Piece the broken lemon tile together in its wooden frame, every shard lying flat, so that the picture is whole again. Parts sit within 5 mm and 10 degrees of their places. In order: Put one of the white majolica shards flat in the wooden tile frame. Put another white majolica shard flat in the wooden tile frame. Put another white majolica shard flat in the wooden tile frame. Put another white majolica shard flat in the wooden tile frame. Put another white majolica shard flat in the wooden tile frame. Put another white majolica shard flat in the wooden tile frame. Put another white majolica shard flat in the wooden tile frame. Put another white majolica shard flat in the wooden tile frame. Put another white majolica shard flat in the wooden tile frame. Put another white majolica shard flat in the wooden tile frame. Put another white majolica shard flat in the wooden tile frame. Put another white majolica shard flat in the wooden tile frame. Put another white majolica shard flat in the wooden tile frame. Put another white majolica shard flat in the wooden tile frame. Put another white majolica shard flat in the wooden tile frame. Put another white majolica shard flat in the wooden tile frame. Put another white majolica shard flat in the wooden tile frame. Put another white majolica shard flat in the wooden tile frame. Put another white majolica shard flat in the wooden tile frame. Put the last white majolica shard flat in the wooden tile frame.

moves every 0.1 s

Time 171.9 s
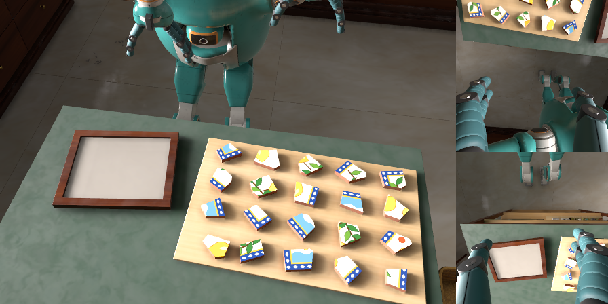C553 R455669455500600499600499491126t500425646i512574647m488574647e381624466 L541643451500600499400500509126t500575645i512426647m488426647e599622481

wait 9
Lt500499500i500501500m500501500
Lt500491500i500509500m500509500
Lt500488500i500512500m500512500
Lt500489500i500511500m500511500
Lt500491500i500511500m500511500
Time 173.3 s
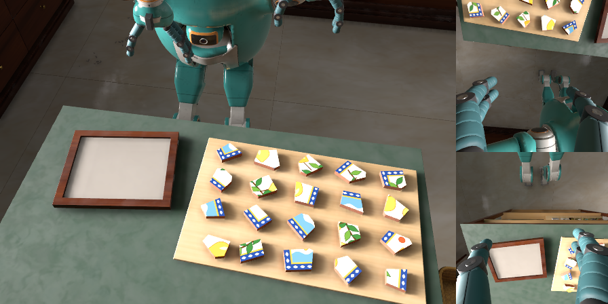C553 R455669455500600499600499491126t500425646i512574647m488574647e381624466 L541643451500600499400500509109t500564646i512437647m488437647e599622481

Lt500493500i500511500m500511500
Lt500494500i500511500m500511500
Lt500494500i500511500m500511500
R500497500e502503496 L500497500t500494500i500511497m500511497
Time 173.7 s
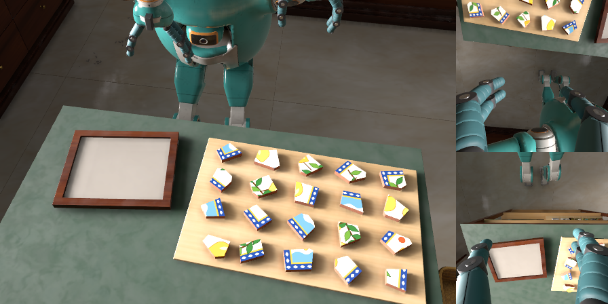C553 R455669455500600499600499491126t500425646i512574647m488574647e381624466 L541643451500600499400500509089t500556646i512450647m488450647e599622481

R500490500e502504492 L500491501t500493499i500511493m500511493e500489504
R500483500499500500500e503500492 L500483501499500500500t500492499i500512487m500512487e500481506
R500477501e504495494 L500476501t500491497i500505493m500505493e499477504
R500472501e505490495 L500471501t500491494i500504493m500504493e498477501
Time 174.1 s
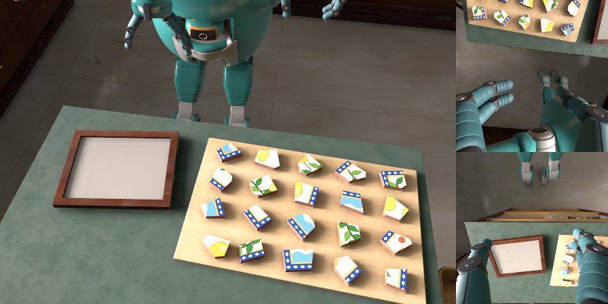C553 R455661455501600498600499491126t500425646i512574647m488574647e382624463 L541636452500600498400500509065t500547645i512464636m488464636e599615482

R500473501e505486498 L500473501t500491491i500503495m500503495e498477501
R500477500499500500500e503485500 L500477501t500493491i500503496m500503496e499479502
R500479501e503485501 L500480501499500500500e500480502
R500478501e503483502 L500479501t500497495e500479502
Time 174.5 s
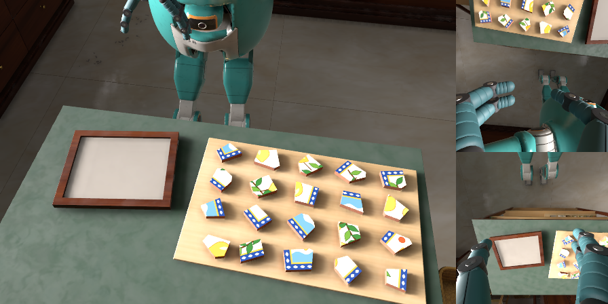C553 R455650456501600498600499491126t500425646i512574647m488574647e384618463 L541625452500600498400500509052t500537635i512467632m488467632e598605483

R500478500e502481504 L500478501t500497497e500478503
R500479500e503482505 L500478500t500499502i500502499m500502499e499478503
R500481500e503484505 L500480499t500496502i500504499m500504499e499480502
R500483499e503486506 L500483499t500501500i500499500m500499500e499481503
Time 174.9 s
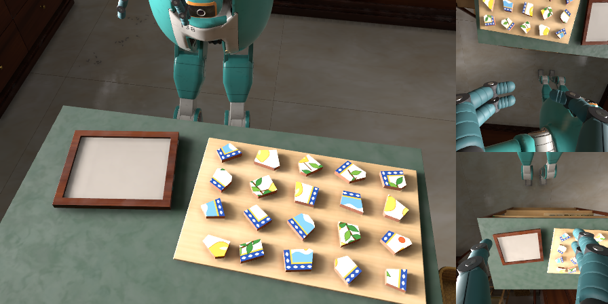C553 R455641456501600498600499491126t500425646i512574647m488574647e385610465 L541615452500600497400500509049t500535634i512469632m488469632e598596484

R500489499501500500500e502490506 L500489498501500500500t500499496i500498500m500498500e500482504
R499498498502500500500e502499503 L500498496502500500500t500501497e500488503
R499502498e502504500 L499502497i500499500m500499500e500496500
L500503498
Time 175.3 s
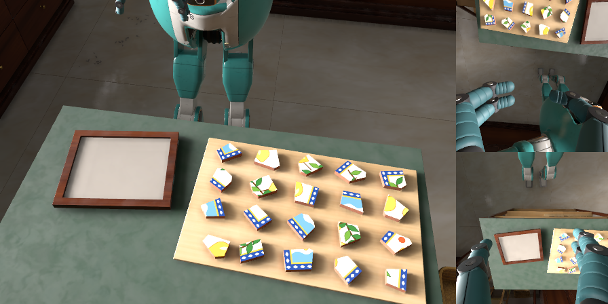C553 R455639455501600500600499491126t500425646i512574647m488574647e385609466 L541613451500600500400500509050t500534631i512467632m488467632e597590485

hold
R501498501
hold
B501500496
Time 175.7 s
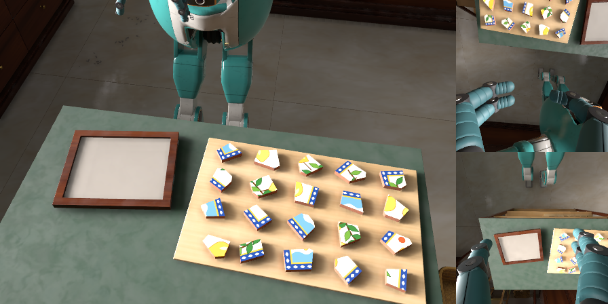C553 R455639455501600499600499491126t500425646i512574647m488574647e385609466 L541613451500600499400500509050t500534631i512467632m488467632e597591485

B504500486
B509501471
B513501457
B516501446
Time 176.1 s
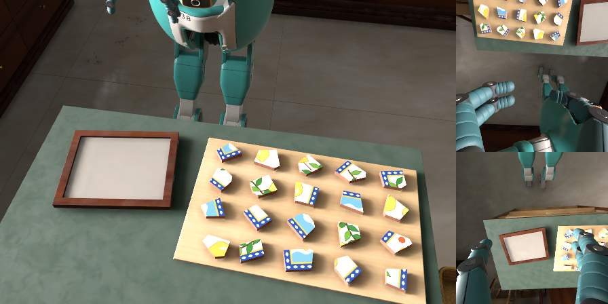C553 R448639454501600499599499483126t500425646i512574647m488574647e379609471 L534613444500600499401500517050t500534631i512467632m488467632e592591472

B519501437
B521501431
B522501427
B522501427
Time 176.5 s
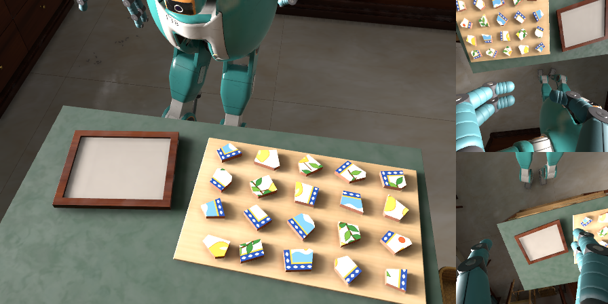C553 R430639454501600499593499463126t500425646i512574647m488574647e366609484 L511613426500600499407500537050t500534631i512467632m488467632e575591442

B521501430
B519500436
B516500445
B513501456
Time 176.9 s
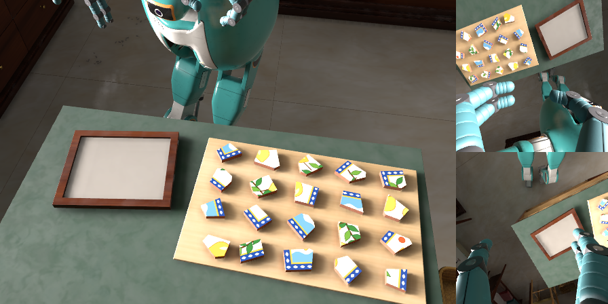C553 R412639457501600499584499446126t500425646i512574647m488574647e356609499 L487613414500600500416500554050t500534631i512467632m488467632e552591418

B509501469
B505500484
hold
hold
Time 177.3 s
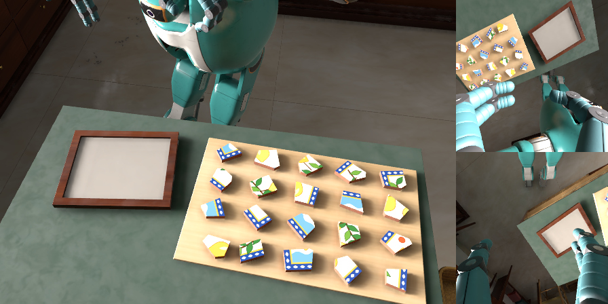C553 R407639459500600499581499441126t500425646i512574647m488574647e353609504 L479613411500600500419500559050t500534631i512467632m488467632e544591411

hold
hold
hold
hold
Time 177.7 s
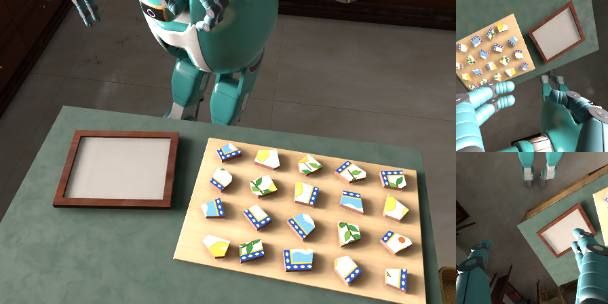C553 R407639459500600499581499441126t500425646i512574647m488574647e353609504 L479613411499600499419500559050t500534631i512467632m488467632e545591411

hold
hold
hold
L500501500501500500500
L500503501503500501500
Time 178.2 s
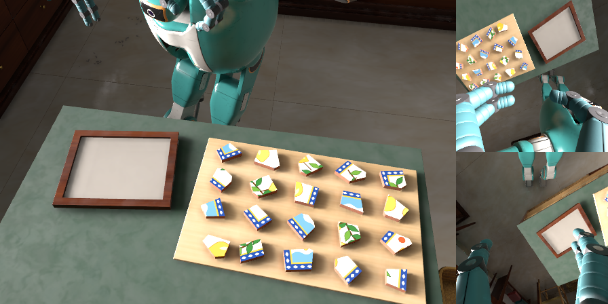C553 R407639459500600499581499441126t500425646i512574647m488574647e353609504 L479613412499600500419500559050t500534631i512467632m488467632e545591411

L500505502505500502500
L500507504507500504500
L500509505509500505500
L500510506511500505500
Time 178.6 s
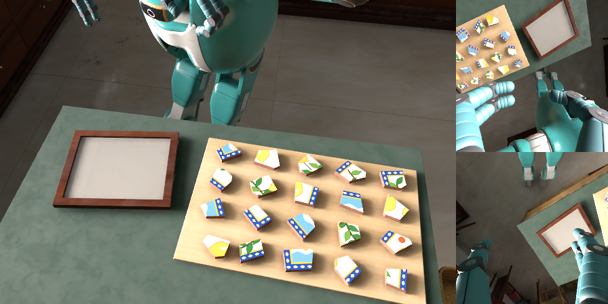C553 R407639459500600499581499441126t500425646i512574647m488574647e353609504 L479616413494599510420489558050t500534631i512467632m488467632e548593412

L499510507513499506500
L499510507515498508500
L499509507517497510500
L498507508518496511500
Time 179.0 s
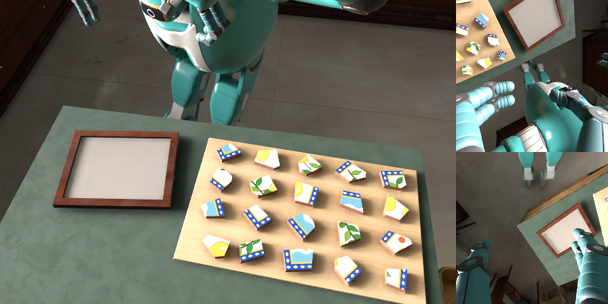C553 R407639459500600499581499441126t500425646i512574647m488574647e353609504 L478620417483593531421468552050t500534631i512467632m488467632e554598413

L497505507519494513500
L497503505520492515500
L496499502520489516500
L496496497520486517500
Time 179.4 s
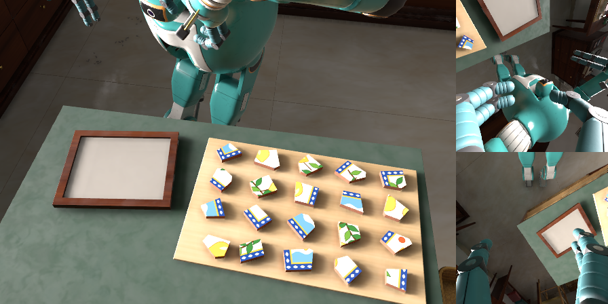C553 R407639459500600499581499441126t500425646i512574647m488574647e353609504 L476621420459575553426439529050t500534631i512467632m488467632e564603418

L496493491520483518500
L498490484520480518500
L500488475519476518500
L503488466518472518500
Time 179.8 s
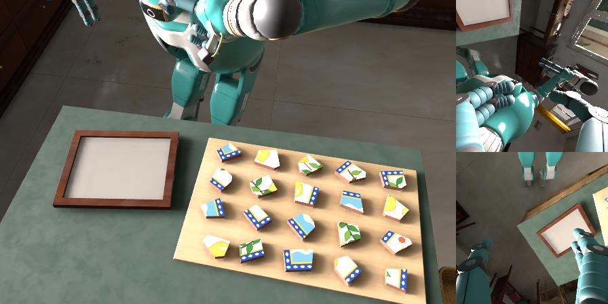C553 R407639459500600499581499441126t500425646i512574647m488574647e353609504 L474616413427543553444418488050t500534631i512467632m488467632e574606427

L508488456517468517500e522498532
L514490447517464515500e519494534
L520492441516461513500e515491533
L524495439516461511500e510491528
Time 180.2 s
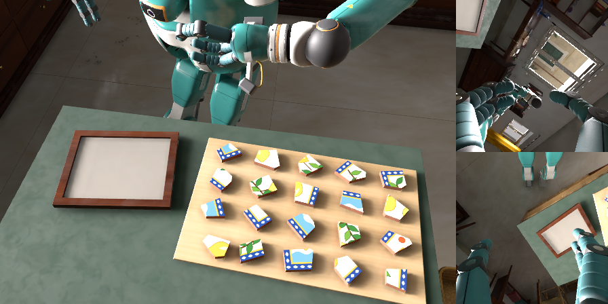C553 R407639459500600499581499441126t500425646i512574647m488574647e353609504 L479611390402513514481417447050t500534631i512467632m488467632e582604441

L526499438518462509500e506491521
L525505441520465508500e503494513
L522508445522467508500e501496506
L517513450524469508500e499498499
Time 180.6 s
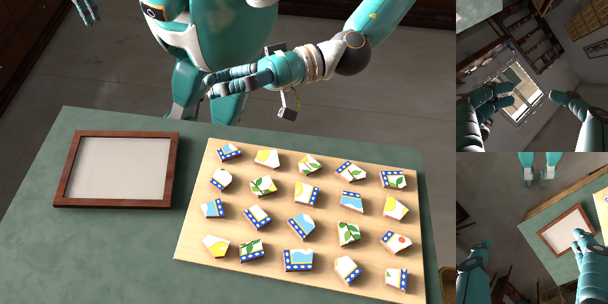C553 R407639459500600499581499441126t500425646i512574647m488574647e353609504 L490612363407504464526437427050t500534631i512467632m488467632e584601447

L511518457525472508500e497500493
L505524463527475509500
L499528470529477509500
L495532477531478509500
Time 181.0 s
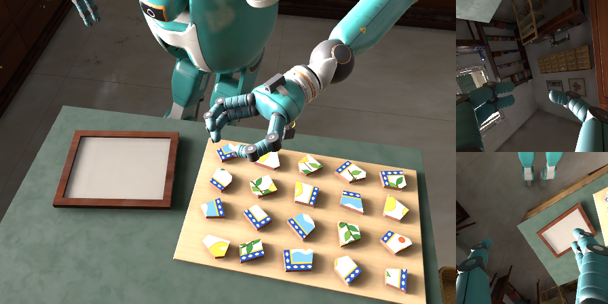C553 R407639459500600499581499441126t500425646i512574647m488574647e353609504 L494621345426514435561474425050t500534631i512467632m488467632e582602442

L493537485531479508500
L491540493531480506500
L491543500532480504500
L492546509532481502500
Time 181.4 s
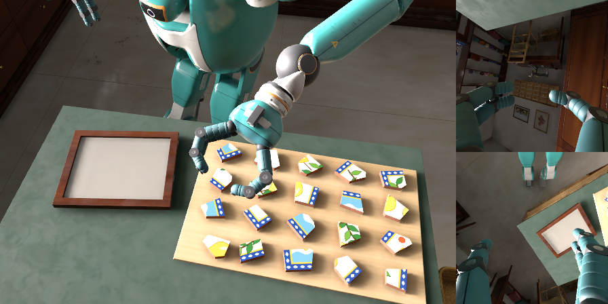C553 R407639459500600499581499441126t500425646i512574647m488574647e353609504 L491639341444541428582514445050t500534631i512467632m488467632e578604433

L493547518532481500500
L495546526532481498500
L497542532530482495500
L499539538530483492500
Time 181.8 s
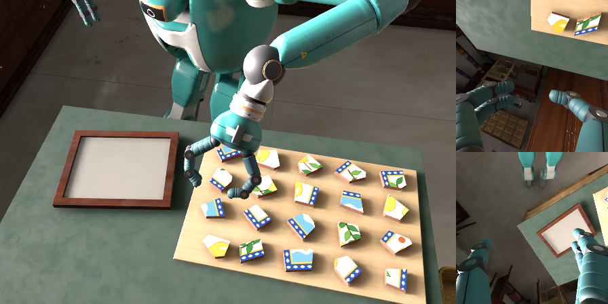C553 R407639459500600499581499441126t500425646i512574647m488574647e353609504 L489660351464573442593531481050t500534631i512467632m488467632e572607424

L502534542529484489500
L506528543527485486500
L510521539525487484500
L515515532524487483500
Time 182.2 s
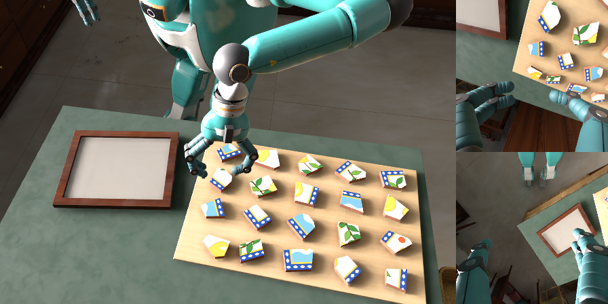C553 R407639459500600499581499441126t500425646i512574647m488574647e353609504 L492674370490595472598514513050t500534631i512467632m488467632e565610416

L518509515521488485500
L518506491515490490500e486514485
L518506472509492496500e492517489
L520507464505494500500e497516493
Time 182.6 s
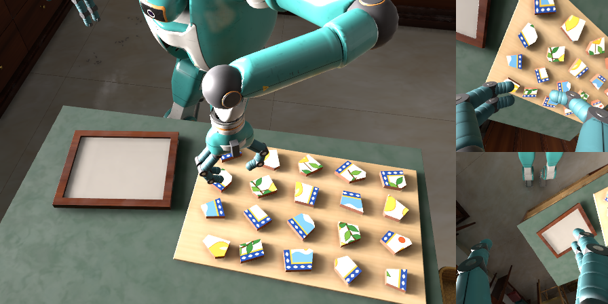C553 R407639459500600499581499441126t500425646i512574647m488574647e353609504 L500678369507600495595495529050t500534631i512467632m488467632e560615410

Re500501500 L522506462501494502500e500514497
Re500501500 L525508463500494503500e501514498
R500500500 L528509465500495503500e501511499
L530511470500495502500e502513499
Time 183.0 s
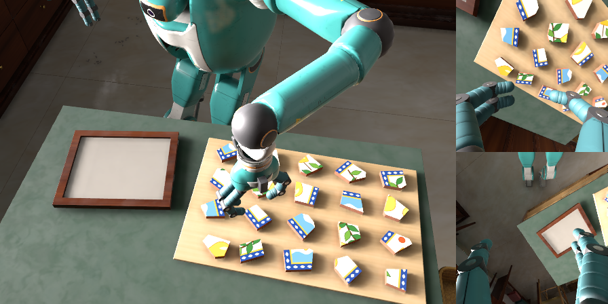C553 R407639459500600499581499441126t500425646i512574647m488574647e353609504 L511681353503600498593498537050t500534631i512467632m488467632e560621409

L533510473499494501500e504512501
L534514478500495501500e504513501
L534506479499495502500e505507503
L535512484500495501500e504510502
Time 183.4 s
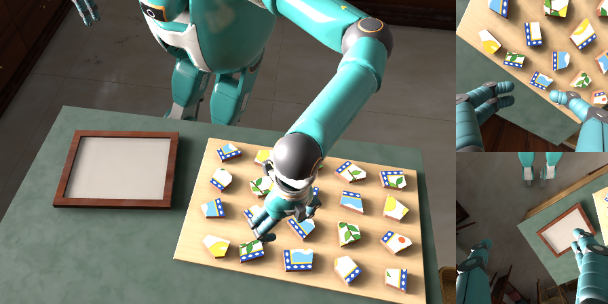C553 R407638459500600499581499441126t500425646i512574647m488574647e353609504 L525685343501600498590500545050t500534631i512467632m488467632e561626409

L534512487500495500500e504510502
L533510489500495500500e504507503
L531510492500495500500e504508503
L530509494500496500500e504507503
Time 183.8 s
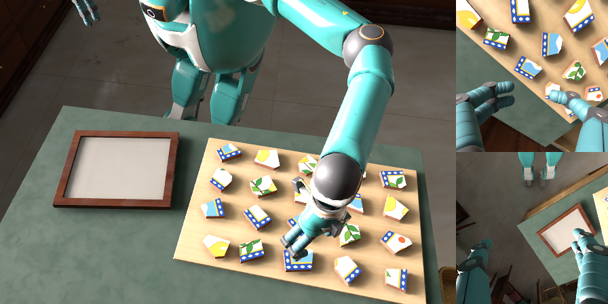C553 R407638459500600499581499441126t500425646i512574647m488574647e353609504 L540690338500600499586501551050t500534631i512467632m488467632e563630410

L528509497500496500500e504507501
L524507497500496500500
L522506498500497500500
L519505499500498500500
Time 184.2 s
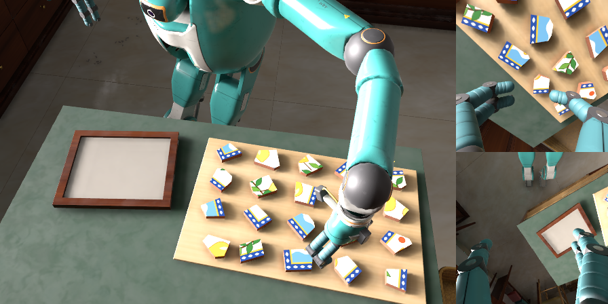C553 R407639459500600499581499441126t500425646i512574647m488574647e353609504 L551693337500600500583501556050t500534631i512467632m488467632e564633411

L516504500500498500500
L512504501500498500500
L508503501
L505501500
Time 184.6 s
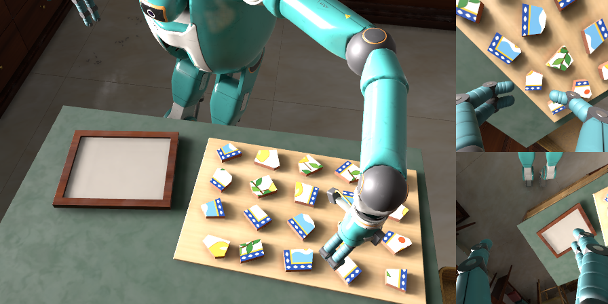C553 R407639459500600499581499441126t500425646i512574647m488574647e353609504 L557695337500600500582501558050t500534631i512467632m488467632e565633412

hold
L500500500
hold
hold
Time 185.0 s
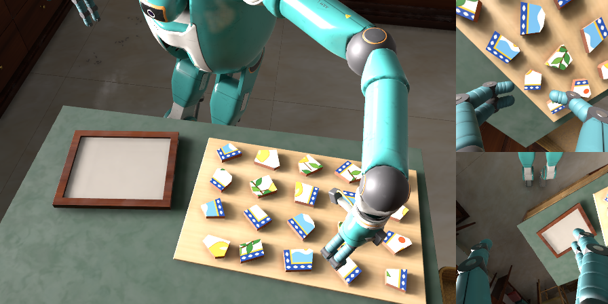C553 R407639459500600499581499441126t500425646i512574647m488574647e353609504 L557695337500600500582501558050t500534631i512467632m488467632e565633412

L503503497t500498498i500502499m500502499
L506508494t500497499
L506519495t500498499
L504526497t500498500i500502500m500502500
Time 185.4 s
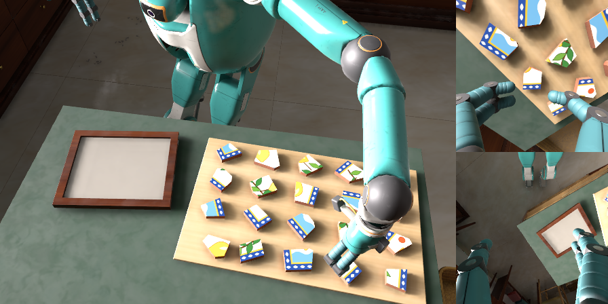C553 R407639459500600499581499441126t500425646i512574647m488574647e353609504 L559701335500600500582501558046t500532630i512469631m488469631e563636410

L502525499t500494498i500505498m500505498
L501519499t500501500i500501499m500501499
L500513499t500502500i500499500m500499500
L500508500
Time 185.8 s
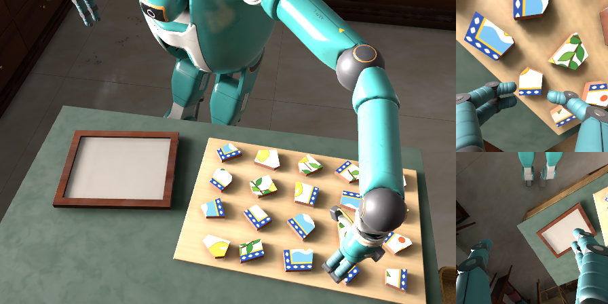C553 R407639459500600499581499441126t500425646i512574647m488574647e353609504 L560708335500600500582500558044t500531630i512470630m488470630e561641409

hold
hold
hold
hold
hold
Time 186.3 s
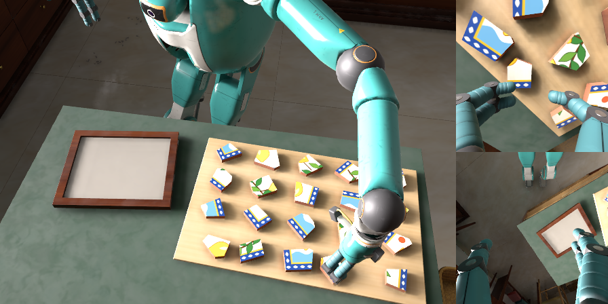C553 R407639459500600499581499441126t500425646i512574647m488574647e353609504 L560709335500600500582500558046t500532630i512469631m488469631e562641409

L490499500
L481498501
L482500501
L489502501
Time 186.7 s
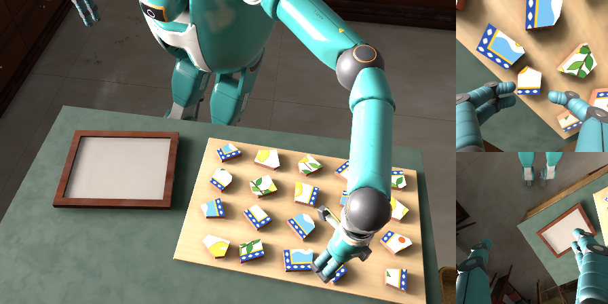C553 R407639459500600499581499441126t500425646i512574647m488574647e353609504 L553709335500600499582500558046t500532630i512469631m488469631e561641409

L494502501
hold
hold
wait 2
L500505500
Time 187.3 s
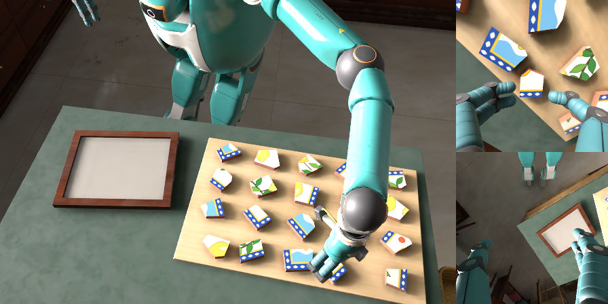C553 R407639459500600499581499441126t500425646i512574647m488574647e353609504 L552709335500600499582501558046t500532630i512469631m488469631e561641409

L500511500
L500515500
L500516500
L500514500
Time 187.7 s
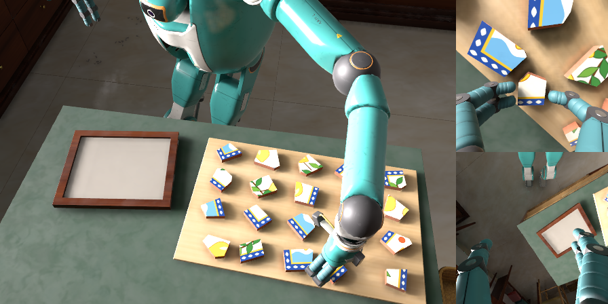C553 R407639459500600499581499441126t500425646i512574647m488574647e353609504 L552716336500600500582500558046t500532630i512469631m488469631e560644409

L500509500
L500504500
hold
hold
Lt500497500i500504500m500504500
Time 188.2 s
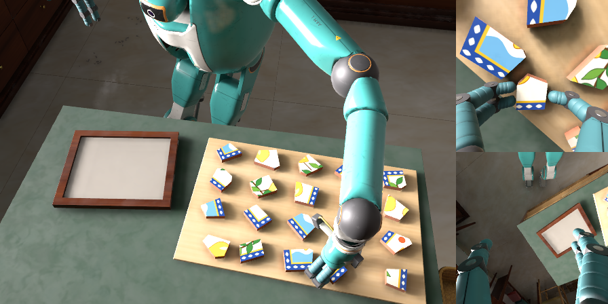C553 R407639459500600499581499441126t500425646i512574647m488574647e353609504 L552717336500600500582500558046t500532630i512469631m488469631e560646409

Lt500489500i500511500m500511500
Lt500493500
Lt500500499i500501500m500500499
Lt500499498i500500498m500501498
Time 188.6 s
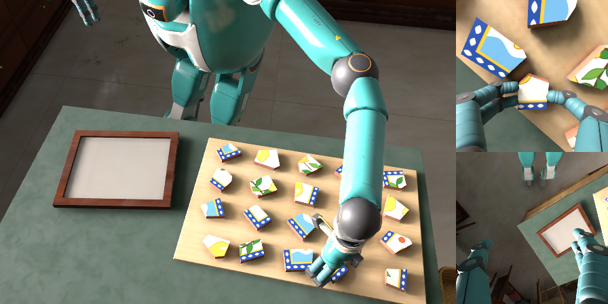C553 R407639459500600499581499441126t500425646i512574647m488574647e353609504 L552717335500600500582501558039t500530630i512474631m488473631e560646409

L500501500t500495497i500502498m500502498
Lt500493497i500504498m500505498
Lt500494498
Lt500494499i500505499m500506499
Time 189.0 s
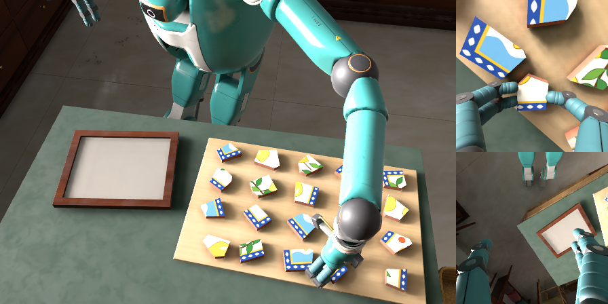C553 R407639459500600499581499441126t500425646i512574647m488574647e353609504 L552717335500600500582500558037t500528629i512474630m488473630e560646409

hold
hold
L500493500t500494498m500505498
L499486500
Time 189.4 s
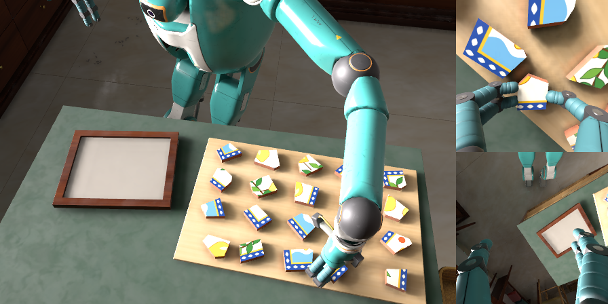C553 R407639459500600499581499441126t500425646i512574647m488574647e353609504 L552715335500600500582501558037t500528630i512474631m488474631e560645409

L493481503501503500500
L485480507501507500500
L471485513500513500500
L459491518500518500500
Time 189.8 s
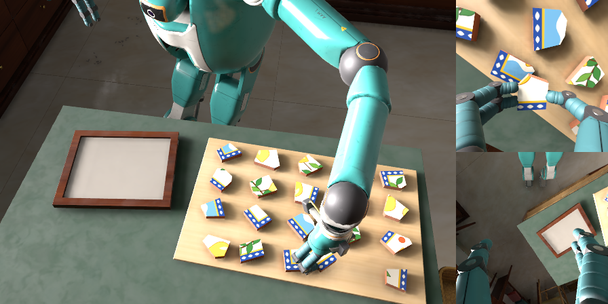C553 R407639459500600499581499441126t500425646i512574647m488574647e353609504 L543708340500600500589500545037t500528630i512474631m488474631e563640410

L448496523500523500500
L443498525500525500500
L440500526501526501500
L441500525501527501500
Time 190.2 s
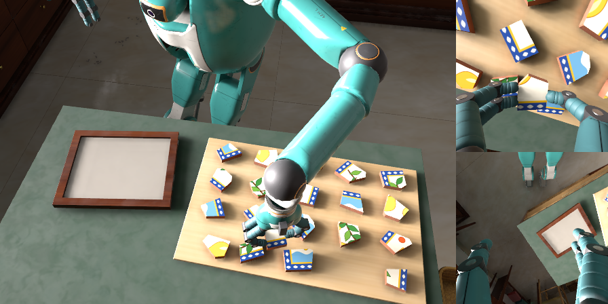C553 R407639459500600499581499441126t500425646i512574647m488574647e353609504 L518708350500600500600500509037t500528630i512474631m488474630e563640410

L441500525501527501500
L441499525501526501500
L441499526500526500500
L440500526500526500500
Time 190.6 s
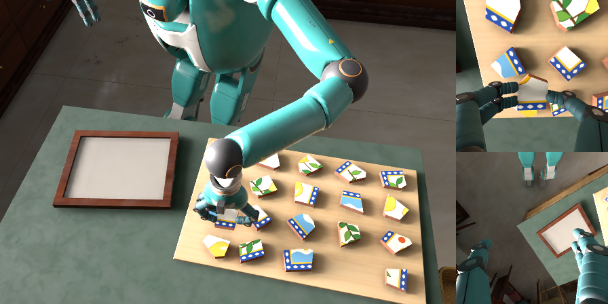C553 R407639459500600499581499441126t500425646i512574647m488574647e353609504 L492707361500600500595499469037t500528630i512474631m488474630e554646406

L440500526501526501500
L440500525501527501500
L441500525500527501500
L440500526500526501500
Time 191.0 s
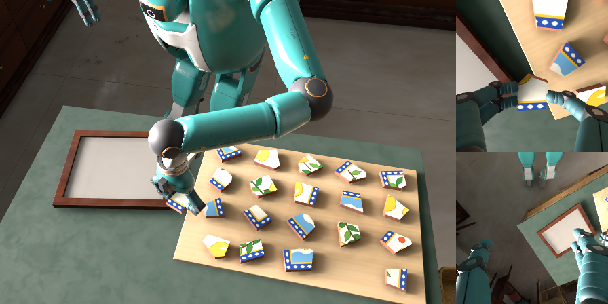C553 R407639459500600499581499441126t500425646i512574647m488574647e353609504 L465708373500600500575500434037t500528630i512474631m488474630e537653400

L441499525500526500500e452506492
L441499525500526500500
L441499525500526501500
L441501526500526501500
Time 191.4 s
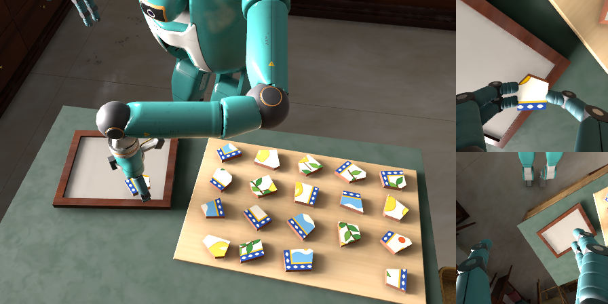C553 R407639459500600499581499441126t500425646i512574647m488574647e353609504 L439708384500600500544500410037t500528630i512474631m488474630e515656398

L440500526500527501500
L441500525500526500500
L447503522500523500500
L454506520500520501500
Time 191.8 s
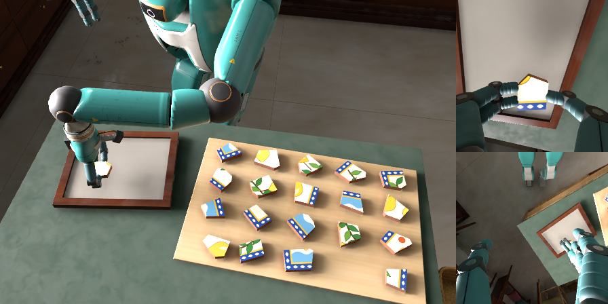C553 R407639459500600499581499441126t500425646i512574647m488574647e353609504 L415709394500600500508500400037t500528630i512474631m488474630e491656402

L464507516500516501500
L474506511500512501500
L483504507500508501500
L490502504500504500500
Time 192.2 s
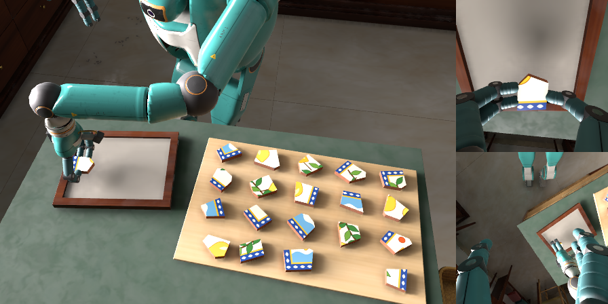C553 R407639459500600499581499441126t500425646i512574647m488574647e353609504 L405711399500600500492500400037t500528630i512474631m488474630e479656407

L495501502500502500500
hold
hold
hold
hold
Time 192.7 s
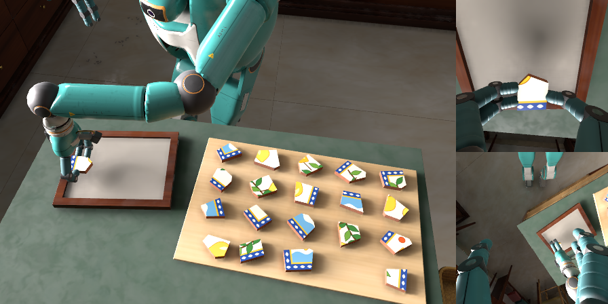C553 R407639459500600499581499441126t500425646i512574647m488574647e353609504 L404711399500600500491500400037t500528630i512474631m488474630e478656407

L499500500499500500500
L498501499
L498502498499501501500
L498503498
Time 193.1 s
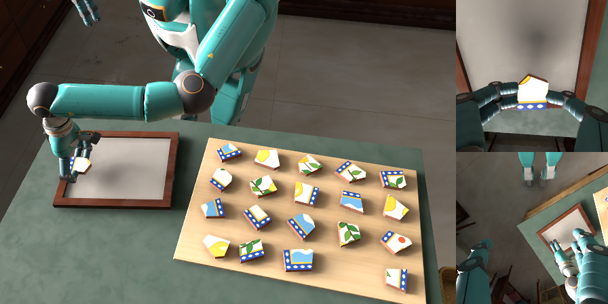C553 R407639459500600499581499441126t500425646i512574647m488574647e353609504 L403712399499600499490499400037t500528630i512474631m488474630e478656407

L499503499
L499503500
L500504500
L500505500
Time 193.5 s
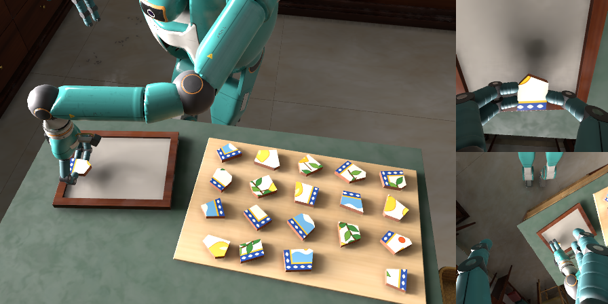C553 R407639459500600499581499441126t500425646i512574647m488574647e353609504 L403713398499600499490499400037t500528630i512474631m488474630e477656408

L500506500
L500506500
L500505500
L498505500
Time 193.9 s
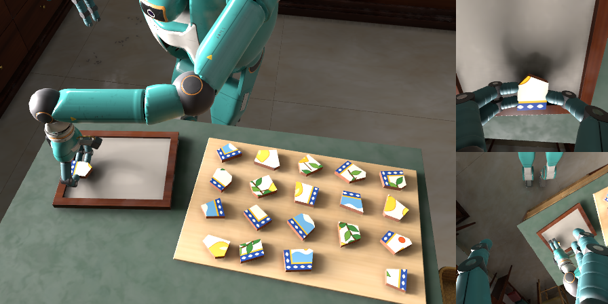C553 R407639459500600499581499441126t500425646i512574647m488574647e353609504 L403716398499600499490499400037t500528630i512474631m488474630e477657408

L497504500t500496499i500503499m500503499
Lt500499500i500501500m500501500
Lt500501500i500499500m500499500
Lt500503500i500497500m500498500
L500501500t500503500i500497500m500497500
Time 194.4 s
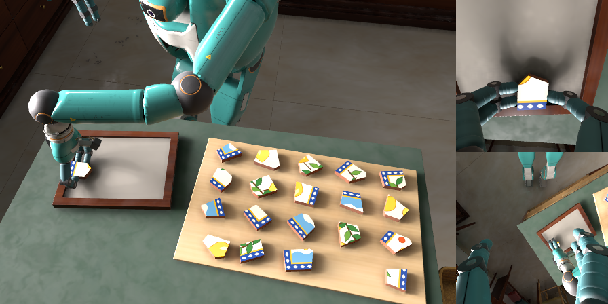C553 R407639459500600499581499441126t500425646i512574647m488574647e353609504 L402717398499600499490499401041t500530630i512472631m488472631e477658409

Li500497500
hold
Lm500499500
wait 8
L500493500
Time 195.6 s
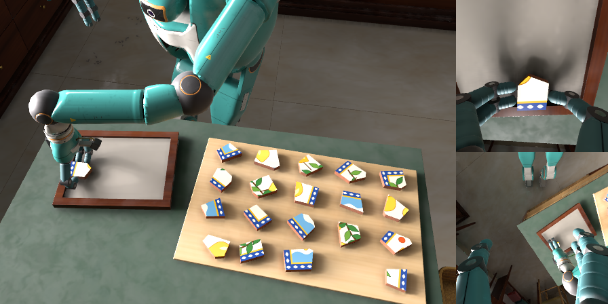C553 R407639459500600499581499441126t500425646i512574647m488574647e353609504 L402717398499600499490499400045t500532630i512470631m488470631e477658409

L501485500
L508479498
L517478496500498500500t500503502i500496503m500496503
L531482491500496500500t500503503
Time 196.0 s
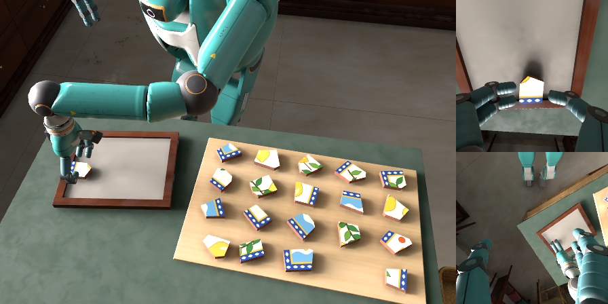C553 R407639459500600499581499441126t500425646i512574647m488574647e353609504 L406709398499600499491499400046t500532630i512469631m488469631e481655406

L545487488500494500500
L556493486501492500500e555498482
L561497485501491500500
L564499484501491499500
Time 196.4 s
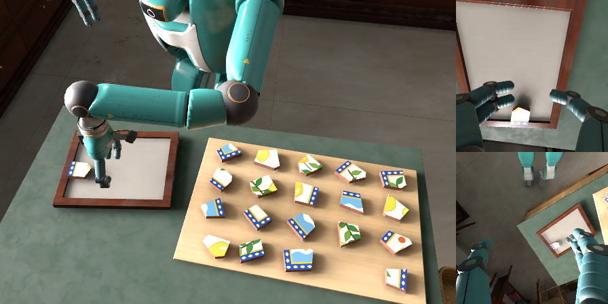C553 R407639459500600499581499441126t500425646i512574647m488574647e353609504 L428705392498600498502498400052t500535633i512466634m488466634e503654399

L565500483501491499500
L564500483501491499500
L563501484501491499500
L563500485501491500500
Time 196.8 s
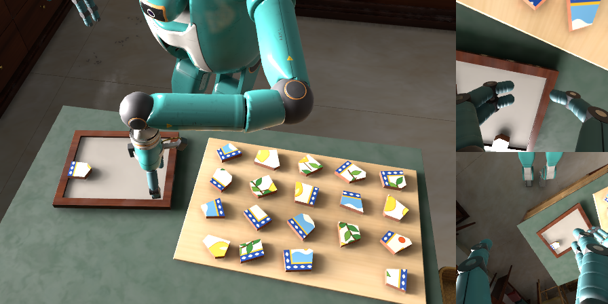C553 R407639459500600499581499441126t500425646i512574647m488574647e353609504 L457705384499600499516499401052t500535633i512466634m488466634e530652398

L564500484500491500500
L564500483500491500500
L563501484501491499500
L563501484501491499500
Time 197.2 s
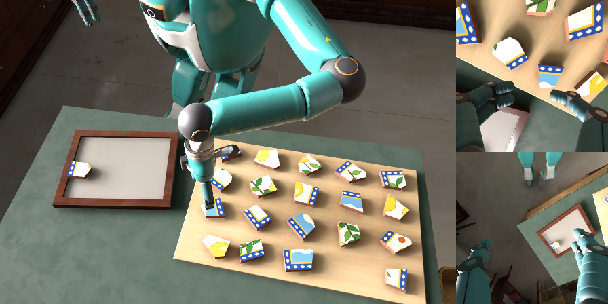C553 R407639459500600499581499441126t500425646i512574647m488574647e353609504 L485705377499600499529499404052t500535633i512466634m488466634e554642405

L564500484501491500500
L563500484501491500500
L564500484500491500500
L564500484500491500500
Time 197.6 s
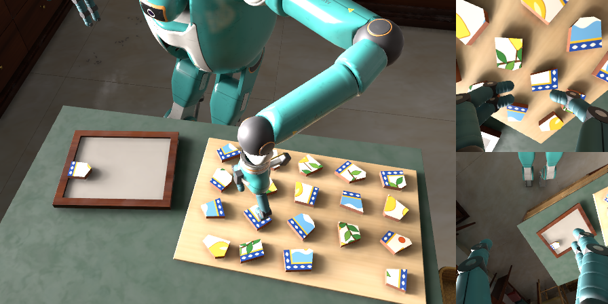C553 R407639459500600499581499441126t500425646i512574647m488574647e353609504 L513705370499600499542500409052t500535633i512466634m488466634e569627415

L563500484500491500500
L564500484501491500500
L565500484501491499500
L564500483500491499500
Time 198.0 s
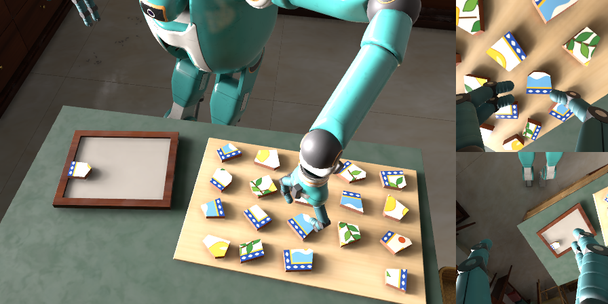C553 R407639459500600499581499441126t500425646i512574647m488574647e353609504 L541705363500600500553500415052t500535633i512466634m488466634e573614422

L563500484500491500500
L564500484500491500500
L563501484500491500500
L556504486500492499500
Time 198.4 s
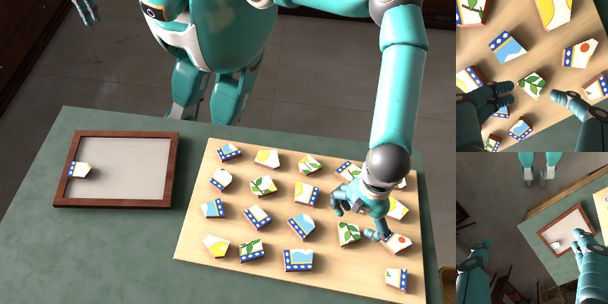C553 R407639459500600499581499441126t500425646i512574647m488574647e353609504 L568705356499600500564501423052t500535633i512466634m488466634e574614423

L548507488500493499500
L537508490499495499500
L528507492499496499500
L518505495e499514495
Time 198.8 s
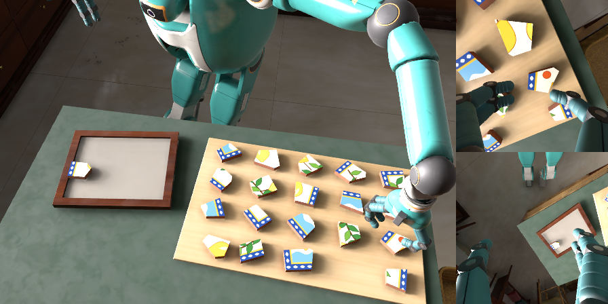C553 R407639459500600499581499441126t500425646i512574647m488574647e353609504 L586708351500600500571500429052t500535633i512466634m488466634e575624421

L510503497500499500500e498508496
L505501498e498503497
hold
hold
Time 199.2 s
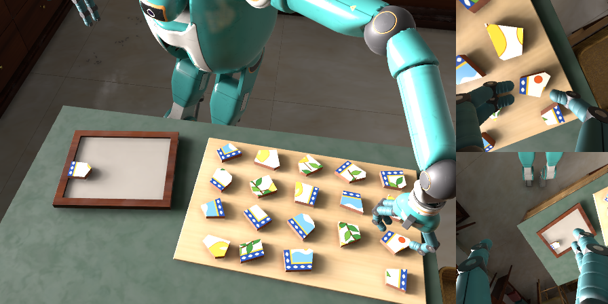C553 R407639459500600499581499441126t500425646i512574647m488574647e353609504 L589709351499600500571500430052t500535633i512466634m488466634e574626420

hold
hold
L500505499
L500511499
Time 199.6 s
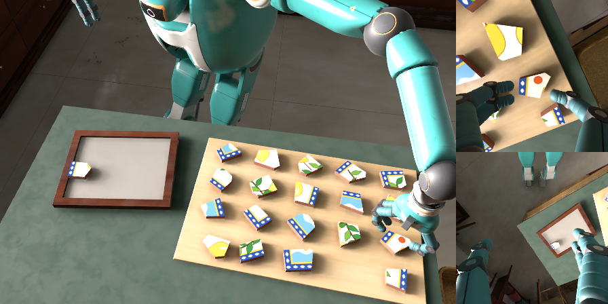C553 R407639459500600499581499441126t500425646i512574647m488574647e353609504 L589710351500600500571500430052t500535633i512466634m488466634e574627420

L499516499500499500500
L500516499
L500513500
L500509501
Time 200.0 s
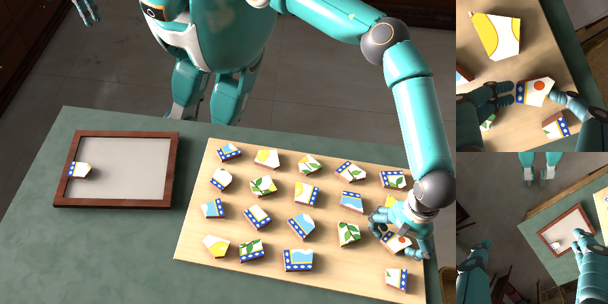C553 R407639459500600499581499441126t500425646i512574647m488574647e353609504 L589716350500600500572500431052t500535633i512466634m488466634e573632419

L501505500
L500502500
hold
Lt500495497i500504497m500504497
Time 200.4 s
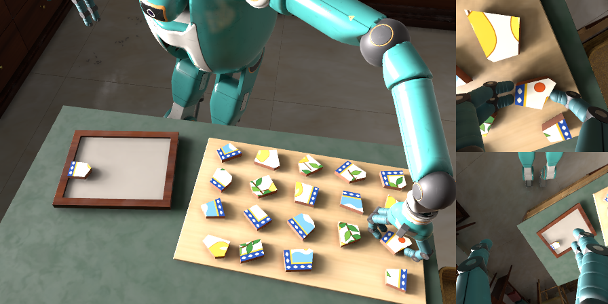C553 R407639459500600499581499441126t500425646i512574647m488574647e353609504 L589717350500600500572500431052t500535633i512466634m488466634e573633419

Lt500489497i500511497m500511497
Lt500498498i500501500m500501500
Lt500498499i500500501m500501501
Lt500496498i500502500m500502500
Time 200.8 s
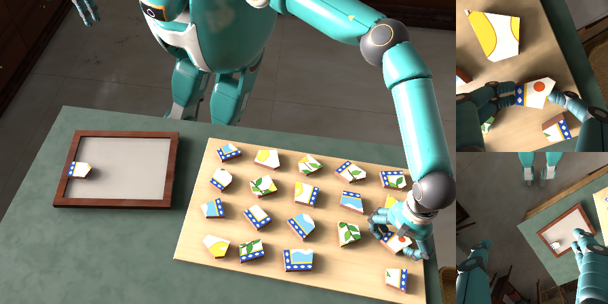C553 R407639459500600499581499441126t500425646i512574647m488574647e353609504 L589717350500600500572500431045t500531630i512469633m488469633e573633419

hold
Lt500494497i500506496m500506496
hold
hold
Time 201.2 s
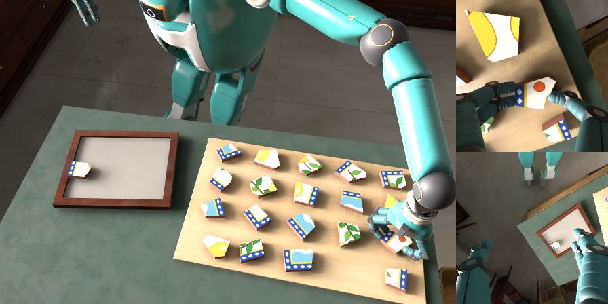C553 R407639459500600499581499441126t500425646i512574647m488574647e353609504 L589717350500600500572500431043t500531630i512470631m488471631e573633419

Lt500494498m500504498
Li500504499m500503499
L500499500
L500493500
L500487500
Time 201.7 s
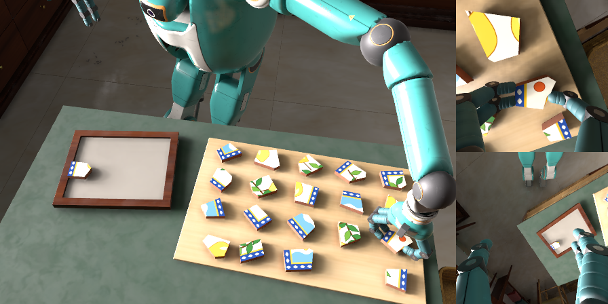C553 R407639459500600499581499441126t500425646i512574647m488574647e353609504 L589716350500600500572500431043t500530630i512470631m488470630e573632419

L495481502
L486479505500499500500
L473482509500496500500
L460489514501494500500
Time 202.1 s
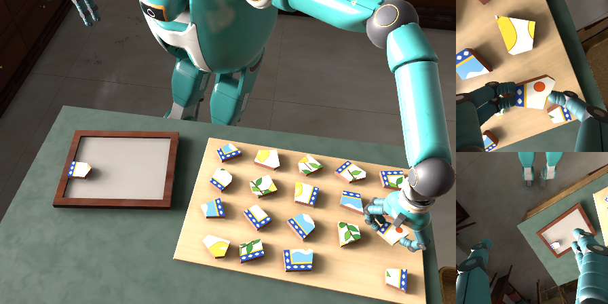C553 R407639459500600499581499441126t500425646i512574647m488574647e353609504 L582708352500600500574500432043t500530630i512470631m488470630e574621421

L449494517501493500500
L443497518500493500500
L441499519500493501500
L441499519500493501500
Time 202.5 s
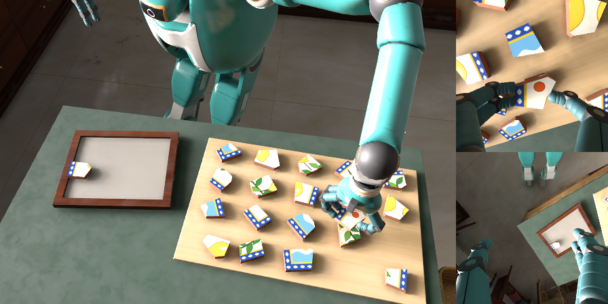C553 R407639459500600499581499441126t500425646i512574647m488574647e353609504 L558707360500600500580500440043t500530630i512470631m488470630e573611423

L442499518500493501500
L441500519501492501500
L441500519501492502500
L441500519500493502500
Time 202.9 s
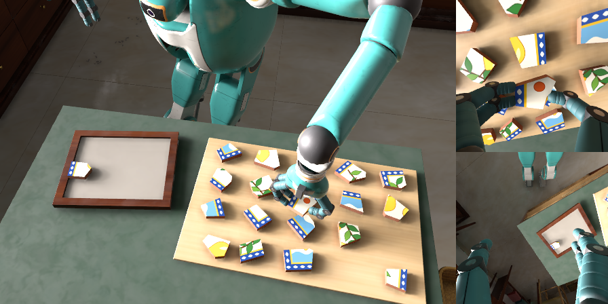C553 R407639459500600499581499441126t500425646i512574647m488574647e353609504 L532706368498600500586502450043t500530630i512470631m488470630e573613422

L442500518500493501500
L440500518501493501500
L441500518501493502500
L441500518500492502500e482535481
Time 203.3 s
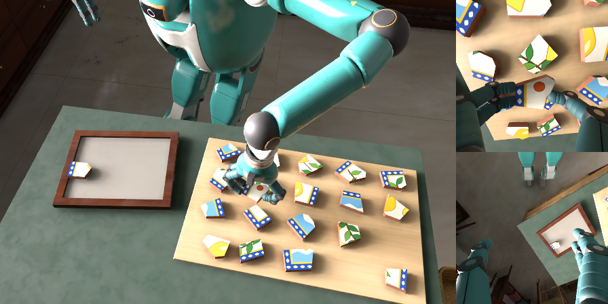C553 R407639459500600499581499441126t500425646i512574647m488574647e353609504 L507706377495600500591504459043t500530630i512470631m488470630e570628416

L440500519500492502500e475533479
L441500519500493502500e469535479
L441500519500493502500e462534479
L442500518500493502500
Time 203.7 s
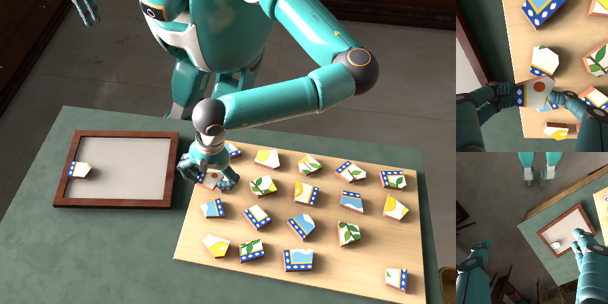C553 R407639459500600499581499441126t500425646i512574647m488574647e353609504 L481706385492600500595507470043t500530630i512470631m488470630e556643406

L442500518501493502500
L441500519501493502500
L441500519500493501500
L441500519500493501500
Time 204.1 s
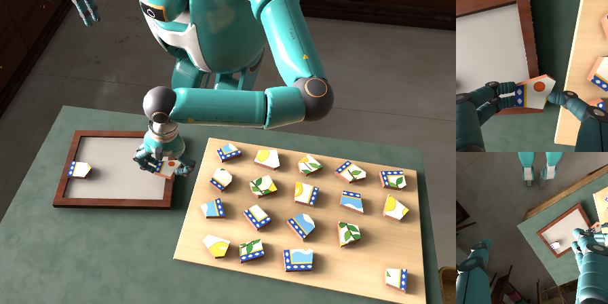C553 R407639459500600499581499441126t500425646i512574647m488574647e353609504 L455707393490600500598510480043t500530630i512470631m488470630e535654400

L441499518500493502500
L441499519500493502500
L442500519500493502500
L442502519501493502500
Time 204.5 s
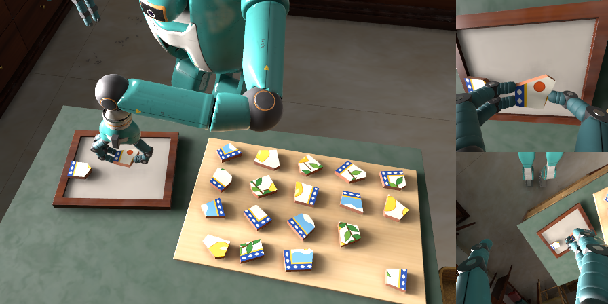C553 R407639459500600499581499441126t500425646i512574647m488574647e353609504 L429706401488599500599512491043t500530630i512470631m488470630e510660400

L448504517501493501500
L454506515500494501500
L464506511500496502500
L473506508500497502500
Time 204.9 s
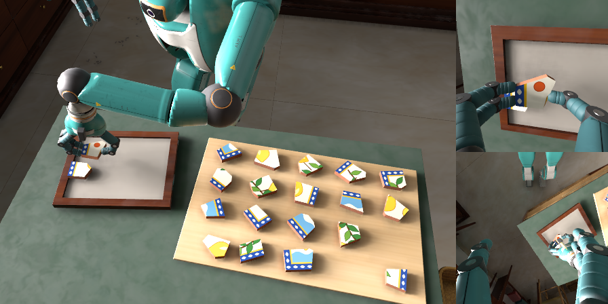C553 R407639459500600499581499441126t500425646i512574647m488574647e353609504 L409709408487599501599513500043t500530630i512470631m488470630e490662404

L483504505500498501500
L490502503
L496501502500499501500
hold
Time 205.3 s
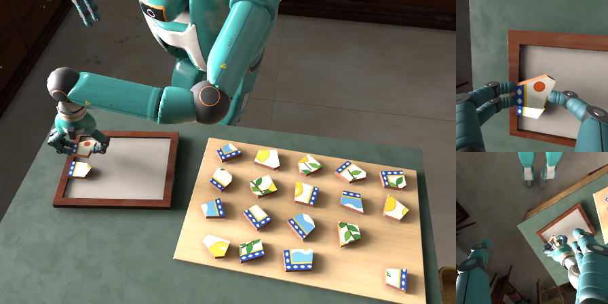C553 R407639459500600499581499441126t500425646i512574647m488574647e353609504 L403710410486599501599514502043t500530630i512470631m488470630e486662406

hold
hold
hold
L499500499499501500500
L499501498499503501500
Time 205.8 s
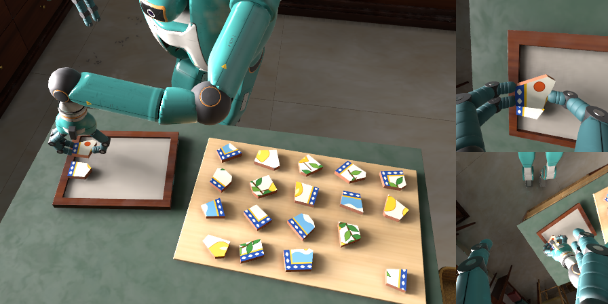C553 R407639459500600499581499441126t500425646i512574647m488574647e353609504 L403710409485599500599515502043t500530630i512470631m488470630e486662406

L499501499499504502500
L499502499499504503500
L499503499
L500504499
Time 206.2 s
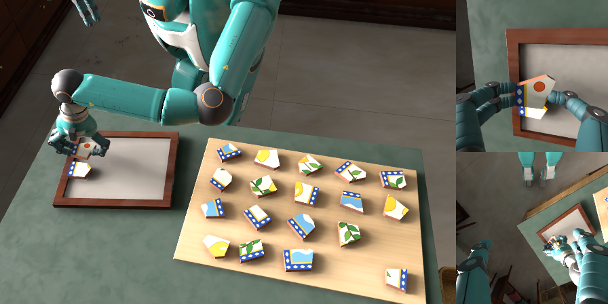C553 R407639459500600499581499441126t500425646i512574647m488574647e353609504 L403711409482598499598518497043t500530630i512470631m488470630e487663406

L500503500
L500503500
L500503500
L500503500
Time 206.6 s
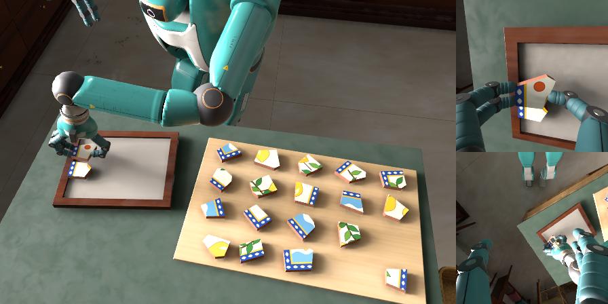C553 R407639459500600499581499441126t500425646i512574647m488574647e353609504 L403713409482598500598518497043t500530630i512470631m488470630e487664406

L500503500
L500503498
L500503498
L500503499
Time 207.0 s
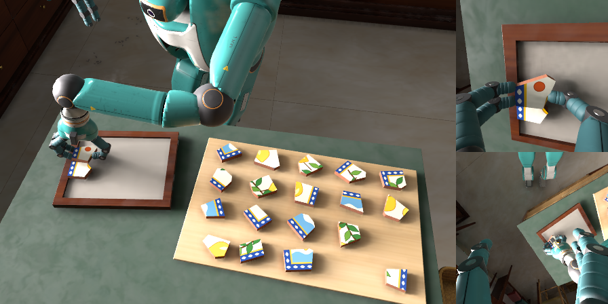C553 R407639459500600499581499441126t500425646i512574647m488574647e353609504 L403714408482598500598518497043t500530630i512470631m488470630e487664406

L500503500
L500503500
L500502500
L499501500
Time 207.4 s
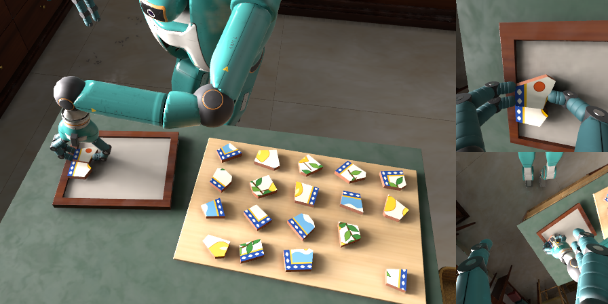C553 R407639459500600499581499441126t500425646i512574647m488574647e353609504 L403715408482598499598518497043t500530630i512470631m488470630e487665407

Lt500497499i500502499m500502500
Lt500499500i500501500m500501500
Lt500502500i500499500m500498500
Lt500503500i500497502m500497501
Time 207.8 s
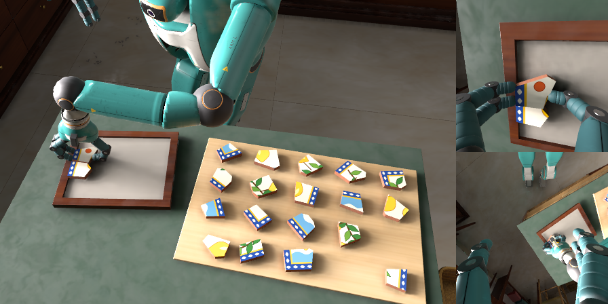C553 R407639459500600499581499441126t500425646i512574647m488574647e353609504 L403715408482598499598518497044t500531630i512469631m488470631e487665407

Lt500504501i500496503m500496503
Lt500503502
hold
hold
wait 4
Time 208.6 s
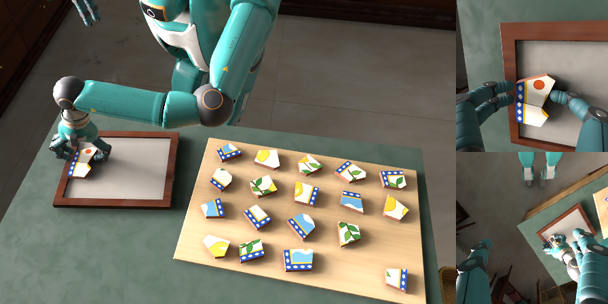C553 R407639459500600499581499441126t500425646i512574647m488574647e353609504 L403715408482598499598518497052t500535632i512466634m488466634e487665407

L500494500
L501487500
L506482500500496500500
L515481501501490500500t500497497i500504497m500504497
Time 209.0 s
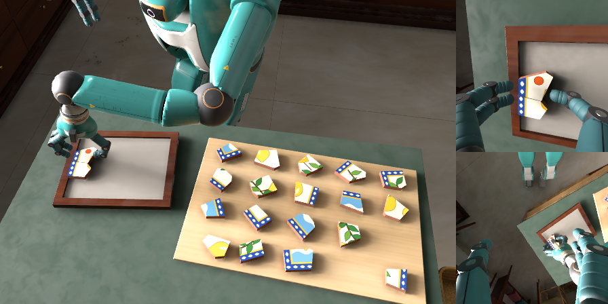C553 R407639459500600499581499441126t500425646i512574647m488574647e353609504 L404710408482598499598518499052t500535632i512466634m488466634e488663406

L529485502503482500500t500497499i500502500m500502500e525498491
L541490502505474499500t500497498i500503498m500503498
L550494502506468498500t500499500i500500501m500500501
L555497503506464498500t500497499i500502499m500502499
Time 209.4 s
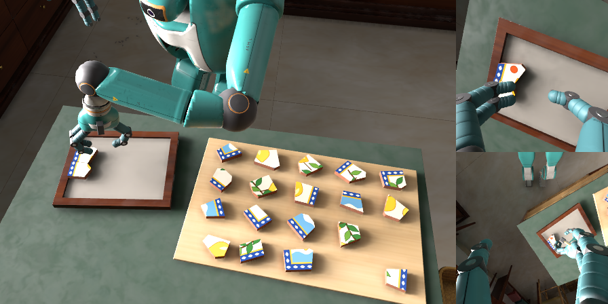C553 R407639459500600499581499441126t500425646i512574647m488574647e353609504 L420705409483599499592516535046t500532630i512468632m488469632e502664402

L558498503506462497500t500495499i500504499m500504499
L557499503506463497500e549503500
L557500503505463496500t500502500i500500499m500500499e552491499
L559500503505461495500m500498499e553487502
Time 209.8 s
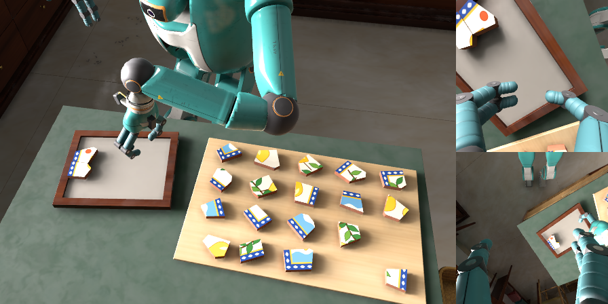C553 R407639459500600499581499441126t500425646i512574647m488574647e353609504 L445705411487599499559508580039t500528629i512472631m488472631e525665402

L558500503504461496500e552490507
L558501504504462496500
L557501504504462495500
L556501503503462495500
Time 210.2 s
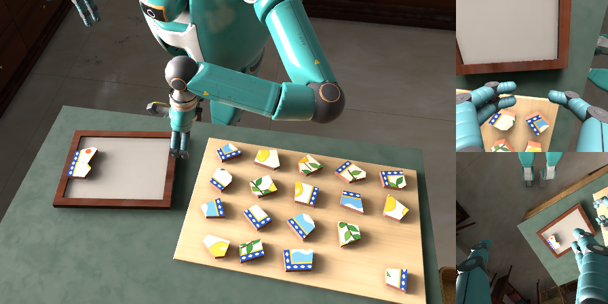C553 R407639459500600499581499441126t500425646i512574647m488574647e353609504 L471705412493600500505501600045t500532630i512470631m488469631e549660407

L550504503502466496500
L544506502501471496500
L535507502501477496500
L526506502500483497500
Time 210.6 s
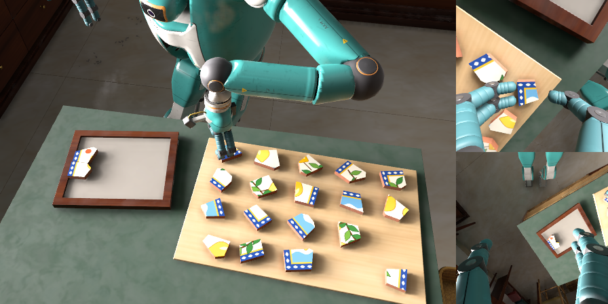C553 R407639459500600499581499441126t500425646i512574647m488574647e353609504 L491707413498600500462499592045t500532630i512470631m488469631e566651415

L516504501500489498500
L510503500500493499500
hold
L502500500
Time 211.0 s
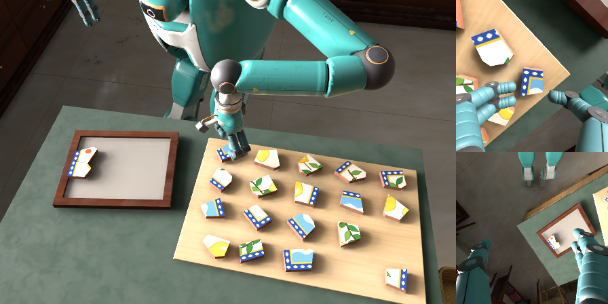C553 R407639459500600499581499441126t500425646i512574647m488574647e353609504 L496709413500600500451500587045t500532630i512470631m488469631e570647417

L500500500
hold
hold
hold
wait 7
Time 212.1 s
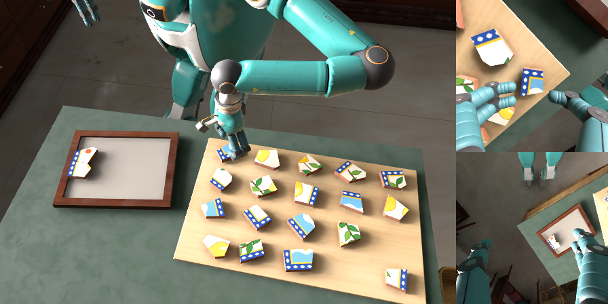C553 R407639459500600499581499441126t500425646i512574647m488574647e353609504 L496709413500600500451500587045t500532630i512470631m488469631e570647417

L499506499500499500500
L498512499
L498516499500499500500
L499517500
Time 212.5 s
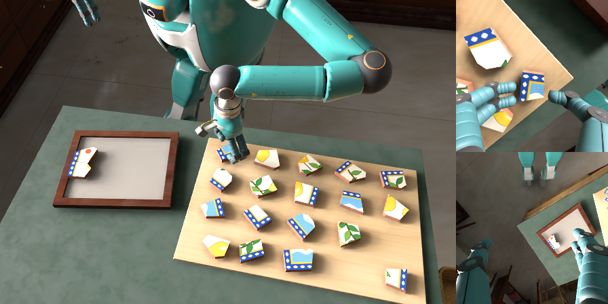C553 R407639459500600499581499441126t500425646i512574647m488574647e353609504 L495713413500600500450500587045t500532630i512470631m488469631e570651417

L500514500
L500510500
L499505500
hold
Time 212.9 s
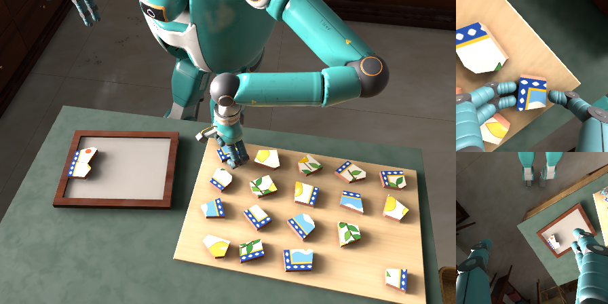C553 R407639459500600499581499441126t500425646i512574647m488574647e353609504 L495718413500600500450500586045t500532630i512470631m488469631e569654418

L500500500
Lt500494500i500505500m500504500
Lt500493500i500511500m500511500
Li500507500m500511500
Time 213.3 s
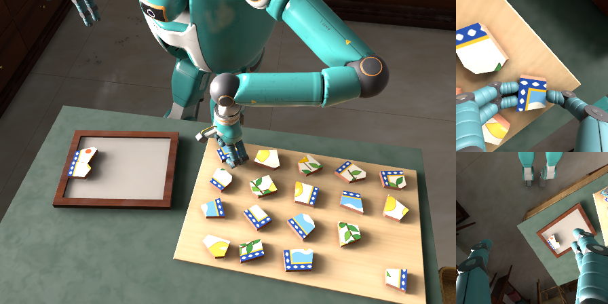C553 R407639459500600499581499441126t500425646i512574647m488574647e353609504 L495718413500600500450500587036t500528630i512475631m488474631e569654418

Lt500501500i500506500m500500499
Lt500499499i500501499m500500499
Lt500497498i500502498m500502498
Lt500493497i500503497m500505498
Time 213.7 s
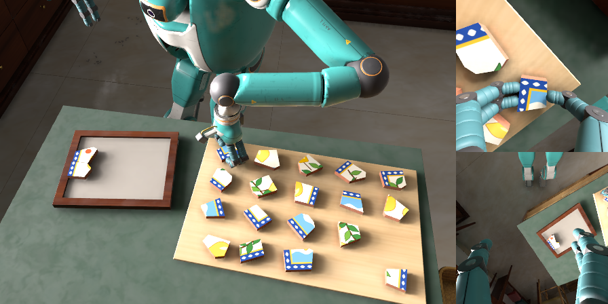C553 R407639459500600499581499441126t500425646i512574647m488574647e353609504 L495718413500600500450500587036t500528629i512476631m488474630e569654418

Li500504498
Li500505499m500506499
Li500505499
hold
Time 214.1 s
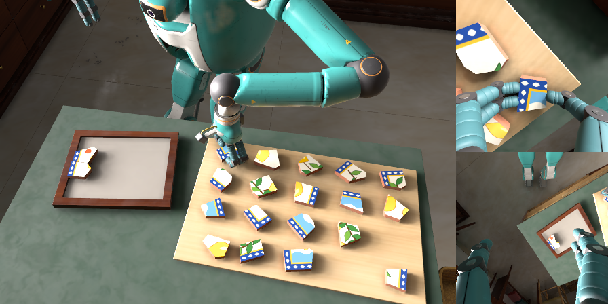C553 R407639459500600499581499441126t500425646i512574647m488574647e353609504 L495718413500600500450500587035t500527629i512477631m488474631e569654418

Lt500494498
hold
L500499500
L500494500
L499488500
L495482500500503500500
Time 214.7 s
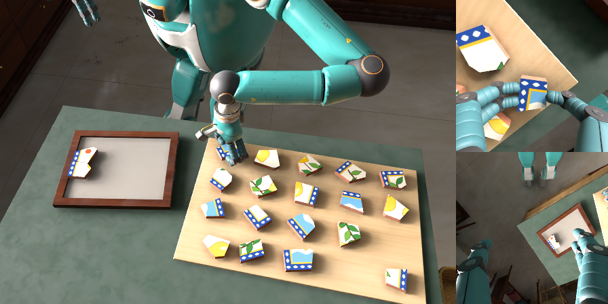C553 R407639459500600499581499441126t500425646i512574647m488574647e353609504 L495715413500600500450500587035t500527629i512476631m488474631e569652418

L488480501500508500500
L473483501500516500500
L459489503501525500500
L448494504501532500500
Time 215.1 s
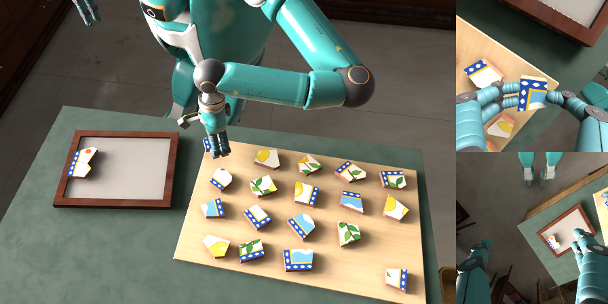C553 R407639459500600499581499441126t500425646i512574647m488574647e353609504 L484708414500600500472500596035t500527629i512477631m488474631e558657411

L444497504500535501500e441513475
L441498505499536502500e439506478
L442499505499536502500e440504484
L442500505500536502500e442496487
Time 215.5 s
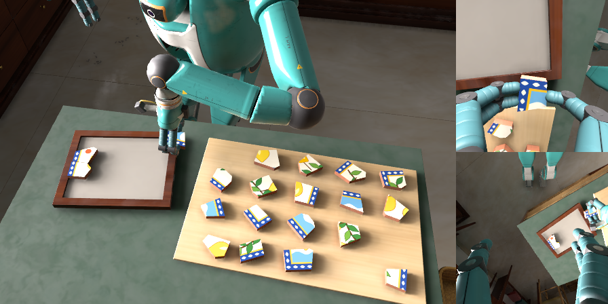C553 R407639459500600499581499441126t500425646i512574647m488574647e353609504 L459707416499600500524500597035t500527629i512477631m488474631e532662402

L441500504500536502500e444493491
L442500505499536503500
L441500506499537503500
L441500505499537502500
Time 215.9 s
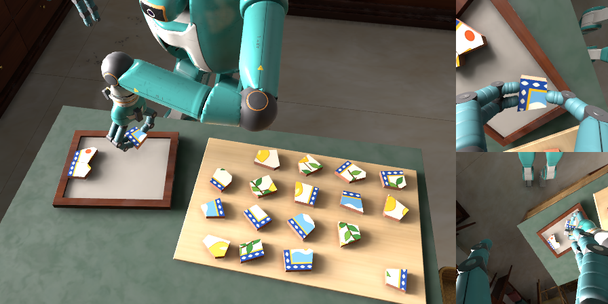C553 R407639459500600499581499441126t500425646i512574647m488574647e353609504 L433707418496600500572503570035t500527629i512477631m488474631e507660400

L443501505499536502500
L448504505499532503500
L456506504498527503500
L466507502498522502500
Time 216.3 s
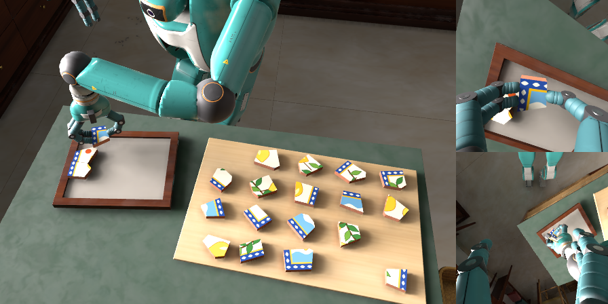C553 R407639459500600499581499441126t500425646i512574647m488574647e353609504 L410709420494600500596506529035t500527629i512477631m488474631e486658404

L474506502499517502500
L482504502500511502500
L490503501499507501500
L496501500
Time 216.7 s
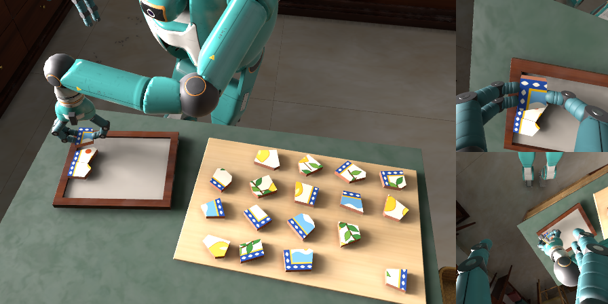C553 R407639459500600499581499441126t500425646i512574647m488574647e353609504 L402711421493600500599507510035t500527629i512477631m488474631e479657407

hold
hold
hold
hold
L500501500500500501500
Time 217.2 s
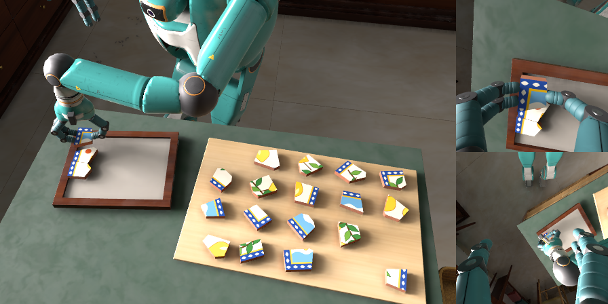C553 R407639459500600499581499441126t500425646i512574647m488574647e353609504 L401711421492600500599508509035t500527629i512477631m488474631e479657407

L501502500499500502500
L502502501499500502500
L501503501m500506497
L500504500
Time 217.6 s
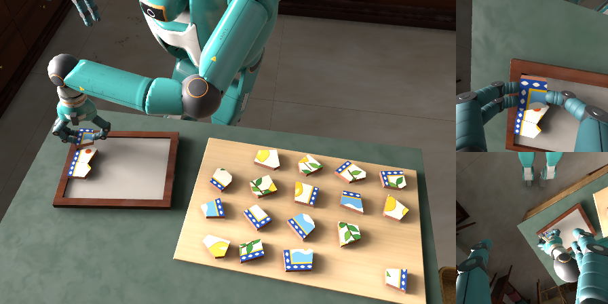C553 R407639459500600499581499441126t500425646i512574647m488574647e353609504 L402712421490599499599510509034t500527629i512477631m488475631e481658407

L500504500
L500503499
L500503497
L500503497
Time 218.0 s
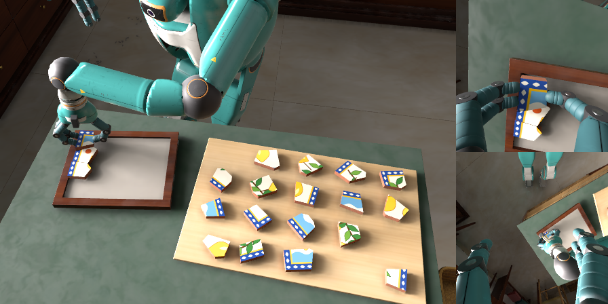C553 R407639459500600499581499441126t500425646i512574647m488574647e353609504 L402714420490599499599510509034t500527629i512477631m488475630e481659407

L500503498
L500503499
L500503500
L500502500
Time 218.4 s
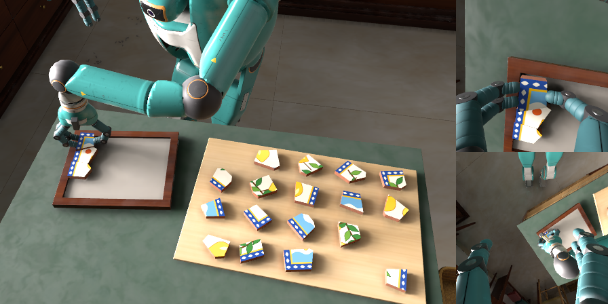C553 R407639459500600499581499441126t500425646i512574647m488574647e353609504 L402715420490599499599510509034t500527629i512477631m488475630e481659407

L498502500
L498502500
L498501501
Lt500497499i500502499m500503499
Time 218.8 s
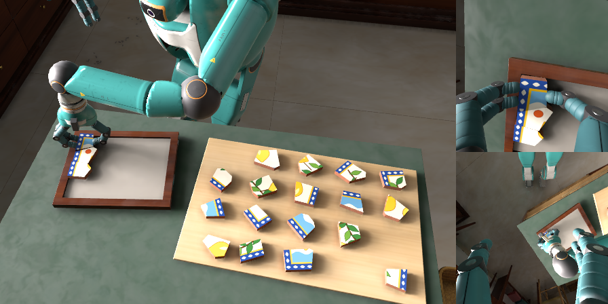C553 R407639459500600499581499441126t500425646i512574647m488574647e353609504 L401716420490599499599510509034t500527629i512477631m488475630e480660408

Lt500500499i500501500m500501500
Lt500502500i500498500m500499500
Lt500503500i500497500m500497500
Lt500504501i500496500m500496500
Lt500503500i500496500
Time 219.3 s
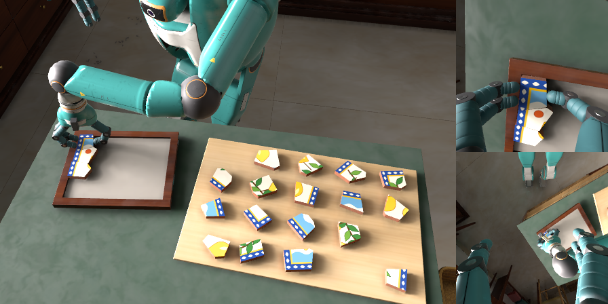C553 R407639459500600499581499441126t500425646i512574647m488574647e353609504 L401716420490599499599510509040t500531629i512474631m488472631e480660408

Lt500501500i500496500
hold
Lm500499500
hold
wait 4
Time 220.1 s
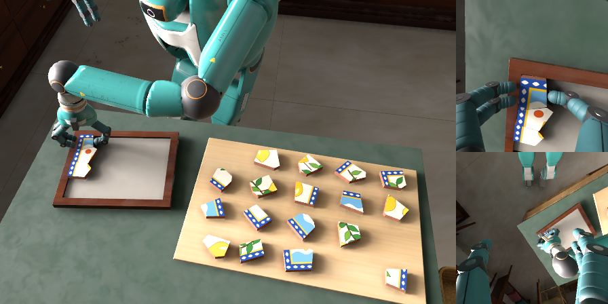C553 R407639459500600499581499441126t500425646i512574647m488574647e353609504 L401716420490599499599510509045t500532629i512470631m488470631e480660408

L500493500
L501486499
L508481498
L517481498t500502501i500496502m500497502
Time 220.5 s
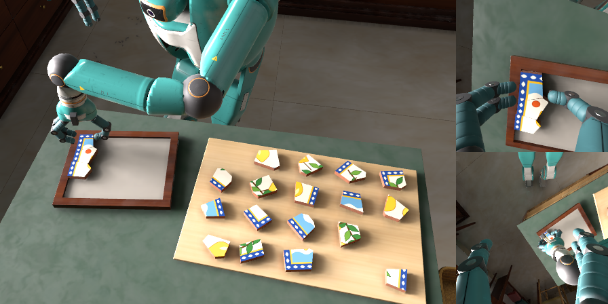C553 R407639459500600499581499441126t500425646i512574647m488574647e353609504 L403710420490599499599510509045t500532629i512470631m488470631e481658406

L531484495t500506506i500493506m500493506e528491485
L544488493500501500500m500494506
L555494492
L560497492
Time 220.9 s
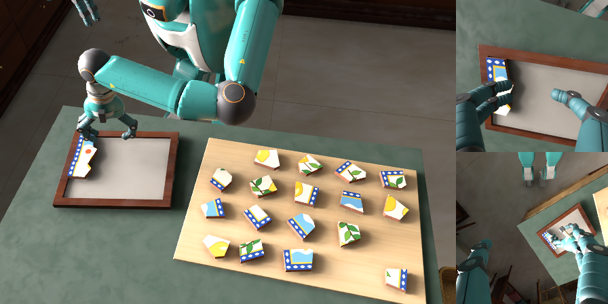C553 R407639459500600499581499441126t500425646i512574647m488574647e353609504 L424705417489599498599511508057t500538635i512463637m488463637e499655400

L562499491
L563500491501501498500
L562500491
L563500491
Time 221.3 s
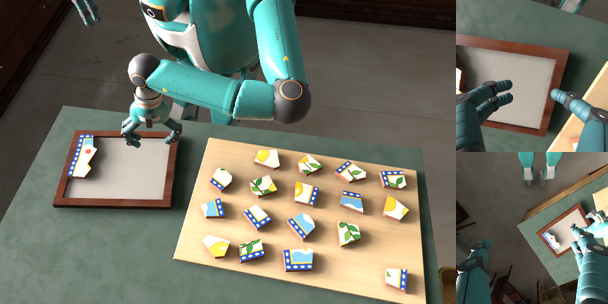C553 R407639459500600499581499441126t500425646i512574647m488574647e353609504 L451705413490599498599510507057t500538636i512463637m488463637e526652398

L563500491501500498500
L563500492
L562500492
L562500491500501498500e555453527
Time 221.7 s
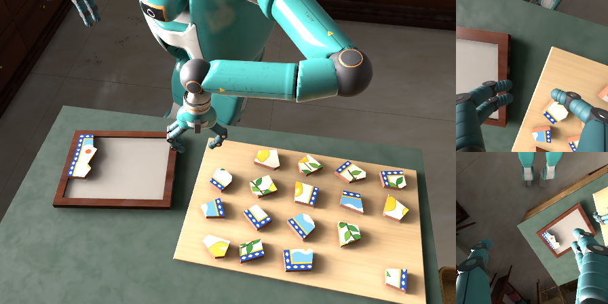C553 R407639459500600499581499441126t500425646i512574647m488574647e353609504 L479705409492600499599508507057t500538636i512463637m488463637e554640405

L562500491501501498500
L562500492
L562500492501500499500
L563500491
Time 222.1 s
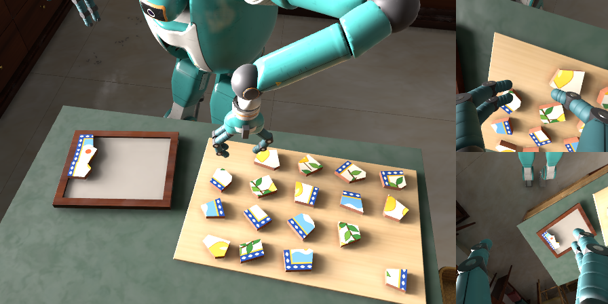C553 R407639459500600499581499441126t500425646i512574647m488574647e353609504 L506705405494600499600506505057t500538636i512463637m488463637e571613421

L561499491500500498500
L562499491
L562500491501500499500e499466528
L562500491
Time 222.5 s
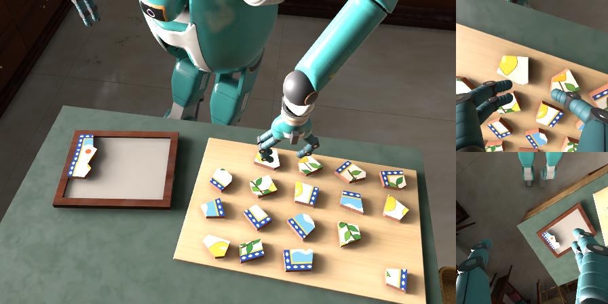C553 R407639459500600499581499441126t500425646i512574647m488574647e353609504 L533705401496600500600504505057t500538635i512463637m488463637e572593435

L562500491500501499500
L563499491
L561500492501501499500
L561500492
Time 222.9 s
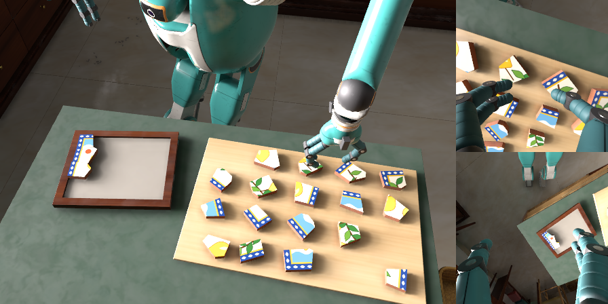C553 R407639459500600499581499441126t500425646i512574647m488574647e353609504 L561705397497600500600503505057t500538635i512463637m488463637e573588442

L562500491500501499500
L560501491
L555504492500501498500
L548507493
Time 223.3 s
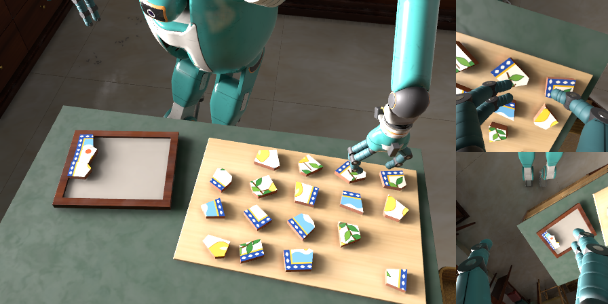C553 R407639459500600499581499441126t500425646i512574647m488574647e353609504 L586706394499600500600501504057t500538635i512463637m488463637e577592443

L538508495500501499500
L528506496
L518504497
L511503498
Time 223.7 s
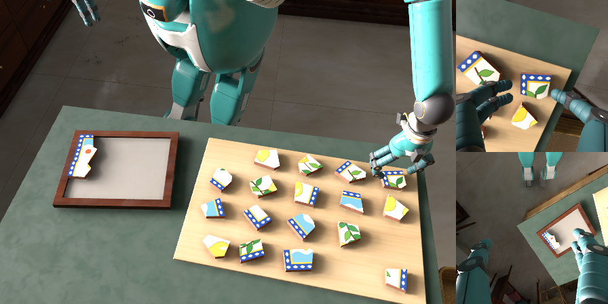C553 R407639459500600499581499441126t500425646i512574647m488574647e353609504 L597708392499600500600501503057t500538635i512463637m488463637e579597441

L505502499
hold
hold
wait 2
L500505500
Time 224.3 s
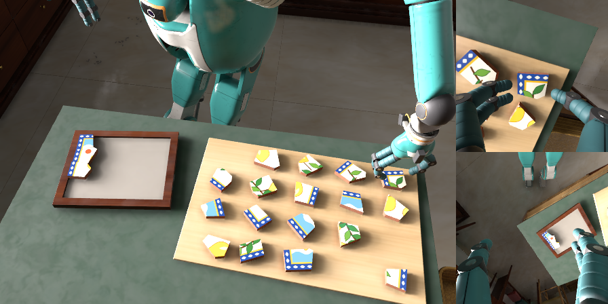C553 R407639459500600499581499441126t500425646i512574647m488574647e353609504 L598709392500600500600500503057t500538635i512463637m488463637e579597441

L500511500
L500514500
L500515500
L500512500
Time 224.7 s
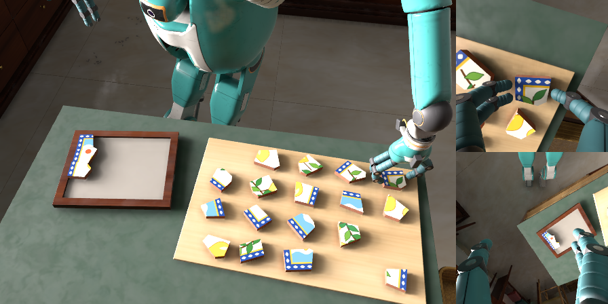C553 R407639459500600499581499441126t500425646i512574647m488574647e353609504 L598714392500600500600500503057t500538635i512463637m488463637e579600438

L500509499
hold
hold
Lt500498498i500505494m500504494
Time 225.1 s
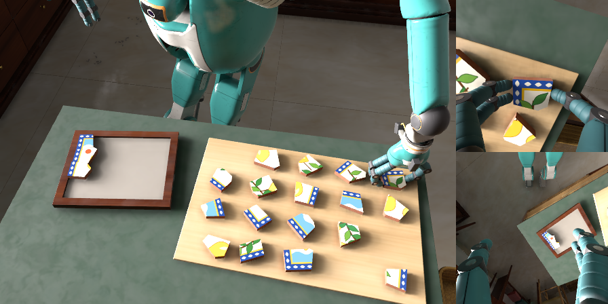C553 R407639459500600499581499441126t500425646i512574647m488574647e353609504 L598717392500600500600500503057t500537635i512463637m488463637e579602436

Lt500489494i500512494m500511494
Lt500497499i500502500m500502500
L500501500t500496500i500500503m500501503
Lt500494500i500503502m500503502
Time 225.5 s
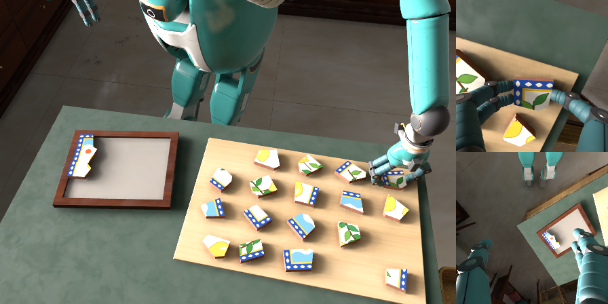C553 R407639459500600499581499441126t500425646i512574647m488574647e353609504 L598717392500600500600500503051t500535634i512466635m488466635e579602436

L499500500t500494499
Lt500494498i500505498m500505498
hold
hold
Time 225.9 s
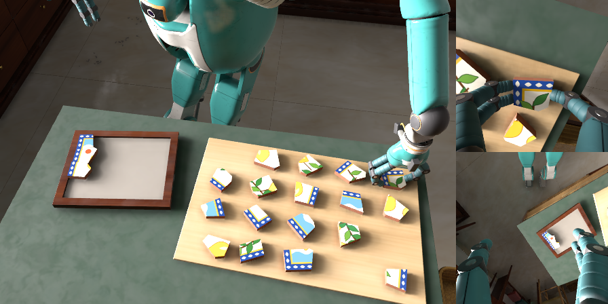C553 R407639459500600499581499441126t500425646i512574647m488574647e353609504 L598717392500600500600500503050t500534634i512467635m488467635e579602436

L500493500i500505498
L499486500
L494481500500499499500
L486480500500497499500
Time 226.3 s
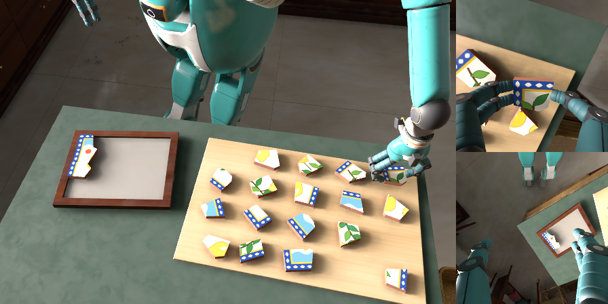C553 R407639459500600499581499441126t500425646i512574647m488574647e353609504 L596711392500600500600500504050t500534634i512467635m488467635e579598439

L471484500501493500500
L457489499501490500500
L447494498500488499500
L441497498500486499500
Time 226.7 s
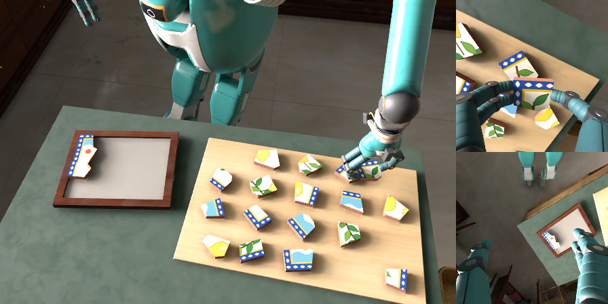C553 R407639459500600499581499441126t500425646i512574647m488574647e353609504 L576706391501600500598499520050t500534634i512467634m488467635e576593441

L438500498501485500500
L438500498501486500500
L439500498501486499500t500494498i500505498m500505498
L438500498501485499500
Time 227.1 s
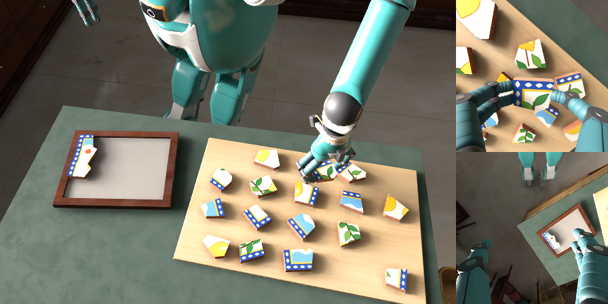C553 R407639459500600499581499441126t500425646i512574647m488574647e353609504 L549706390501600502592498540049t500534633i512467634m488467634e573593436

L438500498501485499500
L438500497500486499500
L438500497500486499500
L438500497500486499500
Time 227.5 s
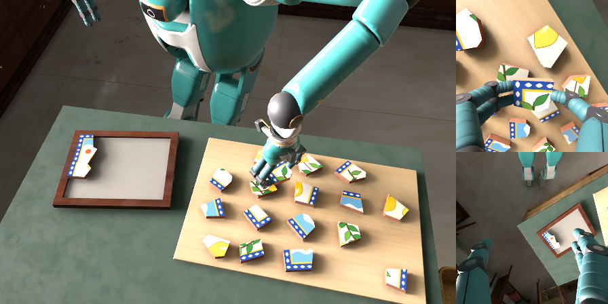C553 R407639459500600499581499441126t500425646i512574647m488574647e353609504 L521706390502600503581497558049t500534633i512467634m488467634e573606426

L437500497500486499500
L436500497501485498500
L437500498501485498500e467553465
L437500498500486498500e459546468
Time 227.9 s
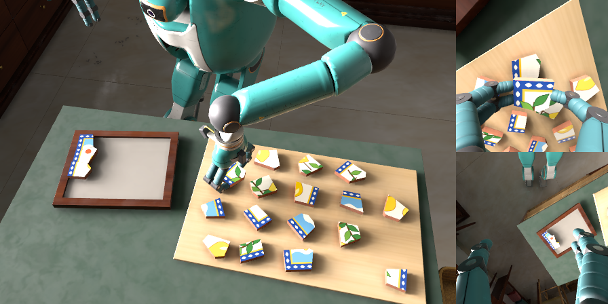C553 R407639459500600499581499441126t500425646i512574647m488574647e353609504 L494706389503600505566494575050t500534633i512467634m488467634e564630411

L437500498500487498500e451539471
L437501498500486499500
L437500498500486499500
L437500498500486498500
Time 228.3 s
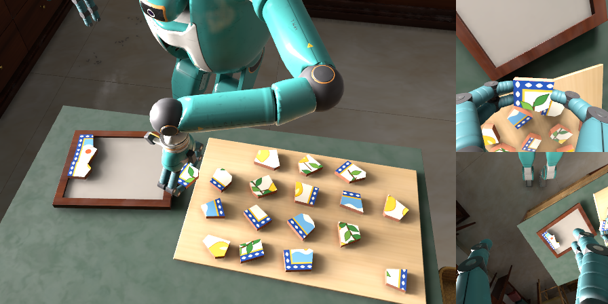C553 R407639459500600499581499441126t500425646i512574647m488574647e353609504 L466706388504600507549492587050t500534633i512467634m488467634e541645400

L437500498499486498500
L438500498499486498500
L438500498499487498500
L437500498499487499500
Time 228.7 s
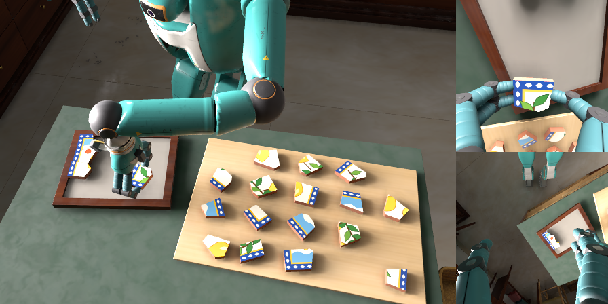C553 R407639459500600499581499441126t500425646i512574647m488574647e353609504 L439706387506599508530490595050t500534633i512467634m488467634e513651397

L437500498499486499500
L438501498499486499500
L445504499499488499500
L451506498499489499500
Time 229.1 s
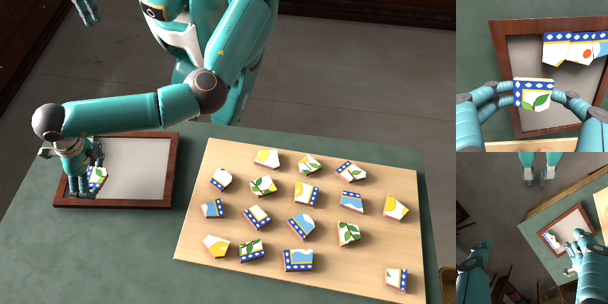C553 R407639459500600499581499441126t500425646i512574647m488574647e353609504 L414708387507599510510489599050t500534633i512467634m488467634e484651403

L461506498499491500500
L471506498499494501500
L482505498499497500500
L489503499500498500500
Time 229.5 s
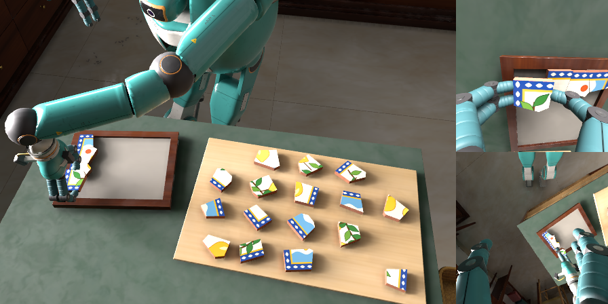C553 R407639459500600499581499441126t500425646i512574647m488574647e353609504 L403710386507599510502489599050t500534633i512467634m488467634e467648412

L495501499
hold
L500500499499500500500
hold
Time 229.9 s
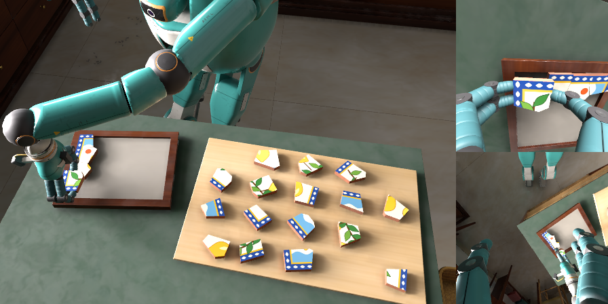C553 R407639459500600499581499441126t500425646i512574647m488574647e353609504 L402710386506599510501490599050t500534633i512467634m488467634e465648414

hold
hold
hold
L501500498501500500500
L502502498502500500500
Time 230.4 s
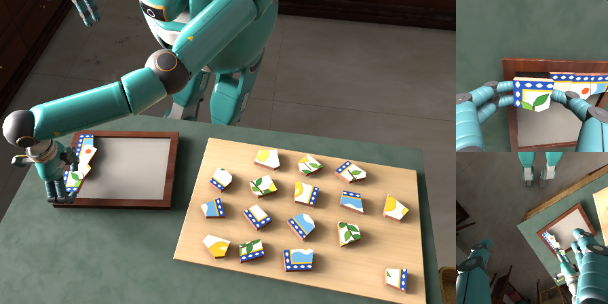C553 R407639459500600499581499441126t500425646i512574647m488574647e353609504 L402710385506599511501489599050t500534633i512467634m488467634e465647414

L501503499
L500503500
L499502500
L500502500
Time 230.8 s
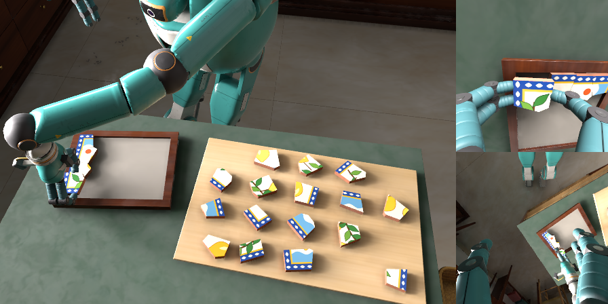C553 R407639459500600499581499441126t500425646i512574647m488574647e353609504 L402712385507599512501488599050t500534633i512467634m488467634e464648415

L500503500
hold
L500502500
L500502500t500495499i500505498m500505497
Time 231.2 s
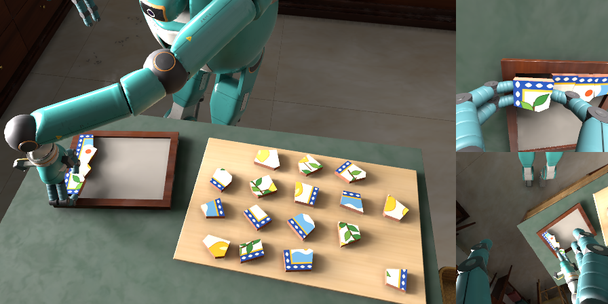C553 R407639459500600499581499441126t500425646i512574647m488574647e353609504 L402713385506599512501488599050t500534633i512467634m488468634e464648415

L500503500
L499502500
L499502500
L498501500
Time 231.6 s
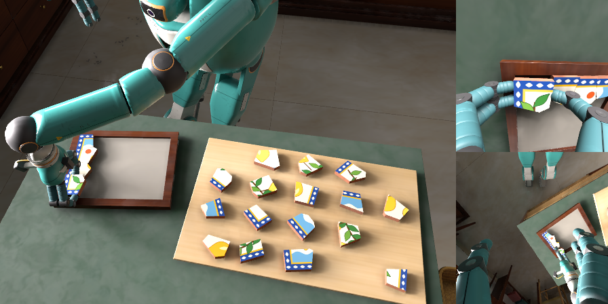C553 R407639459500600499581499441126t500425646i512574647m488574647e353609504 L402714385507599512501488599050t500535633i512468633m488468632e463649416

L499501501
Lt500497500i500502500m500502500
L501499500t500499500i500500501m500500501
Lt500502502i500498502m500498502
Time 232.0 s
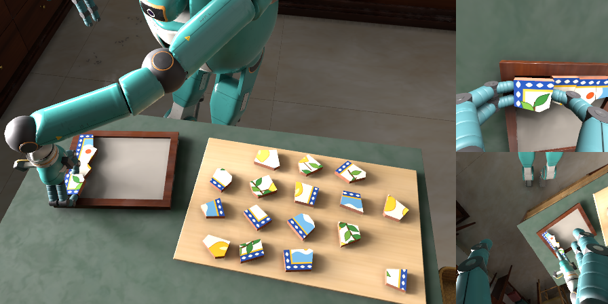C553 R407639459500600499581499441126t500425646i512574647m488574647e353609504 L402714386507599512501488599051t500536634i512467634m488467633e463649416

L500498500t500501503i500498504m500498504
Lt500501502
Li500499501m500499502
L500500500i500499500m500499501
L500500500
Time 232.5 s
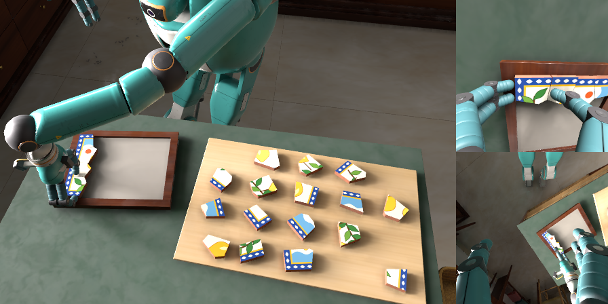C553 R407639459500600499581499441126t500425646i512574647m488574647e353609504 L402713386506599512501488599055t500537636i512465637m488465637e463648416

hold
Lt500501500
hold
L500497500i500499500m500499500
L500491500
L504486498500503501500
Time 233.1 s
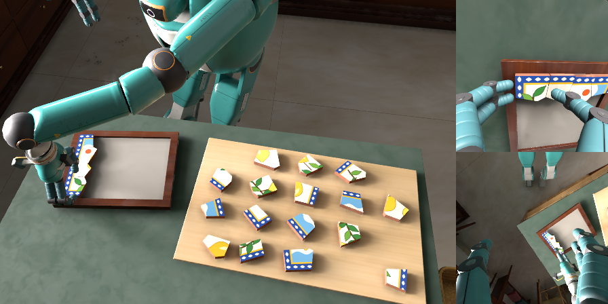C553 R407639459500600499581499441126t500425646i512574647m488574647e353609504 L402711386506599512502488599056t500538636i512464637m488464637e463648415

L512484495501508501500i500499500
L523487492502516502500t500495494i500504494m500504494e530497477
L533491488502525503500t500495493e540499474
L543496484502532504500i500504495m500504495e547502475
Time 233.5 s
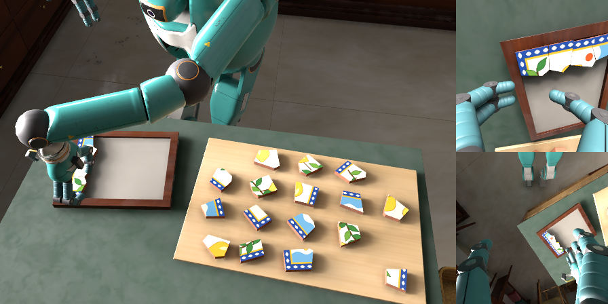C553 R407639459500600499581499441126t500425646i512574647m488574647e353610504 L413706381506599511531488594048t500533631i512468631m488468632e476647406

L549497482503537505500i500504498m500504498e551502478
L551499481503538505500t500499499m500503499e551501482
L551500481502539504500t500499500i500502500e550500485
L552500481502540504500t500498501e549498489
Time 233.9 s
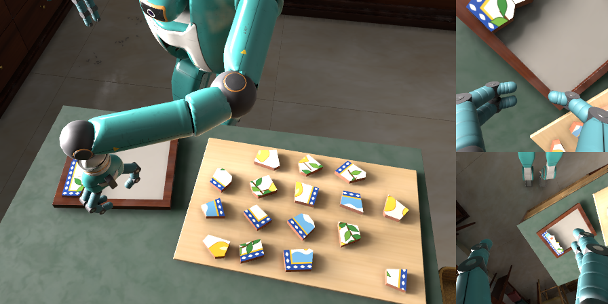C553 R407639459500600499581499441126t500425646i512574647m488574647e353609504 L436705373505599509579490561044t500532629i512471631m488471631e498647398

L552501481502540504500t500500502i500501500m500502500e548497493
L550499480501539505500t500498500m500501500e546494496
L551501481501539504500m500499500e545494499
L551500481501539504500m500499500e543492501
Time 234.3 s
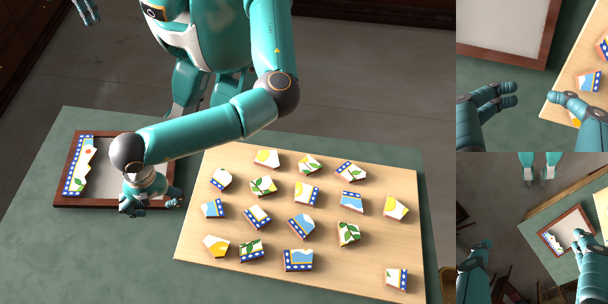C553 R407639459500600499581499441126t500425646i512574647m488574647e353609504 L458705364504600507600496507042t500530630i512472631m488471631e519645396

L551500481501540504500
L552501481500540504500
L551500481500540504500
L551501481500540503500
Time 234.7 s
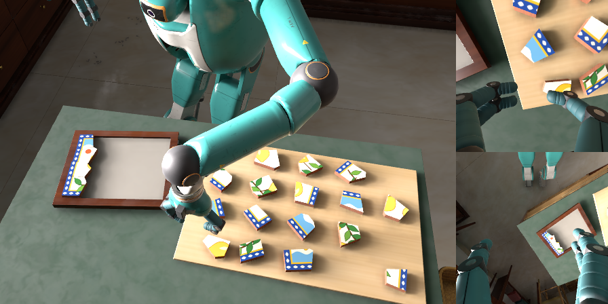C553 R407639459500600499581499441126t500425646i512574647m488574647e353609504 L481705356501600504586501449042t500530629i512472631m488471631e537641398

L551501481500540502500
L548503482499537502500
L542506484499533502500
L536507487499528502500
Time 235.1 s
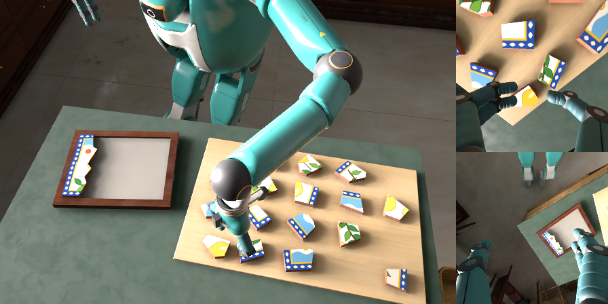C553 R407639459500600499581499441126t500425646i512574647m488574647e353609504 L500707348501600501549501413041t500530629i512472631m488471631e549639402

L528506489499523501500
L519505492499516501500
L512504495500510500500
L506502498500505500500
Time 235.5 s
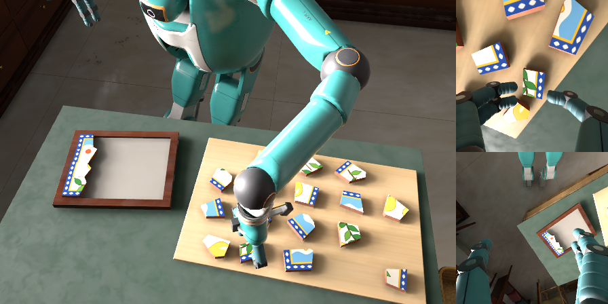C553 R407639459500600499581499441126t500425646i512574647m488574647e353609504 L508709345500600500529500404041t500530629i512472631m488471631e552638404

hold
L501500500
hold
hold
hold
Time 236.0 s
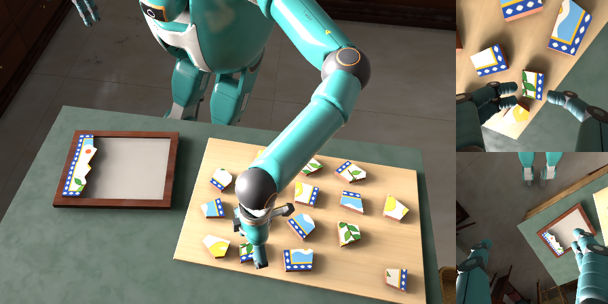C553 R407639459500600499581499441126t500425646i512574647m488574647e353609504 L509709345500600500529500404041t500530629i512472631m488471631e553638404

L500506499
L500511499500499500500
L500515499e497504499
L500516500
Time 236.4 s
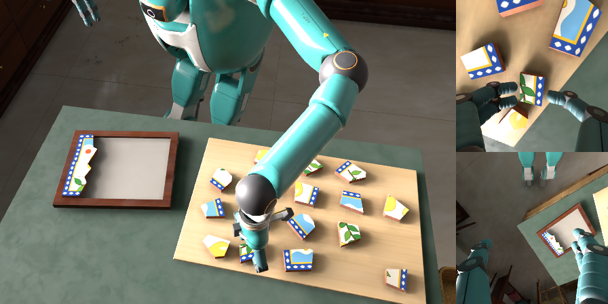C553 R407639459500600499581499441126t500425646i512574647m488574647e353609504 L509714345500600500529500404041t500530629i512472631m488471631e552640404

L500514500
L500510500
L500504500
L500501500
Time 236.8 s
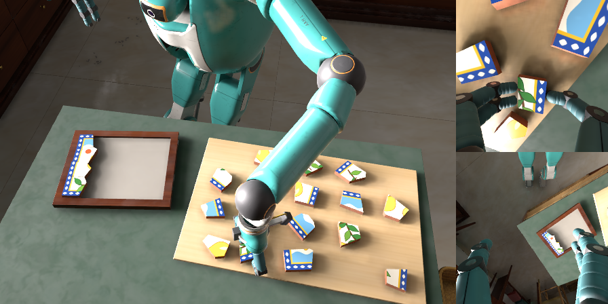C553 R407639459500600499581499441126t500425646i512574647m488574647e353609504 L509717345500600500529500404041t500530629i512472631m488471631e551642404

L500500500
Lt500496500i500504500m500504500
Lt500489500i500511500m500511500
Lt500498500i500501500m500502500
Lt500498499i500502499m500501499
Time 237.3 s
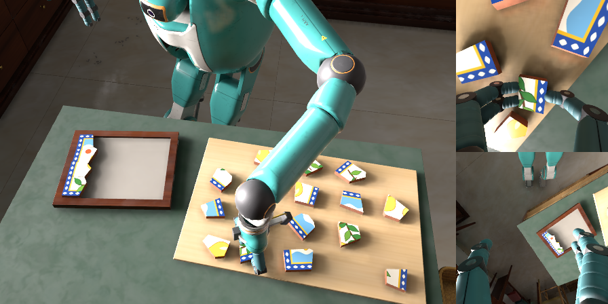C553 R407639459500600499581499441126t500425646i512574647m488574647e353609504 L509717345500600500529500404035t500527630i512474631m488474631e551641404

L500501500t500496497i500503497m500502497
Lm500503498
Lt500494498i500505499m500505499
Li500505499
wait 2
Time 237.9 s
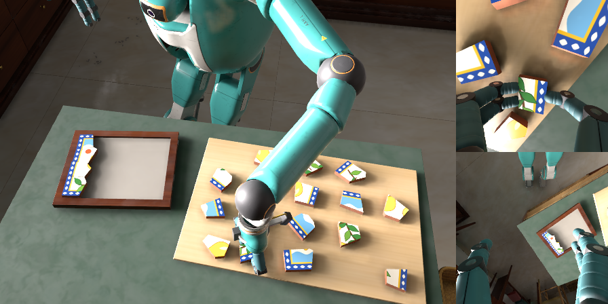C553 R407639459500600499581499441126t500425646i512574647m488574647e353609504 L509717345500600500529500404034t500526629i512475630m488475630e551642404

L500493500
L499486500
L494481502
L486480506500501500500
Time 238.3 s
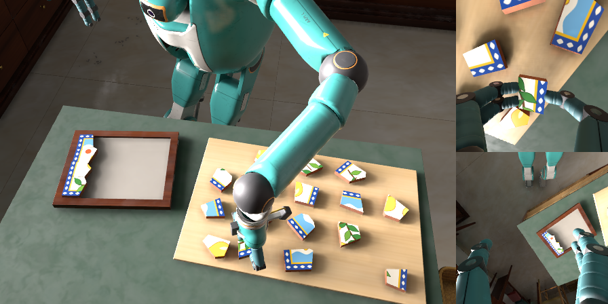C553 R407639459500600499581499441126t500425646i512574647m488574647e353609504 L507711346500600500529500404034t500526629i512475630m488475631e552639404

L472485512500503500500
L459491517500504500500
L449495521500505500500
L444497523499506500500
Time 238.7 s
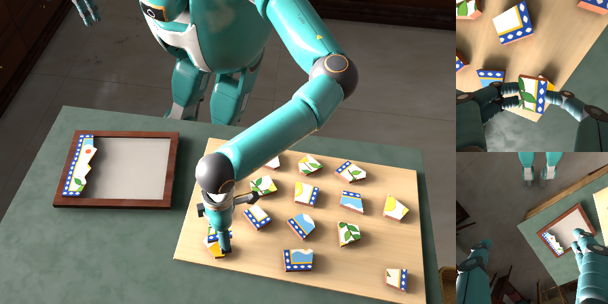C553 R407639459500600499581499441126t500425646i512574647m488574647e353609504 L488707353500600500523500403034t500526629i512475630m488475631e547640401

L441499525499506500500e470507490
L442500525499505500500
L442500524499505500500
L442500525499506500500
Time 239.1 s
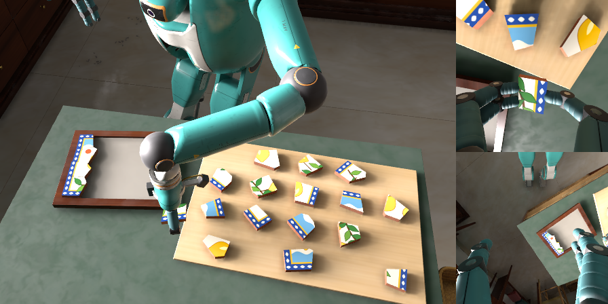C553 R407639459500600499581499441126t500425646i512574647m488574647e353609504 L462708364500600498515498401034t500526629i512475630m488475631e532644397

L441499524499506500500
L442500524498506500500
L441500525498506501500
L444501524499505500500e451503503
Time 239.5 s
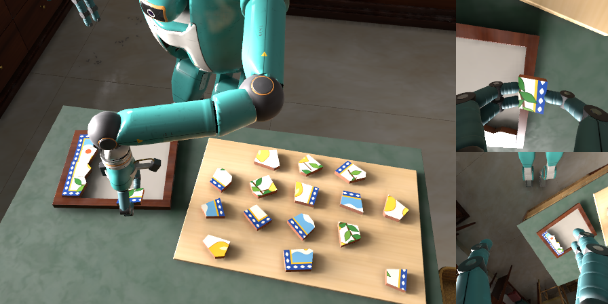C553 R407639459500600499581499441126t500425646i512574647m488574647e353609504 L437708375499600496506496400034t500526629i512475630m488475631e512648396

L449504521499505500500
L455506519498504501500
L465507515499503501500
L474506511499503500500
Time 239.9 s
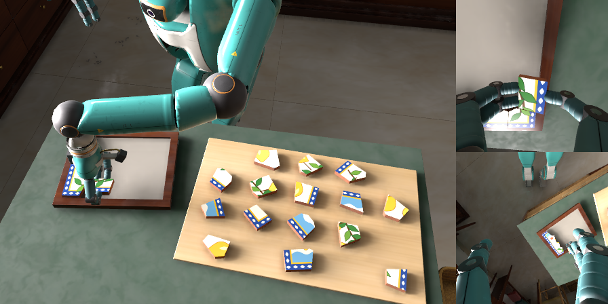C553 R407639459500600499581499441126t500425646i512574647m488574647e353609504 L419710382499600495501495400034t500526629i512475630m488475631e494650399

L484504507499502500500
L490502505
L495501502
hold
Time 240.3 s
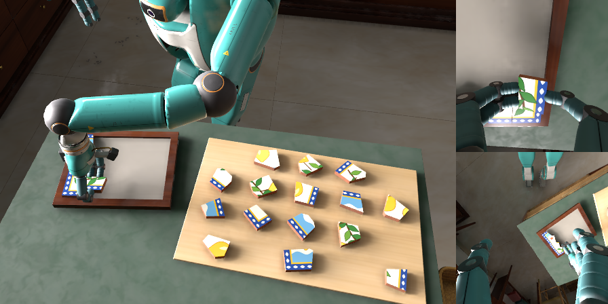C553 R407639459500600499581499441126t500425646i512574647m488574647e353609504 L415711384499600494499494400034t500526629i512475630m488475631e489650401

hold
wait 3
L500502501
L500503501
L500504501
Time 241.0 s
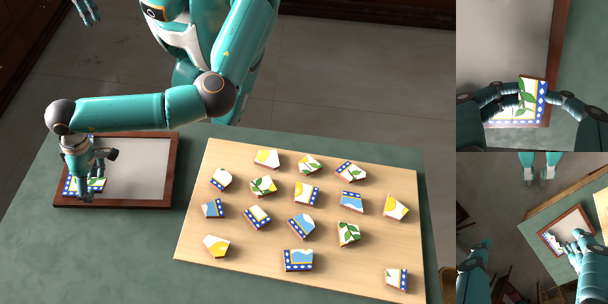C553 R407639459500600499581499441126t500425646i512574647m488574647e353609504 L415712385499600494499494400034t500526629i512475630m488475631e489651401

L500504500
L500504500
L500505500
L499505500
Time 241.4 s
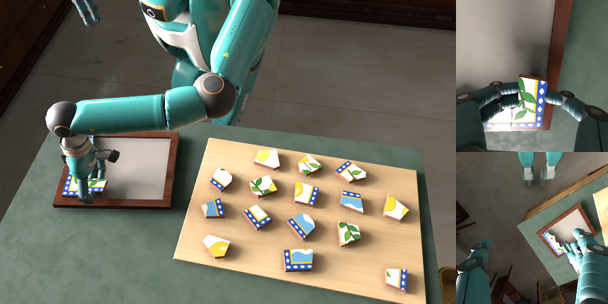C553 R407639459500600499581499441126t500425646i512574647m488574647e353609504 L415714384499600494499494400034t500526629i512475630m488475631e489652401

L498505500
L499504498
L500504497
L500502498
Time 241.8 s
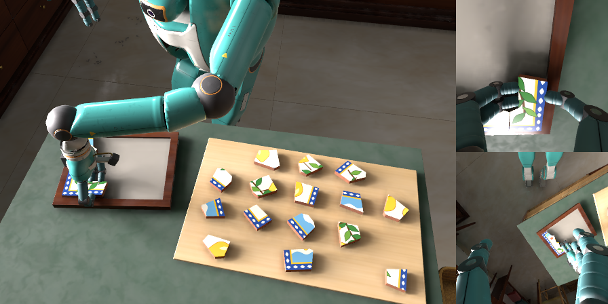C553 R407639459500600499581499441126t500425646i512574647m488574647e353609504 L414716384499600494499494400034t500526629i512475630m488475631e488653402

Lt500496499i500503499m500503499
L499500500t500499500i500501500m500501500
Lt500501500i500499500m500499500
Lt500503500i500497500m500497500
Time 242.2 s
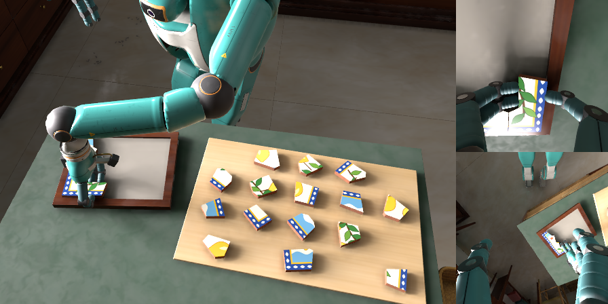C553 R407639459500600499581499441126t500425646i512574647m488574647e353609504 L414716384499600494499494400035t500527630i512474631m488474631e488653402

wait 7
Lt500501500
hold
hold
hold
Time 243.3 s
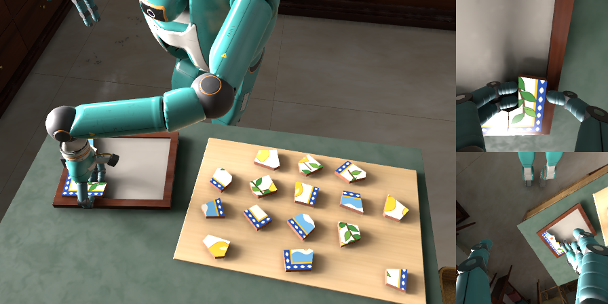C553 R407639459500600499581499441126t500425646i512574647m488574647e353609504 L414716384499600494499494400041t500530630i512472631m488472631e488653402

L500495500
L500488500
L500481499
L500478499
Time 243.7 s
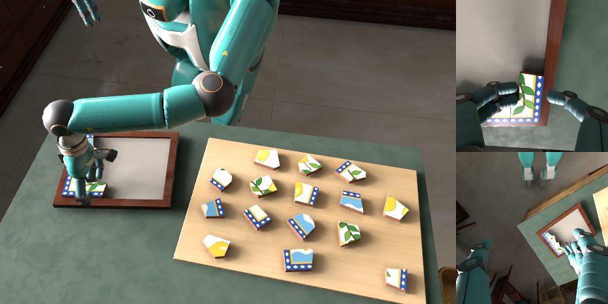C553 R407639459500600499581499441126t500425646i512574647m488574647e353609504 L414710383499600494499494400041t500530630i512472631m488472631e488651401

L500477500502500500500
L500479500503500499500
L500485499504500499500
L499491500504500499500
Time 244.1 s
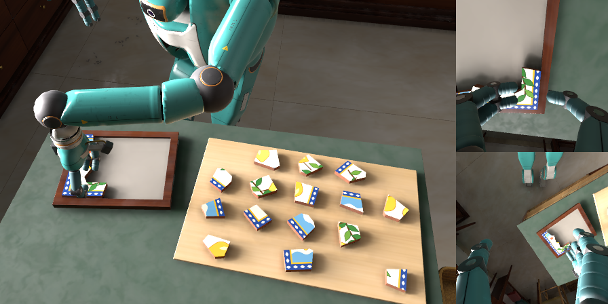C553 R407639459500600499581499441126t500425646i512574647m488574647e353609504 L414702384500600499499499400041t500530630i512472631m488472631e487647401

L500496500
hold
hold
hold
B498502498
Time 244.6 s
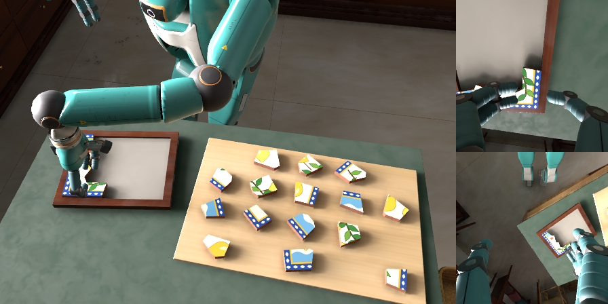C553 R407639459500600499581499441126t500425646i512574647m488574647e353609504 L414702384500600500499500400041t500530630i512472631m488472631e487646401

B493508493
B486517486
B480525479
L503499500500500501500 B477529475
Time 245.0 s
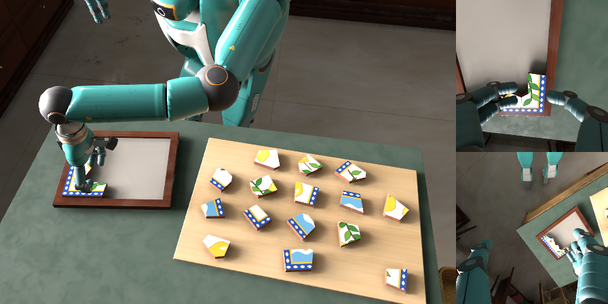C553 R414639463500600499578499437126t500425646i512574647m488574647e361609509 L418702387500600500495500400041t500530630i512472631m488472631e490646401

B476530474
B477528476
B481523480
B487515486
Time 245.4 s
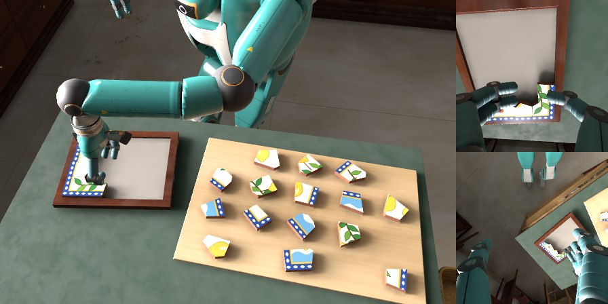C553 R426638468500600499573499432126t500425646i512574647m488574647e376609518 L424702392500600500488500401041t500530630i512472631m488472631e497646401

L499500500 B494506494
hold
hold
hold
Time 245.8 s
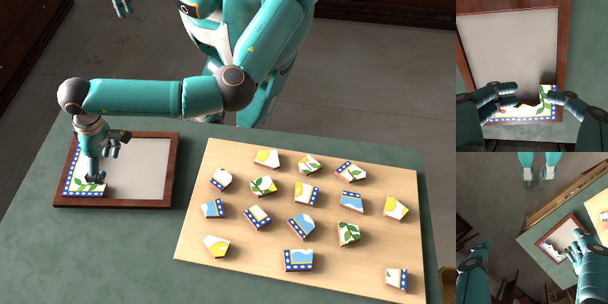C553 R425639468500600499573499432126t500425646i512574647m488574647e378609519 L424702392500600500487500401041t500530630i512472631m488472631e498646401

hold
hold
hold
hold
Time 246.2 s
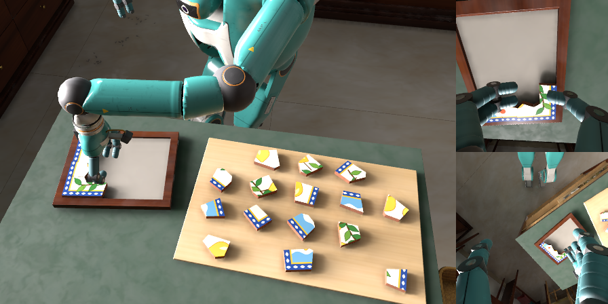C553 R426639468500600499573499432126t500425646i512574647m488574647e378609519 L424702392500600500487500401041t500530630i512472631m488472631e498646401

L510500496500498500500t500502500i500497500m500497500
L522500492500495500500
L534500486500491500500
L543500483500489500500
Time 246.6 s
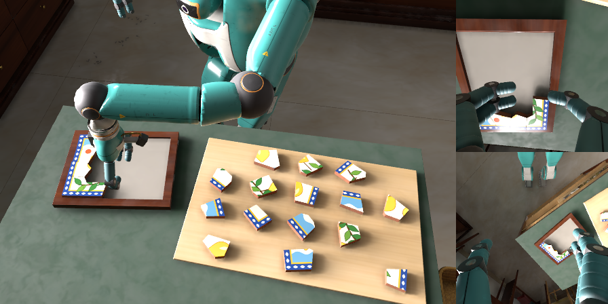C553 R426639468500600499573499432126t500425646i512574647m488574647e378609519 L435702388500600500497499400045t500532630i512469631m488469631e507647397

L551500480500487500500
L556501478501486500500
L559500477501486499500
L559500477500485499500
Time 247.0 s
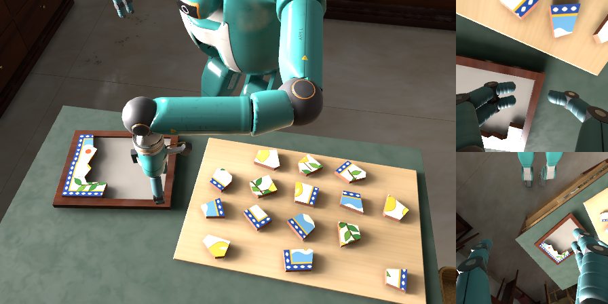C553 R426639468500600499573499432126t500425646i512574647m488574647e378609519 L460701378500600500518500402045t500532630i512469631m488469631e530646392

L559500477500485500500e554488499
L559500477501485500500e553485503
L559500477501486499500e549484506
L559500477500485499500
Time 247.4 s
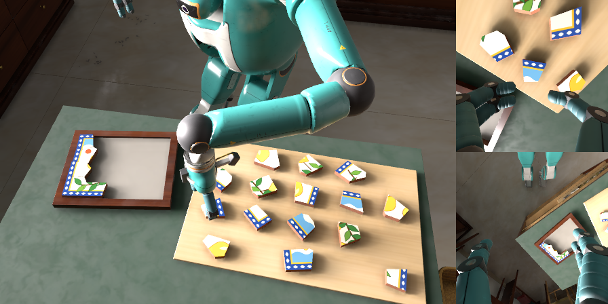C553 R426639468500600499573499432126t500425646i512574647m488574647e378609519 L485702368500600500539500408045t500532630i512469631m488469631e553640393

L560501477500485500500
L559499477500485500500
L559500477501485499500
L559500477500485500500
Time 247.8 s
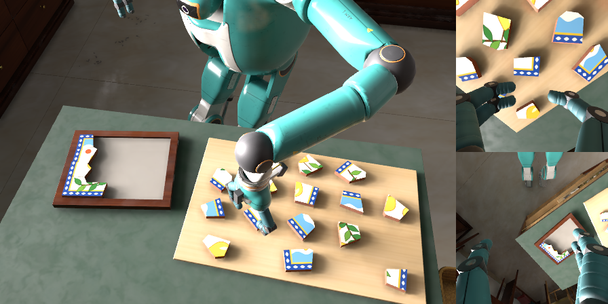C553 R426639468500600499573499432126t500425646i512574647m488574647e378609519 L511701358500600500559500419045t500532630i512469631m488469631e571632398

L560501476500485500500
L559500477500486500500
L558500477500486500500
L560500476500485499500
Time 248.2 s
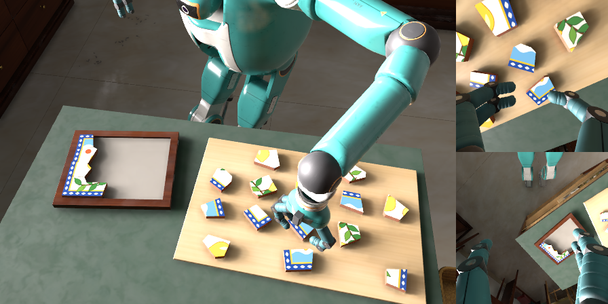C553 R426639468500600499573499432126t500425646i512574647m488574647e378610519 L538701348500600500575500434046t500532630i512469631m488469631e580624405

L560500477500485499500
L558500477500485500500
L559501477500485500500
L558503477500486499500
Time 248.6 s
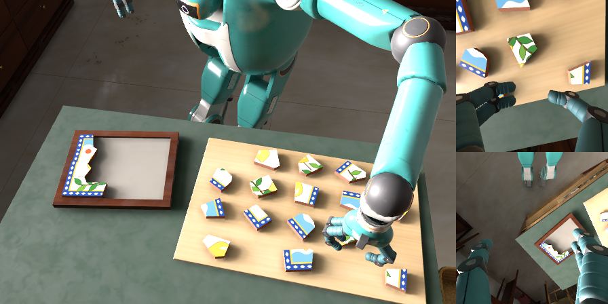C553 R426639468500600499573499432126t500425646i512574647m488574647e378610519 L564702337499600500588501453046t500532630i512469631m488469631e583623407

L551508480500487499500
L544513482499489499500
L533514486499492499500e490519492
L524511489499494499500
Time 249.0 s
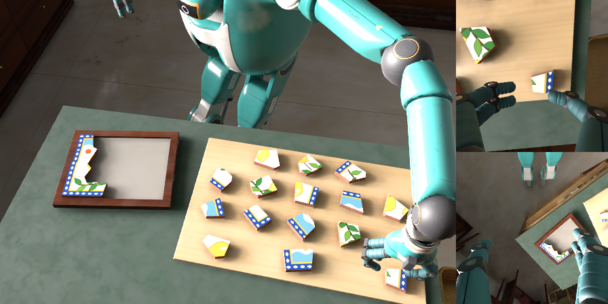C553 R426638468500600499573499432126t500425646i512574647m488574647e378609519 L581707331500600500594500467046t500532630i512469631m488469631e580632404

L515507492499496499500
L509506497500498499500
L504503498500499500500
hold
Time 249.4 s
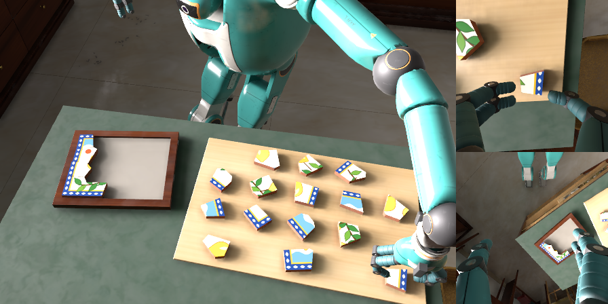C553 R426639468500600499573499432126t500425646i512574647m488574647e378609519 L585709329500600500595500470046t500532630i512469631m488469631e577636402

L500500500
hold
hold
hold
L499506500
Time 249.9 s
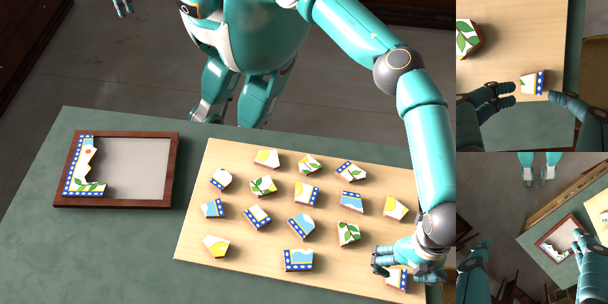C553 R426639468500600499573499432126t500425646i512574647m488574647e378609519 L585709329500600500595500470046t500532630i512469631m488469631e577636402

L499511499500499500500
L499516499
L500516500
L500514500
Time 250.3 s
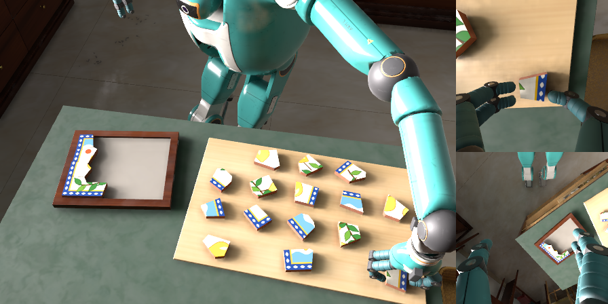C553 R426639468500600499573499432126t500425646i512574647m488574647e378609519 L584715329500600500596500470046t500532630i512469631m488469631e576640401

L500509500
L499505500
hold
hold
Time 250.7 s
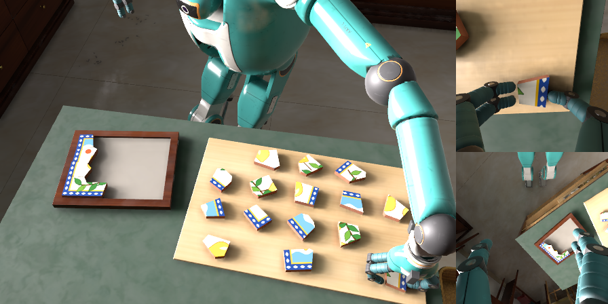C553 R426639468500600499573499432126t500425646i512574647m488574647e378609519 L584717329500600500596500470046t500532630i512469631m488469631e575642401

Lt500494500i500504500m500504500
Lt500493500i500511500m500511500
Lm500511500
Lt500501500i500500499m500505500
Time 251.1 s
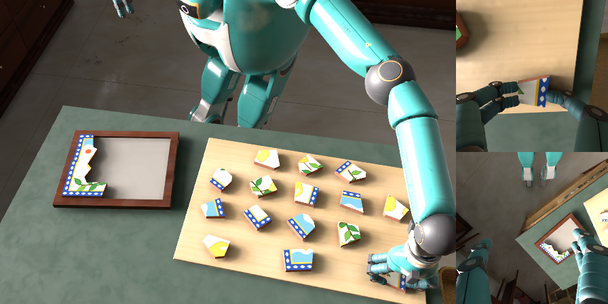C553 R426639468500600499573499432126t500425646i512574647m488574647e378609519 L584717329500600500596500470036t500528630i512474632m488476632e575642401

Lt500499499i500501499m500500499
L501501500t500496498i500502498m500501498
Lt500493497i500505498m500503498
hold
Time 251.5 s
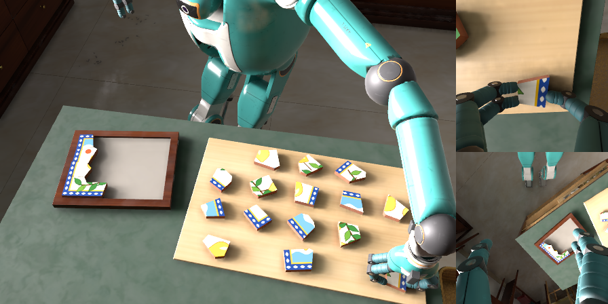C553 R426639468500600499573499432126t500425646i512574647m488574647e378609519 L585717329500600500596500470036t500528629i512473631m488475631e575642401

Lt500494498i500506499m500505499
Li500506498m500505498
hold
hold
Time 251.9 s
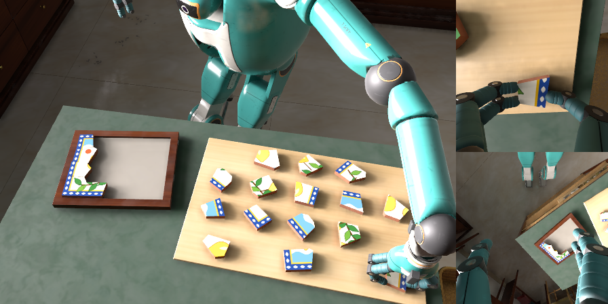C553 R426639468500600499573499432126t500425646i512574647m488574647e378609519 L585717329500600500596500470036t500527629i512474630m488475630e575642401

L500493500
L499486500
L494481502500502500500
L486481505500503500500
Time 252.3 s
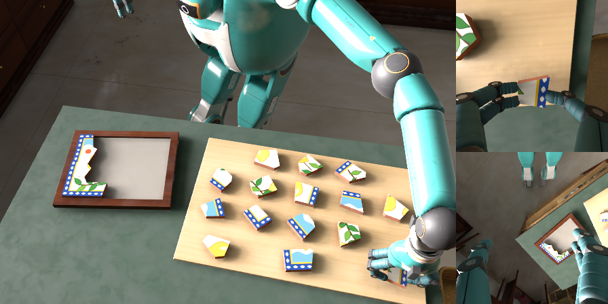C553 R426639468500600499573499432126t500425646i512574647m488574647e378609519 L583711329500600500595500469036t500527629i512474630m488476630e577638402

L473484510500506500500
L460491515500510500500
L449495519501512500500
L444498521501513500500
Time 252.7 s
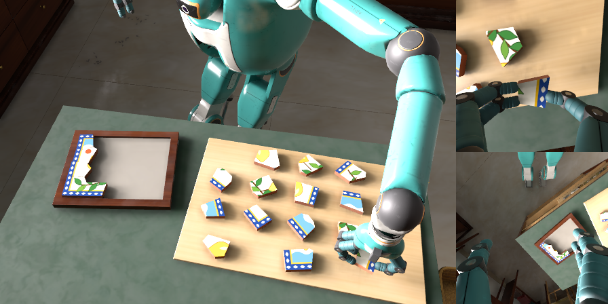C553 R426639468500600499573499432126t500425646i512574647m488574647e378609519 L564707336501600500589499455036t500527629i512474630m488476630e582628405

L441499520500513501500
L440499521500514501500e495497497
L441500521500514500500e491502494
L442500520500513500500e489505493
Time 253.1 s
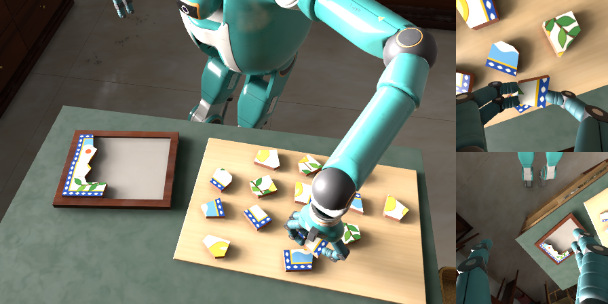C553 R426639468500600499573499432126t500425646i512574647m488574647e378609519 L538707345501600499578499437036t500527629i512474630m488476630e580627404

L441500520500514501500e486510491
L441500520500514501500e482514489
L441500521499514500500e479518488
L441501521499514500500e474520487
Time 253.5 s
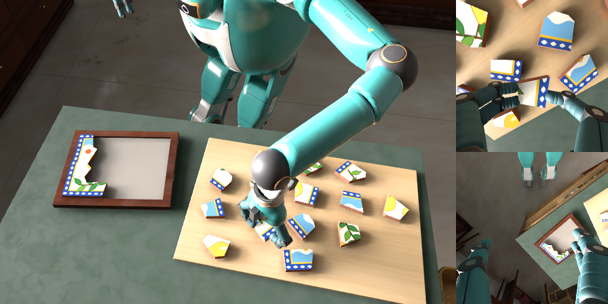C553 R426639468500600499573499432126t500425646i512574647m488574647e378609519 L512708354500600498563498422036t500527629i512474630m488476630e572632399

L441500520499513500500
L441498520499513500500
L442501521500514499500
L441500520499514500500
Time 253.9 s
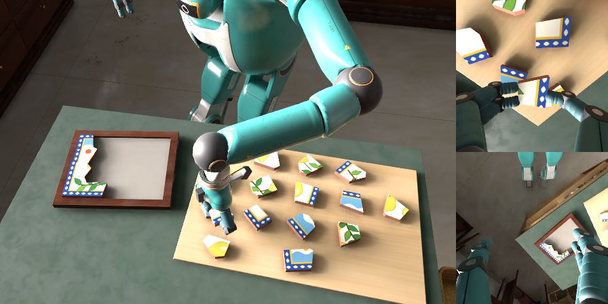C553 R426639468500600499573499432126t500425646i512574647m488574647e378609519 L486707363501600497546497411036t500527629i512474630m488476630e557641394

L440499520499514500500
L441499521499514500500
L442500521499514499500
L441500520499513499500
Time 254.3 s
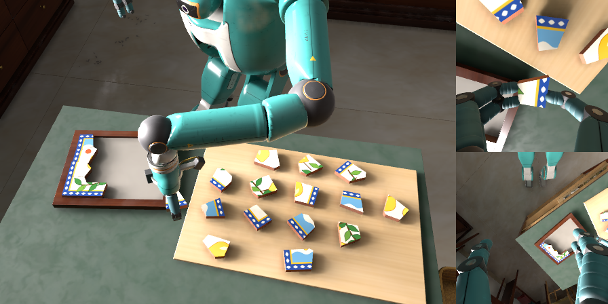C553 R426639468500600499573499432126t500425646i512574647m488574647e378609519 L461707372501600496527496404036t500527629i512474630m488476630e536647392

L441500520499513500500e444503505
L442501520499514500500e445501509
L448503518499512500500e450502512
L455507517500510500500e455503514
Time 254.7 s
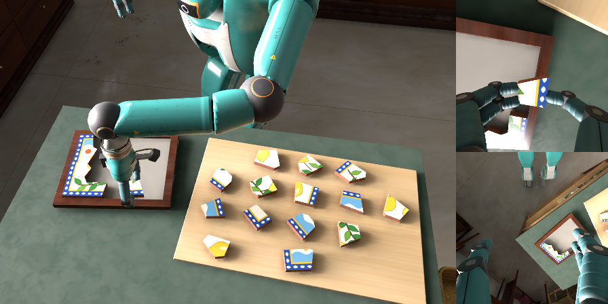C553 R426639468500600499573499432126t500425646i512574647m488574647e378609519 L436709380501600495508495400036t500527629i512474630m488476630e512649396

L465507512499508500500e465502513
L474506509499506500500e474502511
L482504506500504500500
L489502504500503501500
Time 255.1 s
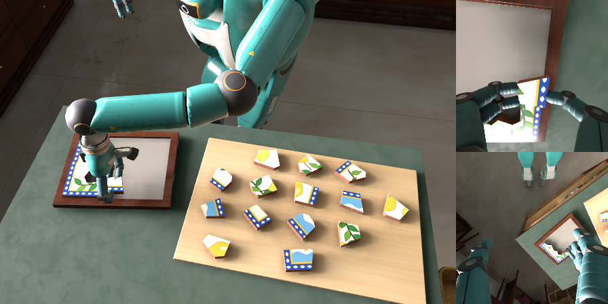C553 R426639468500600499573499432126t500425646i512574647m488574647e378609519 L426711384501600494500494400036t500527629i512474630m488476630e499649401

hold
hold
hold
hold
hold
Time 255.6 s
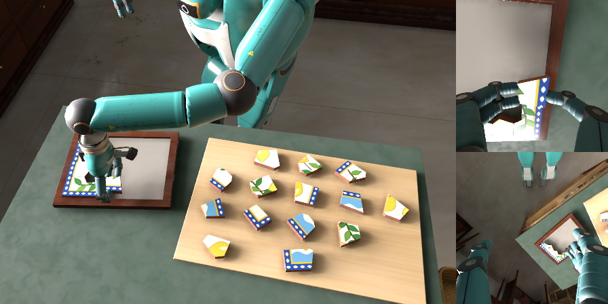C553 R426639468500600499573499432126t500425646i512574647m488574647e378609519 L426711384500600494499494400036t500527629i512474630m488476630e499650401

L500500500503500502500
L501500499507499506500
L502499498510498508500
L502498499510498507500
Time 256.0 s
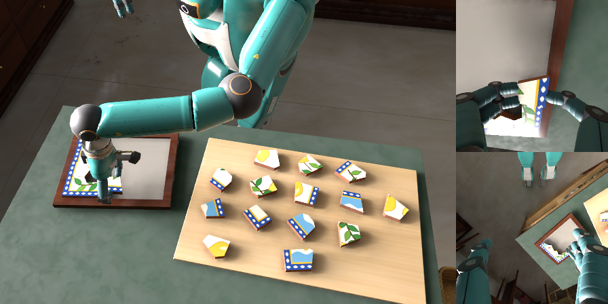C553 R426639468500600499573499432126t500425646i512574647m488574647e378609519 L426711384493600503500503400036t500527629i512474630m488476630e502651400

L501499499507499505500
L500501500
L500503500
L500505501
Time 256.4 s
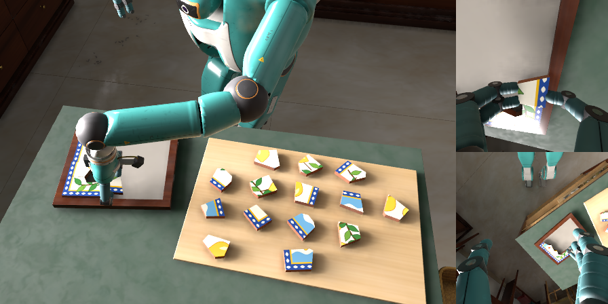C553 R426639468500600499573499432126t500425646i512574647m488574647e378609519 L426711384488599509501509400036t500527629i512474630m488476630e504652399

L500506500
L500506500
L500505500
L500505499
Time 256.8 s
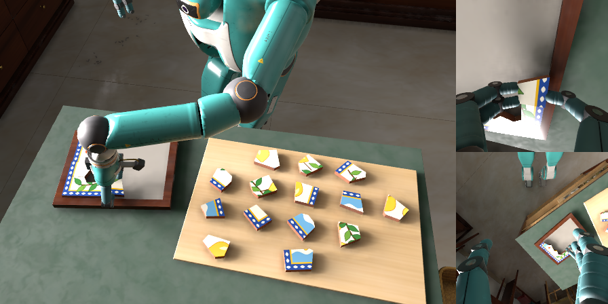C553 R426639468500600499573499432126t500425646i512574647m488574647e378609519 L426714384489599509501509400036t500527629i512474630m488476630e504653400

L499504498
hold
L498500500t500496499i500503499m500503499
Lt500499500i500501500m500501500
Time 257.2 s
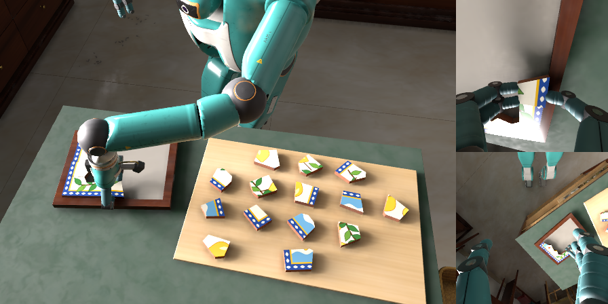C553 R426639468500600499573499432126t500425646i512574647m488574647e378609519 L426715384489599509501509400036t500528629i512474630m488476630e504654400

Lt500501500i500499500m500499500
Lt500503500i500497500m500497500
Lt500504500i500496500m500496500
hold
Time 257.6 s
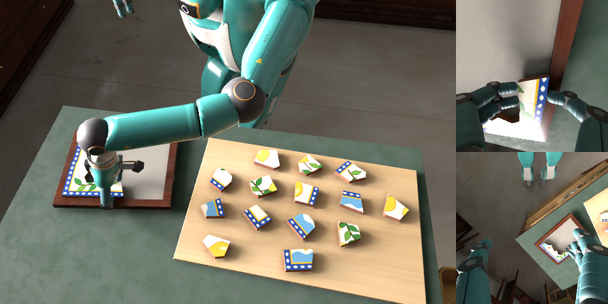C553 R426639468500600499573499432126t500425646i512574647m488574647e378609519 L425715384489599509501509400041t500530630i512471631m488473631e503654400

Lt500502500m500497500
hold
Lm500498500
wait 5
L500494500
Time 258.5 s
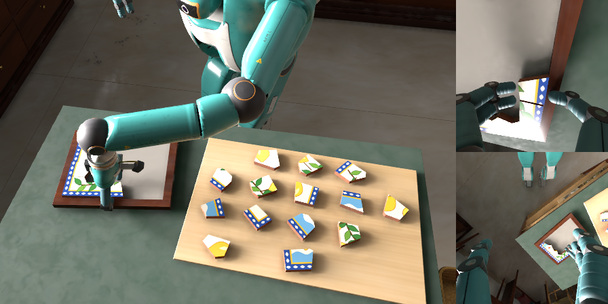C553 R426639468500600499573499432126t500425646i512574647m488574647e378609519 L425715384489599509501509400046t500532630i512469631m488469631e503654400

L501487500
L508482501500499500500
L517482502500498500500t500503503i500497503m500497503
L530486504501496499500
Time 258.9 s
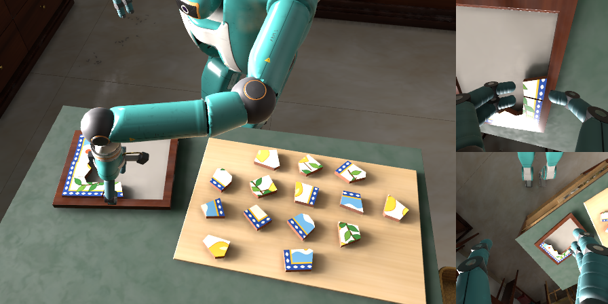C553 R426639468500600499573499432126t500425646i512574647m488574647e378609519 L430707384488599508503509400049t500534631i512468632m488468632e508651398

L542490506501495499500t500502502i500497502m500497502
L553494508501494499500
L558497509501493498500e559494491
L559499510500493498500
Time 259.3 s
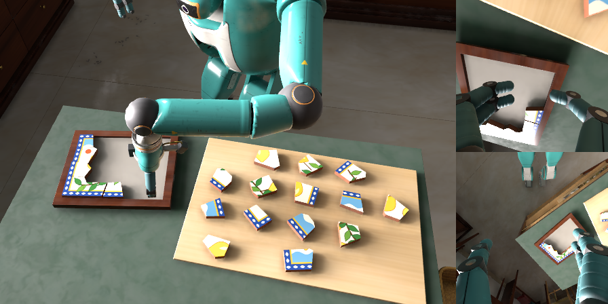C553 R426639468500600499573499432126t500425646i512574647m488574647e378609519 L453705388489599507513509401052t500535632i512466633m488466633e530650393

L560500510500493498500
L559500509501493497500
L560500509501492497500
L559500509500493497500
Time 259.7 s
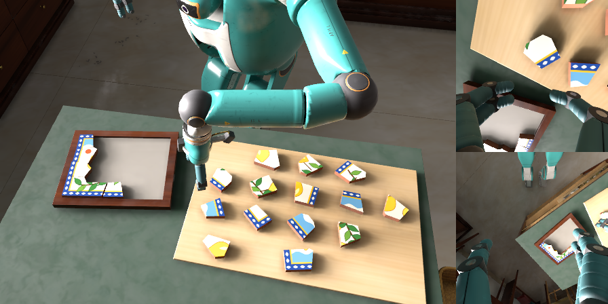C553 R426639468500600499573499432126t500425646i512574647m488574647e378609519 L480705392492599506524508403052t500535632i512466633m488466633e556644394

L559500509499493497500
L558500510500493497500
L558500510500493498500
L560500509500492498500
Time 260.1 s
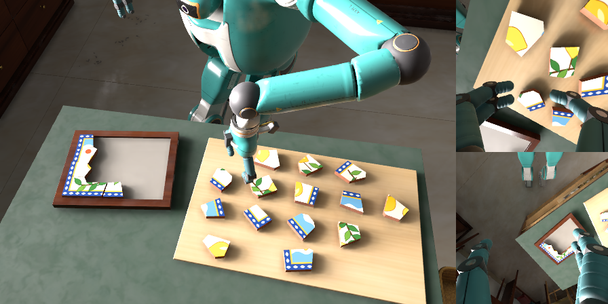C553 R426639468500600499573499432126t500425646i512574647m488574647e378609519 L505705396494600503534505406052t500535632i512466633m488466633e577629402

L559499509499492497500
L559500510499493497500
L558501510500493498500
L553503508500493498500e503453530
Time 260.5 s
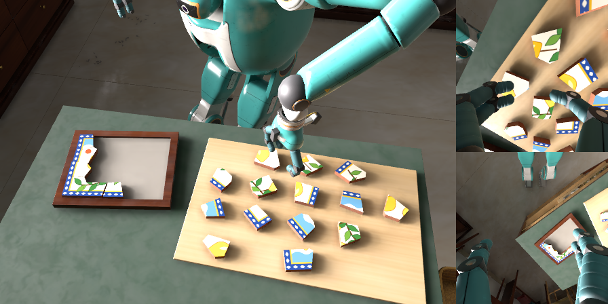C553 R426639468500600499573499432126t500425646i512574647m488574647e378609519 L531705400498600502545502410052t500535632i512466633m488466633e586602417

L545505507499494498500
L535506506499495499500
L527506504499497499500
L518505503500498499500
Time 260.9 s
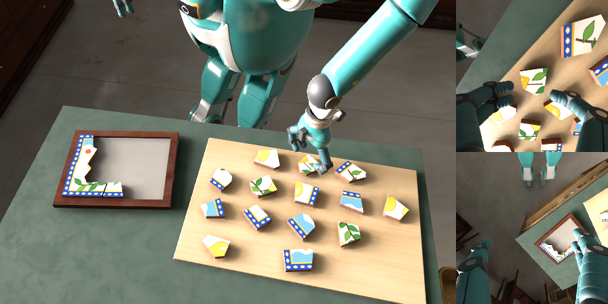C553 R426639468500600499573499432126t500425646i512574647m488574647e378609519 L545708402499600500550500413052t500535632i512466633m488466633e586591424

L511503502500499499500
hold
L501500500
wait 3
L498502499
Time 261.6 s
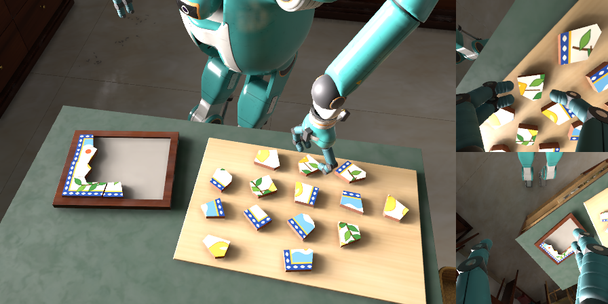C553 R426639468500600499573499432126t500425646i512574647m488574647e378609519 L547709403500600500550500414052t500535632i512466633m488466633e585590425

L497505499500499500500
L497508500
L497510500
L498513500
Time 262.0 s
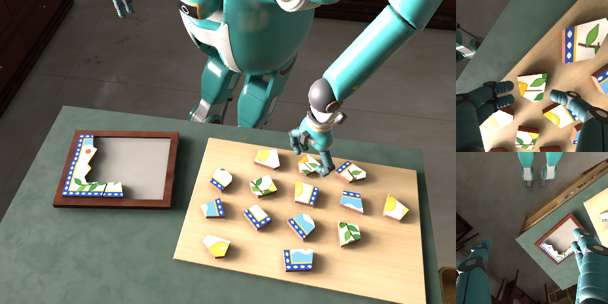C553 R426639468500600499573499432126t500425646i512574647m488574647e378609519 L546712402500600500551500414052t500535632i512466633m488466633e586594422

L499515500
L500513500
L500509500
L500504500
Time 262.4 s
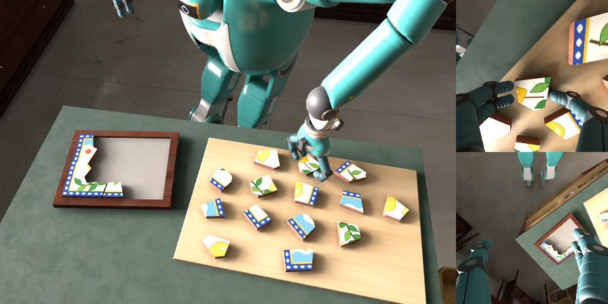C553 R426639468500600499573499432126t500425646i512574647m488574647e378609519 L545717402500600500551500414052t500535632i512466633m488466633e586599419

hold
hold
Lt500491497i500508497m500508497
L500501500t500498499i500501500m500501500
Lt500497499i500502500m500502500
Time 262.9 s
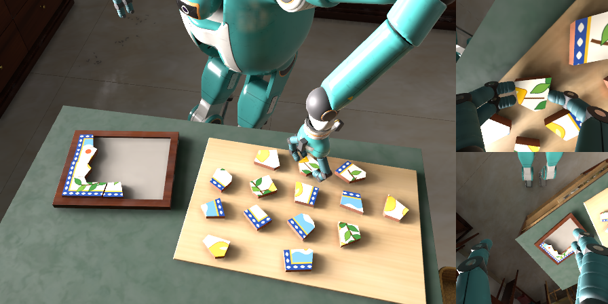C553 R426639468500600499573499432126t500425646i512574647m488574647e378609519 L545717402500600500551500414044t500530631i512469632m488470632e586599419

Lt500498499i500502500m500501500
Lt500496498i500504499m500503499
hold
Lt500494497i500506496m500505497
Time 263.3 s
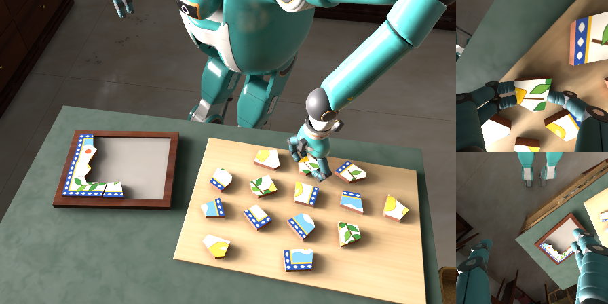C553 R426639468500600499573499432126t500425646i512574647m488574647e378609519 L545718402500600500551500414042t500529630i512469633m488471632e586599419

Lt500494498i500507496m500505497
hold
Lt500494498i500507498m500504499
hold
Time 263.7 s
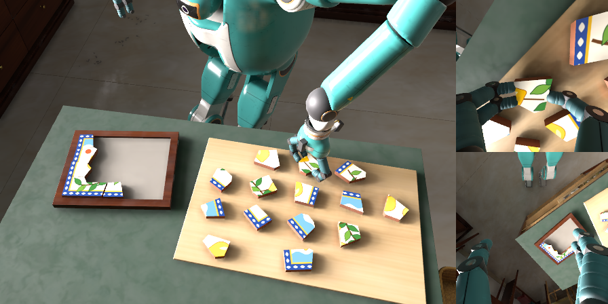C553 R426639468500600499573499432126t500425646i512574647m488574647e378609519 L545718402500600500551500414040t500529629i512470631m488473630e586599419

L500496500
L500489500
L497483500
L491479500500501500500
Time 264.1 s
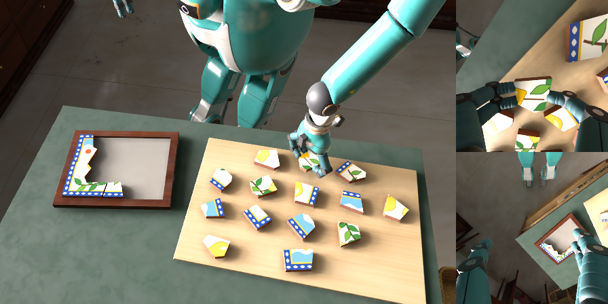C553 R426639468500600499573499432126t500425646i512574647m488574647e378609519 L544712402500600500551500414040t500529629i512470631m488473630e586595421

L478480498500503500500
L462485497500504500500
L450491497500505500500
L442496496499507499500
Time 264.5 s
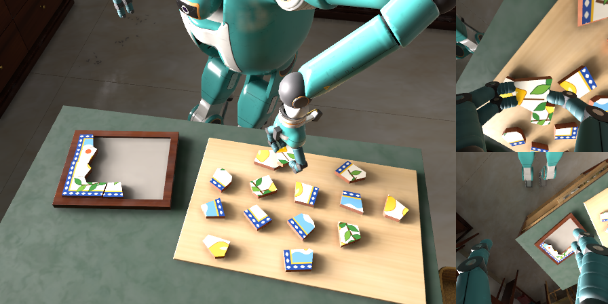C553 R426639468500600499573499432126t500425646i512574647m488574647e378609519 L527706401500600500545500411040t500529629i512470631m488473630e586601417

L436499495498507499500
L435500495497507500500
L435500496497507500500e459568466
L436500497497507500500
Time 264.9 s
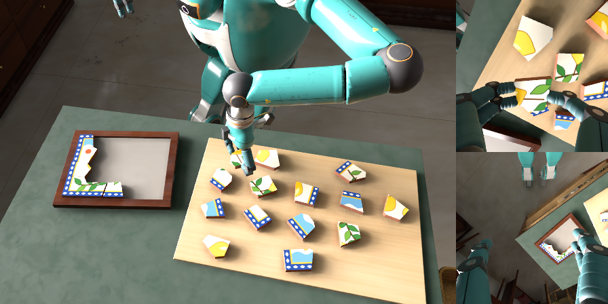C553 R426638468500600499573499432126t500425646i512574647m488574647e378609519 L499706400500600497536497407040t500529629i512470631m488473630e575633401

L435500497497507499500
L435501497496507499500
L435500497496508500500
L436500498496508500500
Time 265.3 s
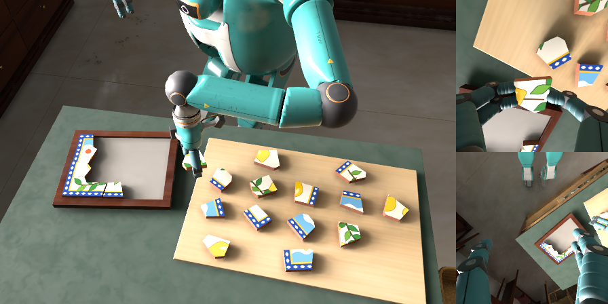C553 R426639468500600499573499432126t500425646i512574647m488574647e378609519 L471706398501600492526492404040t500529629i512470631m488473630e547650393

L436500498496507499500
L435501497497507499500
L436501497497507500500
L436501497497507500500
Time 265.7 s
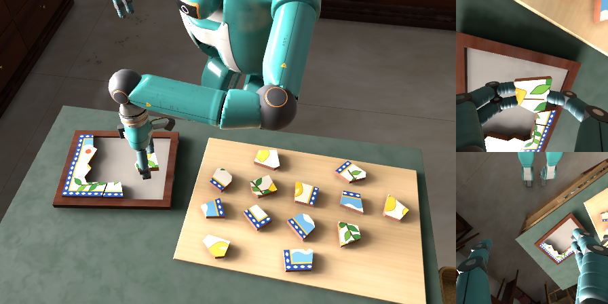C553 R426639468500600499573499432126t500425646i512574647m488574647e378609519 L442706397502599488515487402040t500529629i512470631m488473630e519653395

L439502497497506500500
L446505497497506500500
L456507497497505500500
L466507497497503501500
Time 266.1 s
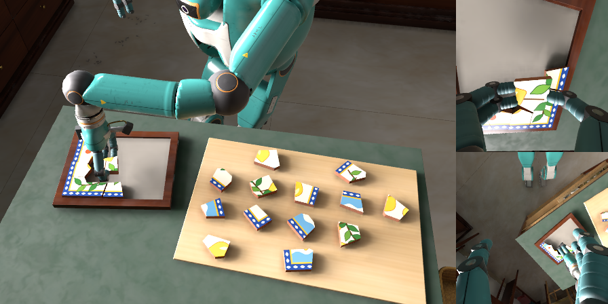C553 R426639468500600499573499432126t500425646i512574647m488574647e378609519 L421708396503599484508484402040t500529629i512470631m488473630e495652404

L477506498498502501500
L486504499499502501500
L492502499
hold
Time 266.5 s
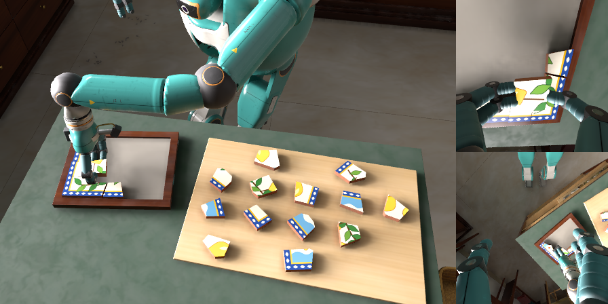C553 R426639468500600499573499432126t500425646i512574647m488574647e378609519 L415710395501598482506482402040t500529629i512470631m488473630e489652408

hold
hold
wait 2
L500500500501500502500
L501501500503499507500
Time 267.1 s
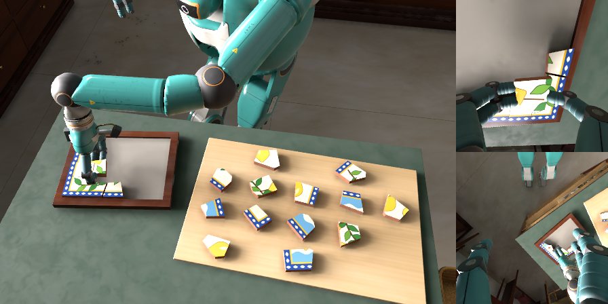C553 R426639468500600499573499432126t500425646i512574647m488574647e378609519 L415710395500599483506483402040t500529629i512470631m488473630e489652408

L501502500505498509500
L501502499505498509500
L500503500504498506500t500493498i500506499
L500504500502499503500
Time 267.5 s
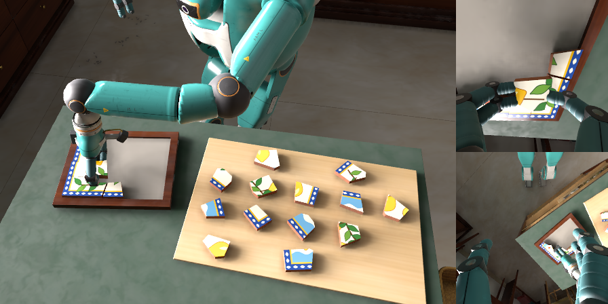C553 R426639468500600499573499432126t500425646i512574647m488574647e378609519 L415711395489599489510490401040t500529629i512470631m488473630e496655404

L500503500
L500502500
L500502500
L500503500
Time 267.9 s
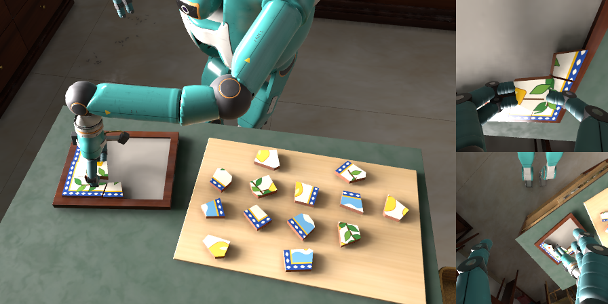C553 R426639468500600499573499432126t500425646i512574647m488574647e378609519 L415712395488599489511491401040t500528629i512470631m488473630e497656404

L500503500
L500502500
L500502500
L500502500
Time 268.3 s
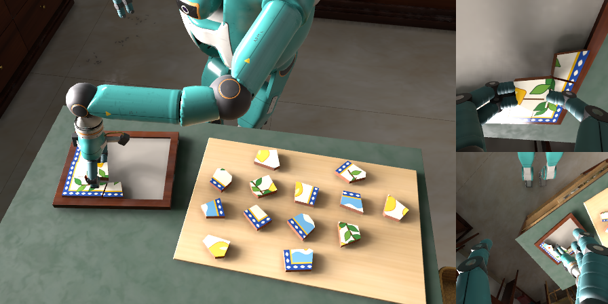C553 R426639468500600499573499432126t500425646i512574647m488574647e378609519 L415713395488599489511491401040t500528629i512470631m488473630e497656404

L500503499
L499503498
Lt500497499i500503499m500502499
L499500499t500501500i500501500m500501500
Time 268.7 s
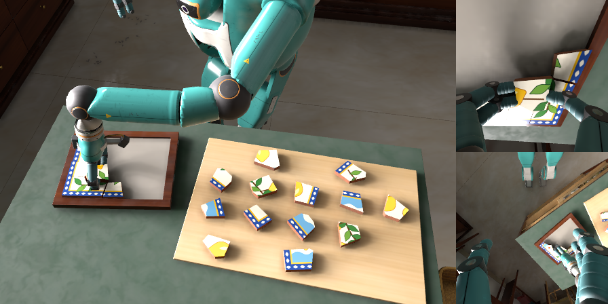C553 R426639468500600499573499432126t500425646i512574647m488574647e378609519 L415714395488599489511491401040t500528629i512470631m488473630e496657405

Lt500502500i500498500m500498500
Lt500503500i500497501m500497500
Lt500503501i500496503m500496500
Lt500504502i500496503m500496501
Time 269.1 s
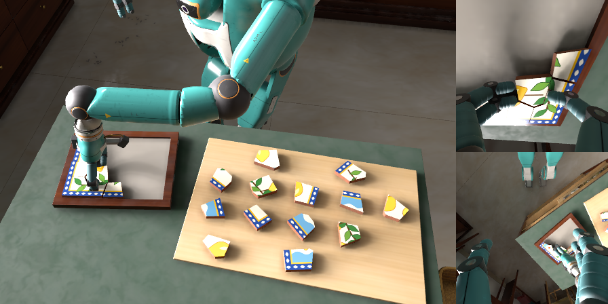C553 R426639468500600499573499432126t500425646i512574647m488574647e378609519 L414714394488599489511491401045t500531630i512467633m488470631e496657405

Li500498501
L500500500
Lt500502501
L500500500t500502501
hold
Lt500502501
Lt500502501
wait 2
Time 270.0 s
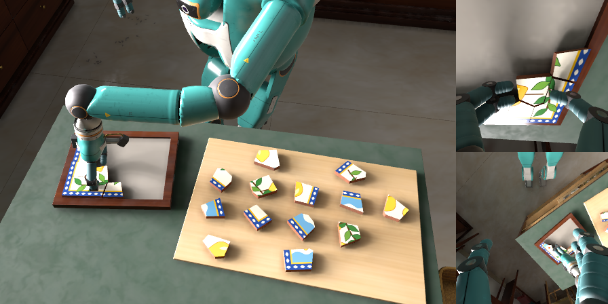C553 R426639468500600499573499432126t500425646i512574647m488574647e378609519 L414714395488599489511491401051t500535631i512465634m488468631e496656405

L500494500t500501501
L501487499500499500500
L506482495500494501500m500499502
L513483491501487501500t500498498i500503497m500501499e513491490
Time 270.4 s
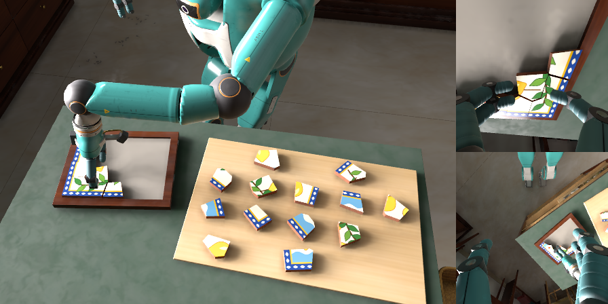C553 R426639468500600499573499432126t500425646i512574647m488574647e378609519 L415709394488599489514491401052t500535632i512465634m488467632e497655403

L523487486503477502500t500497499i500502500
L530492482504470503500t500498497i500502497m500501498
L536496477505465503500t500498499i500501500m500501500
L538497475505461503500t500500499i500501498m500499500
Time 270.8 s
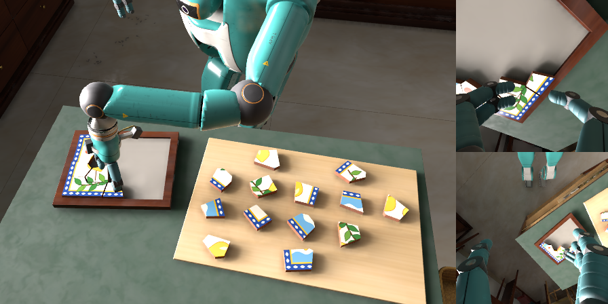C553 R426639468500600499573499432126t500425646i512574647m488574647e378610519 L428705386488599490554498416047t500533630i512468631m488468631e509654398

L540499475505459502500t500499501i500501500m500502499
L540500475506459501500t500501500i500500499m500499500
L540500474506459501500
L540500474505459501500t500500499m500499500
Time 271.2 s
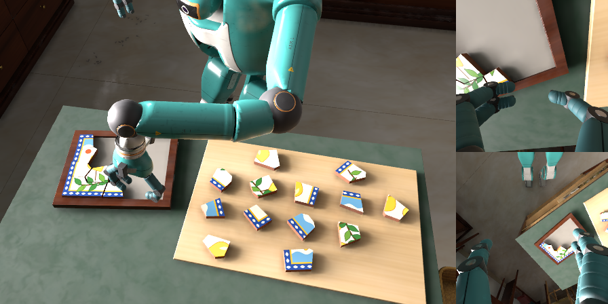C553 R426639468500600499573499432126t500425646i512574647m488574647e378610519 L445705375491599492593506463047t500533630i512468631m488468631e523656395

L541501474505458500500
L540500475505459499500
L541500475504459499500
L540501474503458499500
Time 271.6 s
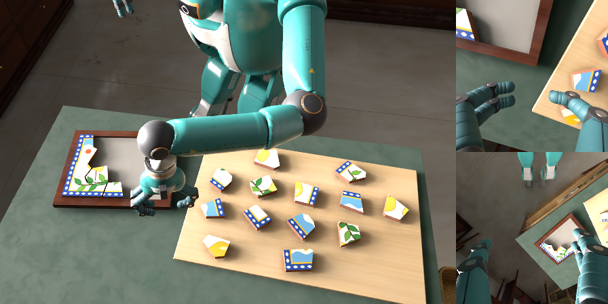C553 R426639468500600499573499432126t500425646i512574647m488574647e378610519 L463705364494600495597507524047t500533629i512468630m488468630e535656394

L540502474503458499500e523495500
L539503475503460499500
L536504478503464499500
L531507481502468498500
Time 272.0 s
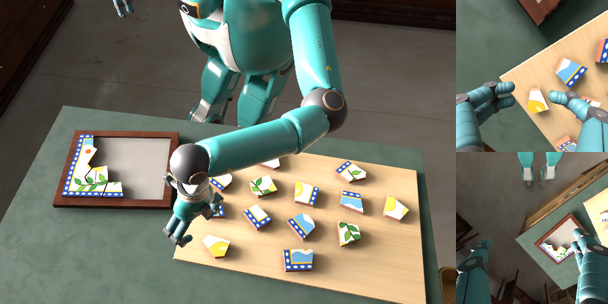C553 R426639468500600499573499432126t500425646i512574647m488574647e378609519 L480706353497600499566503575047t500533629i512468630m488468630e545655394

L524506484501474498500
L519506488501481498500
L512503492500488499500
L507502495500493499500
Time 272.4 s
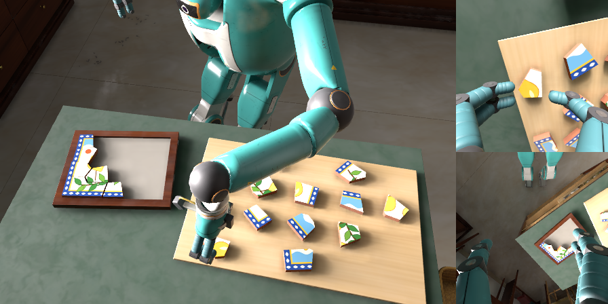C553 R426639468500600499573499432126t500425646i512574647m488574647e378609519 L489708348499600500540500591047t500533629i512468630m488468630e547655395

L504501497500496499500
hold
hold
hold
hold
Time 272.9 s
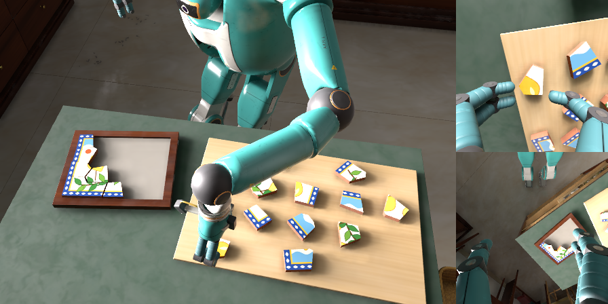C553 R426639468500600499573499432126t500425646i512574647m488574647e378609519 L490708347500600500537500593047t500533629i512468630m488468630e547655395

L499506501
L499512501
L499516501
L499517500
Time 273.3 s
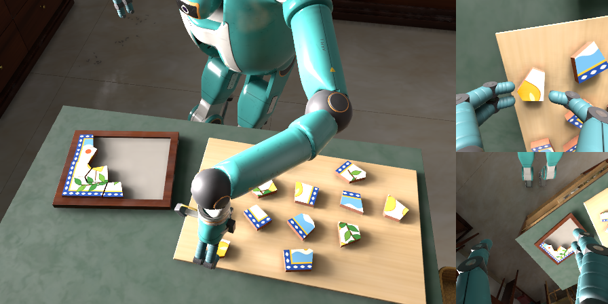C553 R426639468500600499573499432126t500425646i512574647m488574647e378609519 L490714347500600500537500593047t500533629i512468630m488468630e547657395

L500515500
L500510500
hold
hold
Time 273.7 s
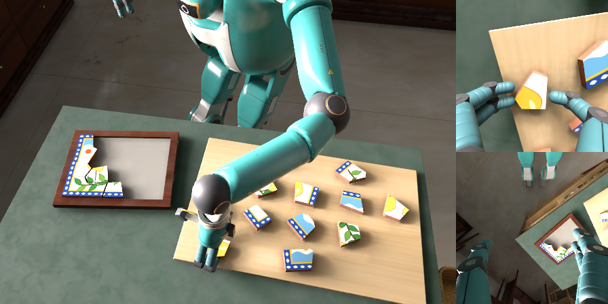C553 R426639468500600499573499432126t500425646i512574647m488574647e378609519 L490717347500600500537500593047t500533629i512468630m488468630e546659396

Lt500497500i500504500m500504500
Lt500489500i500512500m500511500
L500501500t500499500i500501500m500501500
Lt500497499i500503499m500503499
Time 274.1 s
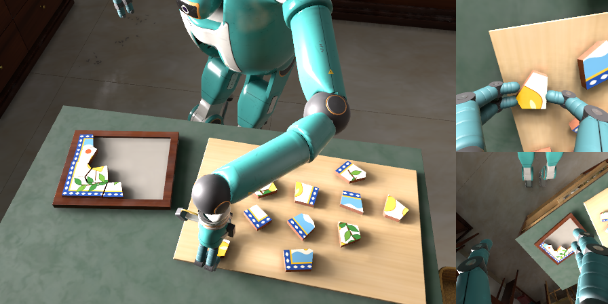C553 R426639468500600499573499432126t500425646i512574647m488574647e378609519 L490717347500600500537500593039t500529630i512474631m488472631e546659396

Lt500497498i500501499m500504498
Lt500495498
Lt500494498i500504499m500506499
hold
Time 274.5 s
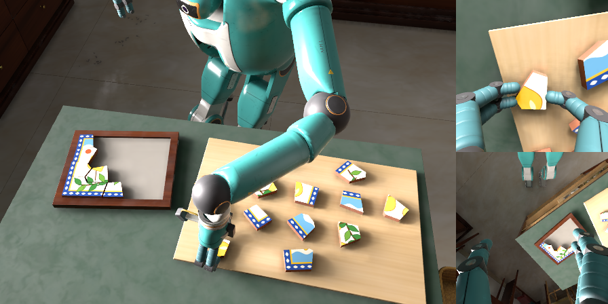C553 R426639468500600499573499432126t500425646i512574647m488574647e378609519 L490717347500600500537500593036t500527629i512476629m488472630e546659396

Lt500495499
L500500500i500502500m500507498
Lt500495499
L500499500m500508498
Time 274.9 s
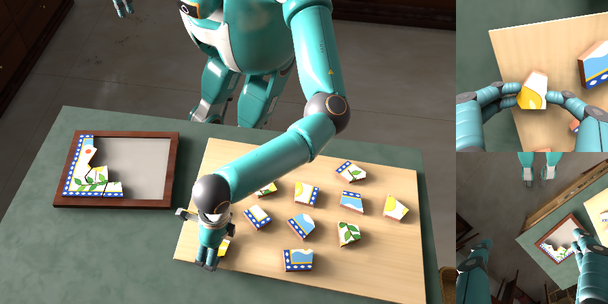C553 R426639468500600499573499432126t500425646i512574647m488574647e378609519 L490717347500600500537500593035t500527629i512477629m488472631e546659396

L500494500
L499487500
L496481503500501500500
L490478507500503500500
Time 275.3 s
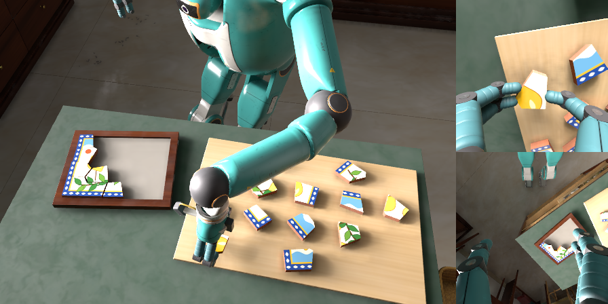C553 R426639468500600499573499432126t500425646i512574647m488574647e378609519 L488711348500600500538500592035t500527629i512477630m488472631e547657395

L479481516500508501500
L467488526500512501500
L459494533500515501500
L454497536500517502500
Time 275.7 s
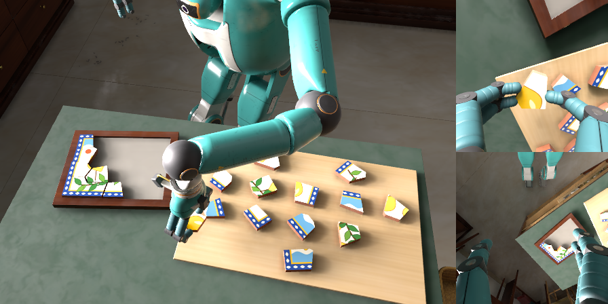C553 R426639468500600499573499432126t500425646i512574647m488574647e378609519 L473707360499600500555501584035t500527629i512477630m488472631e541658395

L453499537499518503500e475505501
L453499537499517504500e474505502
L453499537499517505500e472506503
L453500538499517505500
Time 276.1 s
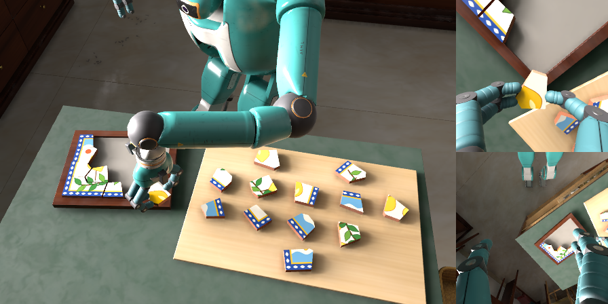C553 R426639468500600499573499432126t500425646i512574647m488574647e378609519 L452706377493600499575507566035t500527629i512477630m488472631e530660396

L454500537498517504500
L453500537498517504500
L453501537497517505500
L454501536497517505500
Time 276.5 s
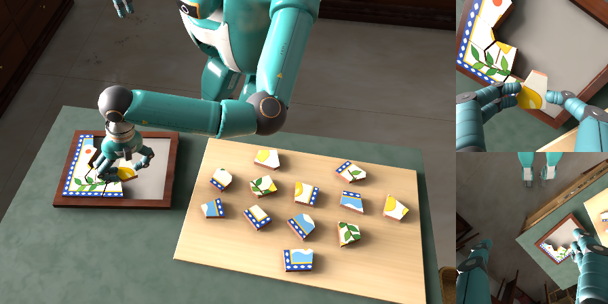C553 R426639468500600499573499432126t500425646i512574647m488574647e378609519 L432707393486599497588514544035t500527629i512477630m488472631e515663399

L458503534497515504500
L464506529497513504500
L473508522498510504500
L479506517499508503500
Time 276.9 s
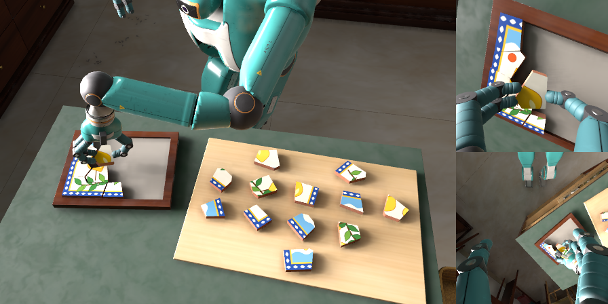C553 R426639468500600499573499432126t500425646i512574647m488574647e378609519 L417709404480598497594520527035t500527629i512477630m488472631e503664404

L486504511499505502500t500494498i500502499
L492502507499503502500
L497501503
L499501501
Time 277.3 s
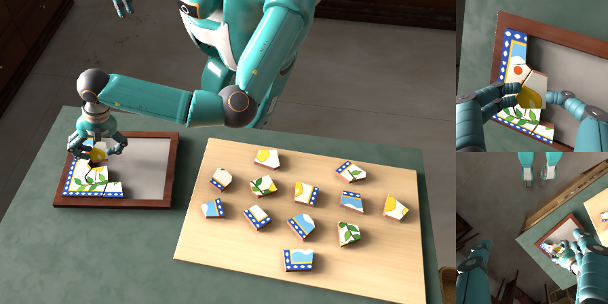C553 R426639468500600499573499432126t500425646i512574647m488574647e378609519 L414710407478598496595522523035t500527629i512478629m488472631e500665406

hold
L500500500
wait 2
L500500499499501500500
L500502498497501501500
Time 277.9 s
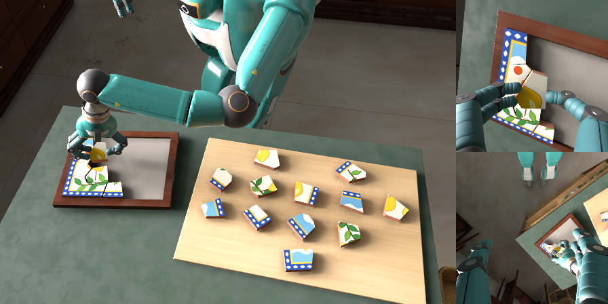C553 R426639468500600499573499432126t500425646i512574647m488574647e378609519 L414710407478598496595522523035t500527629i512478629m488472631e500665406

L500503498497501502500
L501504499
L500504499
L500504500
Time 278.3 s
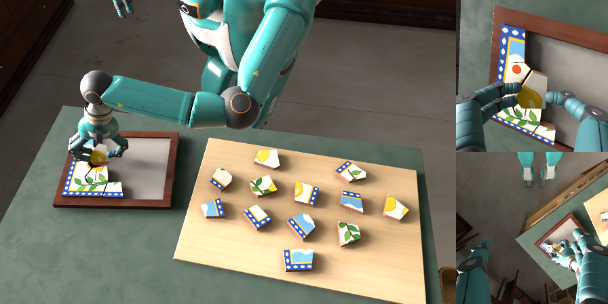C553 R426639468500600499573499432126t500425646i512574647m488574647e378609519 L414712406477597494595524521035t500527629i512478629m488472631e501666406

L500504500
L500505498
L499505498
L498505499
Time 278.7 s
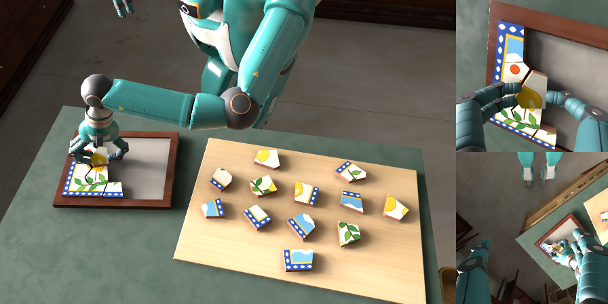C553 R426639468500600499573499432126t500425646i512574647m488574647e378609519 L414714405477597494595524521035t500527629i512478629m488472631e501667406

L497504500
L497502499
Lt500497499m500505498
Lt500499500i500501500m500501500
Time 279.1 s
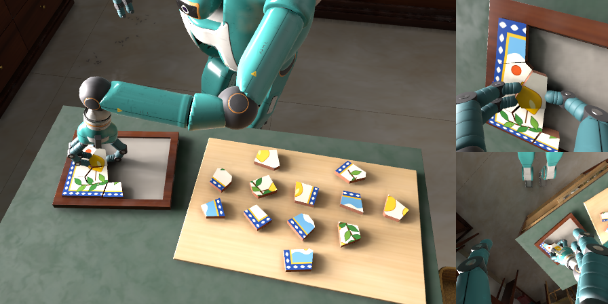C553 R426639468500600499573499432126t500425646i512574647m488574647e378609519 L413715405477597494595524521035t500527629i512478629m488472631e500667407

Lt500501500i500499500m500499500
Lt500503500i500497500m500497500
Lt500504500i500495500m500496500
Lt500504501i500495500m500496501
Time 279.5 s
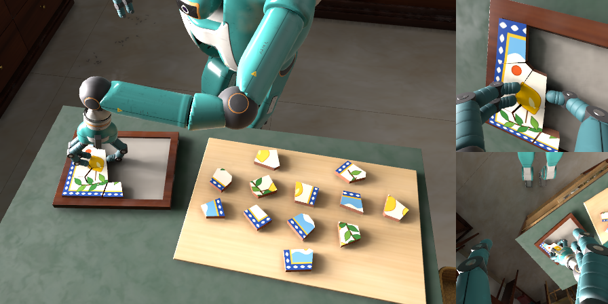C553 R426639468500600499573499432126t500425646i512574647m488574647e378609519 L413715405477597494595524521040t500530630i512475630m488470631e500667407

Lt500503500i500494501m500499500
hold
Lm500501499
Li500498500
hold
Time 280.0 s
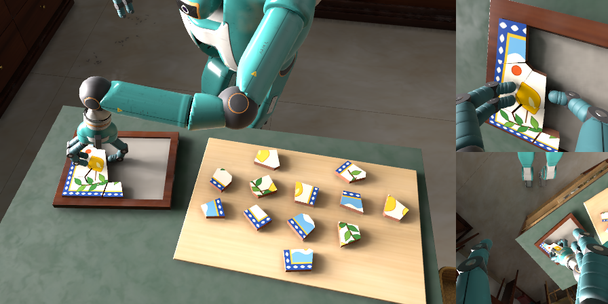C553 R426639468500600499573499432126t500425646i512574647m488574647e378609519 L413715405477597494595524521047t500533630i512469630m488469631e500667407

hold
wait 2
L500494500
L501487500
L507482500501497500500e506491493
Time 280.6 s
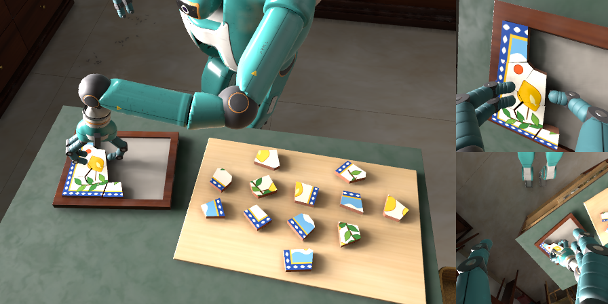C553 R426639468500600499573499432126t500425646i512574647m488574647e378609519 L413712405476597494595524521047t500533630i512469630m488469631e500666406

L516482500501494500500t500502503i500495506m500495506
L529485500502491500500t500505507i500495507m500494507
L542491500504487500500i500495506
L551494500504484499500i500498503
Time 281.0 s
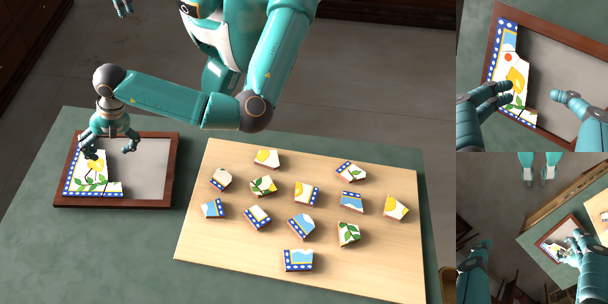C553 R426639468500600499573499432126t500425646i512574647m488574647e378609519 L425706405477597494591524535056t500537635i512463637m488463637e511665402

L557497501505482498500t500501501
L558499502505482498500
L558500501505481497500
L559500501505481496500t500501500
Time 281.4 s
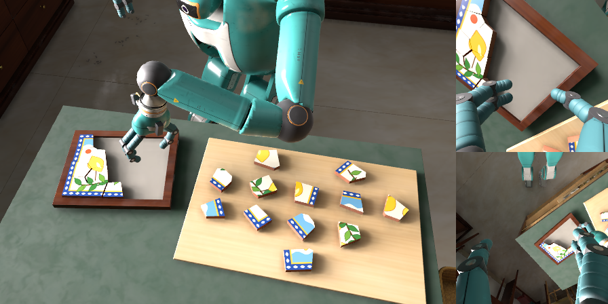C553 R426639468500600499573499432126t500425646i512574647m488574647e378609519 L450705406480598495578519559058t500538636i512463638m488463638e532668399

L559501501505481496500
L559501501505481496500
L558500501504481495500e553482502
L558500501504481495500e554471502
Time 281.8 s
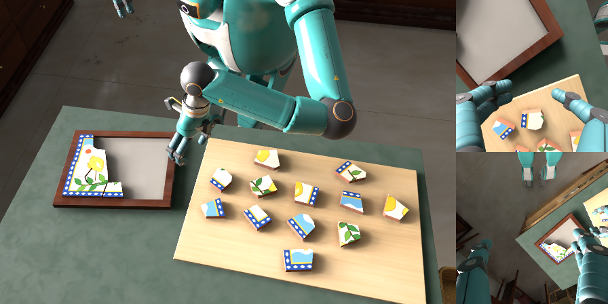C553 R426639468500600499573499432126t500425646i512574647m488574647e378609519 L476705406487599496559511580059t500539637i512463638m488463638e555665400

L558500501504481495500e555470507
L559501502503480495500
L557500501503481496500
L552504501503483496500e546472522
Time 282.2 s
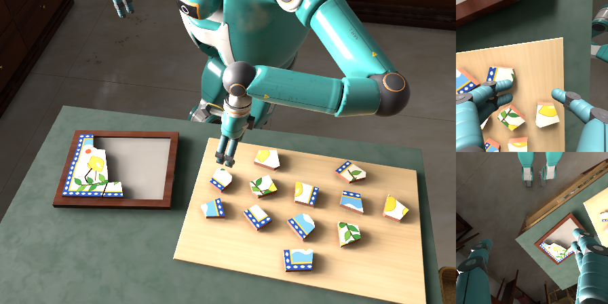C553 R426639468500600499573499432126t500425646i512574647m488574647e378609519 L501705407494600498533504594059t500539637i512463638m488463638e580651405

L544506501502486496500e535478521
L535507501501489496500e525482517
L527506501501491497500
L518505500501494498500
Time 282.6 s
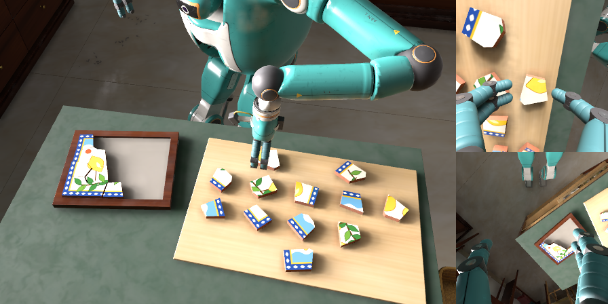C553 R426639468500600499573499432126t500425646i512574647m488574647e378609519 L517708407498600500516500599059t500539637i512463638m488463638e592642413

L511503500500497498500
L504501500500498499500
hold
L500501500
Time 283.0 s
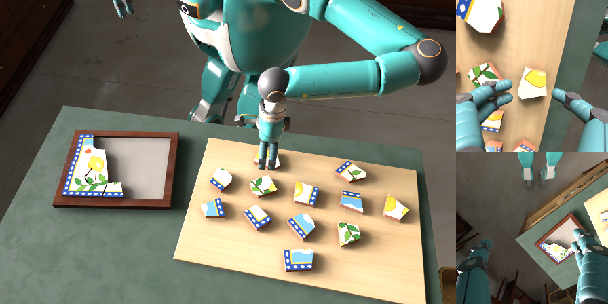C553 R426639468500600499573499432126t500425646i512574647m488574647e378609519 L520709407500600500513500599059t500539637i512463638m488463638e594641415

hold
hold
hold
L500505501
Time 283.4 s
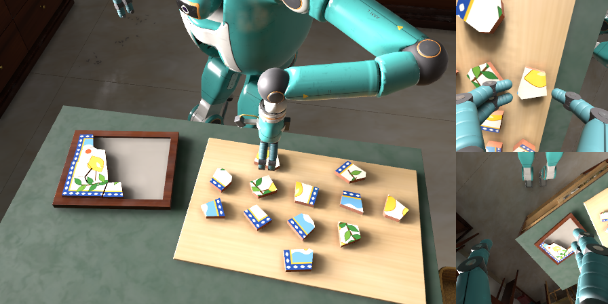C553 R426639468500600499573499432126t500425646i512574647m488574647e378609519 L520709407500600500513500599059t500539637i512463638m488463638e594641415

L500510501
L500514501
L500515501
L500513500
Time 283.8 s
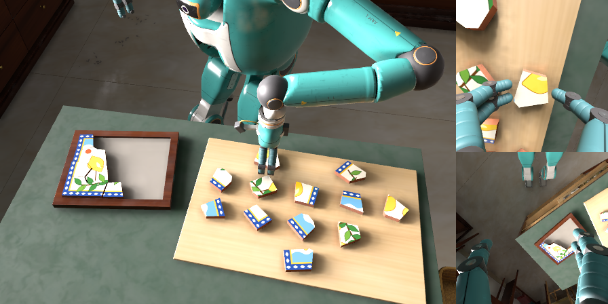C553 R426639468500600499573499432126t500425646i512574647m488574647e378609519 L520715408500600500513500599059t500539637i512463638m488463638e594645415

L500509500
hold
hold
Lm500499501
L500501500t500494495i500508493m500508493
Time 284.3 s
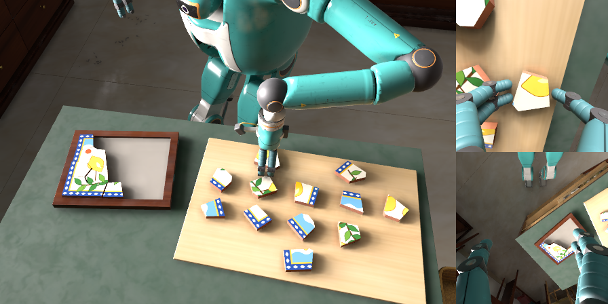C553 R426639468500600499573499432126t500425646i512574647m488574647e378609519 L520716408500600500513500599058t500538637i512463638m488463638e594646415

Lt500492497i500501500m500501500
L500501500t500496499i500502500m500502500
Lt500496500i500502501m500502501
Lt500496499i500505499m500505499
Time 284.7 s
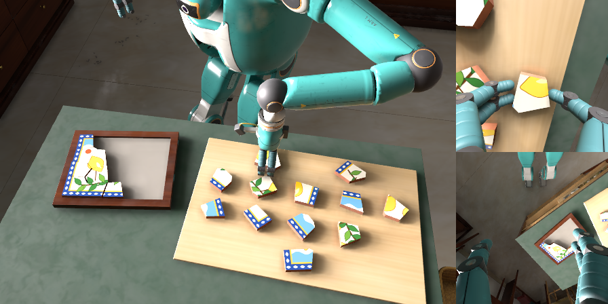C553 R426639468500600499573499432126t500425646i512574647m488574647e378609519 L520717408500600500513500599049t500533634i512467636m488466636e593647415

hold
Li500502499m500504498
Lt500497499i500501499m500505498
hold
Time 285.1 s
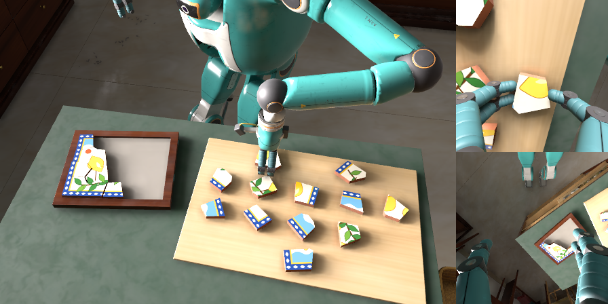C553 R426639468500600499573499432126t500425646i512574647m488574647e378609519 L520717408500600500513500599046t500532633i512470635m488467635e593647415

L500497500t500497498i500501499m500504498
L500490500i500501499
L497484500500503500500t500496498m500504498
L491481500500508500500i500501498m500505497
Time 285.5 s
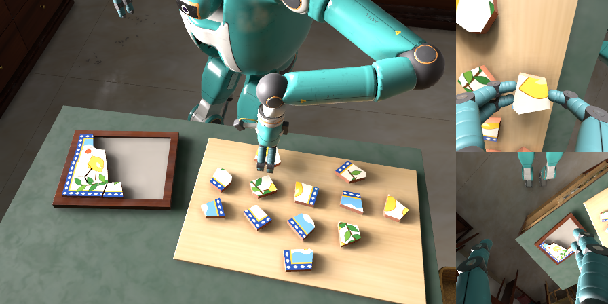C553 R426639468500600499573499432126t500425646i512574647m488574647e378609519 L519712408500600500516500599045t500531632i512470634m488467635e593644414

L482484500500516500500
L472489500500526500500t500497498
L463494500501533500500t500496498i500501499
L456497500501538500500
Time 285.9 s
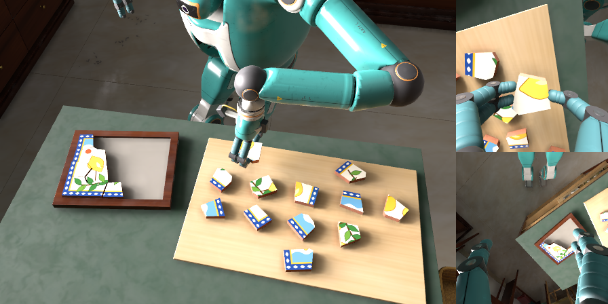C553 R426639468500600499573499432126t500425646i512574647m488574647e378609519 L506708408500600500554499584045t500531632i512471632m488467633e583649407

L454498500500541501500
L453499501500542501500i500502499
L453499501500542501500m500505498
L453499501501541501500t500496497i500503496m500507496e451509487
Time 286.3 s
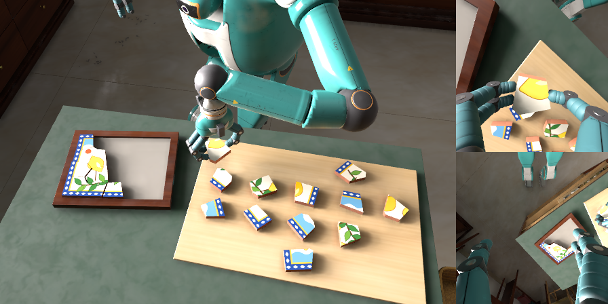C553 R426639468500600499573499432126t500425646i512574647m488574647e378609519 L485707408500600500593500536045t500531631i512471632m488467633e561659399

L454500500501541501500e452499488
L454500500500541501500e453498491
L455500501500541501500
L454500501500542501500
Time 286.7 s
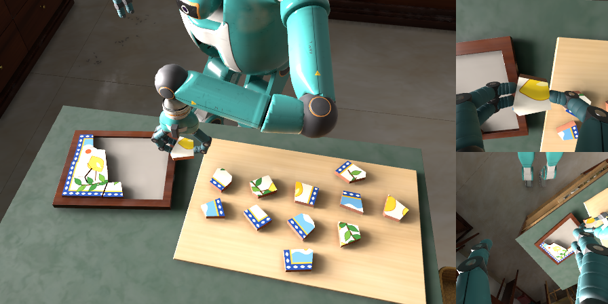C553 R426639468500600499573499432126t500425646i512574647m488574647e378609519 L465708409500600500597500475045t500532630i512472629m488468631e540660395

L454500501500542500500
L454499501500541500500
L454500501501541501500t500494498i500501500m500505499
L454502500501541501500
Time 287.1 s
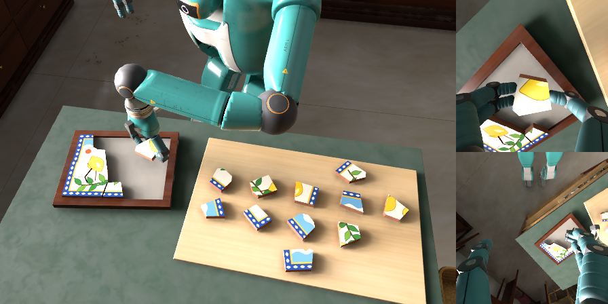C553 R426639468500600499573499432126t500425646i512574647m488574647e378609519 L445708409501600501563500423045t500532630i512472629m488468631e520659396

L457504500500539501500
L461505501500535501500
L468506501500529501500
L475505501500523501500
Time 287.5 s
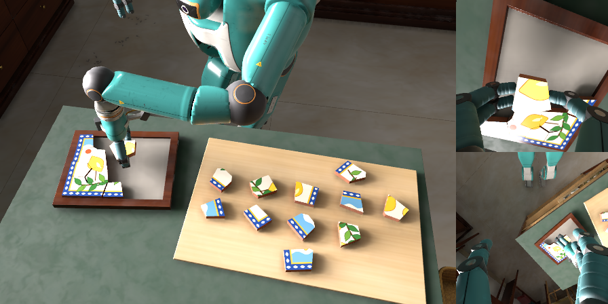C553 R426639468500600499573499432126t500425646i512574647m488574647e378609519 L429710409500600500520500402045t500531630i512471630m488468632e504656401

L483504500500517501500
L489503500500510501500
L494501500500505500500
L498500500500502500500
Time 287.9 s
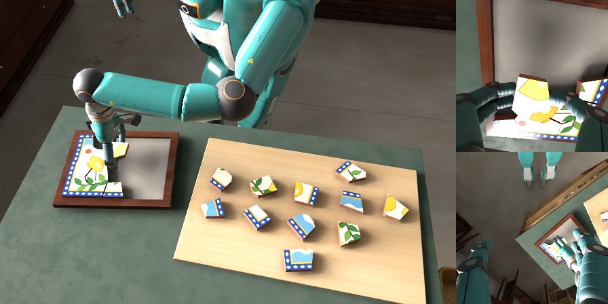C553 R426639468500600499573499432126t500425646i512574647m488574647e378609519 L424711409500600500506500400045t500531630i512471630m488468632e499656403

hold
hold
hold
hold
L501500500500501501500
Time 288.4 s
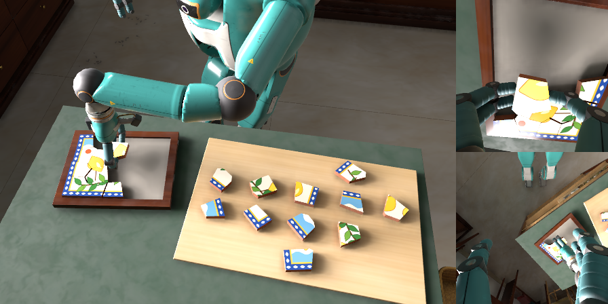C553 R426639468500600499573499432126t500425646i512574647m488574647e378609519 L425711409500600500506500400045t500531630i512471630m488468632e499656403

L501501500500504504500
L502503500500505505500
L502504500500505505500
L501504500500503503500
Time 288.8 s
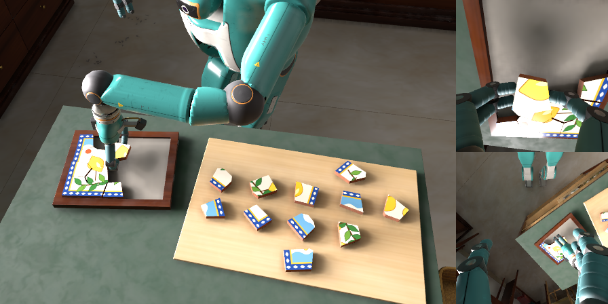C553 R426639468500600499573499432126t500425646i512574647m488574647e378609519 L425712409493600500499500400045t500531630i512471630m488468632e503657401

L500504500
L500504501
L500505501
L499506500
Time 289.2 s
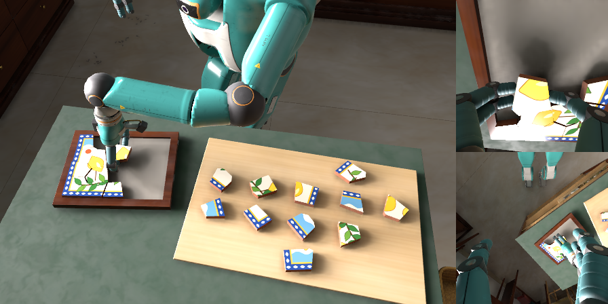C553 R426639468500600499573499432126t500425646i512574647m488574647e378609519 L425714409493600500499500400045t500531630i512471630m488468632e504658402

L498506500
L498505500
L499505500
L500504500
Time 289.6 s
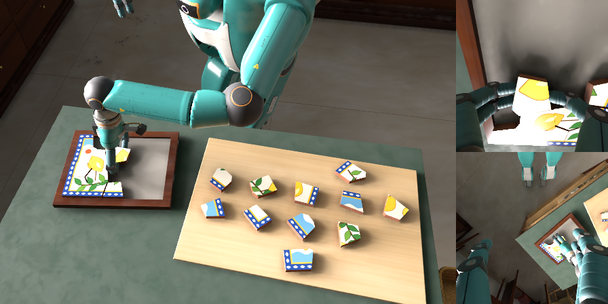C553 R426639468500600499573499432126t500425646i512574647m488574647e378609519 L425717409493600500499500400045t500531630i512471630m488468632e503659402

L500502500
L499500499t500497499i500501500m500503499
L499498499t500499500i500501500m500501500
L500496500t500502500i500499500m500499502
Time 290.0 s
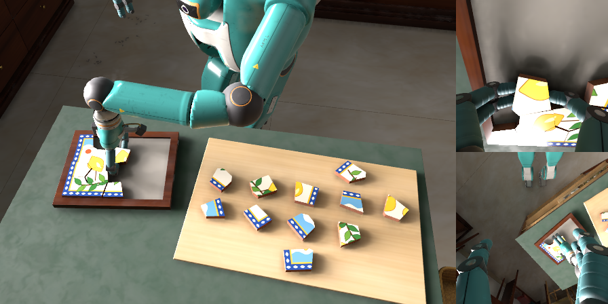C553 R426639468500600499573499432126t500425646i512574647m488574647e378609519 L424717409493600500499500400046t500532630i512471630m488467632e503659402

L500495500t500503500i500497501m500497504
L500495500t500503501i500496503m500498505
Lt500505505i500494507m500495508
Lt500504506i500494507m500498504
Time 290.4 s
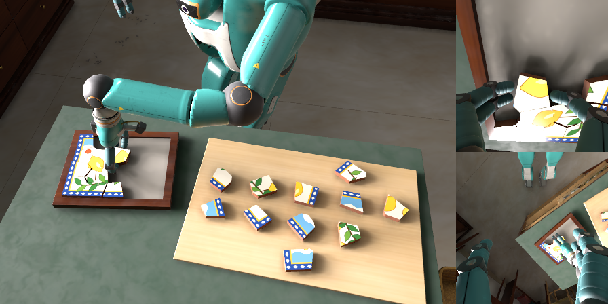C553 R426639468500600499573499432126t500425646i512574647m488574647e378609519 L424715409493600500499500400055t500536633i512466635m488462639e503659402

Lm500499501
Lm500501498
hold
Lm500500499
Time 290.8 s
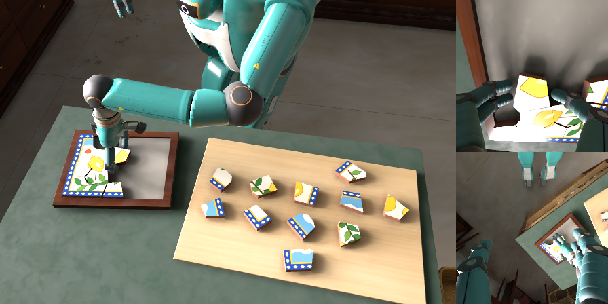C553 R426639468500600499573499432126t500425646i512574647m488574647e378609519 L424715409493600500499500400058t500538636i512463638m488463638e503659402

L500497500t500501500
L500492500
L503486499
L510482497500499500500
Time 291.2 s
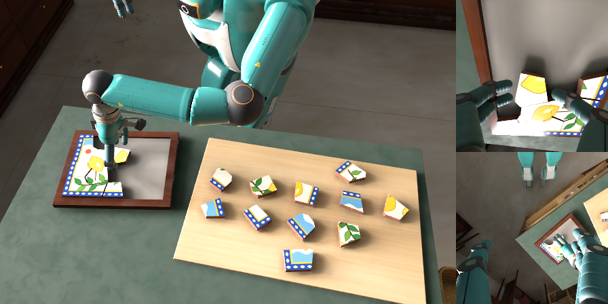C553 R426639468500600499573499432126t500425646i512574647m488574647e378609519 L425711409493600500499500400059t500539636i512463638m488463638e503657401

L520482495500497500500t500496496i500504494m500504494
L533486492500496500500t500495498i500501500m500501500
L545491489501495499500t500495499i500503500m500503500
L553496487501493499500t500499497i500502497m500502497e551494486
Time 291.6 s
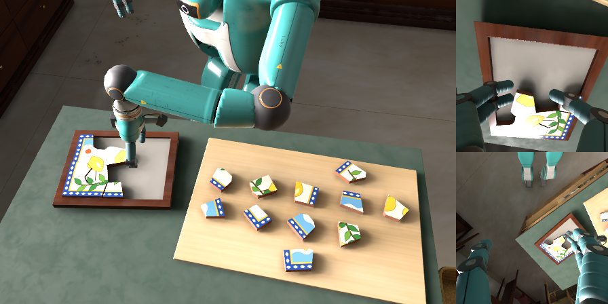C553 R426639468500600499573499432126t500425646i512574647m488574647e378609519 L441705405493600500506500400052t500534634i512465637m488465636e516655396

L556498486501492499500t500500501i500502498m500502498
L557499486501493499500t500499501i500503498m500503498
L558500486501493498500t500500499i500500498m500500498
L557501486501492498500t500500499i500500499m500500499
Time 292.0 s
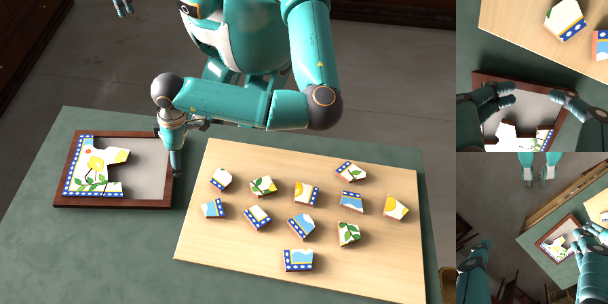C553 R426639468500600499573499432126t500425646i512574647m488574647e378609519 L466705399494600500517501401048t500533633i512468633m488468633e541651393

L557500486501492498500t500498499i500502499m500502499
L557500486501493498500t500501499i500499500m500499500
L557500487501493498500t500500498i500499499
L558501486501492498500
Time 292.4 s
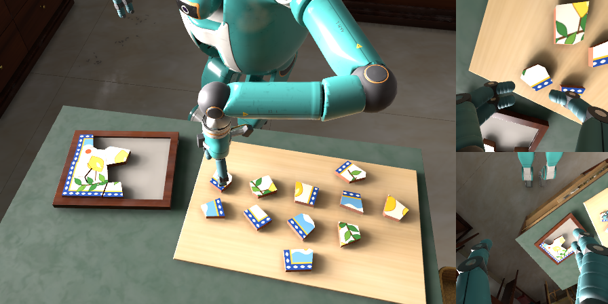C553 R426639468500600499573499432126t500425646i512574647m488574647e378609519 L491705393496600500528501404049t500534631i512468632m488468632e565642396

L555503487501493498500
L548505488500494498500
L539506490500495498500
L531506493501496498500
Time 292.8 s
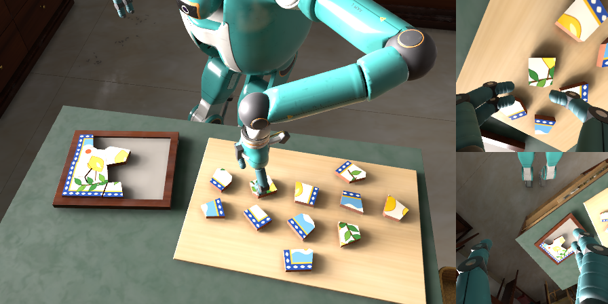C553 R426639468500600499573499432126t500425646i512574647m488574647e378609519 L511707388499600500536500407049t500534631i512467632m488467632e580628404

L522506495500497499500
L514504497500498500500
L508502498
L503501499500499499500
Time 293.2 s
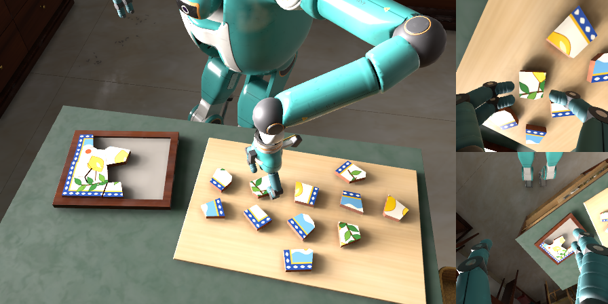C553 R426639468500600499573499432126t500425646i512574647m488574647e378609519 L517709386500600500538500408049t500534631i512467632m488467632e583623407

hold
L499500500500500500500
hold
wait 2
L500505500
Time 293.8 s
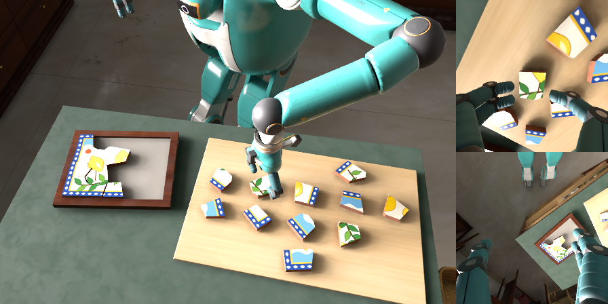C553 R426639468500600499573499432126t500425646i512574647m488574647e378609519 L516709387500600500539500408049t500534631i512467632m488467632e583623406

L499511500500499500500
L499515500
L500516500
L500514500
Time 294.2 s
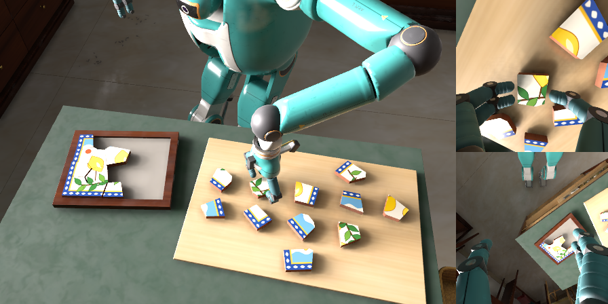C553 R426639468500600499573499432126t500425646i512574647m488574647e378609519 L516715386500600500540500408049t500534631i512467632m488467632e582627405

L500510501
hold
L500501500
Lt500496499i500504499m500504498
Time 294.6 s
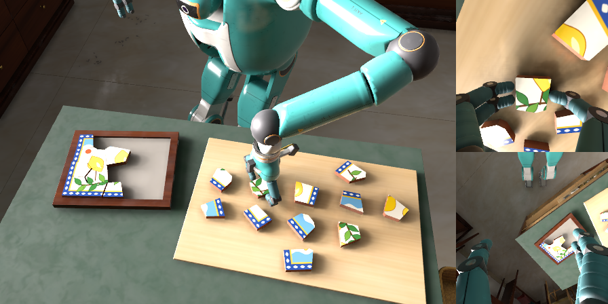C553 R426639468500600499573499432126t500425646i512574647m488574647e378609519 L516717387500600500539500408049t500534631i512467632m488467632e582629405

Lt500489499i500511499m500511498
Lt500499500i500502500m500501500
Lt500499499i500501499m500501500
Lt500497498i500502498m500502499
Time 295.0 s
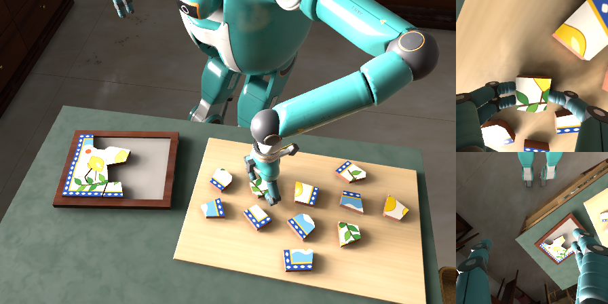C553 R426639468500600499573499432126t500425646i512574647m488574647e378609519 L516717387500600500539500408044t500531630i512470631m488470632e582629405

hold
Lt500492497i500507498m500506497
hold
L500500500m500506498
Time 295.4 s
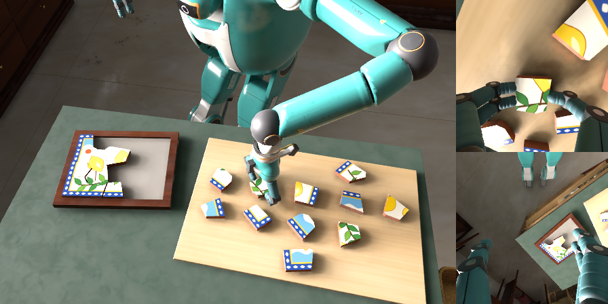C553 R426639468500600499573499432126t500425646i512574647m488574647e378609519 L516717387500600500539500408041t500530630i512471631m488471630e582629405

hold
hold
L500493500
L499486500500499500500
L493480500500497500500
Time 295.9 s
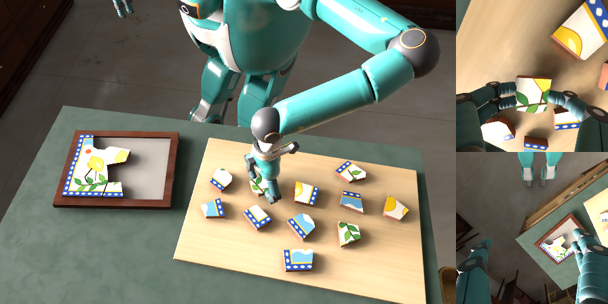C553 R426639468500600499573499432126t500425646i512574647m488574647e378609519 L516715387500600500540500408041t500530630i512471631m488471630e582627405

L485478501500494500500
L470482503500487500500
L455488505499480500500e472528482
L444494505499475501500
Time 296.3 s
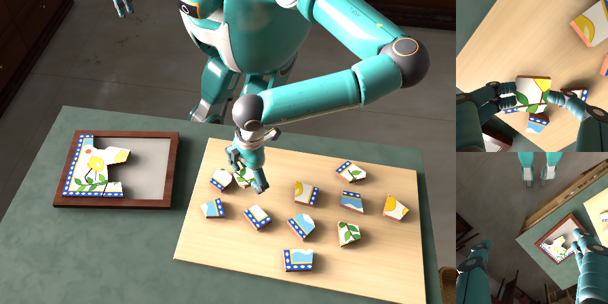C553 R426639468500600499573499432126t500425646i512574647m488574647e378609519 L504707388499600500557500418041t500530630i512471631m488471630e576633401

L438497506499473503500
L436499507500472504500
L436499507500471504500
L436500507500471505500
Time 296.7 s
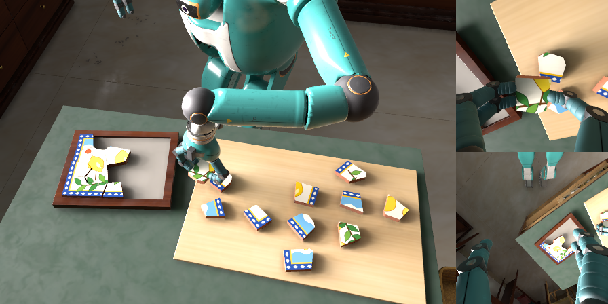C553 R426639468500600499573499432126t500425646i512574647m488574647e378609519 L476706391494600500585505448041t500530630i512471631m488471630e554648394

L436500508500471506500
L436501508501471506500
L437501507501471506500
L444504506502474506500
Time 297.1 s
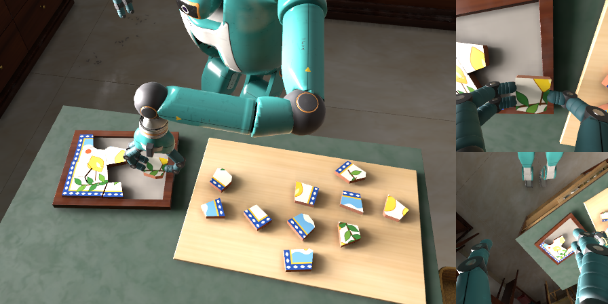C553 R426639468500600499573499432126t500425646i512574647m488574647e378609519 L448706394487599498599513489041t500530630i512471631m488471630e530657394

L451506506502478506500
L463507505501483505500
L471506503501487504500
L482505502501491503500
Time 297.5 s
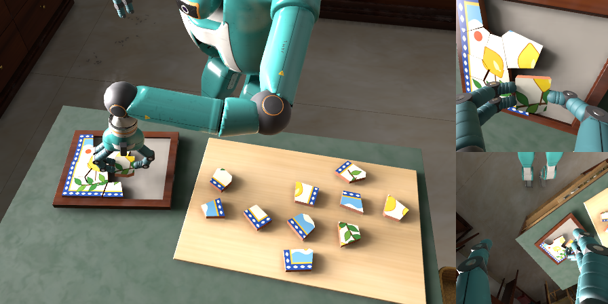C553 R426639468500600499573499432126t500425646i512574647m488574647e378609519 L431709396481598497597519517041t500530630i512471631m488471630e516661398

L489503501500495503500
L495501500500498502500
hold
hold
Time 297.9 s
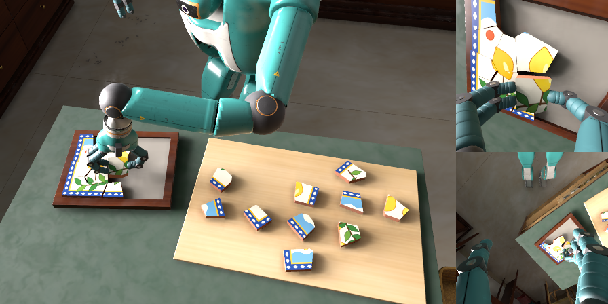C553 R426639468500600499573499432126t500425646i512574647m488574647e378609519 L428710396479598496595522521041t500530630i512471631m488471630e514662399

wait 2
L500500500
L500502498499499501500
L499503498499498501500
L500503499
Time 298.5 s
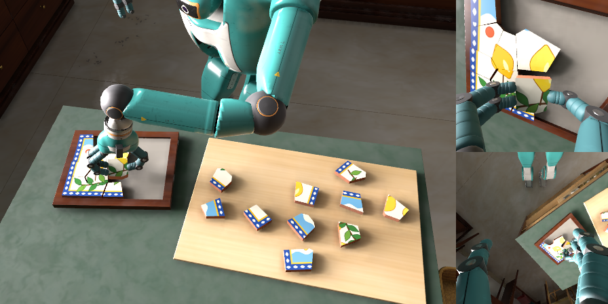C553 R426639468500600499573499432126t500425646i512574647m488574647e378609519 L427711396478597495595523523041t500530630i512471631m488471630e515662399

L500504501
L500505502
L500504503
L500504502
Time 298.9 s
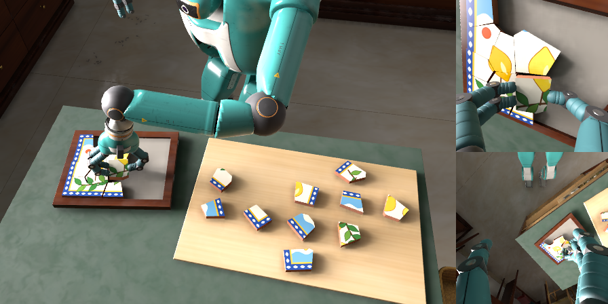C553 R426639468500600499573499432126t500425646i512574647m488574647e378609519 L427713396478597495595523523041t500530630i512471631m488471630e515663400

L500505500
L498505499
L497504499
L497502499
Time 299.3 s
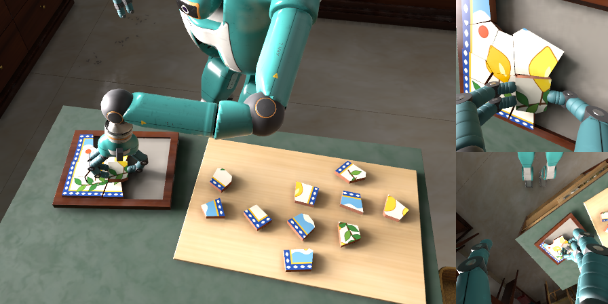C553 R426639468500600499573499432126t500425646i512574647m488574647e378609519 L427715396478597495595523523041t500530630i512471631m488471630e514664400

L497501499t500495499i500504499m500504499
Lt500498500i500502500m500501500
Lt500501500i500499500m500499500
Lt500502500i500498500m500498500
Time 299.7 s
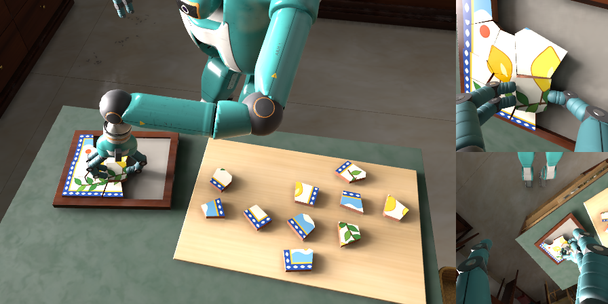C553 R426639468500600499573499432126t500425646i512574647m488574647e378609519 L426715396478597495595523523044t500531630i512470631m488470631e513664400

Lt500503500i500497501m500497501
hold
hold
Li500499500m500499500
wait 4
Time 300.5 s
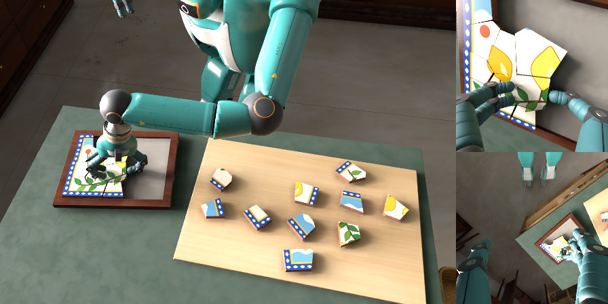C553 R426639468500600499573499432126t500425646i512574647m488574647e378609519 L426715396478597495595523523049t500534630i512468632m488467632e513664400

L500493500
L501486500
L508482499
L518482497500502500500t500501502i500498502m500498502
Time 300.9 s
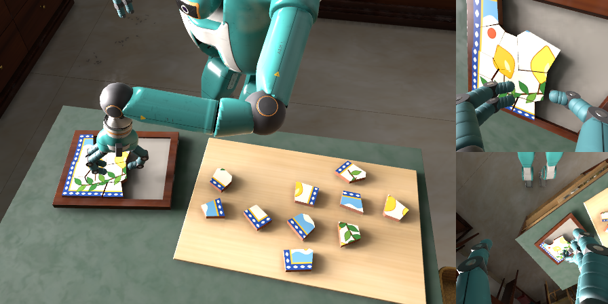C553 R426639468500600499573499432126t500425646i512574647m488574647e378609519 L428709396478597495595523522049t500534630i512467632m488467632e514662399

L533485495499503500500e532490489
L546491494499504499500
L556495493500505499500t500501501
L560498492500505498500
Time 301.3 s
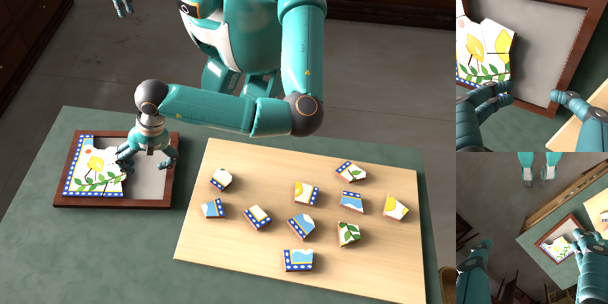C553 R426639468500600499573499432126t500425646i512574647m488574647e378609519 L449705393478597495596523516052t500535632i512465634m488465633e533659395

L562499491500505497500
L562500492501505497500
L562500492501505497500
L562500492500506496500
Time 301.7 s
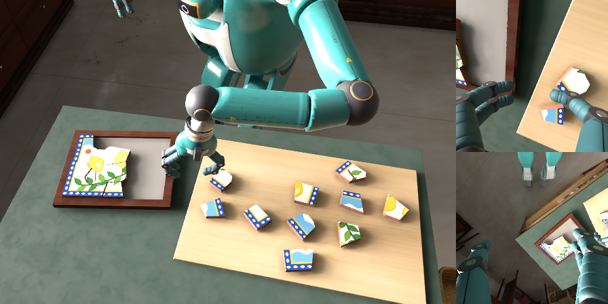C553 R426639468500600499573499432126t500425646i512574647m488574647e378609519 L476705389482598496598519508053t500535633i512465634m488465634e559651396

L563500492500506496500
L563501492501505496500
L563500491501505496500
L563500491501505496500
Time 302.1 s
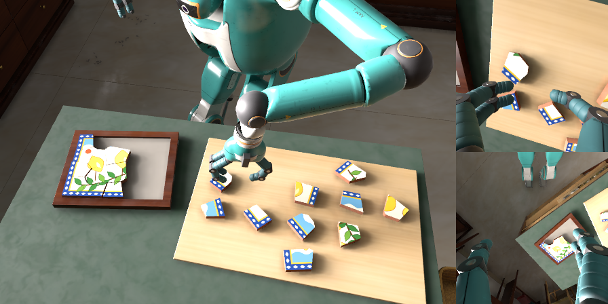C553 R426639468500600499573499432126t500425646i512574647m488574647e378609519 L504705385487599497599513499053t500535633i512465634m488465634e580633404

L563500492501505496500
L562500492501505496500
L562499492501505496500e495432524
L563499491501505496500
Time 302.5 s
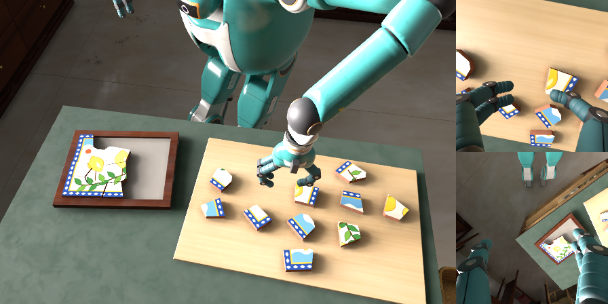C553 R426639468500600499573499432126t500425646i512574647m488574647e378609519 L532705382493600499599507492053t500535633i512465634m488465634e584603415

L562499491501505497500
L561500492501505497500
L556503493500505497500
L548506494500505498500
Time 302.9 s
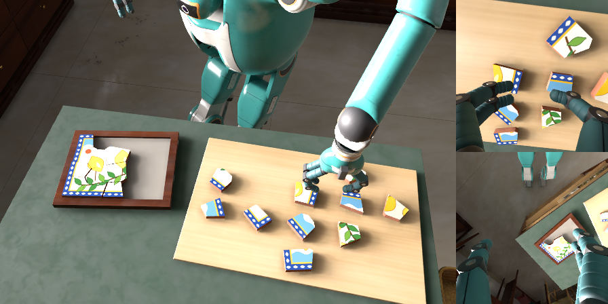C553 R426639468500600499573499432126t500425646i512574647m488574647e378609519 L557706379497600499599503484053t500535633i512465634m488465634e583592421

L537507495501504498500
L528506497501503498500
L518505499501502498500
L511503499
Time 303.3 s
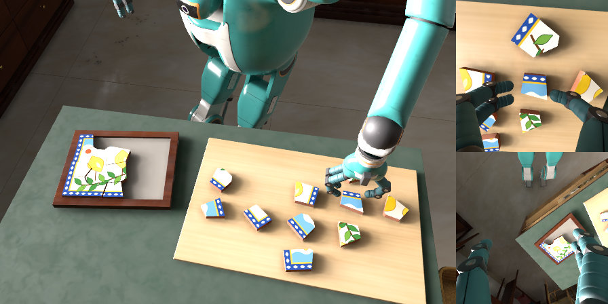C553 R426639468500600499573499432126t500425646i512574647m488574647e378609519 L568708377499600501598501481053t500535633i512465634m488465634e585593422

hold
hold
L500500500
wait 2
L500506500
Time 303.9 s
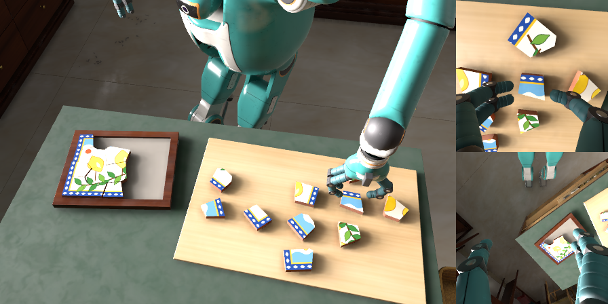C553 R426639468500600499573499432126t500425646i512574647m488574647e378609519 L569709377500600501598500481053t500535633i512465634m488465634e585593422

L500512500500501500500
L500516500
L500516500
L499513500
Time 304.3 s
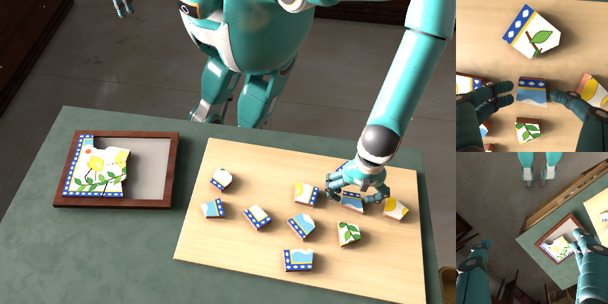C553 R426639468500600499573499432126t500425646i512574647m488574647e378609519 L569715377500600501598500480053t500535633i512465634m488465634e585597419

L500509500
L500505500
hold
hold
Lt500495497i500505497m500505497
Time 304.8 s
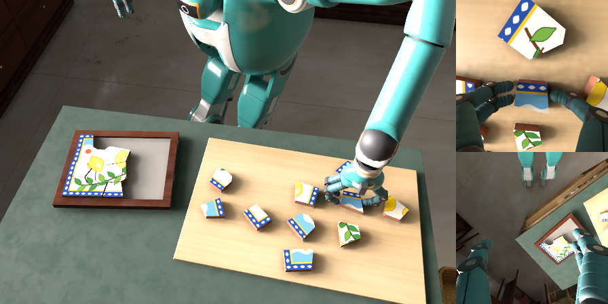C553 R426639468500600499573499432126t500425646i512574647m488574647e378609519 L569717377500600501598500480053t500535633i512465634m488465634e586599418

Lt500489497i500512497m500512497
Lt500498499i500502500m500502500
Lt500499499i500500501m500501500
Lt500497498i500499500m500502499
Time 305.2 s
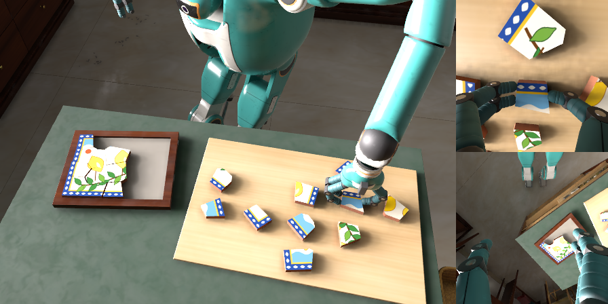C553 R426639468500600499573499432126t500425646i512574647m488574647e378609519 L569717377500600501598500480044t500531631i512470632m488469632e586599418

Li500502499m500503499
Lt500494498i500505497m500506497
Lt500494498i500505497m500507497
hold
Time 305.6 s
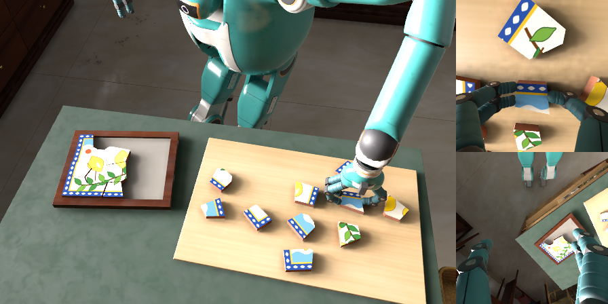C553 R426639468500600499573499432126t500425646i512574647m488574647e378609519 L569717377500600501598500480041t500530630i512472631m488470631e586599418

Lt500493498m500507498
Li500504499
L500499500
L500493500
L499486500
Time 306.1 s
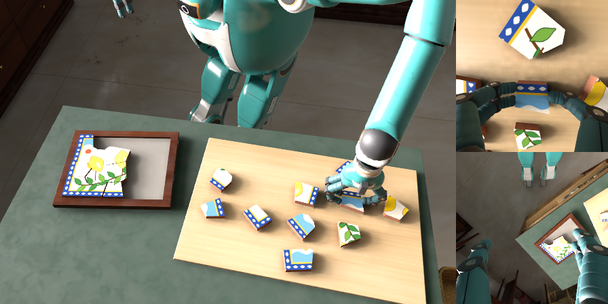C553 R426639468500600499573499432126t500425646i512574647m488574647e378609519 L569716377500600501598500480041t500530630i512472630m488470631e586598419

L493481502
L484479505500499500500
L470483509
L456489514500498500500
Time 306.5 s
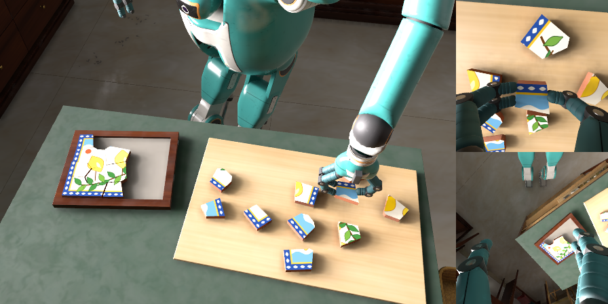C553 R426639468500600499573499432126t500425646i512574647m488574647e378609519 L561708379500600500598500481041t500530630i512472630m488470631e584593421

L446495517500497500500
L440498518500497500500
L438500519500497501500
L437501520
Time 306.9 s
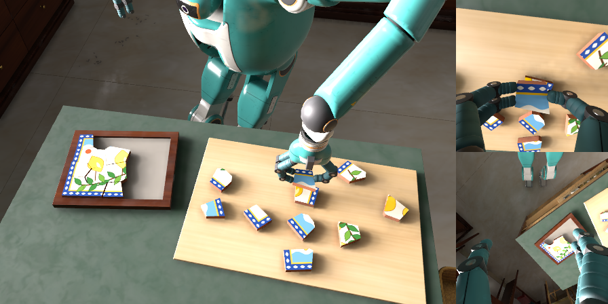C553 R426639468500600499573499432126t500425646i512574647m488574647e378609519 L536707387499600500599501485041t500529630i512472630m488470631e583599417

L436500520500498502500
L437499518499497503500
L437500518499496502500
L436500519499497502500
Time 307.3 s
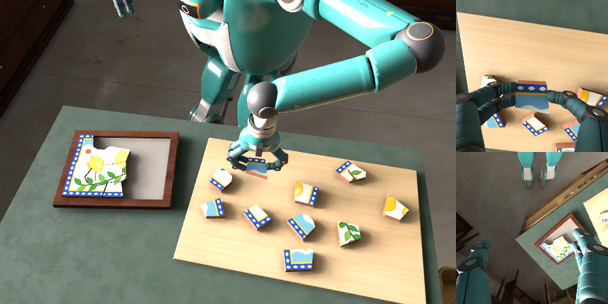C553 R426639468500600499573499432126t500425646i512574647m488574647e378609519 L508707396496600500599504489041t500529630i512472630m488470631e583631406

L437500520499498502500
L436500521499498502500
L437500520499497502500
L438500520500497503500
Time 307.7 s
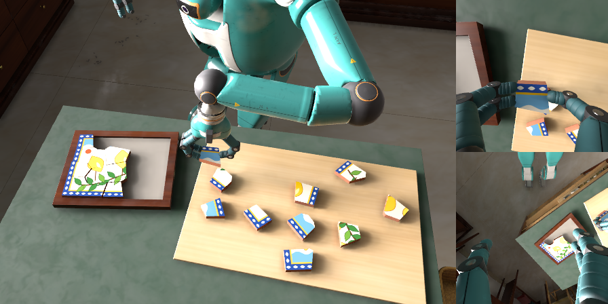C553 R426639468500600499573499432126t500425646i512574647m488574647e378609519 L480706404493600499600507494041t500529630i512472630m488470631e559655397

L437500521500497503500
L437501521499497502500
L438501520499498502500
L438501520500498503500
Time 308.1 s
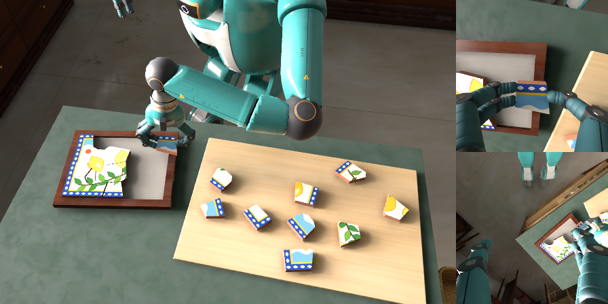C553 R426639468500600499573499432126t500425646i512574647m488574647e378609519 L453707413490599498599510498041t500529630i512472630m488470631e530664397

L444503518500498503500
L452506515499498502500
L462507512499498502500
L472506509500498502500
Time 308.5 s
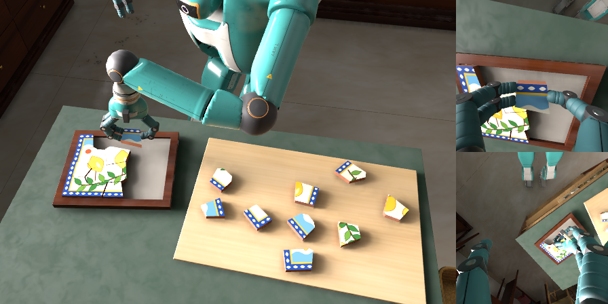C553 R426639468500600499573499432126t500425646i512574647m488574647e378609519 L431709420488599497599512501041t500529630i512472630m488470631e509666402

L482504506
L490502503
L496501501
L499501500500500501500i500503500m500507497
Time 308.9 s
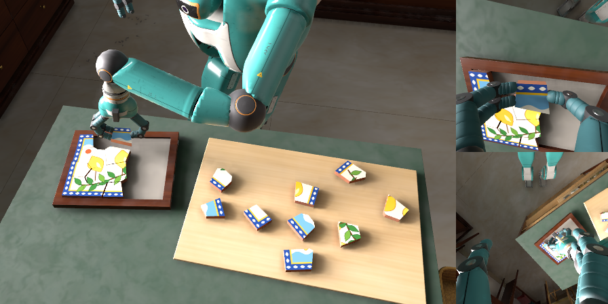C553 R426639468500600499573499432126t500425646i512574647m488574647e378609519 L426710422487599498599513502041t500529630i512472630m488470631e505666405

hold
hold
hold
L499500500500501498500
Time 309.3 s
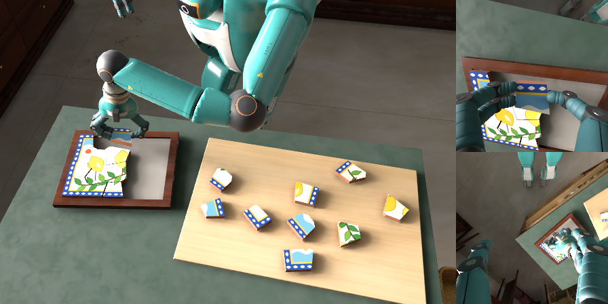C553 R426639468500600499573499432126t500425646i512574647m488574647e378609519 L426710422486599498599514502041t500529630i512472631m488470631e505667405

L498501501501502494500
L498503501502502492500
L498504500502502493500
L499504500501502495500
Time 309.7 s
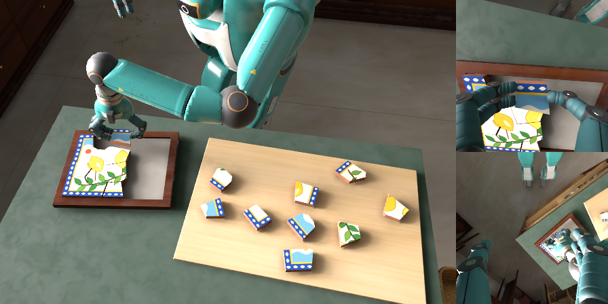C553 R426639468500600499573499432126t500425646i512574647m488574647e378609519 L425712422496600500600504500041t500529630i512472631m488470631e500665406

L500504500
L500504499500500499500
L500505498
L500504498
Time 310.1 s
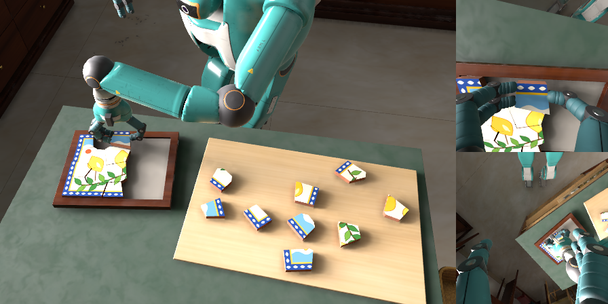C553 R426639468500600499573499432126t500425646i512574647m488574647e378609519 L425714422498600501600502499041t500529630i512472631m488470631e499665407

L500505498
L500505498
L499505500
L499505501t500494498m500506498
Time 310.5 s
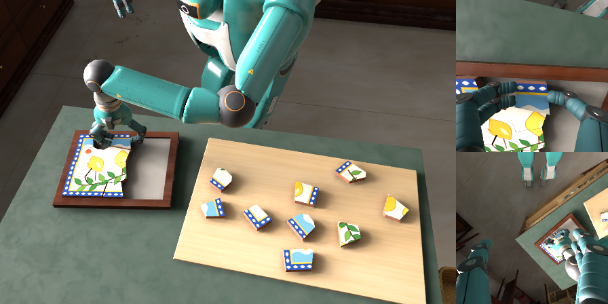C553 R426639468500600499573499432126t500425646i512574647m488574647e378609519 L425716421498600501600502499041t500529630i512472631m488470631e499666407

L499504501t500498499i500501500m500503499
Lt500501500i500499500m500499500
Lt500502500i500498500m500498500
Lt500503500i500496500m500497502
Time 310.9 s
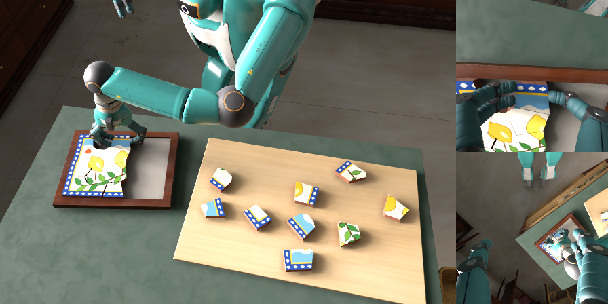C553 R426639468500600499573499432126t500425646i512574647m488574647e378609519 L425717421498600501600502499044t500531630i512471631m488469631e499667408

Lt500504502i500495501m500496504
hold
Li500497502m500499501
Lt500501501
L500500500
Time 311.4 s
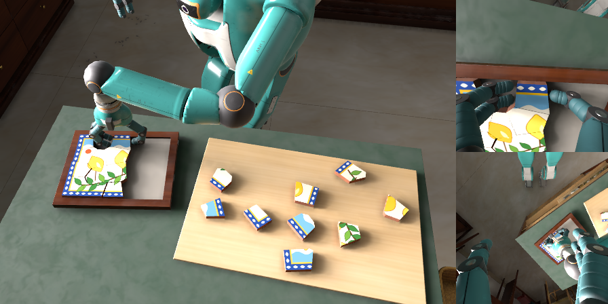C553 R426639468500600499573499432126t500425646i512574647m488574647e378609519 L425717421498600501600502499052t500535632i512466633m488466633e499667408

hold
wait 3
L500493500
L501486499
L506481496500499500500
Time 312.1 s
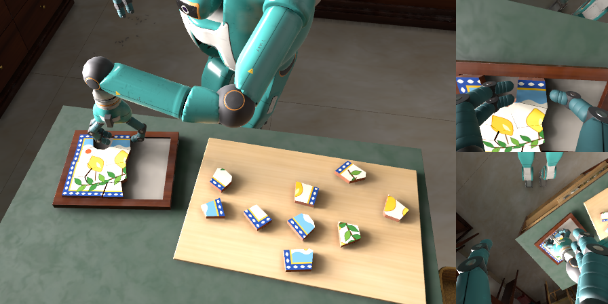C553 R426639468500600499573499432126t500425646i512574647m488574647e378609519 L425713421498600501600502499052t500535632i512466633m488466633e499665407

L514479492500498500500t500501501i500500501e511488488
L527481485500496500500e525481480
L539486479500495500500e538484478
L549492475501494499500e549492480
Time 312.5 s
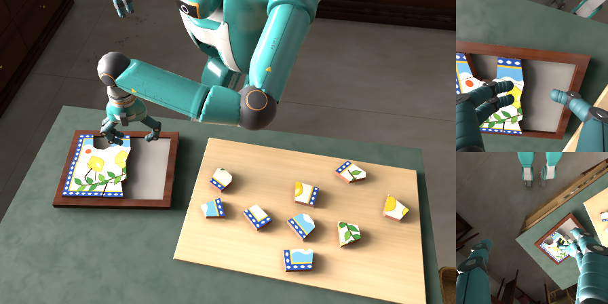C553 R426639468500600499573499432126t500425646i512574647m488574647e378609519 L439705414497600500600503505053t500536633i512465634m488466633e509659400

L554498472501493499500
L555499470501492499500
L555499470500492499500
L556500471500492499500
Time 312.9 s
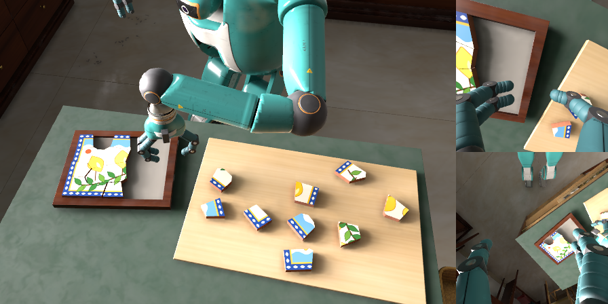C553 R426639468500600499573499432126t500425646i512574647m488574647e378609519 L463705401498600500599502517053t500536633i512465634m488466633e534657394

L556501471501493499500
L556501470501493499500
L554500471500492499500
L555500470500492499500
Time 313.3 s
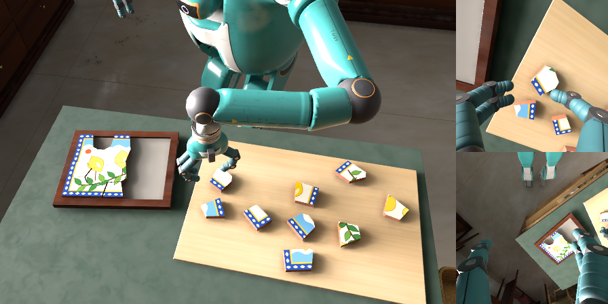C553 R426639468500600499573499432126t500425646i512574647m488574647e378609519 L487705388499600500596501528053t500536633i512465634m488466633e559649396

L555500471500493500500
L555500471500493500500
L555501470500492499500
L556501470501492499500
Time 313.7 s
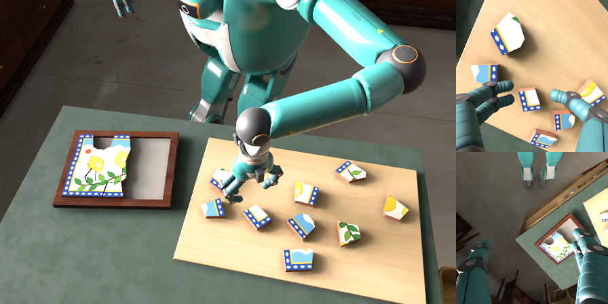C553 R426639468500600499573499432126t500425646i512574647m488574647e378609519 L511705375499600500592500538053t500536633i512465634m488466633e578636402

L555501471501492500500
L550504474500493500500
L542506478499494499500
L533507483500496499500
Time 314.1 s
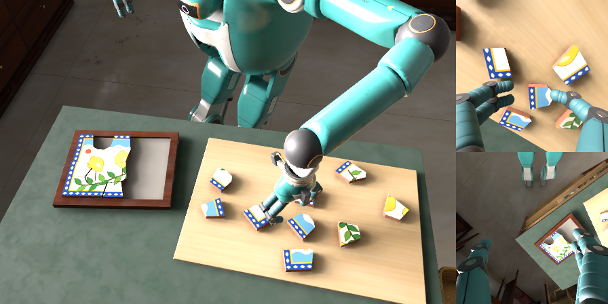C553 R426639468500600499573499432126t500425646i512574647m488574647e378609519 L532707364500600500588500547053t500536633i512466634m488466633e585623408

L525506487500497500500
L517505491500498500500
L510503495
L504502498500499500500
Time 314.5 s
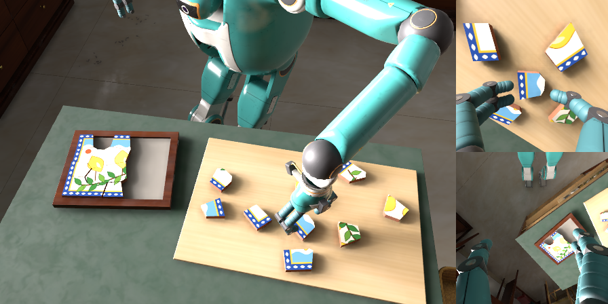C553 R426639468500600499573499432126t500425646i512574647m488574647e378609519 L538709361500600500587500549053t500536633i512466634m488466633e586621410

hold
hold
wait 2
L500505500
L499511500
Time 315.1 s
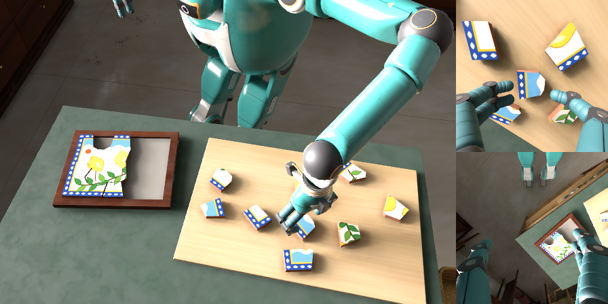C553 R426639468500600499573499432126t500425646i512574647m488574647e378609519 L538709361500600500587500549053t500536633i512466634m488466633e586621409

L499515500500499500500
L500515500
L500513501
L500509500
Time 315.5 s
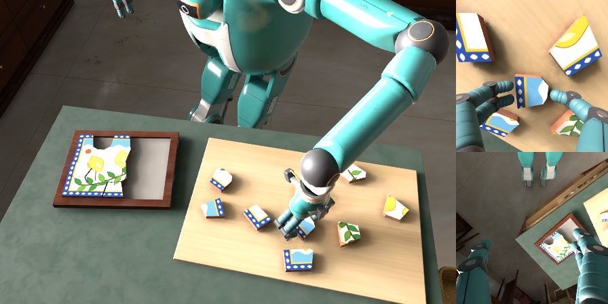C553 R426639468500600499573499432126t500425646i512574647m488574647e378609519 L538716361500600500587500550053t500536633i512466634m488466633e586626409

hold
hold
L500500500t500495496i500504496m500504497
Lt500488496i500511496m500511497
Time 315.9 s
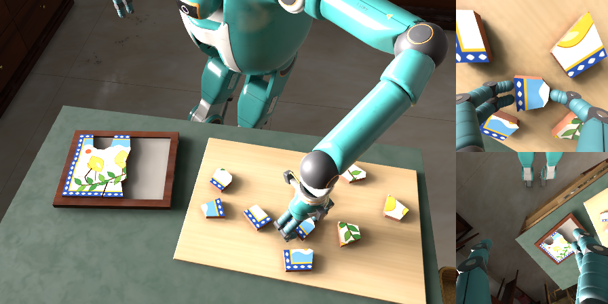C553 R426639468500600499573499432126t500425646i512574647m488574647e378609519 L538717361500600500587500550051t500535633i512466633m488467633e586627409

Lt500497499i500501500m500501500
Lt500498499i500501501m500501500
Lt500496498i500503500m500501499
L500501500m500503499
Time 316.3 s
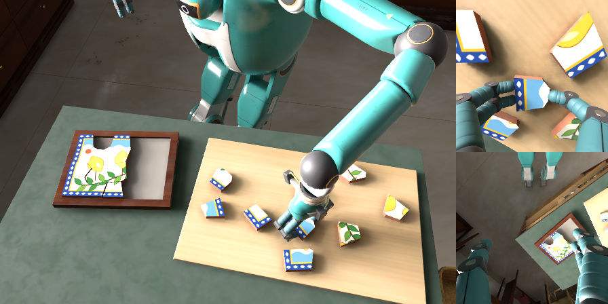C553 R426639468500600499573499432126t500425646i512574647m488574647e378609519 L538717361500600500587500550045t500531630i512468633m488470632e586627409

Lm500503499
Lt500493497i500507496m500506497
hold
Lt500494498
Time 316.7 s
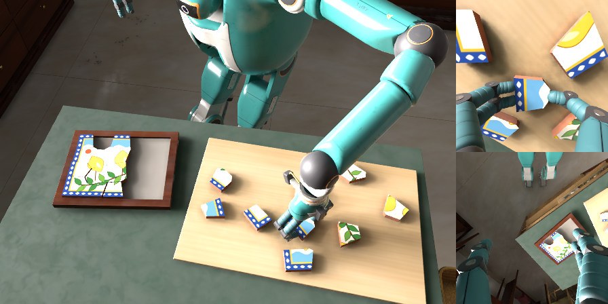C553 R426639468500600499573499432126t500425646i512574647m488574647e378609519 L538717361500600500587500550043t500531630i512470631m488471631e586627408

hold
L500498500
L500493500
L499487501
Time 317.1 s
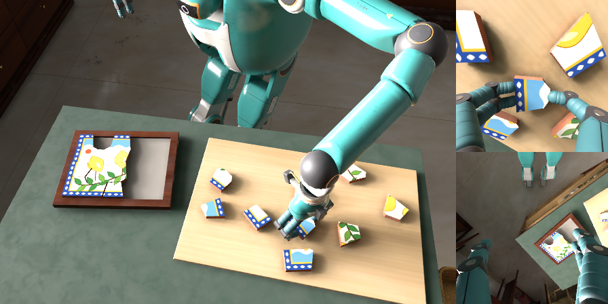C553 R426639468500600499573499432126t500425646i512574647m488574647e378609519 L538716361500600500587500550043t500531630i512470631m488471630e586626409

L494481503500503500500
L487479506500507500500
L474483512500513500500
L461489518500519500500
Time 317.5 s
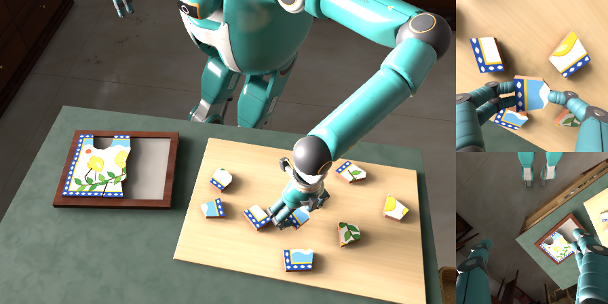C553 R426639468500600499573499432126t500425646i512574647m488574647e378609519 L532708364500600500591500540043t500531630i512470631m488471630e586623409

L452494523500524500500
L446497525499527500500
L444499526499528501500
L445499527499528501500
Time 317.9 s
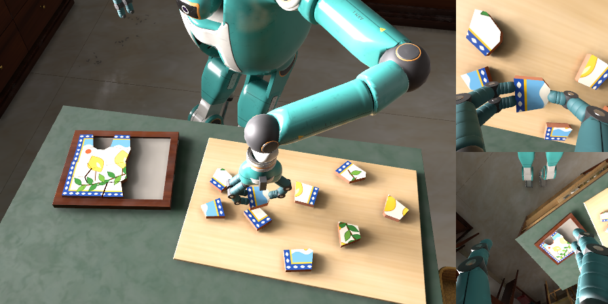C553 R426639468500600499573499432126t500425646i512574647m488574647e378609519 L509706374500600499600500503043t500531630i512470631m488471630e578637403

L444500527499528500500
L444500527499528500500
L444500527498528500500
L445499527498528501500
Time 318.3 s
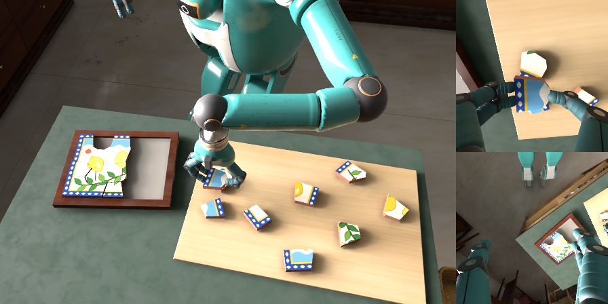C553 R426639468500600499573499432126t500425646i512574647m488574647e378609519 L485706386499600497592499462043t500531630i512470631m488471630e560651396

L444499527498528500500
L445500527498527500500
L445500527498527500500
L445500527498528500500
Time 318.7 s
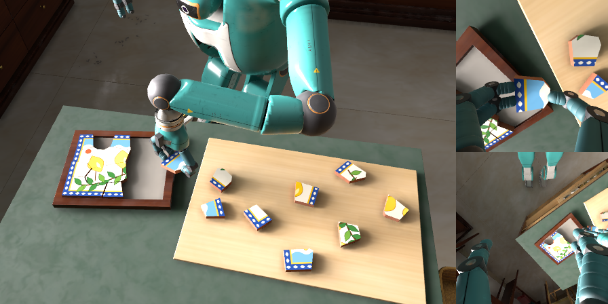C553 R426639468500600499573499432126t500425646i512574647m488574647e378609519 L461706398498600494568497427043t500531630i512470631m488471630e536657394

L446500526498527499500
L445500527498528499500
L444500527497528499500
L446501527497527499500
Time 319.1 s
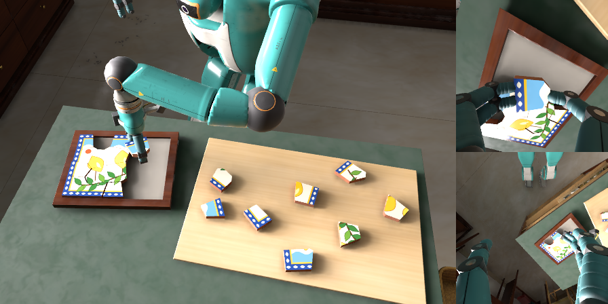C553 R426639468500600499573499432126t500425646i512574647m488574647e378609519 L436706410497600492532493406043t500531630i512470631m488471630e510658399

L451503524498524499500
L458506521499521499500
L467507516499517499500
L475506512498512500500
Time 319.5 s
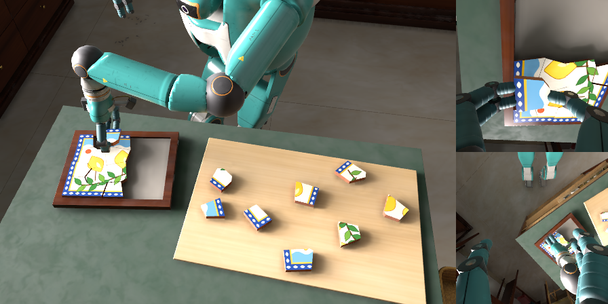C553 R426639468500600499573499432126t500425646i512574647m488574647e378609519 L418709419497599490501490401043t500531630i512470631m488471630e492656407

L484504508499508500500
L491502505500505500500
L496501502500502501500
hold
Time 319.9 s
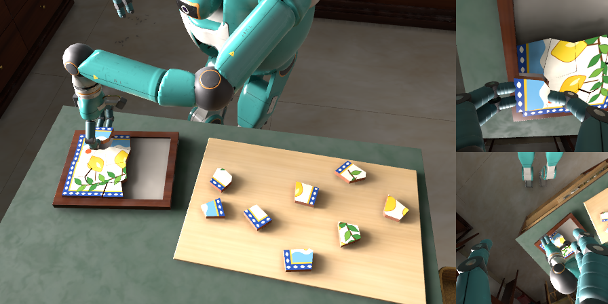C553 R426639468500600499573499432126t500425646i512574647m488574647e378609519 L413710422496599489492489401043t500531630i512470631m488471630e487656410

L500500500
hold
hold
L500501500
L500503501499499500500
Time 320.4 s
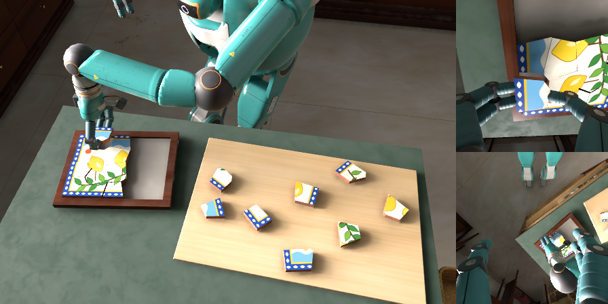C553 R426639468500600499573499432126t500425646i512574647m488574647e378609519 L413710422496599489493489401043t500531630i512470631m488471630e488656410

L500504502499498500500
L500504502
L500504501
L500503500
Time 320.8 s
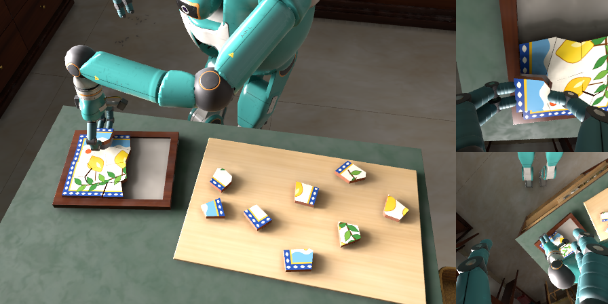C553 R426639468500600499573499432126t500425646i512574647m488574647e378609519 L413712422496599488494488401043t500531630i512470631m488471630e487657411

L500502500
L500502499
L500502498
L499502497
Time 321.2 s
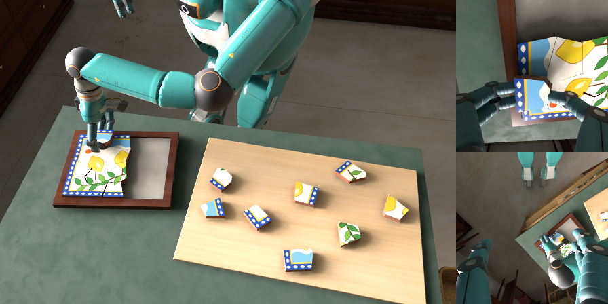C553 R426639468500600499573499432126t500425646i512574647m488574647e378609519 L413713422496599488494488401043t500531630i512470631m488471630e487657411

L499502496
L500502497
L502502498
L502502499
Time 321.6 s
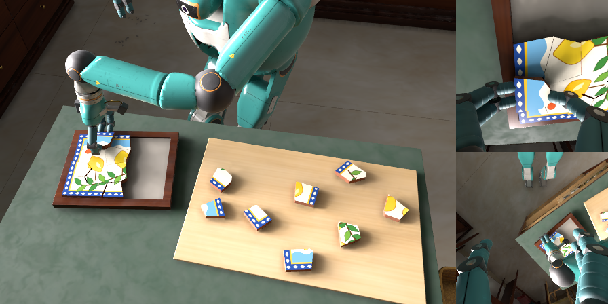C553 R426639468500600499573499432126t500425646i512574647m488574647e378609519 L413714421496599488494488401043t500531630i512470631m488471630e488658411

L500502500
L499502499
L499501499t500495499i500504499m500503500
L500499500t500499500i500501500m500501500
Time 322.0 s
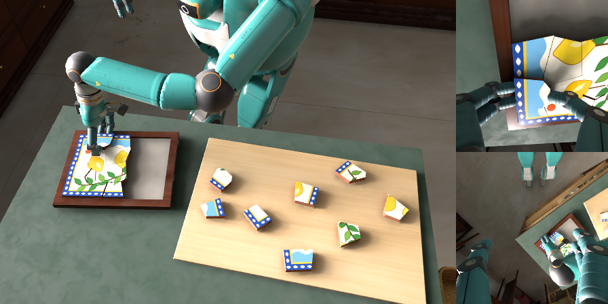C553 R426639468500600499573499432126t500425646i512574647m488574647e378609519 L413715420496599488494488401044t500531630i512470631m488471631e488658411

L500498500t500501500i500499500m500499500
L500498500t500502500i500498501m500498500
L500497500t500503501i500497503m500497502
Lt500503501i500497503m500497502
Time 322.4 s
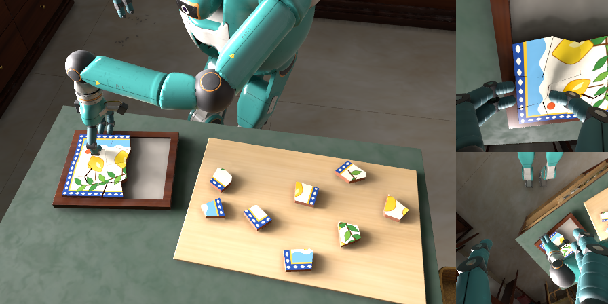C553 R426639468500600499573499432126t500425646i512574647m488574647e378609519 L413714420496599488494488401049t500534630i512467633m488468632e488658411

Lt500503503i500498502
Lt500502502m500498501
Lt500500501
Lm500499501
hold
L500499500
L500493500
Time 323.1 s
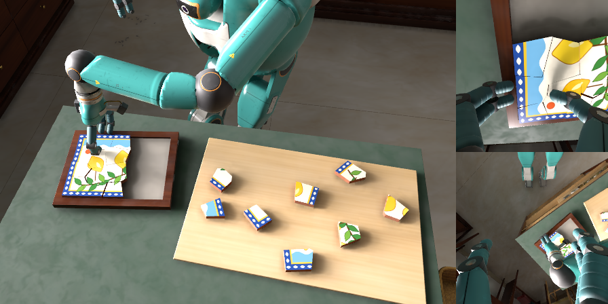C553 R426639468500600499573499432126t500425646i512574647m488574647e378609519 L413713420496599488494488401052t500535632i512466634m488466634e488657411

L502486499500499500500
L510483495500497500500
L520484490500494501500t500499498i500502498m500502498e518492485
L533489485500489501500t500498499i500502500m500502500
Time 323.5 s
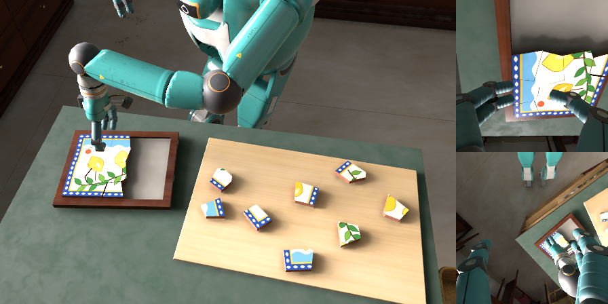C553 R426639468500600499573499432126t500425646i512574647m488574647e378609519 L419706417495599488501488401051t500534632i512466633m488467633e492655407

L545493481501486501500t500499498i500502498m500502498
L555498477502483501500t500498500i500501500m500501500
L558499475502482502500t500496499i500503499m500503499
L560500474502481501500t500501500i500499500m500499500
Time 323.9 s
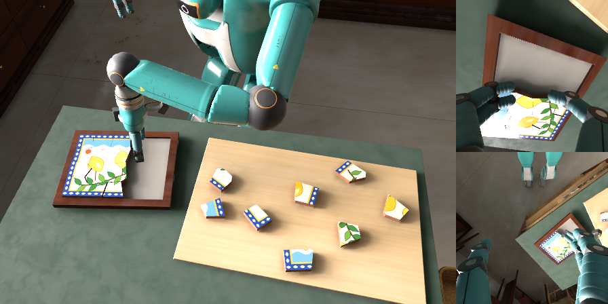C553 R426639468500600499573499432126t500425646i512574647m488574647e378609519 L443705407495599489526491404046t500531631i512469632m488469632e514656397

L560500474502481501500t500500501i500501499m500501499
L561500474502481501500t500502500i500499499m500499499
L560500475502481501500
L560500474503481500500
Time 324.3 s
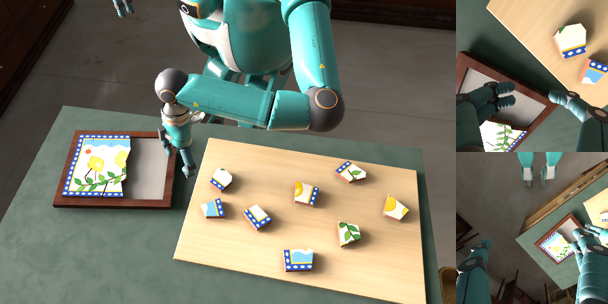C553 R426639468500600499573499432126t500425646i512574647m488574647e378609519 L469705396496599491553494416048t500533631i512468631m488468631e542653394

L560501474503481500500
L559501474502482500500
L560500474502481500500
L561500474503481500500
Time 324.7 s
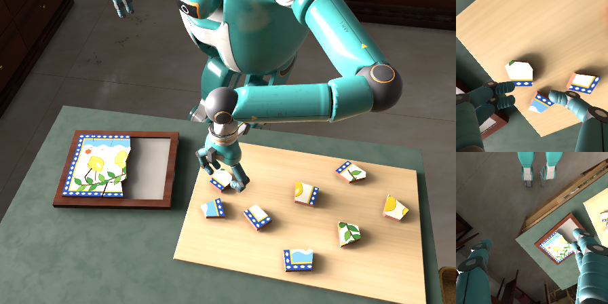C553 R426639468500600499573499432126t500425646i512574647m488574647e378609519 L496705384498600493575497434048t500533630i512468631m488468631e568643398

L560500475503481500500
L560500474502481500500
L561500474502481500500
L560500474502481500500
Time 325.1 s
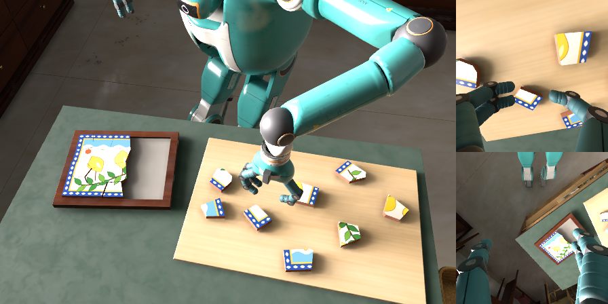C553 R426639468500600499573499432126t500425646i512574647m488574647e378609519 L522705373499600497590500457048t500533630i512468631m488468631e584624407

L560500474502480500500
L561500474502480500500
L559501475501482499500
L553504477501484499500
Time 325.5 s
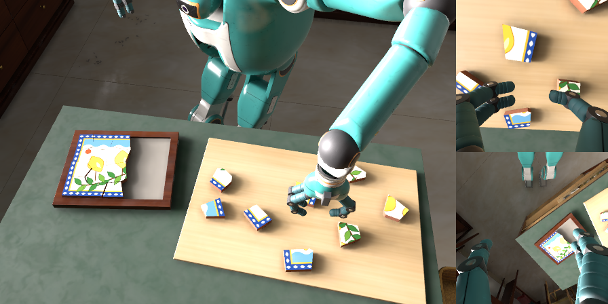C553 R426639468500600499573499432126t500425646i512574647m488574647e378609519 L548705362499600498599500484048t500533630i512468631m488468631e585608413

L545507481501486499500
L536508485501488499500
L526506489501492500500
L517505493500495500500
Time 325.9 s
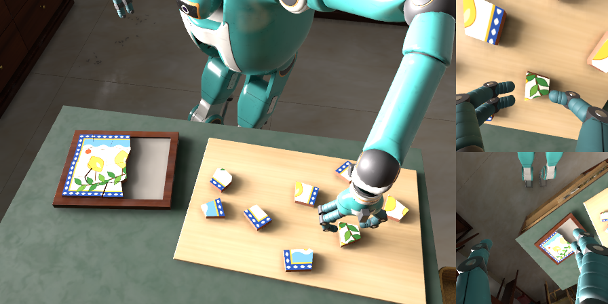C553 R426639468500600499573499432126t500425646i512574647m488574647e378609519 L562708356499600500600501500048t500533630i512468631m488468631e586609413

L509503496500497499500
L504501499
hold
L500500500
hold
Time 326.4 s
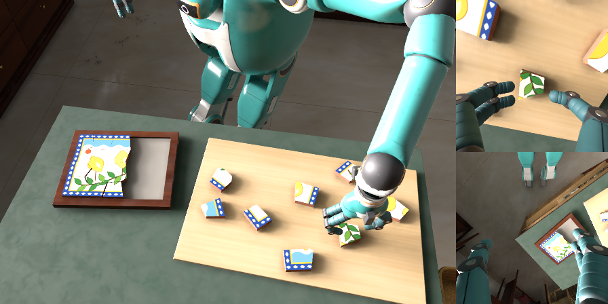C553 R426639468500600499573499432126t500425646i512574647m488574647e378609519 L564709355500600500600500501048t500533630i512468631m488468631e586609413

hold
L500501500
L500505500500499500500
L500511500
L499515500
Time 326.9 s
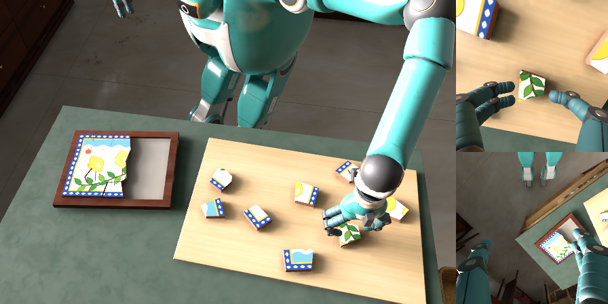C553 R426639468500600499573499432126t500425646i512574647m488574647e378609519 L564711355500600500600500502048t500533630i512468631m488468631e587611413

L499516500
L500513500
L500509500
L500505500
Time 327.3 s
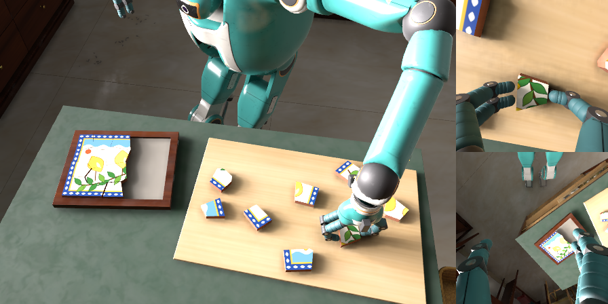C553 R426639468500600499573499432126t500425646i512574647m488574647e378609519 L564717355500600500600500502048t500533630i512468631m488468631e587616412

L500502500
L500500500
Lt500496499i500504499m500504499
Lt500489499i500511499m500511499
Lt500499500i500501500m500501500
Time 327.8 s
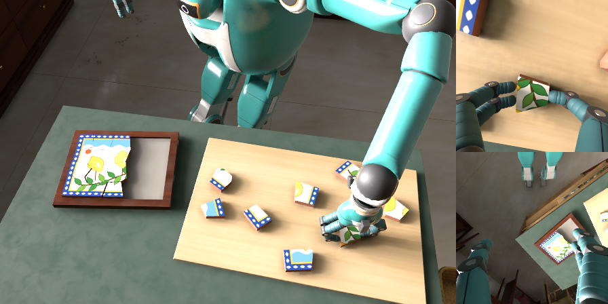C553 R426639468500600499573499432126t500425646i512574647m488574647e378609519 L564717355500600500600500502042t500530630i512471631m488471631e587617412

Lt500498498i500501499m500501499
Lt500497497i500501498m500503498
Li500503498
Lt500494498i500505498m500506498
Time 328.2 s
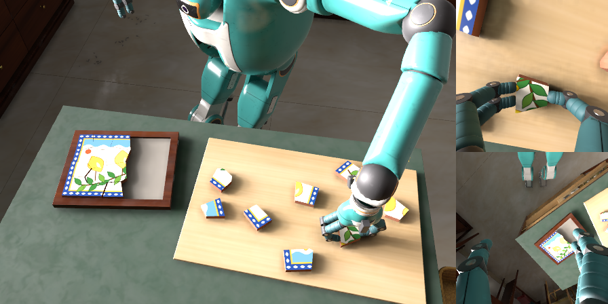C553 R426639468500600499573499432126t500425646i512574647m488574647e378609519 L564717355500600500600500502041t500529629i512472630m488471630e587617412

L500500500i500505499
hold
Lt500495499
hold
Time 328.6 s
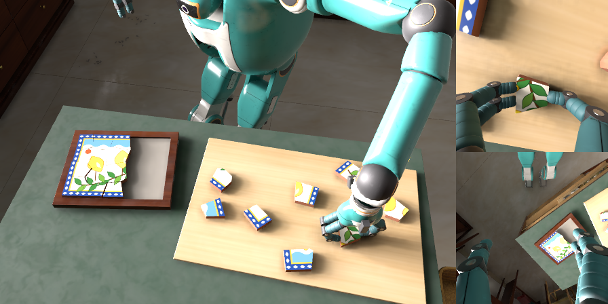C553 R426639468500600499573499432126t500425646i512574647m488574647e378609519 L564717355500600500600500502040t500529629i512472630m488471630e587617412

L500499500
L500493500
L499486500
L493482502500503500500
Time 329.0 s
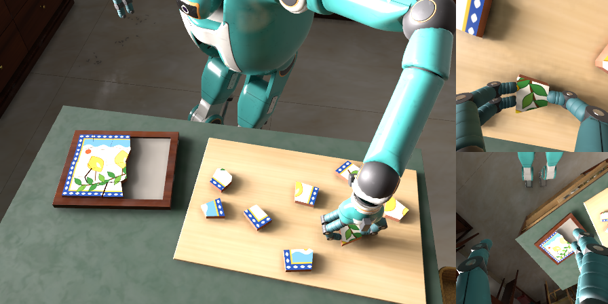C553 R426639468500600499573499432126t500425646i512574647m488574647e378609519 L564715355500600500600500502040t500529629i512473630m488472630e587614412

L484481506500507500500
L469484510500512501500
L457490514500517501500
L447496517501521500500
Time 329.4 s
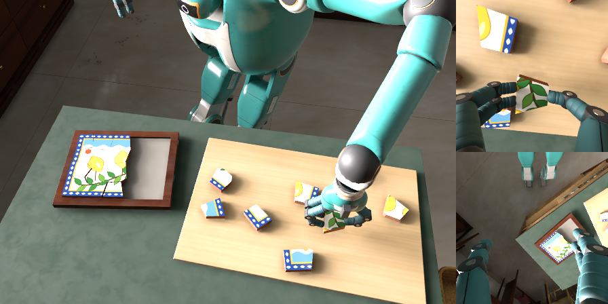C553 R426639468500600499573499432126t500425646i512574647m488574647e378609519 L551708359500600500599500485040t500529629i512473630m488472630e586611413

L441498519501524500500
L438499519500525501500e494532486
L438500519500525501500e488535483
L438500520500525500500
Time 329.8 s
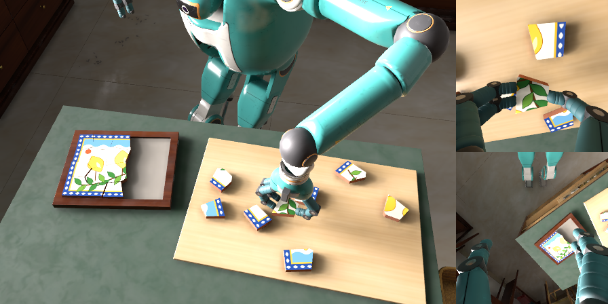C553 R426639468500600499573499432126t500425646i512574647m488574647e378610519 L525708368500600500587500450040t500529629i512473630m488472630e583624407

L439500520500524500500
L439499519500524501500
L439500520500525501500
L438500520500525501500
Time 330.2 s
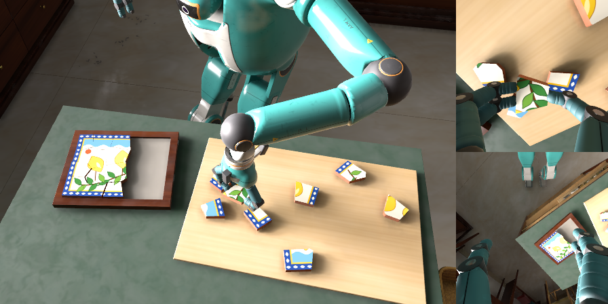C553 R426639468500600499573499432126t500425646i512574647m488574647e378610519 L498708377500600500563500422040t500529629i512473630m488472630e569642398

L438500520500525500500
L439500520500524500500e444520489
L439500520500524501500e443514493
L438500521500525501500
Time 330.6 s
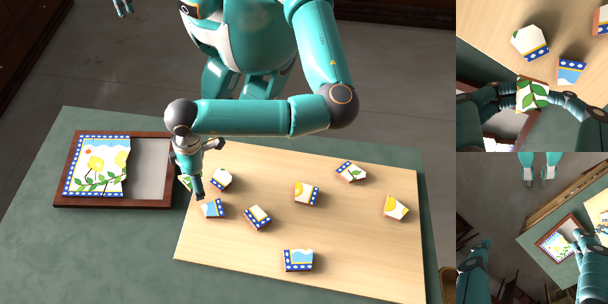C553 R426638468500600499573499432126t500425646i512574647m488574647e378609519 L471707385500600500531500405040t500529629i512473630m488472630e545651393

L440502520500524500500
L445503518500522500500
L453505516500519501500
L464507512500515501500
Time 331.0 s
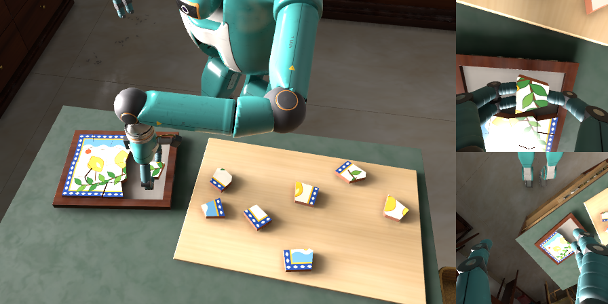C553 R426639468500600499573499432126t500425646i512574647m488574647e378609519 L447709394500600500498500400040t500529629i512473630m488472630e521655395

L473506509500511501500
L482504506500507501500
L489503504500504501500
hold
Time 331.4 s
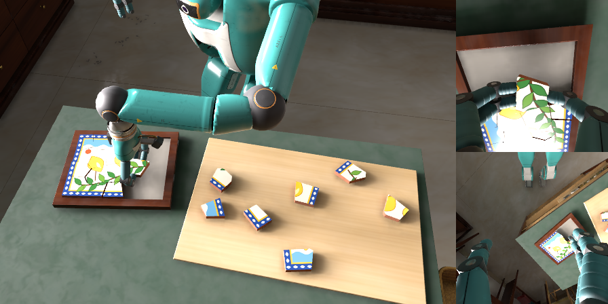C553 R426639468500600499573499432126t500425646i512574647m488574647e378609519 L438711397500600501485500401040t500529629i512473630m488472630e513656397

hold
hold
L500500500
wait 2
L500501499500501499500
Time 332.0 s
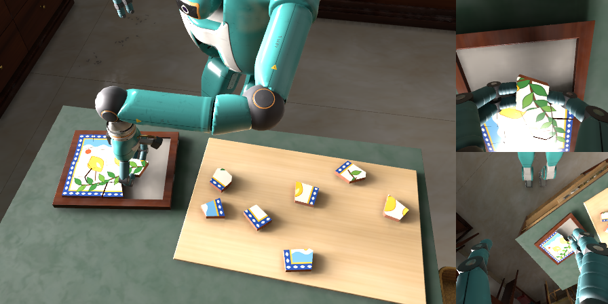C553 R426639468500600499573499432126t500425646i512574647m488574647e378609519 L438711397499600500485500401040t500529629i512473630m488472630e513656397

L499503499
L499504499500501500500
L500504499
L501504500
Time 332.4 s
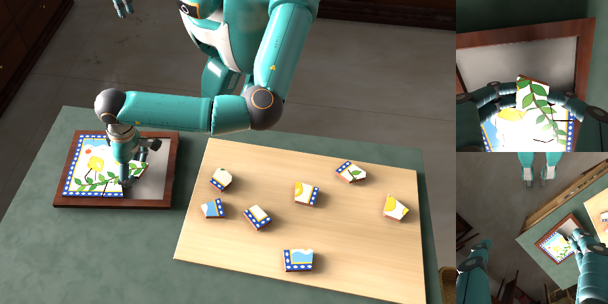C553 R426639468500600499573499432126t500425646i512574647m488574647e378609519 L438713396500600500484500401040t500529629i512473630m488472630e512657398

L500504500
L499505501
L498505501
L499505501
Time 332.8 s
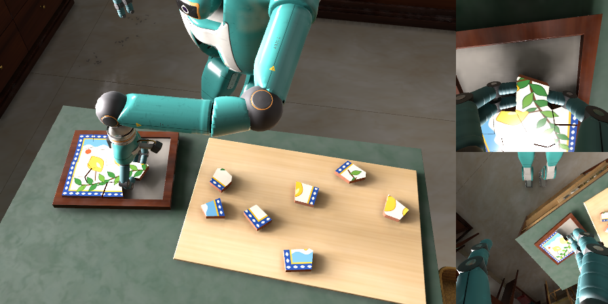C553 R426639468500600499573499432126t500425646i512574647m488574647e378609519 L438715396500600501484501401040t500529629i512473630m488472630e512658398

L499505501
L499504501
L499502500
Lt500497499i500502499m500503499
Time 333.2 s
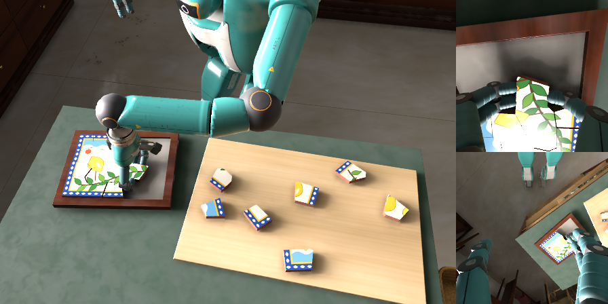C553 R426639468500600499573499432126t500425646i512574647m488574647e378609519 L437717397500600500484500401040t500529629i512473630m488472630e512659399

Lt500499500i500501500m500501500
Lt500501500i500499500m500499500
Lt500503500i500497500m500497500
Lt500503500i500497500m500497501
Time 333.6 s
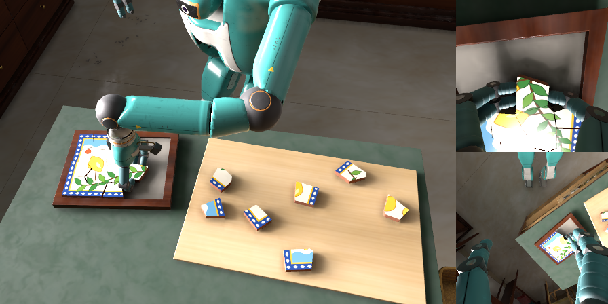C553 R426639468500600499573499432126t500425646i512574647m488574647e378609519 L437717397500600500484500401043t500531629i512471630m488470630e512659399

hold
Li500498500m500499500
hold
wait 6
L500494500
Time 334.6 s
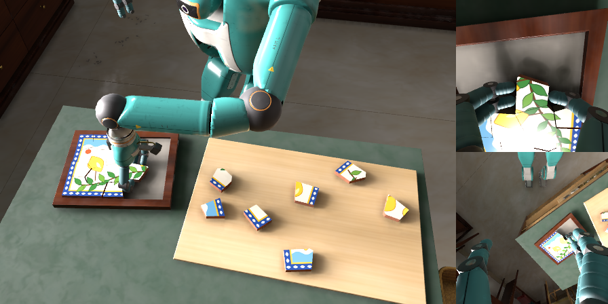C553 R426639468500600499573499432126t500425646i512574647m488574647e378609519 L437717397500600500484500401047t500533629i512468630m488468631e512659399

L500487500
L504482498500495500500
L509481495500489500500t500501501i500499501m500499501
L516484491500480499500
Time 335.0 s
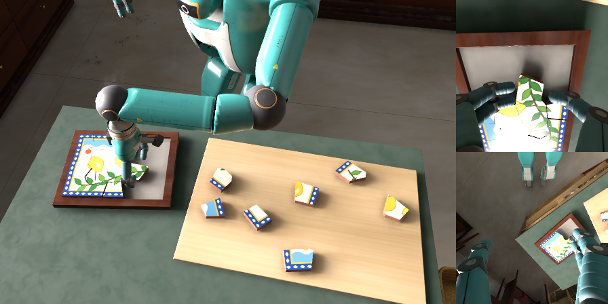C553 R426639468500600499573499432126t500425646i512574647m488574647e378609519 L440709395500600500495500400048t500533630i512468631m488468631e514656397

L521488489500472499500
L527492486499466500500i500499501
L529494485499463500500
L530496484500461499500
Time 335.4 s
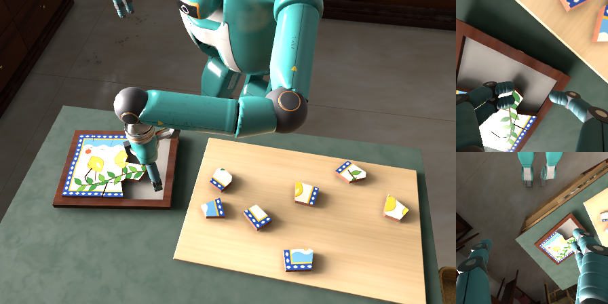C553 R426639468500600499573499432126t500425646i512574647m488574647e378609519 L452705389500600500546500411049t500534630i512467632m488467632e524655395

L530498484500461499500
L530500484500462499500
L530500484499461500500e529496498
L530500484499461500500
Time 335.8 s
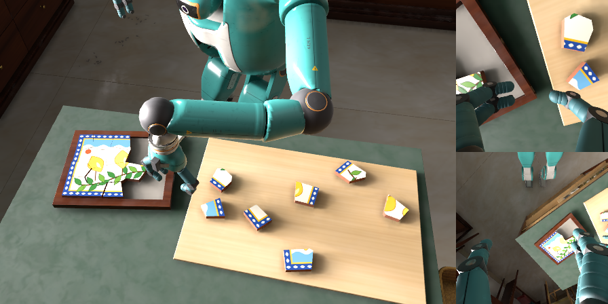C553 R426639468500600499573499432126t500425646i512574647m488574647e378609519 L465705382500600500588500452050t500534630i512467632m488467632e537655394

L530501485500462499500
L530503485500461499500
L529505485499462499500
L527506486499466500500
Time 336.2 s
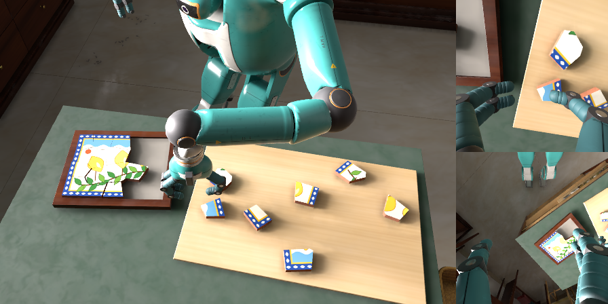C553 R426639468500600499573499432126t500425646i512574647m488574647e378609519 L478707375500600500600500507050t500534630i512467632m488467632e548654394

L524506488500470500500
L518505490500476500500
L513504492500482499500
L509503495500488499500
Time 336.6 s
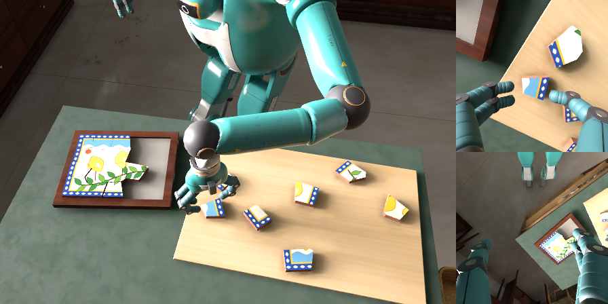C553 R426639468500600499573499432126t500425646i512574647m488574647e378609519 L485708371500600501592500539050t500534630i512467632m488467632e555654396

L506502497500493500500
L503500499499497500500
L501500500
hold
hold
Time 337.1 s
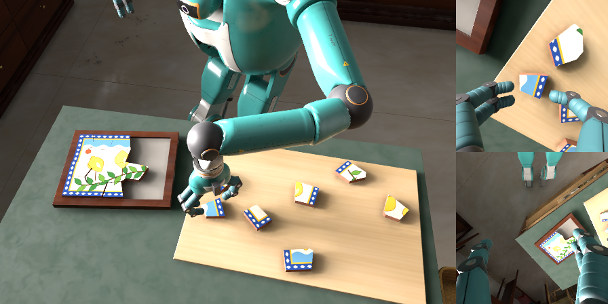C553 R426639468500600499573499432126t500425646i512574647m488574647e378609519 L486709371500600500590500543050t500534630i512467632m488467632e556654396

hold
L500505500500499500500
L501511501
L501516501
L500517500
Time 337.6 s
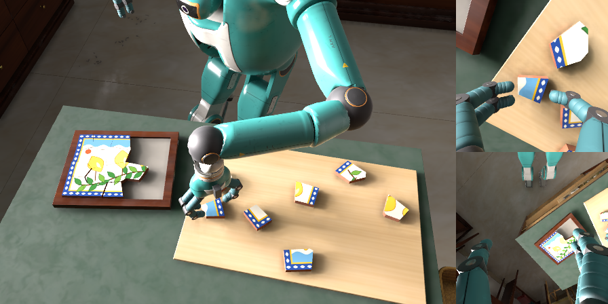C553 R426639468500600499573499432126t500425646i512574647m488574647e378609519 L487713371500600500590500544050t500534630i512467632m488467632e557656397

L500514500
L500509500
L500505500
L500502500500499500500
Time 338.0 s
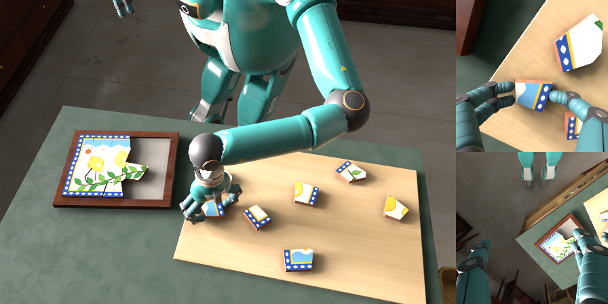C553 R426639468500600499573499432126t500425646i512574647m488574647e378609519 L487717371500600500590500544050t500534630i512467632m488467632e556658397

hold
Lt500496499i500505499m500504499
Lt500489499i500512499m500511499
Lt500498500i500502500m500501500
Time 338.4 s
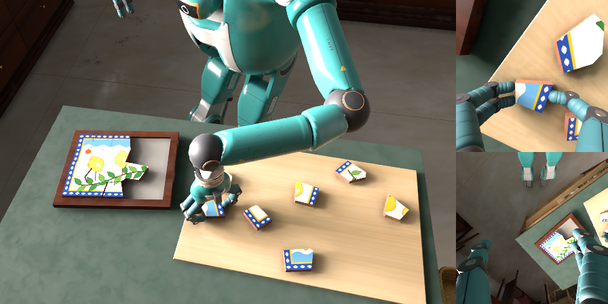C553 R426639468500600499573499432126t500425646i512574647m488574647e378609519 L487718371500600500590500545043t500531630i512470631m488470631e556658397

Lt500498499i500501499m500501499
Lt500496497i500502497m500502497
Li500503498
Lt500493498i500506498m500506499
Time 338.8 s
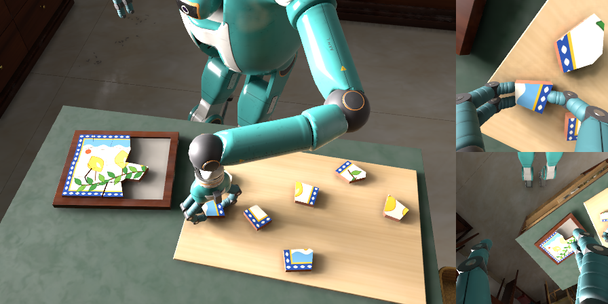C553 R426639468500600499573499432126t500425646i512574647m488574647e378609519 L487718371500600500590500545042t500530629i512470630m488471630e556658397

Lm500506499
hold
hold
L500494500
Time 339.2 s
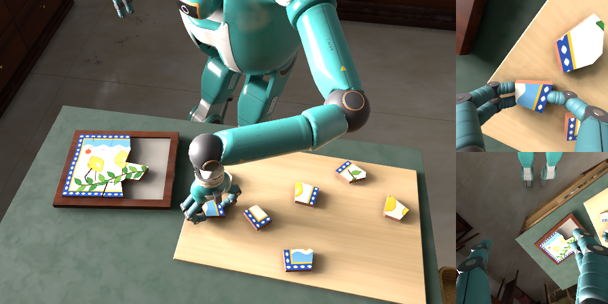C553 R426639468500600499573499432126t500425646i512574647m488574647e378609519 L487717371500600500590500545041t500530630i512471630m488471630e556658397

L499487501
L495481504500497500500
L490480510500493500500
L480483519500485500500
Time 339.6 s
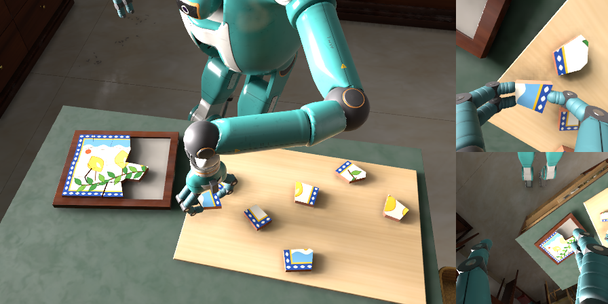C553 R426639468500600499573499432126t500425646i512574647m488574647e378609519 L483709374500600500586500551041t500530630i512471630m488471630e555656396

L470489529500478500500
L463494536500472499500
L459497540500468499500e463513499
L457499542500467499500e460505499
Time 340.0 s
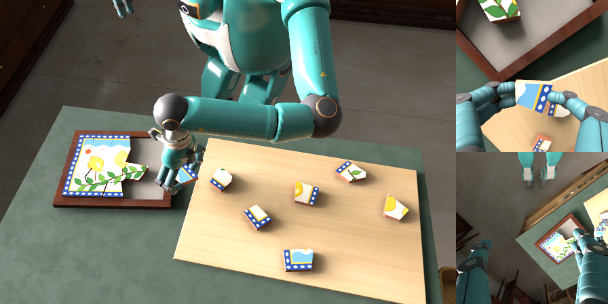C553 R426639468500600499573499432126t500425646i512574647m488574647e378610519 L467707390500600501556499583041t500530630i512471630m488471630e543660396

L457500542500467500500e459499499
L457499542501467500500e457500502
L459502542501468499500e457502505
L463503537500471499500e460500507
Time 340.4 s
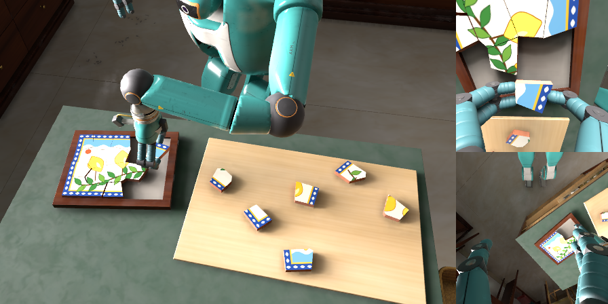C553 R426639468500600499573499432126t500425646i512574647m488574647e378609519 L449708409501600503512497599041t500530630i512471630m488471630e524661396

L467506532500474500500e465504509
L474507525501480500500
L482506519501485500500
L487503512500490500500
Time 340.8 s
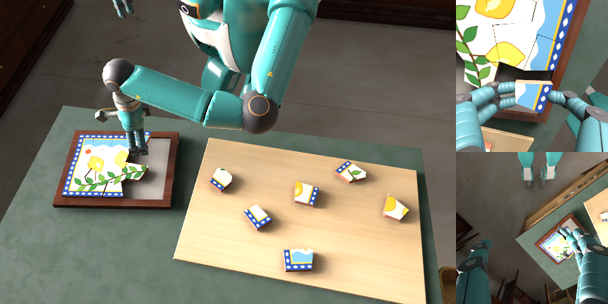C553 R426639468500600499573499432126t500425646i512574647m488574647e378609519 L438710419500600504484496599041t500530630i512471630m488471630e511663401

L493503507500494500500
L497501504
hold
L500500500
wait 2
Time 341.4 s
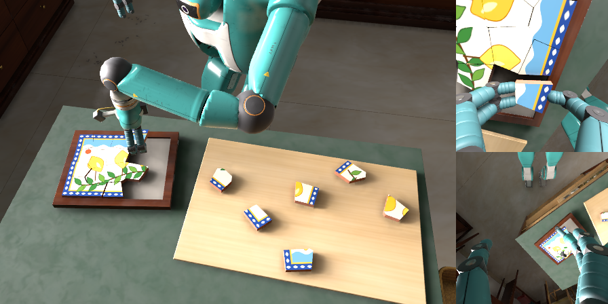C553 R426639468500600499573499432126t500425646i512574647m488574647e378609519 L437711420500600504481496598041t500530630i512471630m488471630e509664402

hold
L500501499501500501500
L499503498503500501500
L499504497503501501500
L500504499
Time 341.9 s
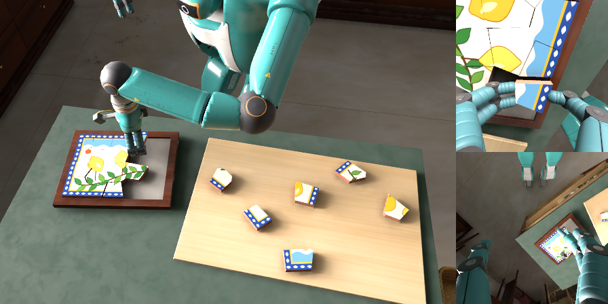C553 R426639468500600499573499432126t500425646i512574647m488574647e378609519 L437712419499600507481493598041t500530630i512471630m488471630e510665402

L500504500
L500505500
L499505500
L498505500
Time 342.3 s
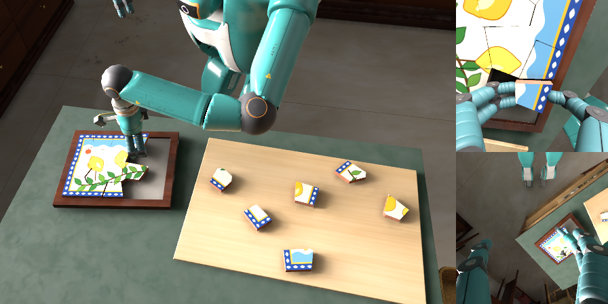C553 R426639468500600499573499432126t500425646i512574647m488574647e378609519 L436714419499600507482493598041t500530630i512471630m488471630e510666402

L498505501
L500504503
L500503503
L499502502
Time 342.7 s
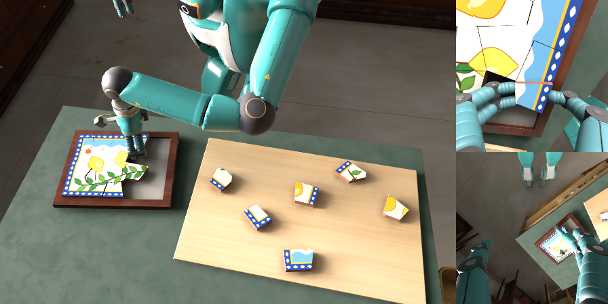C553 R426639468500600499573499432126t500425646i512574647m488574647e378609519 L436716420499600507482493598041t500530630i512471630m488471630e510667403

L499501501t500496498i500503499m500503499
Lt500499500i500501500m500501500
Lt500501500i500499500m500499500
Lt500502500i500497500m500498500
Lt500503500i500497501m500497501
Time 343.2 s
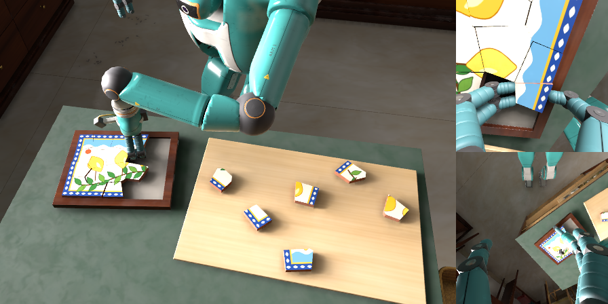C553 R426639468500600499573499432126t500425646i512574647m488574647e378609519 L436716420499600507482493598044t500531630i512469631m488470631e509667403

hold
Lt500502501
hold
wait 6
L500493500
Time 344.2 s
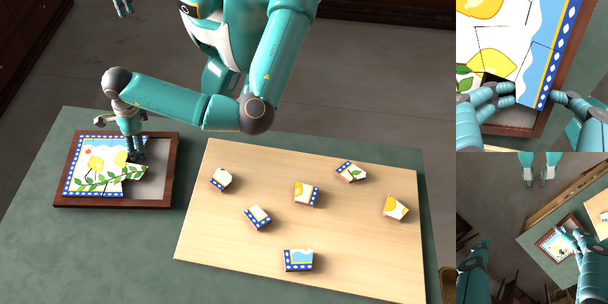C553 R426639468500600499573499432126t500425646i512574647m488574647e378609519 L436716420499600507482493598049t500534631i512468632m488468631e509667403

L501486500
L506481498500499500500
L515480495500498499500t500502502i500497503m500497503e512488491
L528483490500496499500e526481484
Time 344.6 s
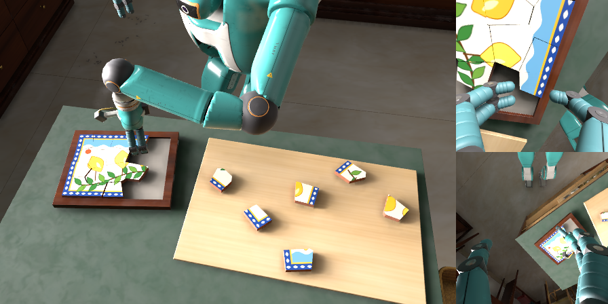C553 R426639468500600499573499432126t500425646i512574647m488574647e378609519 L439709419499600507480493598050t500534631i512467632m488467632e512664400

L540487486500494500500t500501502e540482483
L551493484500493499500e551489487
L556496482500492499500e558491491
L559499481500492499500
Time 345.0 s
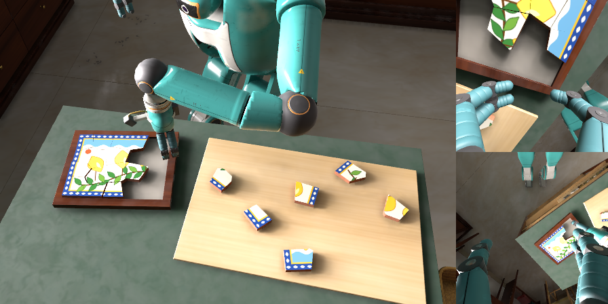C553 R426639468500600499573499432126t500425646i512574647m488574647e378609519 L460705412498600506470494595054t500536633i512464634m488465634e533657394

L558500482501492499500
L558500482500492499500
L558501482500492498500
L559500481500492499500
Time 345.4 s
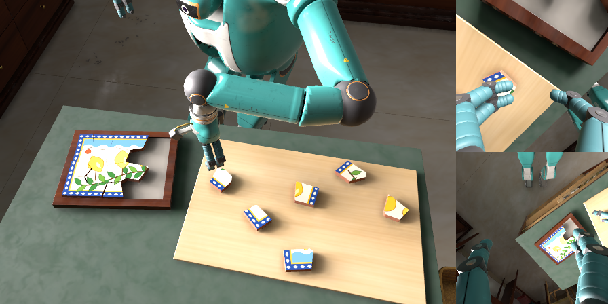C553 R426639468500600499573499432126t500425646i512574647m488574647e378609519 L485705404499600506459494591054t500535633i512464634m488465634e560649396

L558500481500491499500
L558500482500491499500
L558500482499492499500
L558500482499492499500
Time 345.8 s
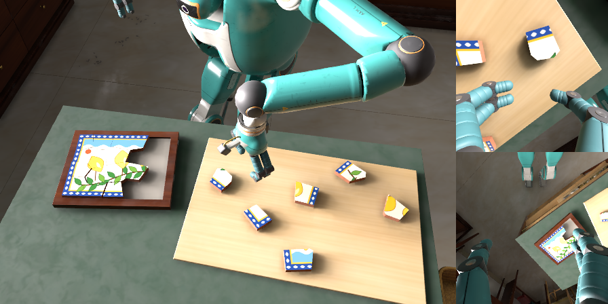C553 R426639468500600499573499432126t500425646i512574647m488574647e378609519 L511705396499600504448496585054t500535633i512464634m488465634e583628406

L559500482500491499500
L558499481499491499500e498428527
L557499481499492500500
L557499481499492500500
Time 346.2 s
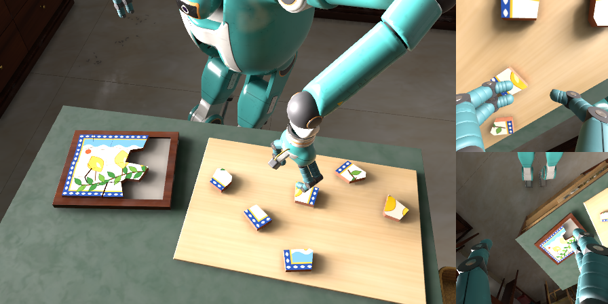C553 R426639468500600499573499432126t500425646i512574647m488574647e378609519 L536705388499600503438497578054t500535633i512464634m488465634e584598417

L560500481499491500500
L559500481499491500500
L558500481499492499500
L558500482499492499500
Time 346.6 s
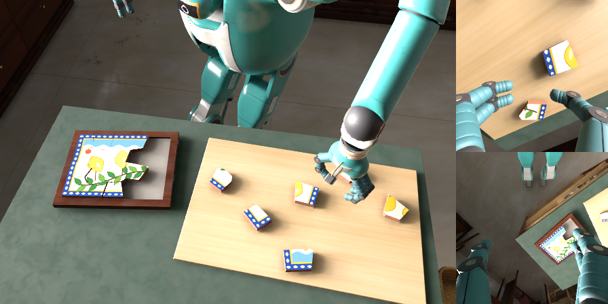C553 R426639468500600499573499432126t500425646i512574647m488574647e378609519 L562705379500600502428499569054t500535633i512464634m488465634e583591423

L555501482499492500500
L551504484499493500500
L544507487500494499500
L534507489500496499500
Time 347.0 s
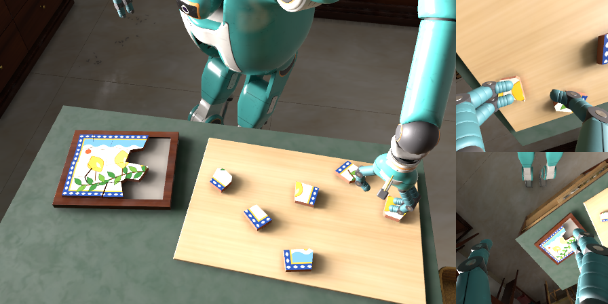C553 R426639468500600499573499432126t500425646i512574647m488574647e378609519 L584707372499600501421499561054t500535633i512464634m488465634e587594423

L526507491499497499500
L517505494
L510503497500498500500
L505501499500499500500
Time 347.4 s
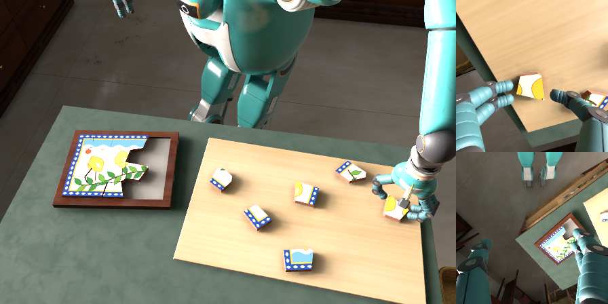C553 R426639468500600499573499432126t500425646i512574647m488574647e378609519 L593709369500600500419500558054t500535633i512464634m488465634e588597421

hold
hold
hold
hold
L500505501
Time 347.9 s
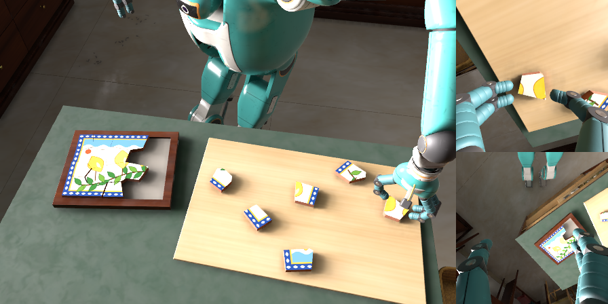C553 R426639468500600499573499432126t500425646i512574647m488574647e378609519 L593709369500600500419500558054t500535633i512464634m488465634e588597421

L500511501
L500516501
L500516500
L500513500
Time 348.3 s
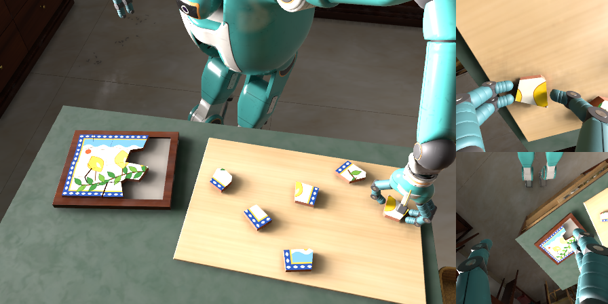C553 R426639468500600499573499432126t500425646i512574647m488574647e378609519 L593715370500600500419500558054t500535633i512464634m488465634e588601419

L500509500
hold
L500501500
Lt500497498i500505496m500505496
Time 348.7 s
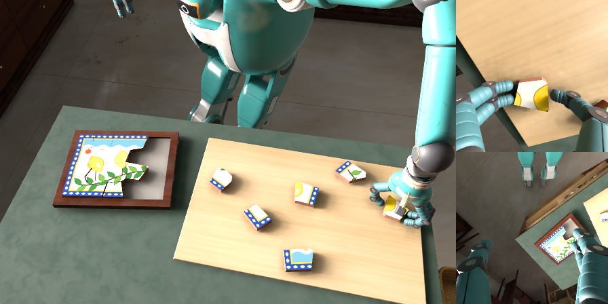C553 R426639468500600499573499432126t500425646i512574647m488574647e378609519 L593717370500600500418500558053t500535633i512465634m488465634e588602419

Lt500494496i500512496m500511496
Lt500495497i500511497
Lt500498499i500503499m500498500
Lt500503502i500500499m500501499
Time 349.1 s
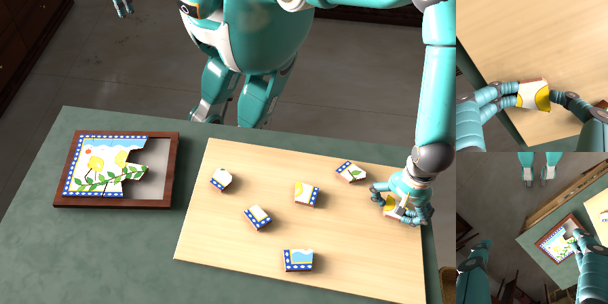C553 R426639468500600499573499432126t500425646i512574647m488574647e378609519 L593717370500600500419500558044t500533631i512473631m488470632e588603419

Lt500499501i500501499m500503498
Lt500497500i500504498m500507497
Lt500494499i500505498
Li500504499m500505499
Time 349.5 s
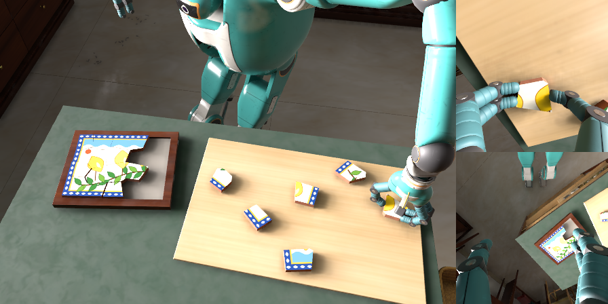C553 R426639468500600499573499432126t500425646i512574647m488574647e378609519 L593717370500600500419500558042t500533632i512475630m488472630e588603419

Lt500494497i500504499m500505499
hold
Lm500506499
hold
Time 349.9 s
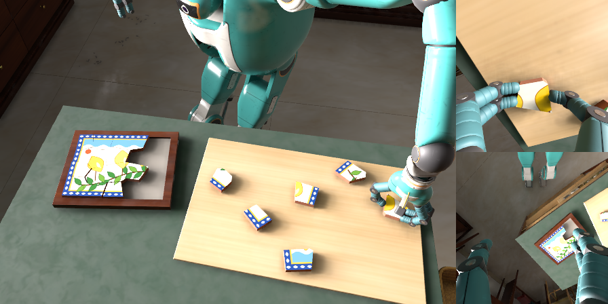C553 R426639468500600499573499432126t500425646i512574647m488574647e378609519 L593717370500600500419500558041t500532631i512475630m488472630e588603419

L500499500
L500493500
L499486500
L493481501500503500500
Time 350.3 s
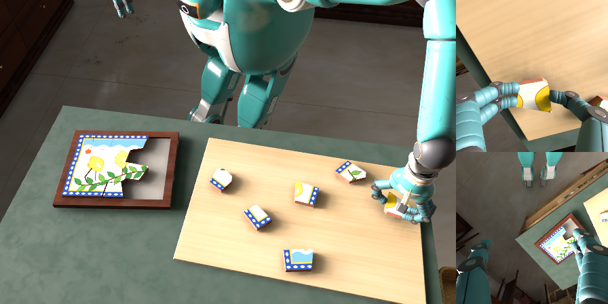C553 R426639468500600499573499432126t500425646i512574647m488574647e378609519 L593713370500600500419500558041t500532631i512475630m488472631e588600420

L485479504500507500500
L471483508500513500500
L457488511500520501500
L447494513501525501500
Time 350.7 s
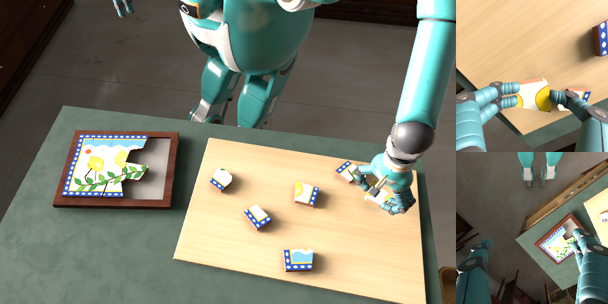C553 R426639468500600499573499432126t500425646i512574647m488574647e378609519 L578706374500600500435500576041t500532631i512475630m488472631e587593423

L441497514501528501500
L439499515500529502500
L438500516500529503500
L438501516500529503500
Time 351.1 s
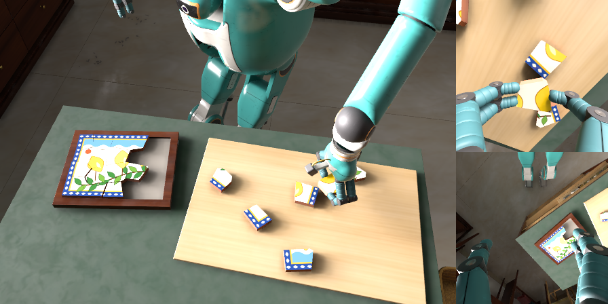C553 R426639468500600499573499432126t500425646i512574647m488574647e378609519 L551706381498600500474499596041t500532631i512475630m488472631e585594421

L438501515500529502500
L438500515499529503500
L438500515499529503500
L439500515499529503500
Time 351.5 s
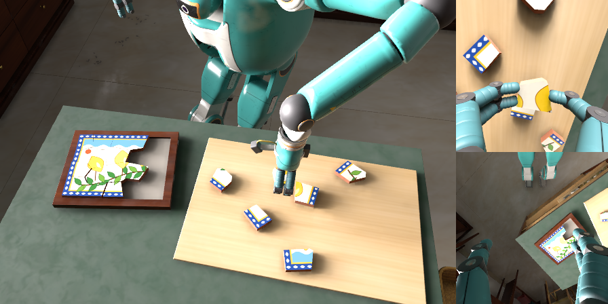C553 R426639468500600499573499432126t500425646i512574647m488574647e378609519 L523706387495600500518500598041t500532631i512475630m488472631e586607414

L438500515499529503500
Re500500500 L437500515498529503500e479560472
L437500515498529504500
L438500516498529503500
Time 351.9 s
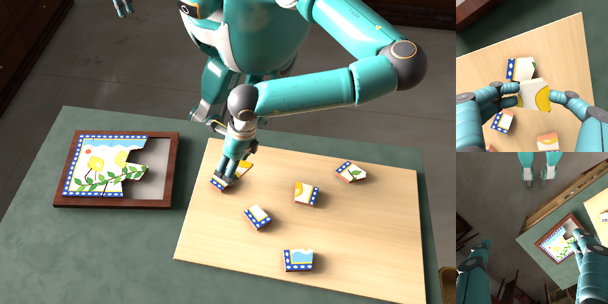C553 R426639468500600499573499432126t500425646i512574647m488574647e378609519 L496706394491600501558505582041t500532631i512475630m488472631e577632402

L438500516497529503500
L438500516497529503500
L438501516497529503500
L438501516497529503500
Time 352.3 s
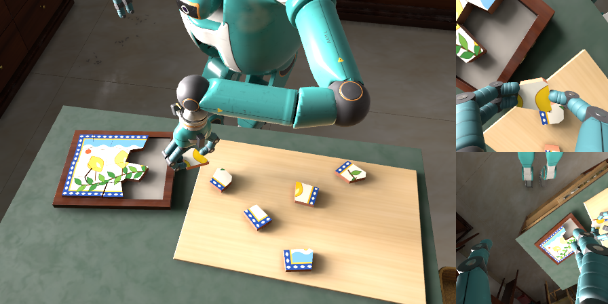C553 R426639468500600499573499432126t500425646i512574647m488574647e378609519 L469706401488599501586510549041t500532631i512475630m488472631e554650394

L439501515496528503500
L444503514496526502500
L452506513497522502500e453506502
L462507510498517502500
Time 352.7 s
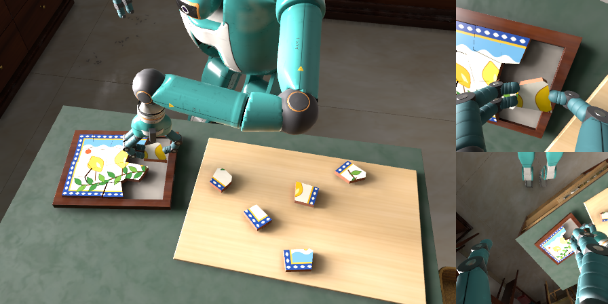C553 R426639468500600499573499432126t500425646i512574647m488574647e378609519 L446708407486599501598514514041t500532631i512475630m488472631e530655394

L473506507498513502500
L482504505498509502500
L489502503499505501500
L495501501
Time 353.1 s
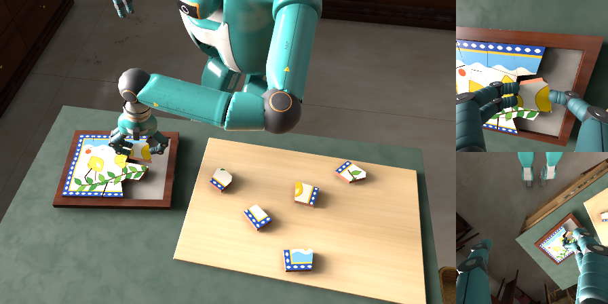C553 R426639468500600499573499432126t500425646i512574647m488574647e378609519 L439710409484599501599516502041t500532631i512475630m488472631e521657395

hold
hold
hold
L500500500
Lt500495499m500506497
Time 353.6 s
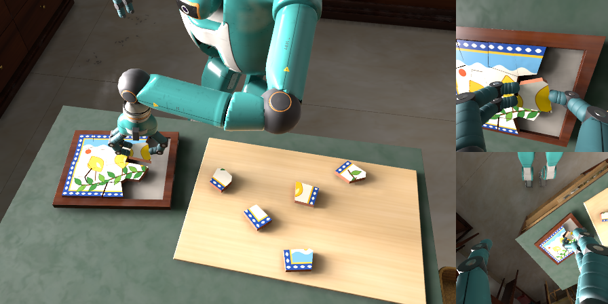C553 R426639468500600499573499432126t500425646i512574647m488574647e378609519 L439710409484599501599516503041t500532631i512475630m488472631e521657395

hold
hold
L499500500500501501500
L498500501499503502500
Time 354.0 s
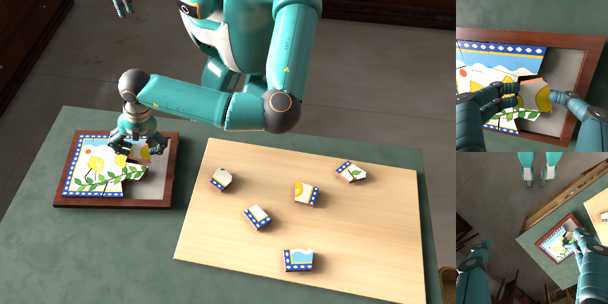C553 R426639468500600499573499432126t500425646i512574647m488574647e378609519 L438710409483599501599517501041t500533631i512476630m488473630e521657395

L497500501498504502500
L497501501498504501500
L498501501499503501500
L499502500
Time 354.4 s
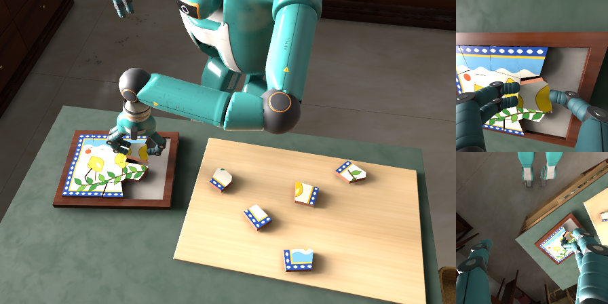C553 R426639468500600499573499432126t500425646i512574647m488574647e378609519 L437710409481598499598519496041t500533631i512476630m488473630e521657396

L500504499
L500505498
L500505498
L500505498
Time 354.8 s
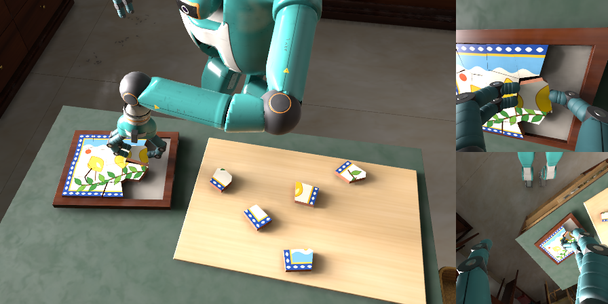C553 R426639468500600499573499432126t500425646i512574647m488574647e378609519 L437712409481598499598519496041t500533631i512476630m488473630e521658396

L500505499
L499504500
L497504501
L497503501
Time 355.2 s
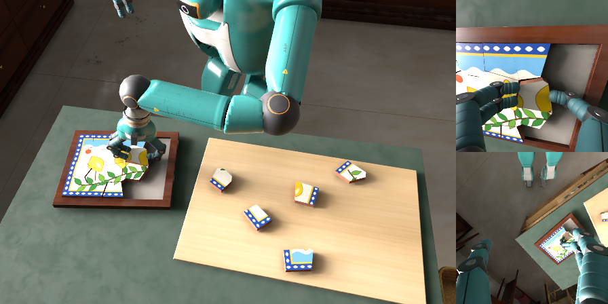C553 R426639468500600499573499432126t500425646i512574647m488574647e378609519 L436715409481598499598519496041t500533631i512476630m488473630e521659396

L497501501t500496499i500503499m500504499
Lt500498500i500501500m500502500
L499499500t500501501i500499500m500499500
L500498500t500501502i500498500m500498500
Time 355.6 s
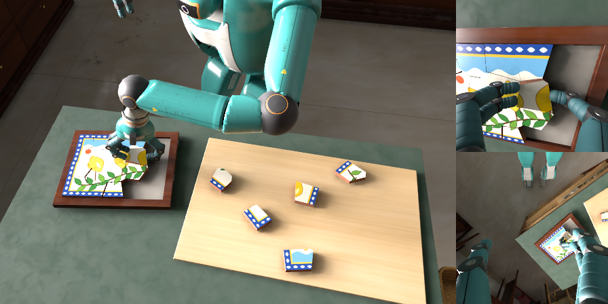C553 R426639468500600499573499432126t500425646i512574647m488574647e378609519 L436714409481598499598519496043t500534632i512475630m488472630e520659396

L500498500t500503505i500496500m500497500
L500498500t500504506i500496500m500496501
Lt500502503i500494501m500495504
Lt500499497i500493504
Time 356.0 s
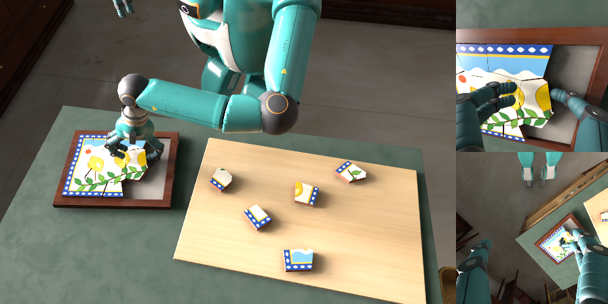C553 R426639468500600499573499432126t500425646i512574647m488574647e378609519 L436714409481598499598519496051t500537637i512470630m488467632e520659396

Lt500499497m500497503
Lt500499497
Lt500499498
Lt500500499i500499501
L500494500
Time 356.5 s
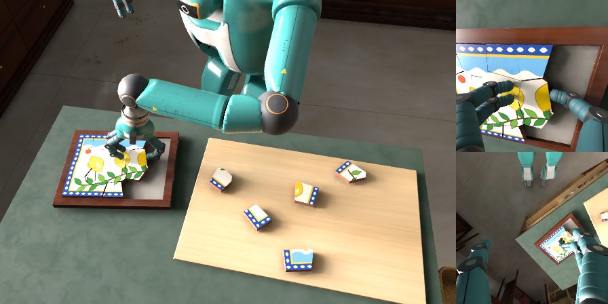C553 R426639468500600499573499432126t500425646i512574647m488574647e378609519 L436714409481598499598519496053t500535633i512465634m488465634e520659396

L501488500
L505485498499506500500
L511486496498513500500t500501501m500499501
L518488494497521500500
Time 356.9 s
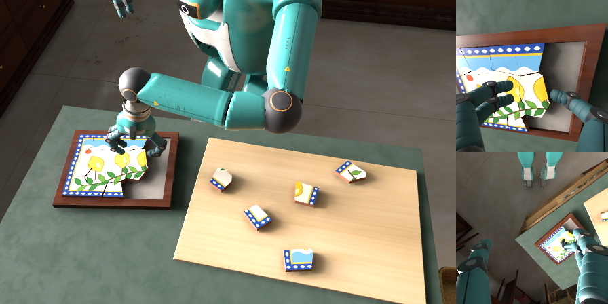C553 R426639468500600499573499432126t500425646i512574647m488574647e378609519 L438708408481598499597519487054t500536633i512465635m488465634e523656395

L524492492495529499500
L529496491495535498500
L532497490494539498500
L533498489494540497500
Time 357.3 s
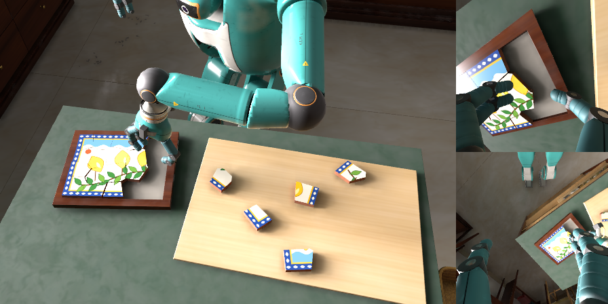C553 R426639468500600499573499432126t500425646i512574647m488574647e378609519 L450706404483598499579513440055t500537634i512465635m488464635e534650392

L533499489495541496500
L533500489496541496500
L533500490496541496500
L533500490496541496500
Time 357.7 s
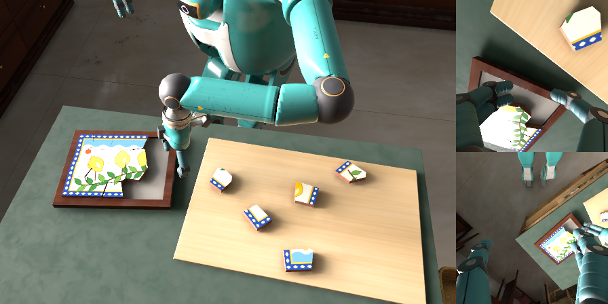C553 R426639468500600499573499432126t500425646i512574647m488574647e378609519 L465705399488599500530503405055t500537634i512465635m488464635e546644392

L533501490497541496500e525483502
L533502489498541496500
L532503489498541496500
L530505491499537496500
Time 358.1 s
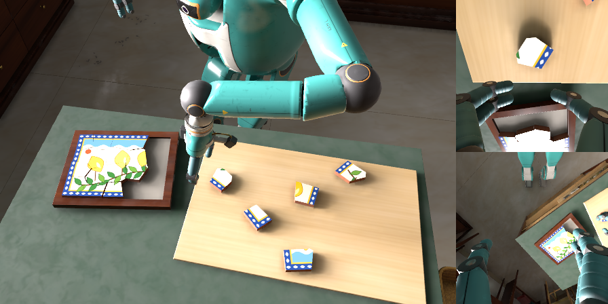C553 R426639468500600499573499432126t500425646i512574647m488574647e378610519 L479706395494600500469498405055t500537634i512465635m488464635e557638393

L526506492500533497500
L521506493500527497500
L515504495500520498500
L510503497500513498500
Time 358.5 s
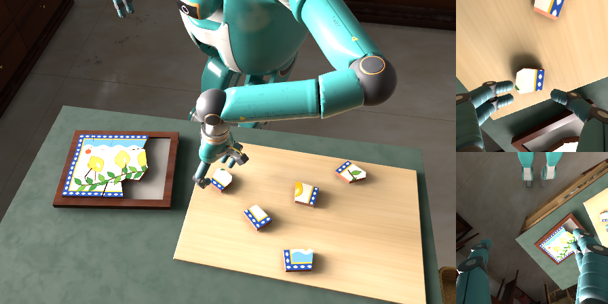C553 R426639468500600499573499432126t500425646i512574647m488574647e378610519 L489709392499600500434499425055t500537634i512465635m488464635e563635395

L506502498500508499500
L503501499500504499500
hold
hold
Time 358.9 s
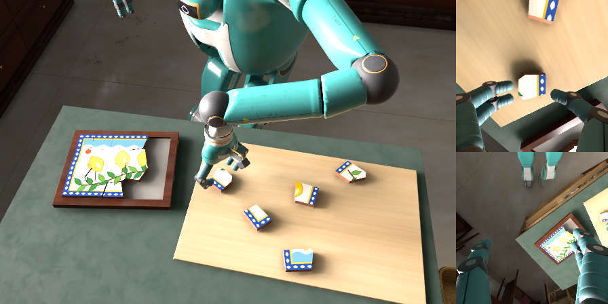C553 R426639468500600499573499432126t500425646i512574647m488574647e378610519 L491709391500600500428500430055t500537634i512465635m488464635e563635395

hold
hold
L500504500500499500500
L500510500500498500500
L500514500
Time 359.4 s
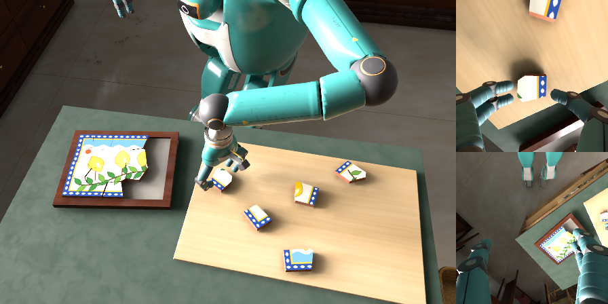C553 R426639468500600499573499432126t500425646i512574647m488574647e378609519 L491712391500600500429501429055t500537634i512465635m488464635e563636395

L500515500
L500513501
L500509501
L500504500
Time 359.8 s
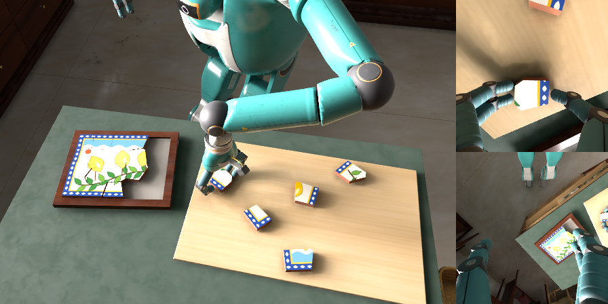C553 R426639468500600499573499432126t500425646i512574647m488574647e378610519 L491717392501600500429501429055t500537634i512465635m488464635e562639395

hold
hold
Lt500491495i500509496m500509495
Lt500498499i500501500m500501500
Lt500497499i500502500m500502500
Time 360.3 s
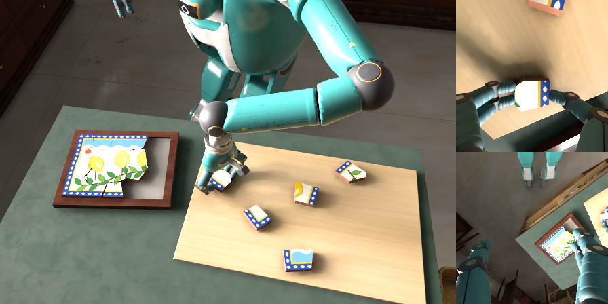C553 R426639468500600499573499432126t500425646i512574647m488574647e378609519 L491717391500600500429500429048t500533632i512468633m488467634e562639395

Lt500497500i500501501m500502501
Lt500494498i500504499m500504499
hold
Li500504498m500504498
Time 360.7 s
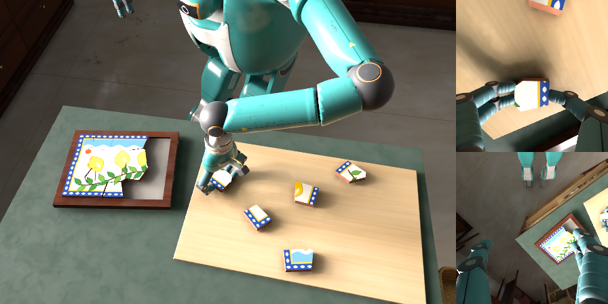C553 R426639468500600499573499432126t500425646i512574647m488574647e378610519 L491717391501600500429501429046t500531632i512469634m488468634e562639395

hold
hold
L500494500t500496498
L499488500500499500500
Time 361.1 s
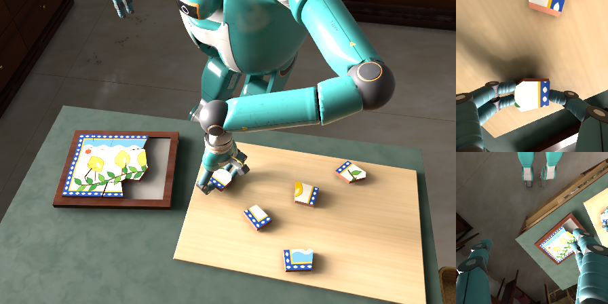C553 R426639468500600499573499432126t500425646i512574647m488574647e378610519 L491715392500600500430501429046t500532631i512469633m488468633e562639395

L495482499500498500500
L489480498500496500500
L475483496500490500500
L461489494501485500500
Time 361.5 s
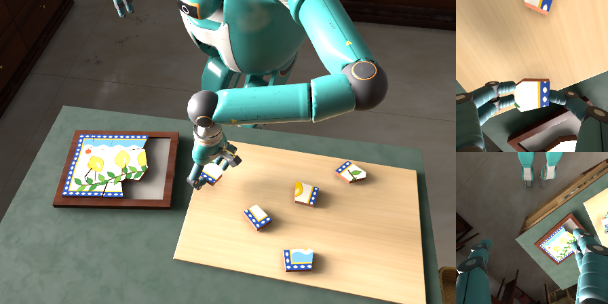C553 R426639468500600499573499432126t500425646i512574647m488574647e378609519 L483708390500600501438501422046t500532631i512469633m488468633e558638394

L450494493502482500500e453513491
L445497492503480499500e447513494
L443499492503479499500e444513497
L445502493504479499500e445512501
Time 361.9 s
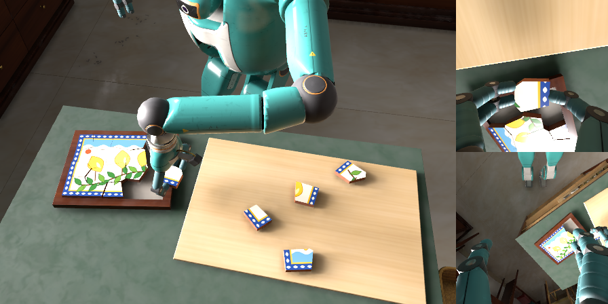C553 R426639468500600499573499432126t500425646i512574647m488574647e378609519 L459707387500600507464507407046t500532631i512469633m488468633e536644391

L450505493504481499500
L455505493504483499500
L466507495504487499500
L474506497503491500500
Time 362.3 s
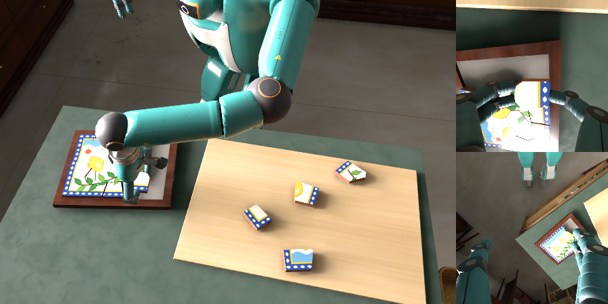C553 R426639468500600499573499432126t500425646i512574647m488574647e378609519 L442709385500599515487514402046t500532631i512469633m488468633e515648394

L484504497502494500500
L490502498501496500500
L495501499
hold
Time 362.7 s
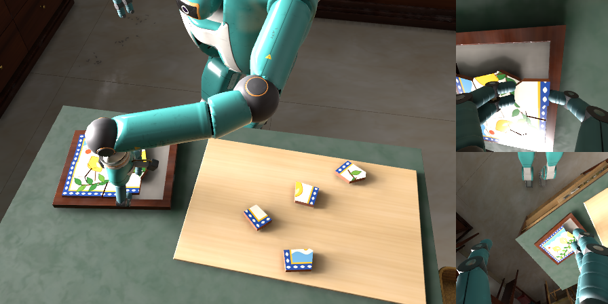C553 R426639468500600499573499432126t500425646i512574647m488574647e378609519 L438710384499599516492516402046t500532631i512469633m488468633e509649396

hold
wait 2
L501501500500500501500
L502502500
L502503500
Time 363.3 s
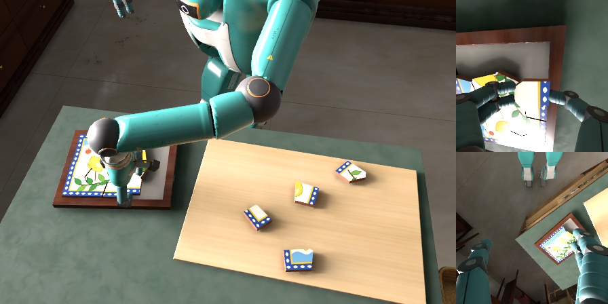C553 R426639468500600499573499432126t500425646i512574647m488574647e378609519 L438711384498599516492516402046t500532631i512469633m488468633e511649396

L500503500
L500503500
L500503500
L500502500
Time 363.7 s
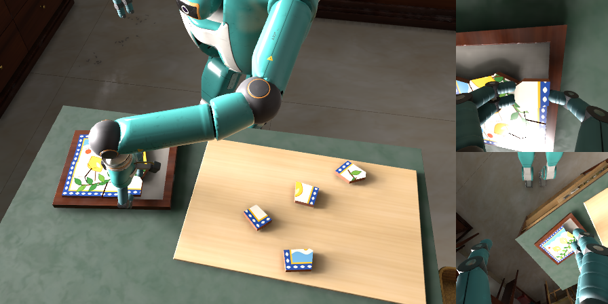C553 R426639468500600499573499432126t500425646i512574647m488574647e378609519 L438712384498599516491516402046t500532631i512469633m488468633e511650396

L500502500
L499502500
L498502501
L497502501
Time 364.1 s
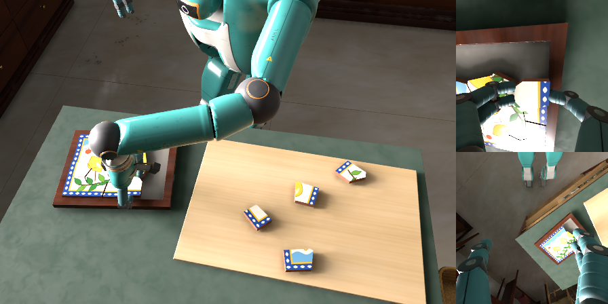C553 R426639468500600499573499432126t500425646i512574647m488574647e378609519 L438713384498599516491516402046t500532631i512469633m488468633e510650396

L498502500
L499502500
L500502500
hold
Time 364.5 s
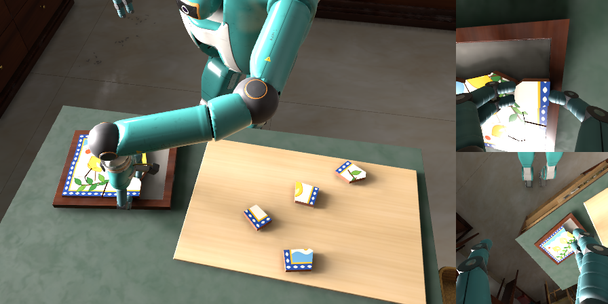C553 R426639468500600499573499432126t500425646i512574647m488574647e378609519 L437714384498599516491516402046t500532631i512469633m488468633e509651397

L499501501
Lt500498499i500502499m500502499
L499499501t500499500i500501500m500501500
L500498500t500501501i500498502m500498502
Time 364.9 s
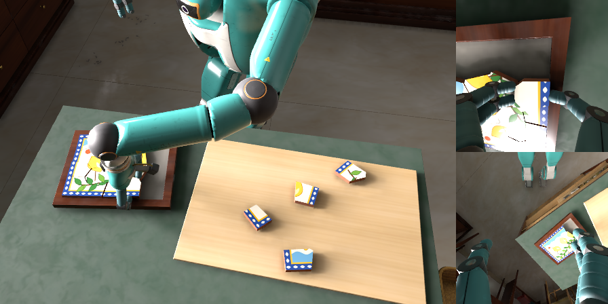C553 R426639468500600499573499432126t500425646i512574647m488574647e378609519 L437714385498599516491516402046t500532631i512469633m488468633e509651397

L500497500t500501502
Li500499502m500499502
Lm500501500
Lt500501500i500499500m500500499
hold
Lt500502501m500499500
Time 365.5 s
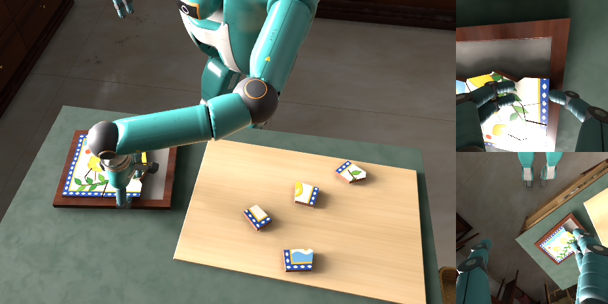C553 R426639468500600499573499432126t500425646i512574647m488574647e378609519 L437713385498599516491516402051t500534633i512466635m488466635e509650397

Lt500502501i500499500m500499500
Lt500502501i500499500m500499500
L500497500i500499500m500499500
L500490500i500499500
L504485499500497500500
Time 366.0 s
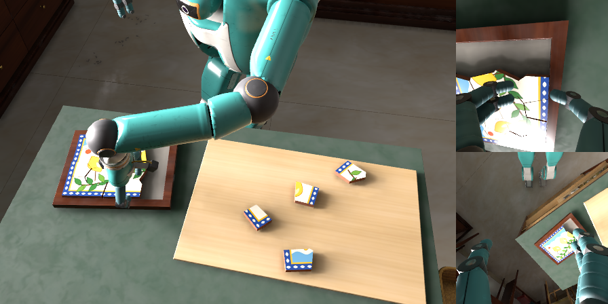C553 R426639468500600499573499432126t500425646i512574647m488574647e378610519 L437711385498599516492516402053t500536634i512466635m488466635e509650397

L511484497500491499500
L520487494500482497500t500496497
L530491492500474495500t500497499i500502500m500502500
L538495491500468494500t500499498i500503496m500503496e536493492
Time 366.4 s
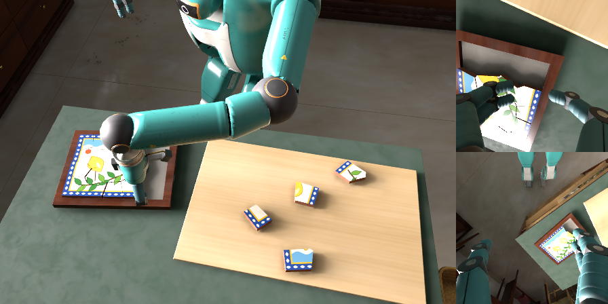C553 R426639468500600499573499432126t500425646i512574647m488574647e378609519 L447706382498599515523515404050t500533632i512466635m488466635e518647394

L543497489499463494500t500500501i500501500m500501500e542492493
L545499489498460494500t500498500i500502500m500502500e544492495
L546500489498459493500t500500498i500502498m500502498
L546499489498459494500t500501500i500500499m500500499
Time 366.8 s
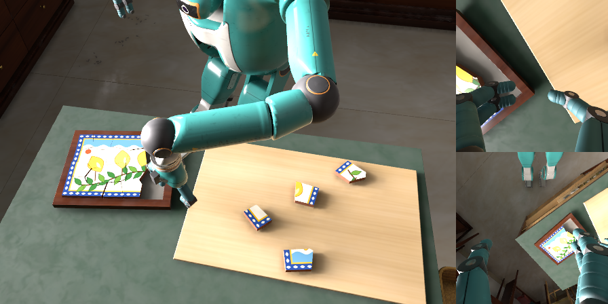C553 R426639468500600499573499432126t500425646i512574647m488574647e378609519 L467705377498599512574509434046t500532631i512469633m488469632e537644391

L546500489498460495500t500498500i500502499m500502499
L546501489497459495500t500498499i500501499m500501499
L546500489497459495500t500499499i500500499m500500499
L545500489497459495500t500498499i500501499m500501499
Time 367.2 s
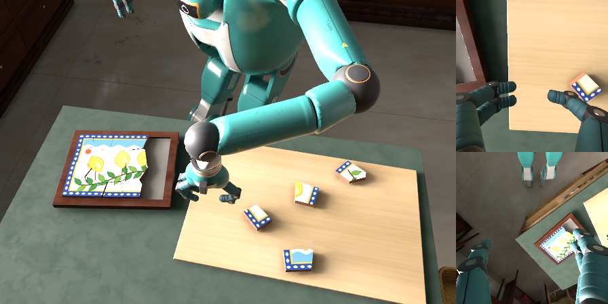C553 R426639468500600499573499432126t500425646i512574647m488574647e378609519 L487705372499600507599502489045t500531631i512469632m488470631e555639393

L545502488497459496500t500500499i500500499m500500499
L543504489497462497500m500502499
L538506491497466498500m500500499e527482511
L532507493497471498500
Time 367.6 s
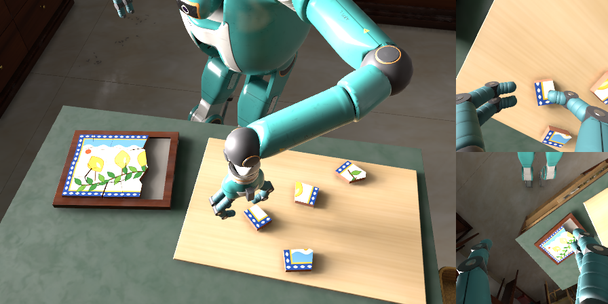C553 R426639468500600499573499432126t500425646i512574647m488574647e378609519 L505707367499600503590499543044t500531630i512470631m488471630e569632398

L525506494497478498500m500499500
L517504496498485499500
L511503497499490500500
L506502499499495500500
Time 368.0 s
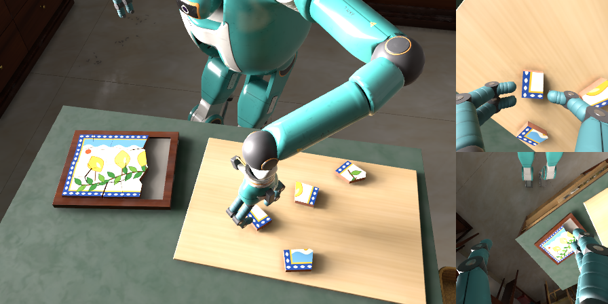C553 R426639468500600499573499432126t500425646i512574647m488574647e378609519 L512709366500600500580500561044t500531630i512470631m488470630e574629400

L502500499500498500500
L500500500
L500500500
hold
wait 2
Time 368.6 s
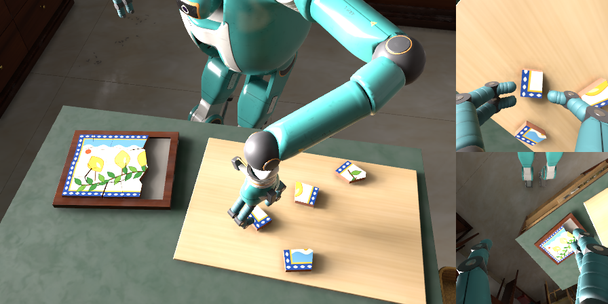C553 R426639468500600499573499432126t500425646i512574647m488574647e378609519 L512709366500600500579500561044t500531630i512470631m488470630e574628401

L500505500
L500511501500499500500
L500516501
L500517500
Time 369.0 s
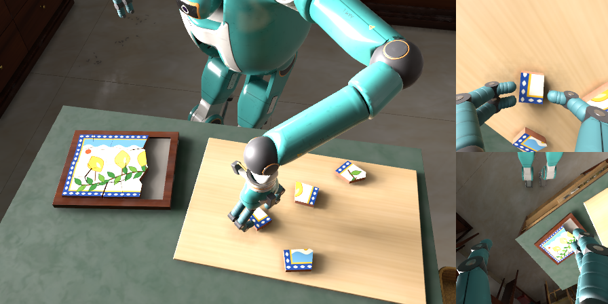C553 R426639468500600499573499432126t500425646i512574647m488574647e378609519 L512714366500600501578500562044t500531630i512470631m488470630e574630400

L500514500
L500510500
L500505500
hold
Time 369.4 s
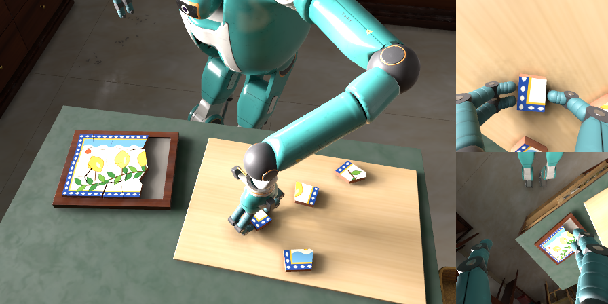C553 R426639468500600499573499432126t500425646i512574647m488574647e378609519 L512717366500600500578500562044t500531630i512470631m488470630e573633400

hold
Lt500495500i500504500m500504500
Lt500489500i500511500m500511500
Lt500497499i500502499m500501500
Lt500498498i500501499m500501499
Lt500496497i500501498m500503498
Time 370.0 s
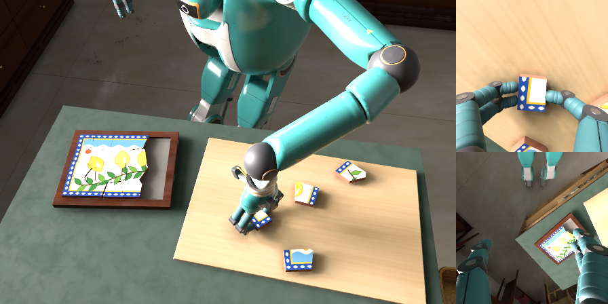C553 R426639468500600499573499432126t500425646i512574647m488574647e378609519 L512717366500600500579500562037t500527630i512474631m488473631e573633400

hold
Lt500495499i500504499m500505499
hold
Lt500495499i500504499m500505499
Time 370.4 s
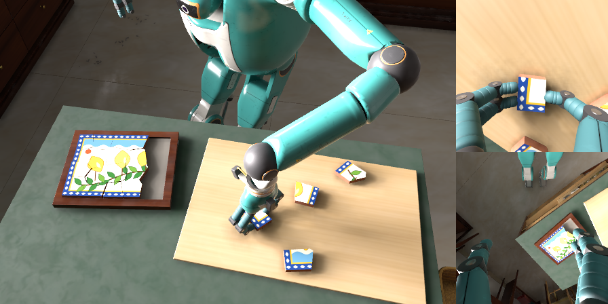C553 R426639468500600499573499432126t500425646i512574647m488574647e378609519 L512717366500600500578500562035t500526629i512474630m488473630e573633400

Li500504499
Lm500506498
hold
L500494500
L499488500
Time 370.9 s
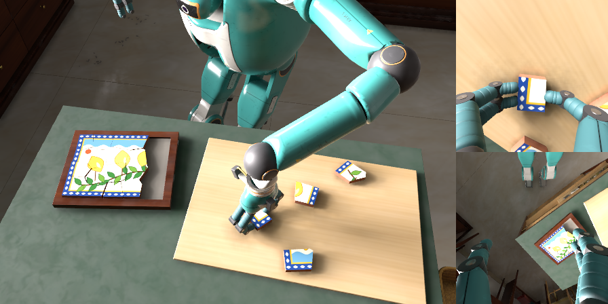C553 R426639468500600499573499432126t500425646i512574647m488574647e378609519 L512717366500600501579500562034t500526629i512474630m488473630e573632400

L495482501500498500500
L489480503500495499500
L476484507499489499500
L463489510499484500500
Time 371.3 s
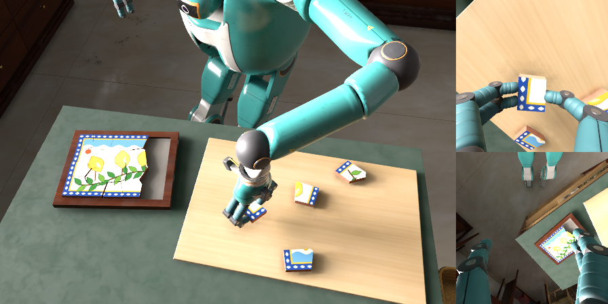C553 R426639468500600499573499432126t500425646i512574647m488574647e378609519 L507709368500600500573500569034t500526629i512474630m488474630e571631399

L454494513499480500500
L449497515498477499500
L446499516497476499500e458517487
L446499516497476500500
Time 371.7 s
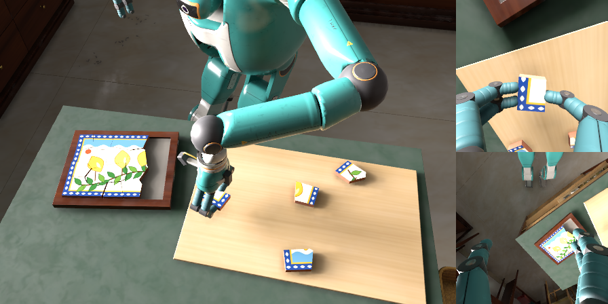C553 R426639468500600499573499432126t500425646i512574647m488574647e378609519 L485707374501600498547501588034t500526629i512474630m488474630e556639393

L445500516497476501500
L447501515497476501500
L453505514497479501500
L459507512497482501500
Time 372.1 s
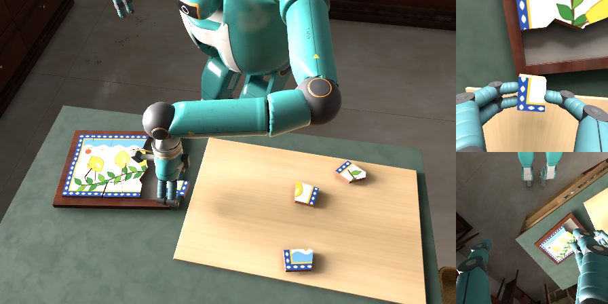C553 R426639468500600499573499432126t500425646i512574647m488574647e378609519 L463708380501600495514505599034t500526629i512474630m488474630e536646391

L467506510497485501500
L476505508498489501500
L485504505498493501500
L491503503499496500500
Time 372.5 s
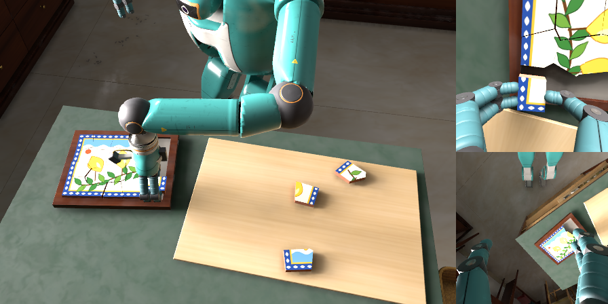C553 R426639468500600499573499432126t500425646i512574647m488574647e378609519 L451711384501600492496508600034t500526629i512474630m488474630e525650393

L496501501500498500500
hold
L500500500
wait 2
L500501499
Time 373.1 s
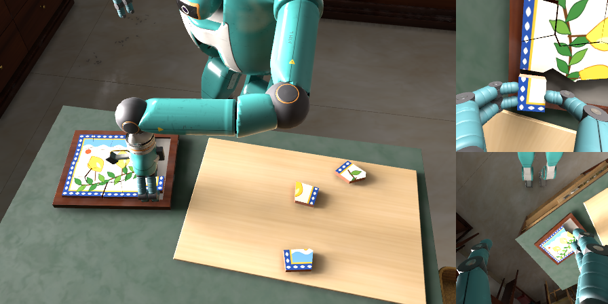C553 R426639468500600499573499432126t500425646i512574647m488574647e378610519 L450711384501600492494508600034t500526629i512474630m488474630e524650393

L499502498500502500500
L499503498
L500503499
L500504500
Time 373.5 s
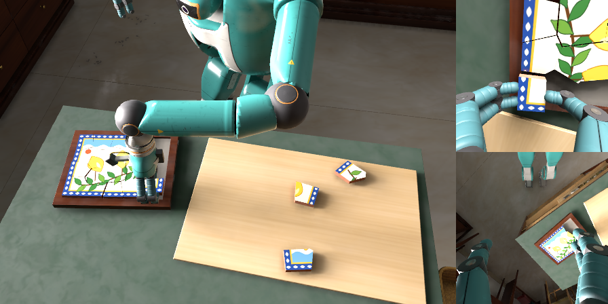C553 R426639468500600499573499432126t500425646i512574647m488574647e378610519 L450712383501600492496508600034t500526629i512474630m488474630e524651393

L500503500
L499503500
L498503500
L498503500
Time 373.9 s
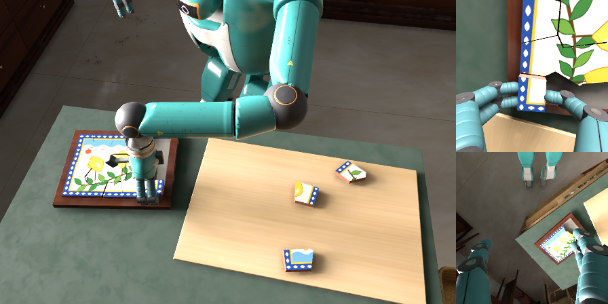C553 R426639468500600499573499432126t500425646i512574647m488574647e378610519 L449714383501600492496508600034t500526629i512474630m488474630e523651393

L498503500
L499503500
L500503500
L501503499
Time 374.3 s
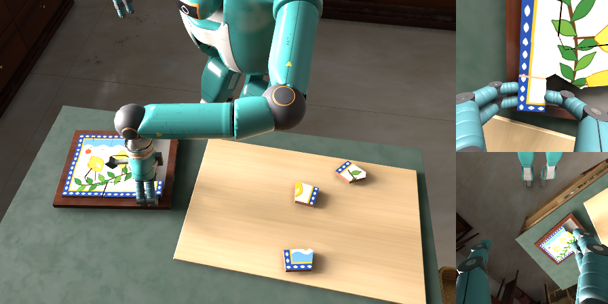C553 R426639468500600499573499432126t500425646i512574647m488574647e378610519 L449715383501600492496508600034t500526629i512474630m488474630e523652394

L501503499
L501502500t500497499i500502500m500503499
Lt500500499i500501500m500501500
Lt500502500i500499500m500498500
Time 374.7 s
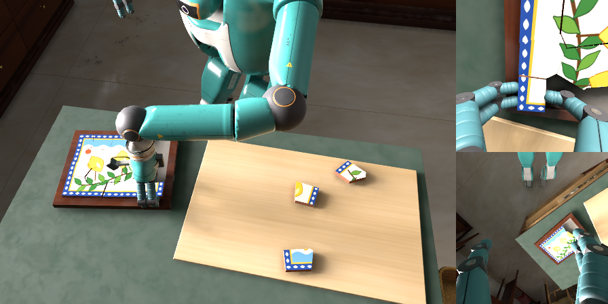C553 R426639468500600499573499432126t500425646i512574647m488574647e378610519 L449716383501600492496508600035t500526629i512474631m488473631e523653394

Lt500503500i500497500m500497500
Lm500497500
Lt500502500
Lt500502500
Li500499500
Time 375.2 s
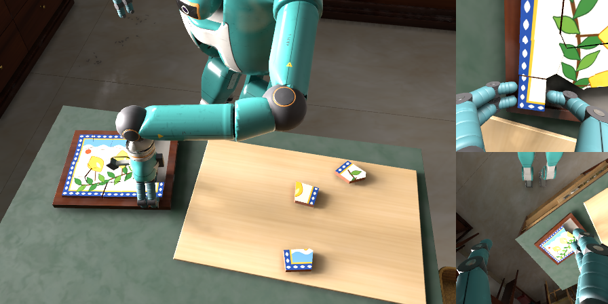C553 R426639468500600499573499432126t500425646i512574647m488574647e378610519 L449716383501600492496508600042t500530629i512471631m488470631e523652394

hold
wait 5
L500494500e500493499
L501487500
L507481500500502500500
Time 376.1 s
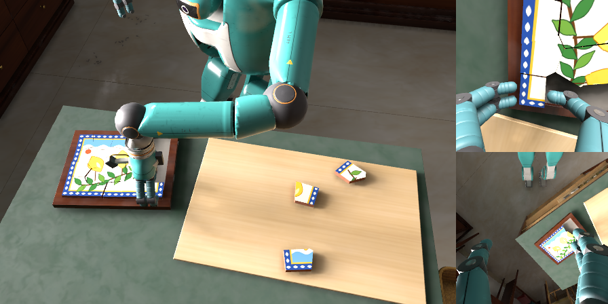C553 R426638468500600499573499432126t500425646i512574647m488574647e378609519 L449713383500600492496508600043t500530629i512471631m488470631e523650393

L516481502500504499500t500503501i500496501m500497501
L529483503500506499500t500506504i500494504m500495504
L542488504501508499500
L553493505502511499500i500497503m500497503
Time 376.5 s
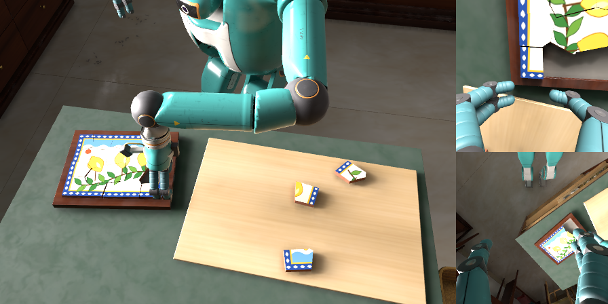C553 R426639468500600499573499432126t500425646i512574647m488574647e378609519 L461706385501600492505508600052t500535632i512466634m488466634e535645392

L558496506502512499500
L560499507502512499500
L559500507502513499500
L559500506502513499500
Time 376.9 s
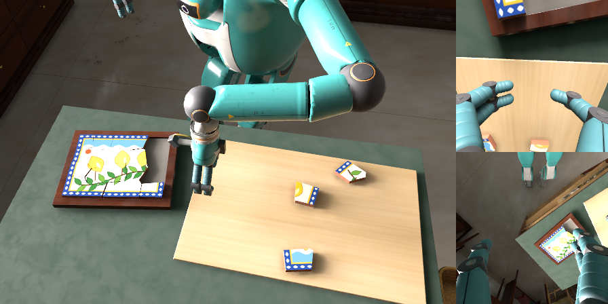C553 R426639468500600499573499432126t500425646i512574647m488574647e378609519 L487705387501600493524506597054t500536633i512465635m488465635e561637395

L560500506502512500500
L560500507502512500500
L559500507503512499500
L560500507503512499500
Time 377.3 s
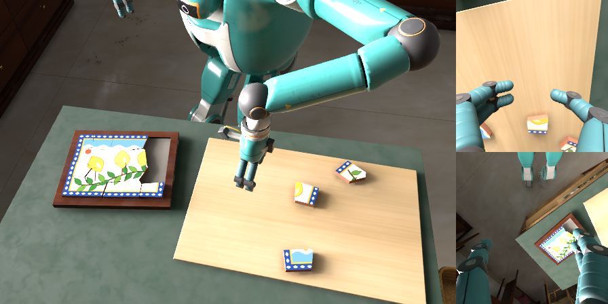C553 R426639468500600499573499432126t500425646i512574647m488574647e378609519 L513705390500600495542504591054t500536633i512465635m488465635e581619406

L560499507502513500500
L559499507502513500500
L558499506502512500500e510459534
L559500506502512500500e508466533
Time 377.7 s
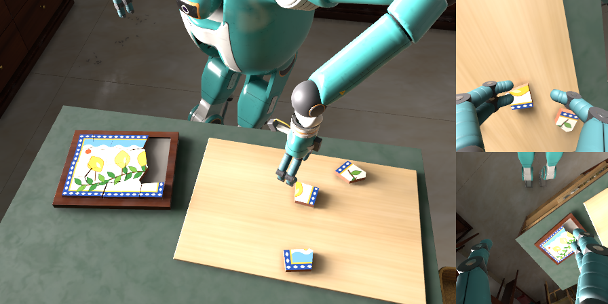C553 R426639468500600499573499432126t500425646i512574647m488574647e378609519 L539705393500600497559502581054t500536633i512465635m488465635e588598421

L559501506502513501500
L554504506502512500500
L545506505502510500500
L535507504501508500500
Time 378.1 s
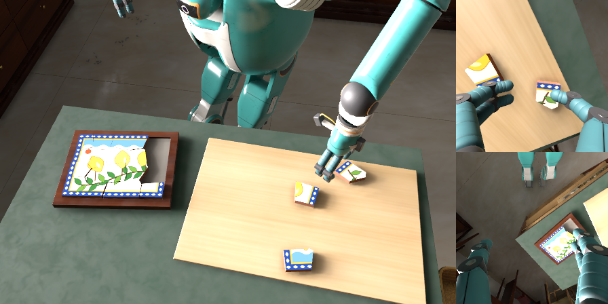C553 R426639468500600499573499432126t500425646i512574647m488574647e378609519 L563707395500600499572501570054t500536633i512465635m488465635e590589431

L526506503501506500500
L517504502501504500500
L510502501
L505501500500501499500
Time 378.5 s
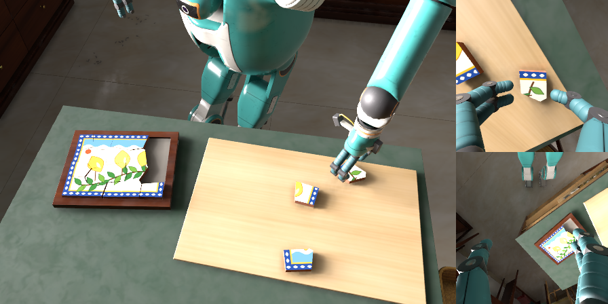C553 R426639468500600499573499432126t500425646i512574647m488574647e378609519 L571709396500600500576500565054t500536633i512465635m488465635e591588433

hold
hold
hold
hold
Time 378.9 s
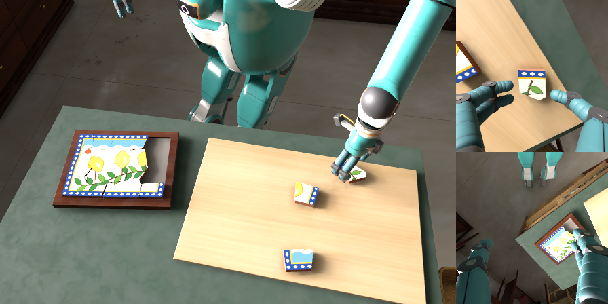C553 R426639468500600499573499432126t500425646i512574647m488574647e378609519 L571709396500600500576500565054t500536633i512465635m488465635e591588433

L500506501
L500511502
L500515501
L500516500
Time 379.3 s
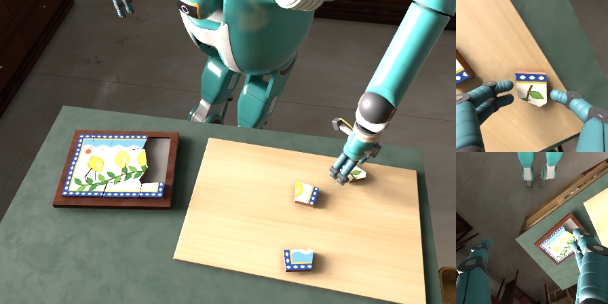C553 R426639468500600499573499432126t500425646i512574647m488574647e378609519 L571714397500600500576500565054t500536633i512465635m488465635e590591430

L500513501
L500509500
hold
hold
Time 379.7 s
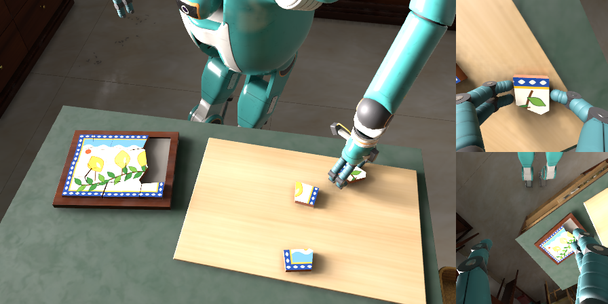C553 R426639468500600499573499432126t500425646i512574647m488574647e378609519 L571717397500600500576500565054t500536633i512465635m488465635e590593427

hold
Lt500491496i500508496m500508496
Lt500497499i500501500m500501500
L500501500t500496498i500502500m500502500
Lt500497499i500503501m500501501
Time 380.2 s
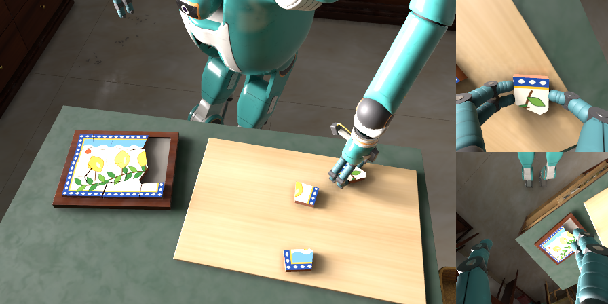C553 R426639468500600499573499432126t500425646i512574647m488574647e378609519 L571717397500600500576500565048t500532631i512467634m488468634e590593427

Lt500495498i500504499m500504499
hold
hold
L500493500i500504499
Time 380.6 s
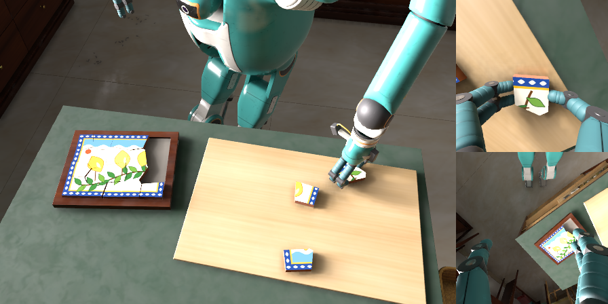C553 R426639468500600499573499432126t500425646i512574647m488574647e378609519 L571717397500600500576500565045t500531631i512468634m488469634e590594427

L499486500
L495481500500503500500
L487479500500507501500i500504498m500503499
L473482499500514500500
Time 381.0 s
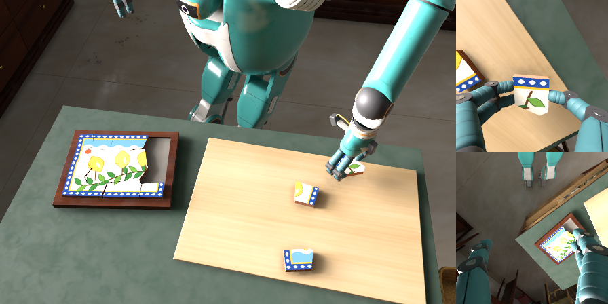C553 R426639468500600499573499432126t500425646i512574647m488574647e378609519 L567709397500600500581500559045t500531631i512468634m488469634e590589431

L459488499500522500500
L449494499500528500500
L443497498499531500500
L441499498499532500500
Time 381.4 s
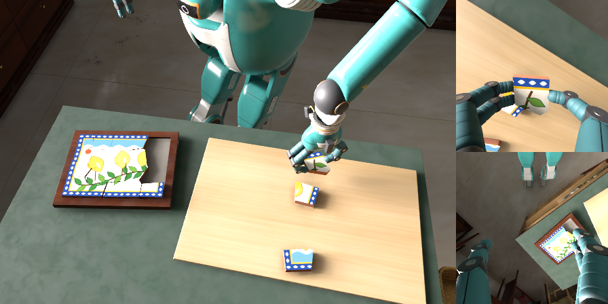C553 R426639468500600499573499432126t500425646i512574647m488574647e378609519 L544706396501600499598499520045t500531631i512468633m488469633e589594426

L441500498498533500500
L440501498498533500500
L441501499498532500500
L440500499498533499500
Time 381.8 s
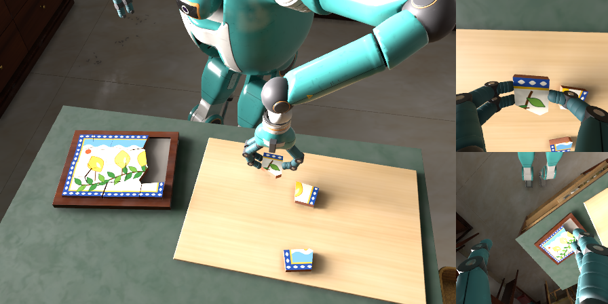C553 R426639468500600499573499432126t500425646i512574647m488574647e378609519 L518706396501600496596498471045t500531631i512468633m488469633e585612411

Re500501500 L440500499497533499500e467549465
L440500498497533498500e458545468
L440500498497532498500e450539472
L441501499498532497500e447535477
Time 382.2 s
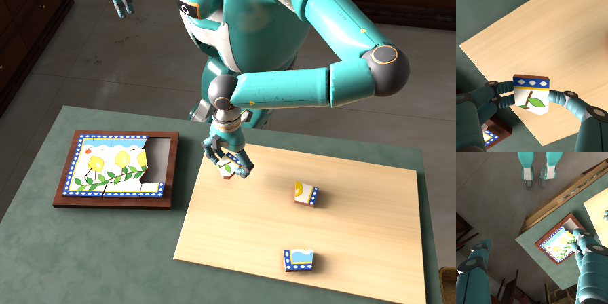C553 R426639468500600499573499432126t500425646i512574647m488574647e378610519 L492707395501600491571493429045t500531631i512468633m488469633e567631397

L440500500498533497500e443529482
L439500500498533497500
L441502499498532497500
L448504499498528497500
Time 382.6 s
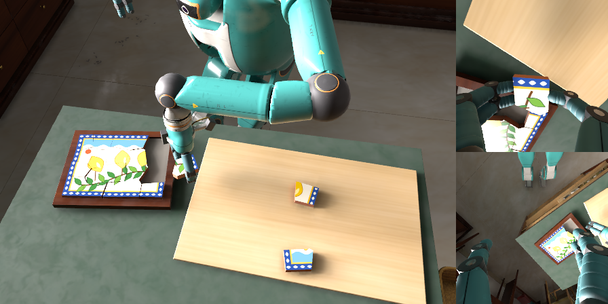C553 R426639468500600499573499432126t500425646i512574647m488574647e378610519 L466707395501599488529488405045t500531631i512468633m488469633e542642391

L454506500498524497500
L464507500498520498500
L473506500498515499500
L483504500499510499500
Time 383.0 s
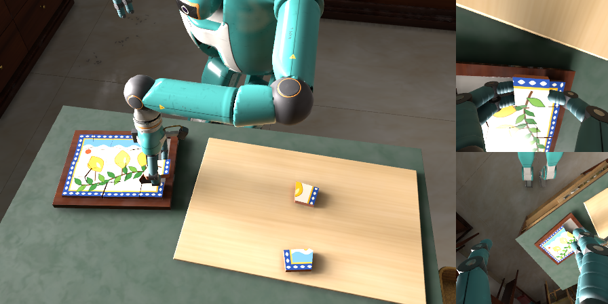C553 R426639468500600499573499432126t500425646i512574647m488574647e378610519 L452710395502599485502485401045t500531631i512468633m488469633e525646392

L490502500500505500500
L495501500500502500500
hold
hold
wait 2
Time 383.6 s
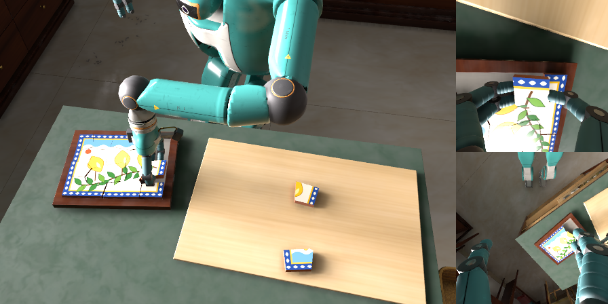C553 R426639468500600499573499432126t500425646i512574647m488574647e378610519 L450710395502599485499485401045t500531631i512468633m488469633e522646393

L501500500498499501500
L501501501494498502500
L500502502494498502500
L500503502
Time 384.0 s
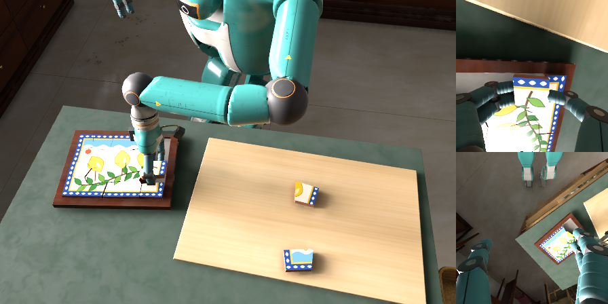C553 R426639468500600499573499432126t500425646i512574647m488574647e378610519 L450711395500598479501479402045t500531631i512468633m488469633e523647393

L500504501499500501500
L500504500
L499503500
L498503500
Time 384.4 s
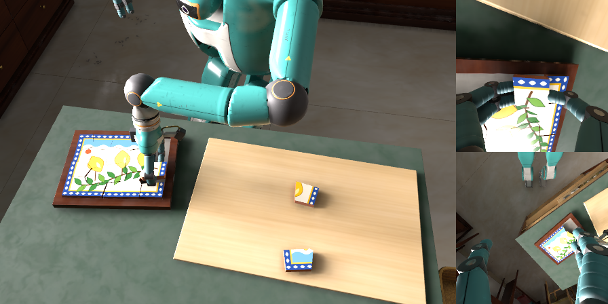C553 R426639468500600499573499432126t500425646i512574647m488574647e378610519 L450712395499598478502478402045t500531631i512468633m488469633e523648393

L498503500
L499503500
L499503500
L500503500
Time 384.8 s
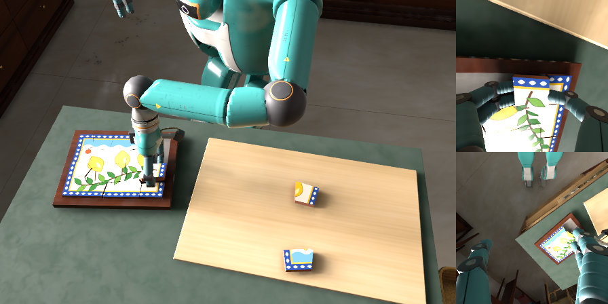C553 R426639468500600499573499432126t500425646i512574647m488574647e378610519 L449714395499598478502478402045t500531631i512468633m488469633e522649393

L500503499
L500503499
L500502499
L500500498
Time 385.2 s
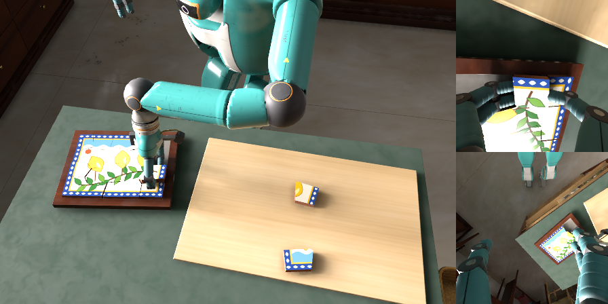C553 R426639468500600499573499432126t500425646i512574647m488574647e378610519 L449715395499598478502478402045t500531631i512468633m488469633e522649393

Lt500498499i500502500m500501499
L499499499t500501500i500501500m500501500
Lt500501501i500499502m500499502
L500498500i500499502
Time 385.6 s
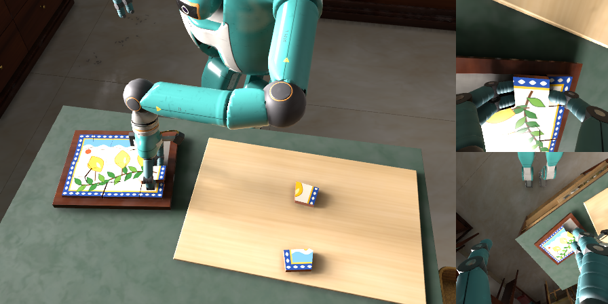C553 R426639468500600499573499432126t500425646i512574647m488574647e378610519 L449715394499598478502478402047t500532631i512468634m488469634e522649393

Lm500499502
Lt500501501m500499500
Lt500502501i500499499
Lm500498499
Lt500502501
Lt500502501i500499500m500498500
hold
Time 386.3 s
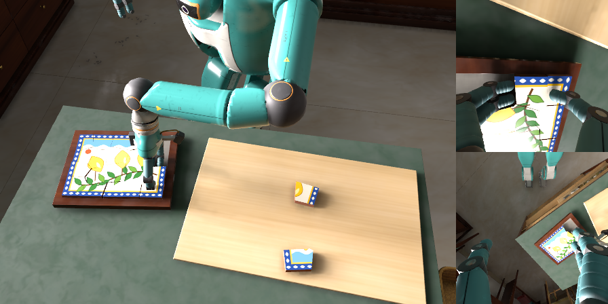C553 R426639468500600499573499432126t500425646i512574647m488574647e378610519 L449714394499598478502478402052t500535633i512466634m488466635e522649393

L500497500
L500491500
L504485499
L511482498500501499500
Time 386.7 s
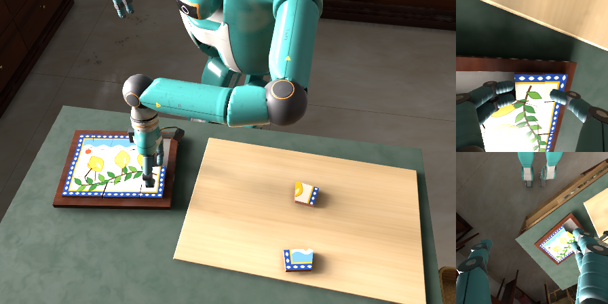C553 R426639468500600499573499432126t500425646i512574647m488574647e378610519 L450711394499598478502478402053t500536634i512466634m488465635e523647392

L523484497501502499500t500501501i500498502m500498502
L535489495501503499500
L546494493502504499500m500499501
L553497492503505499500t500501501
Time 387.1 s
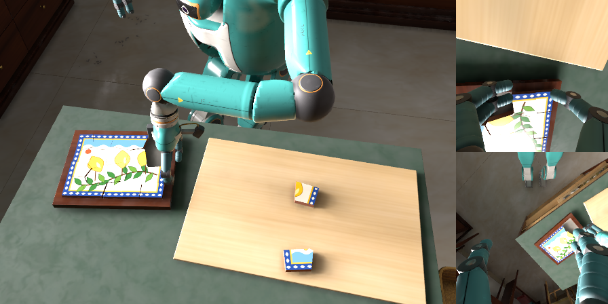C553 R426639468500600499573499432126t500425646i512574647m488574647e378610519 L464705392499598479497479402056t500536635i512464636m488464637e538642391

L557499492503506498500e556478505
L557499492504506498500
L557500492505505499500
L557500492505505499500
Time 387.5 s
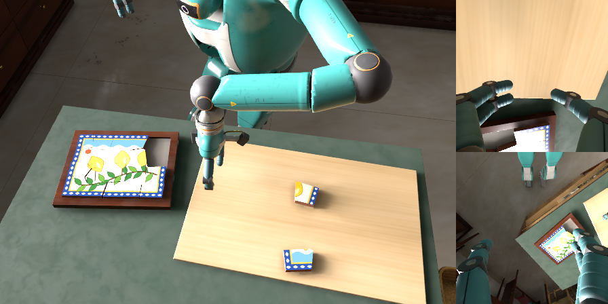C553 R426639468500600499573499432126t500425646i512574647m488574647e378610519 L489705388499599484488484402056t500537635i512464636m488464636e562631395

L558500491505506499500
L557500491506506499500
L557500492506505499500
L557501492505505499500
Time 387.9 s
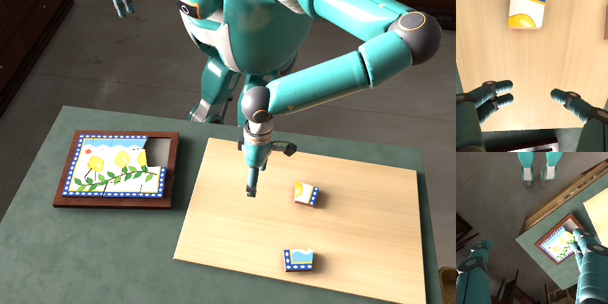C553 R426639468500600499573499432126t500425646i512574647m488574647e378610519 L514705385500600491479491403056t500537635i512464636m488464636e581617406

L553503492505505500500
L547505493505505500500
L539506494504504500500
L531506495503503500500
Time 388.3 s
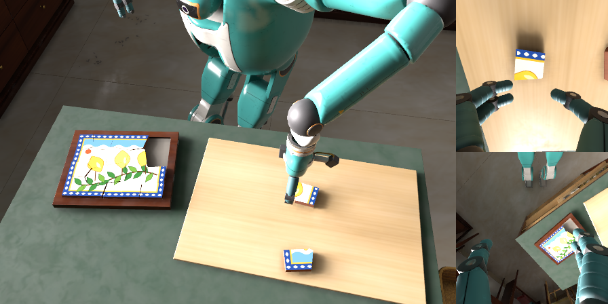C553 R426639468500600499573499432126t500425646i512574647m488574647e378610519 L535707382500600498472498404056t500537635i512464636m488464636e587607415

L521505497502502499500
L513503498502502499500
L507502499
hold
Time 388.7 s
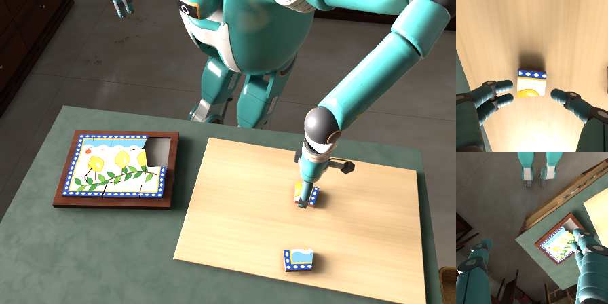C553 R426639468500600499573499432126t500425646i512574647m488574647e378610519 L542709381500600500469500405056t500537635i512464636m488464636e588605417

hold
hold
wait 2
L500505501500499500500
L500510501
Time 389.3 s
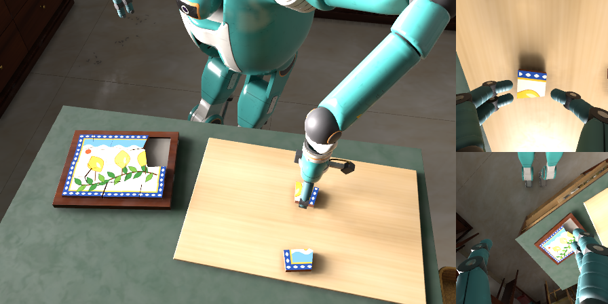C553 R426639468500600499573499432126t500425646i512574647m488574647e378610519 L542710381500600500470500405056t500537635i512464636m488464636e588605417

L501514501
L501515501
L500513500
L500509500
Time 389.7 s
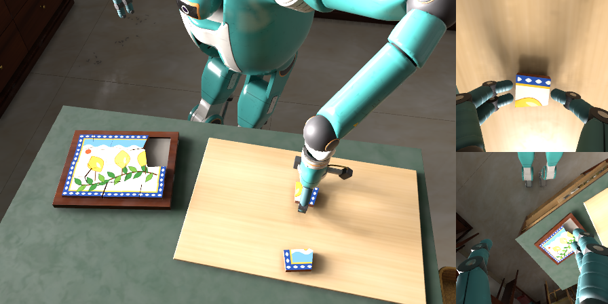C553 R426639468500600499573499432126t500425646i512574647m488574647e378610519 L542716381500600500470500405056t500537635i512464636m488464636e587609414

hold
L500501500
hold
L500501500t500492494i500508494m500508494
Lt500496498i500501500m500501500
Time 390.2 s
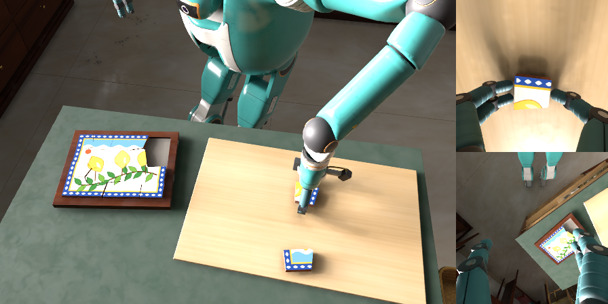C553 R426639468500600499573499432126t500425646i512574647m488574647e378610519 L542717381500600500470500405053t500536634i512465635m488465635e587609414

L500501500t500497499i500502500m500502500
Lt500497500i500502501m500502501
Lt500495499i500504499m500505499
Li500504499
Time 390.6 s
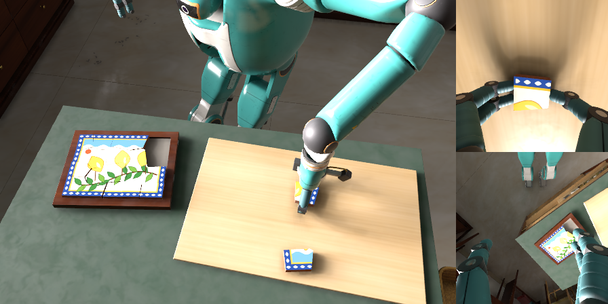C553 R426639468500600499573499432126t500425646i512574647m488574647e378610519 L542717381500600500470500405049t500533633i512467635m488467635e587609414

Lt500495498
Lm500504498
Li500504498
hold
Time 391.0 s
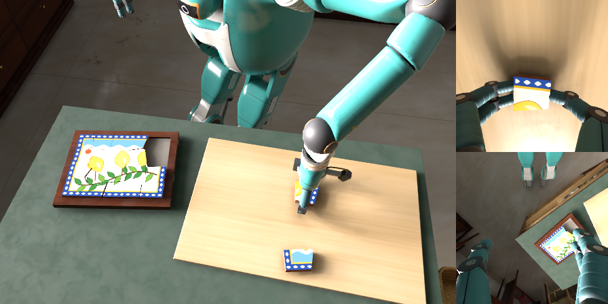C553 R426639468500600499573499432126t500425646i512574647m488574647e378610519 L542717381500600500470500405048t500532632i512468635m488467634e587609414

hold
L500493500
L499487500
L494481501500499500500
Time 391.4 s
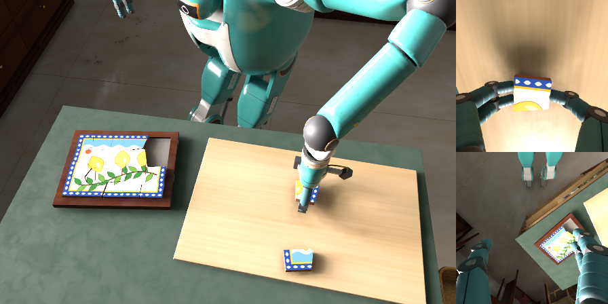C553 R426639468500600499573499432126t500425646i512574647m488574647e378610519 L542714381500600500470500405048t500533632i512468634m488467634e587608415

L487479504500498500500
L474483508500497500500
L460490511499496500500
L449495514499495500500
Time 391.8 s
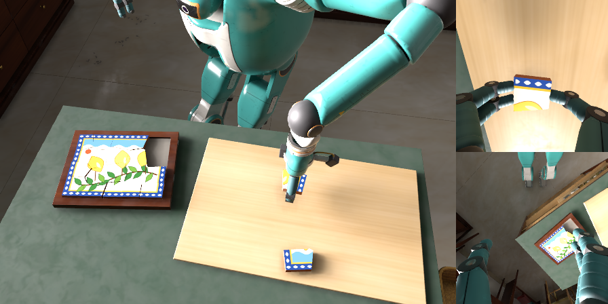C553 R426639468500600499573499432126t500425646i512574647m488574647e378610519 L531707384500600500474500403048t500533632i512468634m488467634e586609414

L444497516498494499500
L443499517498494499500e472532471
L443500516497494500500e466531472
L442499516497494500500e460533473
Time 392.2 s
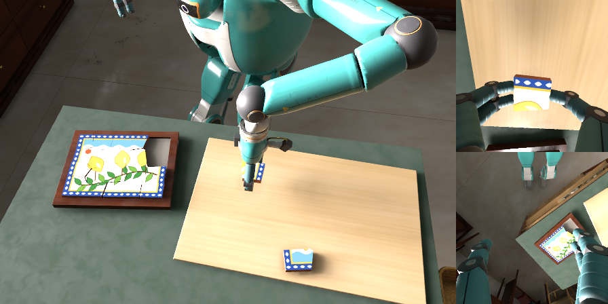C553 R426638468500600499573499432126t500425646i512574647m488574647e378609519 L506706391500600497483497401048t500532632i512468634m488467634e575622402

L442501518497493500500
L442499517496493501500
L442499517496494501500
L443501517497494500500
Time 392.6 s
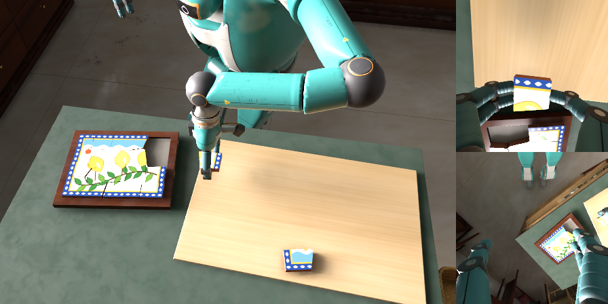C553 R426638468500600499573499432126t500425646i512574647m488574647e378610519 L481706399500600492493493400048t500532632i512468634m488467634e553636392

L444502516497494500500
L448504515496494501500
L456506514497495501500e453512503
L466507511498496501500e463508504
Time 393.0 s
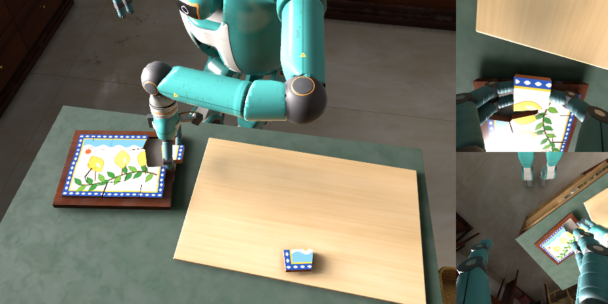C553 R426639468500600499573499432126t500425646i512574647m488574647e378610519 L458708406501599489502489401048t500532632i512468634m488467634e529645392

L475506508498498501500
L484505506498499500500
L490501502
L496501501500499500500
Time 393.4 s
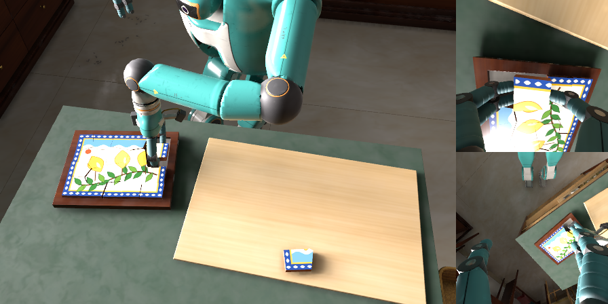C553 R426639468500600499573499432126t500425646i512574647m488574647e378610519 L450710408501599486505486401048t500532632i512468634m488467634e520647393

hold
L500500500
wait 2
L500500500499500500500
L500500501498501500500t500495498
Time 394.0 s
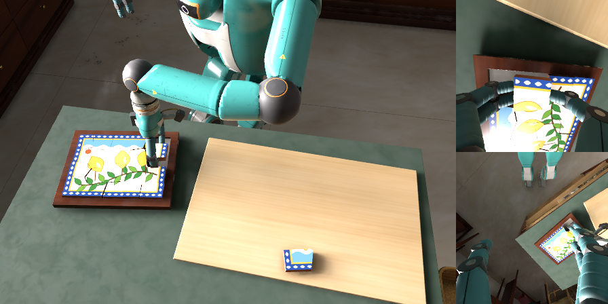C553 R426639468500600499573499432126t500425646i512574647m488574647e378610519 L450710408501599486506486401048t500532632i512468634m488467634e520647393

L499501501498501500500
L499502500
L500503500
L500503500
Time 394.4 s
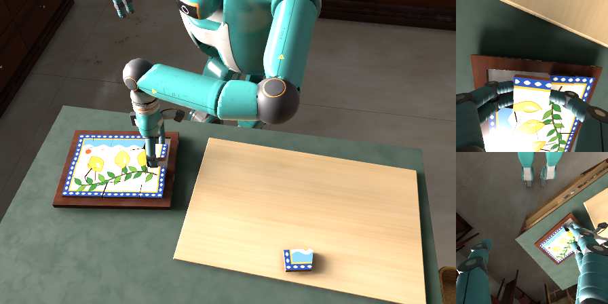C553 R426639468500600499573499432126t500425646i512574647m488574647e378610519 L450711408501599484505484401047t500532632i512468634m488467634e519647393

L500503500
L500503500
L500503500
L499503500
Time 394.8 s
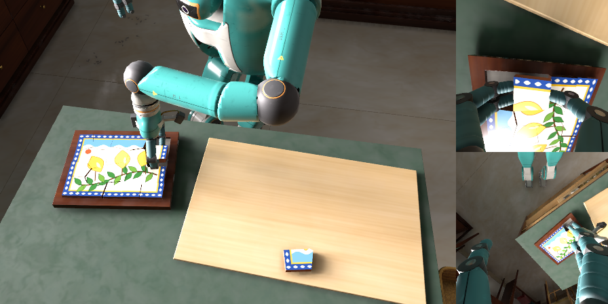C553 R426639468500600499573499432126t500425646i512574647m488574647e378610519 L450713408501599484505484401047t500532632i512468634m488467634e519648394

L498503500
L499503501
L500502500
L501502498
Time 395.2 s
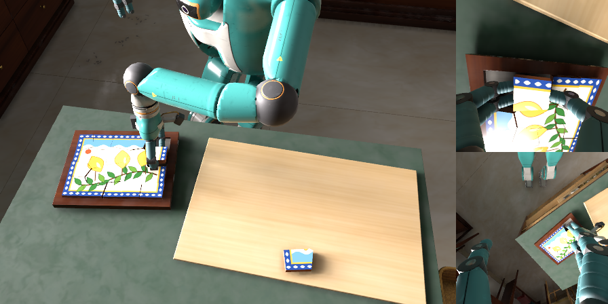C553 R426639468500600499573499432126t500425646i512574647m488574647e378610519 L449714409501599484505484401047t500532632i512468634m488467634e519649394

L501502496
hold
Lt500498499i500502499m500502499
Lt500500501i500501500m500501500
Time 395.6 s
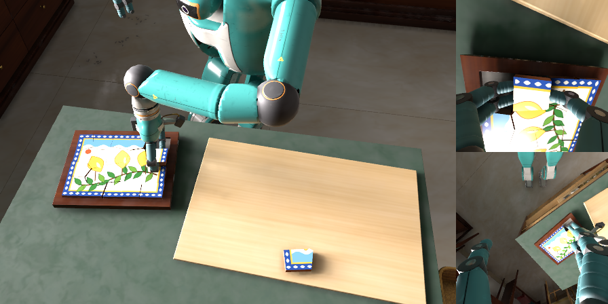C553 R426639468500600499573499432126t500425646i512574647m488574647e378610519 L449714407501599484505484401048t500532632i512468634m488467634e519649394

L500499500t500501501i500499502m500499502
L500498500t500501503i500499503m500499503
Lt500501502i500499502m500499502
hold
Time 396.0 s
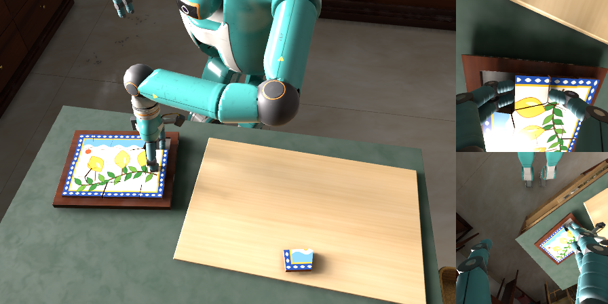C553 R426639468500600499573499432126t500425646i512574647m488574647e378610519 L449714408501599484505484401050t500533634i512466636m488465636e519649394

Li500500499m500500499
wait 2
L500494499
L501487499
L506483495t500502501
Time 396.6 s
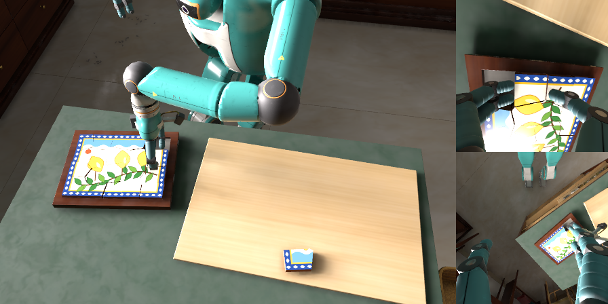C553 R426639468500600499573499432126t500425646i512574647m488574647e378610519 L450711407501599484505484401051t500534634i512466635m488465635e519647393

L513484489t500501498i500501497m500501497
L523487480t500500499i500499500m500501500
L533492474501500500500t500497498i500502500m500502500
L540496468502500500500t500500499i500499500m500500499
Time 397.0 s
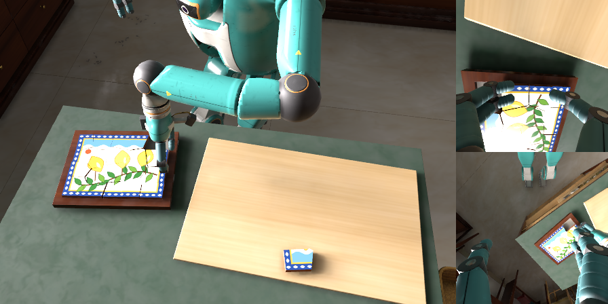C553 R426639468500600499573499432126t500425646i512574647m488574647e378610519 L459705399501599484505484401051t500534633i512466635m488466635e531642391

L544498465t500498500i500502499m500502499
L546499463502501500500t500496499i500504498m500504498
L545500464503501500500t500494499i500505498m500505499
L545500462503500500500t500502500i500499500m500499500
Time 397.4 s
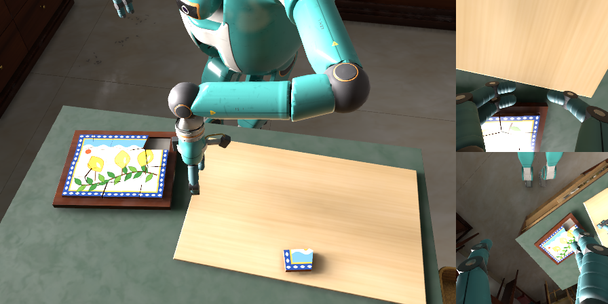C553 R426639468500600499573499432126t500425646i512574647m488574647e378610519 L479705384501599487504487401043t500530632i512470633m488470633e552636392

L546501463503500500500t500504499i500497499m500497499e536481510
L546500463503500500500
L546500462503500500500
L546501463504500500500
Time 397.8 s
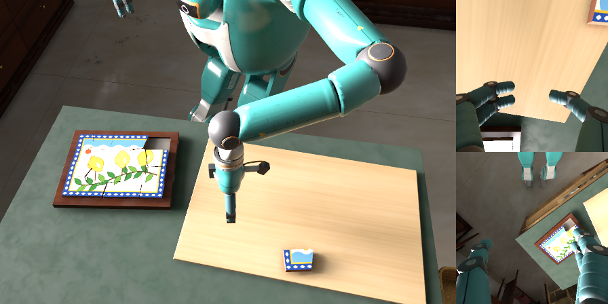C553 R426639468500600499573499432126t500425646i512574647m488574647e378610519 L499705367501600492504492400049t500534631i512467632m488467632e566629397

L545500463503500500500
L545500462503500500500
L544502463503500501500
L541505467503501501500
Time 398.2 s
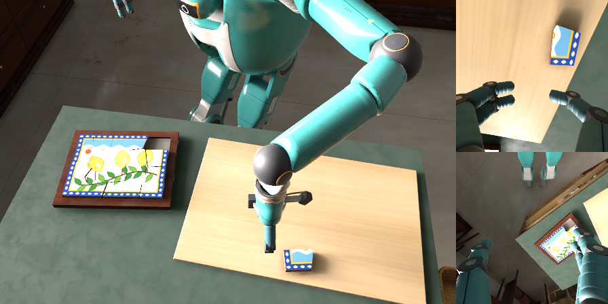C553 R426639468500600499573499432126t500425646i512574647m488574647e378610519 L519705351500600497504497400050t500534631i512467632m488467632e573626400

L535506472502501500500
L527507478
L520506483501500500500
L513504489
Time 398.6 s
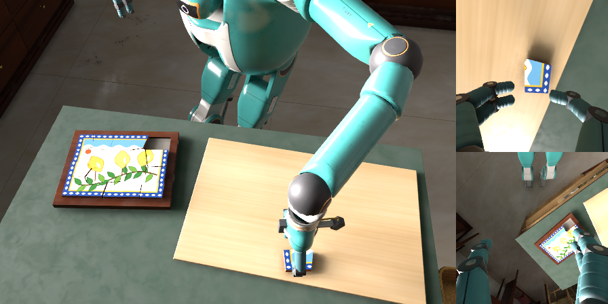C553 R426639468500600499573499432126t500425646i512574647m488574647e378610519 L531708341500600500503500400050t500534631i512467632m488467632e573629400

L507503494
L503502497
hold
hold
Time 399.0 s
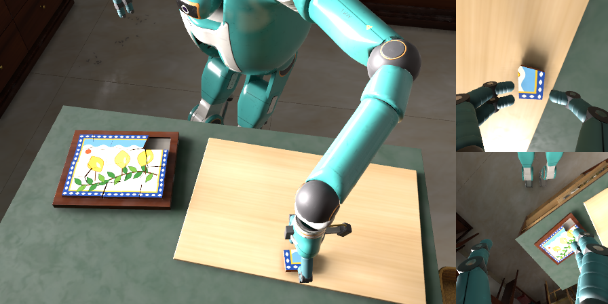C553 R426639468500600499573499432126t500425646i512574647m488574647e378610519 L533709339500600500503500400050t500534631i512467632m488467632e572630399

hold
L500499500501500500500
hold
L500500500500500500500
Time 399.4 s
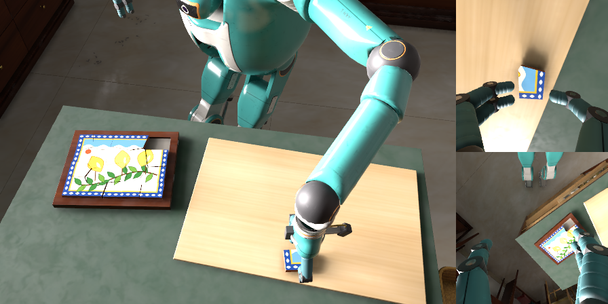C553 R426639468500600499573499432126t500425646i512574647m488574647e378610519 L533709339500600500503500400050t500534631i512467632m488467632e572630399

hold
L500501500
L500505501500499500500
L501511502e499499500
L501515502e498502499
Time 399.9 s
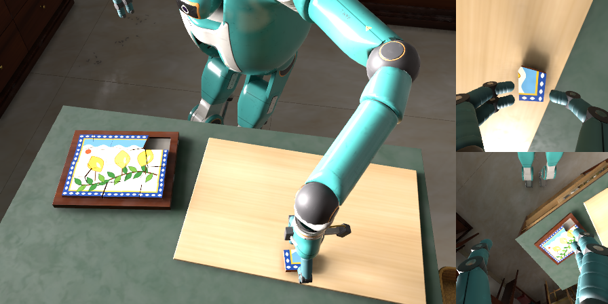C553 R426639468500600499573499432126t500425646i512574647m488574647e378610519 L534711340500600500504500400050t500534631i512467632m488467632e572630399

L501515500
L501514501
L500509500
L500505500
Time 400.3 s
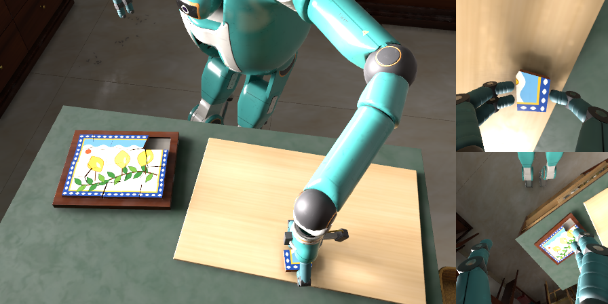C553 R426639468500600499573499432126t500425646i512574647m488574647e378610519 L534717340500600500504500400050t500534631i512467632m488467632e571632399

hold
hold
Lt500496499i500504499m500504499
Lt500489499i500511499m500511499
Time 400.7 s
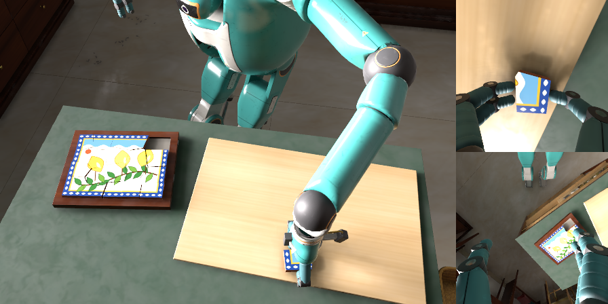C553 R426639468500600499573499432126t500425646i512574647m488574647e378610519 L534717340500600500504500400047t500532631i512468632m488468632e571633399

Lt500498499i500501500m500501500
Lt500498499i500501500m500501500
Lt500497498i500502499m500502499
hold
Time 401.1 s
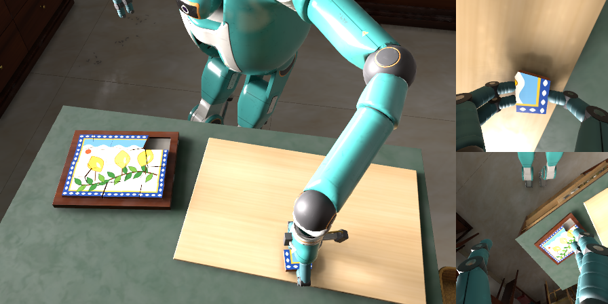C553 R426639468500600499573499432126t500425646i512574647m488574647e378610519 L534717340500600500504500400043t500530630i512470632m488470632e571633399

Lt500493497i500506497m500506497
Lt500494498
Lt500493498i500507497m500506497
hold
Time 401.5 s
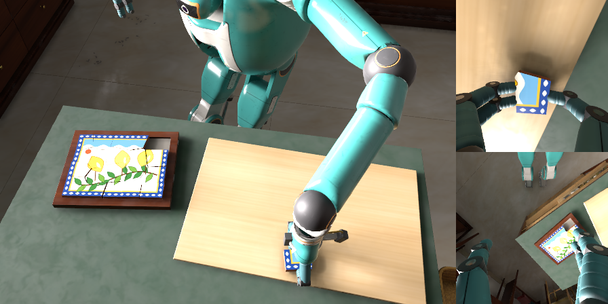C553 R426639468500600499573499432126t500425646i512574647m488574647e378610519 L534717340500600500504500400041t500530630i512471631m488471630e571633399

hold
L500493500m500505499
L499486501500499500500
L495480504500494500500
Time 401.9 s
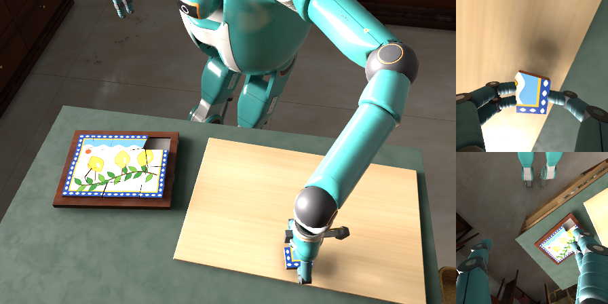C553 R426639468500600499573499432126t500425646i512574647m488574647e378610519 L534713340500600500505500400041t500530630i512471631m488471631e572631399

L489478510500488499500
L480481519499479499500
L471489528499470500500
L464494534499463500500
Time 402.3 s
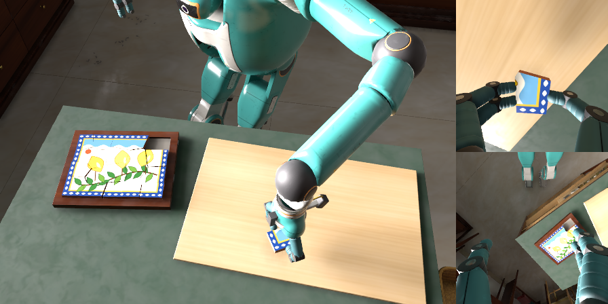C553 R426639468500600499573499432126t500425646i512574647m488574647e378610519 L523707350500600499540499409041t500530630i512471631m488471631e574626400

L462497536499460500500
L461498537498458500500
L461499537498458501500
L461500538498458502500e488502494
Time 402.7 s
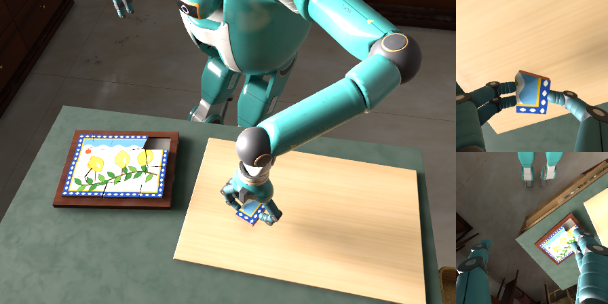C553 R426639468500600499573499432126t500425646i512574647m488574647e378610519 L506706366499600497586499449041t500530630i512471631m488471631e572626399

L462500537497458502500
L461499537497458502500
L461500538498458503500
L461500537498459504500
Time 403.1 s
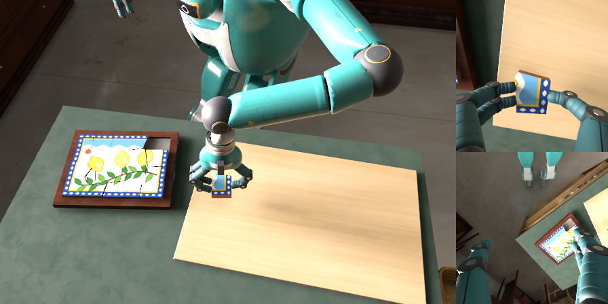C553 R426639468500600499573499432126t500425646i512574647m488574647e378610519 L489706382498600493600503509041t500530630i512471631m488471631e564630396

L461500537497458505500
L460499538497457505500
L460500538498457505500
L459500539498456506500
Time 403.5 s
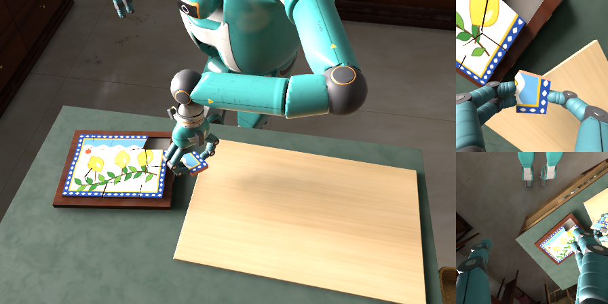C553 R426639468500600499573499432126t500425646i512574647m488574647e378610519 L471706399496599488574511566041t500530630i512471631m488471631e549639392

L459501540498456507500e451521497
L462502537498459507500e452520501
L466505533498463507500e455521505
L471505527499469506500
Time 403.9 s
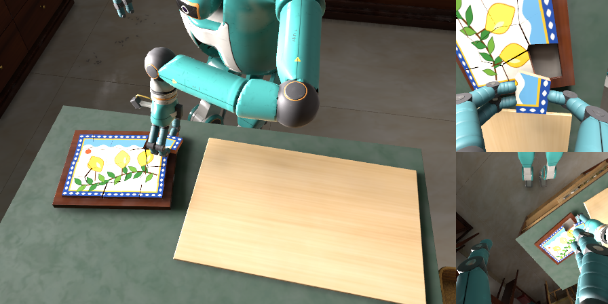C553 R426638468500600499573499432126t500425646i512574647m488574647e378610519 L455708414494598483525518595041t500530630i512471631m488471631e528648392

L478507522499476505500
L484505515499483504500
L490504509500490503500
L495502505500495502500
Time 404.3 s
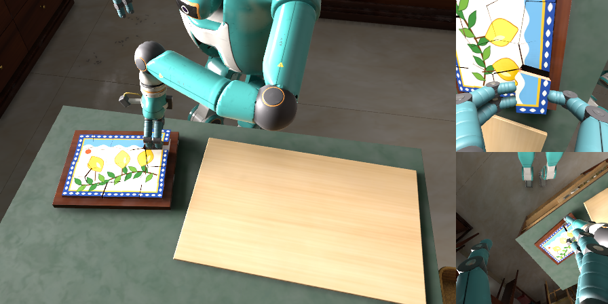C553 R426639468500600499573499432126t500425646i512574647m488574647e378610519 L449710420493598482502518598041t500530630i512471631m488471631e519654395

hold
hold
L500500500500500500500
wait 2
L501501499
L502503499500499500500
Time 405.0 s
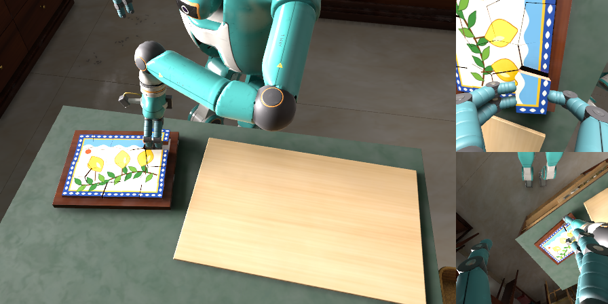C553 R426639468500600499573499432126t500425646i512574647m488574647e378610519 L449710420493598481501519598041t500530630i512471631m488471631e518654395

L502504499
L501504500
L500504500
L500503500
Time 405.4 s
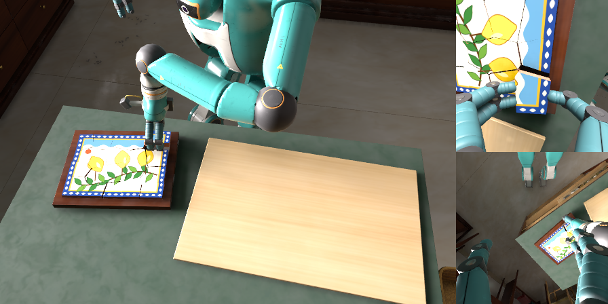C553 R426639468500600499573499432126t500425646i512574647m488574647e378610519 L449712420493598481500519598041t500530630i512471631m488471631e519655395

L500502500
L500502500
L500503500
L498503500
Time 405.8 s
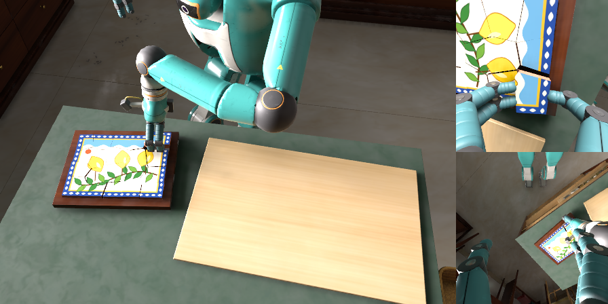C553 R426639468500600499573499432126t500425646i512574647m488574647e378610519 L449713420493598481500519598041t500530630i512471631m488471631e519656396

L497502500
L498502500
L499502500
L501503500
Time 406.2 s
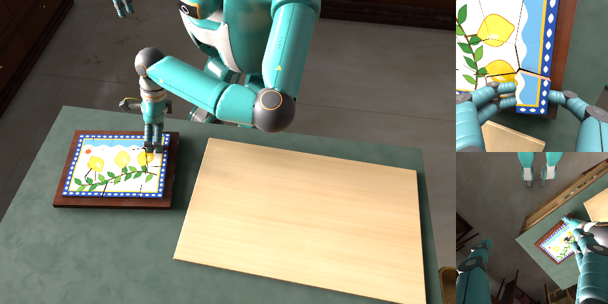C553 R426639468500600499573499432126t500425646i512574647m488574647e378610519 L449714420493598481500519598041t500530630i512471631m488471631e518656396

L501502500
L500501500
Lt500495498i500504499m500504499
L499500499t500499500i500501500m500501500
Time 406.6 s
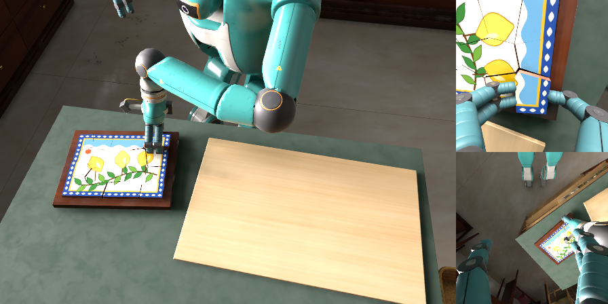C553 R426639468500600499573499432126t500425646i512574647m488574647e378610519 L449715420493598481500519598042t500530630i512471631m488471631e519657396

L500499499t500501500i500499500m500499500
L500498500t500503500i500498500m500497500
Lt500503501i500497501m500496501
Lm500497501
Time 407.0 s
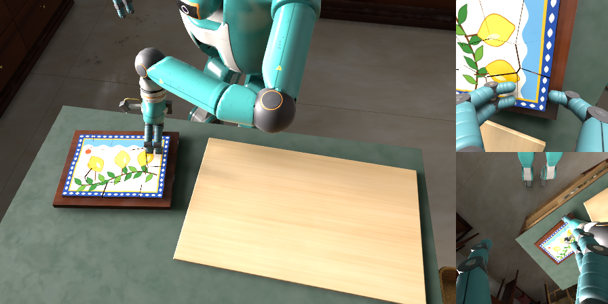C553 R426639468500600499573499432126t500425646i512574647m488574647e378610519 L449714420493598481500519598048t500533630i512468632m488468632e519656396

hold
hold
L500493500
L500486500
L500478499
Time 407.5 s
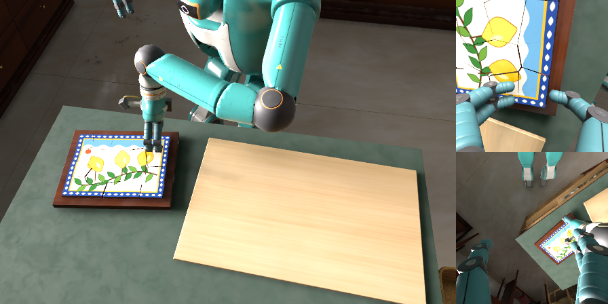C553 R426639468500600499573499432126t500425646i512574647m488574647e378610519 L449711420493598481500519598049t500534631i512467632m488467632e518655395

L500472500t500502502i500496505m500496505
L502463500501500499500t500506510i500493512m500493512e497478496
L504455501502500498500t500509513e498470495
L508448504504500498500e501459493
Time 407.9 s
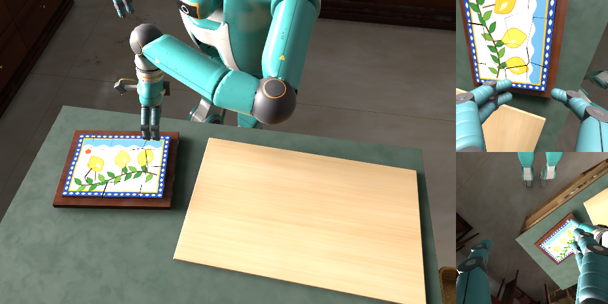C553 R426638468500600499573499432126t500425646i512574647m488574647e378610519 L450695420494598483500517598062t500539639i512460642m488460642e518646394

L513448507506500498500i500497504m500497504e506454493
L521458511507500497500t500503502i500497502e513461495
L527472515507499497500t500501500m500498501e517475497
L526487515507499497500t500500499
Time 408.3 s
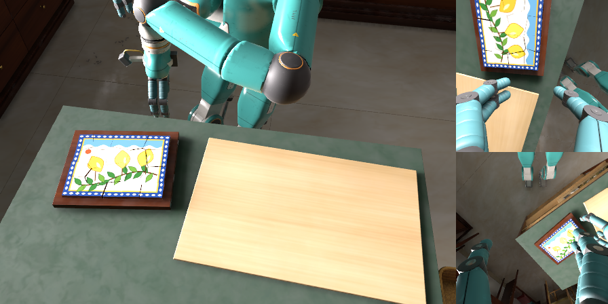C553 R426638468500600499573499432126t500425646i512574647m488574647e378610519 L458677425497600492501508600070t500544645i512457645m488457645e523630391

L522497512507500497500t500499499
L515500508505500498500t500500499
L509500505504500498500t500501500
L504500503
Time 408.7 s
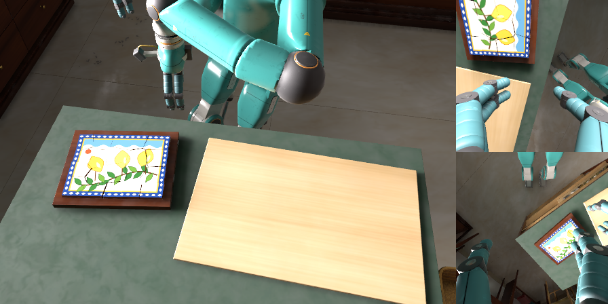C553 R426639468500600499573499432126t500425646i512574647m488574647e378610519 L465676430500600500501500600069t500544644i512457645m488457645e528630391

hold
hold
hold
hold
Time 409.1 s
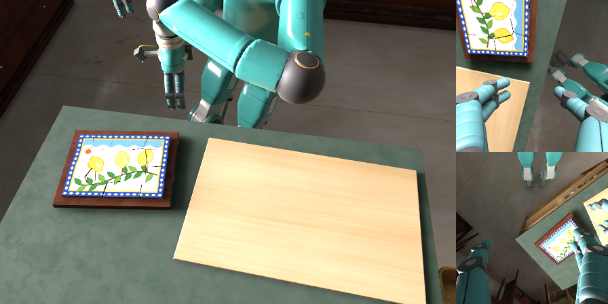C553 R426639468500600499573499432126t500425646i512574647m488574647e378610519 L466677430500600500501500600070t500544644i512457645m488457645e528630391

hold
hold
hold
hold
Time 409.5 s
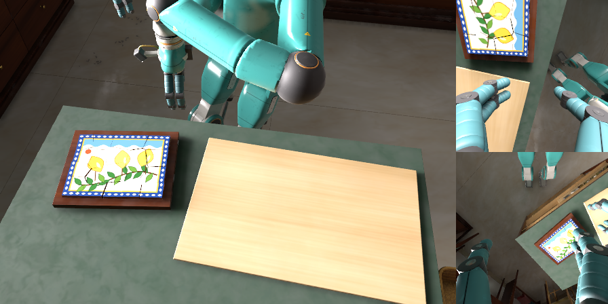C553 R426639468500600499573499432126t500425646i512574647m488574647e378610519 L466677430500600500501500600070t500544644i512457645m488457645e528630391

hold
hold
hold
hold
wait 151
done
